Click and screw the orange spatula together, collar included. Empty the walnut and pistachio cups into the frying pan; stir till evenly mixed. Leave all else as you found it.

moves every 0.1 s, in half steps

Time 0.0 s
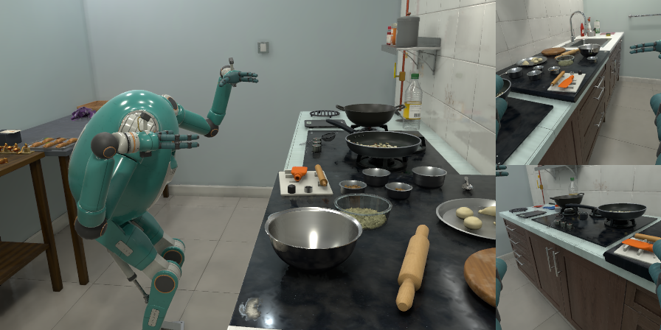C517 R449576568578507563563501422126t500425646i512574647m488574647e377639553 L491551704522507403403512479126t500575645i512426647m488426647e451614777

hold
R500496500 L500494500
R499482502e520492498 L497482500e497482500
R497466500500500497500e531482497 L497464500501500498500e494466498
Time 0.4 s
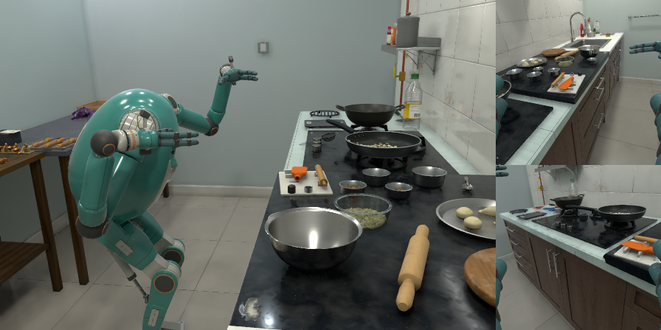C517 R449573568578506563563500422126t500425646i512574647m488574647e379639552 L490548704522507403403513479126t500575645i512426647m488426647e451612777

R498454499e532470495 L497452500500500497500e494452498
R498446499e527460489 L497444500e496446499
R497444500500500500500e523456488 L496440499e496440499
R497452500e519460495 L497450500501500498500e493448496
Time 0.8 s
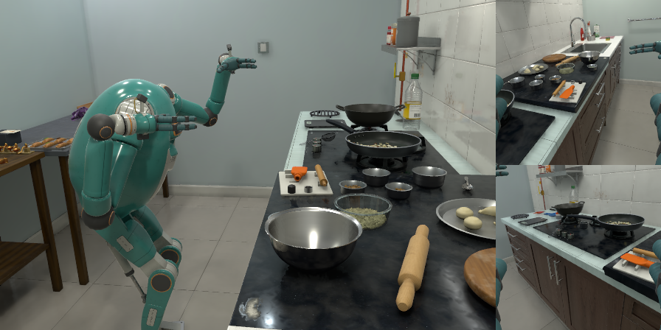C517 R448562568578506563563499422126t500425646i512574647m488574647e385630550 L490536703522507403403514479126t500575645i512426647m488426647e451600777

R500458500501500498500e519466502 L500458500e488456496
R500460500e517466504 L498460499e485456493
R500462500e516464505 L498460499e482456493
R500460500e516462503 L499460502e481454492
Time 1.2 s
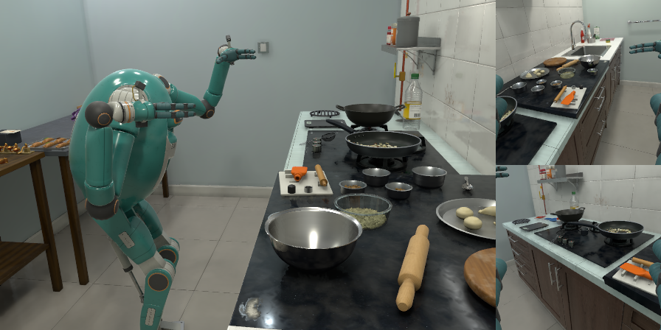C517 R448553568578505563563499422126t500425646i512574647m488574647e389622550 L489526703522507403403515480126t500575645i512426647m488426647e448590776

R500460500e517460501 L502462501e481454492
R503468500499500502500e515464504 L506472499e476460491
R504484501499500504500e511474514 L508490499500500503500e470470489
R506498499 L510504500501500506500
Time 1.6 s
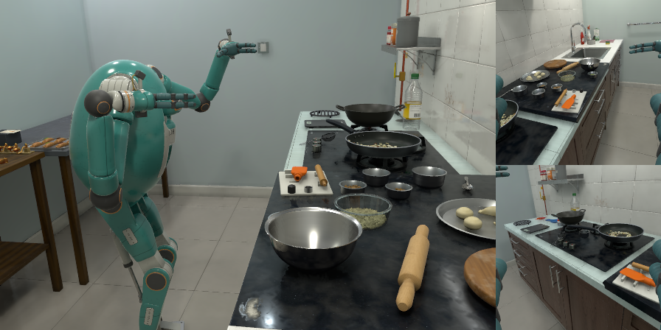C517 R448547568577506563563500422126t500425646i512574647m488574647e392615552 L490521703521507403403514480126t500575645i512426647m488426647e443582773

R504504501 L507510501
R503504500500502503500
hold
hold
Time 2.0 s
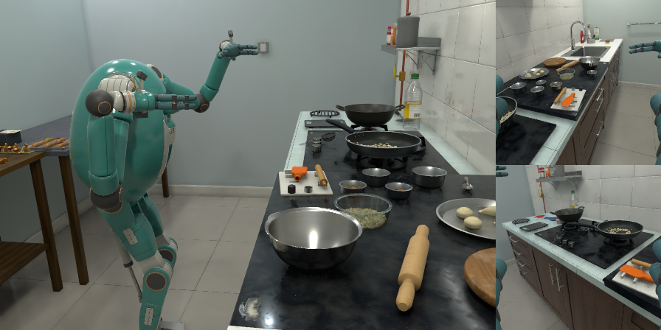C517 R449548568578507562563501422126t500425646i512574647m488574647e392615552 L491523704521508403403512480126t500575645i512426647m488426647e442582773

hold
hold
hold
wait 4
B503496495
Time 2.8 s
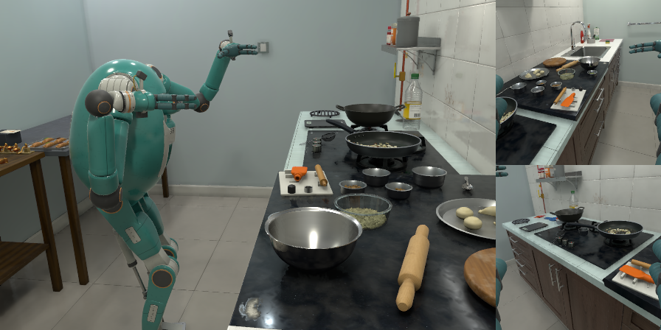C517 R449548568578507562562501422126t500425646i512574647m488574647e392615552 L491523703521508403403512480126t500575645i512426647m488426647e442582773

B507490487
B511483479
B514477472
B517472466
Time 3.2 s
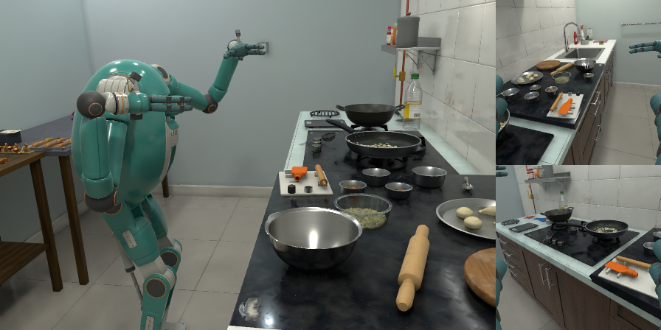C517 R448548557582507557557501418126t500425646i512574647m488574647e391615546 L499523689514508401402512487126t500575645i512426647m488426647e453582764

B519468461
B521466459
B522465457
B521465457
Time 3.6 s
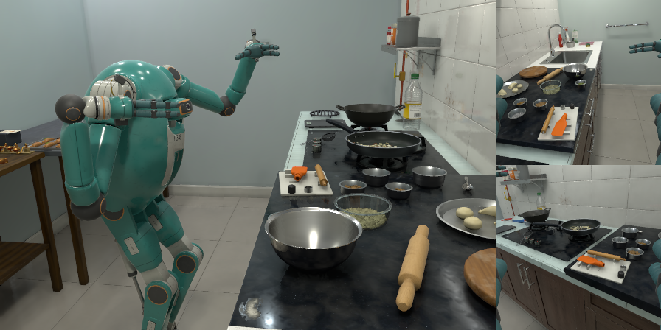C517 R444548535589507546546501411126t500425646i512574647m488574647e386615532 L512523660502508400401512499126t500575645i512426647m488426647e475582741

B520467460
B518469463
B516474468
B513480475
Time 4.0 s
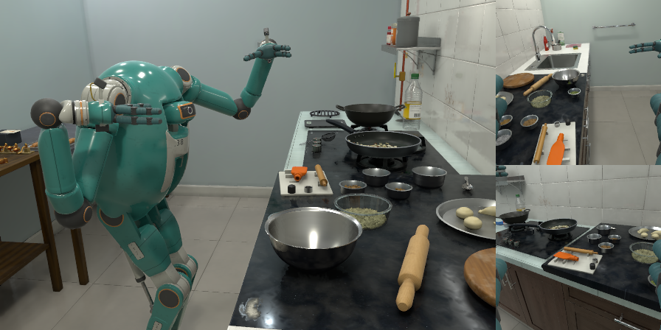C517 R439548517593507536536501407126t500425646i512574647m488574647e380615520 L519522634491508401401512510126t500575645i512426647m488426647e492582717

B509486483
B504493491
hold
hold
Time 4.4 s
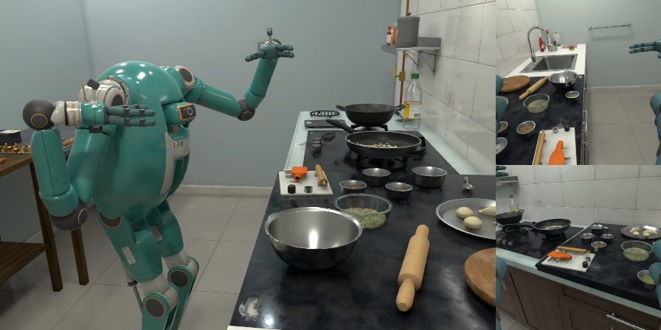C517 R437548514594507534534501406126t500425646i512574647m488574647e378615517 L520522629489508401401512512126t500575645i512426647m488426647e496582710

hold
hold
hold
hold
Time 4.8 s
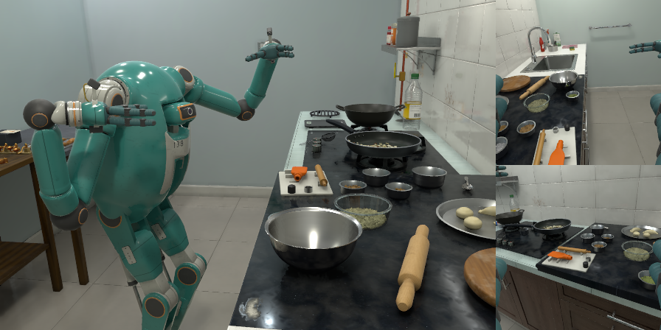C517 R437548514594507534534501406126t500425646i512574647m488574647e378615517 L520522629489508401401512512126t500575645i512426647m488426647e496582710

hold
R507502501499500502500t500504500i500496500m500496500 L502506494506500499500t500496500i500504500m500504500
R515504497498500506500t500512500i500488500m500488500 L504512485511500499500t500488500i500512500m500512500
R527508496495500509500 L507520475517500498500t500488500i500512500m500512500
R536510494494500511500t500510499i500490499m500490499 L509530466525498497500t500490500i500511500m500511500
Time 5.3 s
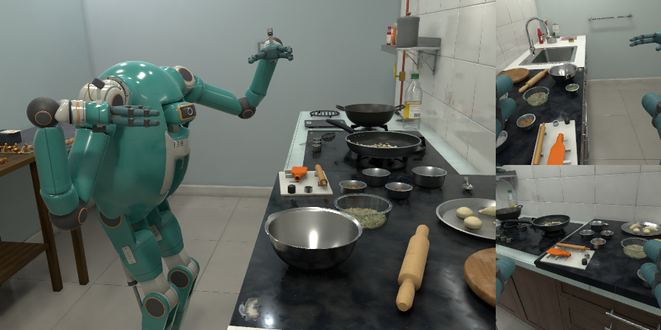C517 R440549514593511534534500406111t500435646i512563647m488563647e379614515 L521525626489515402402512513111t500565646i512436647m488436647e498579710

R548512492493498515500t500507499i500490499m500490499 L512538460531498497500t500493500i500511500m500511500
R556516492490498518500t500506500i500489500m500489500 L513542456534498497500t500494500i500511500m500511500
R564518491489500520500t500506500i500488500m500488500 L514542455535498498500t500495500i500511500m500511500
R567518490491500521500t500506500i500487500m500487500 L512542453537498496500t500494500i500511500m500511500
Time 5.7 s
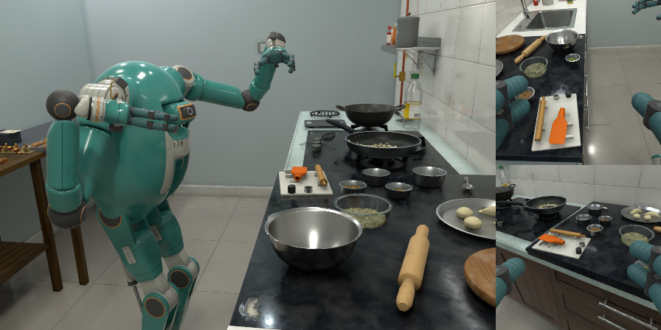C517 R452552512591525534536498407091t500443646i512551647m488551647e382609508 L523535617491539408402511515091t500557646i512449647m488449647e502570708

R567518490489500522500t500507500i500488500m500488500 L512542453537498496500t500493500i500511500m500511500
R570518490488500521500t500508500i500488500m500488500 L512542453537498496500t500492500i500510500m500510500
R569518489488500521500t500509500i500495500m500495500 L512542453537498496500t500491500i500505500m500505500
R567518490489500522500t500509500i500495500m500495500 L514542452537498496500t500491500i500504500m500504500
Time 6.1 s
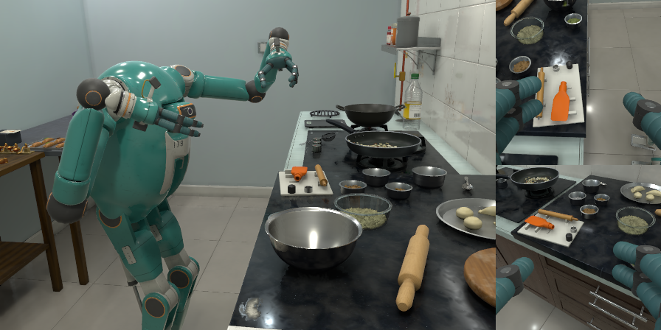C517 R467557510585542532537496407069t500452646i512538647m488538647e387601498 L526545607493563422402509517071t500548646i512460647m488460647e509560701

R567518490491500521500t500509500i500497500m500497500 L514542452534498497500t500491500
R569518492489500520500t500509500 L511542452534498497500t500500499i500504499m500504499
R570518490488500521500i500492499m500492499e546452465 L511544452537498496500t500488498i500512498m500512498
R570518490488500521500t500502500i500499500m500499500 L512544450537498496500t500497500i500502500m500502500
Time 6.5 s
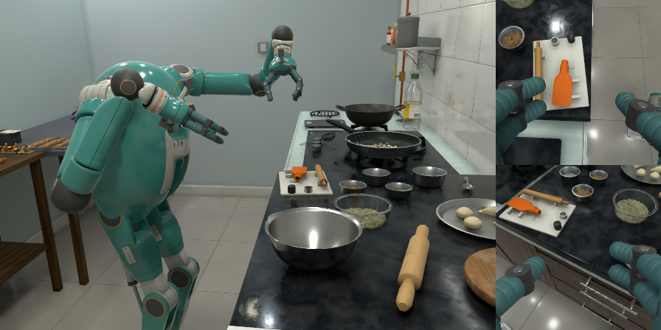C517 R482561508577558528538495408055t500462646i512535646m488535646e395590489 L529555597495581442402507518059t500541645i512465646m488465646e514552688

R569520492489500520500t500507499i500495499m500495499 L512544450535498495500t500498500i500497500m500497500
R569520492489500520500t500501500i500503501m500503501 L512544450535498495500i500494501m500494501
R569518492489500522500 L512542450534498497500
R569518492489500522500 L512544450535500498500e499460419
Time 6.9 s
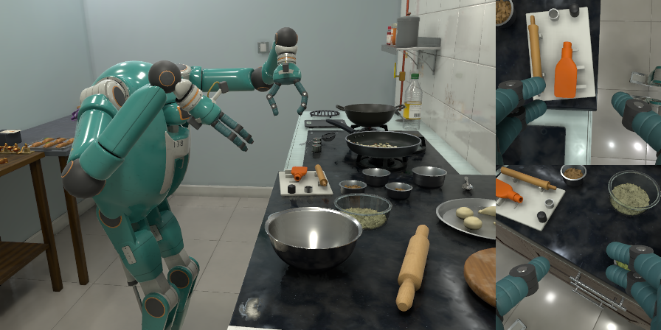C517 R497566506566572523539494408052t500465645i512534647m488534647e407578484 L532564587498594465402505519059t500539645i512463647m488463647e515545671

R569518492489498520500i500501500m500501500 L512546450537500496500e494458415
R569518492489498520500 L512544450535498495500e487460409
R569518492489500520500 L512546450535498495500e476464403
R569518492489500520500 L512546450535498495500
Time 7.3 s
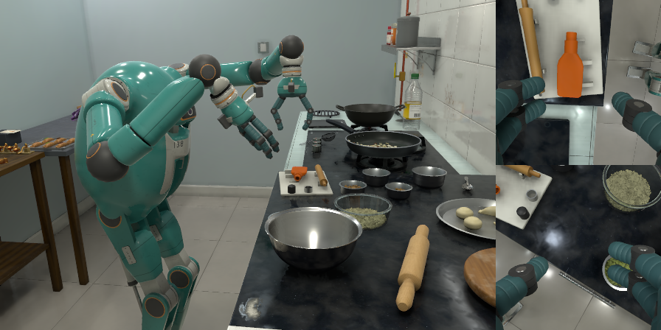C517 R511570503554583517541493409054t500464645i512535647m488535647e423569484 L535575577500600492402502519059t500539645i512462647m488462647e513536650

R565520493489500520500e578474522 L512556453532498495500
R559518494490500518500e572478525 L510562456531500497500
R551514495491498514500 L508568468523500498500
R542512496493498512500 L505574481514498496500
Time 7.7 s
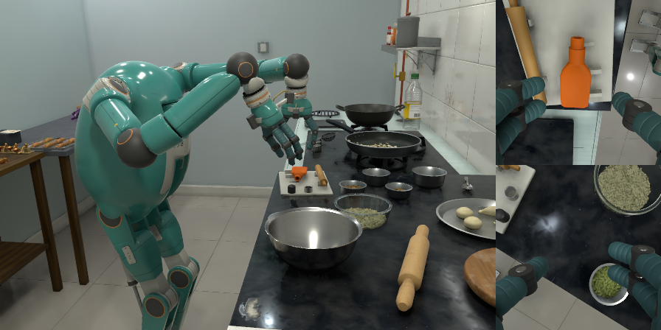C517 R524574502542590512543492410054t500464645i512535647m488535647e438563489 L537588568502599514402500519059t500539645i512462647m488462647e502537627

R531508497494500511500 L505564491507498498500
R523506498495500506500 L503544497
R513502500 L501522498
R504502501500500500500 L500510500
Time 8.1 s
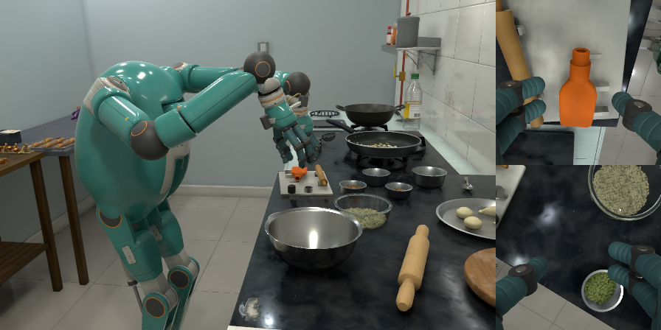C517 R529576501536593509544492410054t500464645i512535647m488535647e444561492 L537598568503598517402500518059t500539645i512462647m488462647e499542623

hold
hold
L499512502t500497500i500503500m500503500
L497526503500502500500t500495500i500505500m500505500
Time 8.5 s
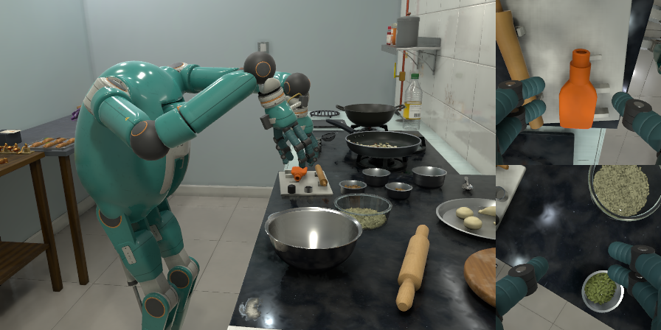C517 R529576501537593509543492410054t500464645i512535647m488535647e444561492 L537599568503598517402500518059t500539645i512463647m488463647e499542623

L497538503t500495500i500505500m500505500
L499544502t500495500i500505500m500505500
L500540500t500495500i500505500m500505500
L500532500t500495500i500505500m500505500
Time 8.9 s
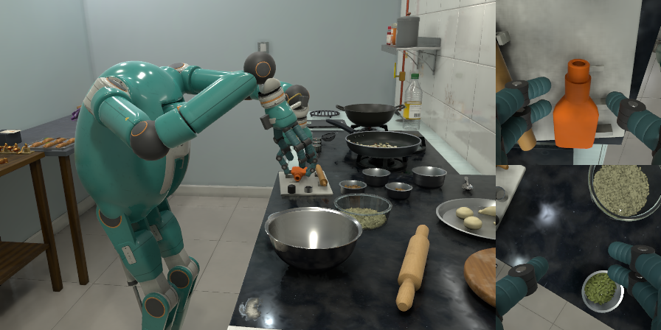C517 R529576501537593509543492410054t500464645i512535647m488535647e444561492 L537608568503598517402500519047t500533645i512469647m488469647e500547624

L500518500t500495500i500505500m500505500
Lt500495500i500505500m500505500
Lt500495500i500505500m500505500
Lt500495500i500505500m500505500
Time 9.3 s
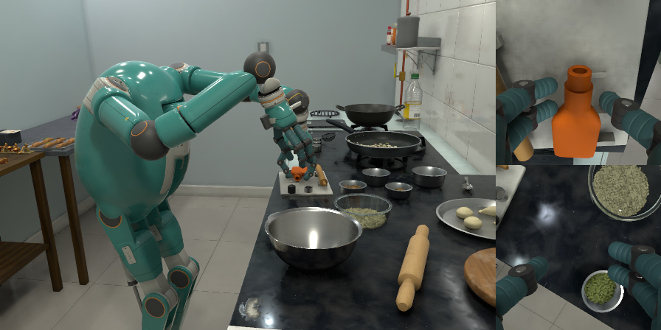C517 R529576501537593509543492410054t500464645i512535647m488535647e444561492 L537610568503598517402500519035t500527645i512474647m488474647e500548624

Lt500495500i500505500m500506500
Lt500495500i500505500m500506500
Lt500495500i500505500m500506500
Lt500495500i500505500m500506500
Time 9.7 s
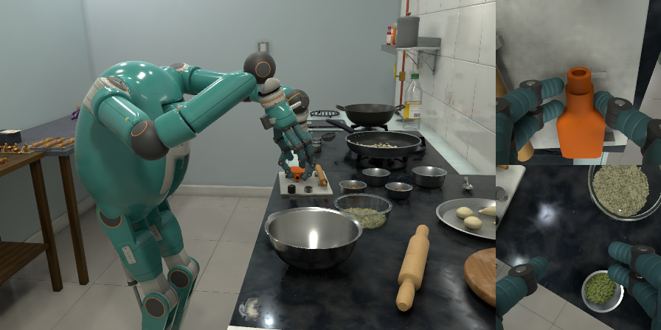C517 R529576501537593509543492410054t500464645i512535647m488535647e444561492 L537610568503598517402500519024t500521646i512480647m488480647e500548624

Lt500499500i500505500m500501500
Lt500499499i500501499m500502499
Lt500494498i500503498m500505498
Lt500490496i500506497m500508497
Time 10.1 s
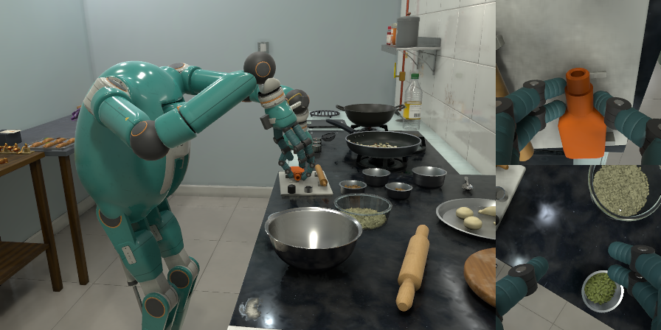C517 R529576501537593509543492410054t500464645i512535647m488535647e444561492 L537610568503598517402500519022t500521645i512482646m488481647e500548624

Lt500488496i500508498m500509497
hold
L500498500
R502502504499500502500 L500486500t500491497m500509497
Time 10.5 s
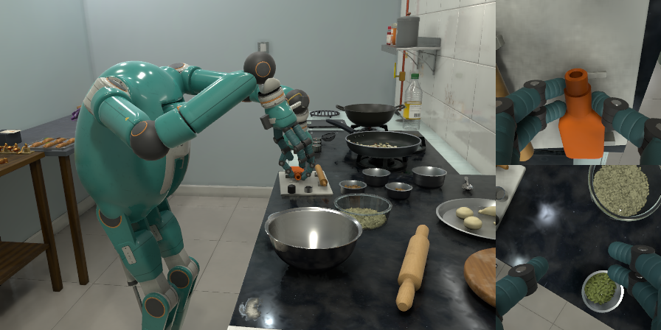C517 R529576501537593509543492410054t500464645i512535647m488535647e444561492 L537610568503598517402500519018t500518645i512483646m488482646e500548624

R502504507e503492500 L502470501
R504506514500500503500e503488500 L503448505496500499500
R505506517499500504500e507490501 L507438511490498497500
R507510523498500506500e515496507 L515450523481496492500
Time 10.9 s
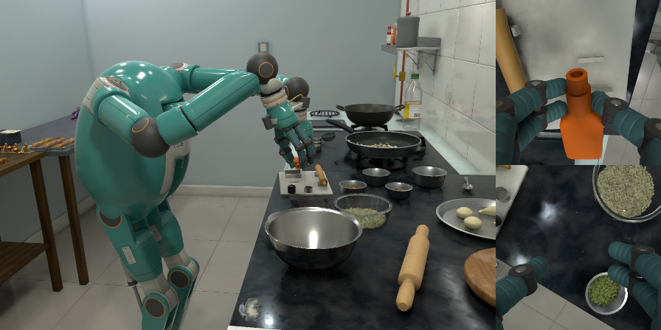C517 R530577503535593508543492410054t500464645i512535647m488535647e445559492 L538600569504599513402502518017t500518645i512484646m488483646e503543629

R509514530499500507500 L522472533472496490500
R511514534498500509500 L526480537466494488500
R511518537498500509500e523492516 L525484536466494488500
R511520540497500510500e521486515 L522486536466494488500
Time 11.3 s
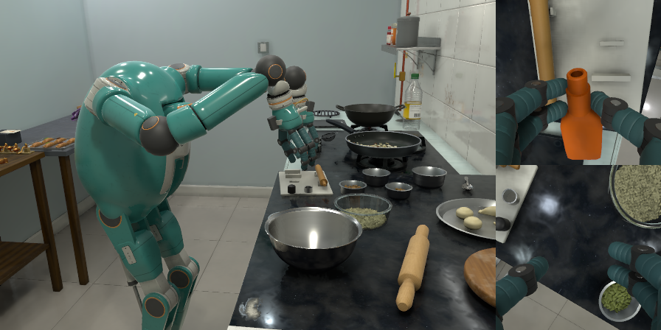C517 R532581511529596507544493410054t500464645i512535647m488535647e449559495 L543595576513599491402514512016t500517645i512484646m488484646e513545652

R513520541497500510500e526488519 L522486536466496488500
R513524544498500512500 L524488537465496489500t500491497i500507498
R513524544497500510500 L525486536465494489500
R514522543497500510500e528494526 L525486536466494488500
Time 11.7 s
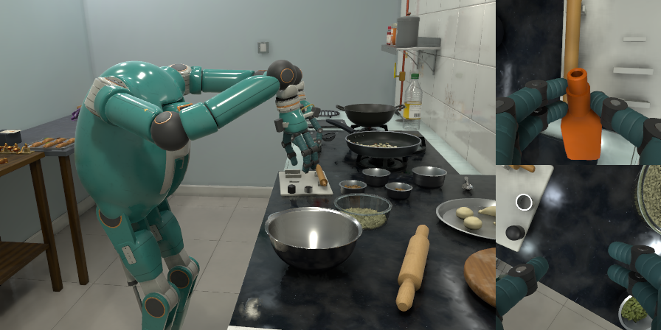C517 R534586520521598505544495410054t500464645i512535647m488535647e455557500 L548592583523592467403525503016t500517645i512484646m488484646e515549674

R513522541498500509500e527488524 L523486535469494487500
R511524543500500510500e527492527 L523488535468494489500
R511526543498500512500 L523490535466496488500
R514526543497500510500 L525494536466496488500
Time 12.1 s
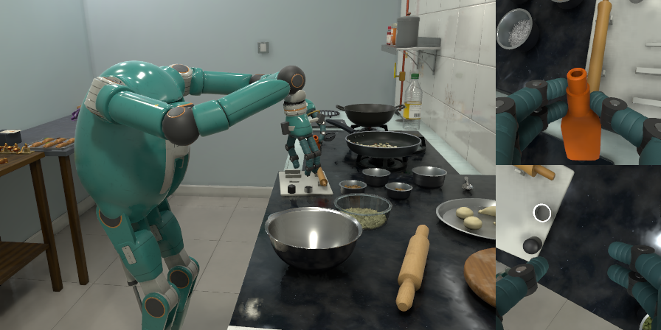C517 R537591529513599503544497410054t500464645i512535647m488535647e461556506 L553589590532578447406533492015t500517645i512484646m488484646e512555691

R514522543497500510500 L525492536466494488500
R511522540497500510500 L523494535466494488500
R509522536498500509500 L523498535466494488500
R510520532499500507500 L525498536466494488500
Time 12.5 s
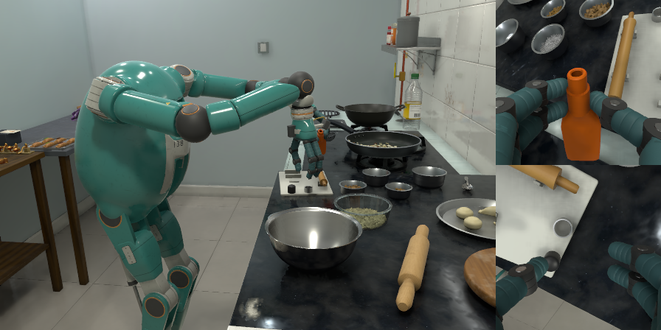C517 R539596537505600501545499411054t500464645i512535647m488535647e467556514 L559587597541559431410538479015t500517645i512484646m488484646e506562706

R510516529498500506500 L523498535467496486500
R507514523498500506500 L522498531469496487500
R505512519499500504500 L520498526472496490500
R504508514500500503500 L515498520481496492500
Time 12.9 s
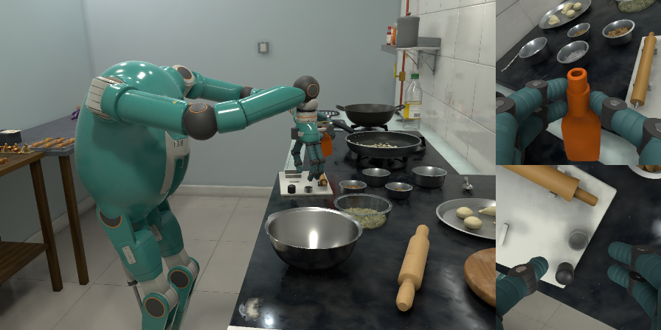C517 R541599543501600500545500411054t500464645i512535647m488535647e471556519 L564586604548538421414539467015t500517645i512484646m488484646e499570715

R502506510 L510500513488498496500
R502502504499500502500 L505500507494498498500
hold
R500500500
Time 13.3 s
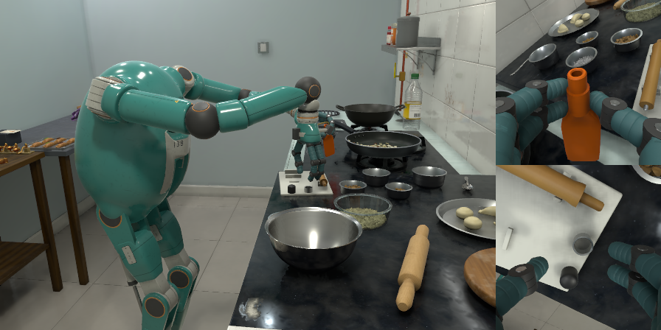C517 R541599544500600500545500410054t500464645i512535647m488535647e472556521 L565586605550532420416539463015t500517645i512484646m488484646e497572716

Li500507497m500508498
hold
hold
R501510498t500505500i500495500m500495500
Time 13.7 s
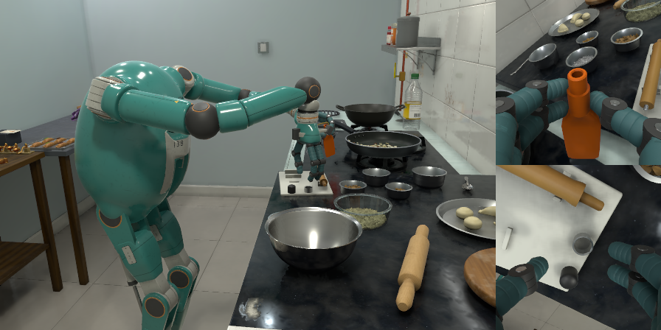C517 R541600544500600500545500410054t500464645i512535647m488535647e472556521 L565586605550533420416539463015t500517645i512485646m488484646e497572716

R504522498
R504534498t500505500i500495500m500495500
R504538498t500505500i500495500m500495500
R501536498t500505500i500494500m500494500
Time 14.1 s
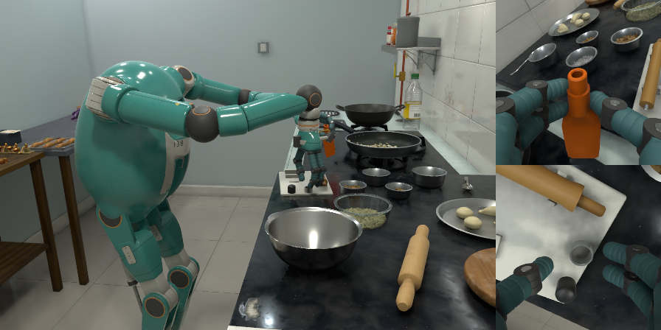C517 R542606543500600500545500410043t500469646i512529647m488529647e472559522 L565586605550533420416539463015t500517645i512485646m488485646e497572716

R500528500t500505500i500494500m500494500
R500514500t500505500i500494500m500494500
R500504500t500505500i500494500m500494500
Rt500505500i500494500m500494500
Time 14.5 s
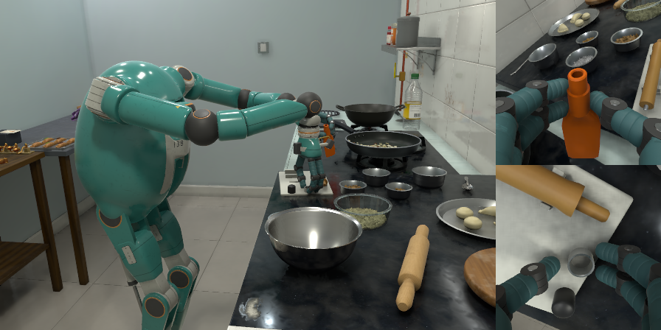C517 R542610543500600500545500411030t500476646i512522647m488522647e471560522 L565586605550533420416539463015t500517645i512485646m488485646e497572716

Rt500505500i500494500m500494500
Rt500505500i500494500m500494500
Rt500505500i500494500m500494500
Rt500505500i500494500m500494500
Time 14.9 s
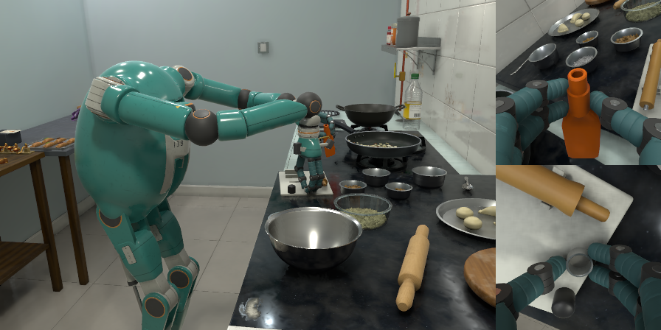C517 R542610543500600500545500410018t500481646i512516647m488516647e471560522 L565586605550533420416539463015t500517645i512485646m488485646e497572716

Rt500501499i500499499m500498499
Rt500507497i500495497m500495497
Rt500513495i500491496m500491496
Rt500517493i500488495m500488495
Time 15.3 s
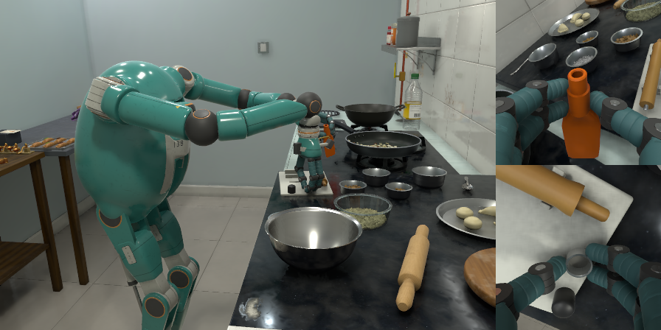C517 R542610543500600500545500410015t500482645i512514646m488515646e471560522 L565586605550533420416539463015t500517645i512485646m488485646e497572716

hold
Rm500488496
Ri500488496m500487495
R500498500
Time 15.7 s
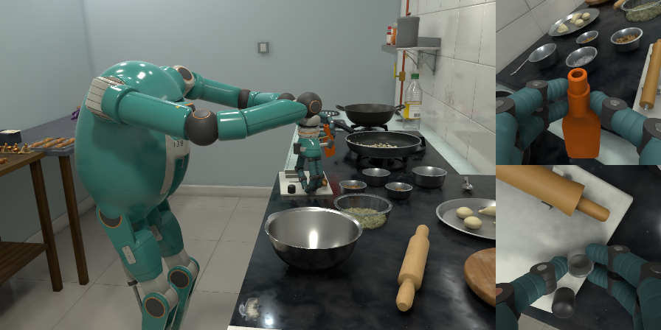C517 R542610543500600500545500410014t500483645i512514646m488515646e471560522 L565586605550533420416539463015t500517645i512485646m488485646e497572716

R500486500
R500466503501500498500
R504442511504500498500
R506422521507502498500e511470506
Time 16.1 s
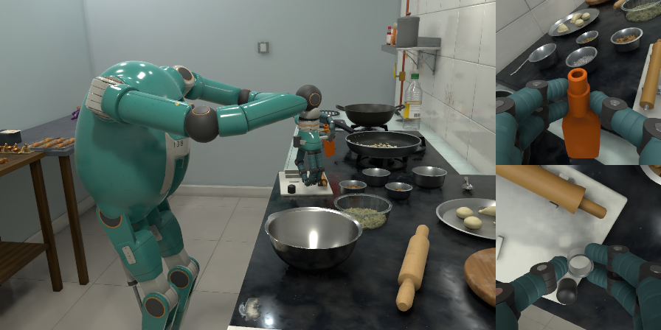C517 R542603544501600501545501410014t500483645i512514646m488514646e472557521 L565586605550533420416539463015t500517645i512485646m488485646e497572716

R509410533509504495500e512464510
R512408546511504493500e512450510
R515408554514502493500e512442517
R516424562515502494500e514456527
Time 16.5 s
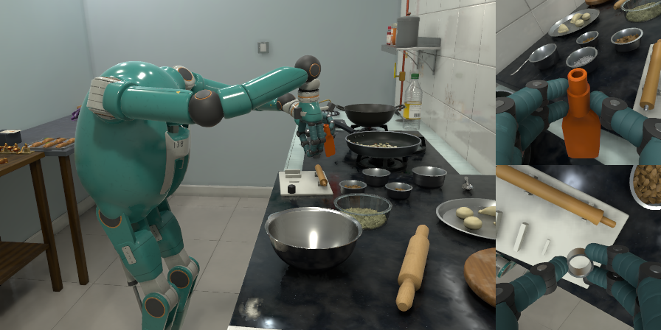C517 R545584554505599509543506410014t500483645i512514646m488514646e475547524 L565586605550533420416539463014t500517645i512485646m488485646e497572716

R520440573515504491500e515470538
R524458581514504493500e517482545
R526474586512504492500e518488551
R526492586511504493500e518496551
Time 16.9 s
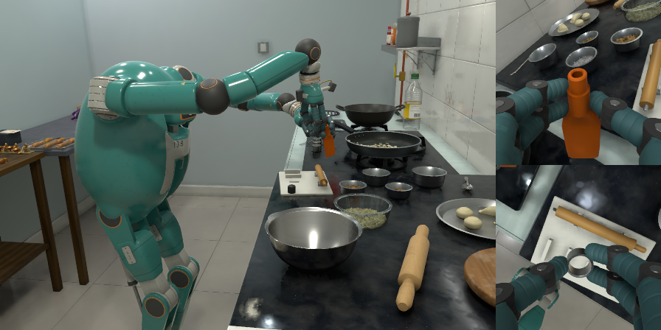C517 R550574571511598519540513409014t500483645i512514646m488514646e478543534 L565586605550533420416539463014t500517645i512485646m488485646e497572716

R524492587511502493500 L500496500
R523500586509502495500
R523498583511502493500
R524496579511502493500
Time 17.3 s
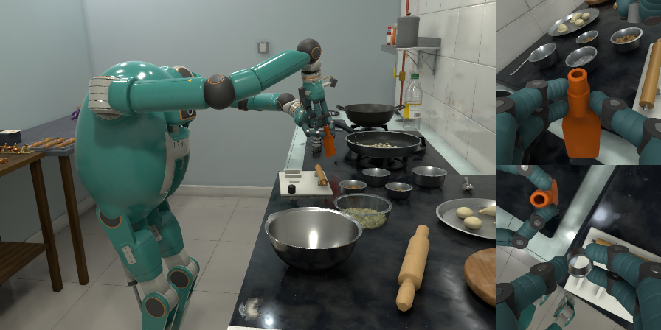C517 R555573590516595526540518410014t500483645i512514646m488514646e481541546 L565586605550533420416539463014t500517645i512485646m488485646e497572716

R517500561508502496500
R513500541505502497500
R505500519
hold
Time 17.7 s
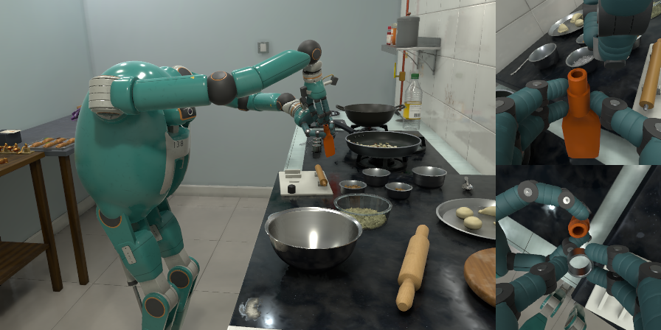C517 R558573599518594530539521410014t500483645i512514646m488514646e482539553 L565586605550533420416539463014t500517645i512485646m488485646e497572716

R500500500
hold
R502500501
R509500505497500497500
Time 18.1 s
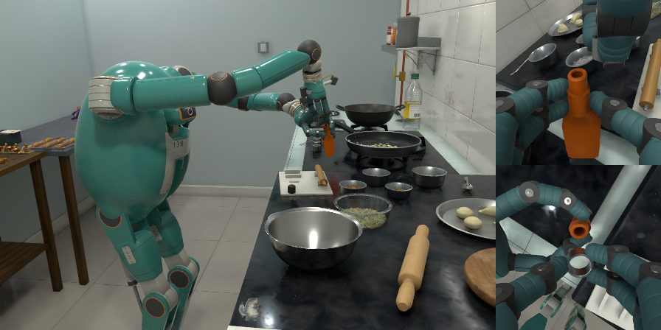C517 R558573599518594530539521410014t500483645i512514646m488514646e482539553 L565586605550533420416539463014t500517645i512485646m488485646e497572716

R516500508494502495500
R522500511489504494500
R525502510488506493500
R520506511492504494500
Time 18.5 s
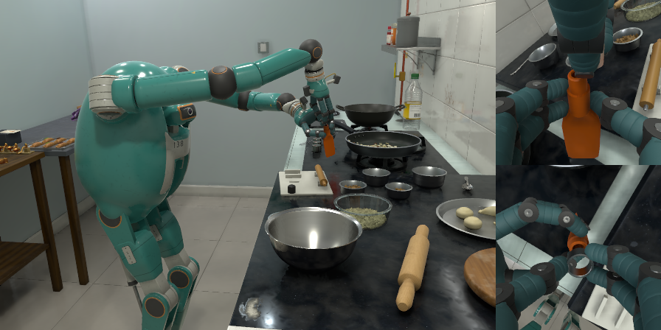C517 R563573601523595523537513408014t500483645i512514646m488514646e482536561 L565586605550533420416539463014t500517645i512485646m488485646e497572716

R512512507
R506514505498500499500
R503512505
R503512503
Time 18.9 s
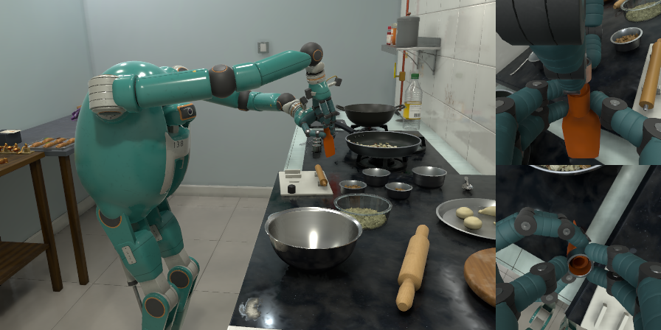C517 R564575603524595521537511408014t500483645i512514646m488514646e482536564 L565586605550533420416539463014t500517645i512485646m488485646e497572716

R502510501
R502506501
hold
Lt500493498i500505499
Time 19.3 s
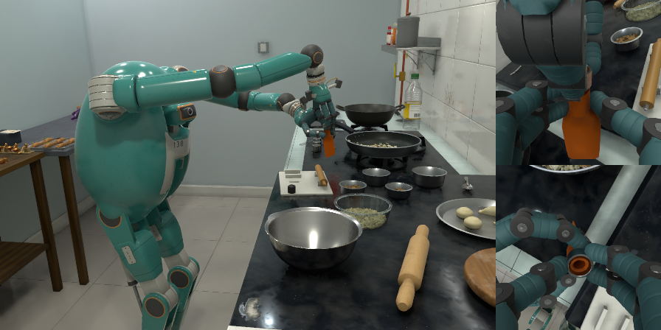C517 R565577603524595521537511408014t500483645i512514646m488514646e482536565 L565586605550533420416539463015t500517645i512485646m488485646e497572716

Lt500495498i500503499m500505498
Rt500511496i500491497m500491497
Rt500504499i500497499m500497499 Li500504499
Rt500499500i500501500m500501500
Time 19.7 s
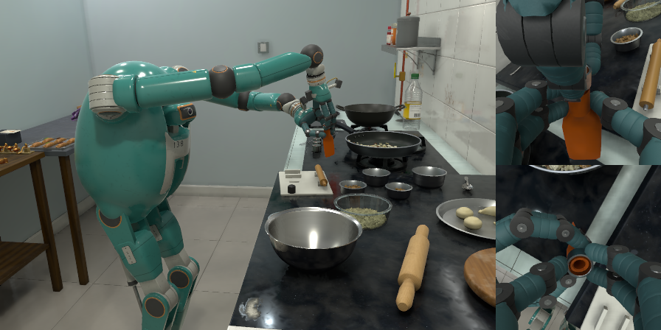C517 R565577603524595521537511408014t500483645i512514646m488514646e482536565 L565586605550533420416539463015t500517645i512484646m488485646e497572716

Rt500498500i500502500m500502500
Rt500497500i500503500m500503500
Rt500496500i500504500m500504500
Rt500487500i500515500m500514500
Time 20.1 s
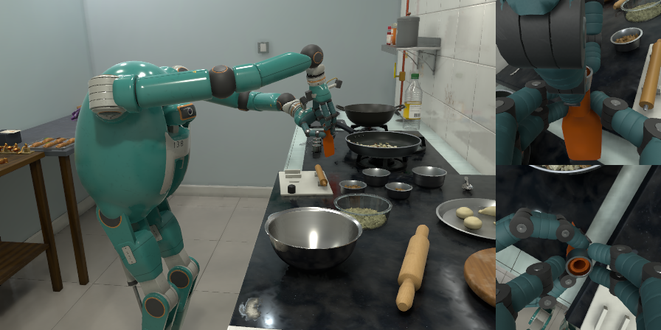C517 R565577603524595521537511408021t500479645i512517647m488518647e482536565 L565586605550533420416539463016t500517645i512484646m488484646e497572716

Rt500484500i500518500m500518500
Rt500488500m500514500
hold
Rt500498500
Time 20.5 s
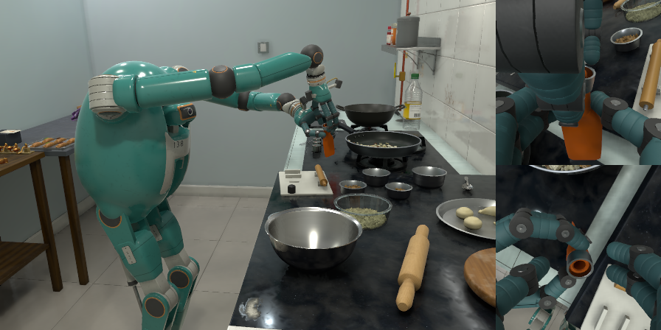C517 R565577603524595521537511408052t500465645i512534647m488534647e482536565 L565586605550533420416539463016t500517645i512484646m488484646e497572716

Lt500493498i500505498m500506498
Rm500501500
hold
R498498499 Lm500507498
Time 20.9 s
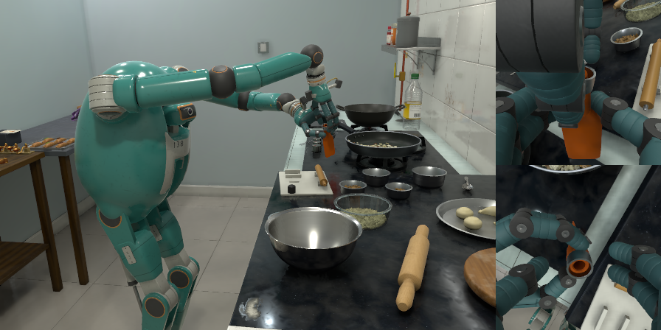C517 R565577603524595521537511408053t500464645i512535647m488535647e482536565 L565586605550533420416539463016t500517645i512485646m488484646e497572716

R495486496 Lt500492497i500505498
R492474491499498502500
R488468480496492502500 Li500506498m500507497
R487472469493482502500
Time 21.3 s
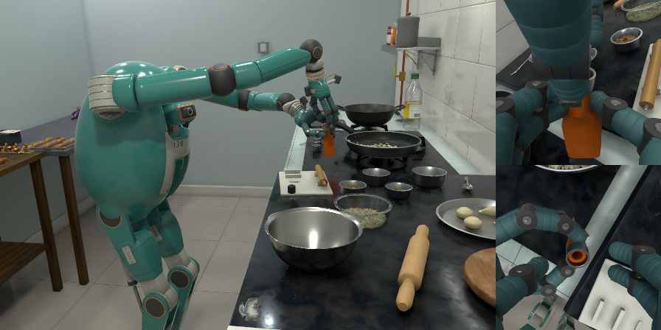C517 R563572601523595521539510409053t500464645i512535647m488535647e482534562 L565586605550533420416539463015t500517645i512485646m488485646e497572716

R488490461492474504500
R491508457489468504500 Lt500491497
R491520457488466505500
R491520457488466505500 Lm500508497
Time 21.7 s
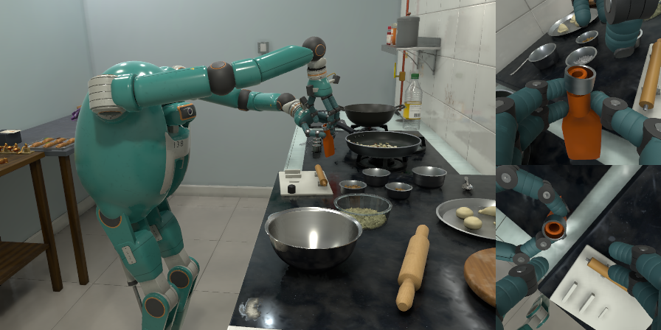C517 R561573592516597518558505419053t500464645i512535647m488535647e482533560 L565586605550533420416539463015t500517645i512485646m488485646e497572716

R491522457488464505500
R493524455486464504500
R493526458486464504500
R493528458488466505500
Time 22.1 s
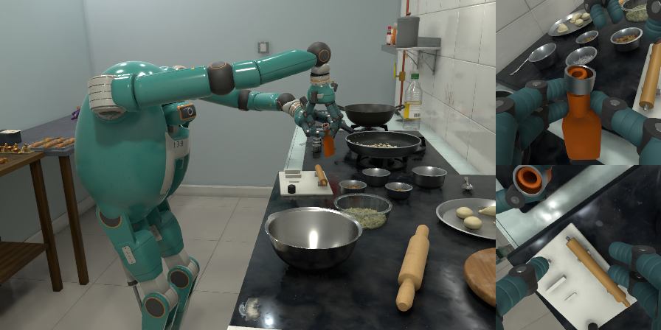C517 R559578582509599512578500437053t500464645i512535647m488535647e482533560 L565586605550533420416539463015t500517645i512485646m488485646e497572716

R492532460488466505500
R492534460486464504500
R493538458486464504500
R492538460489466504500
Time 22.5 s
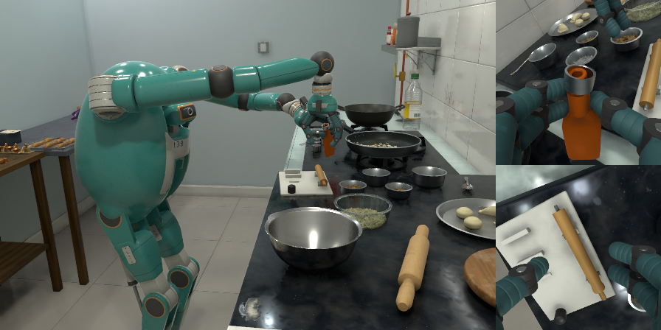C517 R557585573503600504592498460053t500464645i512535647m488535647e482536560 L565586605550533420416539463015t500517645i512485646m488485646e497572716

R492538460489466504500
R492536460486466504500
R494532464488468505500
R494530469491472505500
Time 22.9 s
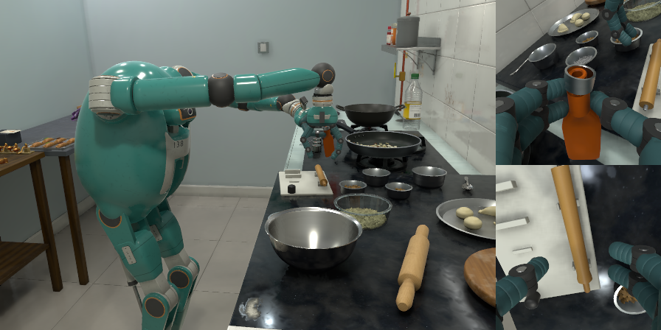C517 R556593564500600495599499484053t500464645i512535647m488535647e482541554 L565586605550533420416539463015t500517645i512485646m488485646e497572716

R495522478493478502500
R495514483494486501500
R498508490497494500500
hold
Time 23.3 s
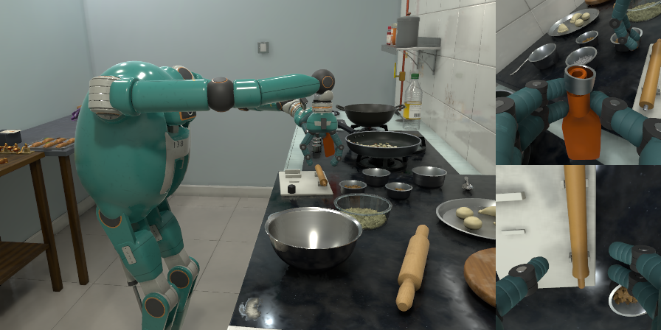C517 R555597560500600491600500495053t500464645i512535647m488535647e482543551 L565586605550533420416539463015t500517645i512485646m488485646e497572716

hold
hold
hold
R502512501t500505500i500495500m500495500
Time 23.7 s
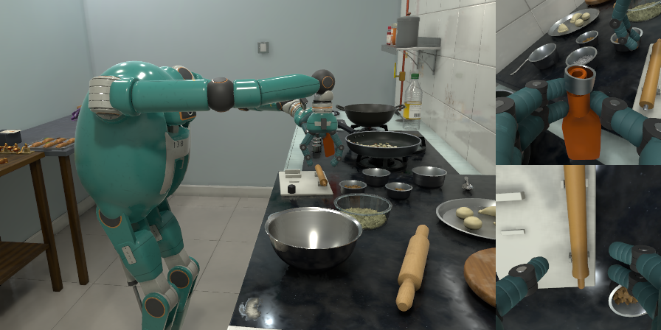C517 R555597561500600491600500495053t500464645i512535647m488535647e482544551 L565586605550533420416539463015t500517645i512485646m488485646e497572716

R502526501
R500538500t500505500i500495500m500495500
R500542500t500505500i500495500m500495500
R500540500t500505500i500495500m500495500
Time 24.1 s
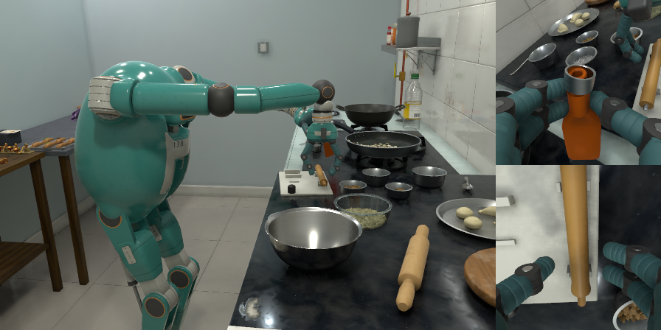C517 R555605561500600491600500495041t500471646i512529647m488529647e482547551 L565586605550533420416539463015t500517645i512485646m488485646e497572716

R502530501t500505500i500495500m500495500
R499518502t500505500i500495500m500495500
Rt500505500i500495500m500495500
Rt500505500i500495500m500495500
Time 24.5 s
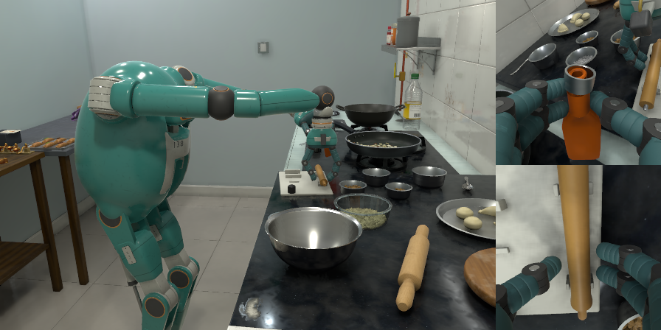C517 R555608561500600491600500495029t500477645i512523647m488523647e482549551 L565586605550533420416539463015t500517645i512485646m488485646e497572716

Rt500505500i500495500m500495500
Rt500505500i500495500m500495500
Rt500505500i500495500m500495500
Rt500505500i500495500m500495500
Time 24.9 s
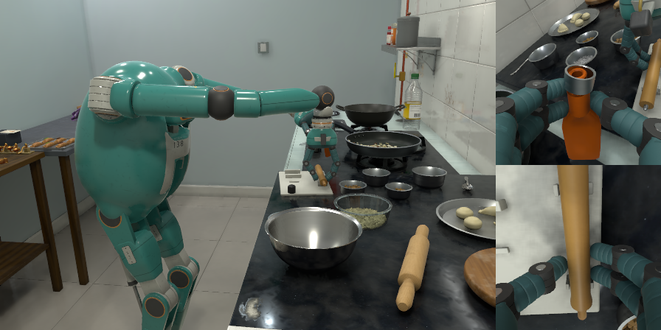C517 R555608561500600491600500495018t500482646i512518647m488518647e482549551 L565586605550533420416539463015t500517645i512485646m488485646e497572716

Rt500505500i500495500m500494500
Rt500506498i500496498m500495498
Rt500518491i500486494m500486494
Rt500529483i500477489m500477489
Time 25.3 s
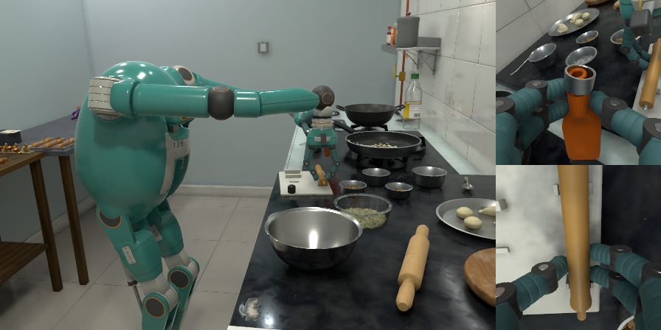C517 R555608561500600491600500495014t500485645i512516646m488516647e482549551 L565586605550533420416539463015t500517645i512485646m488485646e497572716

Rt500532480i500475488m500474487
Ri500474488
Rt500531482m500473487
R500496500t500530482
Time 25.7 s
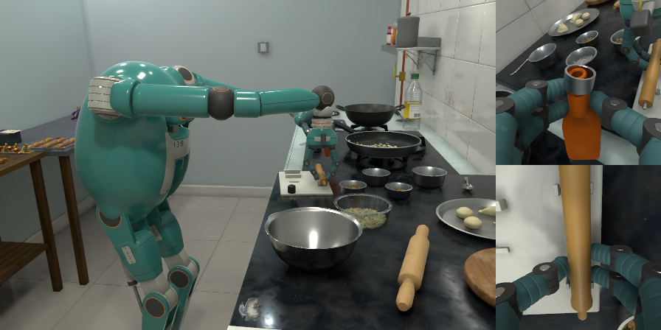C517 R555608561500600491600500495013t500486644i512516646m488516646e482549551 L565586605550533420416539463015t500517645i512485646m488485646e497572716

R501484498
R501466498
R500444500503502497500
R497428497508506494500e496478461
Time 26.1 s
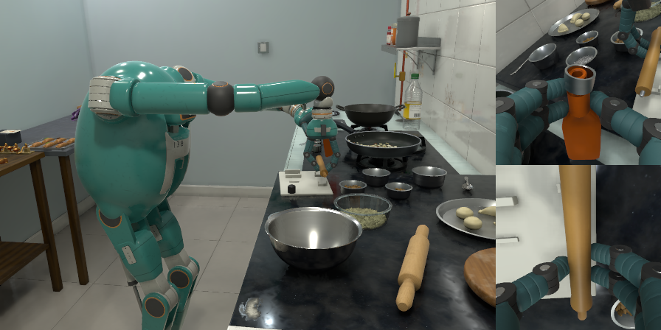C517 R555599561501600493600498494013t500486644i512516646m488516646e482546550 L565586606550533420416539463015t500517645i512485646m488485646e497572716

R496422492514512489500e489486434
R493426489524516483500 L498500496
R490432487526518480500 L494502485499502502500
R492426488526520480500 L488496470495502503500
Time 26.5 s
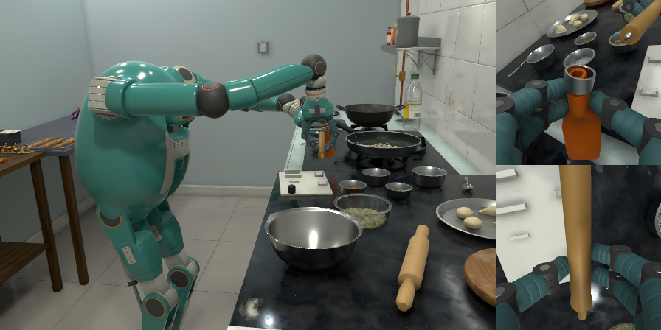C517 R554583559514599508597487481013t500486644i512516646m488516646e478544532 L564586603549532419415538463015t500517645i512485646m488485646e498573715

R490430490526520480500 L479498447492502506500
R490432490526518480500 L471500425491504508500
R492434488526518480500 L467498411490504510500
R492432488526520480500 L465498407490504510500
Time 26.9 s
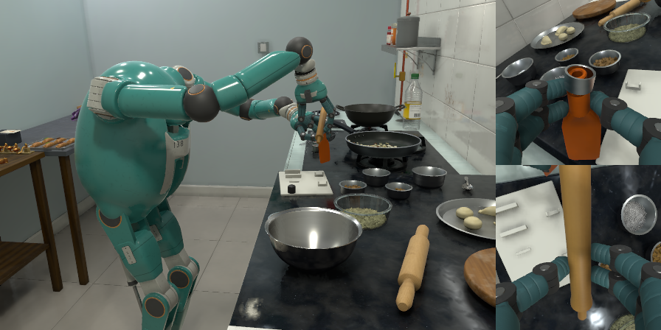C517 R552568557531592523591479464013t500486644i512516646m488516646e472544519 L558585587545529416412530463015t500517645i512485646m488485646e500580705

R490434490528520479500e471514456 L464500408488504508500
R490438490528518479500 L465500410488504508500
R492452488526518480500 L466500412490504510500
R490464487526520480500 L467502414490504510500
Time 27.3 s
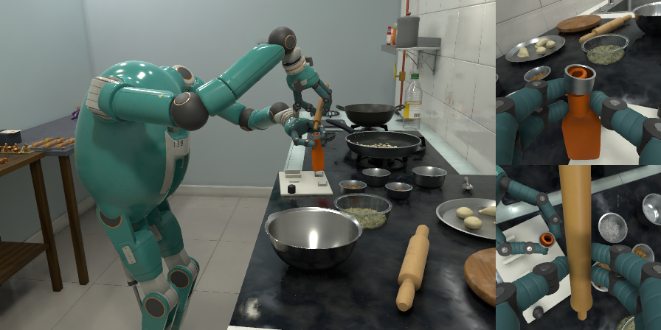C517 R550556555548580535581474447013t500486644i512516646m488516646e465548509 L550585567541525412409521464015t500517645i512485646m488485646e501588688

R489478486525520479500 L466500415491504508500
R487490484525518479500 L467500417491504508500
R484502485528518479500 L468502419491504508500
R485510483528520479500 L471506425491502508500
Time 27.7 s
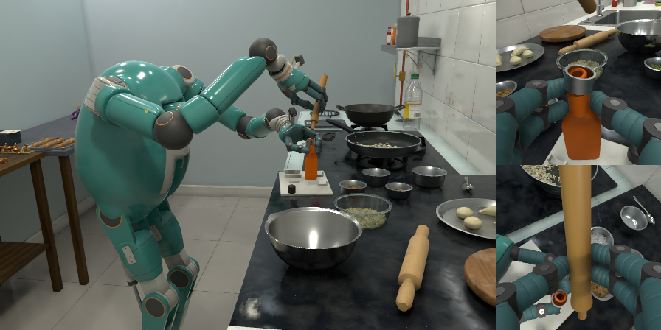C517 R548554552566564541568475431013t500486644i512516646m488516646e456557501 L543586549537521409407513465015t500517645i512485646m488485646e499593672

R487512484526518480500 L479516447493502505500
R487510484525518479500 L487524471495502503500
R487512484525518479500 L495528491
R485512483526520480500 L498524499
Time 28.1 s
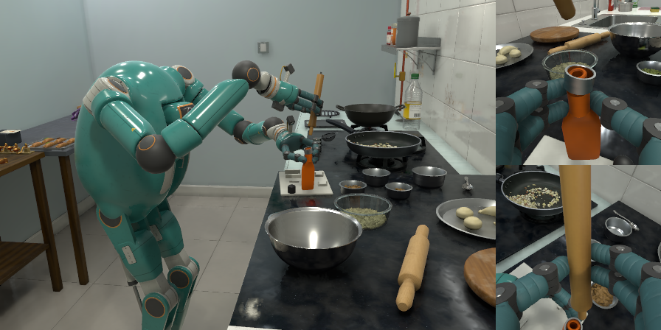C517 R545556548580545541553480418013t500486644i512516646m488516646e445570495 L541590543535519408406509466015t500517645i512485646m488485646e497596665

R485512483526520480500e454570499 L500514500
R486512486525518479500
R489514486525518479500
R489510486526520477500
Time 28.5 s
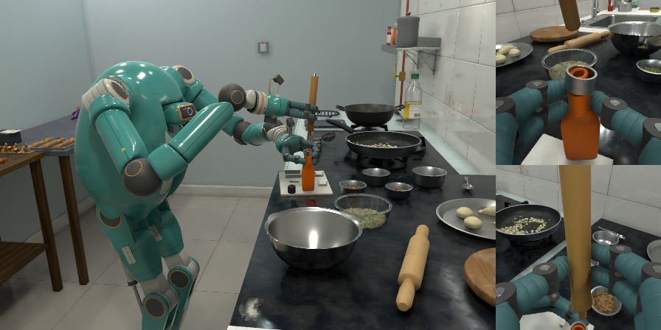C517 R543558545590524535538490408013t500486644i512516646m488516646e436585496 L541591543535519408406510466015t500517645i512485646m488485646e496597665

R489512486525518482500
R489512488521516484500
R494518492514512489500
R497524495508506494500
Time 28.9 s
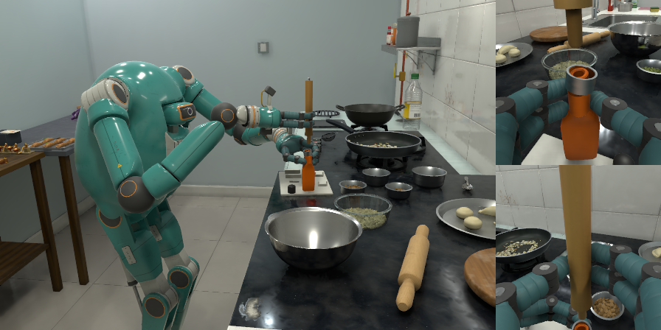C517 R541561543595510528528500404013t500486644i512516646m488516646e429598503 L541591543535519408406510466014t500517645i512485646m488485646e496597665

R498518499503502497500
hold
hold
Rt500529483i500474487m500473486
hold
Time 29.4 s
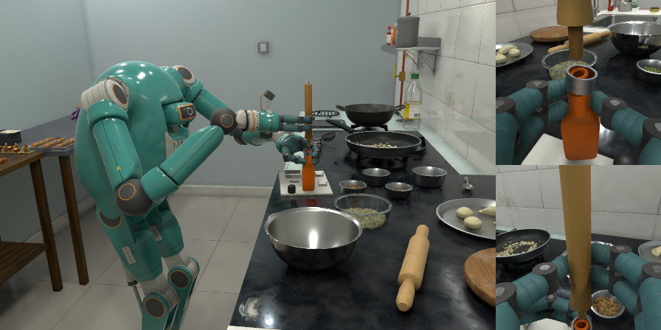C517 R540562543596509528528500404013t500486644i512516646m488516646e427600504 L541591543535519408406510466014t500517645i512485646m488485646e496597665

R500508500499500502500
R500518503
R500522503499500502500
R499520502
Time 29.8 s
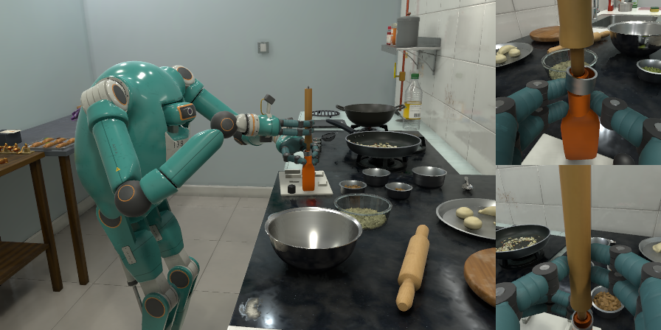C517 R540566543596510528528499404013t500486644i512516646m488516646e426601505 L541591543535519408406510466014t500517645i512485646m488485646e496597665

R500518500
R500524500
R501528498
R503530500
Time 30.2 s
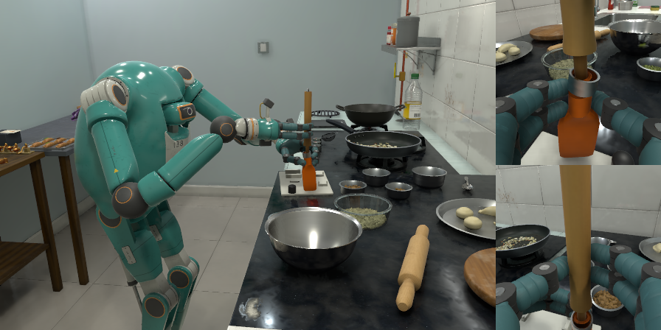C517 R540568543596508528528499404013t500486644i512516646m488515646e424603505 L541592543535520409406510466015t500518645i512486646m488484646e496597666

R503532500 Lt500490496m500508498
R503534500
R503534500
R500520500
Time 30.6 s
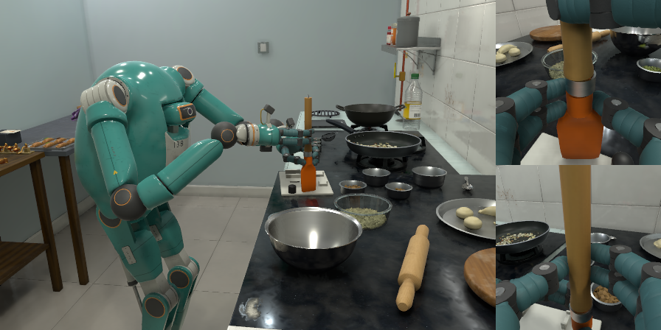C517 R540572543596508528528499404013t500486644i512516646m488516646e423604506 L541591543535519408406510466018t500519645i512484646m488483647e496597666

R500524500
R501528498
R503530497
Rt500531482i500475488m500474488 L503504500502500501500
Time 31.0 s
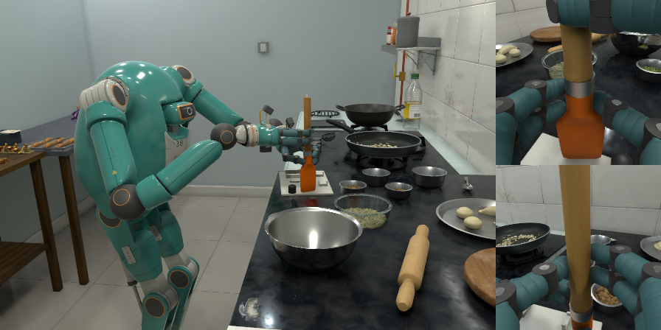C517 R540572543596507528528498404013t500486644i512516646m488516646e422604506 L540591544535519408407510466018t500519645i512484646m488482647e496597666

R503526497
R504518495
R504512495
R501504496
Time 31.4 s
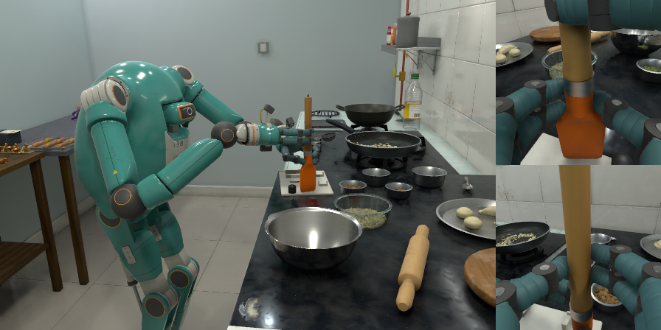C517 R540571543596509528528499404013t500486644i512516646m488516646e423604506 L541591544535519408406510466019t500519645i512483646m488482647e496597666

R501498496
R501494498
hold
R498494499
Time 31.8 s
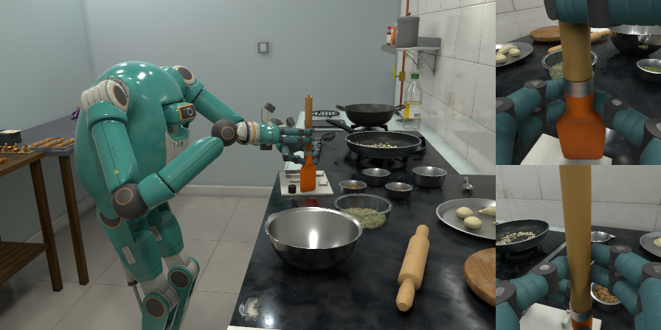C517 R541571543596510528528499404013t500486644i512516646m488516646e424603506 L541591543535519408406510466019t500519645i512483646m488482647e496597666

hold
hold
Lt500491497i500505499m500508498
Lt500497499i500502499m500503499
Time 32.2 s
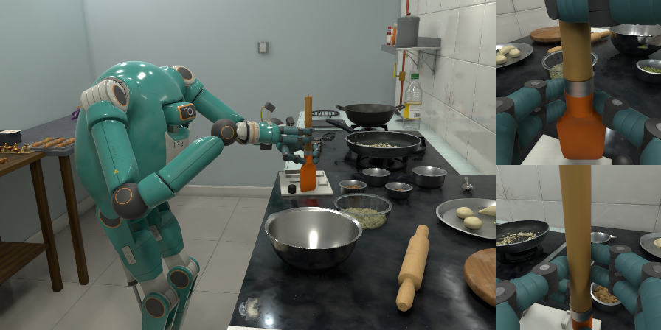C517 R540571543596510528528499404013t500486644i512516646m488516646e424603505 L541590543535519408406510466019t500519646i512483647m488482647e496597666

Lt500501500i500499500m500499500
Lt500502500i500498500m500498500
Lt500503500i500497500m500497500
Lt500504500i500495500m500496500
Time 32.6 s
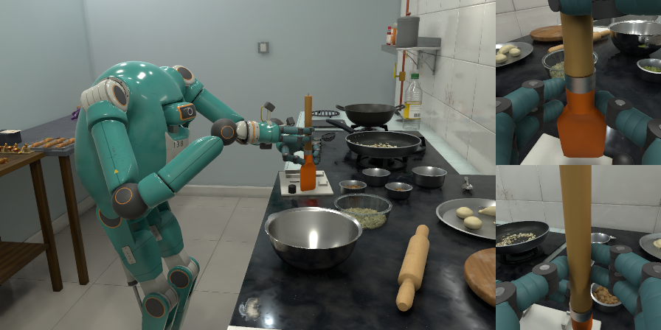C517 R540570543596510528528499404013t500486644i512516646m488516646e424603505 L541591543535520409406510466026t500523646i512481647m488479647e496597666

Lt500512499i500488500m500488499
L500504500t500514499i500488500m500485499
Lm500488499
Lt500503500i500495500m500496500
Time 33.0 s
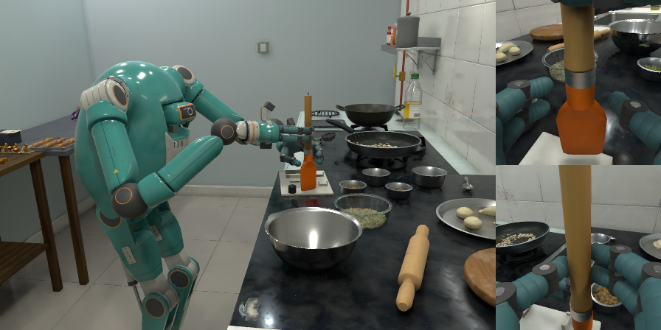C517 R540570543596510528528499404013t500486644i512516646m488516646e424603505 L541592544535520409406510466052t500536645i512469647m488465647e496597666

L499500502t500499500m500501500
L494500513
L489502530t500498500
L481502549m500501500
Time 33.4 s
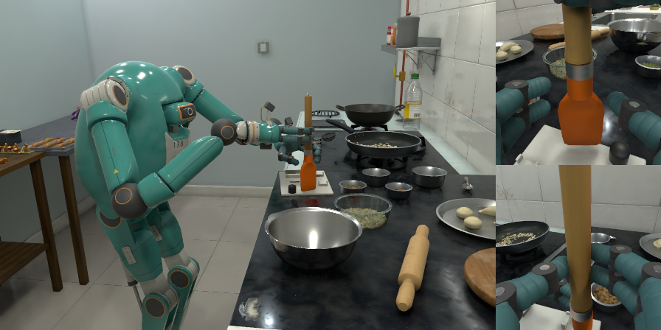C517 R540570543596510528528499404013t500486644i512516646m488516646e424603505 L539592548535520409406510466049t500534645i512468647m488467647e496598669

L474498567
L470486574
L471470570499500502500
L481440549496500505500
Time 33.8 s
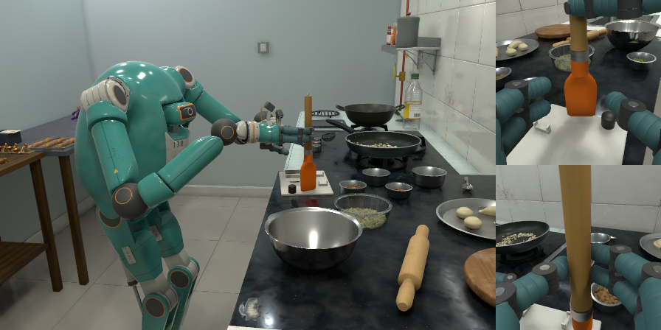C517 R540570543596510528528499404013t500486644i512516646m488516646e424603505 L533587563536520409407508465049t500534645i512468647m488467647e493601682

L489414522495498506500
L495398506495498506500
L496396499495500506500
L499396492495500506500
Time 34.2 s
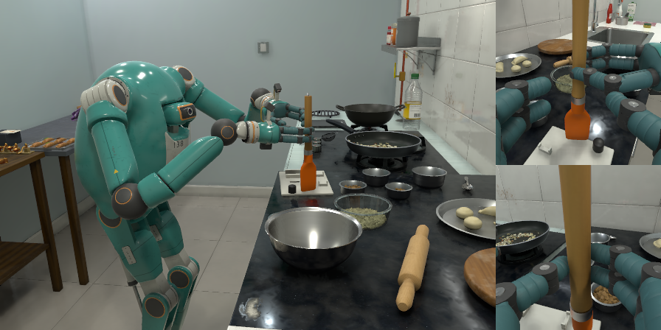C517 R540570543596510528528499404013t500486644i512516646m488516646e424603505 L532565564535518408407503465049t500534645i512468647m488467647e498594682

L506406479498498506500
L515438456499498504500
L522468441497500503500
L521490445
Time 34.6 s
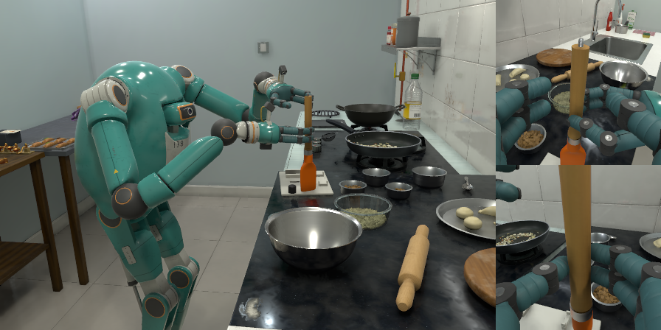C517 R540571543596510528528499404013t500486644i512516646m488516646e424603505 L536553555535518408407499464049t500534645i512468647m488467647e505585671

L513496462
L505500481
hold
hold
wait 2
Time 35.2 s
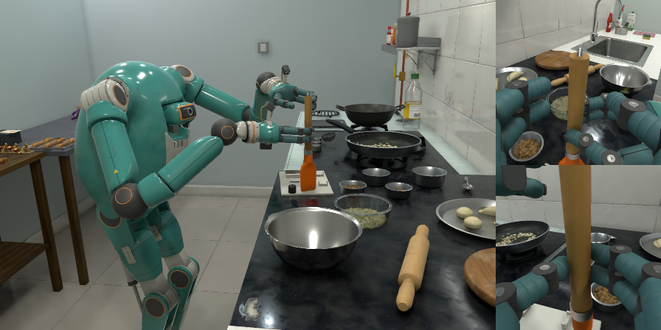C517 R540570543596510528528499404013t500486644i512516646m488516646e424603505 L537553551535517408407500464049t500534645i512468647m488467647e505584666

L504502493t500496500i500505500m500505500
L508500484
L510500475t500496500i500505500m500505500
L510500472t500496500i500505500m500505500
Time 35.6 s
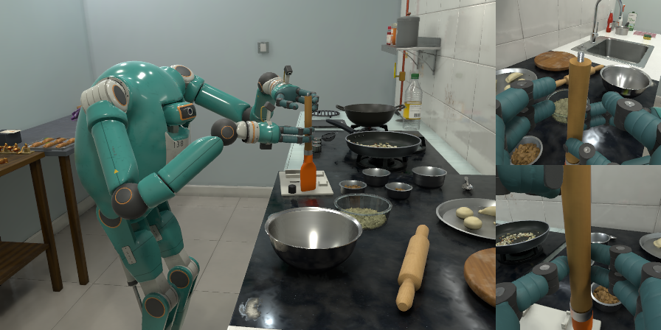C517 R540570543596510528528499404013t500486644i512516646m488516646e424603505 L539553547535517408407500464040t500530645i512473647m488472647e506583664

L509500476t500496500i500505500m500505500
L508500481t500496500i500505500m500505500
Lt500496500i500505500m500505500
L501500496t500496500i500505500m500505500
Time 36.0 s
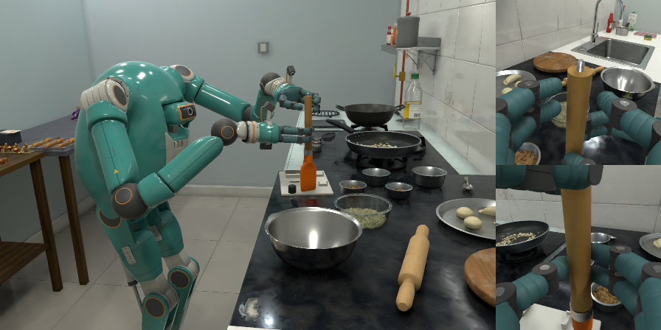C517 R540570543596510528528499404013t500486644i512516646m488516646e424603505 L540553544535517408407500464029t500525645i512478647m488478647e506581660

Lt500496500i500505500m500505500
Lt500496500i500505500m500505500
Lt500496500i500505500m500505500
Lt500496500i500505500m500505500
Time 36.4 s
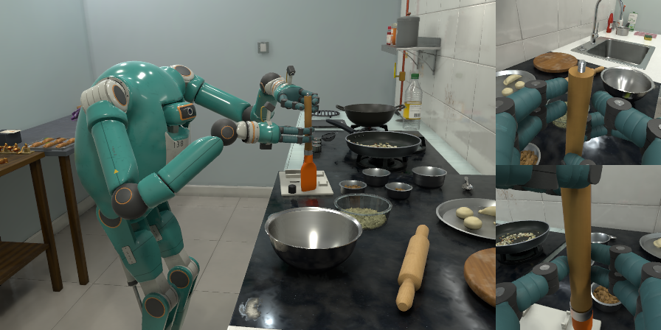C517 R540570543596510528528499404013t500486644i512516646m488516646e424603505 L540553543535517408407500464019t500520645i512484647m488483647e506581660

Lt500496500i500505500m500505500
Lt500496501i500506500m500501500
Lt500489496i500509496m500509496
Lt500477488i500518491m500519491
Lt500468481i500526486m500526487
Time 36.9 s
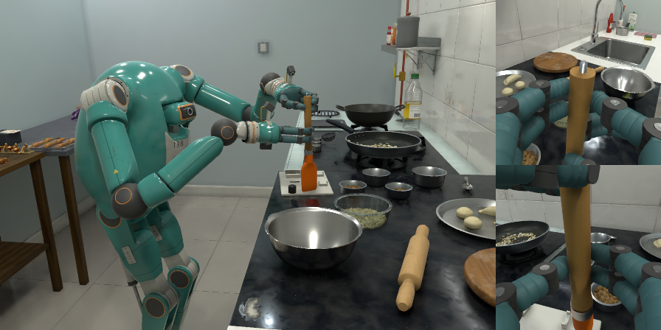C517 R540570543596510528528499404013t500486644i512515646m488516646e424603505 L540553543535517408407500464013t500517645i512487646m488486646e506581660

Li500525487
Li500526487m500526487
Rt500524488i500481492m500479491
Rt500509497i500493498m500493498
Rt500499500i500501500m500501500
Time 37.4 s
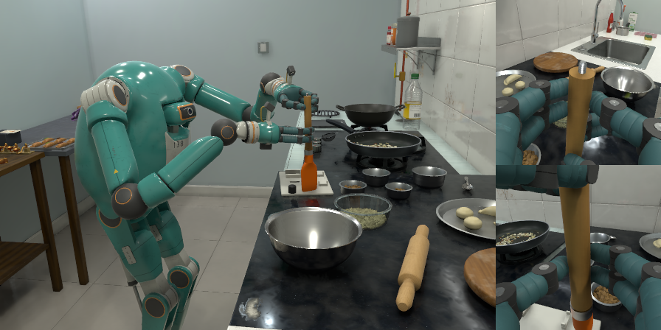C517 R540570543596510528528499404015t500485645i512516646m488516647e424603505 L540553543535517408407500464013t500516644i512487646m488485646e506581660

Rt500498500i500502500m500502500
Rt500497500i500503500m500503500
Rt500497500i500504500m500504500
Rt500487500i500512500m500512500
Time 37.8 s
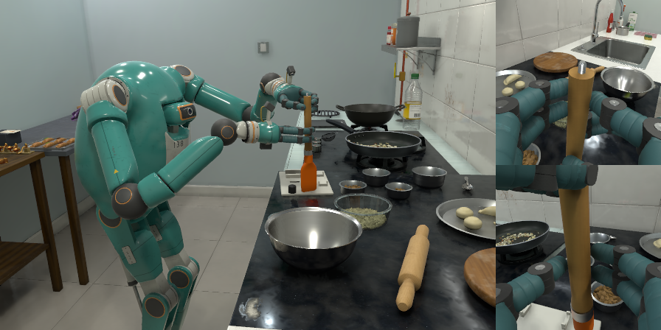C517 R540570543596510528528499404022t500481645i512520646m488520647e424603505 L540553543535517408407500464013t500516644i512487646m488486646e506581660

Rt500483500i500516500m500516500
Rm500513500
Rt500492500
Ri500503500
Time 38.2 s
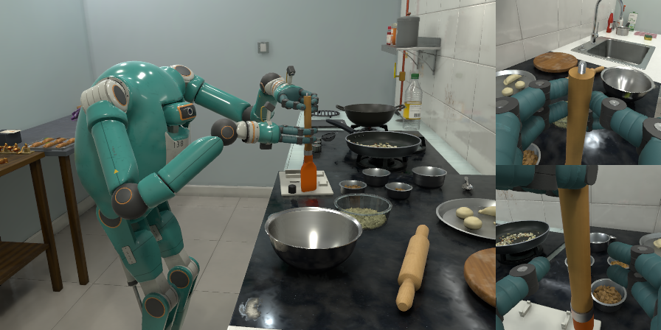C517 R540570543596510528528499404053t500465645i512534646m488535647e424603505 L540553543535517408407500464013t500516644i512487646m488486646e506581660

hold
R497500500
R487500497t500499500
R471500492
R450500485
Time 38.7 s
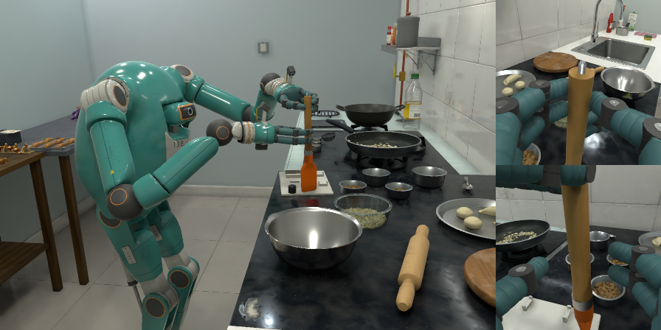C517 R536570542596510528528499404054t500464645i512535646m488535647e421603504 L540553543535517408407500464013t500516644i512487646m488486646e506581660

R436500481499500502500 L499498502
R439504483494498511500 L499484502
R453506488491496521500 L500468503501498498500
R478508495487494528500 L506450518504496495500
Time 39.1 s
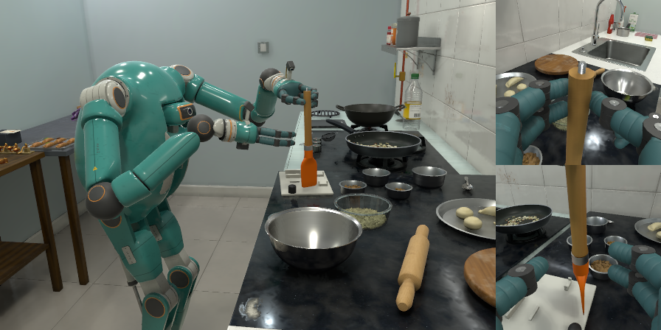C517 R524572539594521528530497405054t500464645i512535646m488535647e411599497 L540549544536518409407501463013t500516644i512487646m488486646e507579659

R499510502486494533500 L513446541506492492500e516468518
R507510504485494534500 L521464572511488486500e514478543
R506512505485494534500 L529488594518484481500e511488566
R506512505485494534500 L532502603519482480500
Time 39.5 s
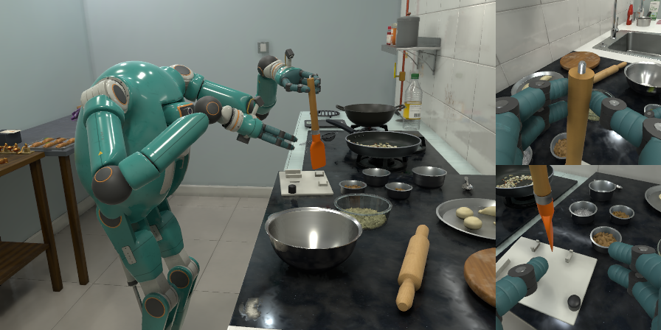C517 R525575539584547529535495406054t500464645i512535646m488535647e419587490 L545543561547522415412515455012t500516644i512487646m488486646e510574668

R507512504486494533500 L532502603518482478500
R507518504486494533500 L532504603521480478500
R508522506483494533500 L532504603521480478500
R508522506483494533500 L530504602518482478500
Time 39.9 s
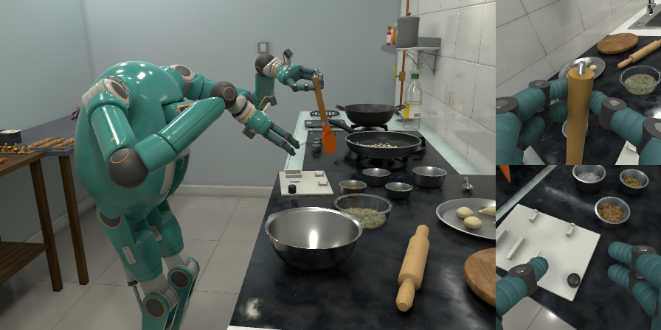C517 R526580540568569525540493409054t500464645i512535646m488535647e430576489 L553544583563524426423536447012t500516644i512487646m488486646e510572686

R508524506486494533500 L531504601518482478500
R508526506486494533500e554476519 L531502595518482481500
R506526505483494533500 L525504583517484483500
R506526505485494534500 L519502562511488486500
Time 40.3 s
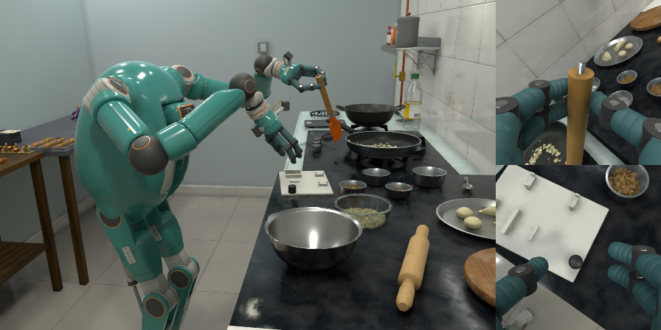C517 R527586541548586519546494411054t500464645i512535646m488535647e442570493 L559545603574523437436553444012t500516644i512487646m488486646e506570702

R509526505486494533500 L513500541508492491500
R508528506485494531500 L508502519
R508528506485494531500 L503500505
R508528506483496533500
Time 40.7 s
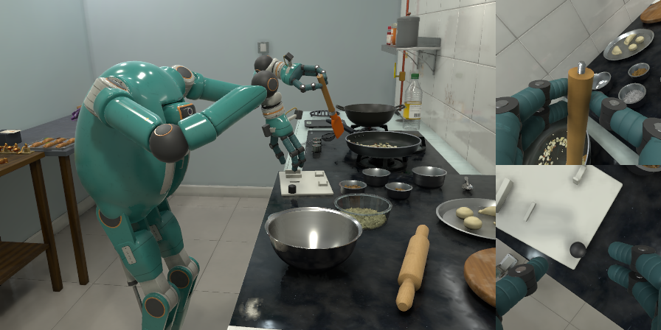C517 R528592542525596511551496414054t500464645i512535646m488535647e453565499 L560545607576522439439556444012t500516644i512487646m488486646e504569706

R508528506485496531500e548470539
R508524506486494530500e542464534 Le499506494
R507520504488494527500e537464530
R503518503492496519500e527472524
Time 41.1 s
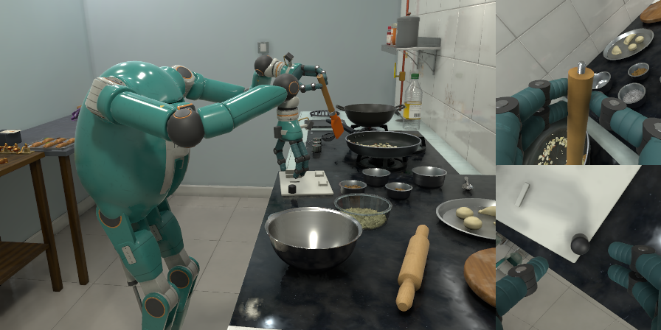C517 R530597543504600502555500416054t500464645i512535646m488535647e462558507 L560545607576523439439555443012t500516644i512487646m488486646e504570705

R502510501494498511500e516480515 L500498500501500498500
R502502501496500505500
hold
hold
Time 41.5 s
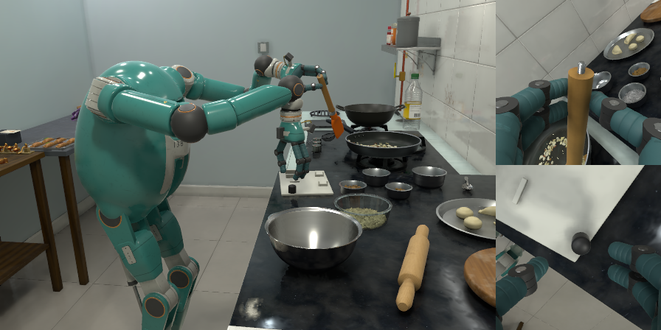C517 R530598543500600500555500416054t500464645i512535646m488535647e465555510 L560545607576522440439556444012t500516644i512487646m488486646e504570705

hold
hold
R500512500t500504500i500496500m500496500e500496497
R503526500t500505500i500495500m500495500e498494496
R503536500m500495500e498502499
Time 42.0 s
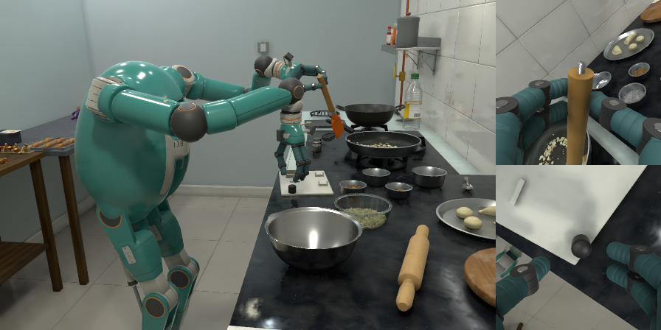C517 R530601543500600500555500416049t500467645i512532646m488532647e464554509 L560545607576522440439556444012t500516644i512487646m488486646e504570706

R502538501t500505500i500495500m500494500
R499538502t500505500i500495500m500494500
R500530500t500505500i500495500m500494500
R500518500t500505500i500495500m500494500
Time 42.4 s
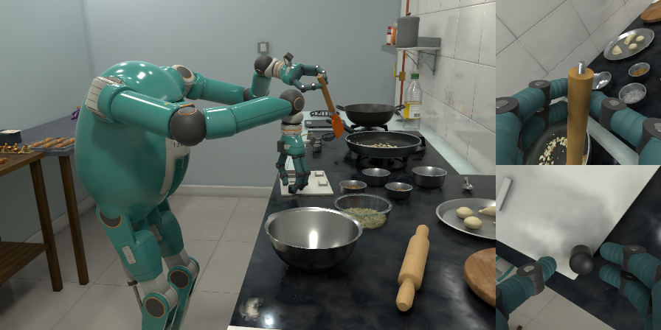C517 R530608543500600500555500416037t500472645i512527646m488526647e464557509 L560545607576522440439556444012t500516644i512487646m488486646e504569706

Rt500505500i500495500m500494500
Rt500505500i500495500m500494500
Rt500505500i500495500m500494500 Li500527486m500526488
Rt500505500i500495500m500494500
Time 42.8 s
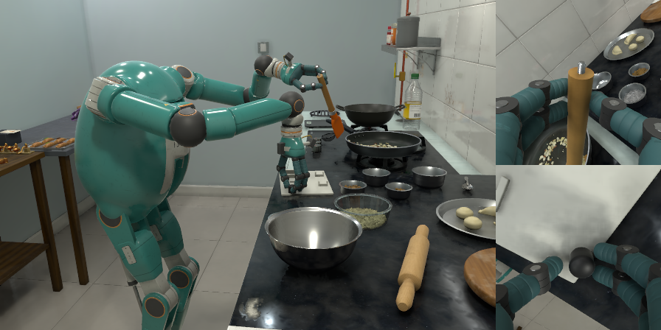C517 R530609543500600500555500416025t500478645i512521646m488519647e464558509 L560545607576522440439556444012t500516644i512487646m488486646e504569706

Rt500504500i500495500m500494500
Rt500504500i500495500m500494499
Rt500504500i500495500m500494499
Rt500499500i500495500m500499499
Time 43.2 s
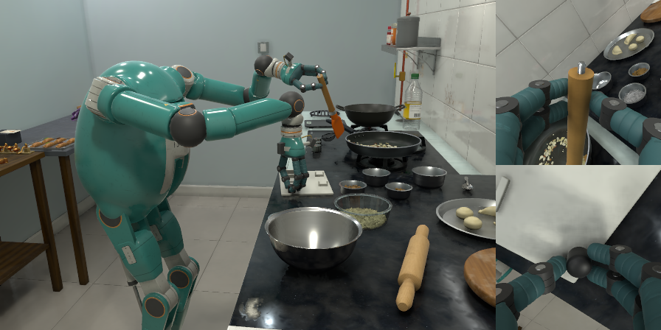C517 R530609543500600500555500416016t500482646i512515646m488514647e464558509 L560545607576522440439556444012t500516644i512487646m488486646e504569706

Rt500499500i500495500
Rt500505498i500498499m500496498
Rt500514495i500494497m500491497
Rt500515495i500494497m500490497
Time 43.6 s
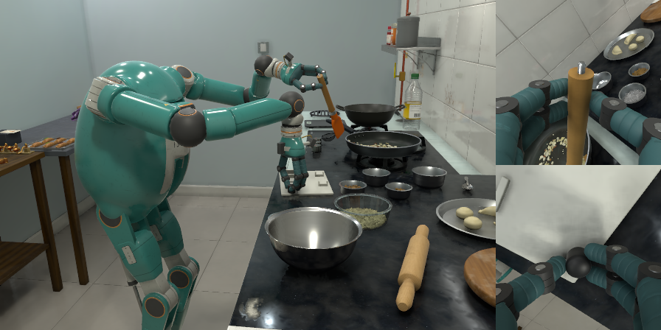C517 R530609543500600500555500416014t500482645i512514646m488514646e464558509 L560545607576522440439556444012t500516644i512487646m488486646e504569706

Rt500515494i500491496m500489496
R500498500i500490496m500487495
R500486500i500489496
R502470501
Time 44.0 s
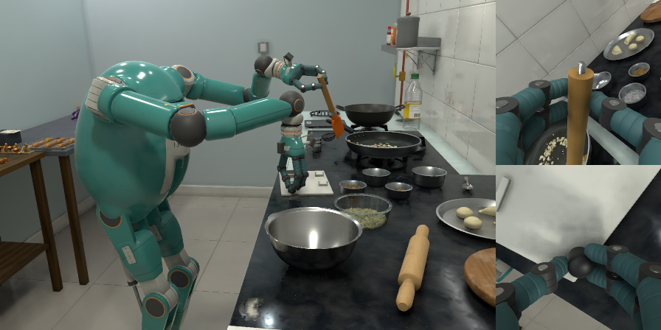C517 R530608543500600500555500416013t500484645i512513646m488514646e464557509 L560545607576522440439556444012t500516644i512487646m488486646e504569706

R504446508501500498500
R505430517505502497500
R510418532509502495500
R516416544511502493500
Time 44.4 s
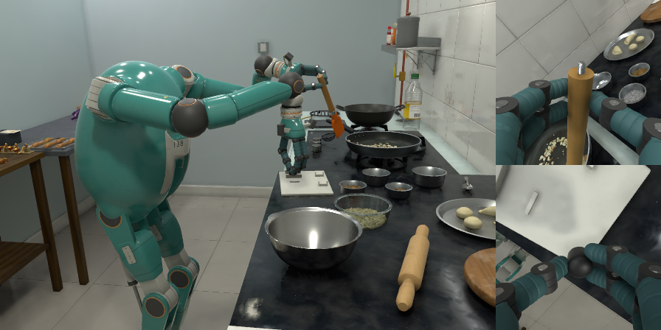C517 R531594547503600504554501416012t500484645i512513646m488514646e466551510 L560545607576522439439556444012t500516644i512487646m488486646e504569706

R519412552512504492500
R519412552515504491500
R518414551515504491500
R518414551513504490500
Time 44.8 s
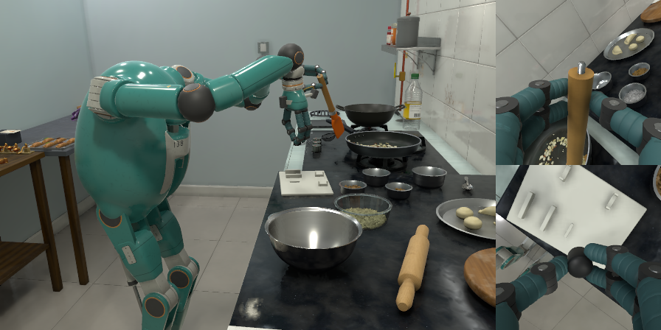C517 R536575558509599513552507415012t500484645i512513646m488514646e469542515 L560545607576522440439556444012t500516644i512487646m488486646e504569706

R519412552514504489500
R518412554516504490500
R519412552515504491500
R519414552513502490500
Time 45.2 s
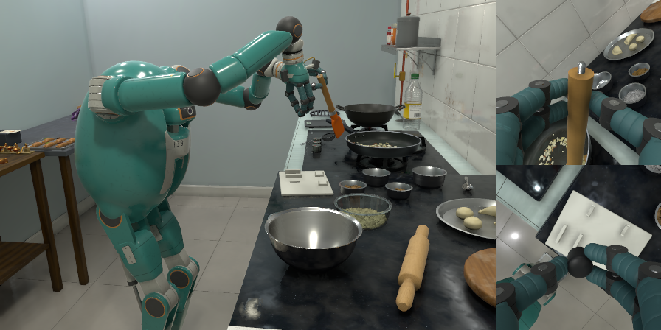C517 R540556570517596523550512414012t500484645i512513646m488514646e473533522 L560545607576522440439556444012t500516644i512487646m488486646e504569706

R520418555514504489500
R523424557514504489500
R526436563517504488500
R531450567519506487500
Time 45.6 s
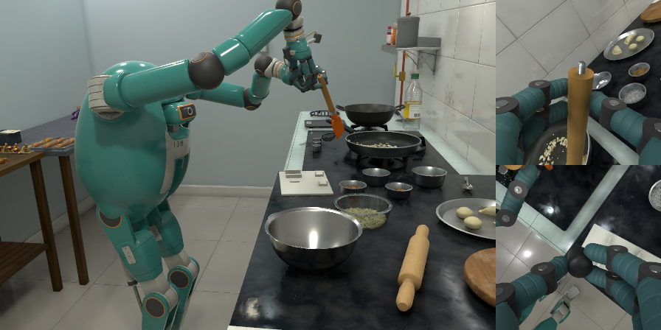C517 R545539583525591533549518415012t500484645i512513646m488514646e475525531 L560545607576522440439556444012t500516644i512487646m488486646e504569706

R534466566519506487500
R533478563517504488500e514504537
R528488551513504490500
R518496535509504492500
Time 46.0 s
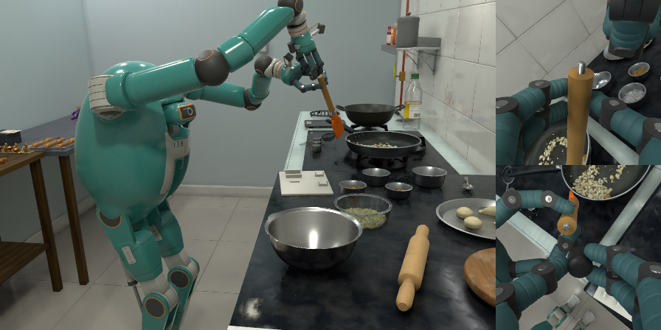C517 R552534596533584543548524415012t500484645i512513646m488514646e478525539 L560545607576523440439556444012t500516644i512487646m488486646e504570705

R507494516
hold
hold
hold
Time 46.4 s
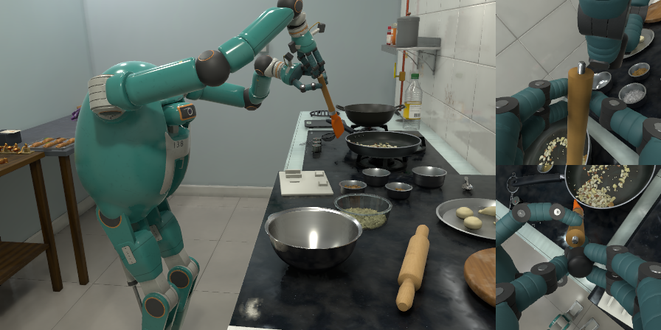C517 R553533598536582544547525415012t500484645i512513646m488514646e478525540 L560545607576522440439556444012t500516644i512487646m488486646e504570705

R509494505
R515488510498500499500
R514490514496502499500
R511498512
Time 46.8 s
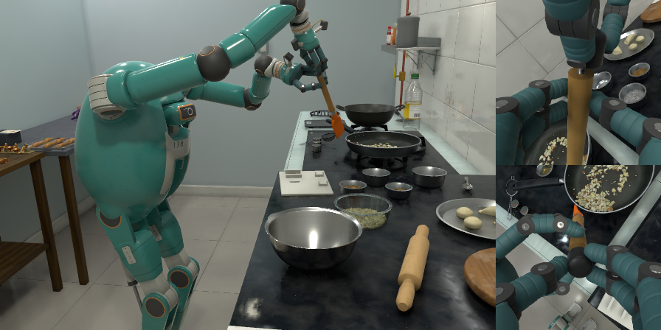C517 R556532601536583543547523415012t500484645i512513646m488514646e478522544 L560545607576522440439556444012t500516644i512487646m488486646e504570705

R509504508
R507508504
R503506503
R499502502502502501500t500513495i500491496m500486494
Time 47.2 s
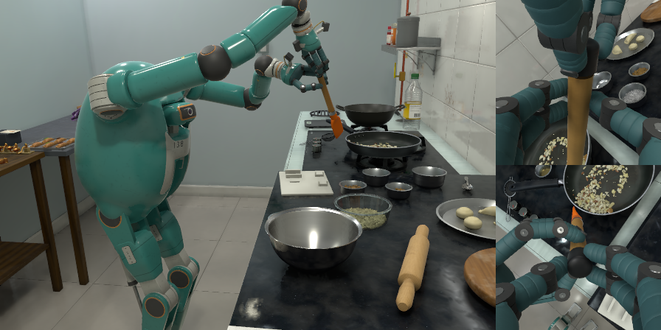C517 R557533601537583542546523414012t500484645i512513646m488513646e479522546 L561545607576523440439556444012t500516644i512487646m488486646e504570705

R499500502508518509500
R500500500515536520500
R502500501523552529500
R502500501529564537500
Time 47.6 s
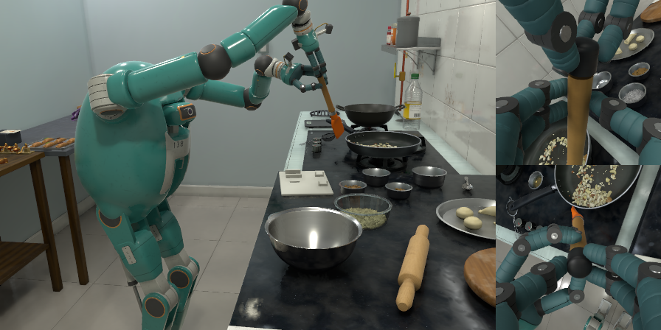C517 R557533601535583542514540409012t500483645i512512646m488513646e479521547 L560545607576523440439556444012t500516644i512487646m488486646e504570706

R502500501532570539500
R502500501531572538500
R500500500531572538500
R500500500532572539500t500516493i500490496m500485494
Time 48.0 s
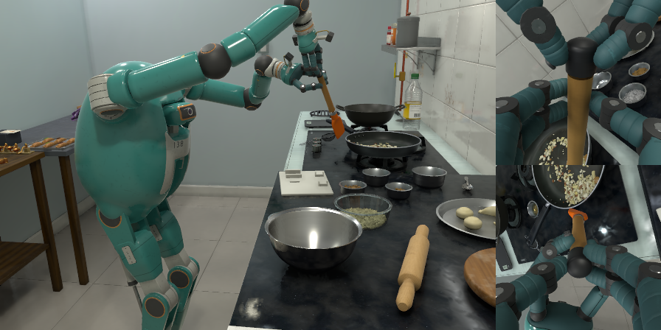C517 R557532601534583544455555429012t500484645i512512646m488513646e479521548 L560545607576522440439556444012t500516644i512487646m488486646e504570706

R503500500532572539500t500514494i500491497m500486494
R502500501531572541500i500492497m500487495
R500500500530572540500t500515494i500491497m500486494
R500500500531572538500t500517493i500489496m500484493 Lt500471484i500528485m500527487
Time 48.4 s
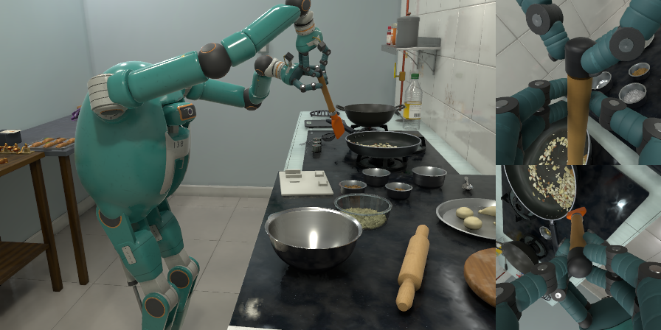C517 R557532601533583545414546478012t500484645i512513646m488513646e479520548 L560545607576522439439556444012t500516644i512487646m488486646e504570706

R501502498531572538500t500514495i500492497m500486495
R501502498532570539500t500513495e502510501 L498500499
R501500498532572539500t500515493i500490496m500485493
R500502500532572539500t500517492i500488495m500483492
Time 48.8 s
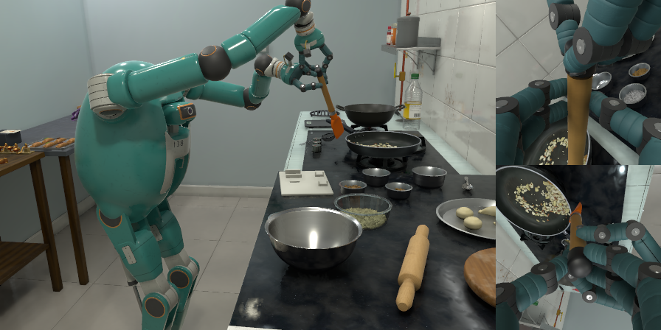C517 R557532601533582547408518535012t500484645i512513646m488513646e479522548 L560544607576522440439556444012t500516644i512487646m488486646e504569706

R500504500532572539500t500519491i500487494m500481491
R500502500531572538500i500487495
R501500498530572540500
R500500500532570539500
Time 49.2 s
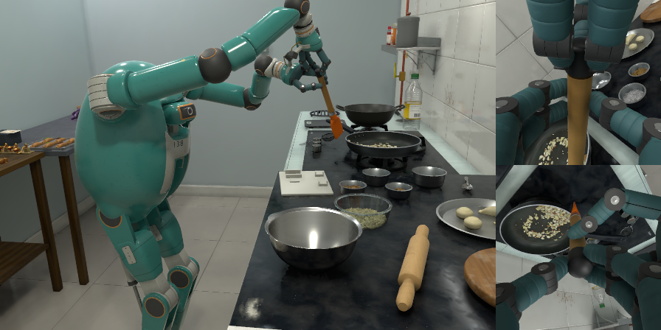C517 R557533601535581547439481577012t500484645i512513646m488513646e479523546 L560545607576522440439556444012t500516644i512487646m488486646e504569706

R500500500532572539500
R501502498532572539500
R500500500531570538500
R500500500531572538500
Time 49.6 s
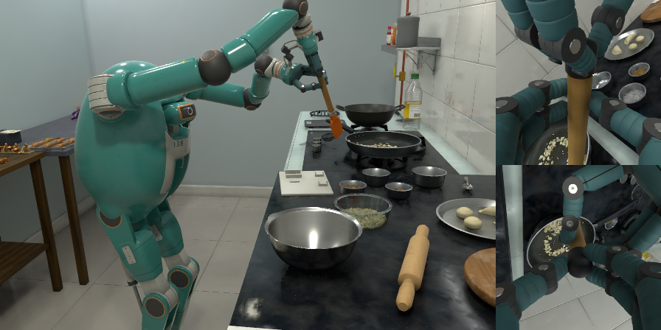C517 R557533601537580548494451587012t500484645i512512646m488513646e479525544 L560545607576522440439556444012t500516644i512487646m488486646e504569706

R500500500531572541500e503508503
R500500500532570539500
R502502501527560533500
R500498500519546524500
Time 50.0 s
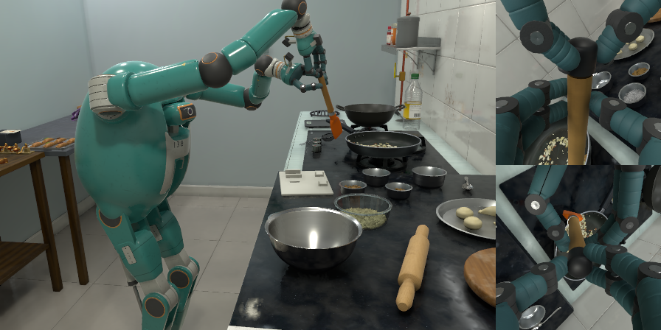C517 R557533601538580547546440566012t500484645i512512646m488513646e479526544 L561545607576523440439556444012t500516644i512486646m488486646e504570705

R500500500511526514500
hold
hold
hold
hold
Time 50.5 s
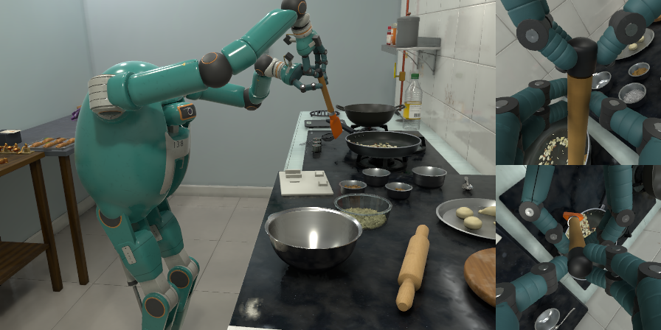C517 R557533601538580547553440560011t500484645i512512646m488513646e479526544 L560545607576523440439556444012t500516644i512486646m488486646e504569705

R500498500496500502500t500510496i500493497m500490496
R500496500493496502500t500501500i500499500m500499500
R500496500486478491500t500499500i500502500m500502500
R501500498479456478500t500498500i500503500m500503500
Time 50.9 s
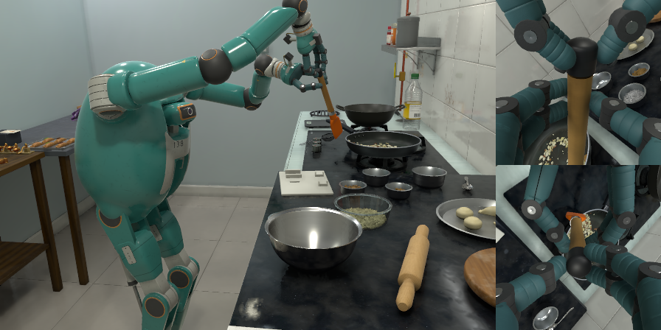C517 R557532601536582545548443566015t500482646i512513646m488514647e479524546 L560545607576522440439556444012t500516644i512487646m488486646e504569705

R501500498471436466500t500497500i500504500m500504500
R501498498467422458500t500493500i500508500m500509500
R500498500464416455500i500509500
R500500500463414454500t500497500i500506500
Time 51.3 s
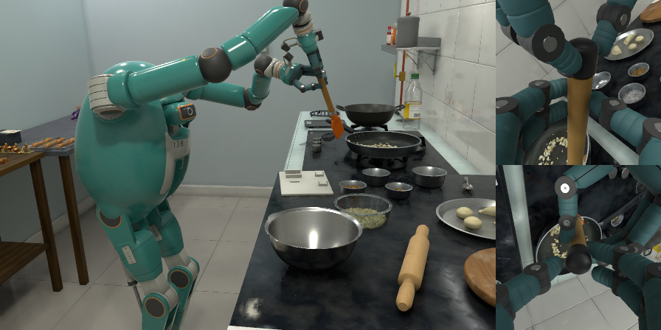C517 R557532601536582545489456589028t500476646i512520646m488521646e479523546 L560545607576522439439556444012t500516644i512487646m488486646e504570705

R502500501461414453500
R502500501463414454500
R500498500463414454500
R499498502463414454500
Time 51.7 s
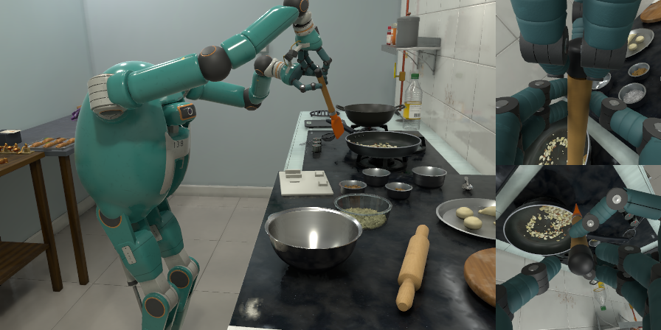C517 R557532601535582544427494568031t500476646i512523646m488523646e479522546 L560545607576522439439556444012t500516644i512487646m488486646e504570705

R499500502464414452500
R499500502464414452500
R500500500463414454500
R499498502461414453500
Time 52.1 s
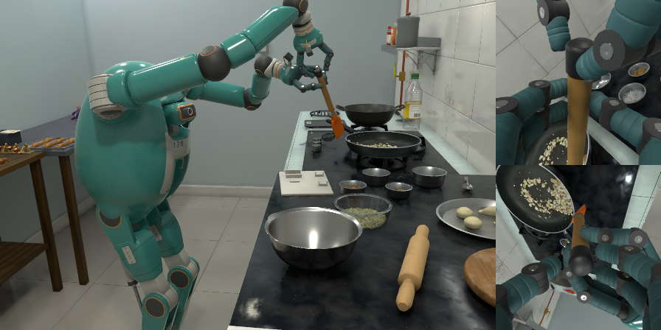C517 R557532601536582545407536508031t500476646i512523646m488523646e479522546 L560545607576522440439556444012t500516644i512487646m488486646e504570705

R499500502463414454500e502504504
R500502500463414454500
R500502500463414454500
R500500500461414453500
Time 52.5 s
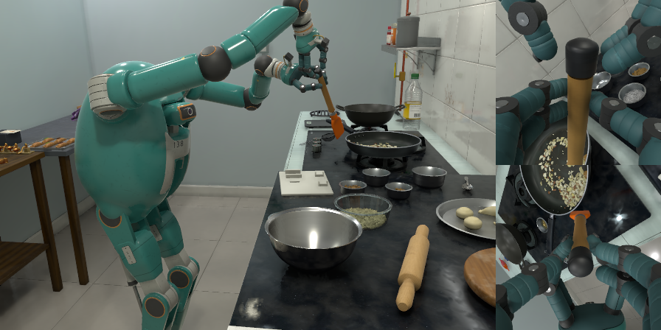C517 R557532601535582545440557443031t500476646i512523646m488523646e479522546 L560545607576522440439556444012t500516644i512487646m488486646e504570705

R497498500463414454500
R497500500463414454500
R500502500464414452500
R500502500463414454500
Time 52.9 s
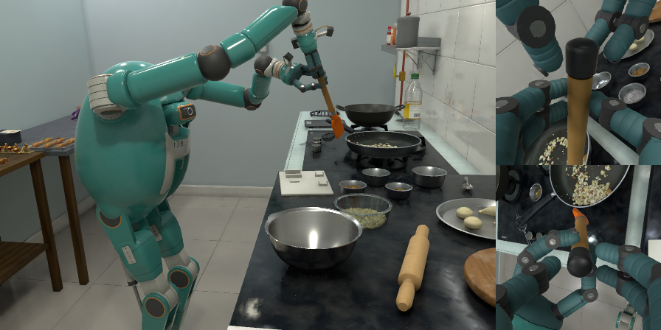C517 R557532601536582545508545411031t500476646i512523646m488523646e478522545 L560545607576522439439556444012t500516644i512487646m488486646e504570705

R498500499463414454500
R498498499463414454500
R500502500463414454500
R500500500463414454500
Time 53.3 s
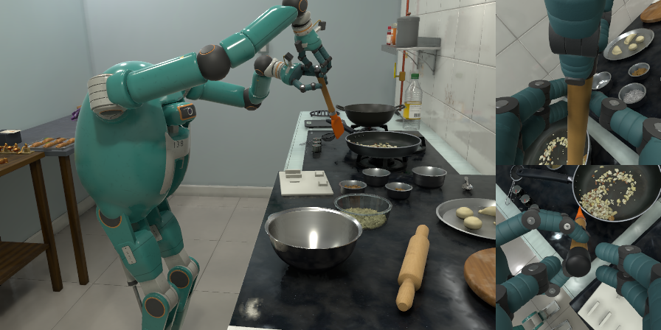C517 R557532601536582544571507430031t500476646i512523646m488523646e478521545 L560545607576522440439556444012t500516644i512487646m488486646e504570705

R500500500463414454500
R500500497464416455500 Lt500472485i500528484
R500500497470428460500
R500500500476444470500
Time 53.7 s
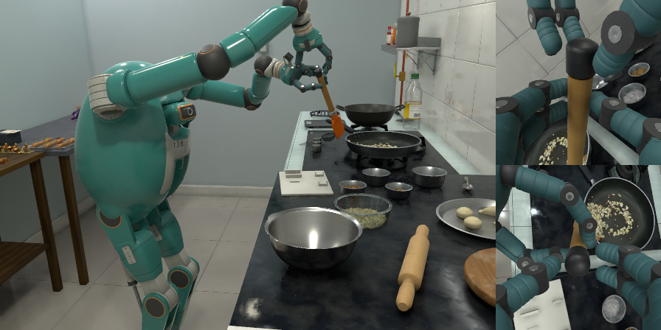C517 R557532601536582545593468484031t500476646i512523646m488523646e478521544 L560545607576522440439556444012t500516644i512487646m488486646e504570705

R500500500485468483500
hold
hold
hold
R502502501t500506500i500496500m500496500
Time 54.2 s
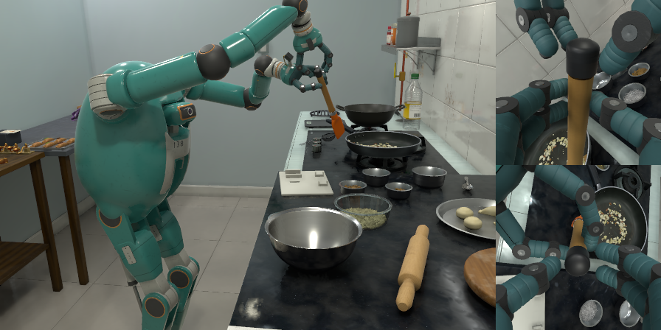C517 R557532601536582545592460500031t500476646i512523646m488523646e478521545 L560545607576522440439556444012t500516644i512487646m488486646e504570705

R502504501
Rm500496500
Rt500506499i500496500m500495500
Rt500500499i500496500
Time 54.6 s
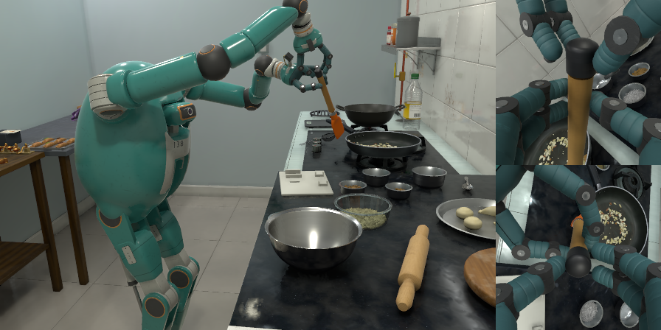C517 R557533601536582545592460500021t500481646i512519646m488519646e478521545 L560545607576522440439556444012t500516644i512487646m488486646e504570705

R500500500502504501500i500496500m500496500
R500500500510522510500t500499500i500496500m500495500
R500500500518542522500i500496500e502506504
R500500500526562534500t500499500i500496500m500495500
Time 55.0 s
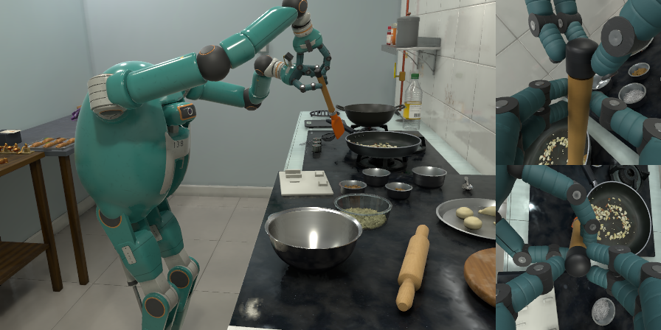C517 R557533601536582544593469482017t500480645i512515646m488514646e478522545 L560545607576522440439556444012t500516644i512487646m488486646e504569705

R500500503534578543500i500501500m500495500
R500500503537584546500m500495500
R499500502537586546500t500509497i500496498m500496498
R499500502537586546500t500516495i500489497m500492496
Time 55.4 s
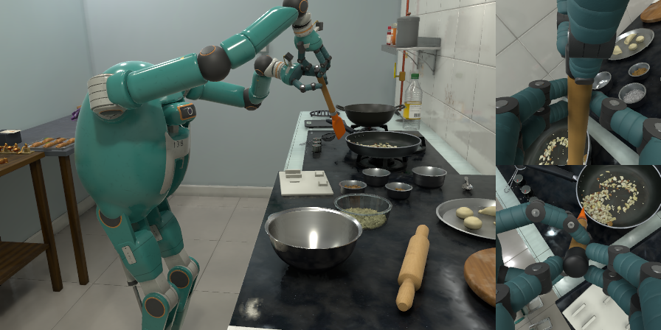C517 R557533601536582544569509428016t500479645i512514646m488512647e478522545 L560545607576522439439556444012t500516644i512487646m488486646e504570706

R500498503537586546500t500511497i500492498m500494497
R502498501537586546500t500511496i500492497m500491496
R502498501537586546500t500512495i500490496m500489495
R502500501537586546500t500513495m500488495
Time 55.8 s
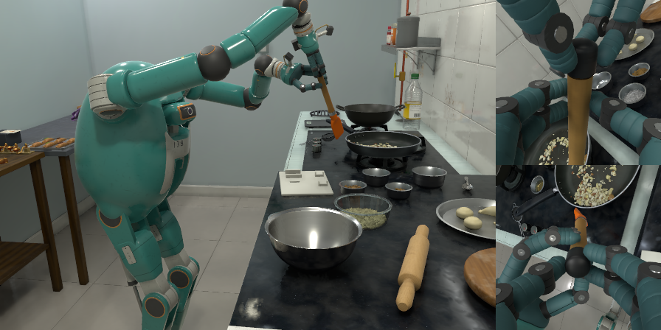C517 R557533601536582544505546411013t500482645i512512646m488512646e478522545 L560545607576522440439556444012t500516644i512487646m488486646e504569706

R502500501537586546500t500514495i500489496
R500500500537586546500t500516493i500488495m500486494e502506504
R500498500537586546500t500517492i500486494m500485493
R502500501537586546500t500519491i500484493m500483492
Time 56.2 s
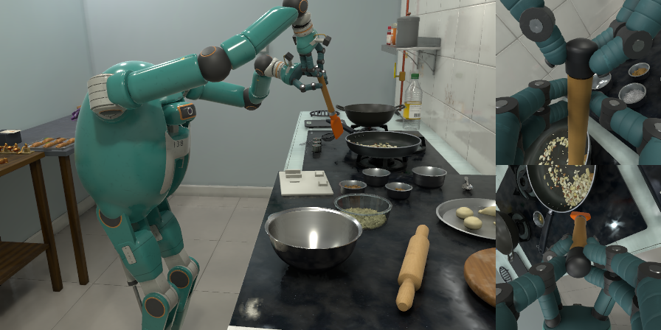C517 R557533601536582544438556445012t500483645i512512646m488512646e479522546 L560545607576522440439556444012t500516644i512487646m488486646e504569705

R503500500537586546500t500519492
R501500498537586546500t500516493i500486494m500485493
R501498498537586546500t500518492i500484493m500483492
R501500498537586546500
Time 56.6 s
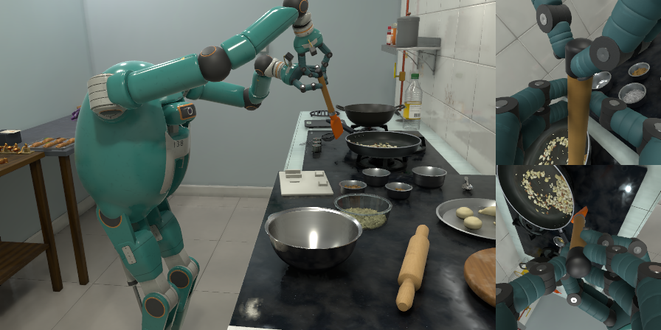C517 R557533601536582544407535510012t500483644i512512646m488512646e479522546 L560545607576523440439556444012t500516644i512487646m488486646e504569705

R501500498537586546500
R501500498537588546500
R501500498537586546500
R501500498539586544500e503508500
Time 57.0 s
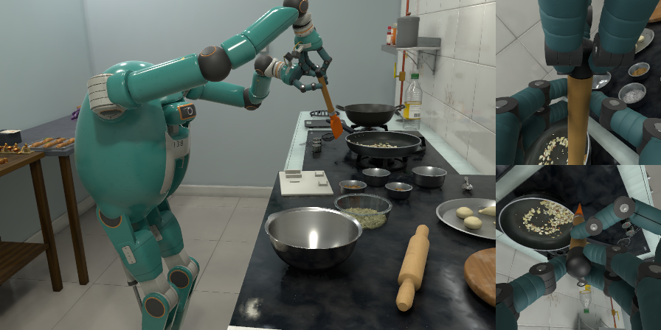C517 R557533601536582544429494570012t500483644i512512646m488512646e479522546 L560545607576523440439556444012t500516644i512487646m488486646e504569705

R500500500537586546500
R500502500539586547500
R500500500537586546500
R498500499537586546500t500516493i500485494m500485493
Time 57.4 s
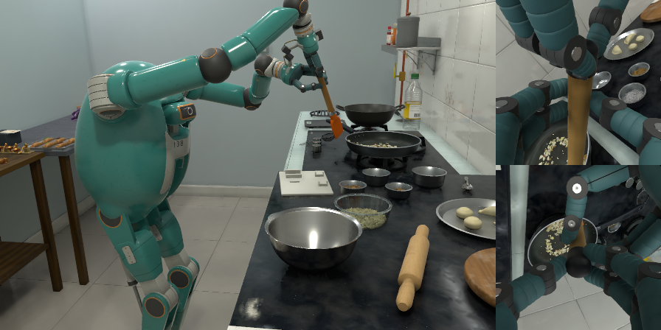C517 R557533601536582544491456589012t500483644i512512646m488512646e479523547 L560545607576523440439556444012t500516644i512487646m488486646e504569705

R500500500536584545500t500515494i500486495m500486494
R500502500532572539500t500512496i500489496m500488495
R500502500524556530500
R500500500515532517500t500515494i500487494m500487494
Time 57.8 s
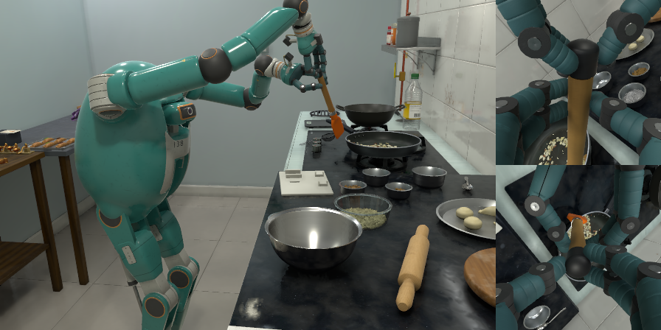C517 R557533601536582544549443566013t500482645i512512646m488512646e479524547 L560545607576523440439556444012t500516644i512487646m488486646e504569705

R500500500t500513495i500489495m500488495
hold
hold
hold
R498498499t500507498i500494498m500494498
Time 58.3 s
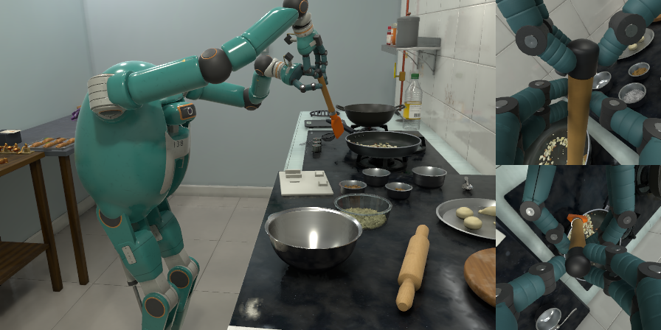C517 R557533601536582545553443562013t500482645i512512646m488512646e479524546 L560545607576523440439556444012t500516644i512487646m488486646e504569705

R498498499498496499500t500499500i500499500m500499500
R500498497492480488500t500498500i500501500m500501500
R501498498481458476500t500497500i500503500m500503500
R501500498472436464500t500497500i500504500m500504500
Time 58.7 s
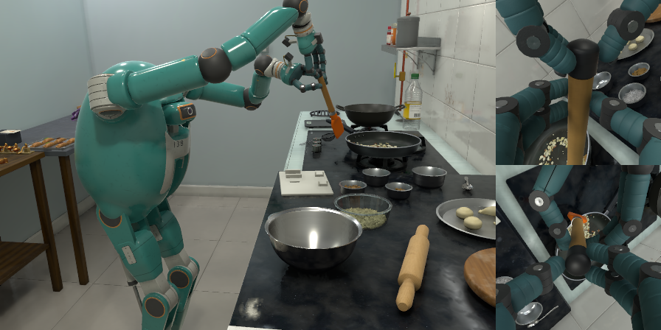C517 R557533601536582544531445577018t500479645i512516647m488514647e479523546 L560545607576522440439556444012t500516644i512487646m488486646e504569705

R500498500467422458500t500494500i500508500m500510500
R500500500464416455500t500497500i500509500
R500498500463416454500i500507500e502502504
R502498501463414454500i500503500
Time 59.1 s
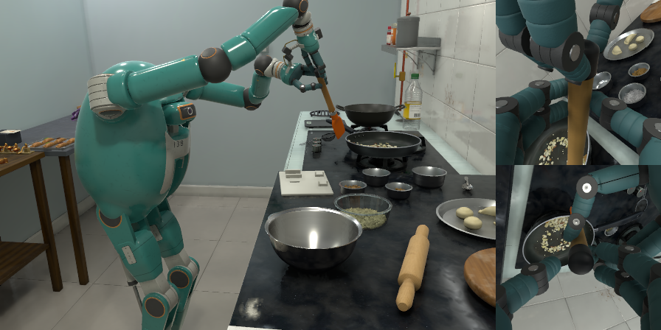C517 R557533601536582545463469587031t500476645i512524647m488522647e479523546 L560545607576522440439556444012t500516644i512487646m488486646e504569705

R500500503463414454500
R499500502463416454500i500499500m500501500
R500500500463416454500
R500498500463414454500
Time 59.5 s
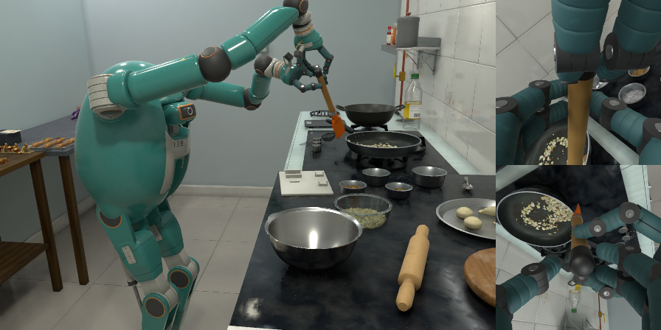C517 R557533601536582544414511549031t500476645i512524647m488523647e479523546 L560545607576522440439556444012t500516644i512487646m488486646e504569706

R499498502463414454500
R499500502463414454500
R500500500463414454500
R500500500464414452500 Li500528485m500527486
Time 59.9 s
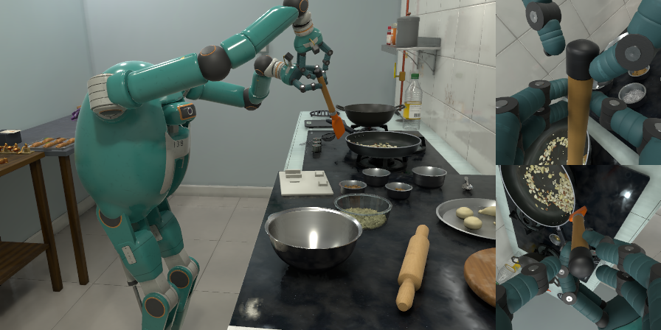C517 R557532601536582544413547482031t500476645i512523647m488524647e479522546 L560545607576522440439556444012t500516644i512487646m488486646e504569706

R499500502464416452500
R499500502463416454500
R499500502463414454500
R499500502463414454500
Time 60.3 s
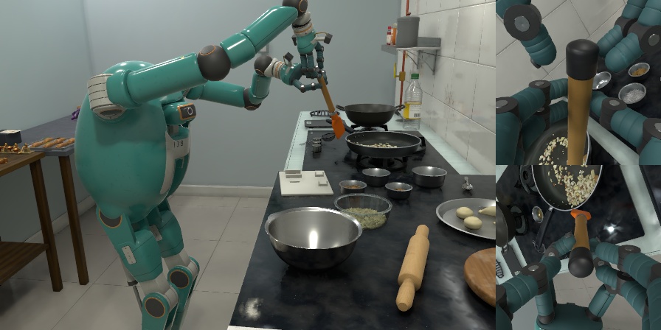C517 R557533602536582545462556426031t500476645i512523647m488524647e478522546 L560545607576522440439556444012t500516644i512487646m488486646e504569705

R498502499463414454500
R498500499463414454500e502504501
R498500499463416454500
R500500500463414454500
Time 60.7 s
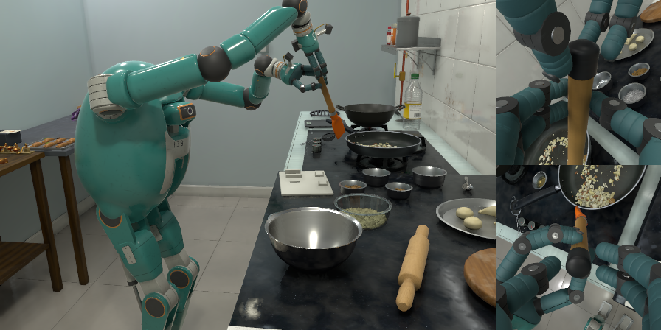C517 R557533601536582544532534412031t500476645i512523647m488524647e479522545 L560545607576522440439556444012t500516644i512487646m488486646e504569705

R500500500463414454500
R500500500463414454500
R498502499463416454500
R500500497463416454500
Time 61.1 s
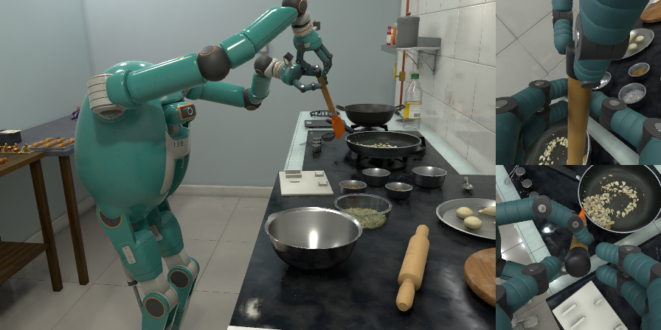C517 R557533601536582544584492447031t500476645i512523647m488524647e478522545 L560545607576522440439556444012t500516644i512487646m488486646e504569706

R501500498464416455500
R501498498469428462500
R500500500476444470500
R500500500485468483500
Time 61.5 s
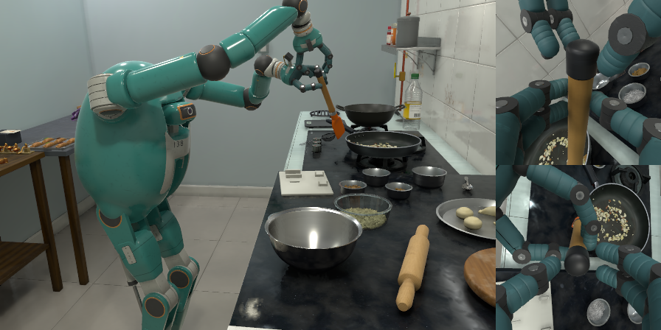C517 R557533601536582544592462495031t500476645i512523647m488524647e478521545 L560545607576522440439556444012t500516644i512487646m488486646e504569706

hold
hold
hold
R499502502t500505500i500495500m500494500
R500504503
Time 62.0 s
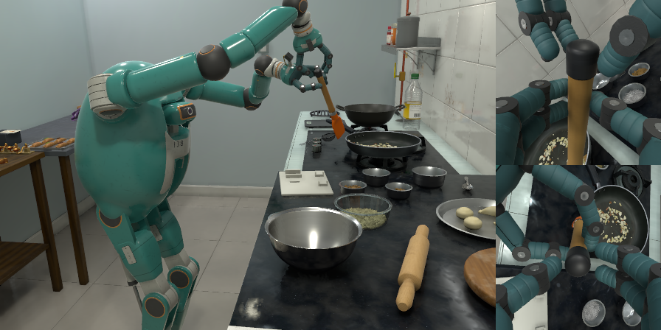C517 R557533601536582544592461497026t500478645i512521647m488521647e478521545 L560545607576522440439556444012t500516644i512487646m488486646e504569706

Ri500495500
Rt500505500i500495500m500494500
Rt500505500i500495500m500494500
R500500500502504501500t500499500i500495500m500494500
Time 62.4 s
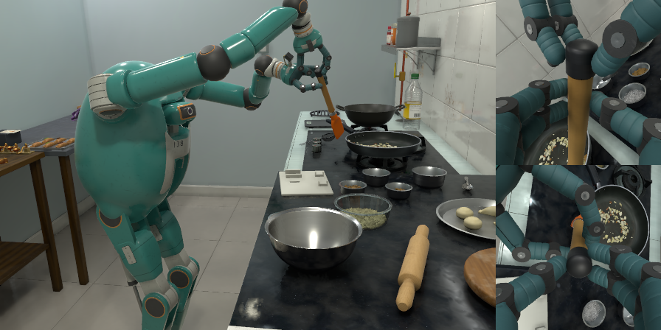C517 R557533601536582544592462497016t500482646i512516647m488515647e478522545 L560545607576522440439556444012t500516644i512487646m488486646e504569705

R500500500510522510500t500498500i500494500m500494500
R500500500519542524500t500505499i500497499m500497499
R500500500529564534500t500515495i500493497m500492497
R499500502534578541500t500523491i500489495m500488494e503506503
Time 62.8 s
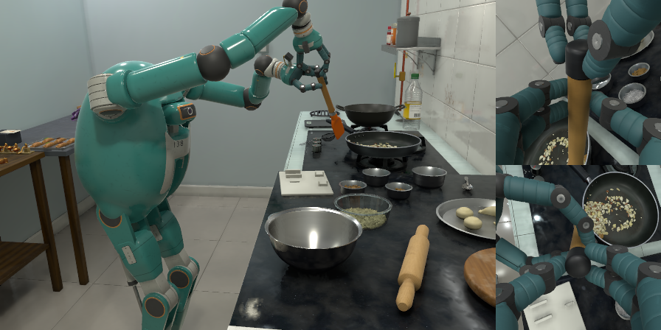C517 R557533601536582544589483459014t500483646i512514647m488513647e478522545 L560545607576522440439556444012t500516644i512487646m488486646e504569706

R500500500536584545500t500523489i500485493m500485492
R502498501537586546500t500522490i500484493m500483493
R502500501537586546500
R502500501537586546500m500484493
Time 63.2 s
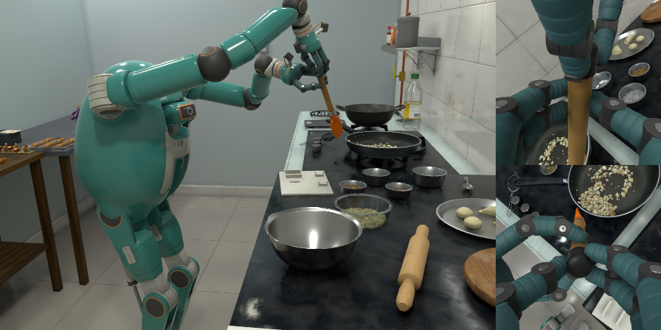C517 R557533601536582544546526415012t500484645i512514646m488512647e478522545 L560545607576523440439556444012t500516644i512487646m488486646e504569705

R500498500537586546500
R500498500537586546500
R500498500537586546500
R502500501539586547500
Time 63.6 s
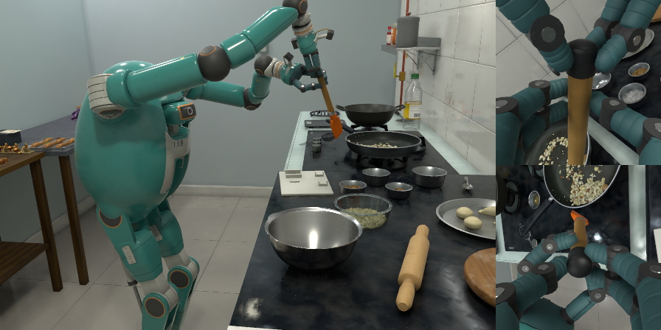C517 R557533602536582544475554419012t500484645i512514646m488512647e478522546 L560545607576523440439556444012t500516644i512487646m488486646e504569705

R502500501537586546500
R501500498537586546500
R501500498537586546500e503508503
R501500498537586546500
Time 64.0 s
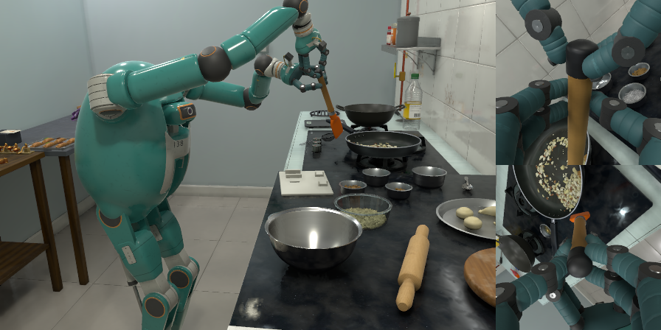C517 R557533602536582544419551470012t500484645i512514646m488512647e479522546 L560545607576523440439556444012t500516644i512487646m488486646e504569705

R501500498537586546500
R500496500539586544500
R500500500539586544500
R501502498537586546500
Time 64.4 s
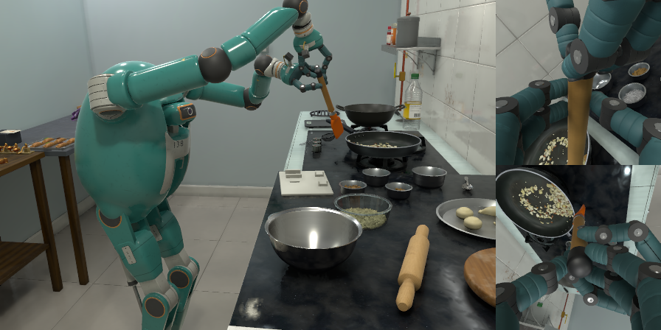C517 R557533601536582544410519538012t500484645i512514646m488512647e479523546 L560545607576523440439556444012t500516644i512487646m488486646e504569705

R501500498537586546500
R500500500539586547500
R500500500539586547500
R500502500537586546500
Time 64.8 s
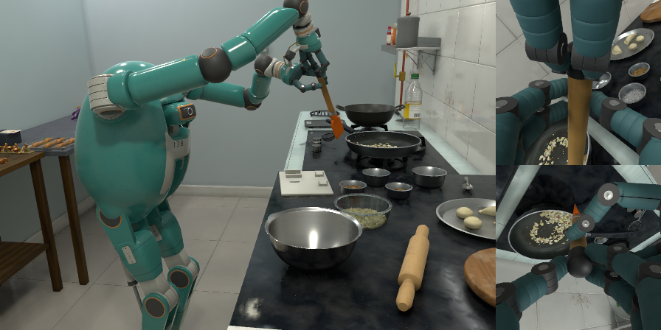C517 R557533601536582544452476584012t500484645i512514647m488512647e479523546 L560545607576522440439556444012t500516644i512487646m488486646e504569705

R500500500537586546500
R500500500537586546500
R500500500537584546500
R500500500536582545500e502510504
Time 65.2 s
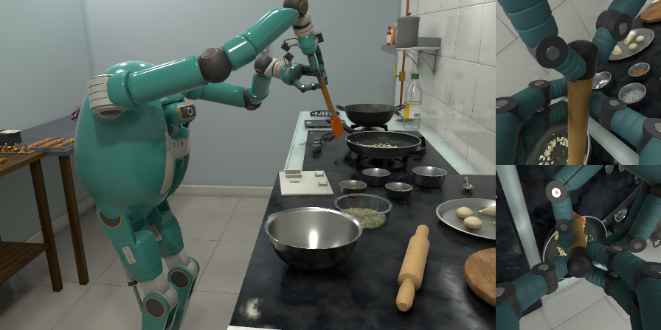C517 R557533601536582544521447582012t500484645i512514647m488512647e479523546 L560545607576522440439556444012t500516644i512487646m488486646e504569705

R500500500532572539500
R500502500524556530500
R500498500513532516500
hold
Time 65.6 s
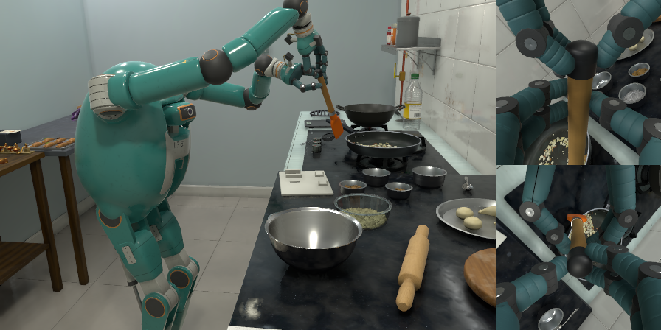C517 R557533601536582544556443561012t500484645i512514647m488512647e479524547 L560545607576522440439556444012t500516644i512487646m488486646e504570705

hold
R498500499t500516493i500487495m500488495
R498498499500496497500t500506498i500496498m500496498
R498498499492480488500t500499500i500501500m500501500
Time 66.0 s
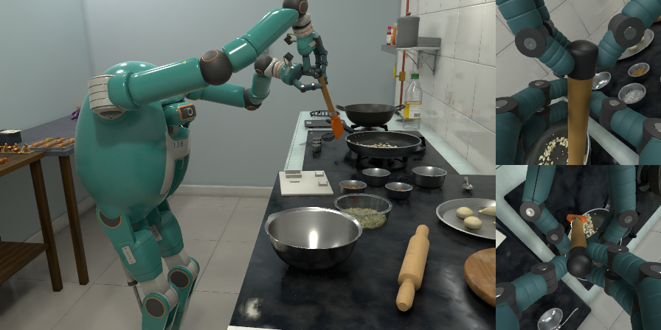C517 R557533601536582545553443563014t500483645i512515647m488513647e479525546 L560545607576522439439556444012t500516644i512487646m488486646e504570705

R500498500482458478500t500498500i500502500m500502500
R500498500473436467500t500497500i500503500m500503500
R500498500465422458500t500496500i500504500m500504500
R501498498463416454500t500493500i500507500m500509500
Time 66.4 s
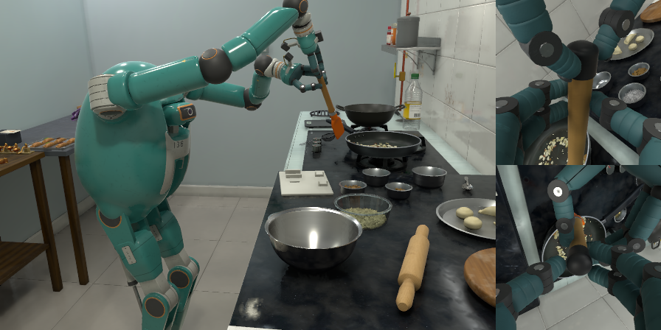C517 R557533601536582544500453588021t500479646i512518647m488517647e479524546 L560545607576522440439556444012t500516644i512487646m488486646e504570705

R502500501463414454500t500495500
R502500501463414454500
R500498500463414454500
R500498500463414454500
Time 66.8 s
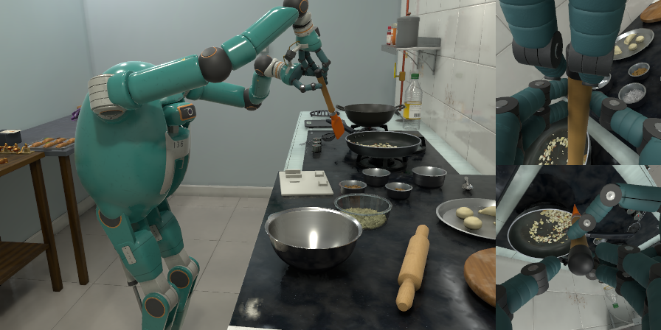C517 R557533601536582544435488575031t500475646i512523647m488523647e479523546 L560545607576522439439556444012t500516644i512487646m488486646e504570705

R500500500463414454500
R500500500463414454500
R500500500463414454500
R500500503463414454500
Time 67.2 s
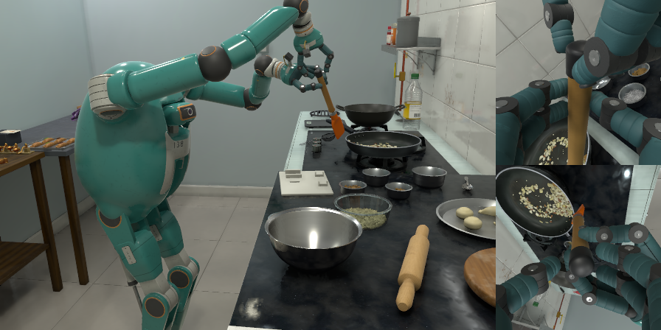C517 R557533601536582544407531518031t500475646i512524647m488524647e479522546 L560545607576522440439556444012t500516644i512487646m488486646e504570705

R499500502463414454500
R499500502463414454500
R499500502463414454500
R499500502463414454500e500506503
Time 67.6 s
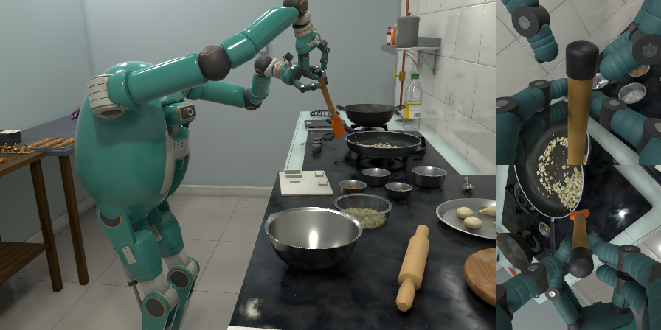C517 R557533602536582544432555452031t500475646i512524647m488524647e479522546 L560545607576522440439556444012t500516644i512487646m488486646e504570705

R500500500464414452500
R500502500463414454500
R498500499463414454500 Lt500472486m500528485
R497498500463414454500
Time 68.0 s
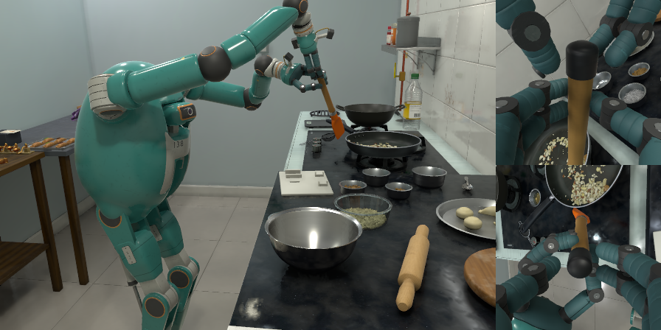C517 R557533601536582544497549413031t500475646i512524647m488524647e479522546 L560545607576522440439556444012t500516644i512487646m488486646e504570705

R498500499463414454500
R500500500463414454500
R500500500463414454500
R498502499463414454500
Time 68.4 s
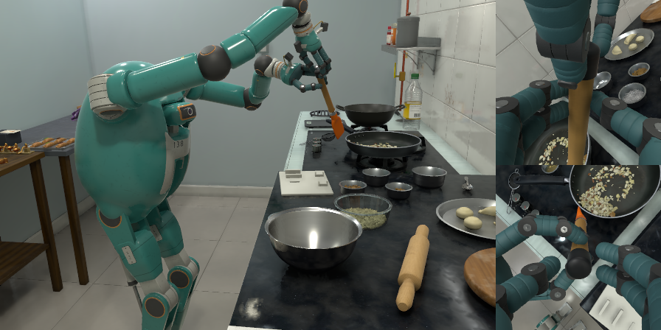C517 R557533601536582544563514424031t500475646i512524647m488524647e479522545 L560545607576522440439556444012t500517645i512487646m488487646e504570705

R498502499463414454500
R500500500463414454500
R500500500464416455500
R500500500469428462500
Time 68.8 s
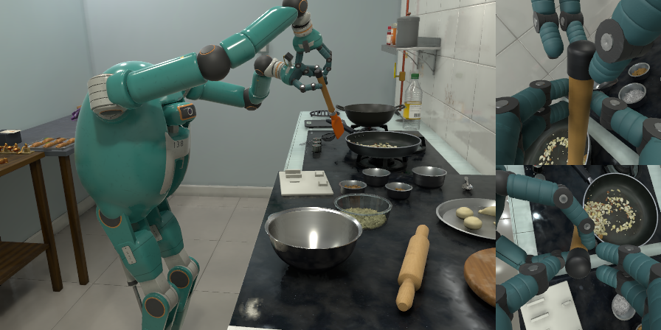C517 R557533601536582544593472476031t500475646i512524647m488524647e478522545 L560545607576522439439556444012t500517645i512487646m488487646e504570705

R501500498476444470500
R501500498488470483500
R500500500497490495500
hold
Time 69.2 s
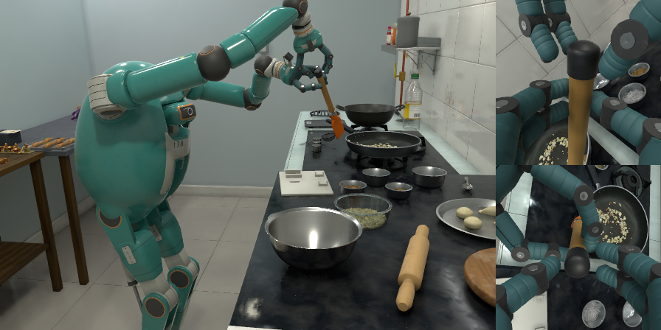C517 R557533601536582545592461497031t500475646i512524647m488524647e478522545 L560545607576522440439556444012t500517645i512487646m488487646e504570705

hold
R500502500t500504500i500495500m500495500
R500504500t500505500i500494500m500494500
Rt500505500i500494500m500494500
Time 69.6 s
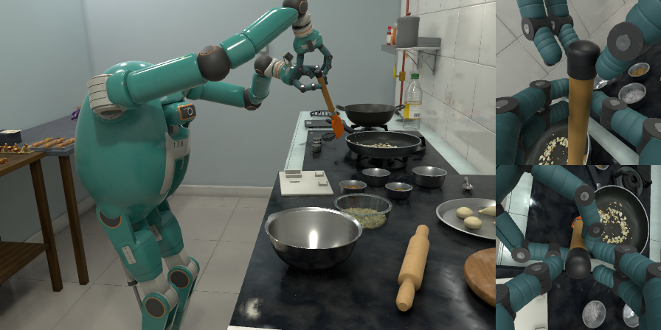C517 R557534601536582545592462497024t500479646i512519647m488520647e478522545 L560545607576522440439556444012t500517645i512487646m488487646e504570705

Rt500505500i500494500m500494500
Rt500505500i500494500m500494500
R500500500502504501500t500501500i500494500m500494500
R502500501510522510500i500494500m500494500
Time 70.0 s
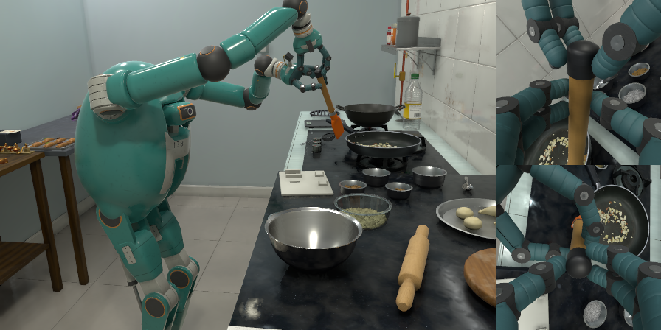C517 R557534601536582545593463494016t500481646i512514647m488514648e478522544 L560545607576522440439556444012t500517645i512487646m488487646e504570705

R502500501519544524500t500506498i500496498m500496498
R499500502528564536500t500516494i500492496m500491496e502504507
R499500502534578543500t500523489i500487493m500487493
R500500503537586546500t500523489i500485493m500485493
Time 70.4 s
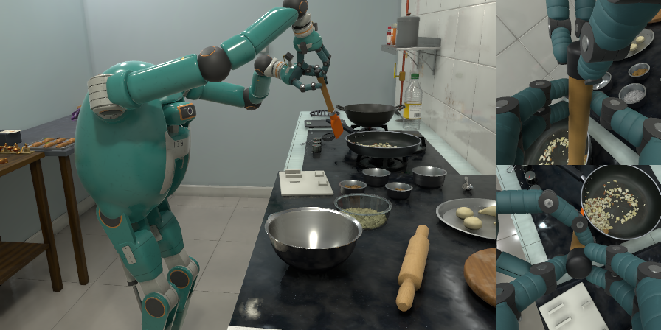C517 R557533601536582545583495444013t500483645i512513646m488513647e479522545 L560545607576522439439556444012t500517645i512487646m488487646e504569706

R502500501537586546500t500522490i500484493m500484493
R500498500537588546500 Lt500471484i500527485m500526486
R499498502539588547500
R500498500539588547500
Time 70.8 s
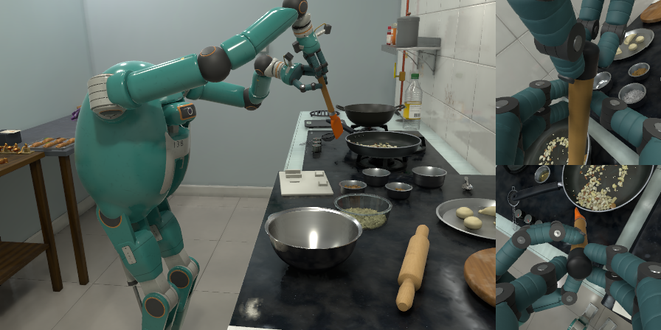C517 R557534602536582544527536411012t500484645i512513646m488513646e479522545 L560545607576522440439556444012t500517645i512487646m488487646e504569705

R502498501539588547500
R502498501537586546500
R502498501537586546500
R500498500539588547500
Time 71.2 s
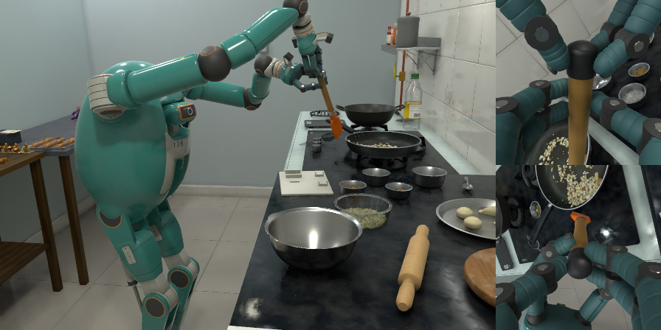C517 R557533602536582544456557430012t500484645i512513646m488513646e479522546 L560545607576522440439556444012t500517645i512487646m488487646e504569705

R500500500539588547500e502506504
R501500498539588547500
R500500500539588547500
R501500498539588547500
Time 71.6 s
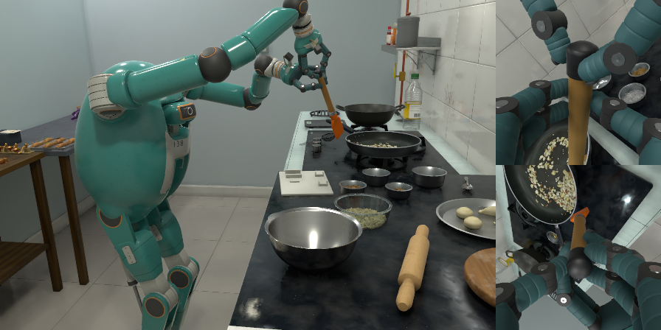C517 R557533602536582544411544491012t500484645i512513646m488513646e479523546 L560545607576522440439556444012t500517645i512487646m488487646e504569706

R501500498537584546500
R500500500532572539500
R500500500524556530500
R500498500515532517500
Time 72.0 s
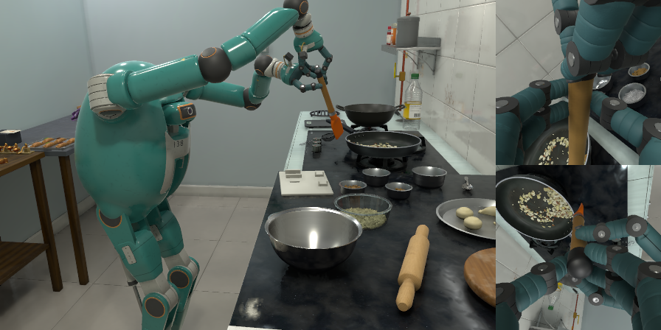C517 R557534602536582545411516542012t500484645i512513646m488513646e479523546 L560545607576522439439556444012t500517645i512487646m488487646e504569706

R500498500505512507500
hold
hold
R500500500505514507500
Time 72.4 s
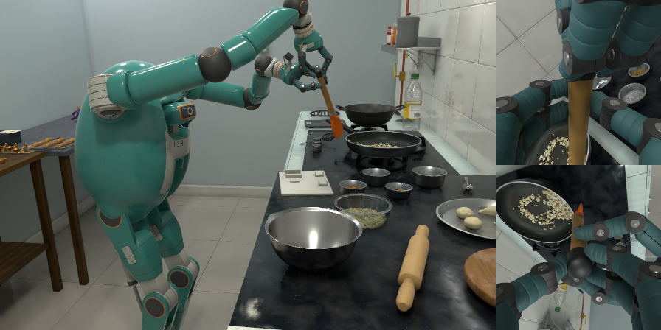C517 R557533602536582544412514545012t500484645i512513646m488513646e479523546 L560545607576522439439556444012t500517645i512487646m488487646e504569706

R500500500511528514500
R500500500516534518500
R500500500515532517500
R500498500510520510500
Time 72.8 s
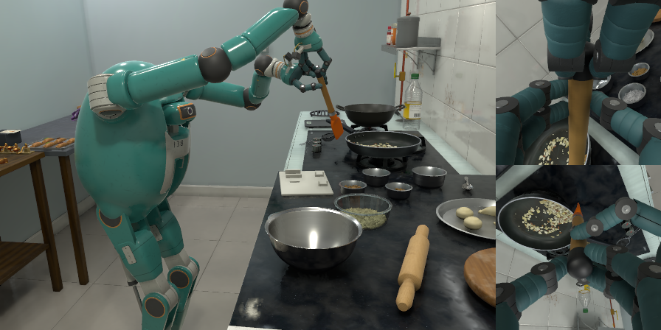C517 R557534601536582544424498565012t500484645i512513646m488513646e479523546 L560545607576522439439556444012t500517645i512487646m488487646e504569706

R500498500
hold
R500500500500500500500
R500500500502502501500
R500500500506514508500
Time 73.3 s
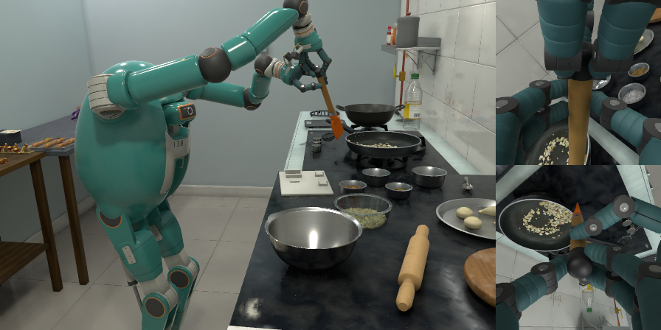C517 R557534601536582545425497566012t500484645i512513646m488513646e479523546 L560545607576522439439556444012t500517644i512487646m488487646e504569706

R500500500511528514500
R500498500513534519500
R500498500515532517500
R502500501510520510500
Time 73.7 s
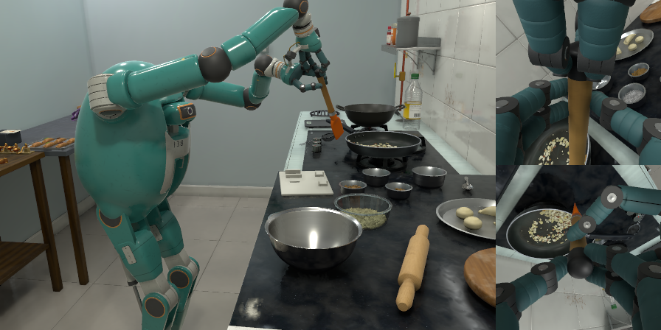C517 R557533602536582544442482580012t500484645i512513646m488513646e479523546 L560545607576522439439556444012t500516644i512487646m488486646e504569706

hold
R500498500502502501500
hold
hold
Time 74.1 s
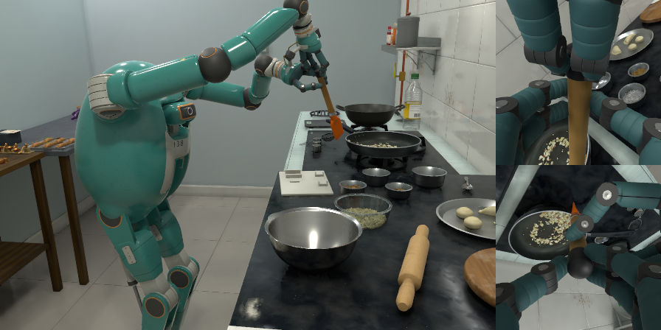C517 R557533601536582545445479581012t500484645i512513646m488513647e479523546 L560545607576523439439556444012t500516644i512487646m488486646e504569706

hold
R500500500506516508500
R500500500513530516500e503506505
R500500500515534520500
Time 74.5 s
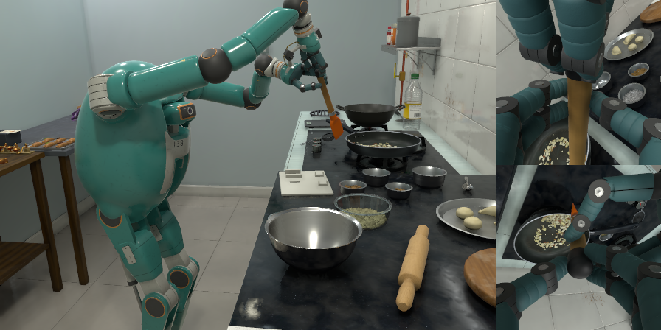C517 R557533601536582545459471586012t500484645i512513646m488513647e479524546 L560545607576523439439556444012t500516644i512487646m488486646e504569706

R502500501515532517500
R502500501510522510500
R500500500 Lt500473487i500529484m500528486
hold
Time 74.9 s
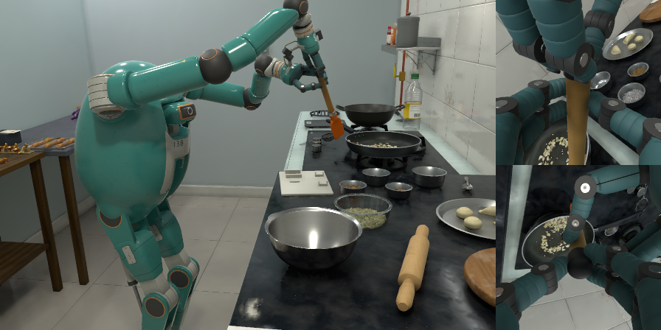C517 R557534602536582545472464589012t500484645i512513646m488513647e479524547 L560545607576523439439556444012t500515643i512486647m488485647e504569706

hold
hold
R500500500503508505500
R500500500508516509500
R500498500510520510500
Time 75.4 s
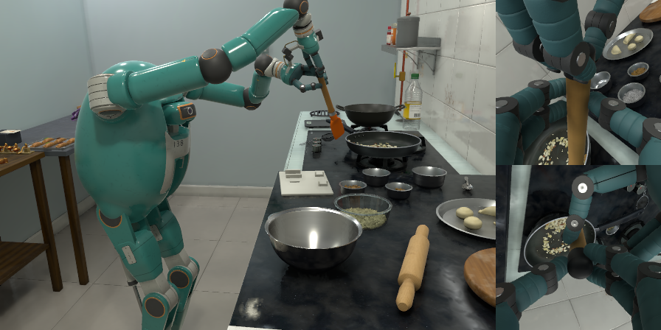C517 R557534602536582545477461589012t500484645i512513646m488513647e479524547 L560545607576523439439556444012t500515644i512486647m488485647e504569706

R500500500507520511500t500520491m500483492 Lt500474487i500530483m500529484
R500500500505512507500
hold
R500500500502502501500
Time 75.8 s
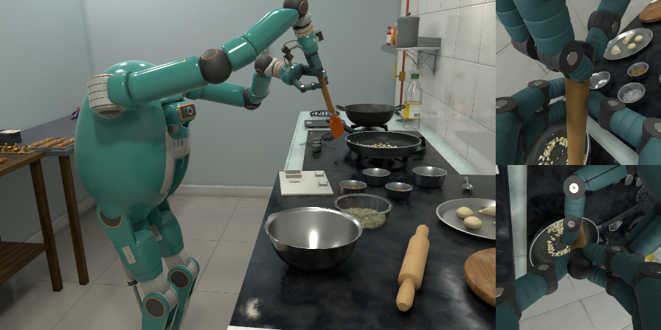C517 R557534602536582545487457589012t500484645i512512646m488514647e479524547 L560545607576523439438556444012t500514643i512485647m488485647e504569706

Lt500475488i500531482m500530484
Rt500515494i500488495m500486494 L500500500498498499500
R500498500t500505498i500496498m500495498
R498496499498498499500t500499500i500501500m500501500 L500500500
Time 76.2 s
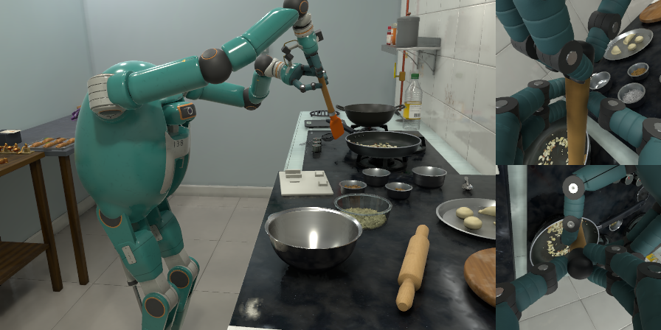C517 R557533602536582544487457589013t500484645i512513646m488515647e479524547 L560545607576523439439556444012t500514643i512485647m488485647e504569706

R498496499490480490500t500498500i500502500m500502500
R500496497482460478500t500497500i500504500m500503500
R500498497475438467500t500496500i500504500m500503500
R498498499469424459500t500488500i500515500m500512500
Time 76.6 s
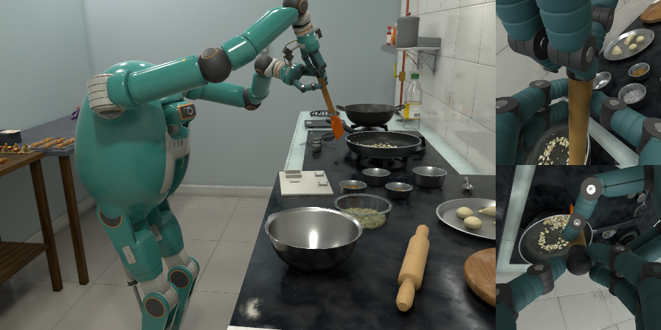C517 R557533601536582545457472586020t500480645i512517647m488518647e479523547 L560545607576522440439556443012t500517645i512488646m488487646e504570705

R498498499464418455500t500481500i500524499m500519499 Lt500471485i500527485m500526486
R498498499464418455500t500475500i500527499m500525499
R500498500469430462500t500473500i500527500m500527500
R500496497476446470500t500476500i500523500m500525500
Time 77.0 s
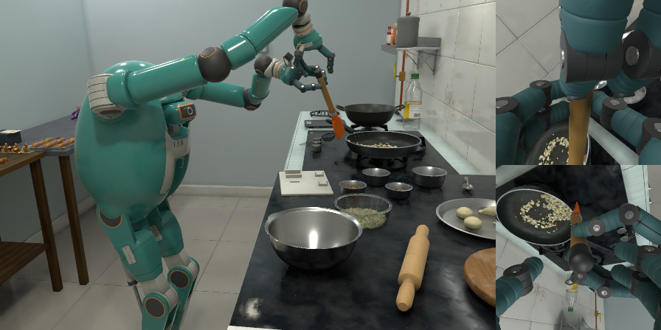C517 R557532601536582545414511549071t500455646i512544647m488542647e479523546 L560545607577522440439556443012t500517645i512488645m488487646e504570705

R495488493485468483500t500485500
R489476486
R480458474500500500500
R477448458502506501500
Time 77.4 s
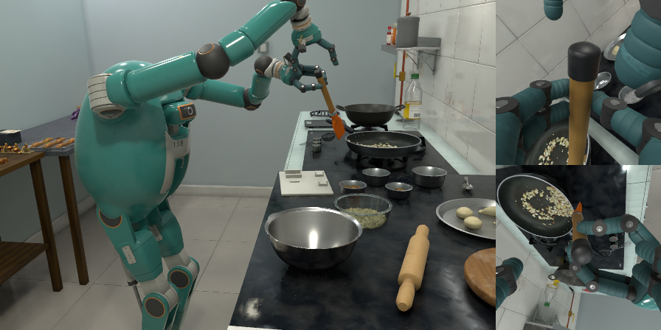C517 R555527598536582544409521536101t500440646i512558647m488558647e477520544 L560545607577522440439556443012t500517645i512488645m488487646e504570705

R482462436504518498500 L500498503
R490484417507528498500e487520427 L501496508
R496502407508534499500 L501496511500498500500
R499510409508534499500 L501494514499496502500
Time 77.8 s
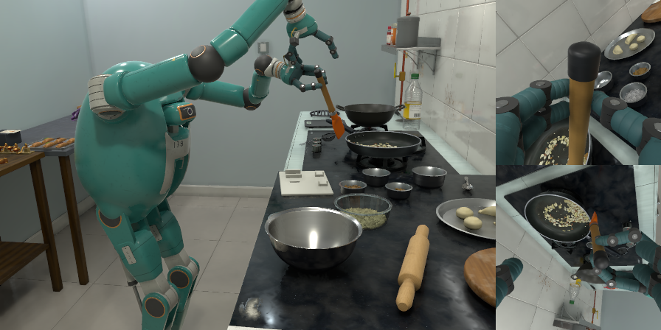C517 R552523581544580541417519553101t500440646i512558646m488558647e474522530 L561545608577522440439555443012t500517645i512488645m488487646e504570707

R498516413510534498500 L502488520
R500532415510534498500 L504490524499496502500
R501548413510534498500 L506492528497496503500
R501558416507534498500 L506488531496494502500
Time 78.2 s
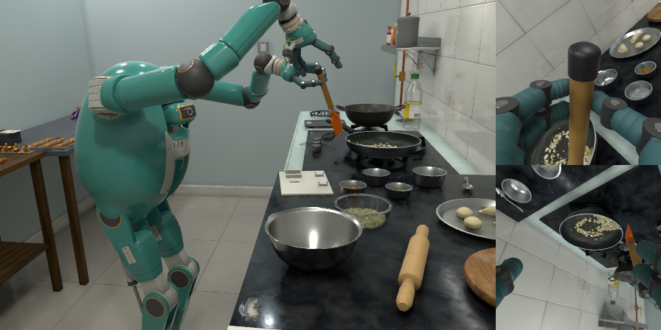C517 R553529562556576533434517573101t500440646i512558646m488558647e468530515 L561542613578523442440553440012t500517645i512488645m488487646e503568710

R501566420507532498500 L505486535496494502500
R501568423507530498500 L504484539496494502500
R501570423508530499500 L506486541496494502500
R501570423508530499500 L507484542496492502500
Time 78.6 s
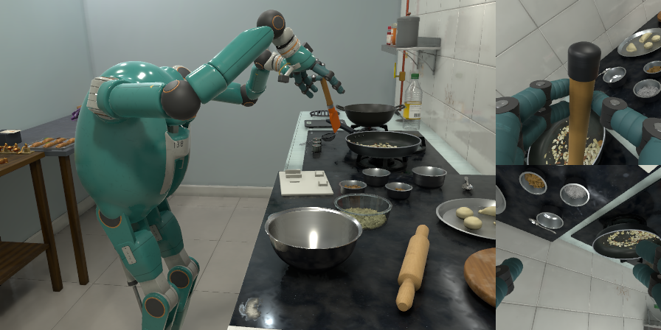C517 R553544545563574523453513588101t500440646i512559646m488558647e460541503 L563539622580522445442550436012t500517645i512488645m488487646e500566715

R500570425507530498500 L506484541497492503500t500470484i500526486
R500570425507530498500 L507486539497494503500
R501568423507530498500 L506486536496494502500
R501570423507532498500 L505488535496494502500
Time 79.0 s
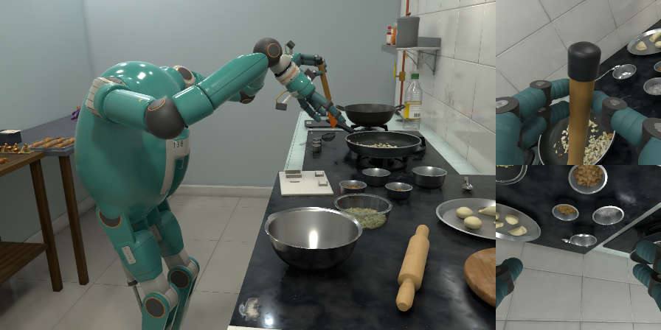C517 R553559528569572512474508596101t500440646i512559646m488558647e452550495 L564536630583522448444547432012t500517645i512488646m488487646e497564720

R501570423508532499500 L504490529497494503500
R500568425508530499500 L504490524499496502500
R500562430507528498500 L502492520499496502500
R501556439504524498500 L503492518
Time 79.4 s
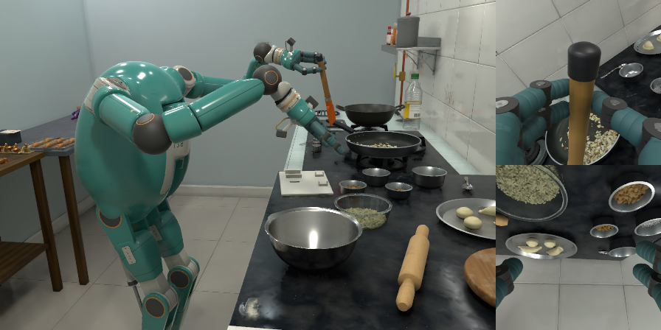C517 R554573512571571501497502600101t500440646i512559646m488558647e445558491 L565534636584523451446545429012t500517645i512488646m488487646e495563723

R501542454504518498500 L503494513498498499500
R501528470503512500500 L502498510
R501514486
R500504497500502500500 L499498502500500500500
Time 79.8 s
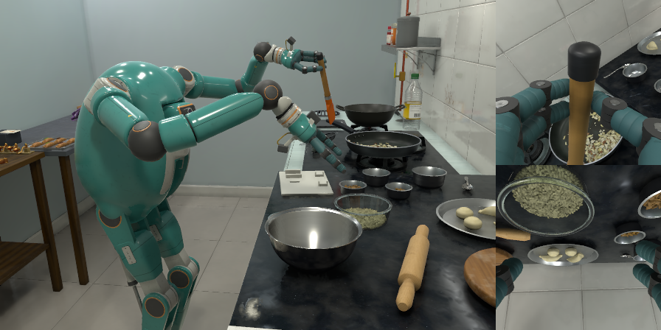C517 R554580504571570495507500600101t500440646i512559646m488558647e443561491 L565533638585522451447545428012t500517645i512488646m488487646e494562724

hold
hold
L500498500
hold
B500502499
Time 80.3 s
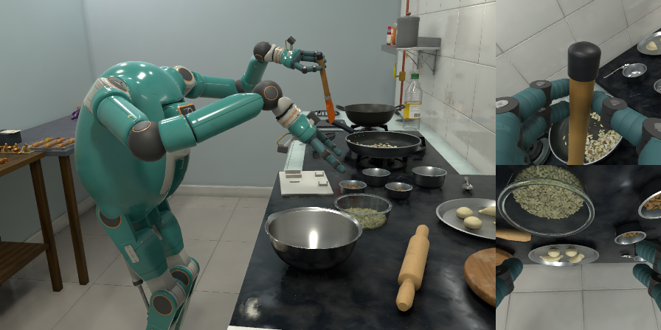C517 R554580504571570495507500600101t500440646i512559646m488558647e443561491 L565533638584522451447545428012t500517645i512488646m488487646e494562724

B500505498
B500508496
B501512494
Lt500469483i500525487m500525487 B501515492
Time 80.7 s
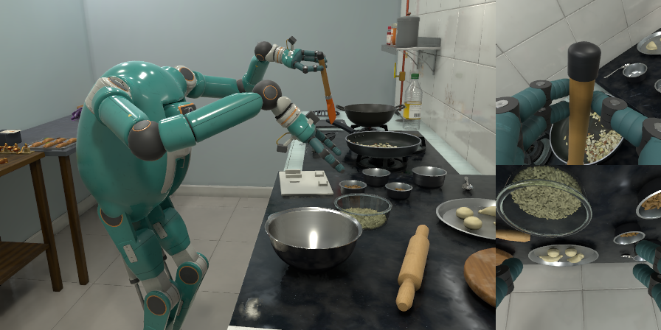C517 R553580506571570494508500600101t500440646i512559646m488558647e442561493 L566533639584522450446545429012t500517645i512488646m488487646e497562727

B501518491
B501521489
B501525487
B501527486
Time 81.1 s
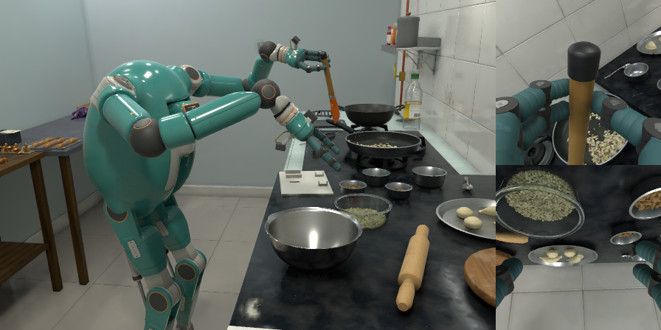C517 R553580509571570492511500599101t500440646i512559646m488558647e441561501 L570533642582522448444545431012t500517645i512488646m488487646e503562732

B501529485
B502531484
B502534483
B502535483
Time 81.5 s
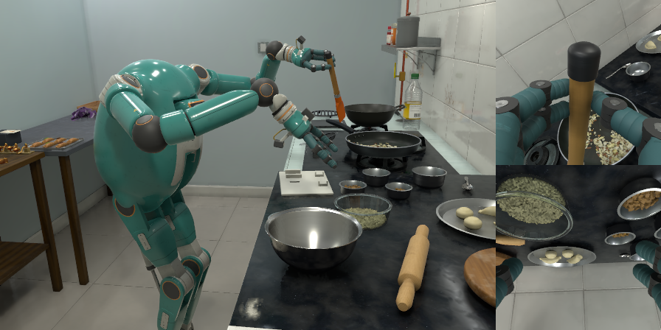C517 R552580515570570489516500599101t500440646i512559646m488558647e440561512 L576533647580522444440545433012t500517645i512488646m488487646e513562740

B502537482
B502538481
B502538480
B502539480
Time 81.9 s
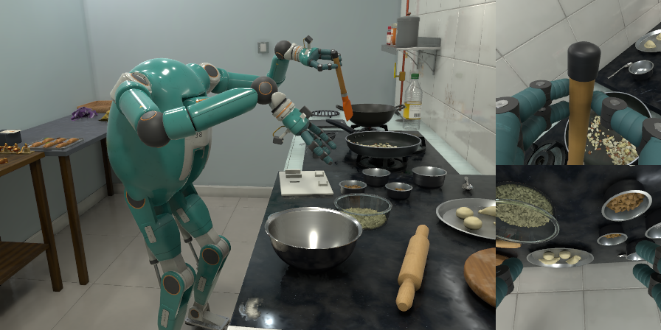C517 R552580523570570484522500598101t500440646i512559646m488558647e440561526 L583533653576522439437545437012t500517645i512488646m488487646e525562749

B503539480
B503539480
B502539480
B502538480
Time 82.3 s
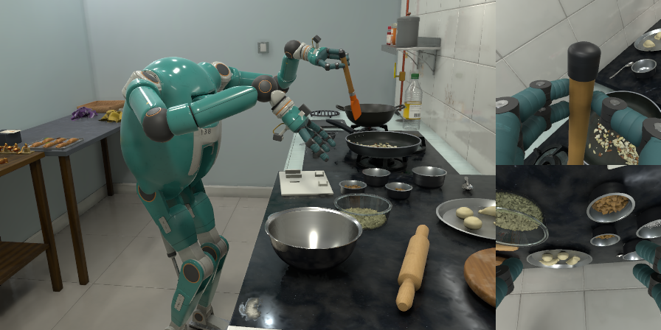C517 R552580530568570480528500596101t500440646i512559646m488558647e440561540 L591533659572522435433545441012t500517645i512488646m488487646e539562758

B502537481
B502536482
B502534482
B502532483
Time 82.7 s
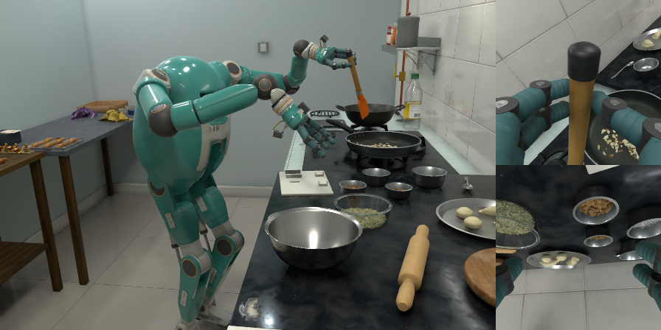C517 R552580537567570476533500594101t500440646i512559646m488558647e441561553 L598533663569522431430545445012t500517645i512488646m488487646e552562765

B502530484
B501528486
B501526487
B501523489
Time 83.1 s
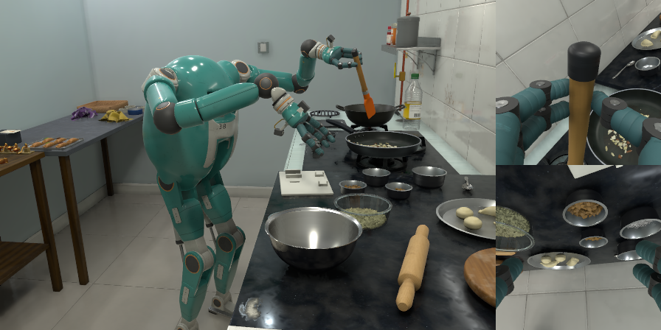C517 R552580543566570473537500593101t500440646i512559646m488558647e442561563 L604533666566522428427545448012t500517645i512488646m488487646e563562770

B501520490
B501516491
B501513493
B500510495
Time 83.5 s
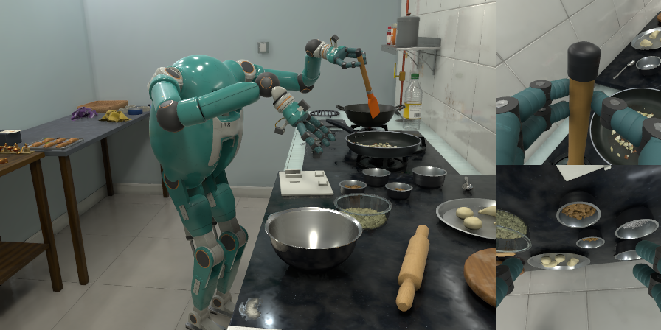C517 R553580546565570472540500592101t500440646i512559646m488558647e444561570 L608533668564522426426545450012t500517645i512488646m488487646e569562773

B500507497
Lt500469482i500524488
hold
hold
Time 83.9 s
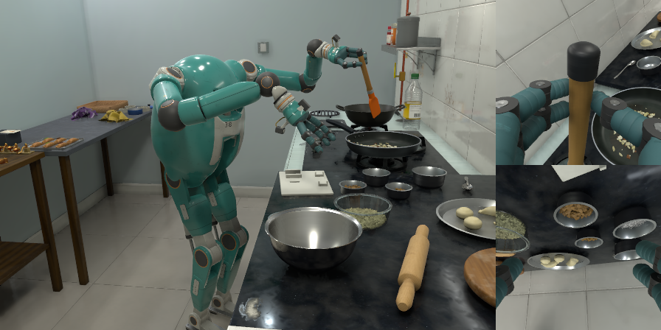C517 R553580547565570471540500592101t500440646i512559646m488558647e444561571 L609533669563522426426545450012t500517645i512488646m488487646e571562774

hold
hold
hold
hold
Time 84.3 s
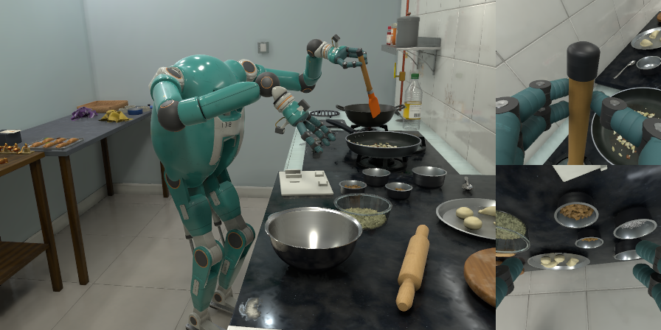C517 R553580547565570471540500592101t500440646i512559646m488558647e444561571 L609533669563522426426545450012t500517645i512488646m488487646e571562774

R501510498
R503522497
R507536495
R509544492
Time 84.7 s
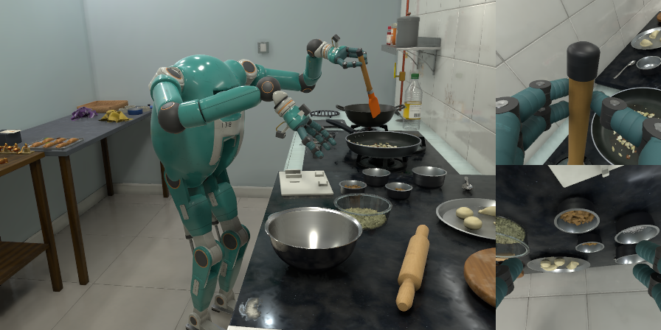C517 R554584546565570471540500592101t500440646i512559646m488558647e444563572 L609533669563522426426545450012t500517645i512488646m488487646e571562774

R509550492
R508550494
R505540494500502500500
R504526495
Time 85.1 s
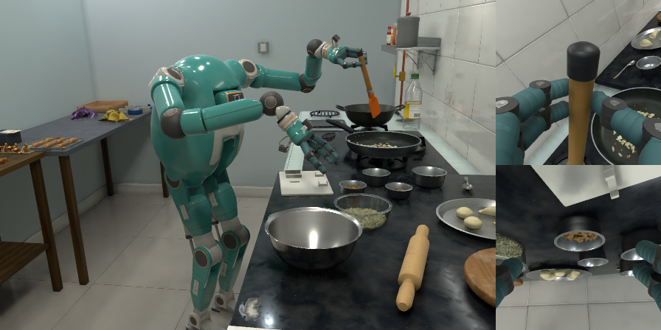C517 R556594544565570471540500591101t500440646i512559646m488558647e445568573 L609533669563522426426545450012t500517645i512488646m488487646e571562774

R503514500
hold
hold
hold
R508506496t500506500i500495500m500496500
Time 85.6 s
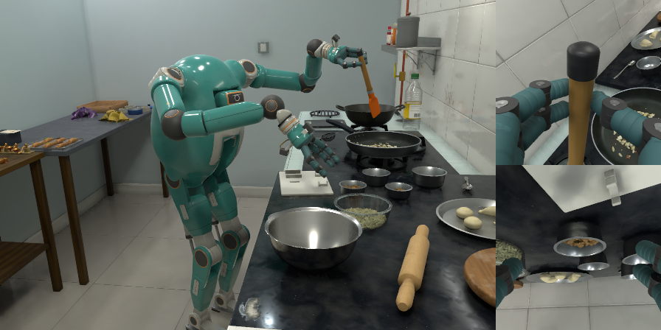C517 R556596544565570471541500591101t500440646i512559646m488558647e445569573 L609533669563522426426545450012t500517645i512488646m488487646e571562774

R518514494
R530524488i500495500m500496500
R540530486i500495500m500495500
R540534486i500495500
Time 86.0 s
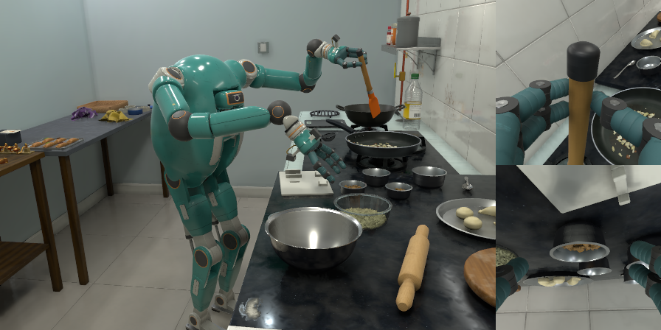C517 R562601542565570471541500591091t500446646i512553646m488554647e452570576 L609533669563522426426545450012t500517645i512488646m488487646e571562774

R537534486t500501500i500495500m500495500
R531532487t500503500i500494500m500495500
R530528488t500504500i500495500m500495500
R523526491t500504500i500495500m500495500
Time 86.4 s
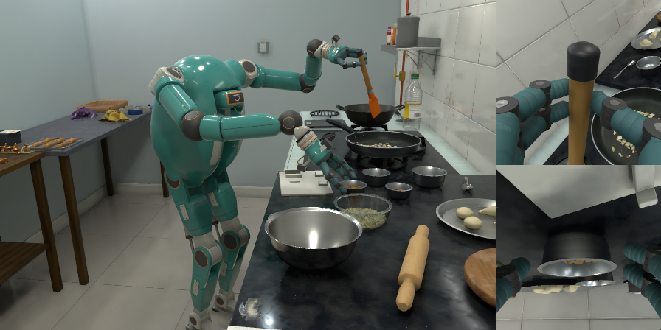C517 R569608539565570471541500591082t500448646i512547646m488548647e460571580 L609533669563522426426545450012t500517645i512488646m488487646e571562774

R518518494t500503500i500495500m500495500
R508510496t500503500i500495500m500495500
Rt500504500i500495500m500495500
Rt500504500i500495500m500495500
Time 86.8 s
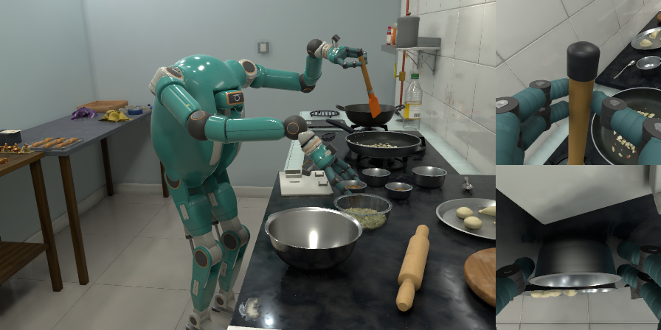C517 R572610538565570471541500591073t500452646i512541646m488543647e464571581 L609533669563522426426545450012t500517645i512488646m488487646e571562774

Rt500504500i500495500m500495500
Rt500504500i500495500m500495500
Rt500504500i500495500m500495500
Rt500504500i500495500m500495500
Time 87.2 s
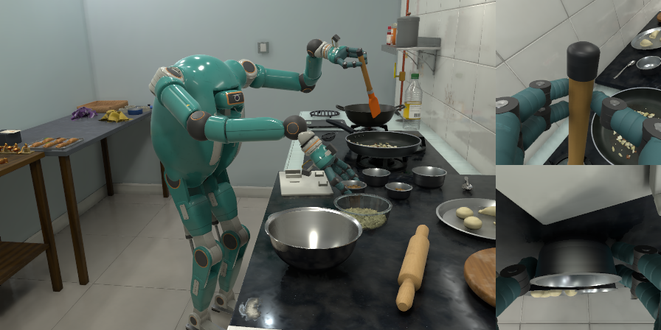C517 R572610538565570471541500591063t500456646i512536646m488537647e464571581 L609533669563522426426545450012t500517645i512488646m488487646e571562774

Rt500499500i500495500m500500499
Rt500503500i500498500m500498500
Rt500509499i500495499m500494499
R501498498t500515498i500492499m500490499
R501484498t500515498i500491499 Lt500469481i500524488m500525488
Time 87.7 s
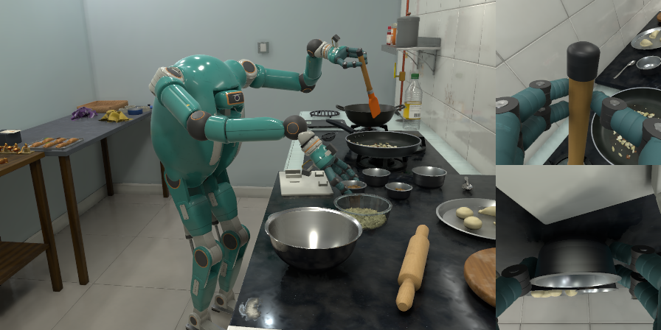C517 R572610538565570471541500591061t500458645i512534646m488536646e464571581 L609533669563522426426545450012t500517645i512488646m488487646e571562774

R502466501t500515498i500489498m500488498
R502442504500498500500
R505426512499496502500
R516420531496494502500
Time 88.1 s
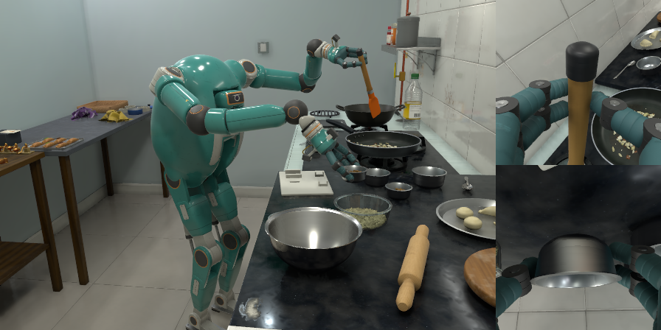C517 R573597540565570472539501592060t500458645i512534646m488536646e464567580 L609533669563522426426545450012t500516644i512487646m488486646e571562774

R528422548495490503500
R536428563492486504500
R542436575491482505500
R545450584491482505500
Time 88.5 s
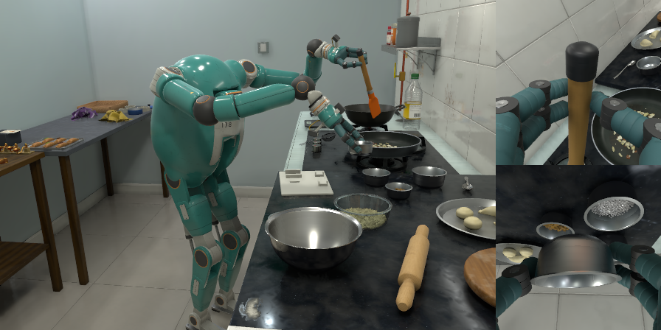C517 R581582554566571474528508596060t500458645i512534646m488536646e469559581 L609533669563522426426545450012t500516644i512487646m488486646e571562774

R549458589491480505500
R549472592488480505500
R551484593488480505500
R554494596488478505500
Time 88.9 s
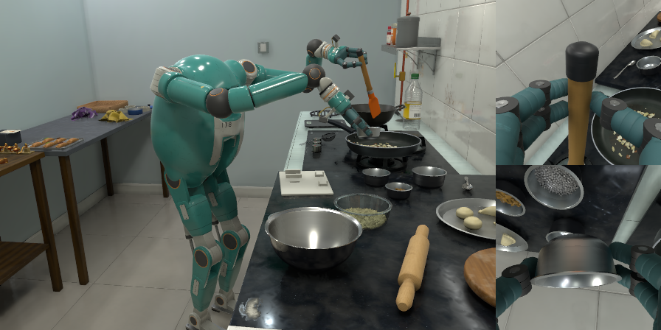C517 R592577574567571478513517598060t500458645i512534646m488536646e479555587 L609533669563522426426545450012t500516644i512487646m488486646e571562774

R554496596489478507500
R551498596489478507500
R551500596488480505500
R551502596485478506500
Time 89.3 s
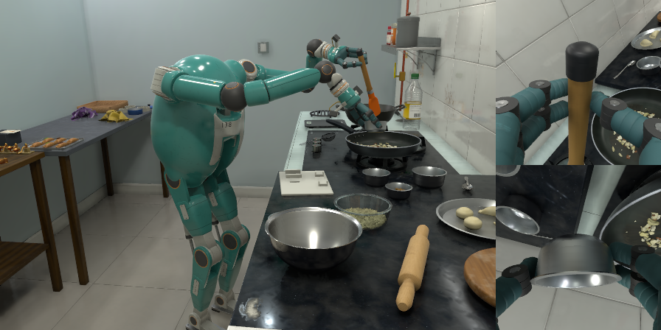C517 R603577595566573482497527596060t500458645i512534646m488536646e490552598 L609533669563522426426545450012t500516644i512487646m488486646e571562774

R549500592485476506500
R542500575482474506500
R530500555477474507500
R516502534474474507500
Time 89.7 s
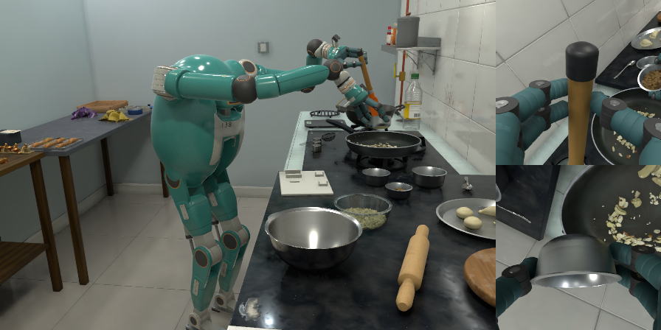C517 R611577610566574484477540589060t500458645i512534646m488536646e499548611 L609533669563522426426545450012t500516644i512487646m488486646e571562774

R509502518472474506500
R505502509473474504500
R504502511473474504500
R504504511472476506500
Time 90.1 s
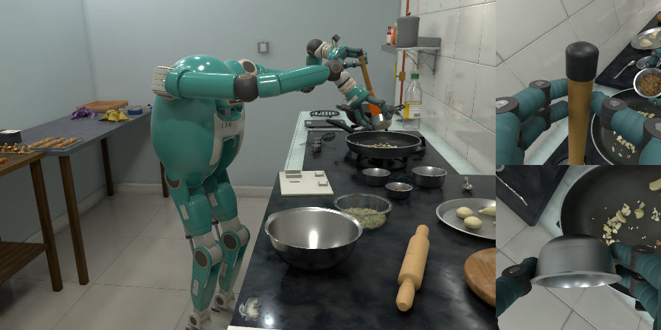C517 R612578613566572481459556572060t500458645i512534646m488536646e500547613 L609533669563522426426545450012t500516644i512487646m488486646e571562774

R505502512472476506500
R505502512472476503500
R505502512470476502500
R504504511470478502500
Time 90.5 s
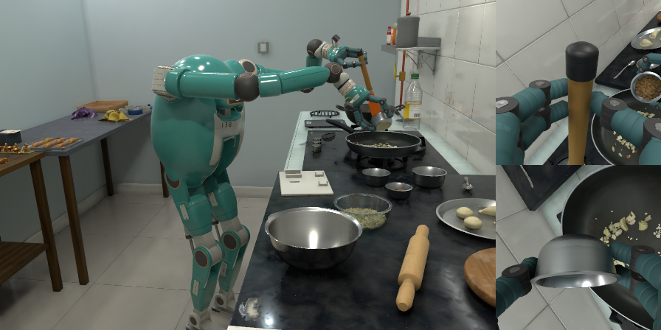C517 R613579615568570477447568550060t500458645i512534646m488536646e501546614 L609533669563522426426545450012t500516644i512487646m488486646e571562774

R504502511470478502500
R505502512469478500500
R505502512469478500500
R504504514469478500500
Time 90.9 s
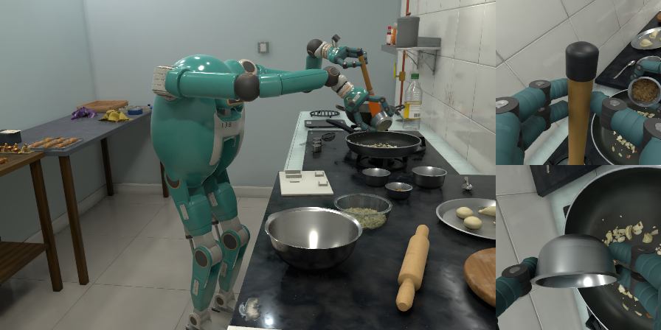C517 R615579618572564473440577524060t500458645i512534646m488536646e501546614 L609533669563522426426545450012t500516644i512487646m488486646e571562774

R505502512469480500500
R506502515467482499500
R506502518467484499500
R506502518467486496500
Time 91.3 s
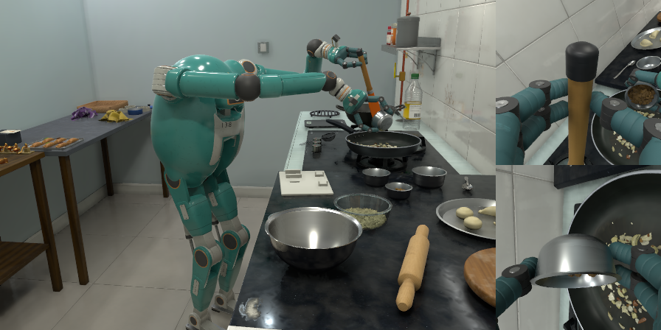C517 R616580621576557468439579496060t500458645i512534646m488536646e501546615 L609533669563522426426545450012t500516644i512487646m488486646e571562774

R508502519465486495500
R509502518464486497500
R508502519464488497500
R508502519465488495500
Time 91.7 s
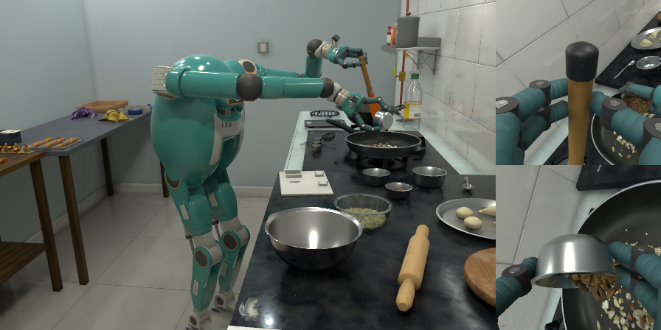C517 R618580625581545462443577469060t500458645i512534646m488536646e502547617 L609533669563522426426545450012t500516644i512487646m488486646e571562774

R508502519465488495500e507484516
R507500516464488497500e509470520
R506498515464490497500e510468526
R504500514464494494500e512474530
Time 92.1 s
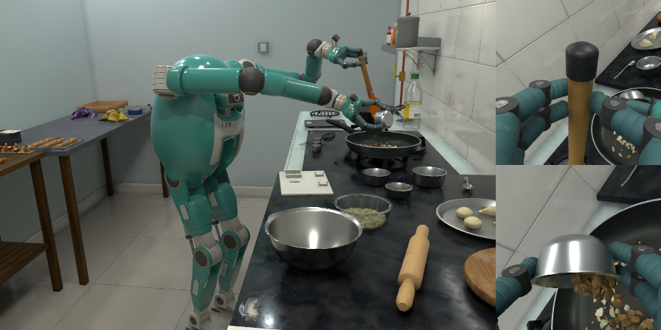C517 R620580628586531459449567445060t500458645i512534646m488536646e504542621 L609533669563522426426545450012t500516644i512487646m488486646e571562774

R502498510464496491500e511478534
R502498507464498491500e511484540
R502490504465500489500e512486546
R501496506465500489500e512494549
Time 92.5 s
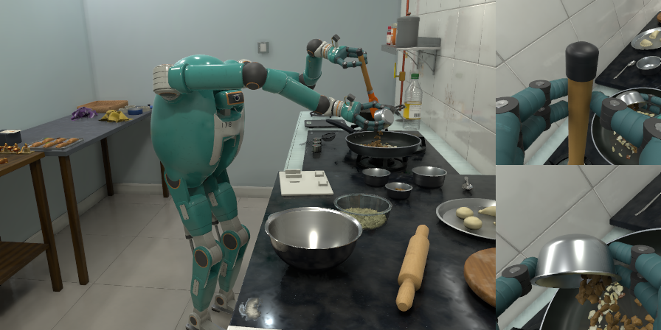C517 R620579629588513454455553428060t500458645i512534646m488536646e506539630 L609533669563522426426545450012t500516644i512487646m488486646e571562774

R501496506465500489500e510502547
R502496504466500491500 Lt500470483i500525488m500526487
R502496504471500492500
R500498503478500495500
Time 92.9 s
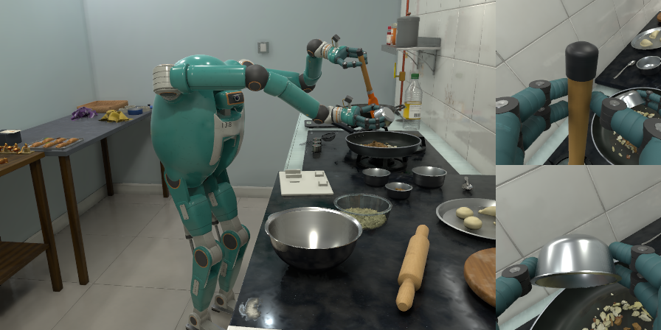C517 R621577630588496453458538417060t500458645i512534646m488536646e508541638 L609533669563522426426545450012t500516644i512487646m488486646e571562774

R500496503485500496500
R500498500493500496500
hold
hold
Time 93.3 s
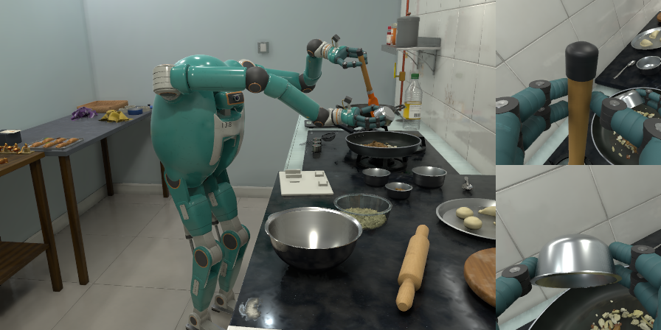C517 R621577630588492454459534416060t500458645i512534646m488536646e508543639 L609533669563522426426545450012t500516644i512487646m488486646e571562774

hold
hold
R498500499506500499500
R498498496511500499500
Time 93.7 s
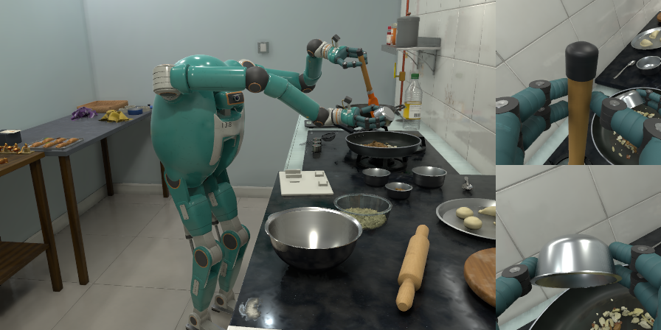C517 R620577630588493453459537417060t500458645i512534646m488536646e508543638 L609533669563522426426545450012t500516644i512487646m488486646e571562774

R497494495521500499500
R496494492528502500500
R495492491533502498500
R493492489535500498500
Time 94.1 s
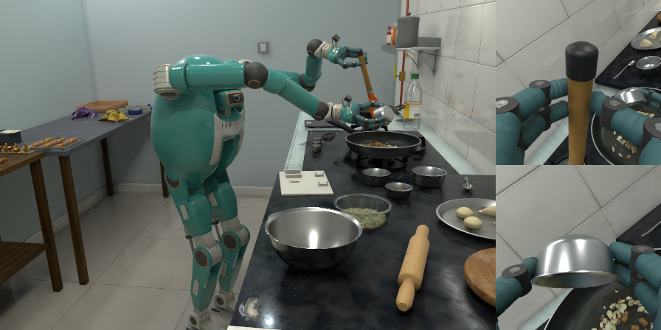C517 R619576628588502452459554427060t500458645i512534646m488536646e507539635 L609533669563522426426545450012t500516644i512487646m488486646e571562774

R493490486538500498500e493470474
R494492485538502498500
R491494482538504498500
R486498476538504498500
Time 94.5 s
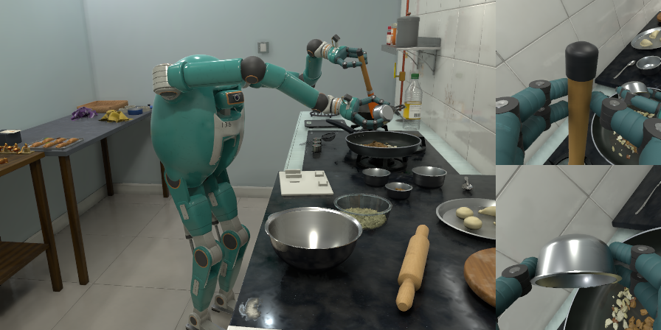C517 R618575625587514453459573446060t500458645i512534646m488536646e505533628 L609533669563522426426545450012t500516644i512487646m488486646e571562774

R484496466538506498500
R480498461537506499500
R479502457537508499500
R477502455537508499500
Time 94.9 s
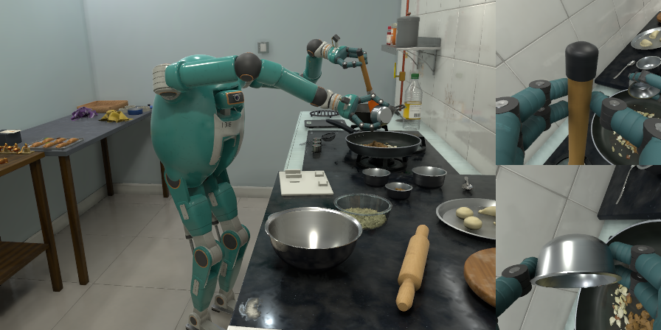C517 R613575616585526454458586471060t500458645i512534646m488536646e501530618 L609533669563522426426545450012t500516644i512487646m488486646e571562774

R475502454537508499500
R475500451537510499500e474486453
R477502453537510499500e473488457
R477502453537510499500e471492456
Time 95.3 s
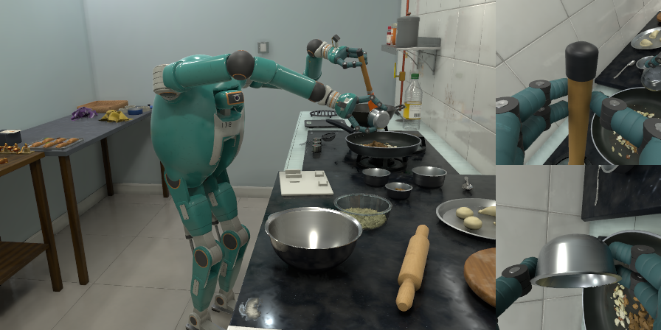C517 R608576606582538457457590499060t500458645i512534646m488536646e496528607 L609533669563522426426545450012t500516644i512487646m488486646e571562774

R474502450537512499500e470494458
R472504449536514501500
R473500447533516501500
R472502446533518501500
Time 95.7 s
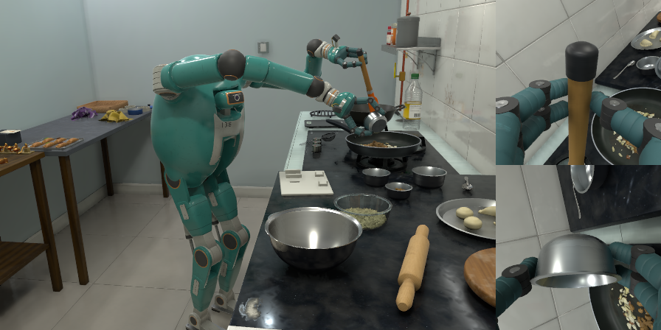C517 R602577595577549460459587527060t500458645i512534646m488536646e489527599 L609533669563522426426545450012t500516644i512487646m488486646e571562774

R472504446533518501500
R472504443534518502500
R472502443533518501500
R472502443533518501500e473498473
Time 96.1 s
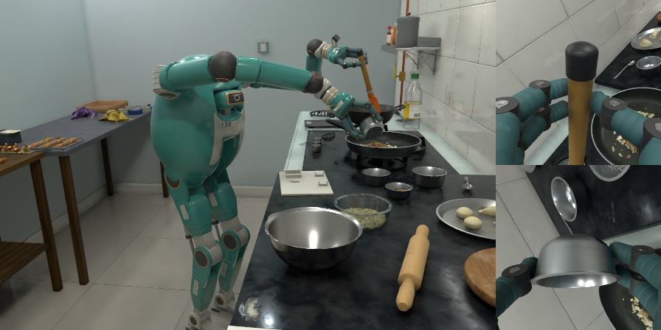C517 R596578583572559463464577553060t500458645i512534646m488536646e483527592 L609533669563522426426545450012t500516644i512487646m488486646e571562774

R472504443534520499500e473498476
R470502442533520498500
R470502442529522496500
R470506442528522494500
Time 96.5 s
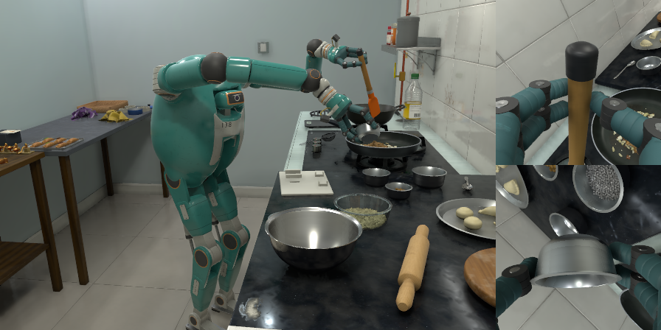C517 R589579571567566467476562575060t500458645i512534646m488536646e477528586 L609533669563522426426545450012t500516644i512487646m488486646e571562774

R469506443529524493500
R468502441529526493500
R470504442528526492500
R470504445526524490500
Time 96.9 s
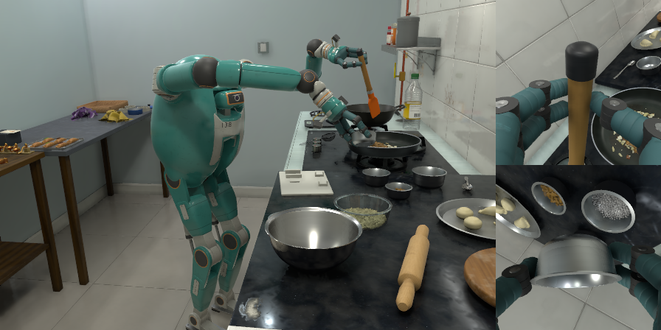C517 R582580558566569469494545589060t500458645i512534646m488536646e471531581 L609533669563522426426545450012t500516644i512487646m488486646e571562774

R472504446526524490500
R474504450526526490500
R476504457526526490500e485504490
R479502459526526490500e486502491
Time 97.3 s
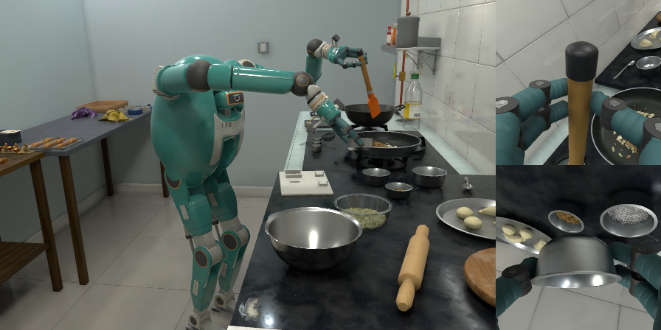C517 R577580548565570471515526595060t500458645i512534646m488536646e466533578 L609533669563522426426545450012t500516644i512487646m488486646e571562774

R481502464524526489500e488506493
R481508466524526489500e488510493
R482512465524526489500
R483536468523524491500
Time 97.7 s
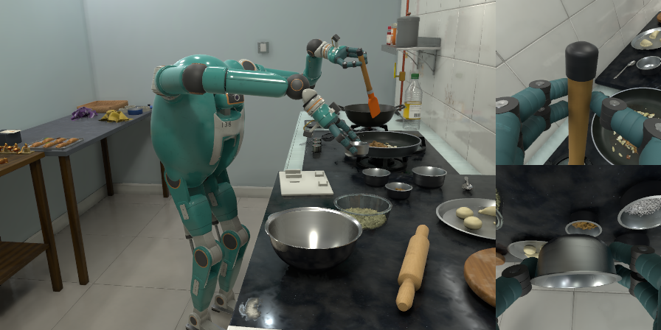C517 R573583540565570471535507594060t500458645i512534646m488536646e463535577 L609533669563522426426545450012t500516644i512487646m488486646e571562774

R488562480516516493500
R495578488508508496500
R498588496504504498500
R500582500
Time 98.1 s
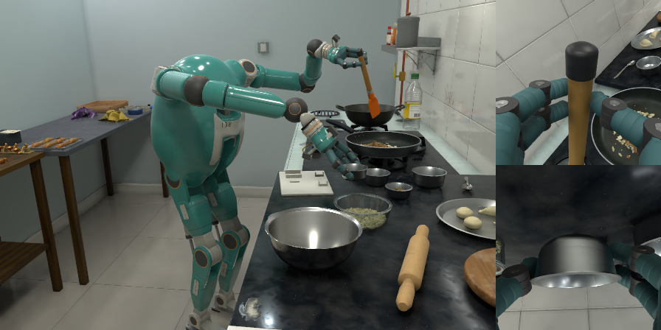C517 R572600538565570471541499591060t500458645i512534646m488536646e464543576 L609533669563522426426545450012t500516644i512487646m488486646e571562774

R499562502
R499544502
R500532500
R500526500
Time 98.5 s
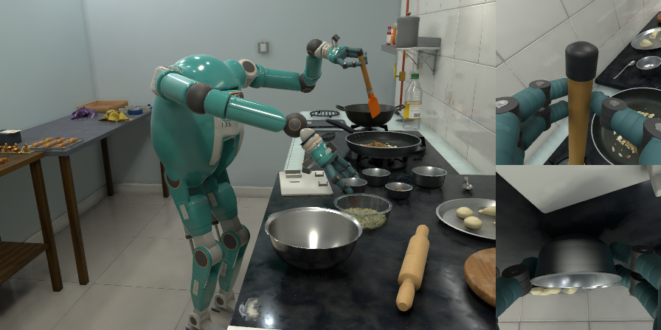C517 R572609538565570471541500591060t500458645i512534646m488536646e465549577 L609533669563522426426545450012t500516644i512487646m488486646e571562774

R500514500
hold
hold
Rt500511499i500492499m500491499
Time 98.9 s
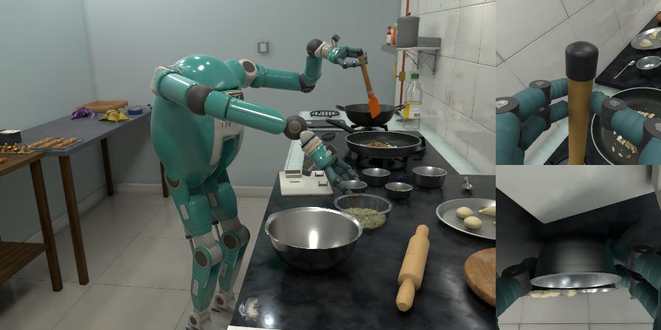C517 R572610538565570471541500591060t500458645i512534646m488536646e465550577 L609533669563522426426545450012t500516644i512487646m488486646e571562774

Rt500504500i500497500m500497500
Rt500499500i500501500m500501500
Rt500498500i500502500m500502500
Rt500497500i500503500m500503500
Rt500496500i500504500m500504500 Lt500470484i500526487m500527486
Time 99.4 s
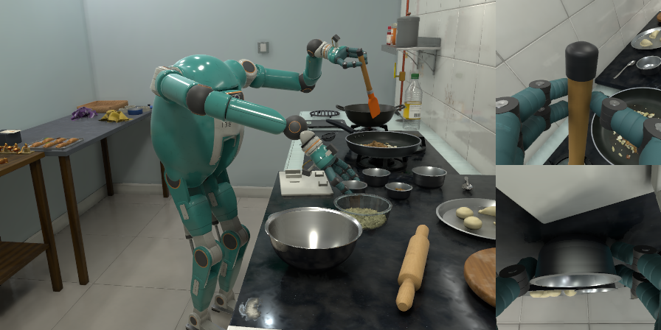C517 R572610538565570471541500591066t500455645i512537647m488539647e465550577 L609533669563522426426545450012t500516644i512487646m488486646e571562774

Rt500489500i500516500m500513500
Rt500483500i500522500m500520500
Rt500488500
hold
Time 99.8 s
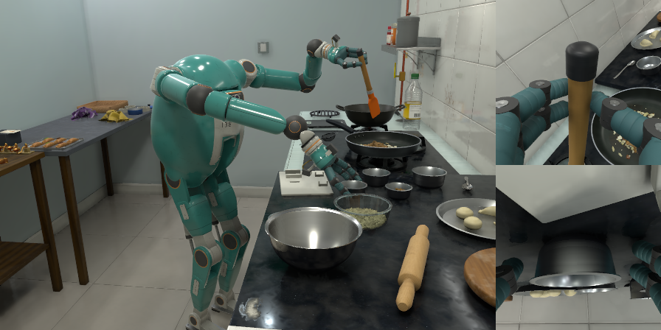C517 R572610538565570471541500591100t500440646i512557647m488557647e465550577 L609533669563522426426545450012t500516644i512487646m488487646e571562774

Rt500499500
hold
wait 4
R499498502
R491490505
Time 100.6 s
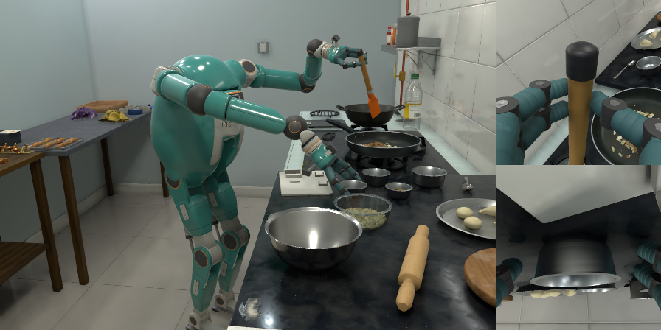C517 R572610538565570471541500591102t500440646i512559647m488559647e465550577 L609533669563522426426545450012t500516644i512487646m488487646e571562774

R481480508
R470466512
R459456516
R448452509500504500500e444452477
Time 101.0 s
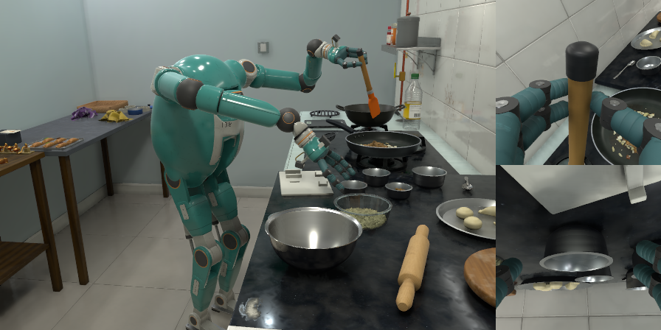C517 R566604541565570471541500591102t500440646i512559647m488559647e457544573 L609533669563522426426545450012t500516644i512487646m488487646e571562774

R440452498500510500500
R433458474502518501500
R427464453502526501500
R426470442502530501500
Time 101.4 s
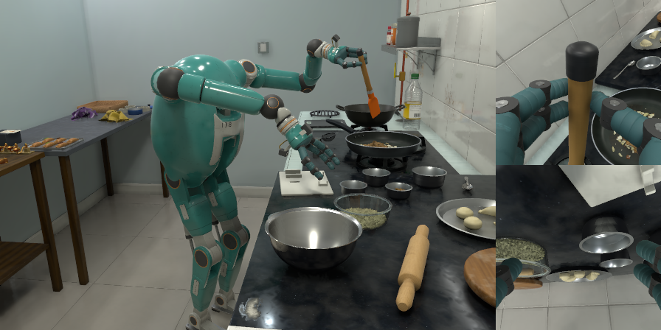C517 R551595536561570463552500585102t500440646i512559647m488559647e444536570 L609533669563522426426545450012t500516644i512487646m488487646e571562774

R426470439502532501500
R424472438502532501500e458476497
R426472439500532503500e462476500
R426470439500532503500e466480501
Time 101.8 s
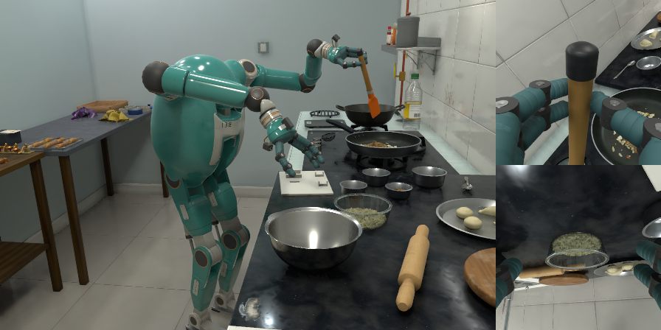C517 R535588522550571450571500570102t500440646i512559647m488559647e435532569 L609533669563522426426545450012t500516644i512487646m488487646e571562774

R426472439502532501500e469484500
R425470436500532500500
R427478438502532501500
R437496441502528501500
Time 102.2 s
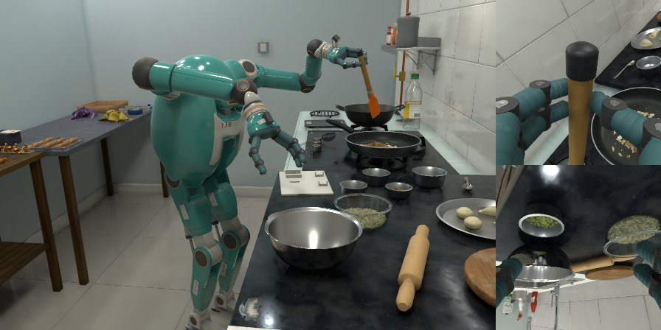C517 R518582509536572441586499552102t500440646i512559647m488559647e428529569 L609533669563522426426545450012t500516644i512487646m488487646e571562774

R451520447502524501500
R470544460499516502500
R490556474499508502500
R500552484
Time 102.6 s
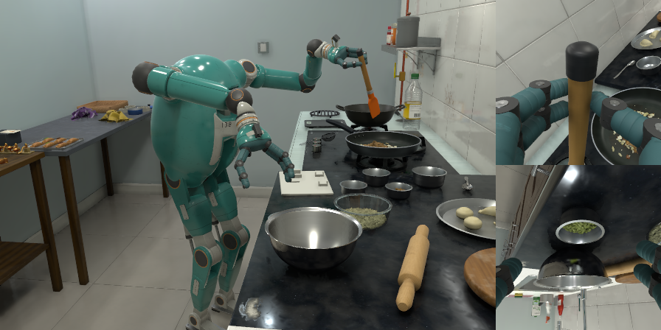C517 R511590500528573437591500541102t500440646i512559647m488559647e429533568 L609533669563522426426545450012t500516644i512487646m488487646e571562774

R502536491e511510499
R503518497
hold
hold
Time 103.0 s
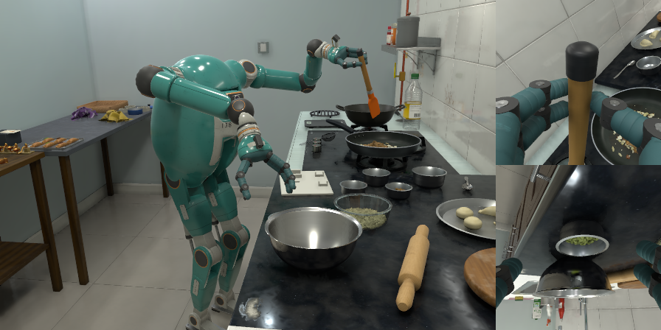C517 R511595498528573437592500540102t500440646i512559647m488559647e431534568 L609533669563522426426545450012t500516644i512487646m488487646e571562774

hold
hold
R504508493t500506500i500496500m500496500
R510516485t500507500i500495500m500495500
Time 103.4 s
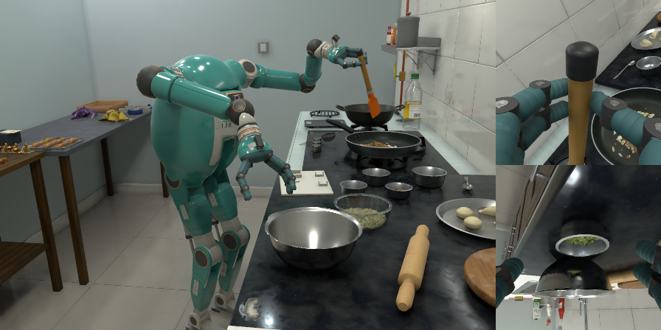C517 R512596497528573437592500540098t500442646i512557647m488557647e432535568 L609533669563522426426545450012t500516644i512487646m488487646e571562774

R517528476i500495500m500495500
R521536468t500502500i500495500m500495500
R521538465i500495500m500495500
R519536467t500501500i500495500m500495500
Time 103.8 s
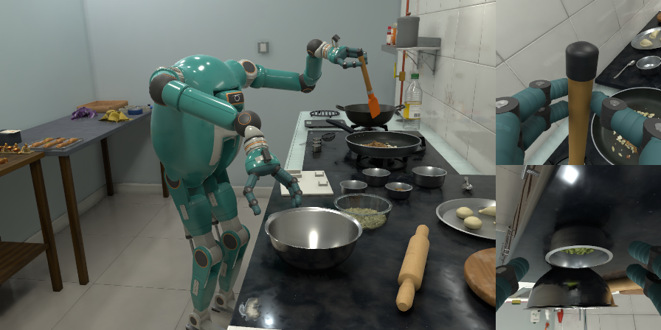C517 R516604490528573437592500540088t500446646i512551647m488551647e440541569 L609533669563522426426545450012t500516644i512487646m488487646e571562774

R514534470t500502500i500495500m500495500
R512530473t500503500i500495500m500495500
R511524478t500504500i500495500m500495500
R510520482t500504500i500495500m500495500
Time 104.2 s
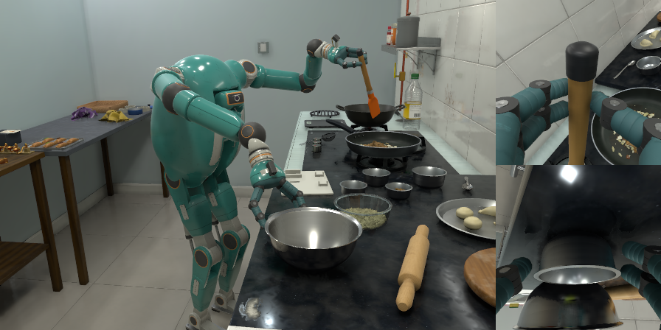C517 R519610485528573437591500540079t500449646i512546647m488546647e449548570 L609533669563522426426545450012t500516644i512487646m488487646e571562774

R503512490t500504500i500495500m500495500
Rt500504500i500495500m500495500
Rt500504500i500495500m500495500
Ri500495500m500495500
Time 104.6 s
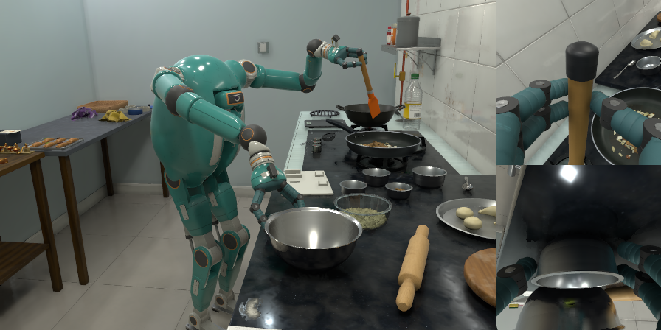C517 R519610484528572437591500540069t500454646i512542646m488540647e451550571 L609533669563522426426545450012t500516644i512487646m488487646e571562774

Rt500504500i500495500m500495500
Rt500504500i500495500m500495500
Rt500504500i500495500m500495500
Rt500499500i500495500m500499500
Rt500499500i500495500m500501500
Ri500495500
R500498500t500503500i500498500m500497500
R500486500t500509499i500495499m500493499
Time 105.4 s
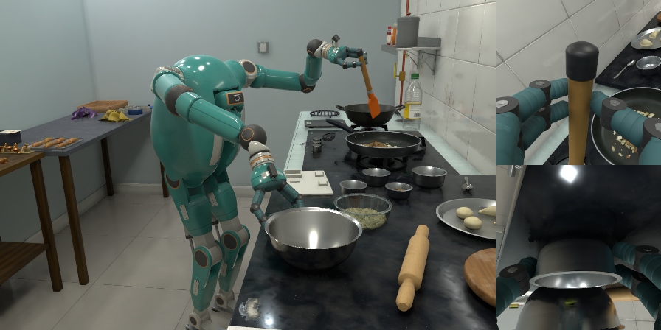C517 R519610484528573437592500540065t500456646i512537647m488538647e451550571 L609533669563522426426545450012t500516644i512487646m488487646e571562774

R501468498t500514498i500492499m500489498
R505442504500498500500t500514498i500492499m500489498
R509428515500496500500t500515498i500490499m500486498
R523426535499490502500
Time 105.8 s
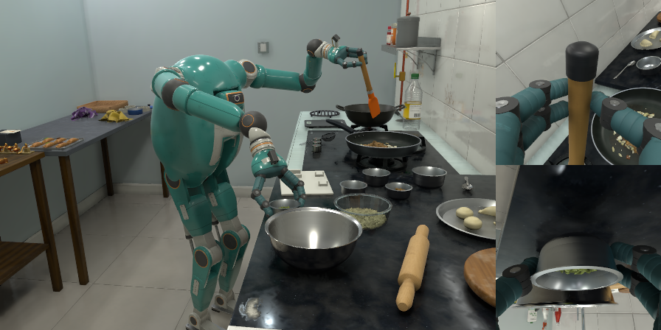C517 R520600485529572437591500542060t500459645i512535646m488537646e448544570 L609533669563522426426545450012t500516644i512487646m488487646e571562774

R538436554496482505500
R550446572495476503500m500487498
R554456580495476503500e489462501
R555460584496474505500e497466503
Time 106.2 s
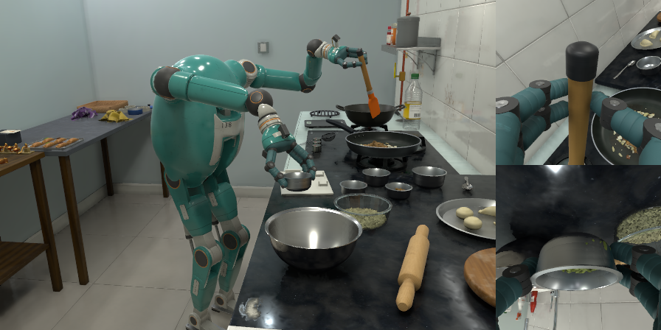C517 R530588500536571440583504555060t500458645i512535646m488536646e444535570 L609533669563522426426545450012t500516644i512487646m488487646e571562774

R555460581496474505500e502472504
R557468582496474505500e509478505
R558468584496474505500
R560472588495472506500
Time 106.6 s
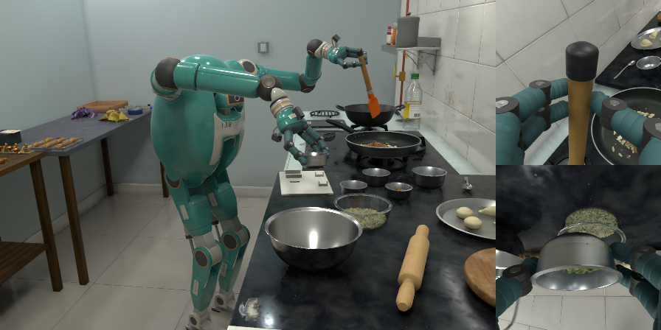C517 R542580518545571445571509570060t500458645i512535646m488536646e445529571 L609533669563522426426545450012t500516644i512487646m488487646e571562774

R558480587495472506500
R560488588496472505500
R562494589496472505500e532492511
R560498588496472505500e538492513
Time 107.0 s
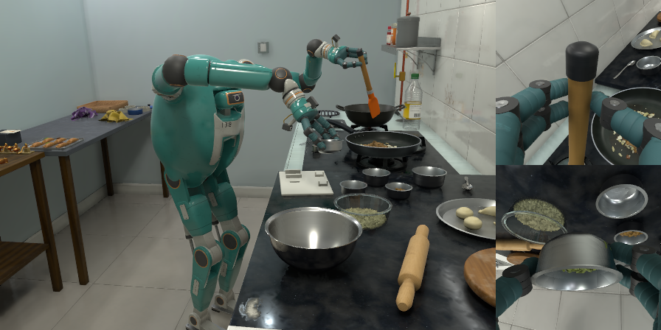C517 R555577537552571453554515583060t500458645i512535646m488536646e451528573 L609533669563522426426545450012t500516644i512487646m488487646e571562774

R560498588496472505500e540496514
R562500589495472506500e543498517
R560502588493472505500e546500520
R560500588495472503500e548500521
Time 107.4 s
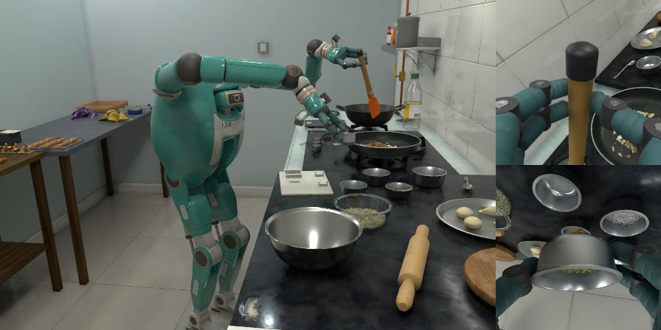C517 R569577557558572462535520591060t500458645i512535646m488536646e461527577 L609533669563522426426545450012t500516644i512487646m488487646e571562774

R560498588496472505500e549500525
R560502588496472505500e554504529
R561496586495472503500e553502533
R560498588496472505500e555502537
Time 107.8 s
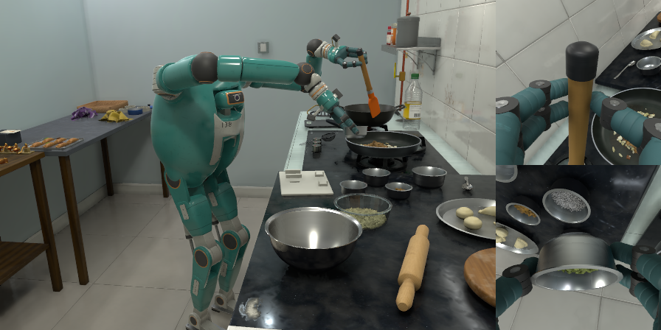C517 R582577576563572472515524596060t500458645i512535646m488536646e472527583 L609533669563522426426545450012t500516644i512487646m488487646e571562774

R560502588495472506500
R560500588493472505500
R560498588495472503500
R560500588493470505500
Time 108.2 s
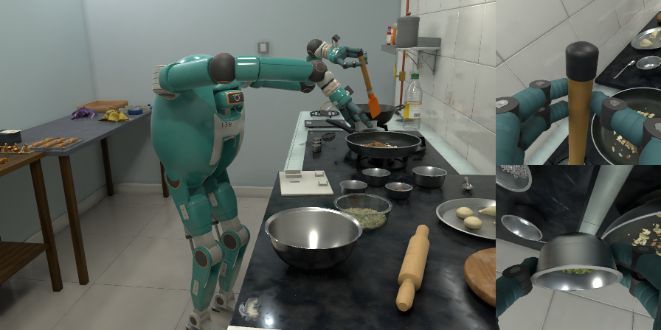C517 R595577595565574483493528596060t500458645i512535646m488536646e484529593 L609533669563522426426545450012t500516644i512487646m488487646e571562774

R558500584491470505500
R550502572486470504500
R537500553481470505500
R522500533476472504500
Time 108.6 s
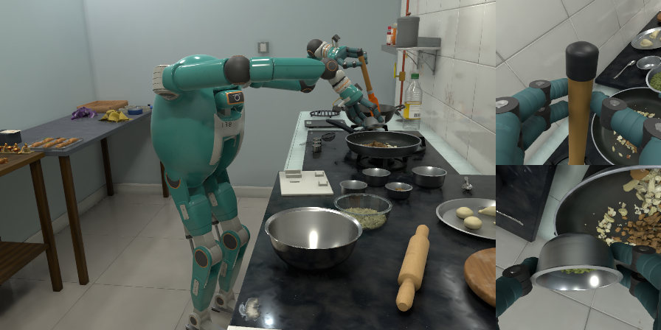C517 R606577611565576490471537588060t500458645i512535646m488536646e495532605 L609533669563522426426545450012t500516644i512487646m488487646e571562774

R512502517473474501500
R507504511472476500500
R507502511472476503500
R507502511472476503500
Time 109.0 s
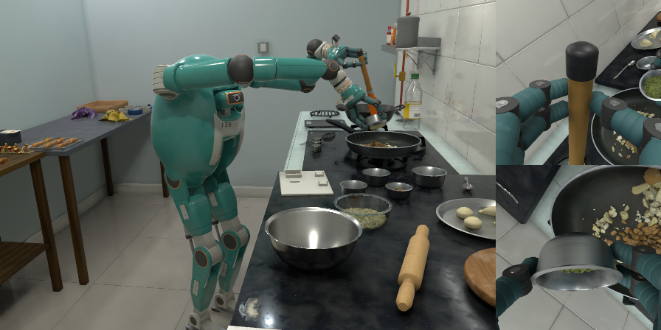C517 R608578614566574487454553572060t500458645i512535646m488536646e497531608 L609533669563522426426545450012t500516644i512487646m488487646e571562774

R505504509470476502500
R505504512470476499500
R505502512470478499500
R505502512470480499500
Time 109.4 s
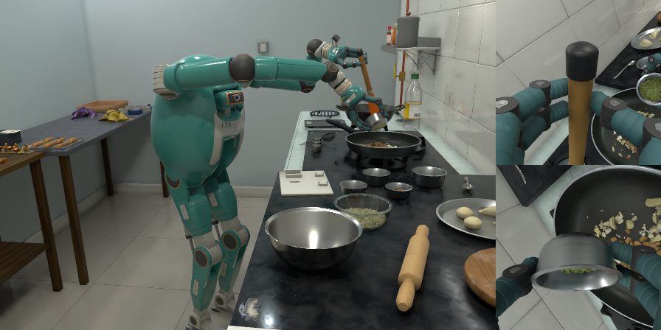C517 R610579616568571482444566549060t500459645i512535646m488536646e497531610 L609533669563522426426545450012t500516644i512487646m488487646e571562774

R507502511468480497500
R508504512468478497500
R507504511468478497500
R505502512468480497500
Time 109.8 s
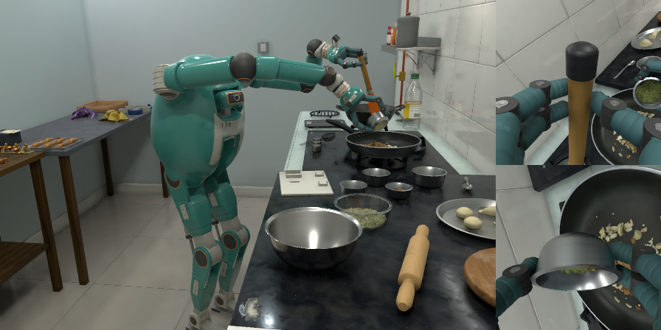C517 R611579618572565477439576523060t500459645i512535646m488536646e498530611 L609533669563522426426545450012t500516644i512487646m488487646e571562774

R507502514468482497500
R509502515467484496500
R507502516465486495500
R509502518465488495500
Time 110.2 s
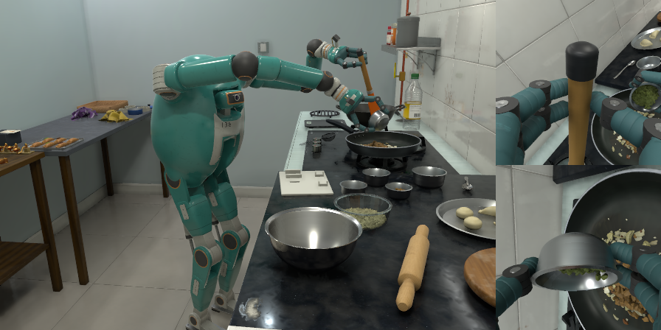C517 R613580621577557471440580495060t500459645i512535646m488536646e500529614 L609533669563522426426545450012t500516644i512487646m488487646e571562774

R509502518465490495500e514496530
R510502519464490494500e513496531
R509500518464490494500
R509504518465490495500
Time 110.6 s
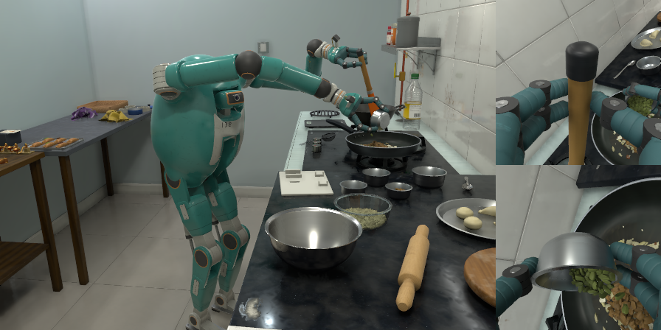C517 R615580625582545464444577470060t500459645i512535646m488536646e502529620 L609533669563522426426545450012t500516644i512487646m488487646e571562774

R510502516465490495500
R510502513464492494500
R507500514462494492500
R505498512464496491500
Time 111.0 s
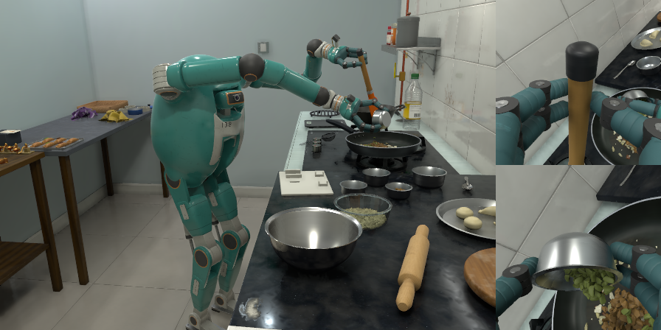C517 R618580628586530459450568446060t500459645i512535646m488536646e505531626 L609533669563522426426545450012t500516644i512487646m488487646e571562774

R505496509464498491500
R502496507464500491500
R501496506465502489500
R502496504465502489500
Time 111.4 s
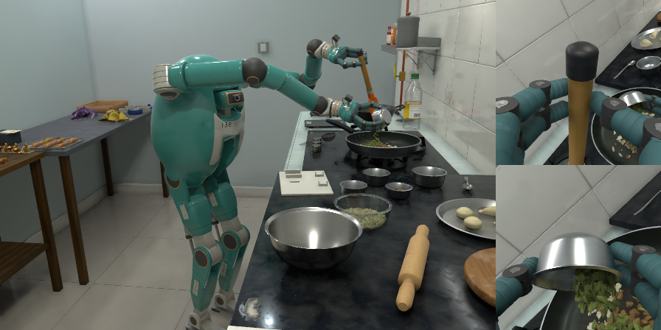C517 R618579629588512454455554429060t500458645i512535646m488536646e507535632 L609533669563522426426545450012t500516644i512487646m488487646e571562774

R502496504465502489500
R503496503468502489500
R502498504471502492500
R500498503478502492500
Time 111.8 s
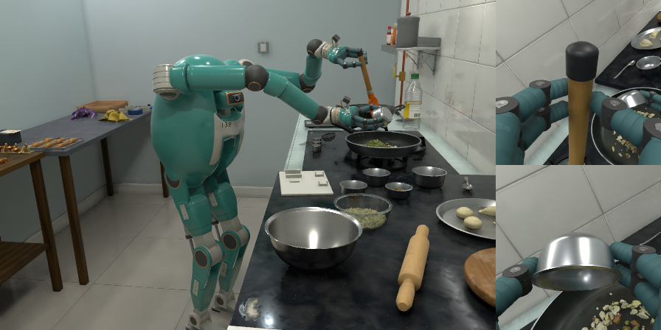C517 R619577630587494452457539418060t500458645i512535646m488536646e508542638 L609533669563522426426545450012t500516644i512487646m488487646e571562774

R499498502485502496500
R500498500493500496500
R500498500498500499500
R500500500
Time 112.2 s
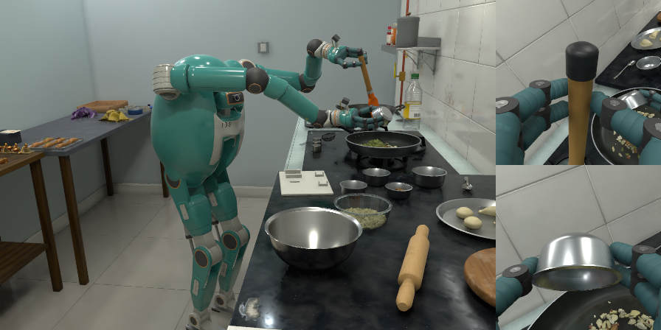C517 R619577630587488452458534416060t500459645i512535646m488536646e508544640 L609533669563522426426545450012t500516644i512487646m488487646e571562774

hold
hold
R498498499506500499500
R497496495511500499500
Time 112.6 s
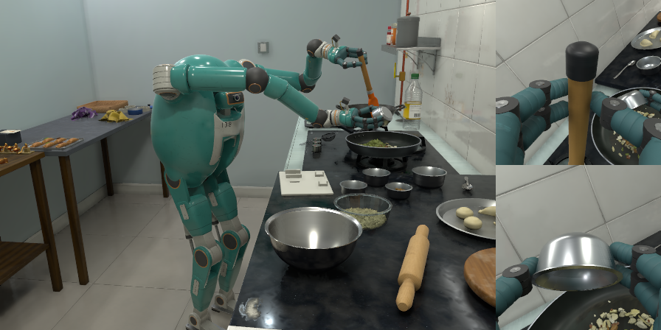C517 R619577630587489452458536417060t500459645i512535646m488536646e508543640 L609533669563522426426545450012t500516644i512487646m488487646e571562774

R495494491520502498500
R492494488527502499500
R490492484533502498500
R488492483538502498500
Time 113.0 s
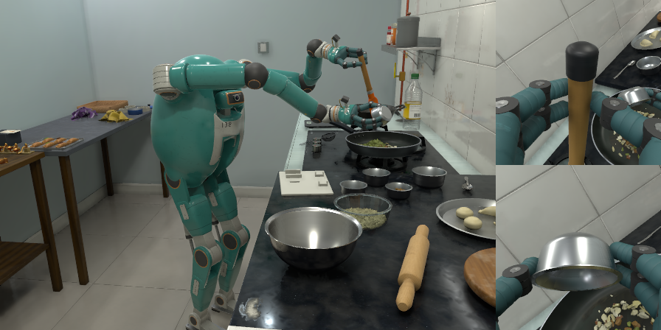C517 R617576628586497449457551425060t500459645i512535646m488536646e507538635 L609533669563522426426545450012t500516644i512487646m488487646e571562774

R487492481538504498500
R486492479538504498500e492462475
R483494473538504498500e491456477
R477494465537508496500e487462466 Lt500471484m500527485
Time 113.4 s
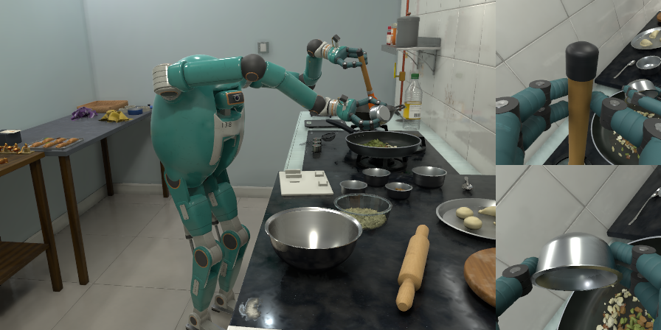C517 R614575623585511448457571444060t500459645i512535646m488536646e505530629 L609533669563522426426545450012t500516644i512487646m488487646e571562774

R468498453535512495500e481472454
R463500444535514495500e476478447
R460498439535514495500e472478443
R458502437535516495500e470482442
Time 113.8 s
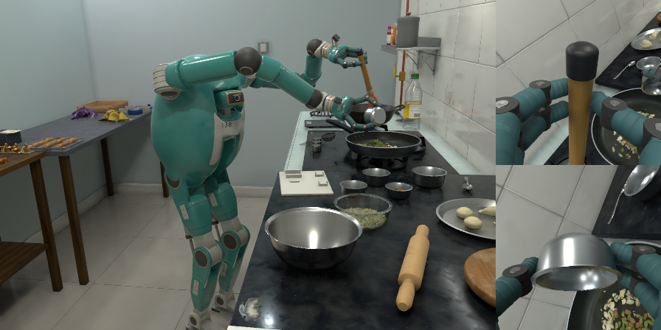C517 R606574611580522444456584469060t500459645i512535646m488536646e500525618 L609533669563522426426545450012t500517644i512487646m488487646e571562774

R457506436533518494500e470488442
R456502433532518495500e464486442
R456498433532518495500e460486444
R456498433533518494500e457488445
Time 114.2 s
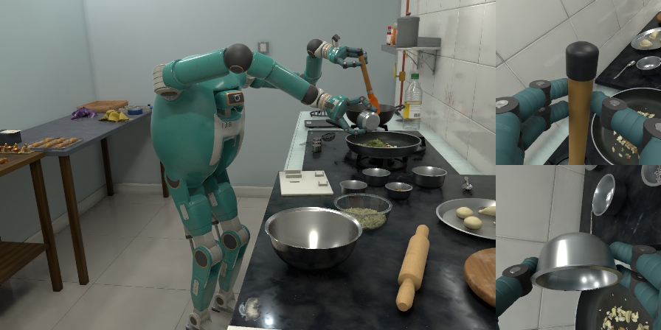C517 R597575597574533441457590497060t500459645i512535646m488536646e493522605 L609533669563522426426545450012t500517644i512487646m488487646e571562774

R455504432533518494500e456494446
R453502431532520495500e455494450
R453500431531522494500e456494456
R455504429529522493500e457498457
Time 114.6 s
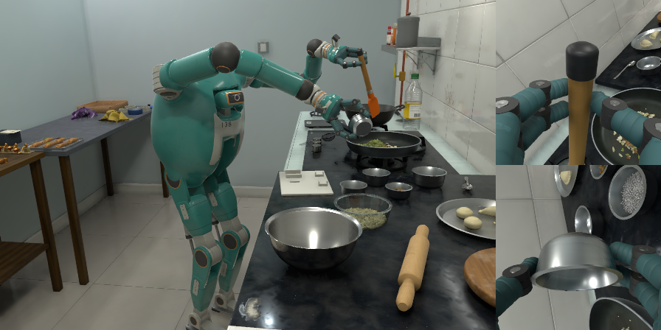C517 R586576583566545440463589526060t500459645i512535646m488536646e483521594 L609533669563522426426545450012t500517644i512487646m488487646e571562774

R453502428528524492500e456498459
R451502427526526493500e456500462
R451502427526526493500
R451502427528526492500
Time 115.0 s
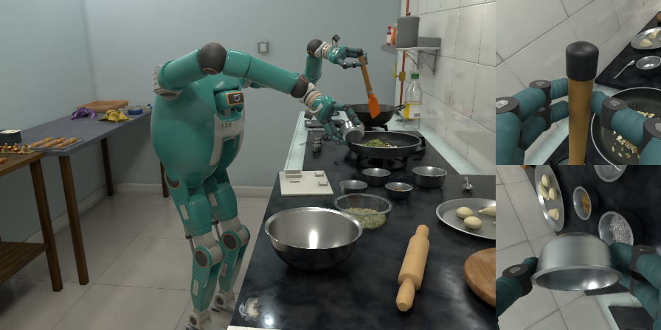C517 R576577567558554439475583549060t500459645i512535646m488536646e474521586 L609533669563522426426545450012t500517644i512487646m488487646e571562774

R451500427528526492500
R451502427526526493500
R450502425526526493500
R450504425526526490500
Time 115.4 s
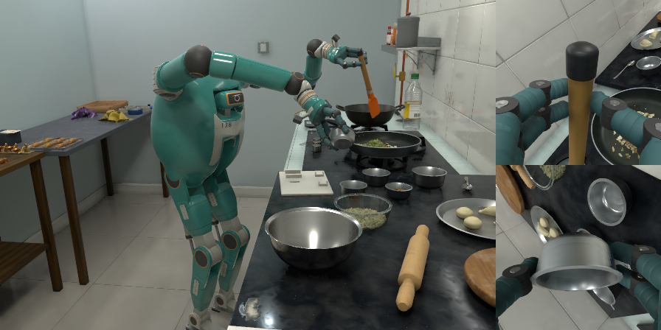C517 R565578551549563440492572569060t500459645i512535646m488536646e464522579 L609533669563522426426545450012t500517644i512487646m488487646e571562774

R450502425523526488500
R450504425521528486500
R451502427520530485500e467504486
R450504425517530485500e470502489
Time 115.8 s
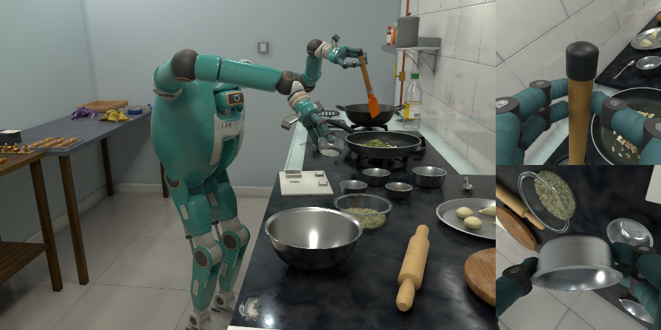C517 R554579535544568441514559579060t500459645i512535646m488536646e456524575 L609533669563522426426545450012t500517644i512487646m488487646e571562774

R449502427515530484500
R450506428515530484500
R451504427515532484500
R451502427514532483500
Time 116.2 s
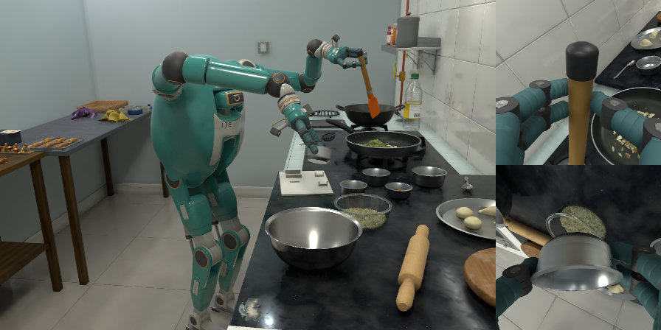C517 R543580519538570440539547579060t500458645i512535646m488536646e450526573 L609533669563522426426545450012t500517644i512487646m488487646e571562774

R453502431514530483500
R454502434514530483500
R455502438512530482500
R460504441512530482500e494506498
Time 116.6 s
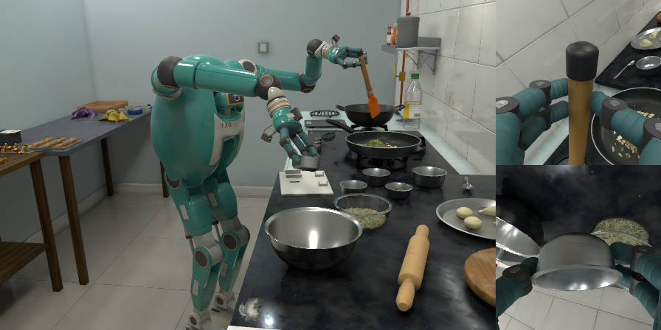C517 R533580504534572439562532572060t500458645i512535646m488536646e446529571 L609533669563522426426545450012t500517644i512487646m488487646e571562774

R463502447511530480500
R468500451509532479500
R467502452509532479500
R468506453511530480500
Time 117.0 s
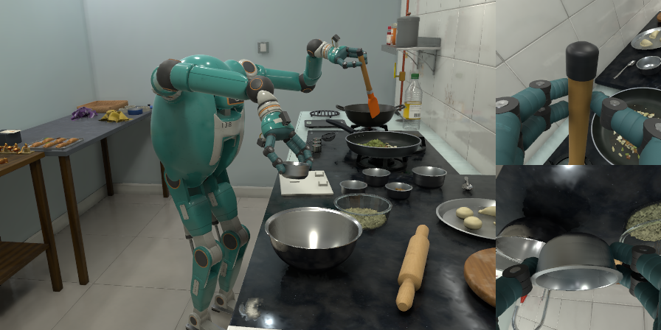C517 R525581493530572438581516557060t500458645i512535646m488536646e446531571 L609533669563522426426545450012t500517644i512487646m488487646e571562774

R470518455509528479500
R472536459508526481500
R480562471506518487500
R490580487502510494500
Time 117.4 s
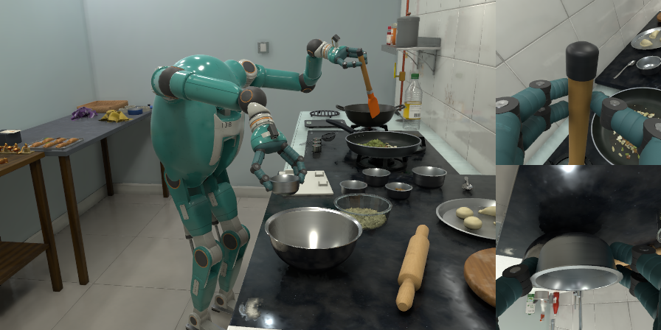C517 R520588485528572437591501542060t500458645i512535646m488536646e447537570 L609533669563522426426545450012t500517644i512487646m488487646e571562774

R495588496501504498500
R498580499
R500562500
R500546500
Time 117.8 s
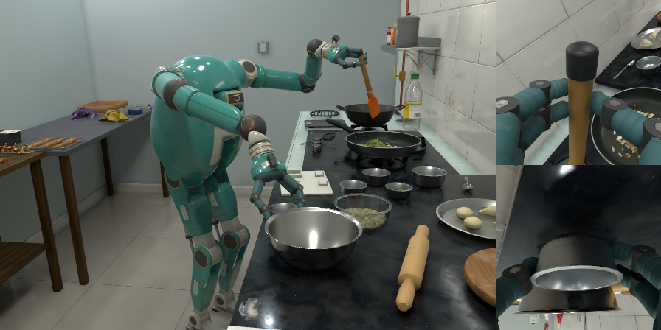C517 R519605484528572437592500540060t500458645i512535646m488536646e450546571 L609533669563522426426545450012t500517644i512487646m488487646e571562774

R500532500
R499524502
R502512501
hold
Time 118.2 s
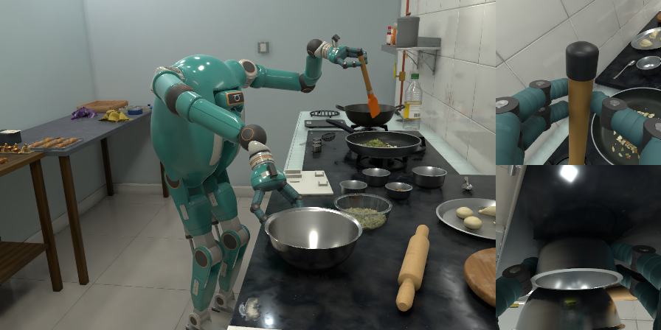C517 R519610484528572437592500540060t500458645i512535646m488536646e451549571 L609533669563522426426545450012t500517644i512487646m488487646e571562774

hold
hold
R500504500t500511499i500493499m500490499 L504498495499498502500
Rt500504500i500498500m500497500 L509496492496494502500
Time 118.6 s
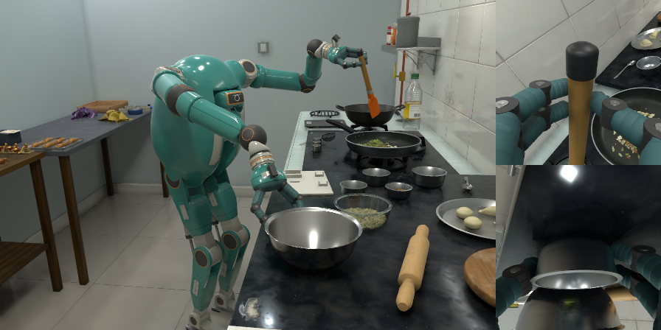C517 R519610484528572437591500540060t500458645i512535646m488536647e451549571 L609533668563522426426544450012t500517644i512487646m488487646e571562773

Rt500499500i500501500m500501500 L515494484493490505500
R499502502t500498500i500502500m500502500 L522494479492488506500
R495492509t500497500i500504500m500503500 L529490474488484508500
R492482516t500496500i500505500m500504500 L532488470485480509500
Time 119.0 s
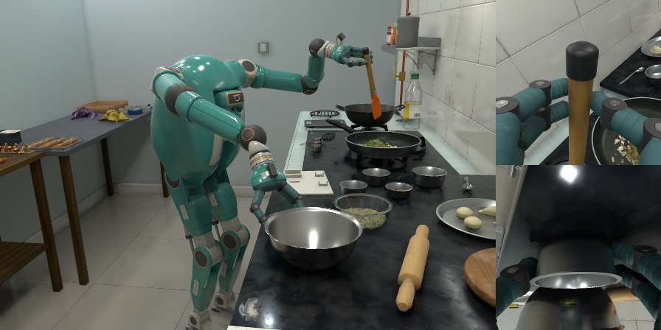C517 R519610485528573437591500540065t500456645i512537646m488539647e450548571 L614532664569521431429537440012t500517644i512487646m488487646e573564765

R487464525t500489500i500515500m500513500 L534486468485478509500
R482454534t500493500m500511500e451448491 L535488467486478511500
R475444531i500510500e449446492 L537488468486478511500
R469438519500502500500 L537488468484476510500
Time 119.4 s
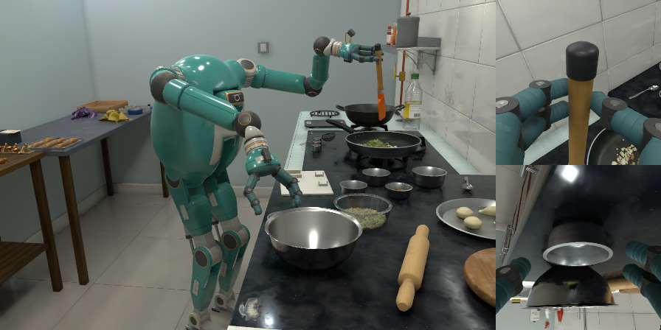C517 R515601491528572437592500540085t500448646i512550646m488550647e439538569 L622529657578519441437524426012t500517644i512487646m488487646e576564751

R462438492502506501500i500501500 L536492465484478510500
R455432466500508500500 L535488464484478510500e504482439
R451432450500510500500 L535486464487478510500e507452459
R451434447500510500500 L534488468487480510500e509434474
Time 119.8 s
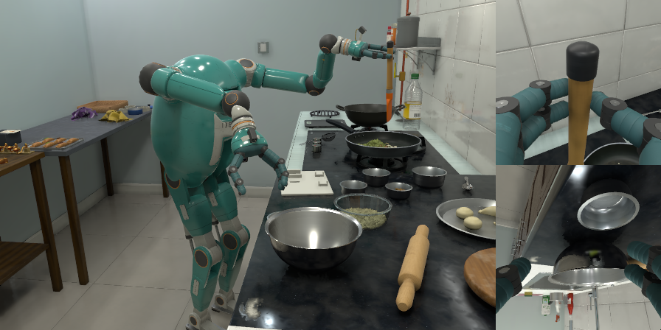C517 R506587486524572435594500535086t500448645i512551646m488550647e433532569 L630527650585520452449511414012t500517644i512487646m488487646e577559738

R454438452501508498500 L530486476486482507500e505438478
R460452460500506500500 L525494479489484507500e502454476
R471464469500506500500 L518494484492490506500e501468480
R482476478 L512496489495494503500e499480486
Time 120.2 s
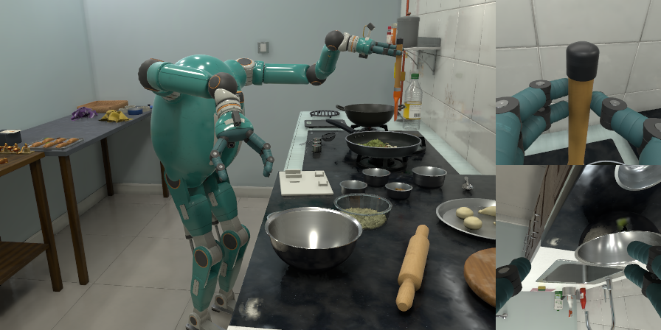C517 R497576477521573434595500530086t500448645i512551646m488550647e433530569 L636525645590521461460501408012t500517644i512487646m488487646e577549733

R493488489 L505496497e501490493
R497494497
L500502500500500503500
hold
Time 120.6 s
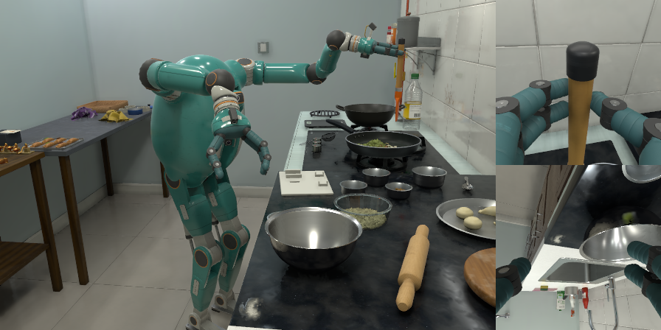C517 R496574475521573434595500530086t500448645i512551646m488550647e434530569 L637525645590521462461500408012t500517644i512487646m488487646e577547733

L498498499500500500500
L500502500
hold
hold
Lt500471485i500526486m500527486
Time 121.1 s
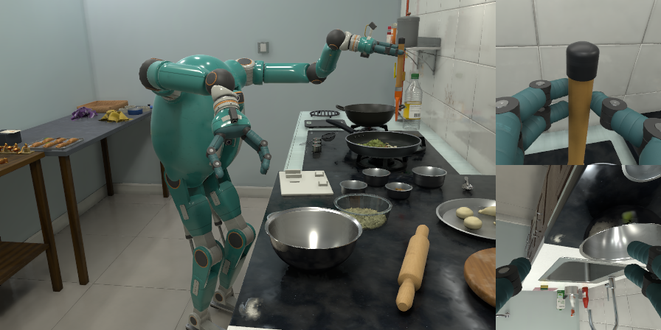C517 R496574475521572434595500530086t500448645i512551646m488550647e434530569 L637525645590521462461500408012t500517644i512487646m488487646e577547732

B500499501
B501496502
B501492504
B502487507
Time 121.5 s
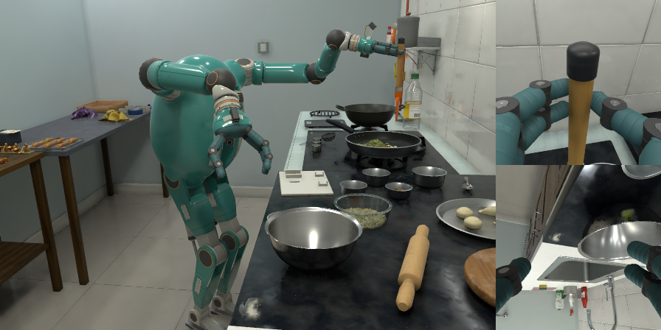C517 R497574474521572434595500531086t500448645i512551646m488550647e434530568 L636525645590522463462500408012t500517644i512488646m488487646e576547732

B502483510
B503479512
B503476513
B504473515
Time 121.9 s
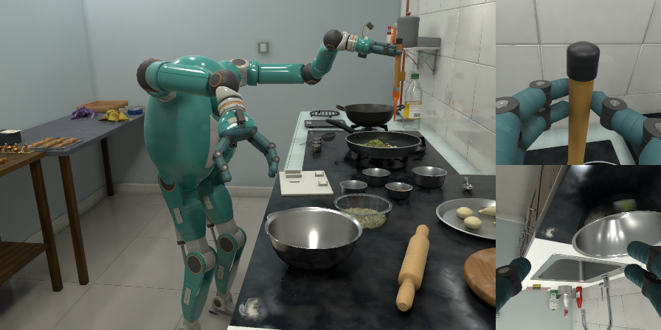C517 R501574467524572435594500534086t500448645i512551646m488550647e434530559 L634525643592522466465500406012t500517644i512488646m488487646e571547728

B504470517
B505468518
B505466519
B505464520
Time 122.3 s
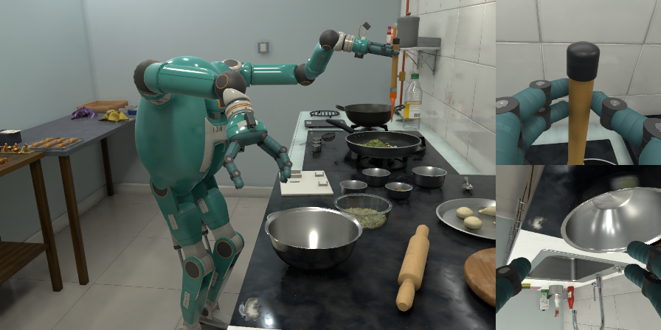C517 R507574457527573437592500539086t500448645i512551646m488550647e436530546 L630525640593521471470500404012t500517644i512488646m488487646e563547722

B505463521
B506462522
B506462522
B506462521
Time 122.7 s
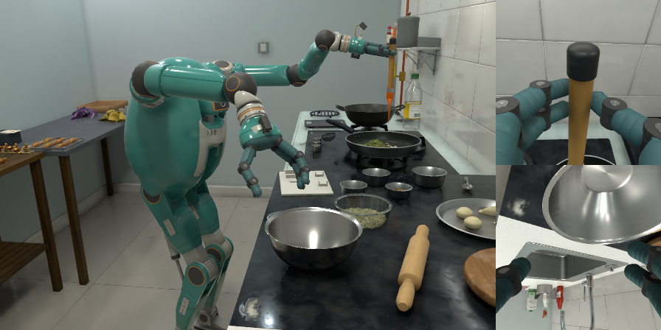C517 R516574446531573439589500545086t500448645i512551646m488550647e438530530 L626525636595521477477500403012t500517644i512488646m488487646e554547714

B506463521
R500500500 B505464520
B505466519
B505468518
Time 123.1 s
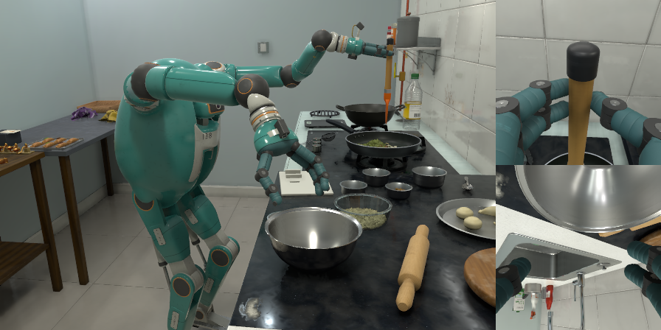C517 R524574436535573441586500550086t500448645i512551646m488550647e442530515 L623525633596521483483500402012t500517644i512488646m488487646e546547706

B504471517
B503474515
B503478512
B503481510
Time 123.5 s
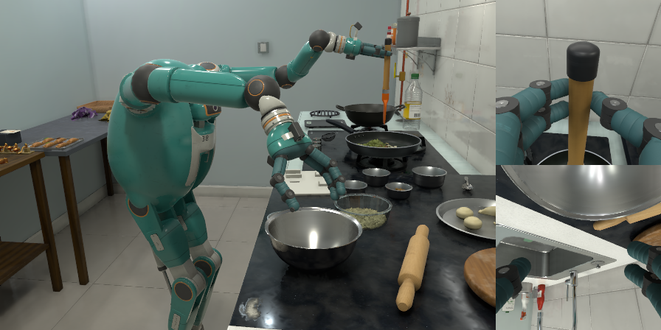C517 R530574430538573442584500554086t500448645i512551646m488550647e445530505 L620524630597521487487500401012t500517644i512488646m488487646e540547700

B502485509
B502489507
B501493504
hold
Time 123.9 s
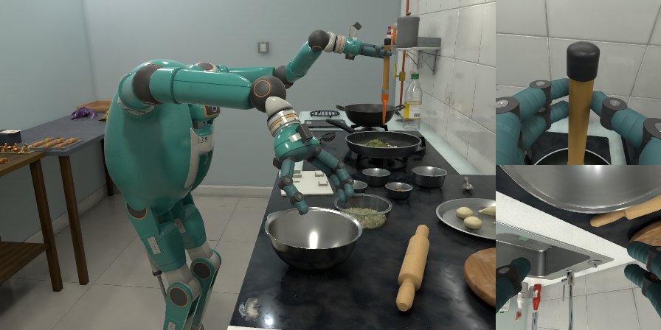C517 R533574427539573443583500556086t500448645i512551646m488550647e446530500 L620525629597522489489500401012t500517644i512488646m488487646e538547697

hold
hold
hold
hold
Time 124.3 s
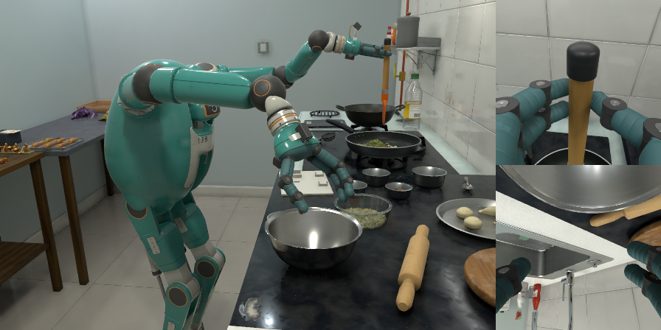C517 R533574428539572443583500556086t500448645i512551646m488550647e446530500 L620525630597522489489500401012t500517644i512488646m488487646e538547697

hold
hold
hold
L486512504
L468524507500498500500e497510523
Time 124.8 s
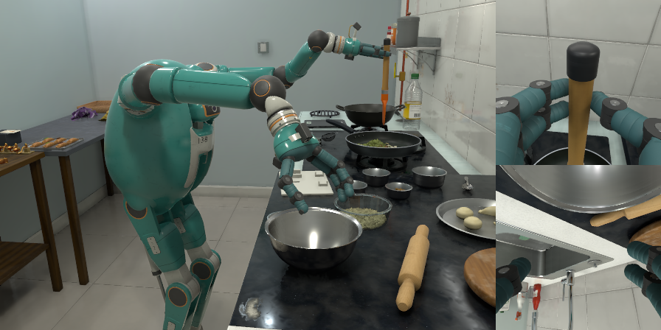C517 R533574427539572443583500556086t500448645i512551646m488550647e446530500 L618526630597522489488500401012t500517644i512488646m488487646e538548698

L447532514e494510536
L432532520500498500500e490508541
L424532520e490508541
L424530520500498500500e491504536
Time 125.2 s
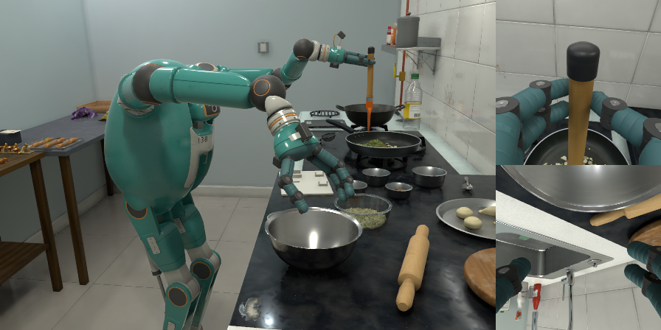C517 R533574427539572443583499556086t500448645i512551646m488550647e446530500 L605532634597521490490500401012t500517644i512488646m488487646e536550707

L425536519500496503500e491504534
L429530517e490498528
L456532510e491492524
L486538504e495486519
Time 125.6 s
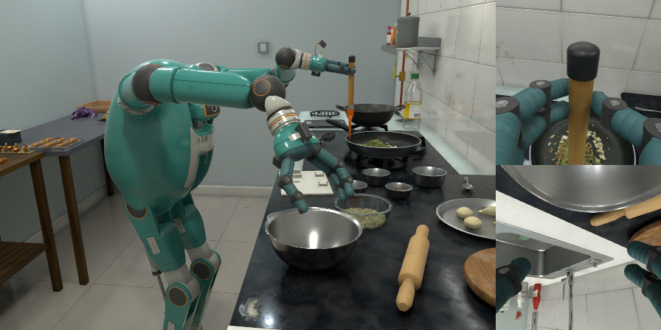C517 R532574428539572443583500556086t500448645i512551646m488550647e446530500 L591540637597522492491500400012t500517644i512488646m488487646e534550713

L506532499e497480513
L511528496e498478509
L512520495e499478504
L517516495e500482500
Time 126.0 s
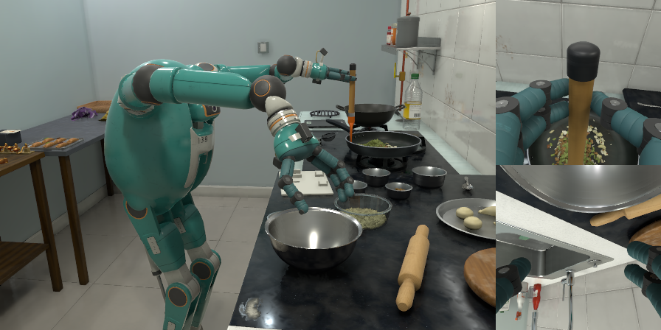C517 R533574427539572443583500556086t500448645i512551646m488550647e446530500 L593546637597522492492500400012t500517644i512488646m488487646e533546715

L529512493e502486494
L543506489e504488488
L556504482e506490479
L565500478e510492472
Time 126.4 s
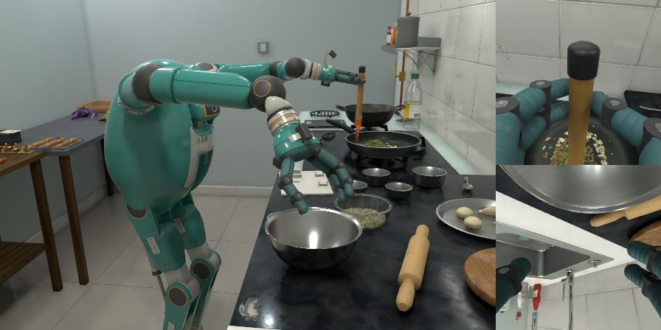C517 R533574428538573443583500556086t500448645i512551646m488550647e446530500 L602548634597523492492500400012t500517644i512488646m488487646e534543712

L567498475e511494465
L558498473501498498500e513494459
L519474477500488497500
L476458483498474499500e511466442
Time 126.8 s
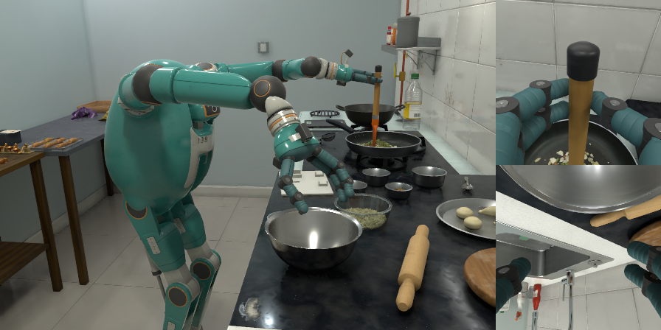C517 R533575428538573443583500556086t500448645i512551646m488550647e446530500 L612546629597522496496501400012t500517645i512488646m488487646e537541704

L438448481498468499500e505436434
L420458478500466500500e499422429
L412482478499466502500e494428425
L418504480499468502500e491442426
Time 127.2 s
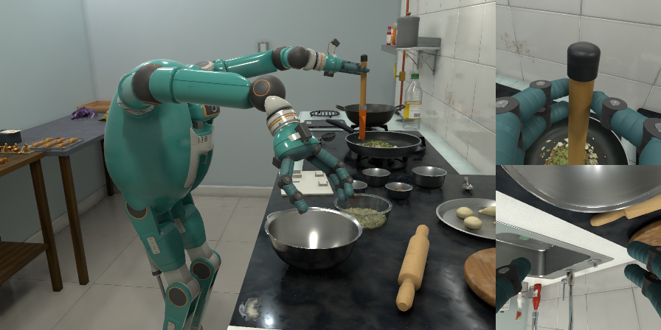C517 R532574427539572443583500556086t500448645i512551646m488550647e446530500 L597538625596522519520500402012t500517645i512488646m488487646e537527689

L449520487502480501500e492464450
L483530496e496482479
L506534502e497488495
L513530503e497488497
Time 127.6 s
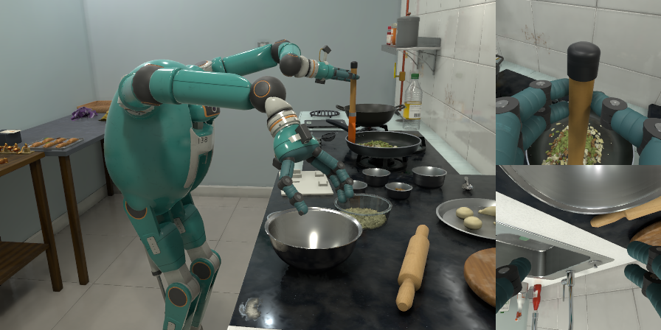C517 R533575428538573443583500556086t500448645i512551646m488550647e446530500 L591544624593522528529501404012t500517645i512488646m488487646e536521682

L514520501e497490497
L517520501e498496499
L529508503e496488499
L543506507e494482498
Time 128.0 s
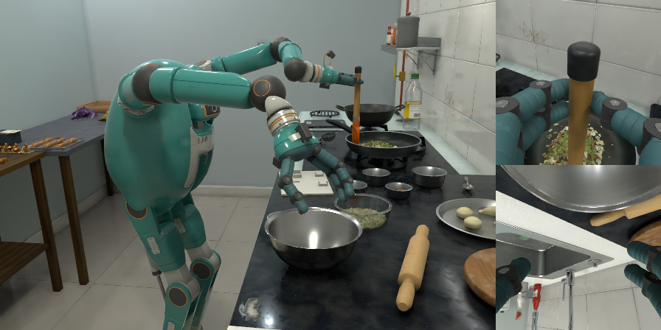C517 R533574427539572443583499556086t500448645i512551646m488550647e446530500 L595547625593522528529500404012t500517645i512488646m488487646e535519682

L565506509e494478495
L583500509e496490492
L593498506e501508486
L584494499
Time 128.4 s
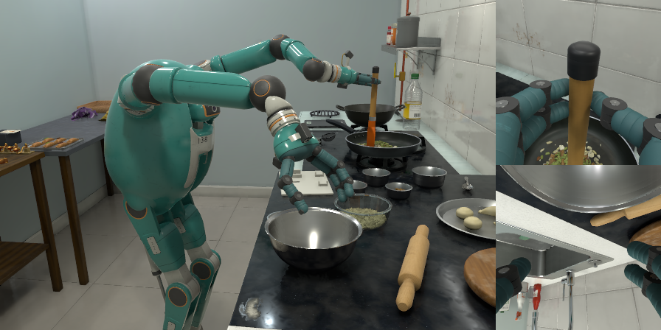C517 R533574427539572443583500556086t500448645i512551646m488550647e446530500 L612547627593522528529500404012t500517645i512488646m488487646e534517679

L535478492
L477456484
L434448477
L412460472
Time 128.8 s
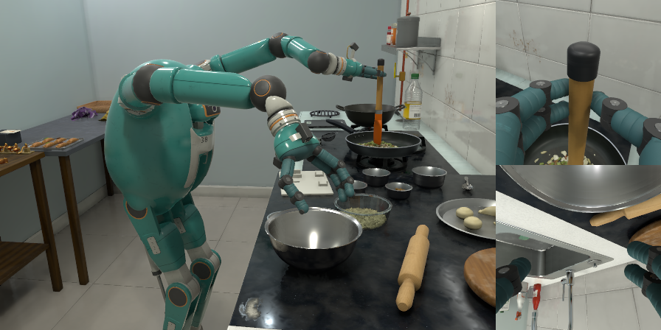C517 R533574427539572443583500556086t500448645i512551646m488550647e446530500 L611540623593522528529500404012t500517645i512488646m488487646e533514677

L406482467t500470484i500525487m500526487
L413502468e483468476
L447522480e488478477
L481530495e493490484
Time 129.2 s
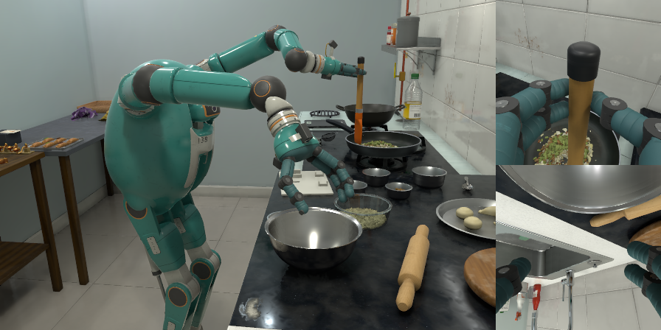C517 R533574427539572443583500556086t500448645i512551646m488550647e446530500 L594539618594522528528500404012t500517645i512488646m488487646e530508674

L502536501e496498489
L510528503e498500493
L513524506
L518518507
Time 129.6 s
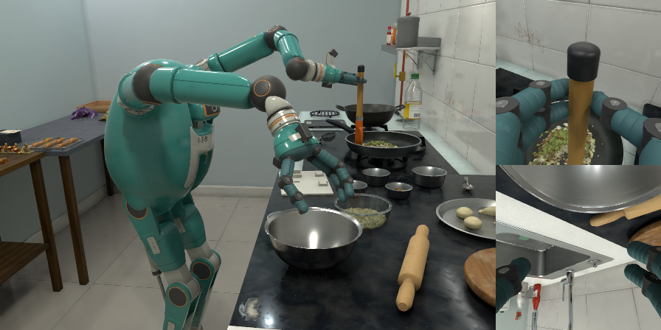C517 R533574428538573443583500556086t500448645i512551646m488550647e447530500 L595546619593522528529501404012t500517645i512488646m488487646e530509672

L527508512
L542506519
L562504528
L580502535
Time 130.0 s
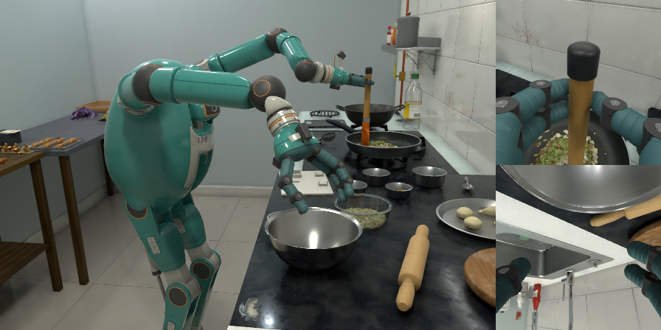C517 R532574427539572443583500556086t500448645i512551646m488550647e446530500 L604548622593522528529500404012t500517645i512488646m488487646e532511675

L589500534
L584498530
L553498517
hold
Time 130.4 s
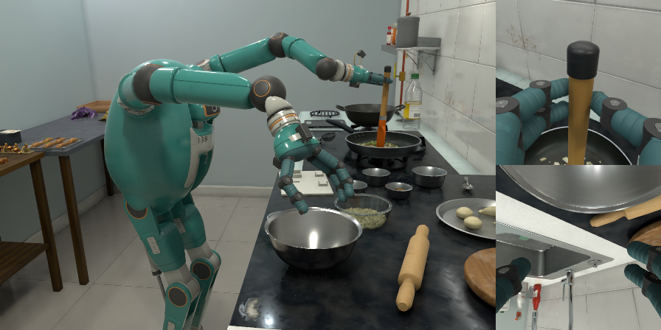C517 R533574428538573443583500556086t500448645i512551646m488550647e446530500 L621548628593523528529501404012t500517645i512487646m488487646e533515676

hold
hold
hold
hold
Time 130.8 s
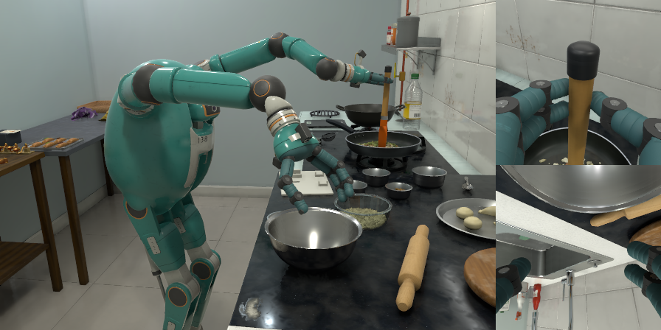C517 R533574427539572443583500556086t500448645i512551646m488550647e446530500 L621548628593522528529500404012t500517645i512487646m488487646e533515676

hold
hold
hold
hold
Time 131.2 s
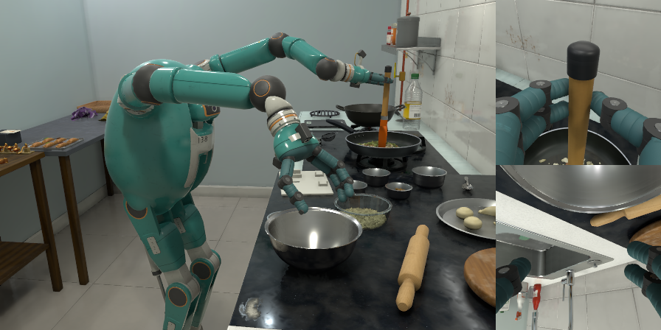C517 R533574427539572443583500556086t500448645i512551646m488550647e446530500 L621548628593522528529500404012t500517645i512487646m488487646e533515676

hold
hold
hold
hold
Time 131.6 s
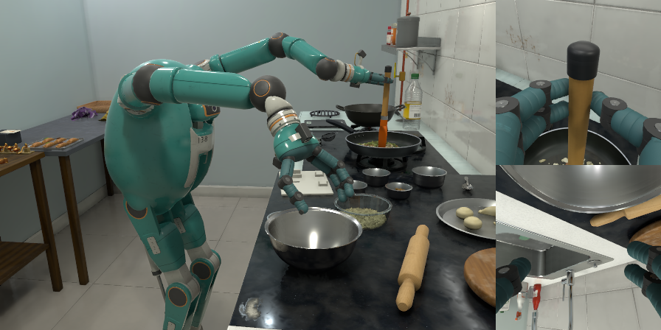C517 R533574427539572443583500556086t500448645i512551646m488550647e446530500 L621548628593522528529500404012t500517645i512487646m488487646e533515676

hold
hold
hold
hold
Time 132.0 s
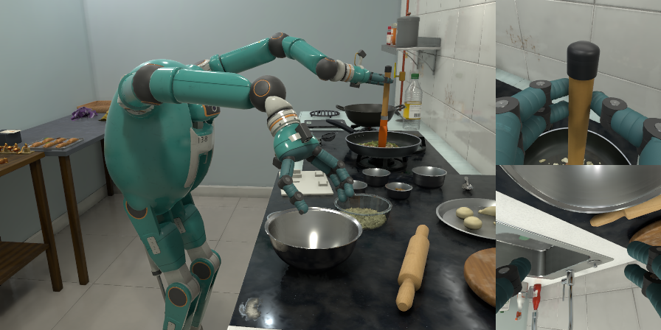C517 R533574427539572443583500556086t500448645i512551646m488550647e446530500 L621548628593522528529500404012t500517645i512487646m488487646e533515676

hold
hold
hold
hold
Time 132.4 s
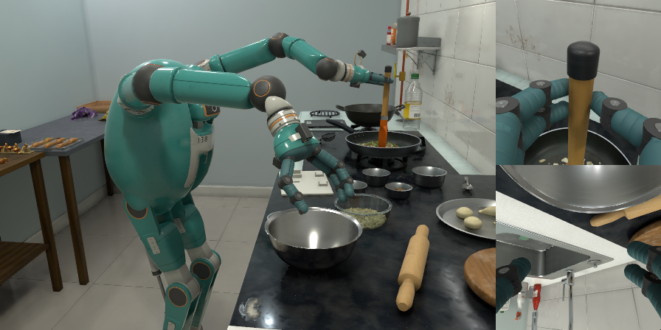C517 R533574427539572443583500556086t500448645i512551646m488550647e446530500 L621548628593522528529500404012t500517645i512487646m488487646e533515676

hold
hold
hold
hold
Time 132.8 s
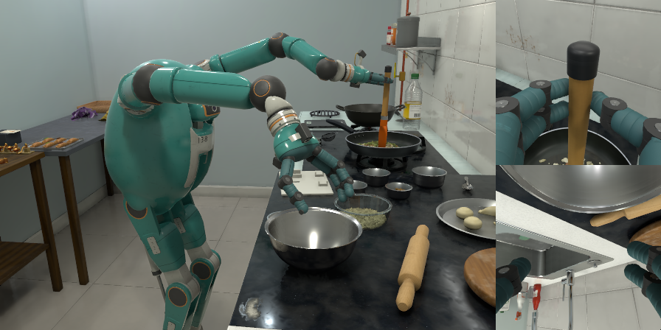C517 R533574427539572443583500556086t500448645i512551646m488550647e446530500 L621548628593522528529500404012t500517645i512487646m488487646e533515676

hold
hold
hold
hold
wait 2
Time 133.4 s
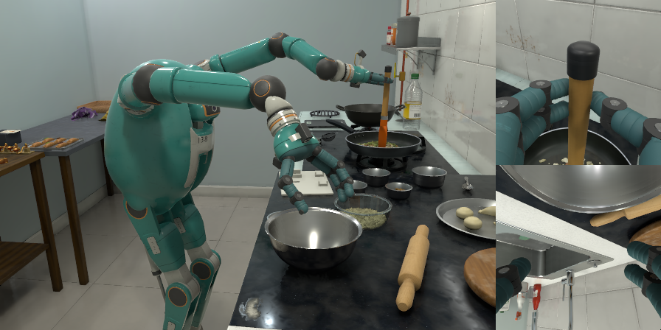C517 R533574427539572443583500556086t500448645i512551646m488550647e446530500 L621548628593522528529500404012t500517645i512487646m488487646e533515676

hold
hold
hold
hold
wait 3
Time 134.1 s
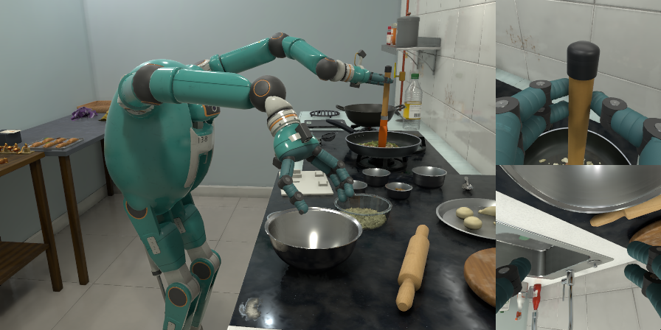C517 R533574427539572443583500556086t500448645i512551646m488550647e446530500 L621548628593522528529500404012t500517645i512487646m488487646e533515676

hold
hold
hold
hold
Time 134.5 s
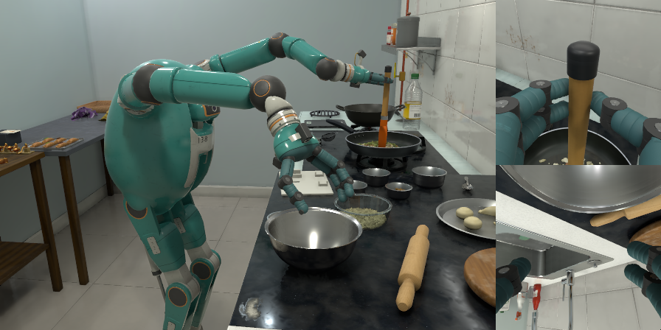C517 R533574427539572443583500556086t500448645i512551646m488550647e446530500 L621548628593522528529500404012t500517645i512487646m488487646e533515676

hold
hold
hold
hold
hold
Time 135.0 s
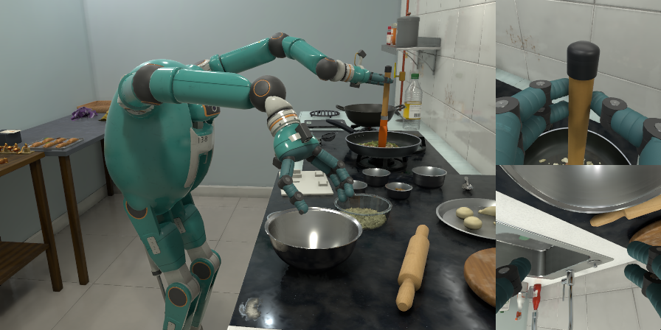C517 R533574427539572443583500556086t500448645i512551646m488550647e446530500 L621548628593522528529500404012t500517645i512487646m488487646e533515676

hold
hold
hold
hold
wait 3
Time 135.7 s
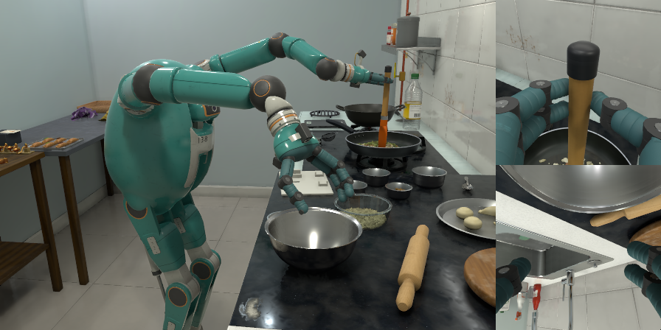C517 R533574427539572443583500556086t500448645i512551646m488550647e446530500 L621548628593522528529500404012t500517645i512487646m488487646e533515676

hold
hold
hold
hold
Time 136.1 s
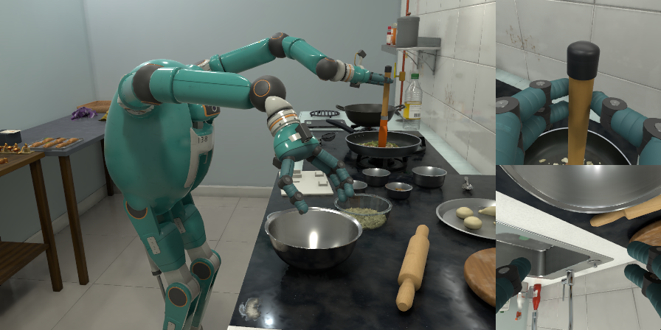C517 R533574427539572443583500556086t500448645i512551646m488550647e446530500 L621548628593522528529500404012t500517645i512487646m488487646e533515676

hold
hold
L503500503500502497500
L517500511501508496500
L532502521501514493500
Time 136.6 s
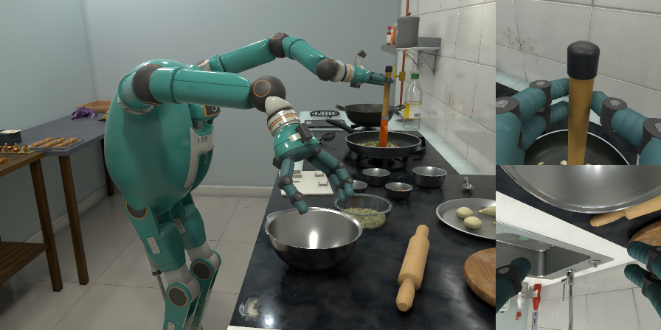C517 R533574427539573443583500556086t500448645i512551646m488550647e446530500 L622548629594521526526500404012t500517645i512487646m488487646e534515678

L544500538502512494500
L546500558501508498500
L527500571
L500500572
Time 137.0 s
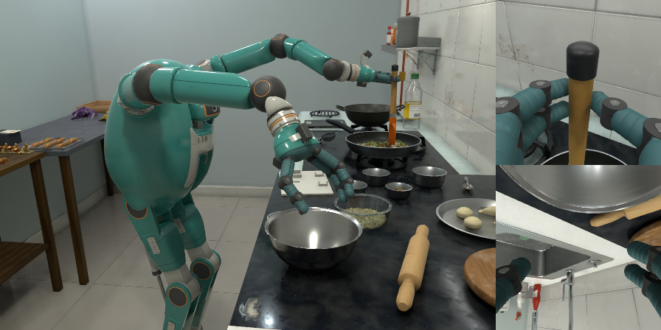C517 R533574427539573443583500556086t500448645i512551646m488550647e446530500 L630548640596519520520500402012t500517645i512487646m488487646e534516689

L462498546500496497500
L432498514501492498500e489476522
L422500478e491474495
L429500455
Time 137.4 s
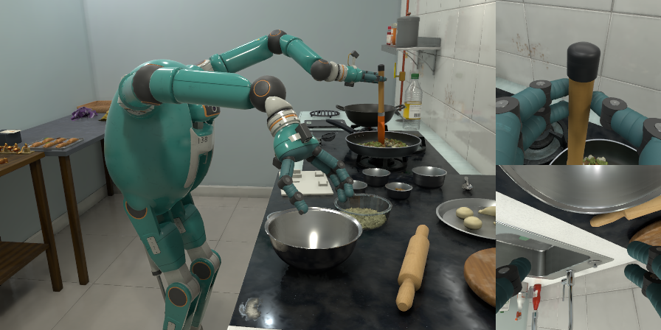C517 R532575428538573443583500556086t500448645i512551646m488550647e446530500 L619548645596518522523500403012t500517645i512488646m488487646e532512695

L438498437500500500500
L451502427499502502500
L468502419
L484500415500498500500
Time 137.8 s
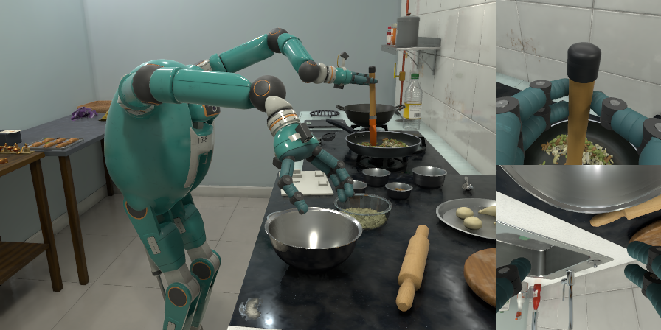C517 R533574428539572443583500556086t500448645i512551646m488550647e446530500 L608548630596518522522500402012t500517645i512488646m488486646e532511685

L507500418
L532500426499498502500
L557500446
L575500468
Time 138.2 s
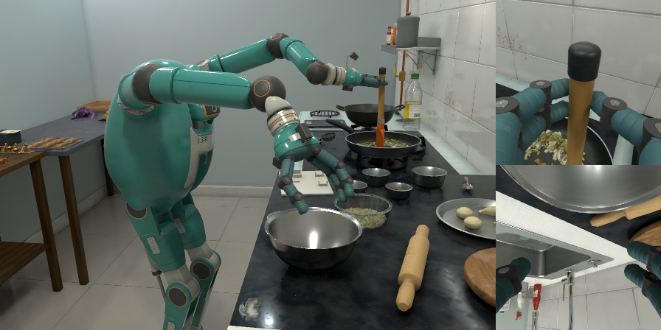C517 R532574427538572443583500556086t500448645i512551646m488550647e446530500 L614548614595519523524500403012t500517645i512488646m488487646e532516668

L583500493
L583498516
L574500542
L555500563501504498500
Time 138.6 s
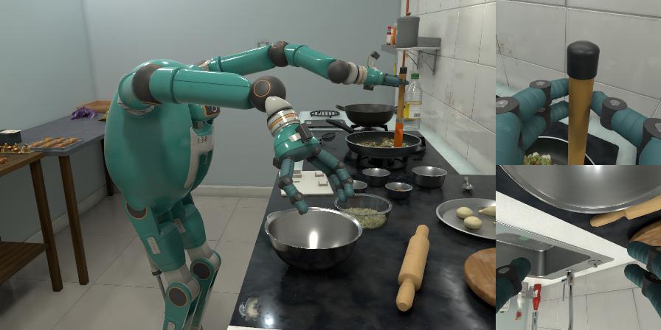C517 R533574427538573443583500556086t500448645i512551646m488550647e446530500 L631548616595520523524500403012t500517645i512487646m488487646e533523663

L519498575501510498500
L484498577501516498500
L449498562501520498500e495452617
L428500544500522500500e485456609
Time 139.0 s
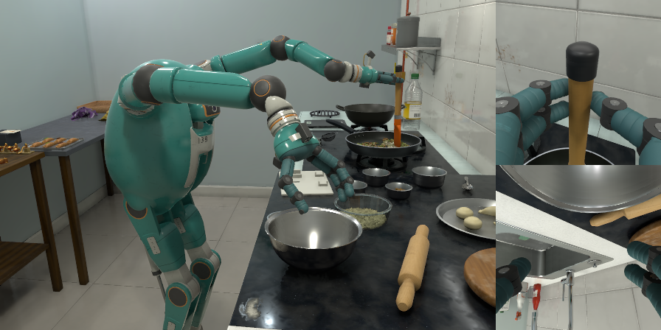C517 R533574428539572443583500556086t500448645i512551646m488550647e446530500 L629548631597519513514500401012t500517645i512488646m488487646e534516685

L420498538500526500500e478464609
L422500539500528500500e473476609
L423498543500528500500e465482609
L424500539500526500500e463488596
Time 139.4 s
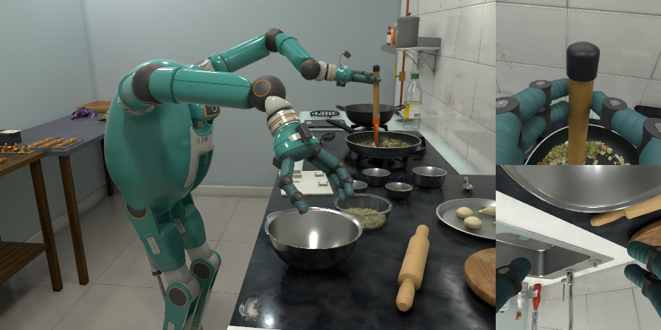C517 R533574427539572443583499556086t500448645i512551646m488550647e446530500 L612548639598519494494500400012t500517645i512488646m488487646e528510708

L424500510500524500500
L432500476500520500500
L460500444502518501500
L496500429502516501500
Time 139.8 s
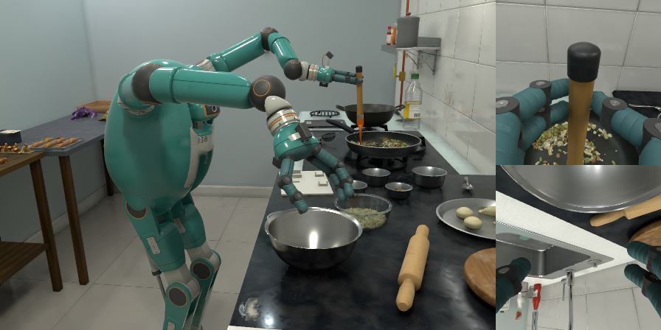C517 R532574428539572443583500556086t500448645i512551646m488550647e446530500 L598548636596519478478500403012t500517645i512488646m488487646e525509716

L533500437500514500500
L560500458500512500500e515508469
L570498493500512500500
L570498521500512500500t500469483m500525487e506540528
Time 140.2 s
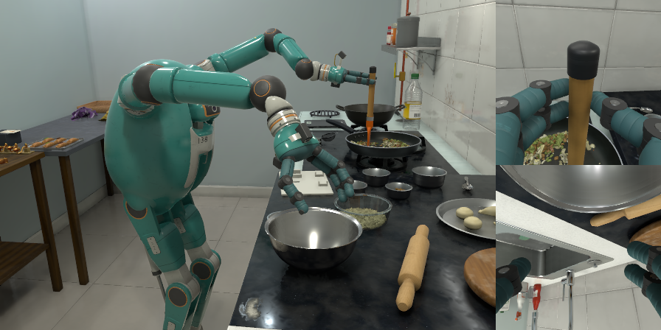C517 R533574427539572443583500556086t500448645i512551646m488550647e446530500 L609548626593519469468500405012t500517645i512488646m488487646e528511710

L566502549500512500500e504572558
L560500569500512500500e492564566
L556498577500510497500
L554496570500508497500
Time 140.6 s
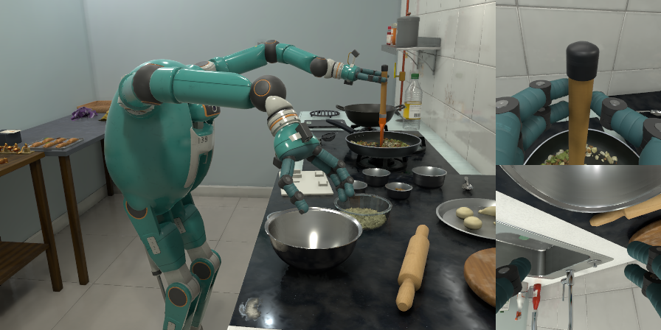C517 R533574428539572443583499556086t500448645i512551646m488550647e446530500 L622547639590519461461500408012t500517644i512488646m488486646e527522722

L559504532e507524501
L568498493e526528465
L564502457e536526437
L550496435
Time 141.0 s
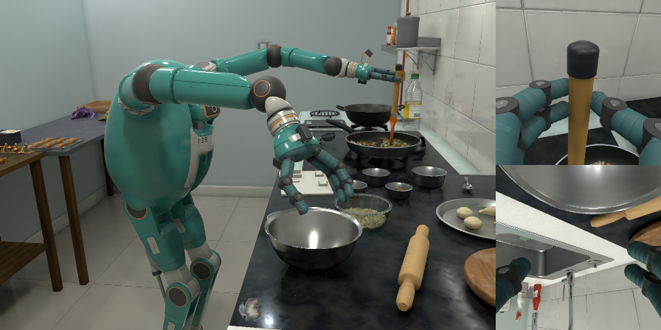C517 R533574427538572443583500556086t500448645i512551646m488550647e446530500 L636548639589519459459499409012t500517644i512487646m488487646e531527716

L533500421
L517500416
L500500415
L483498416
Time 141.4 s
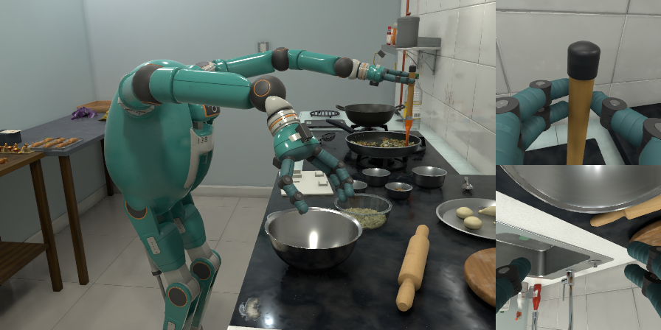C517 R533574427538573443583500556086t500448645i512551646m488550647e446530500 L640548622589519460459500409012t500517644i512488646m488486646e536529700

L460498429
L437500448e498494496
L422500470e495488519
L415498487e493488531
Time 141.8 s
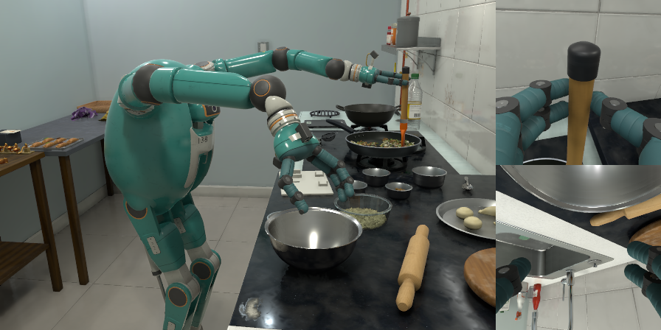C517 R533574427539572443583499556086t500448645i512551646m488550647e446530500 L628547610590519460459500409012t500517644i512488646m488486646e537528697

L417502504e491492542
L418498518e488490550
L422502535e483490559
L428500550e478488565
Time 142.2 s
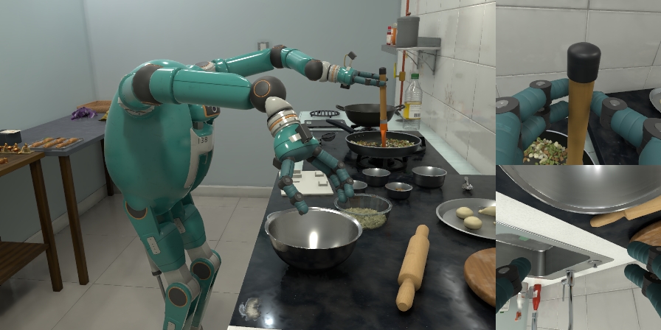C517 R533574427538573443583500556086t500448645i512551646m488550647e446530500 L610548613590519460459500409012t500517644i512488646m488486646e534527708

L442500564
L459502575
L480500582
L500500585
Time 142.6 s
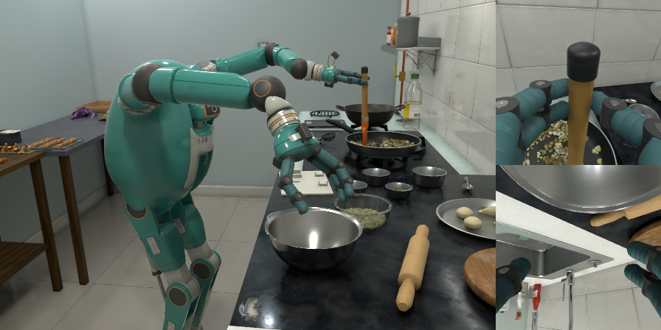C517 R533574427539572443583500556086t500448645i512551646m488550647e446530500 L601548629590519460459500409012t500517644i512488646m488486646e527525723

L521500582
L539500576
L559500561
L572500541
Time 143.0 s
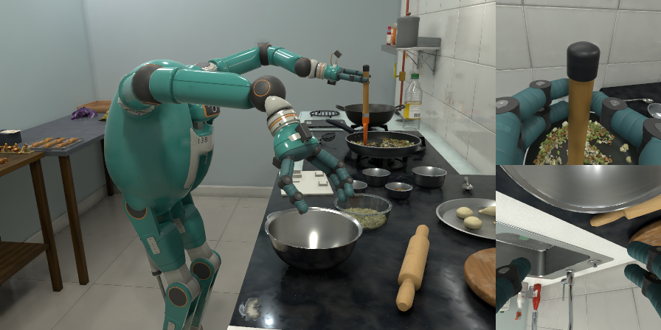C517 R532574428539572443583500556086t500448645i512551646m488550647e446530500 L608548645590519460459499409012t500517644i512488646m488486646e521526734

L578500499
L575500458
L551500446
L522500461
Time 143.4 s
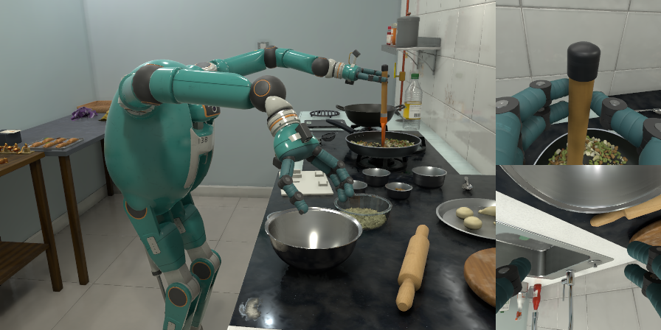C517 R533574427538573443583500556086t500448645i512551646m488550647e446530500 L623548640589519459459500409012t500517644i512488646m488486646e527528724

L501498483
hold
L498500499
hold
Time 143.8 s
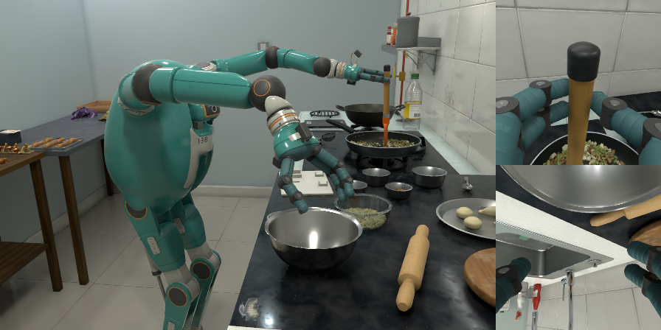C517 R533574428539572443583500556086t500448645i512551646m488550647e446530500 L623548638590519460459500409012t500517644i512488646m488486646e529528722

hold
hold
hold
hold
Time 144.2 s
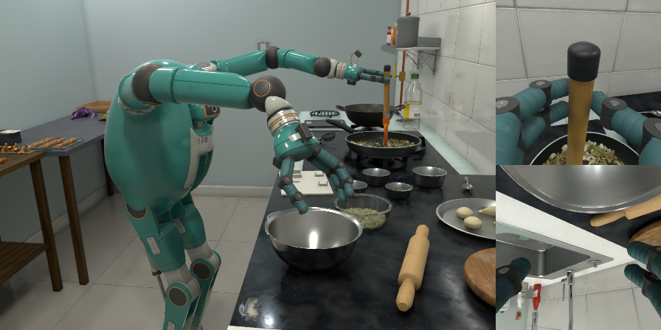C517 R533574428539572443583500556086t500448645i512551646m488550647e446530500 L623548638590519460459500409012t500517644i512488646m488486646e529528722

hold
hold
hold
hold
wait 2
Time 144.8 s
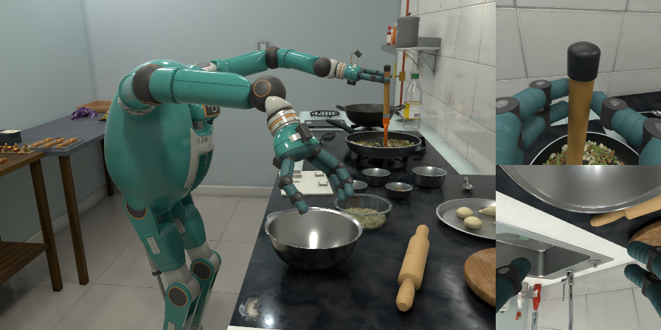C517 R533574427539572443583500556086t500448645i512551646m488550647e446530500 L623548638590519460459500409012t500517644i512488646m488486646e529528722

hold
hold
hold
hold
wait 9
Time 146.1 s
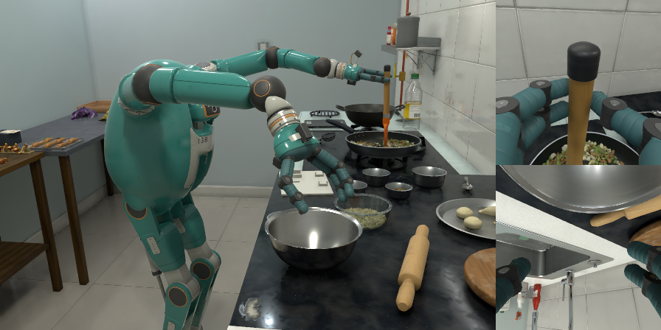C517 R533574427539572443583500556086t500448645i512551646m488550647e446530500 L623548638590519460459500409012t500517644i512488646m488486646e529528722

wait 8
Lt500469482m500525488
hold
hold
hold
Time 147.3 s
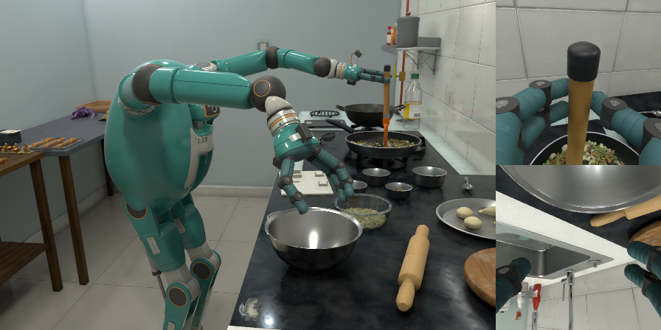C517 R533574427539572443583500556086t500448645i512551646m488550647e446530500 L623548638590519460459500409012t500516644i512488646m488486646e529528722

hold
hold
hold
hold
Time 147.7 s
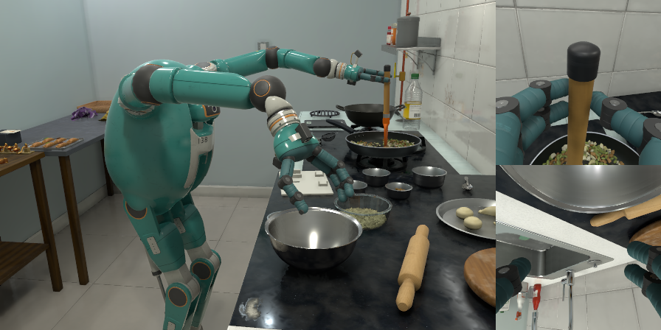C517 R533574427539572443583500556086t500448645i512551646m488550647e446530500 L623548638590519460459500409012t500516644i512488646m488486646e529528722

hold
hold
hold
hold
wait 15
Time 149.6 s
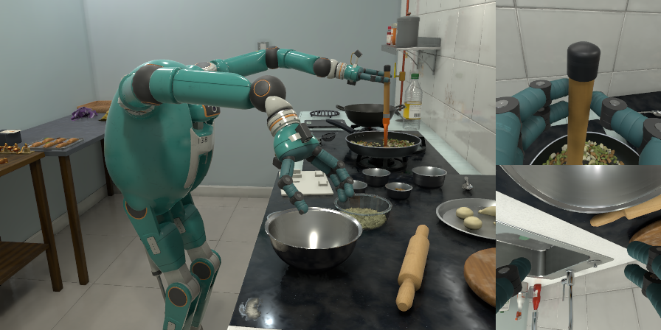C517 R533574427539572443583500556086t500448645i512551646m488550647e446530500 L623548638590519460459500409012t500516644i512488646m488486646e529528722

L519476487500500503500
L537452471501500506500
L545446451e519462433
L547460440500500503500
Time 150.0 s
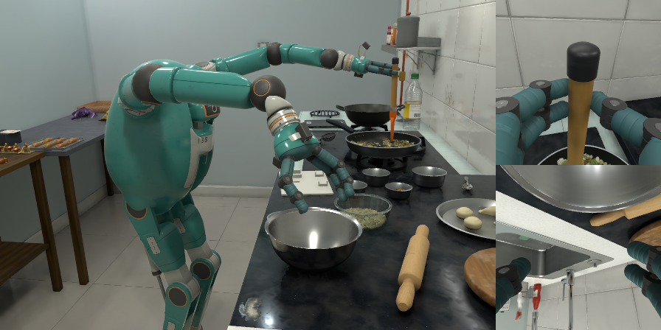C517 R533574428539572443583500556086t500448645i512551646m488550647e446530500 L630540632589521460459499409012t500516644i512488646m488486646e531523714

L548476436
L549496434500498500500
L550504432
L546510437
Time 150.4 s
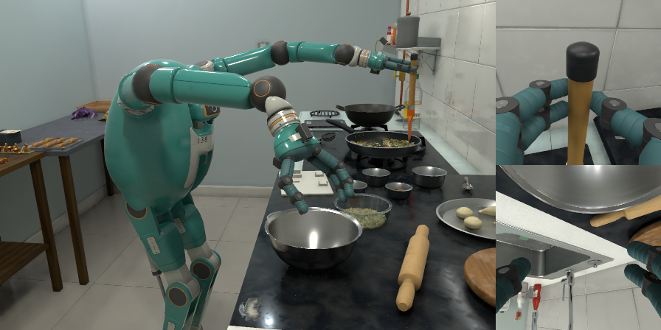C517 R533574428538573443583500556086t500448645i512551646m488550647e446530500 L641538617589522460459499409012t500516644i512487646m488486646e536523694

L528520463
L507530488
L498532506
L492528509
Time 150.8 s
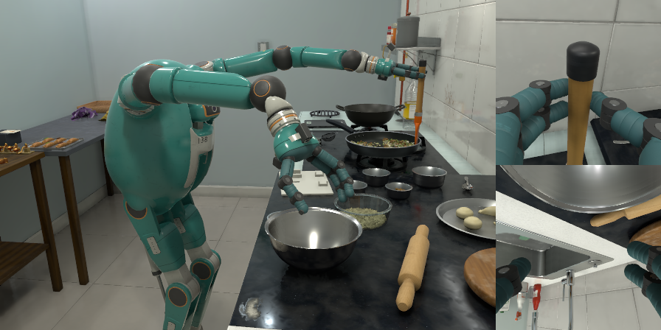C517 R533574428539572443583500556086t500448645i512551646m488550647e446530500 L644543613589521460460499409012t500516644i512487646m488486646e537528687

L488524508
L485520509
L476512517
L461506525
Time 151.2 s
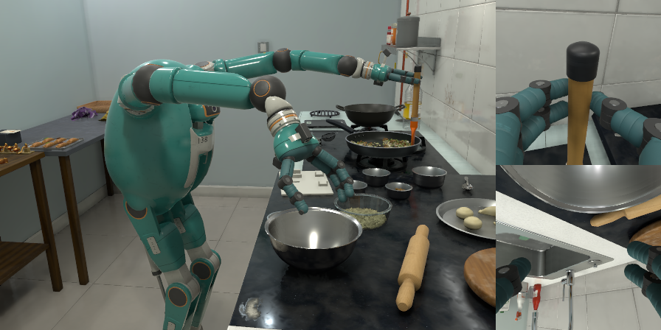C517 R533574427539573443583500556086t500448645i512551646m488550647e446530500 L640547615589521460460499409012t500516644i512487646m488486646e537530693

L440502539e486488574
L418500547e479482589
L404498545e473484589
L407500538499498502500e473488574
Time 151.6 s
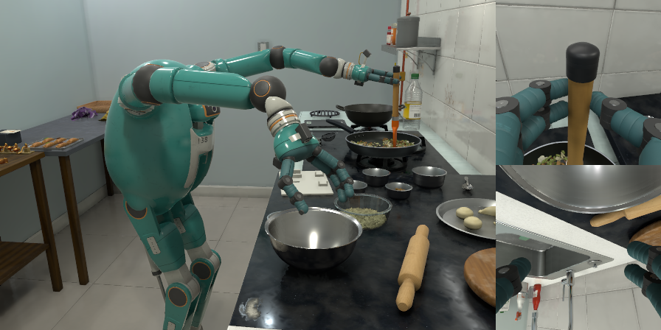C517 R533575428538573443583500556086t500448645i512551646m488550647e446530500 L624548624589521460460499408012t500516644i512487646m488486646e533528711

L450474524500486500500
L500456510500476500500
L533452504500470503500
L548460508500468503500
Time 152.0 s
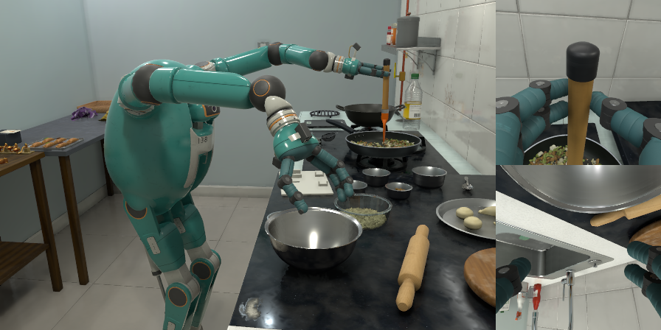C517 R532574427538573443583500556086t500448645i512551646m488550647e446530500 L621541628594521474474498403012t500516644i512487646m488486646e533524710

L552476512500468500500
L554492513500468500500
L552500512500468500500
L551498511500470500500
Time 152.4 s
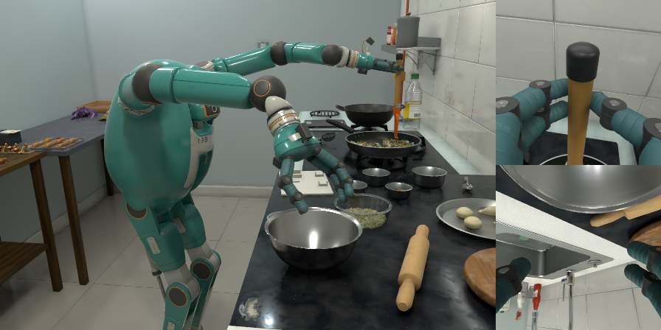C517 R533574428538572443583500556086t500448645i512551646m488550647e446530500 L633538631598522497498499400012t500516644i512487646m488486646e536524696

L551498511500470500500
L552500512500468500500
L548506511500470500500e497510402
L545510511500474500500e491510397
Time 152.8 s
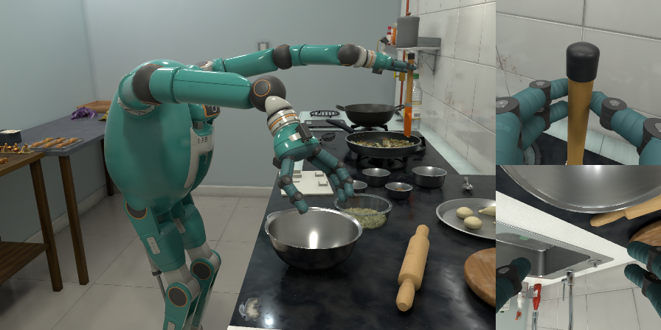C517 R533574428538572443583500556086t500448645i512551646m488550647e446530500 L644538634595522519520499402012t500516644i512487646m488486646e537526678

L531512507500482497500e491512420
L512526502501492498500e494512459
L500532500500498500500e499508494
L493530499e504506508
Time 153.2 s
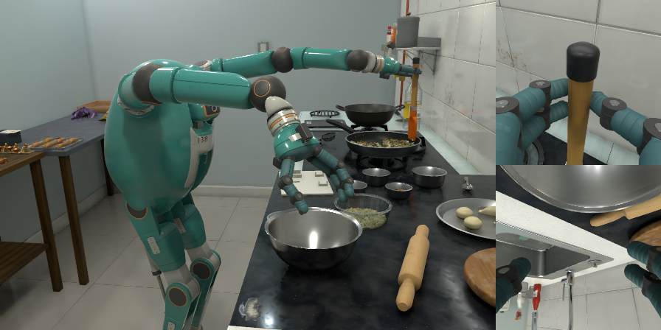C517 R533574427539572443583500556086t500448645i512551646m488550647e446530500 L648542635594521528529498404012t500516644i512487646m488486646e535528667

L488530498e506504515
L485518496
L477512494
L464506491
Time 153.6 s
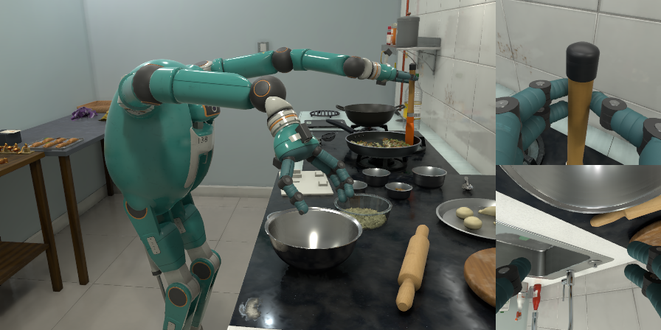C517 R533574427538573443583500556086t500448645i512551646m488550647e446530500 L644547634594522528528498404012t500516644i512487646m488486646e536528671

L442504489
L419502485
L405500490
L400498496
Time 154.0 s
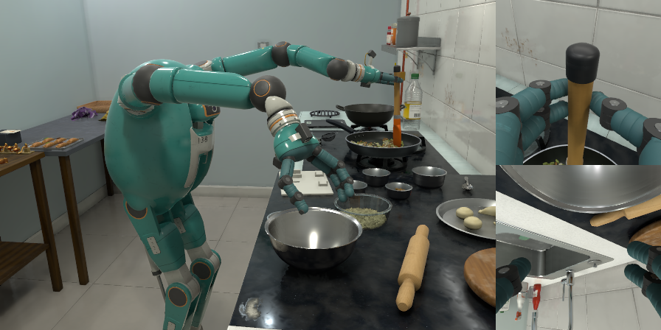C517 R533574427539572443583500556086t500448645i512551646m488550647e446530500 L628548632594521527528499404012t500516644i512487646m488486646e536523680

L437484505
L497462513
L552450522
L581456530
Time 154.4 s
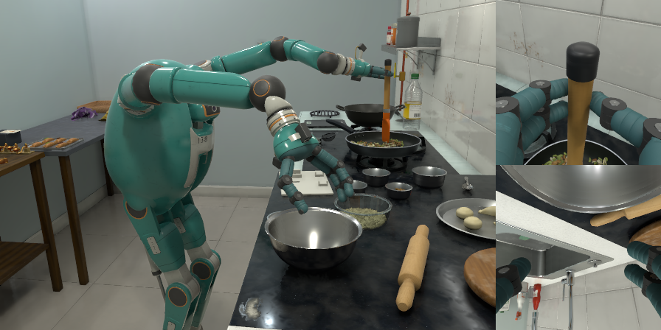C517 R532574427539572443583500556086t500448645i512551646m488550647e446530500 L625541635594522528529498404012t500516644i512487646m488486646e535519684

L592474536
L593494538
L571514527
L532528511
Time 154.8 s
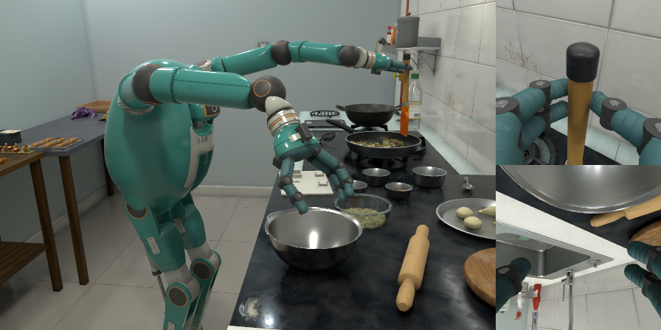C517 R533574428538573443583500556086t500448645i512551646m488550647e446530500 L643539642593522528529498404012t500516644i512487646m488486646e536523679

L503532500
L491530495
L489526494
L488522493
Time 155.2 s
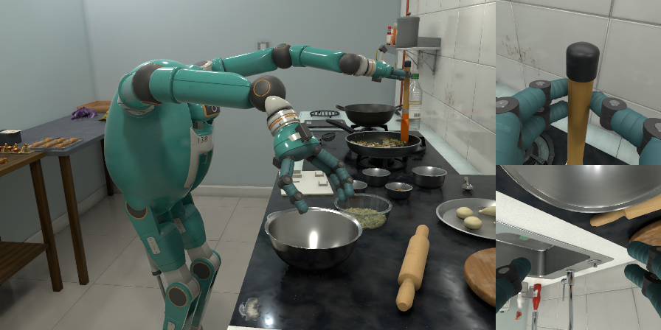C517 R533574428539572443583500556086t500448645i512551646m488550647e446530500 L642546641594522528529498404012t500516644i512487646m488486646e537526680

L479514488
L466508482
L449502471
L435500460
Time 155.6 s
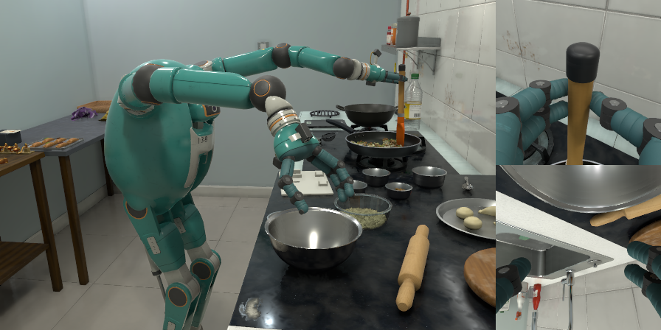C517 R533574428539572443583500556086t500448645i512551646m488550647e446530500 L635548637594522527528499404012t500516644i512487646m488486646e537525681

L428500452
L428500446
L437484464500506500500
L449462489500514500500
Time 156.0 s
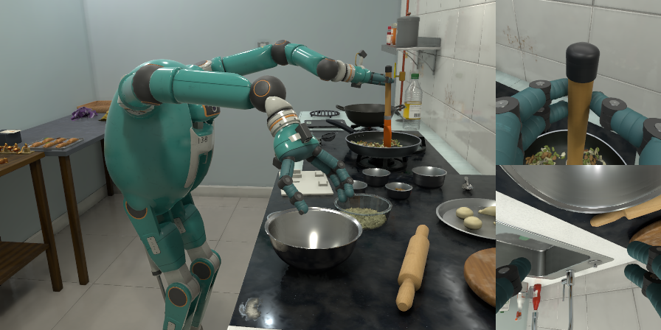C517 R533575427538573443583500556086t500448645i512551646m488550647e446530500 L620547627594521526526499404012t500516644i512487646m488486646e536521680

L449450515500520500500
L436454525500522500500e481454583
L426470527500522500500
L422488526500522500500
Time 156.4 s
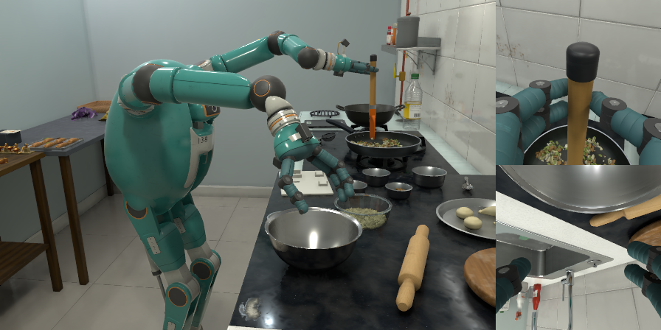C517 R533574428539572443583500556086t500448645i512551646m488550647e446530500 L607538631597521511511499401012t500516644i512487646m488486646e532513697

L422500526500524500500
L423506528500522500500
L442516520500516500500
L475528508
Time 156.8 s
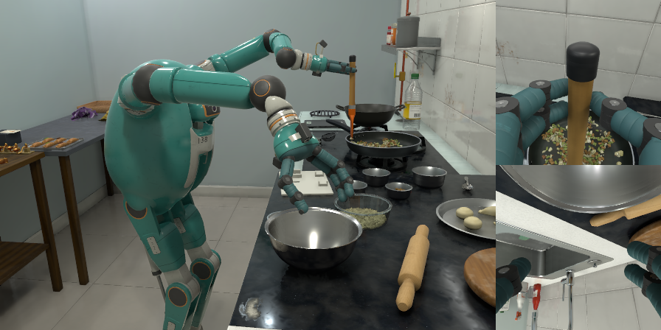C517 R532574428539572443583500556086t500448645i512551646m488550647e446530500 L591539636598521495496498400012t500516644i512487646m488486646e528512712

L497528500
hold
hold
hold
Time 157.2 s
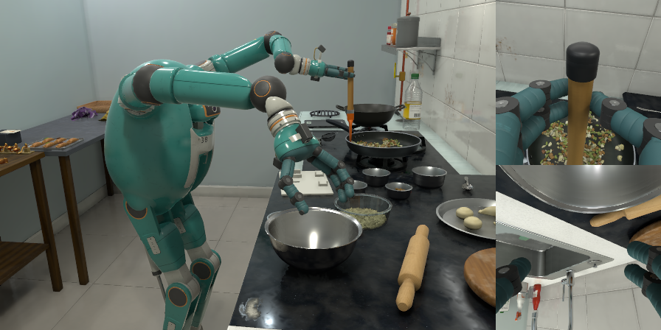C517 R533574427538573443583500556086t500448645i512551646m488550647e446530500 L591542636598521495495498400012t500516644i512487646m488486646e528513712

hold
hold
L501502498
L505512497
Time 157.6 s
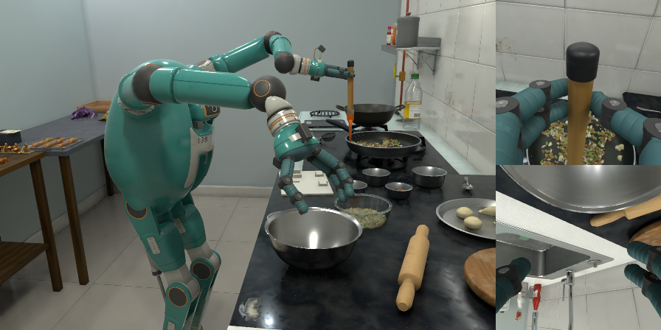C517 R533574427539572443583500556086t500448645i512551646m488550647e446530500 L591543636598521495495498400012t500516644i512487646m488486646e528513712

L510522498e504504495
L514522499
L518516497
L529512493
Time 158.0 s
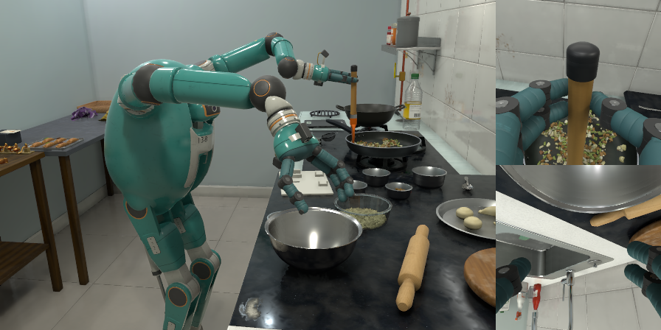C517 R533574428539572443583500556086t500448645i512551646m488550647e446530500 L594547635598521495495498400012t500516644i512487646m488486646e529515711

L543506489
L564502485
L582500485
L588500487500502500500
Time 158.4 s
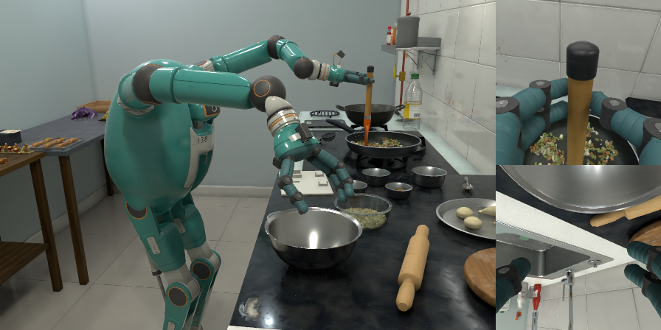C517 R533574427538573443583500556086t500448645i512551646m488550647e446530500 L609548632597522495495498400012t500516644i512487646m488486646e532517706

L583500490e510508472
L551498495
L517496498
L502498501
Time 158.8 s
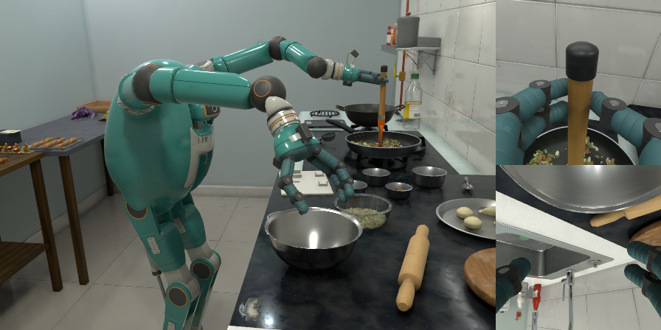C517 R533574427539572443583500556086t500448645i512551646m488550647e446530500 L618547631597522494495498400012t500516644i512487646m488486646e533519702

hold
hold
Lt500470483
hold
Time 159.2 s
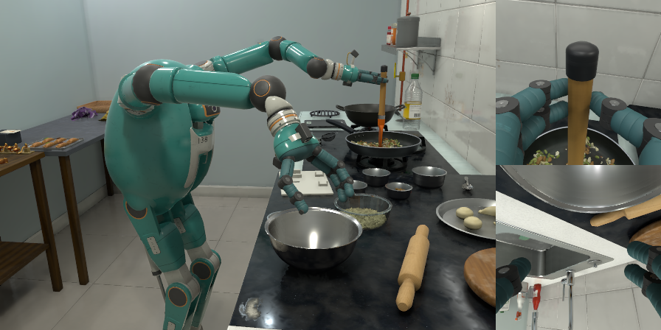C517 R533574427539572443583500556086t500448645i512551646m488550647e446530500 L618548631597522494494498400012t500516644i512487646m488486646e533519702

hold
hold
L500500500
hold
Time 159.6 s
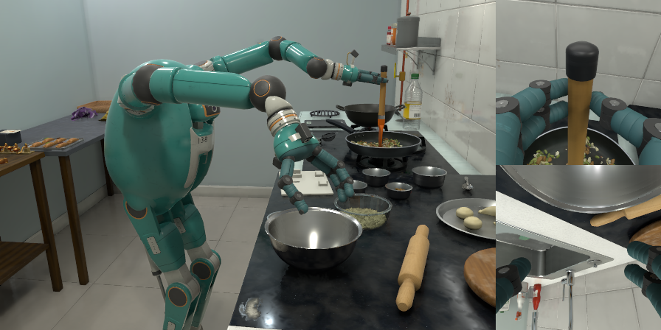C517 R533574427539572443583500556086t500448645i512551646m488550647e446530500 L618548631597522494495498400012t500516644i512487646m488486646e533519702

hold
hold
hold
hold
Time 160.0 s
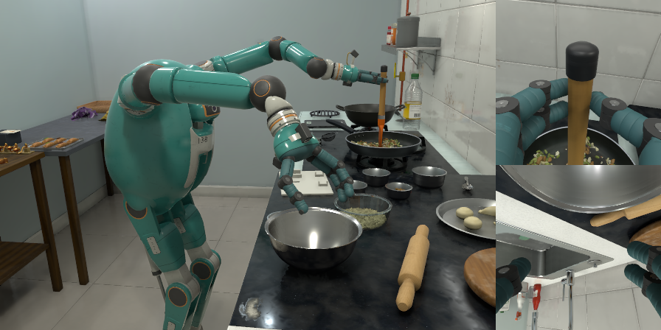C517 R533574427539572443583500556086t500448645i512551646m488550647e446530500 L618548631597522494495498400012t500516644i512487646m488486646e533519702

hold
hold
hold
hold
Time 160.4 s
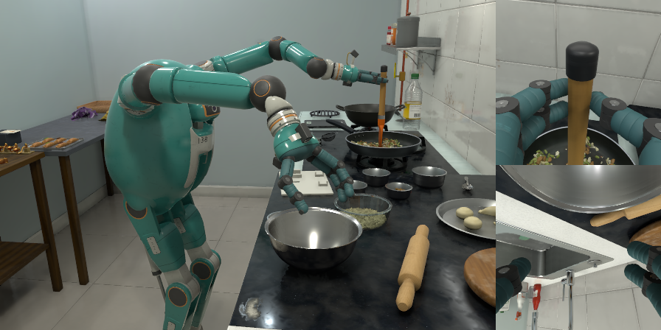C517 R533574427539572443583500556086t500448645i512551646m488550647e446530500 L618548631597522494495498400012t500516644i512487646m488486646e533519702

hold
hold
hold
hold
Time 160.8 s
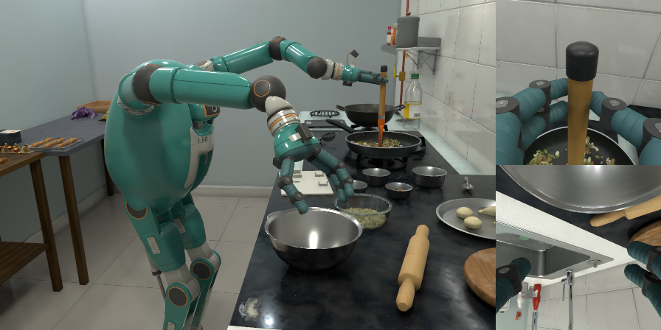C517 R533574427539572443583500556086t500448645i512551646m488550647e446530500 L618548631597522494494498400012t500516644i512487646m488486646e533519702

hold
hold
hold
hold
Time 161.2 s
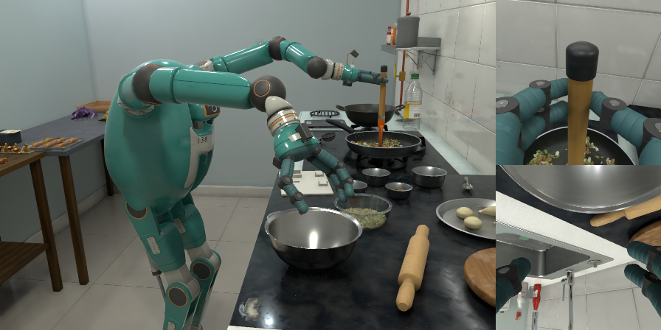C517 R533574427539572443583500556086t500448645i512551646m488550647e446530500 L618548631597522494494498400012t500516644i512487646m488486646e533519702

hold
hold
hold
hold
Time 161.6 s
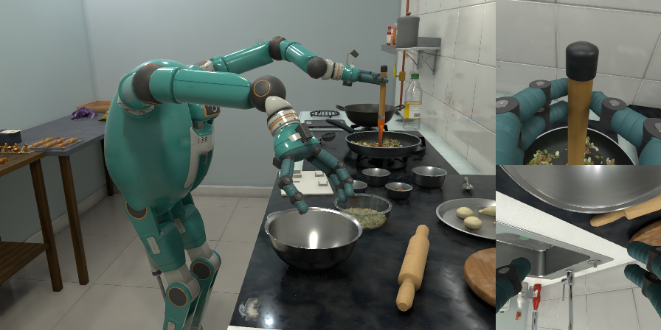C517 R533574427539572443583500556086t500448645i512551646m488550647e446530500 L618548631597522494494498400012t500516644i512487646m488486646e533519702

hold
hold
hold
hold
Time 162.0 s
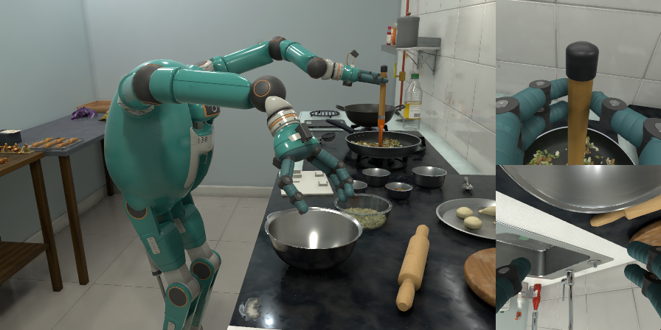C517 R533574427539572443583500556086t500448645i512551646m488550647e446530500 L618548631597522494495498400012t500516644i512487646m488486646e533519702

hold
hold
hold
hold
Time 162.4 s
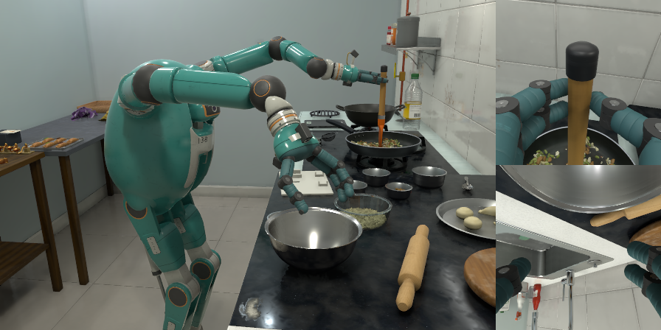C517 R533574427539572443583500556086t500448645i512551646m488550647e446530500 L618548631597522494495498400012t500516644i512487646m488486646e533519702

hold
Lt500471484i500527486
hold
hold
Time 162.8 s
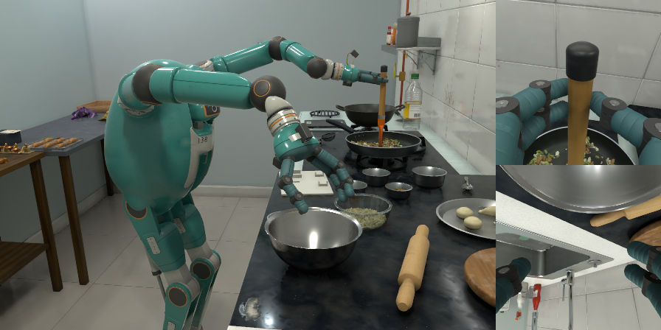C517 R533574427539572443583500556086t500448645i512551646m488550647e446530500 L618548631597522494495498400012t500516644i512487646m488486646e533519702

hold
hold
hold
hold
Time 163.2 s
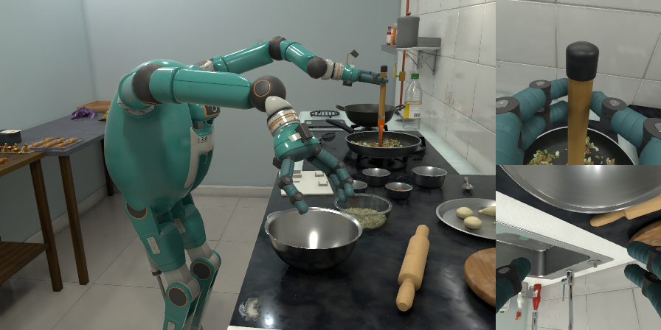C517 R533574427539572443583500556086t500448645i512551646m488550647e446530500 L618548631597522494495498400012t500516644i512487646m488486646e533519702

hold
hold
hold
hold
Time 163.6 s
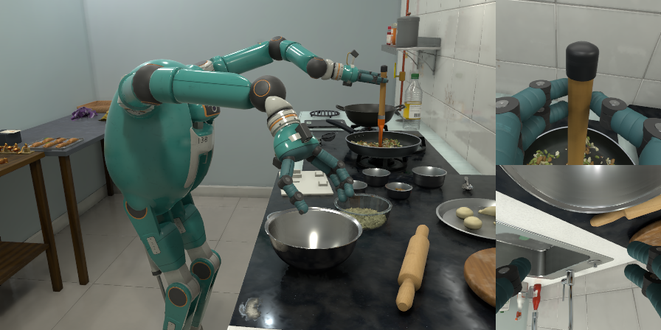C517 R533574427539572443583500556086t500448645i512551646m488550647e446530500 L618548631597522494494498400012t500516644i512487646m488486646e533519702

hold
hold
hold
hold
hold
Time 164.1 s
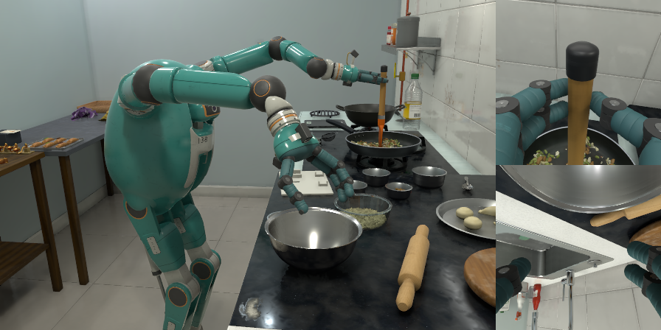C517 R533574427539572443583500556086t500448645i512551646m488550647e446530500 L618548631597522494494498400012t500516644i512487646m488486646e533519702

hold
hold
hold
hold
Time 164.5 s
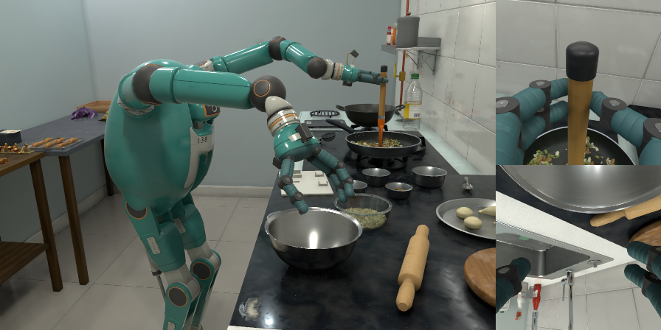C517 R533574427539572443583500556086t500448645i512551646m488550647e446530500 L618548631597522494495498400012t500516644i512487646m488486646e533519702

hold
L516500493503496500500
L532500480504494498500
L534502455503492497500
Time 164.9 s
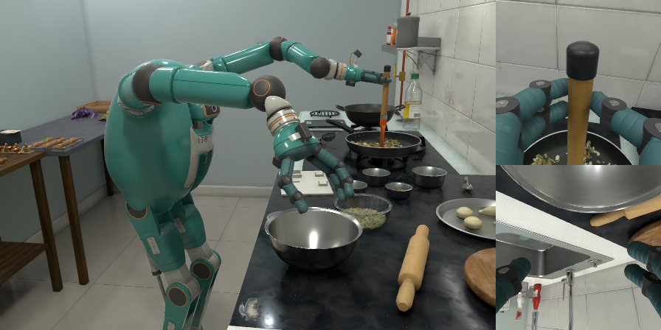C517 R532574428539572443583500556086t500448645i512551646m488550647e446530500 L622548630598521497497500400012t500516644i512487646m488486646e534520698

L522500435501490498500
L493500427500492500500
L463500431500494500500
L440500456
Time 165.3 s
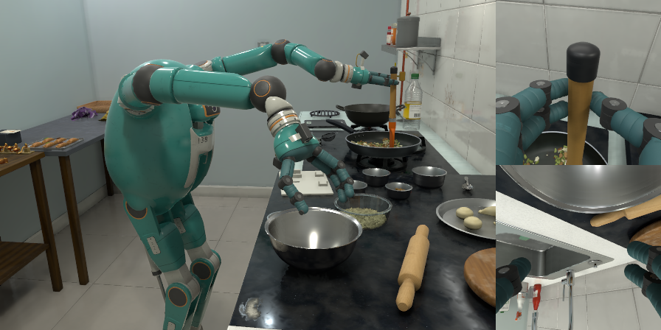C517 R533574427538573443583500556086t500448645i512551646m488550647e446530500 L621548616598521503503501400012t500516644i512488646m488486646e536522682

L425498485
L424498520498506499500
L434500546498512499500e490474575
L459500570500516500500e486478599
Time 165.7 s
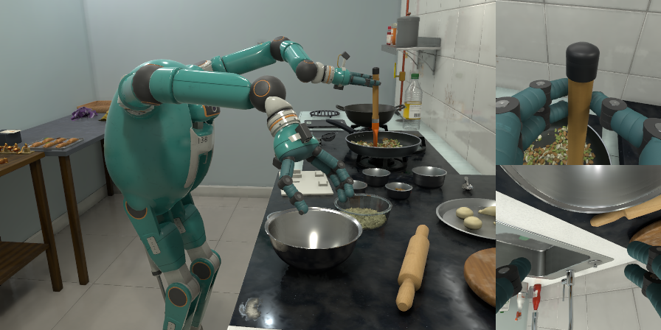C517 R533574427539573443583500556086t500448645i512551646m488550647e446530500 L606548618598520499499500400012t500516644i512487646m488486646e535518690

L484498580502518501500e480488610
L521502572502508501500e485500578
L552498550500494500500
L569504510500482500500
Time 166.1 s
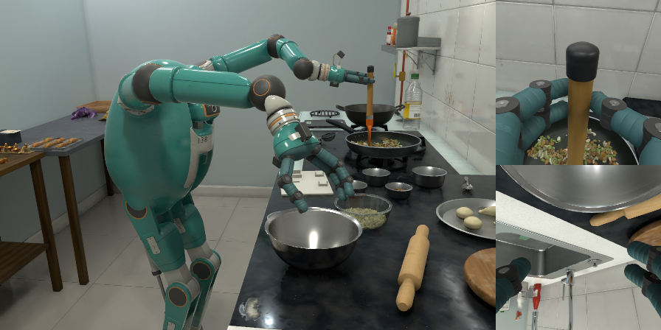C517 R532574428538573443583500556086t500448645i512551646m488550647e446530500 L609548632598520494494501400012t500516644i512487646m488486646e532517705

L567498469500474500500
L539498436500470500500
L504500423500470500500
L461500434500474500500
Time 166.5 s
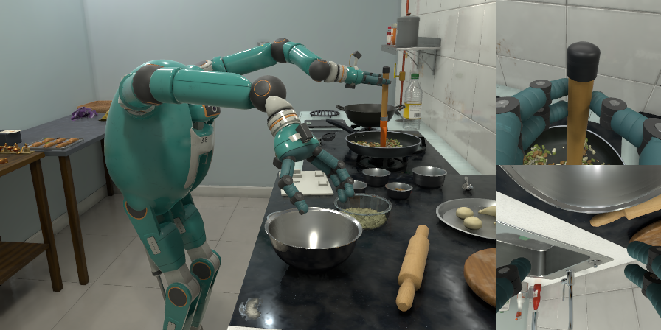C517 R533574427538573443583500556086t500448645i512551646m488550647e446530500 L617548622597520514514501401012t500516644i512487646m488486646e536521683

L434500461500480500500
L428498503498488499500
L439498540e492466535
L468500567e490458559
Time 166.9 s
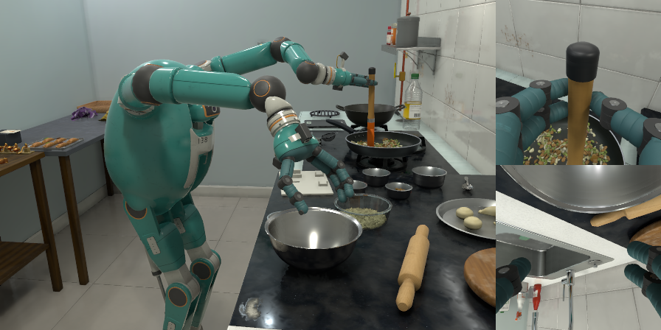C517 R533574427538573443583500556086t500448645i512551646m488550647e446530500 L603548621595520523523500403012t500516644i512487646m488486646e535518679

L499500580e491472571
L533504573
L558498555500502500500
L574502532502504501500
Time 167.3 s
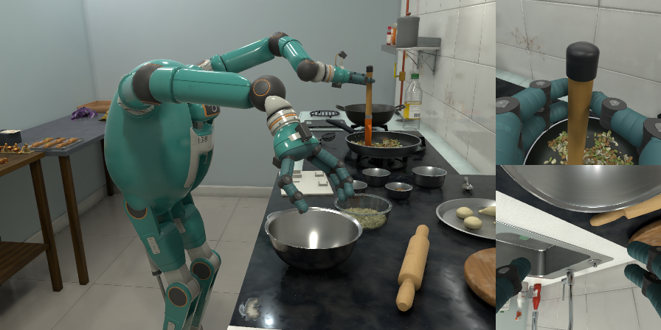C517 R533574428539572443583500556086t500448645i512551646m488550647e446530500 L609548636595520522523500403012t500516644i512487646m488486646e534515692

L582498510502506501500
L581498483500510500500
L576500461500512500500
L566500445500516500500
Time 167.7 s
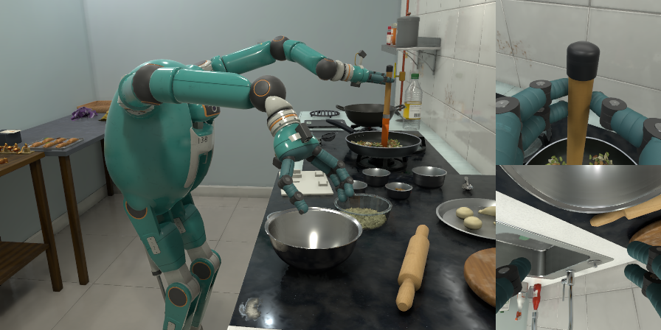C517 R533574428538572443583500556086t500448645i512551646m488550647e446530500 L626548633596521517517501401012t500516644i512487646m488486646e535519688

L556498435498520499500
L541498428498524499500
L520498426501528498500
L481498435501530498500
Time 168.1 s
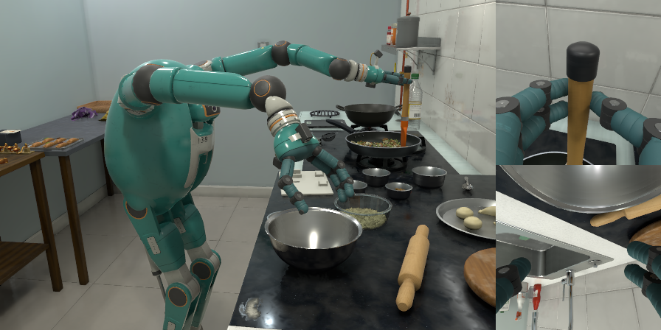C517 R533574427538573443583500556086t500448645i512551646m488550647e446530500 L635548619598521501501501400012t500516644i512487646m488486646e536523679

L444500452498530499500e497478536
L422498472498528499500
L417500491500526500500
L417498510500520500500
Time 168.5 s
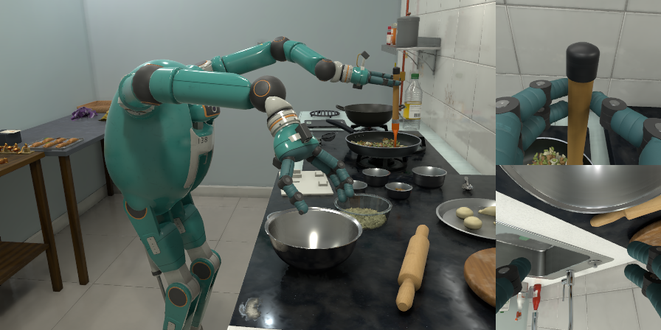C517 R533574427539572443583500556086t500448645i512551646m488550647e446530500 L621548611596520480480501402012t500516644i512487646m488486646e535518690

L419498527500516500500
L426500543500512500500
L438500557500512500500
L456500573500512500500
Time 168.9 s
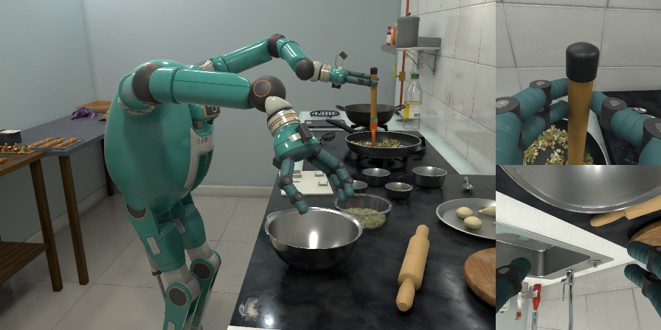C517 R533574427539573443583500556086t500448645i512551646m488550647e446530500 L605548619593520470470501405012t500516644i512487646m488486646e531516707

L479500583500510500500
L507500583502510501500t500471485i500527485
L535500575502510501500
L560498559500510500500
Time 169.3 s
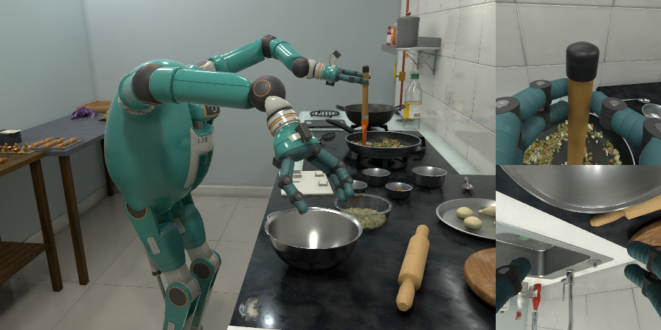C517 R532574428539572443583500556086t500448645i512551646m488550647e446530500 L605548636591520463462501407012t500516644i512487646m488486646e524517725

L575500541500508500500
L581500512
L578500484
L562498453
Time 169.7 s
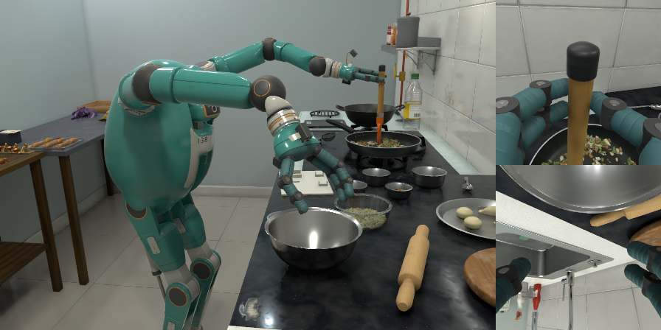C517 R533574428538572443583500556086t500448645i512551646m488550647e446530500 L622548640589520460459500409012t500516644i512488646m488486646e526520722

L540500432
L505500424
L470498432e513494459
L434496461e496488499
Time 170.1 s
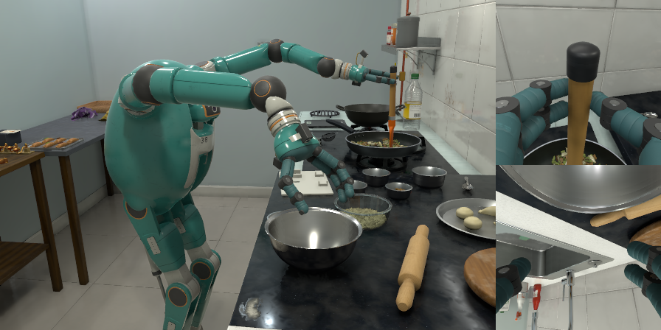C517 R533574427538573443583500556086t500448645i512551646m488550647e446530500 L624548625589521460459501409012t500516644i512488646m488486646e532521710

L414498494e483484530
L435502517
L466502519
hold
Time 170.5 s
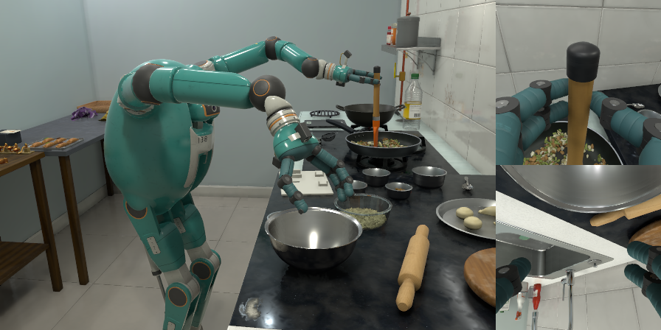C517 R532574428539572443583500556086t500448645i512551646m488550647e446530500 L610548626589520460459501409012t500516644i512488646m488486646e529519716

L497500503
hold
hold
hold
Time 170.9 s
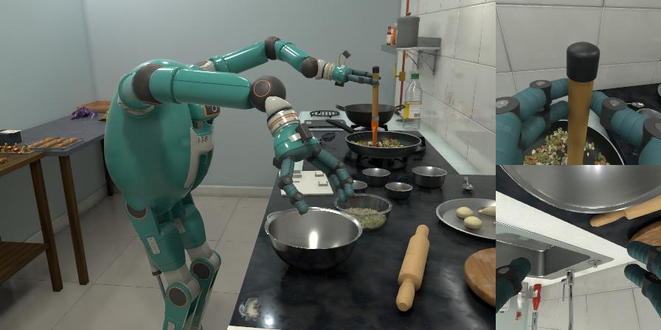C517 R533574427539572443583500556086t500448645i512551646m488550647e446530500 L610548626589520460459501409012t500516644i512488646m488486646e529519717

hold
hold
hold
hold
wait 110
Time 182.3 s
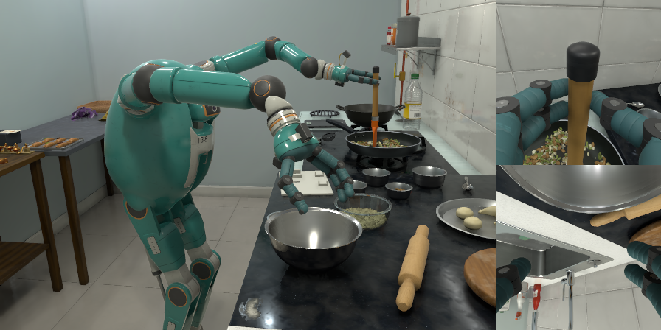C517 R533574427539572443583500556086t500448645i512551646m488550647e446530500 L610548626589520460459501409012t500516644i512488646m488486646e529519717

L500486500500498500500
L500468500500494500500
L498444499500488500500
L494430501499484502500
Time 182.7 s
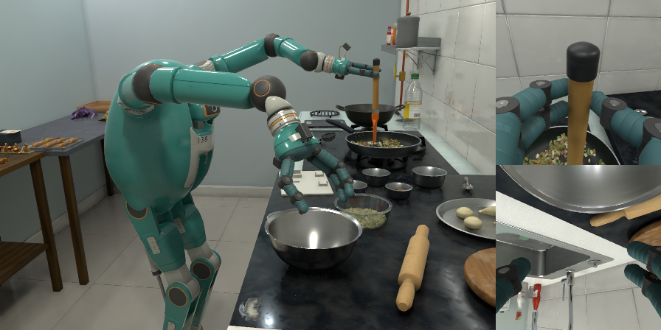C517 R533574428539572443583500556086t500448645i512551646m488550647e446530500 L610539626592520465465501406012t500516644i512488646m488486646e528516715

L481424508499478507500e487450481
L465430518500474516500e481444485
L444452527501476521500m500526487e474448500
L433478538500478526500
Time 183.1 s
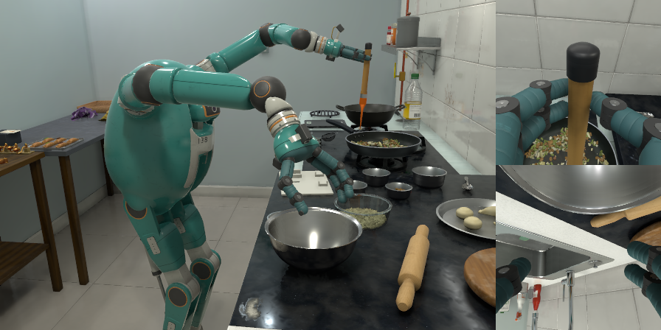C517 R533574427539573443583500556086t500448645i512551646m488550647e446530500 L601527631593532482482498402012t500516644i512488646m488486646e524505713

L426488543500478528500
L427504541500476531500
L429510540499476530500
L429518540500478528500
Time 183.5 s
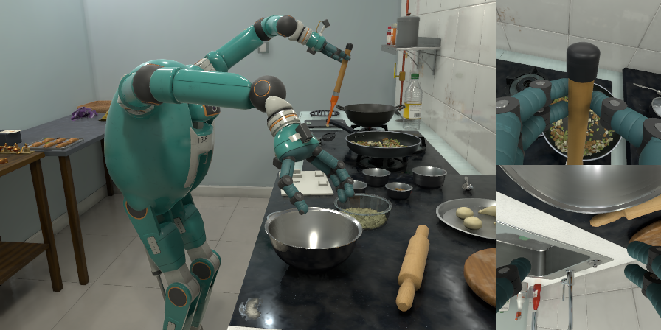C517 R533574427539573443583500556086t500448645i512551646m488550647e446530500 L585528641586551497499495400012t500516644i512488646m488486646e520500716

L430530541500478528500
L430540541499478530500e488488511
L437548536500480528500
L445546533501482524500
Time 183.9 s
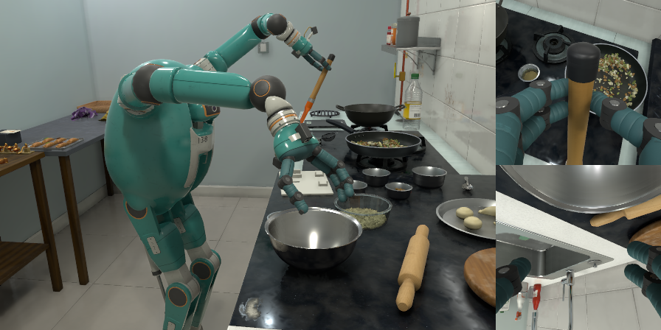C517 R533574428539572443583500556086t500448645i512551646m488550647e446530500 L570537650574567509515497401012t500516644i512488646m488486646e517498718

L460538524499486517500
L475526515498490512500
L488512508
L496502502500498503500
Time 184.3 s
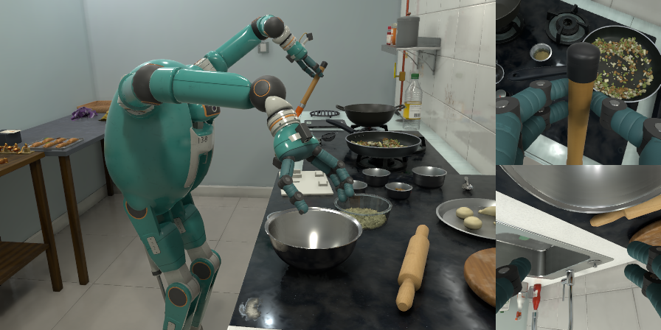C517 R533574428539572443583500556086t500448645i512551646m488550647e446530500 L565542653568572513521497402012t500516644i512488646m488486646e517499720

hold
L501500498
hold
hold
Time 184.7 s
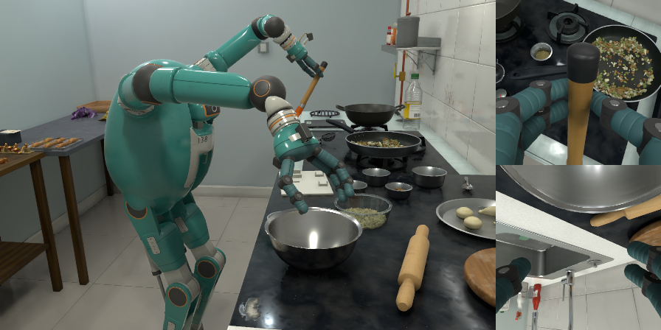C517 R533574427539572443583500556086t500448645i512551646m488550647e446530500 L565542653568572513521498402012t500516644i512488646m488486646e517499719

hold
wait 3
B502498496
B507493488
B513487478
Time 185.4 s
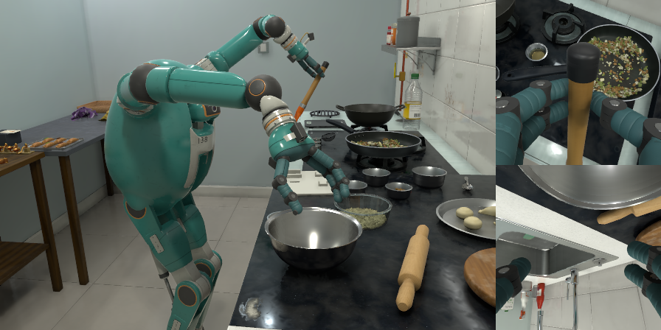C517 R529573424537572442584500554086t500448645i512551646m488550647e445530498 L567542648568572511519497402012t500516644i512488646m488486646e519499717

B519480468
L501500493502500501500 B523475459
B527470452
B530467446
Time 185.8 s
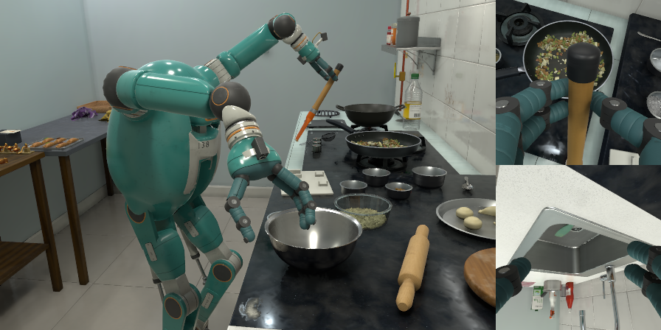C517 R507574398529572438591500542086t500448645i512551646m488550647e435530484 L573542615569572503506498400012t500516644i512488646m488486646e533498693

B533464442
B534463439
B534463439
B533463439
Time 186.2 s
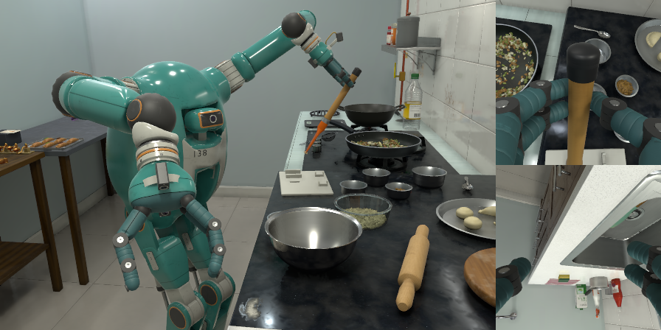C517 R470574367518573433597500525086t500448645i512551646m488550647e415530466 L575542569568572491488498401012t500516644i512488646m488486646e550498653

B531464442
B529468447
L499500502 B526472454
B522477461
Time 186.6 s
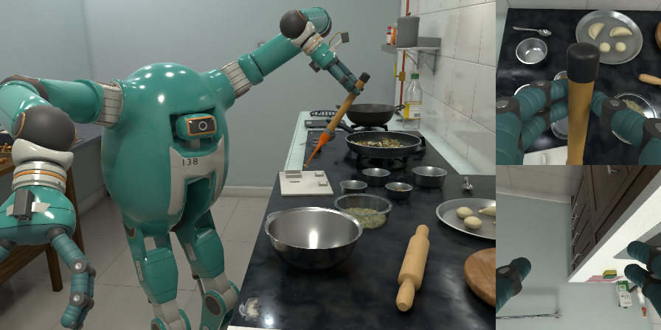C517 R435575346507573432599499510086t500448645i512551646m488550647e395530452 L570542530566572480473498404012t500516644i512488646m488486646e558498615

B517482470
B512488479
B506494489
hold
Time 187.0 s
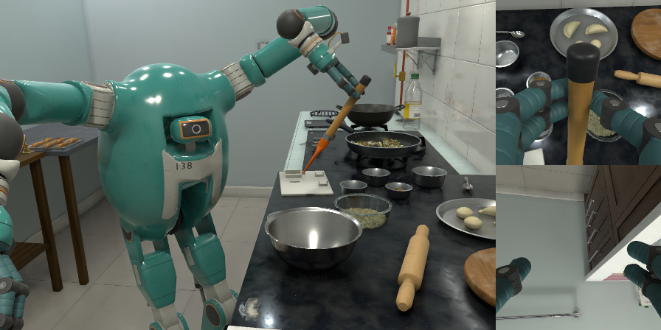C517 R422575341504573431600499505086t500448645i512551646m488550647e386530448 L567542516565572477468498405012t500516644i512488646m488486646e560498599

hold
hold
hold
hold
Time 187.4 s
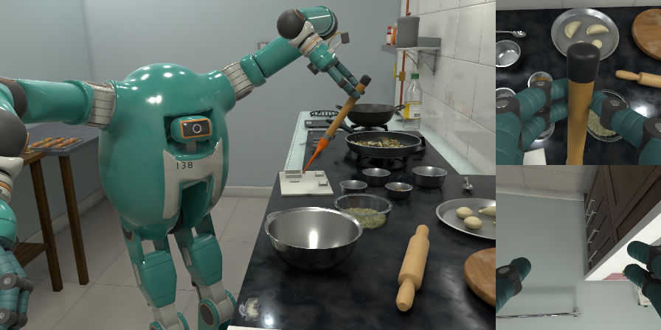C517 R423574341504573431600500505086t500448645i512551646m488550647e386530448 L567542517565572477468498405012t500516644i512488646m488486646e560498599

hold
hold
hold
hold
L500502500
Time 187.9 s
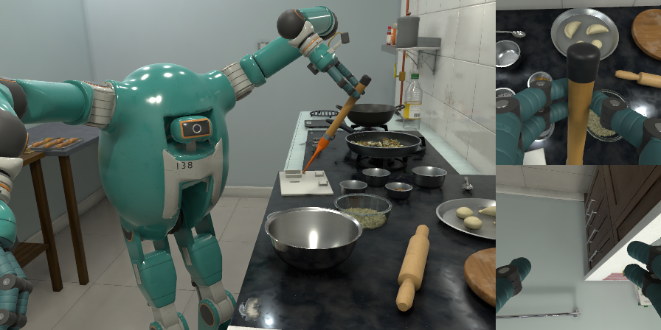C517 R423574341504572431600500505086t500448645i512551646m488550647e386530448 L567542517565572476468498405012t500516644i512488646m488486646e560498599

L504512498500500503500
L510528498501500506500
L515548497504500508500
L519564495505500512500
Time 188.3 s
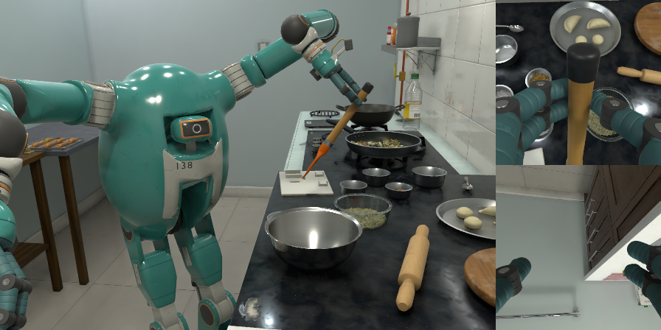C517 R423574341504572431600500505086t500448645i512551646m488550647e386530448 L569548517562575477468498405012t500516644i512488646m488486646e561501599

L523574493504500514500
L525578492503498515500
R500500500 L526580493505498517500e514528493
L529578493506500518500e512528492
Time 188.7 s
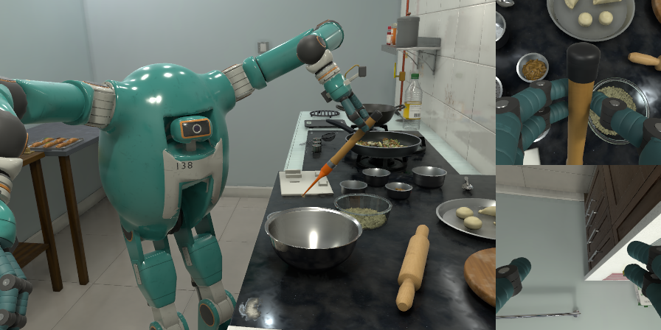C517 R423574341503572431600500505086t500448645i512551646m488550647e386530448 L574565515554582481469498405012t500516644i512488646m488486646e565507598

L537574489508500525500e512530489
L545566485509500530500e511530486
L548564485511500534500e511532478
L544566487512500533500
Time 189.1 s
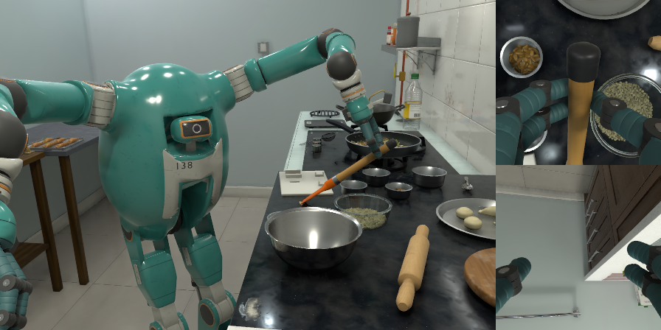C517 R423575341503573431600500505086t500448645i512551646m488550647e386530448 L582581513535593488470498405012t500516644i512488646m488486646e567514594

L540560486510500532500
L537566489512500533500
L534566489511500534500
L529568490511500534500
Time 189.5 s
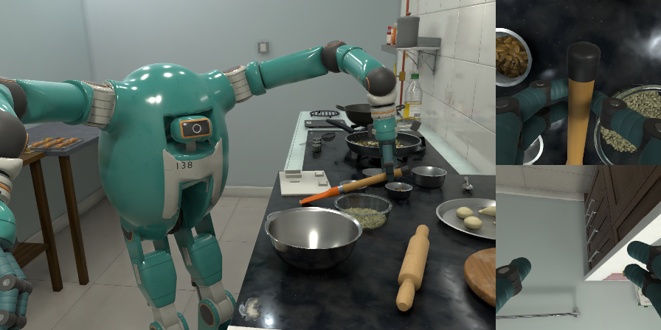C517 R423574341503572431600500505086t500448645i512551646m488550647e386530448 L590595511510599496471499404012t500516644i512488646m488486646e569524585

L525570492510500532500
L521568494512500530500
L517558495510500529500
L513544497508500525500
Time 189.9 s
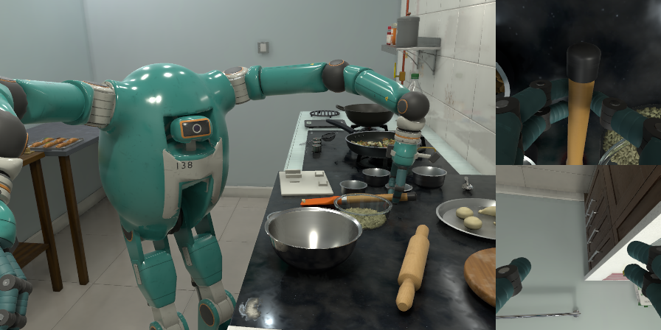C517 R423574341503573431600500505086t500448645i512551646m488550647e386530448 L593609509486599504471500404012t500517644i512488646m488486646e567537572

L507528501506500518500
L503516500504500511500
hold
L500504500502500501500
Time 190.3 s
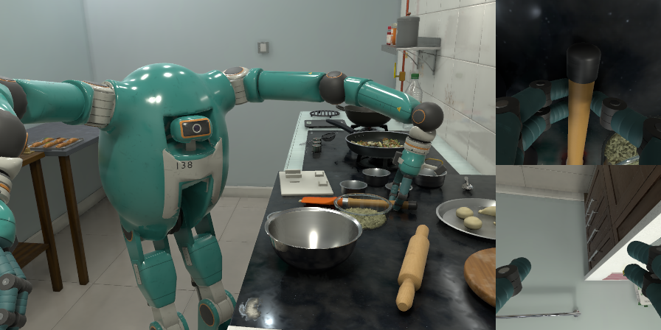C517 R422574341504572431600500505086t500448645i512551646m488550647e386530448 L594613509477597507471500404012t500517644i512488646m488486646e564543565

hold
hold
hold
Lt500477489i500520490m500520490
Lt500492497i500507497m500507497
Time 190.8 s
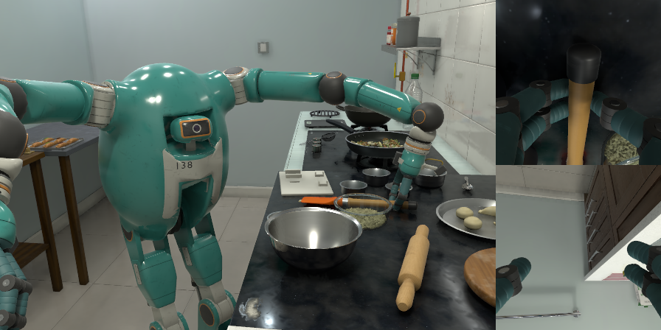C517 R423574341503573431600500505086t500448645i512551646m488550647e386530448 L594613509477597507471500404012t500517644i512488645m488486646e564543564

Lt500501500i500499500m500499500
Lt500502500i500498500m500498500
Lt500502499i500497500m500497500
Lt500503500i500495501m500496500
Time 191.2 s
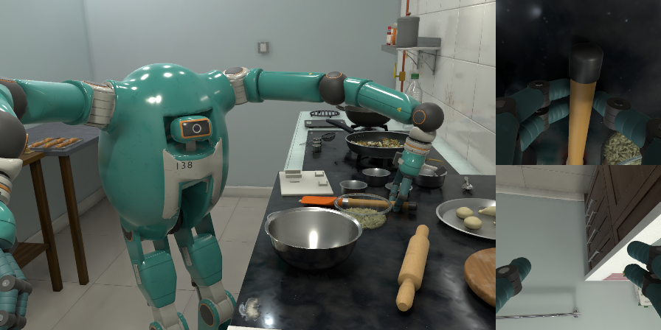C517 R422575341503573431600500505086t500448645i512551646m488550647e386530448 L594613509477597507471500404017t500520645i512487645m488484646e564544564

Lt500507500i500487501m500491500
Lt500508500i500485502
Lt500505500i500484502
Lt500500501i500486502
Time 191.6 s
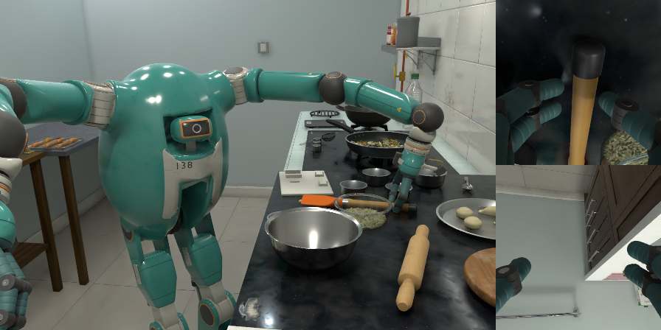C517 R422574341504572431600500505086t500448645i512551646m488550647e386530448 L594613509477597507471500404033t500528645i512478645m488476646e564544564

L503502503i500488503
L503490503
L502472504
L500450503i500500501
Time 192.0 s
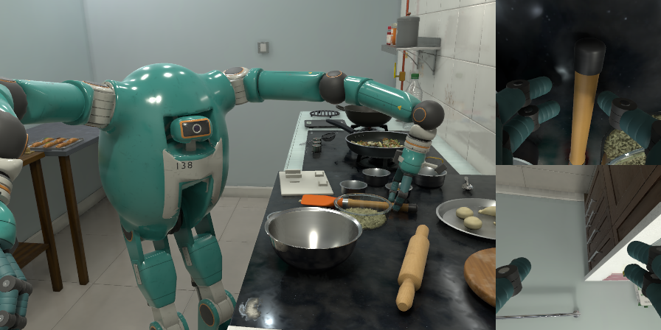C517 R423575341503573431600500505086t500448645i512551646m488550647e386530448 L594610509477597508471501404037t500526646i512467648m488476646e564542565

L496436502i500506499
L485430506i500507499
L473424511i500506499
L460424517
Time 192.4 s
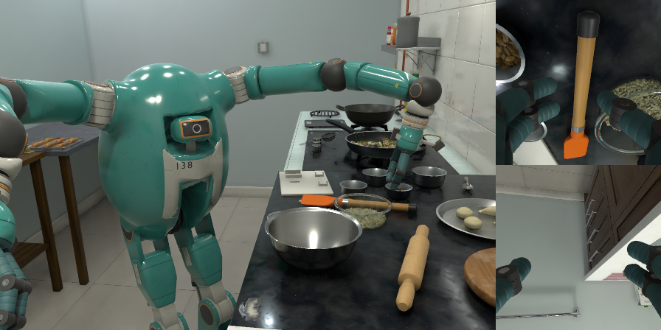C517 R423574341504572431600500505086t500448645i512551646m488550647e386530448 L591595510477597507471500404034t500526646i512473647m488476646e566533570

L454432519
L462450515e505460535
L474468510500500503500
L488484505
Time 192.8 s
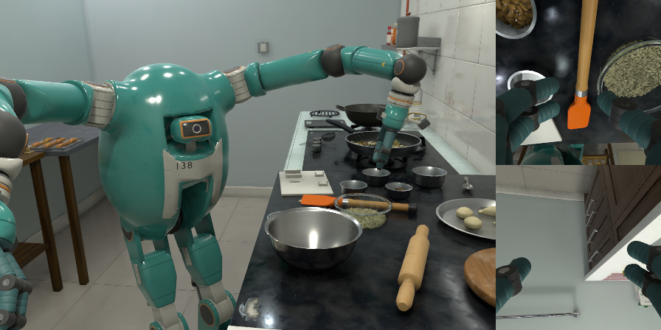C517 R422575341503573431600500505086t500448645i512551646m488550647e386530448 L583584514477597508471500404033t500526646i512475647m488476646e567524578

hold
hold
hold
hold
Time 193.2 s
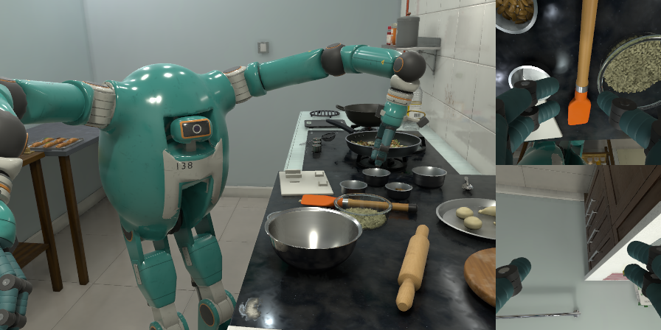C517 R423574341504572431600500505086t500448645i512551646m488550647e386530448 L583583514476597507471500404033t500526646i512475647m488476646e567524579

hold
hold
hold
hold
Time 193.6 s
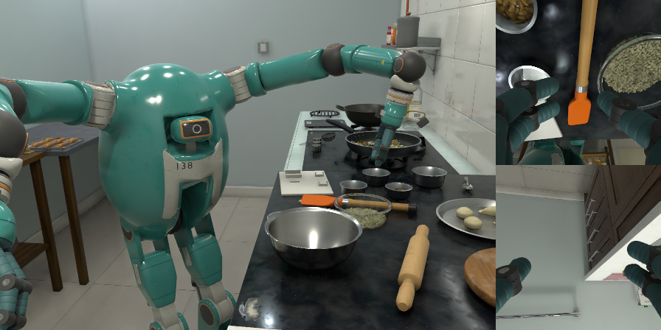C517 R423574341504572431600500505086t500448645i512551646m488550647e386530448 L583583514476597508471500404033t500526646i512475647m488476646e567524578

hold
hold
hold
hold
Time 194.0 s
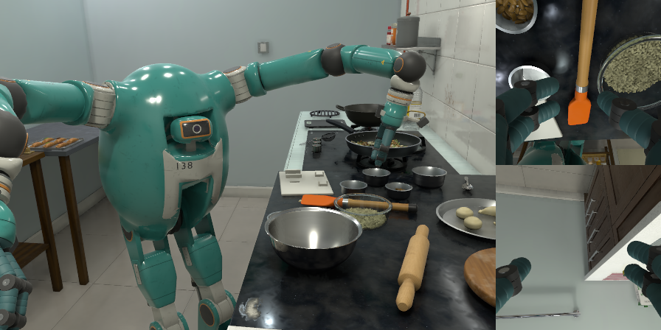C517 R423574341504572431600500505086t500448645i512551646m488550647e386530448 L583583514476597508471500404033t500526646i512475647m488476646e567524578

done
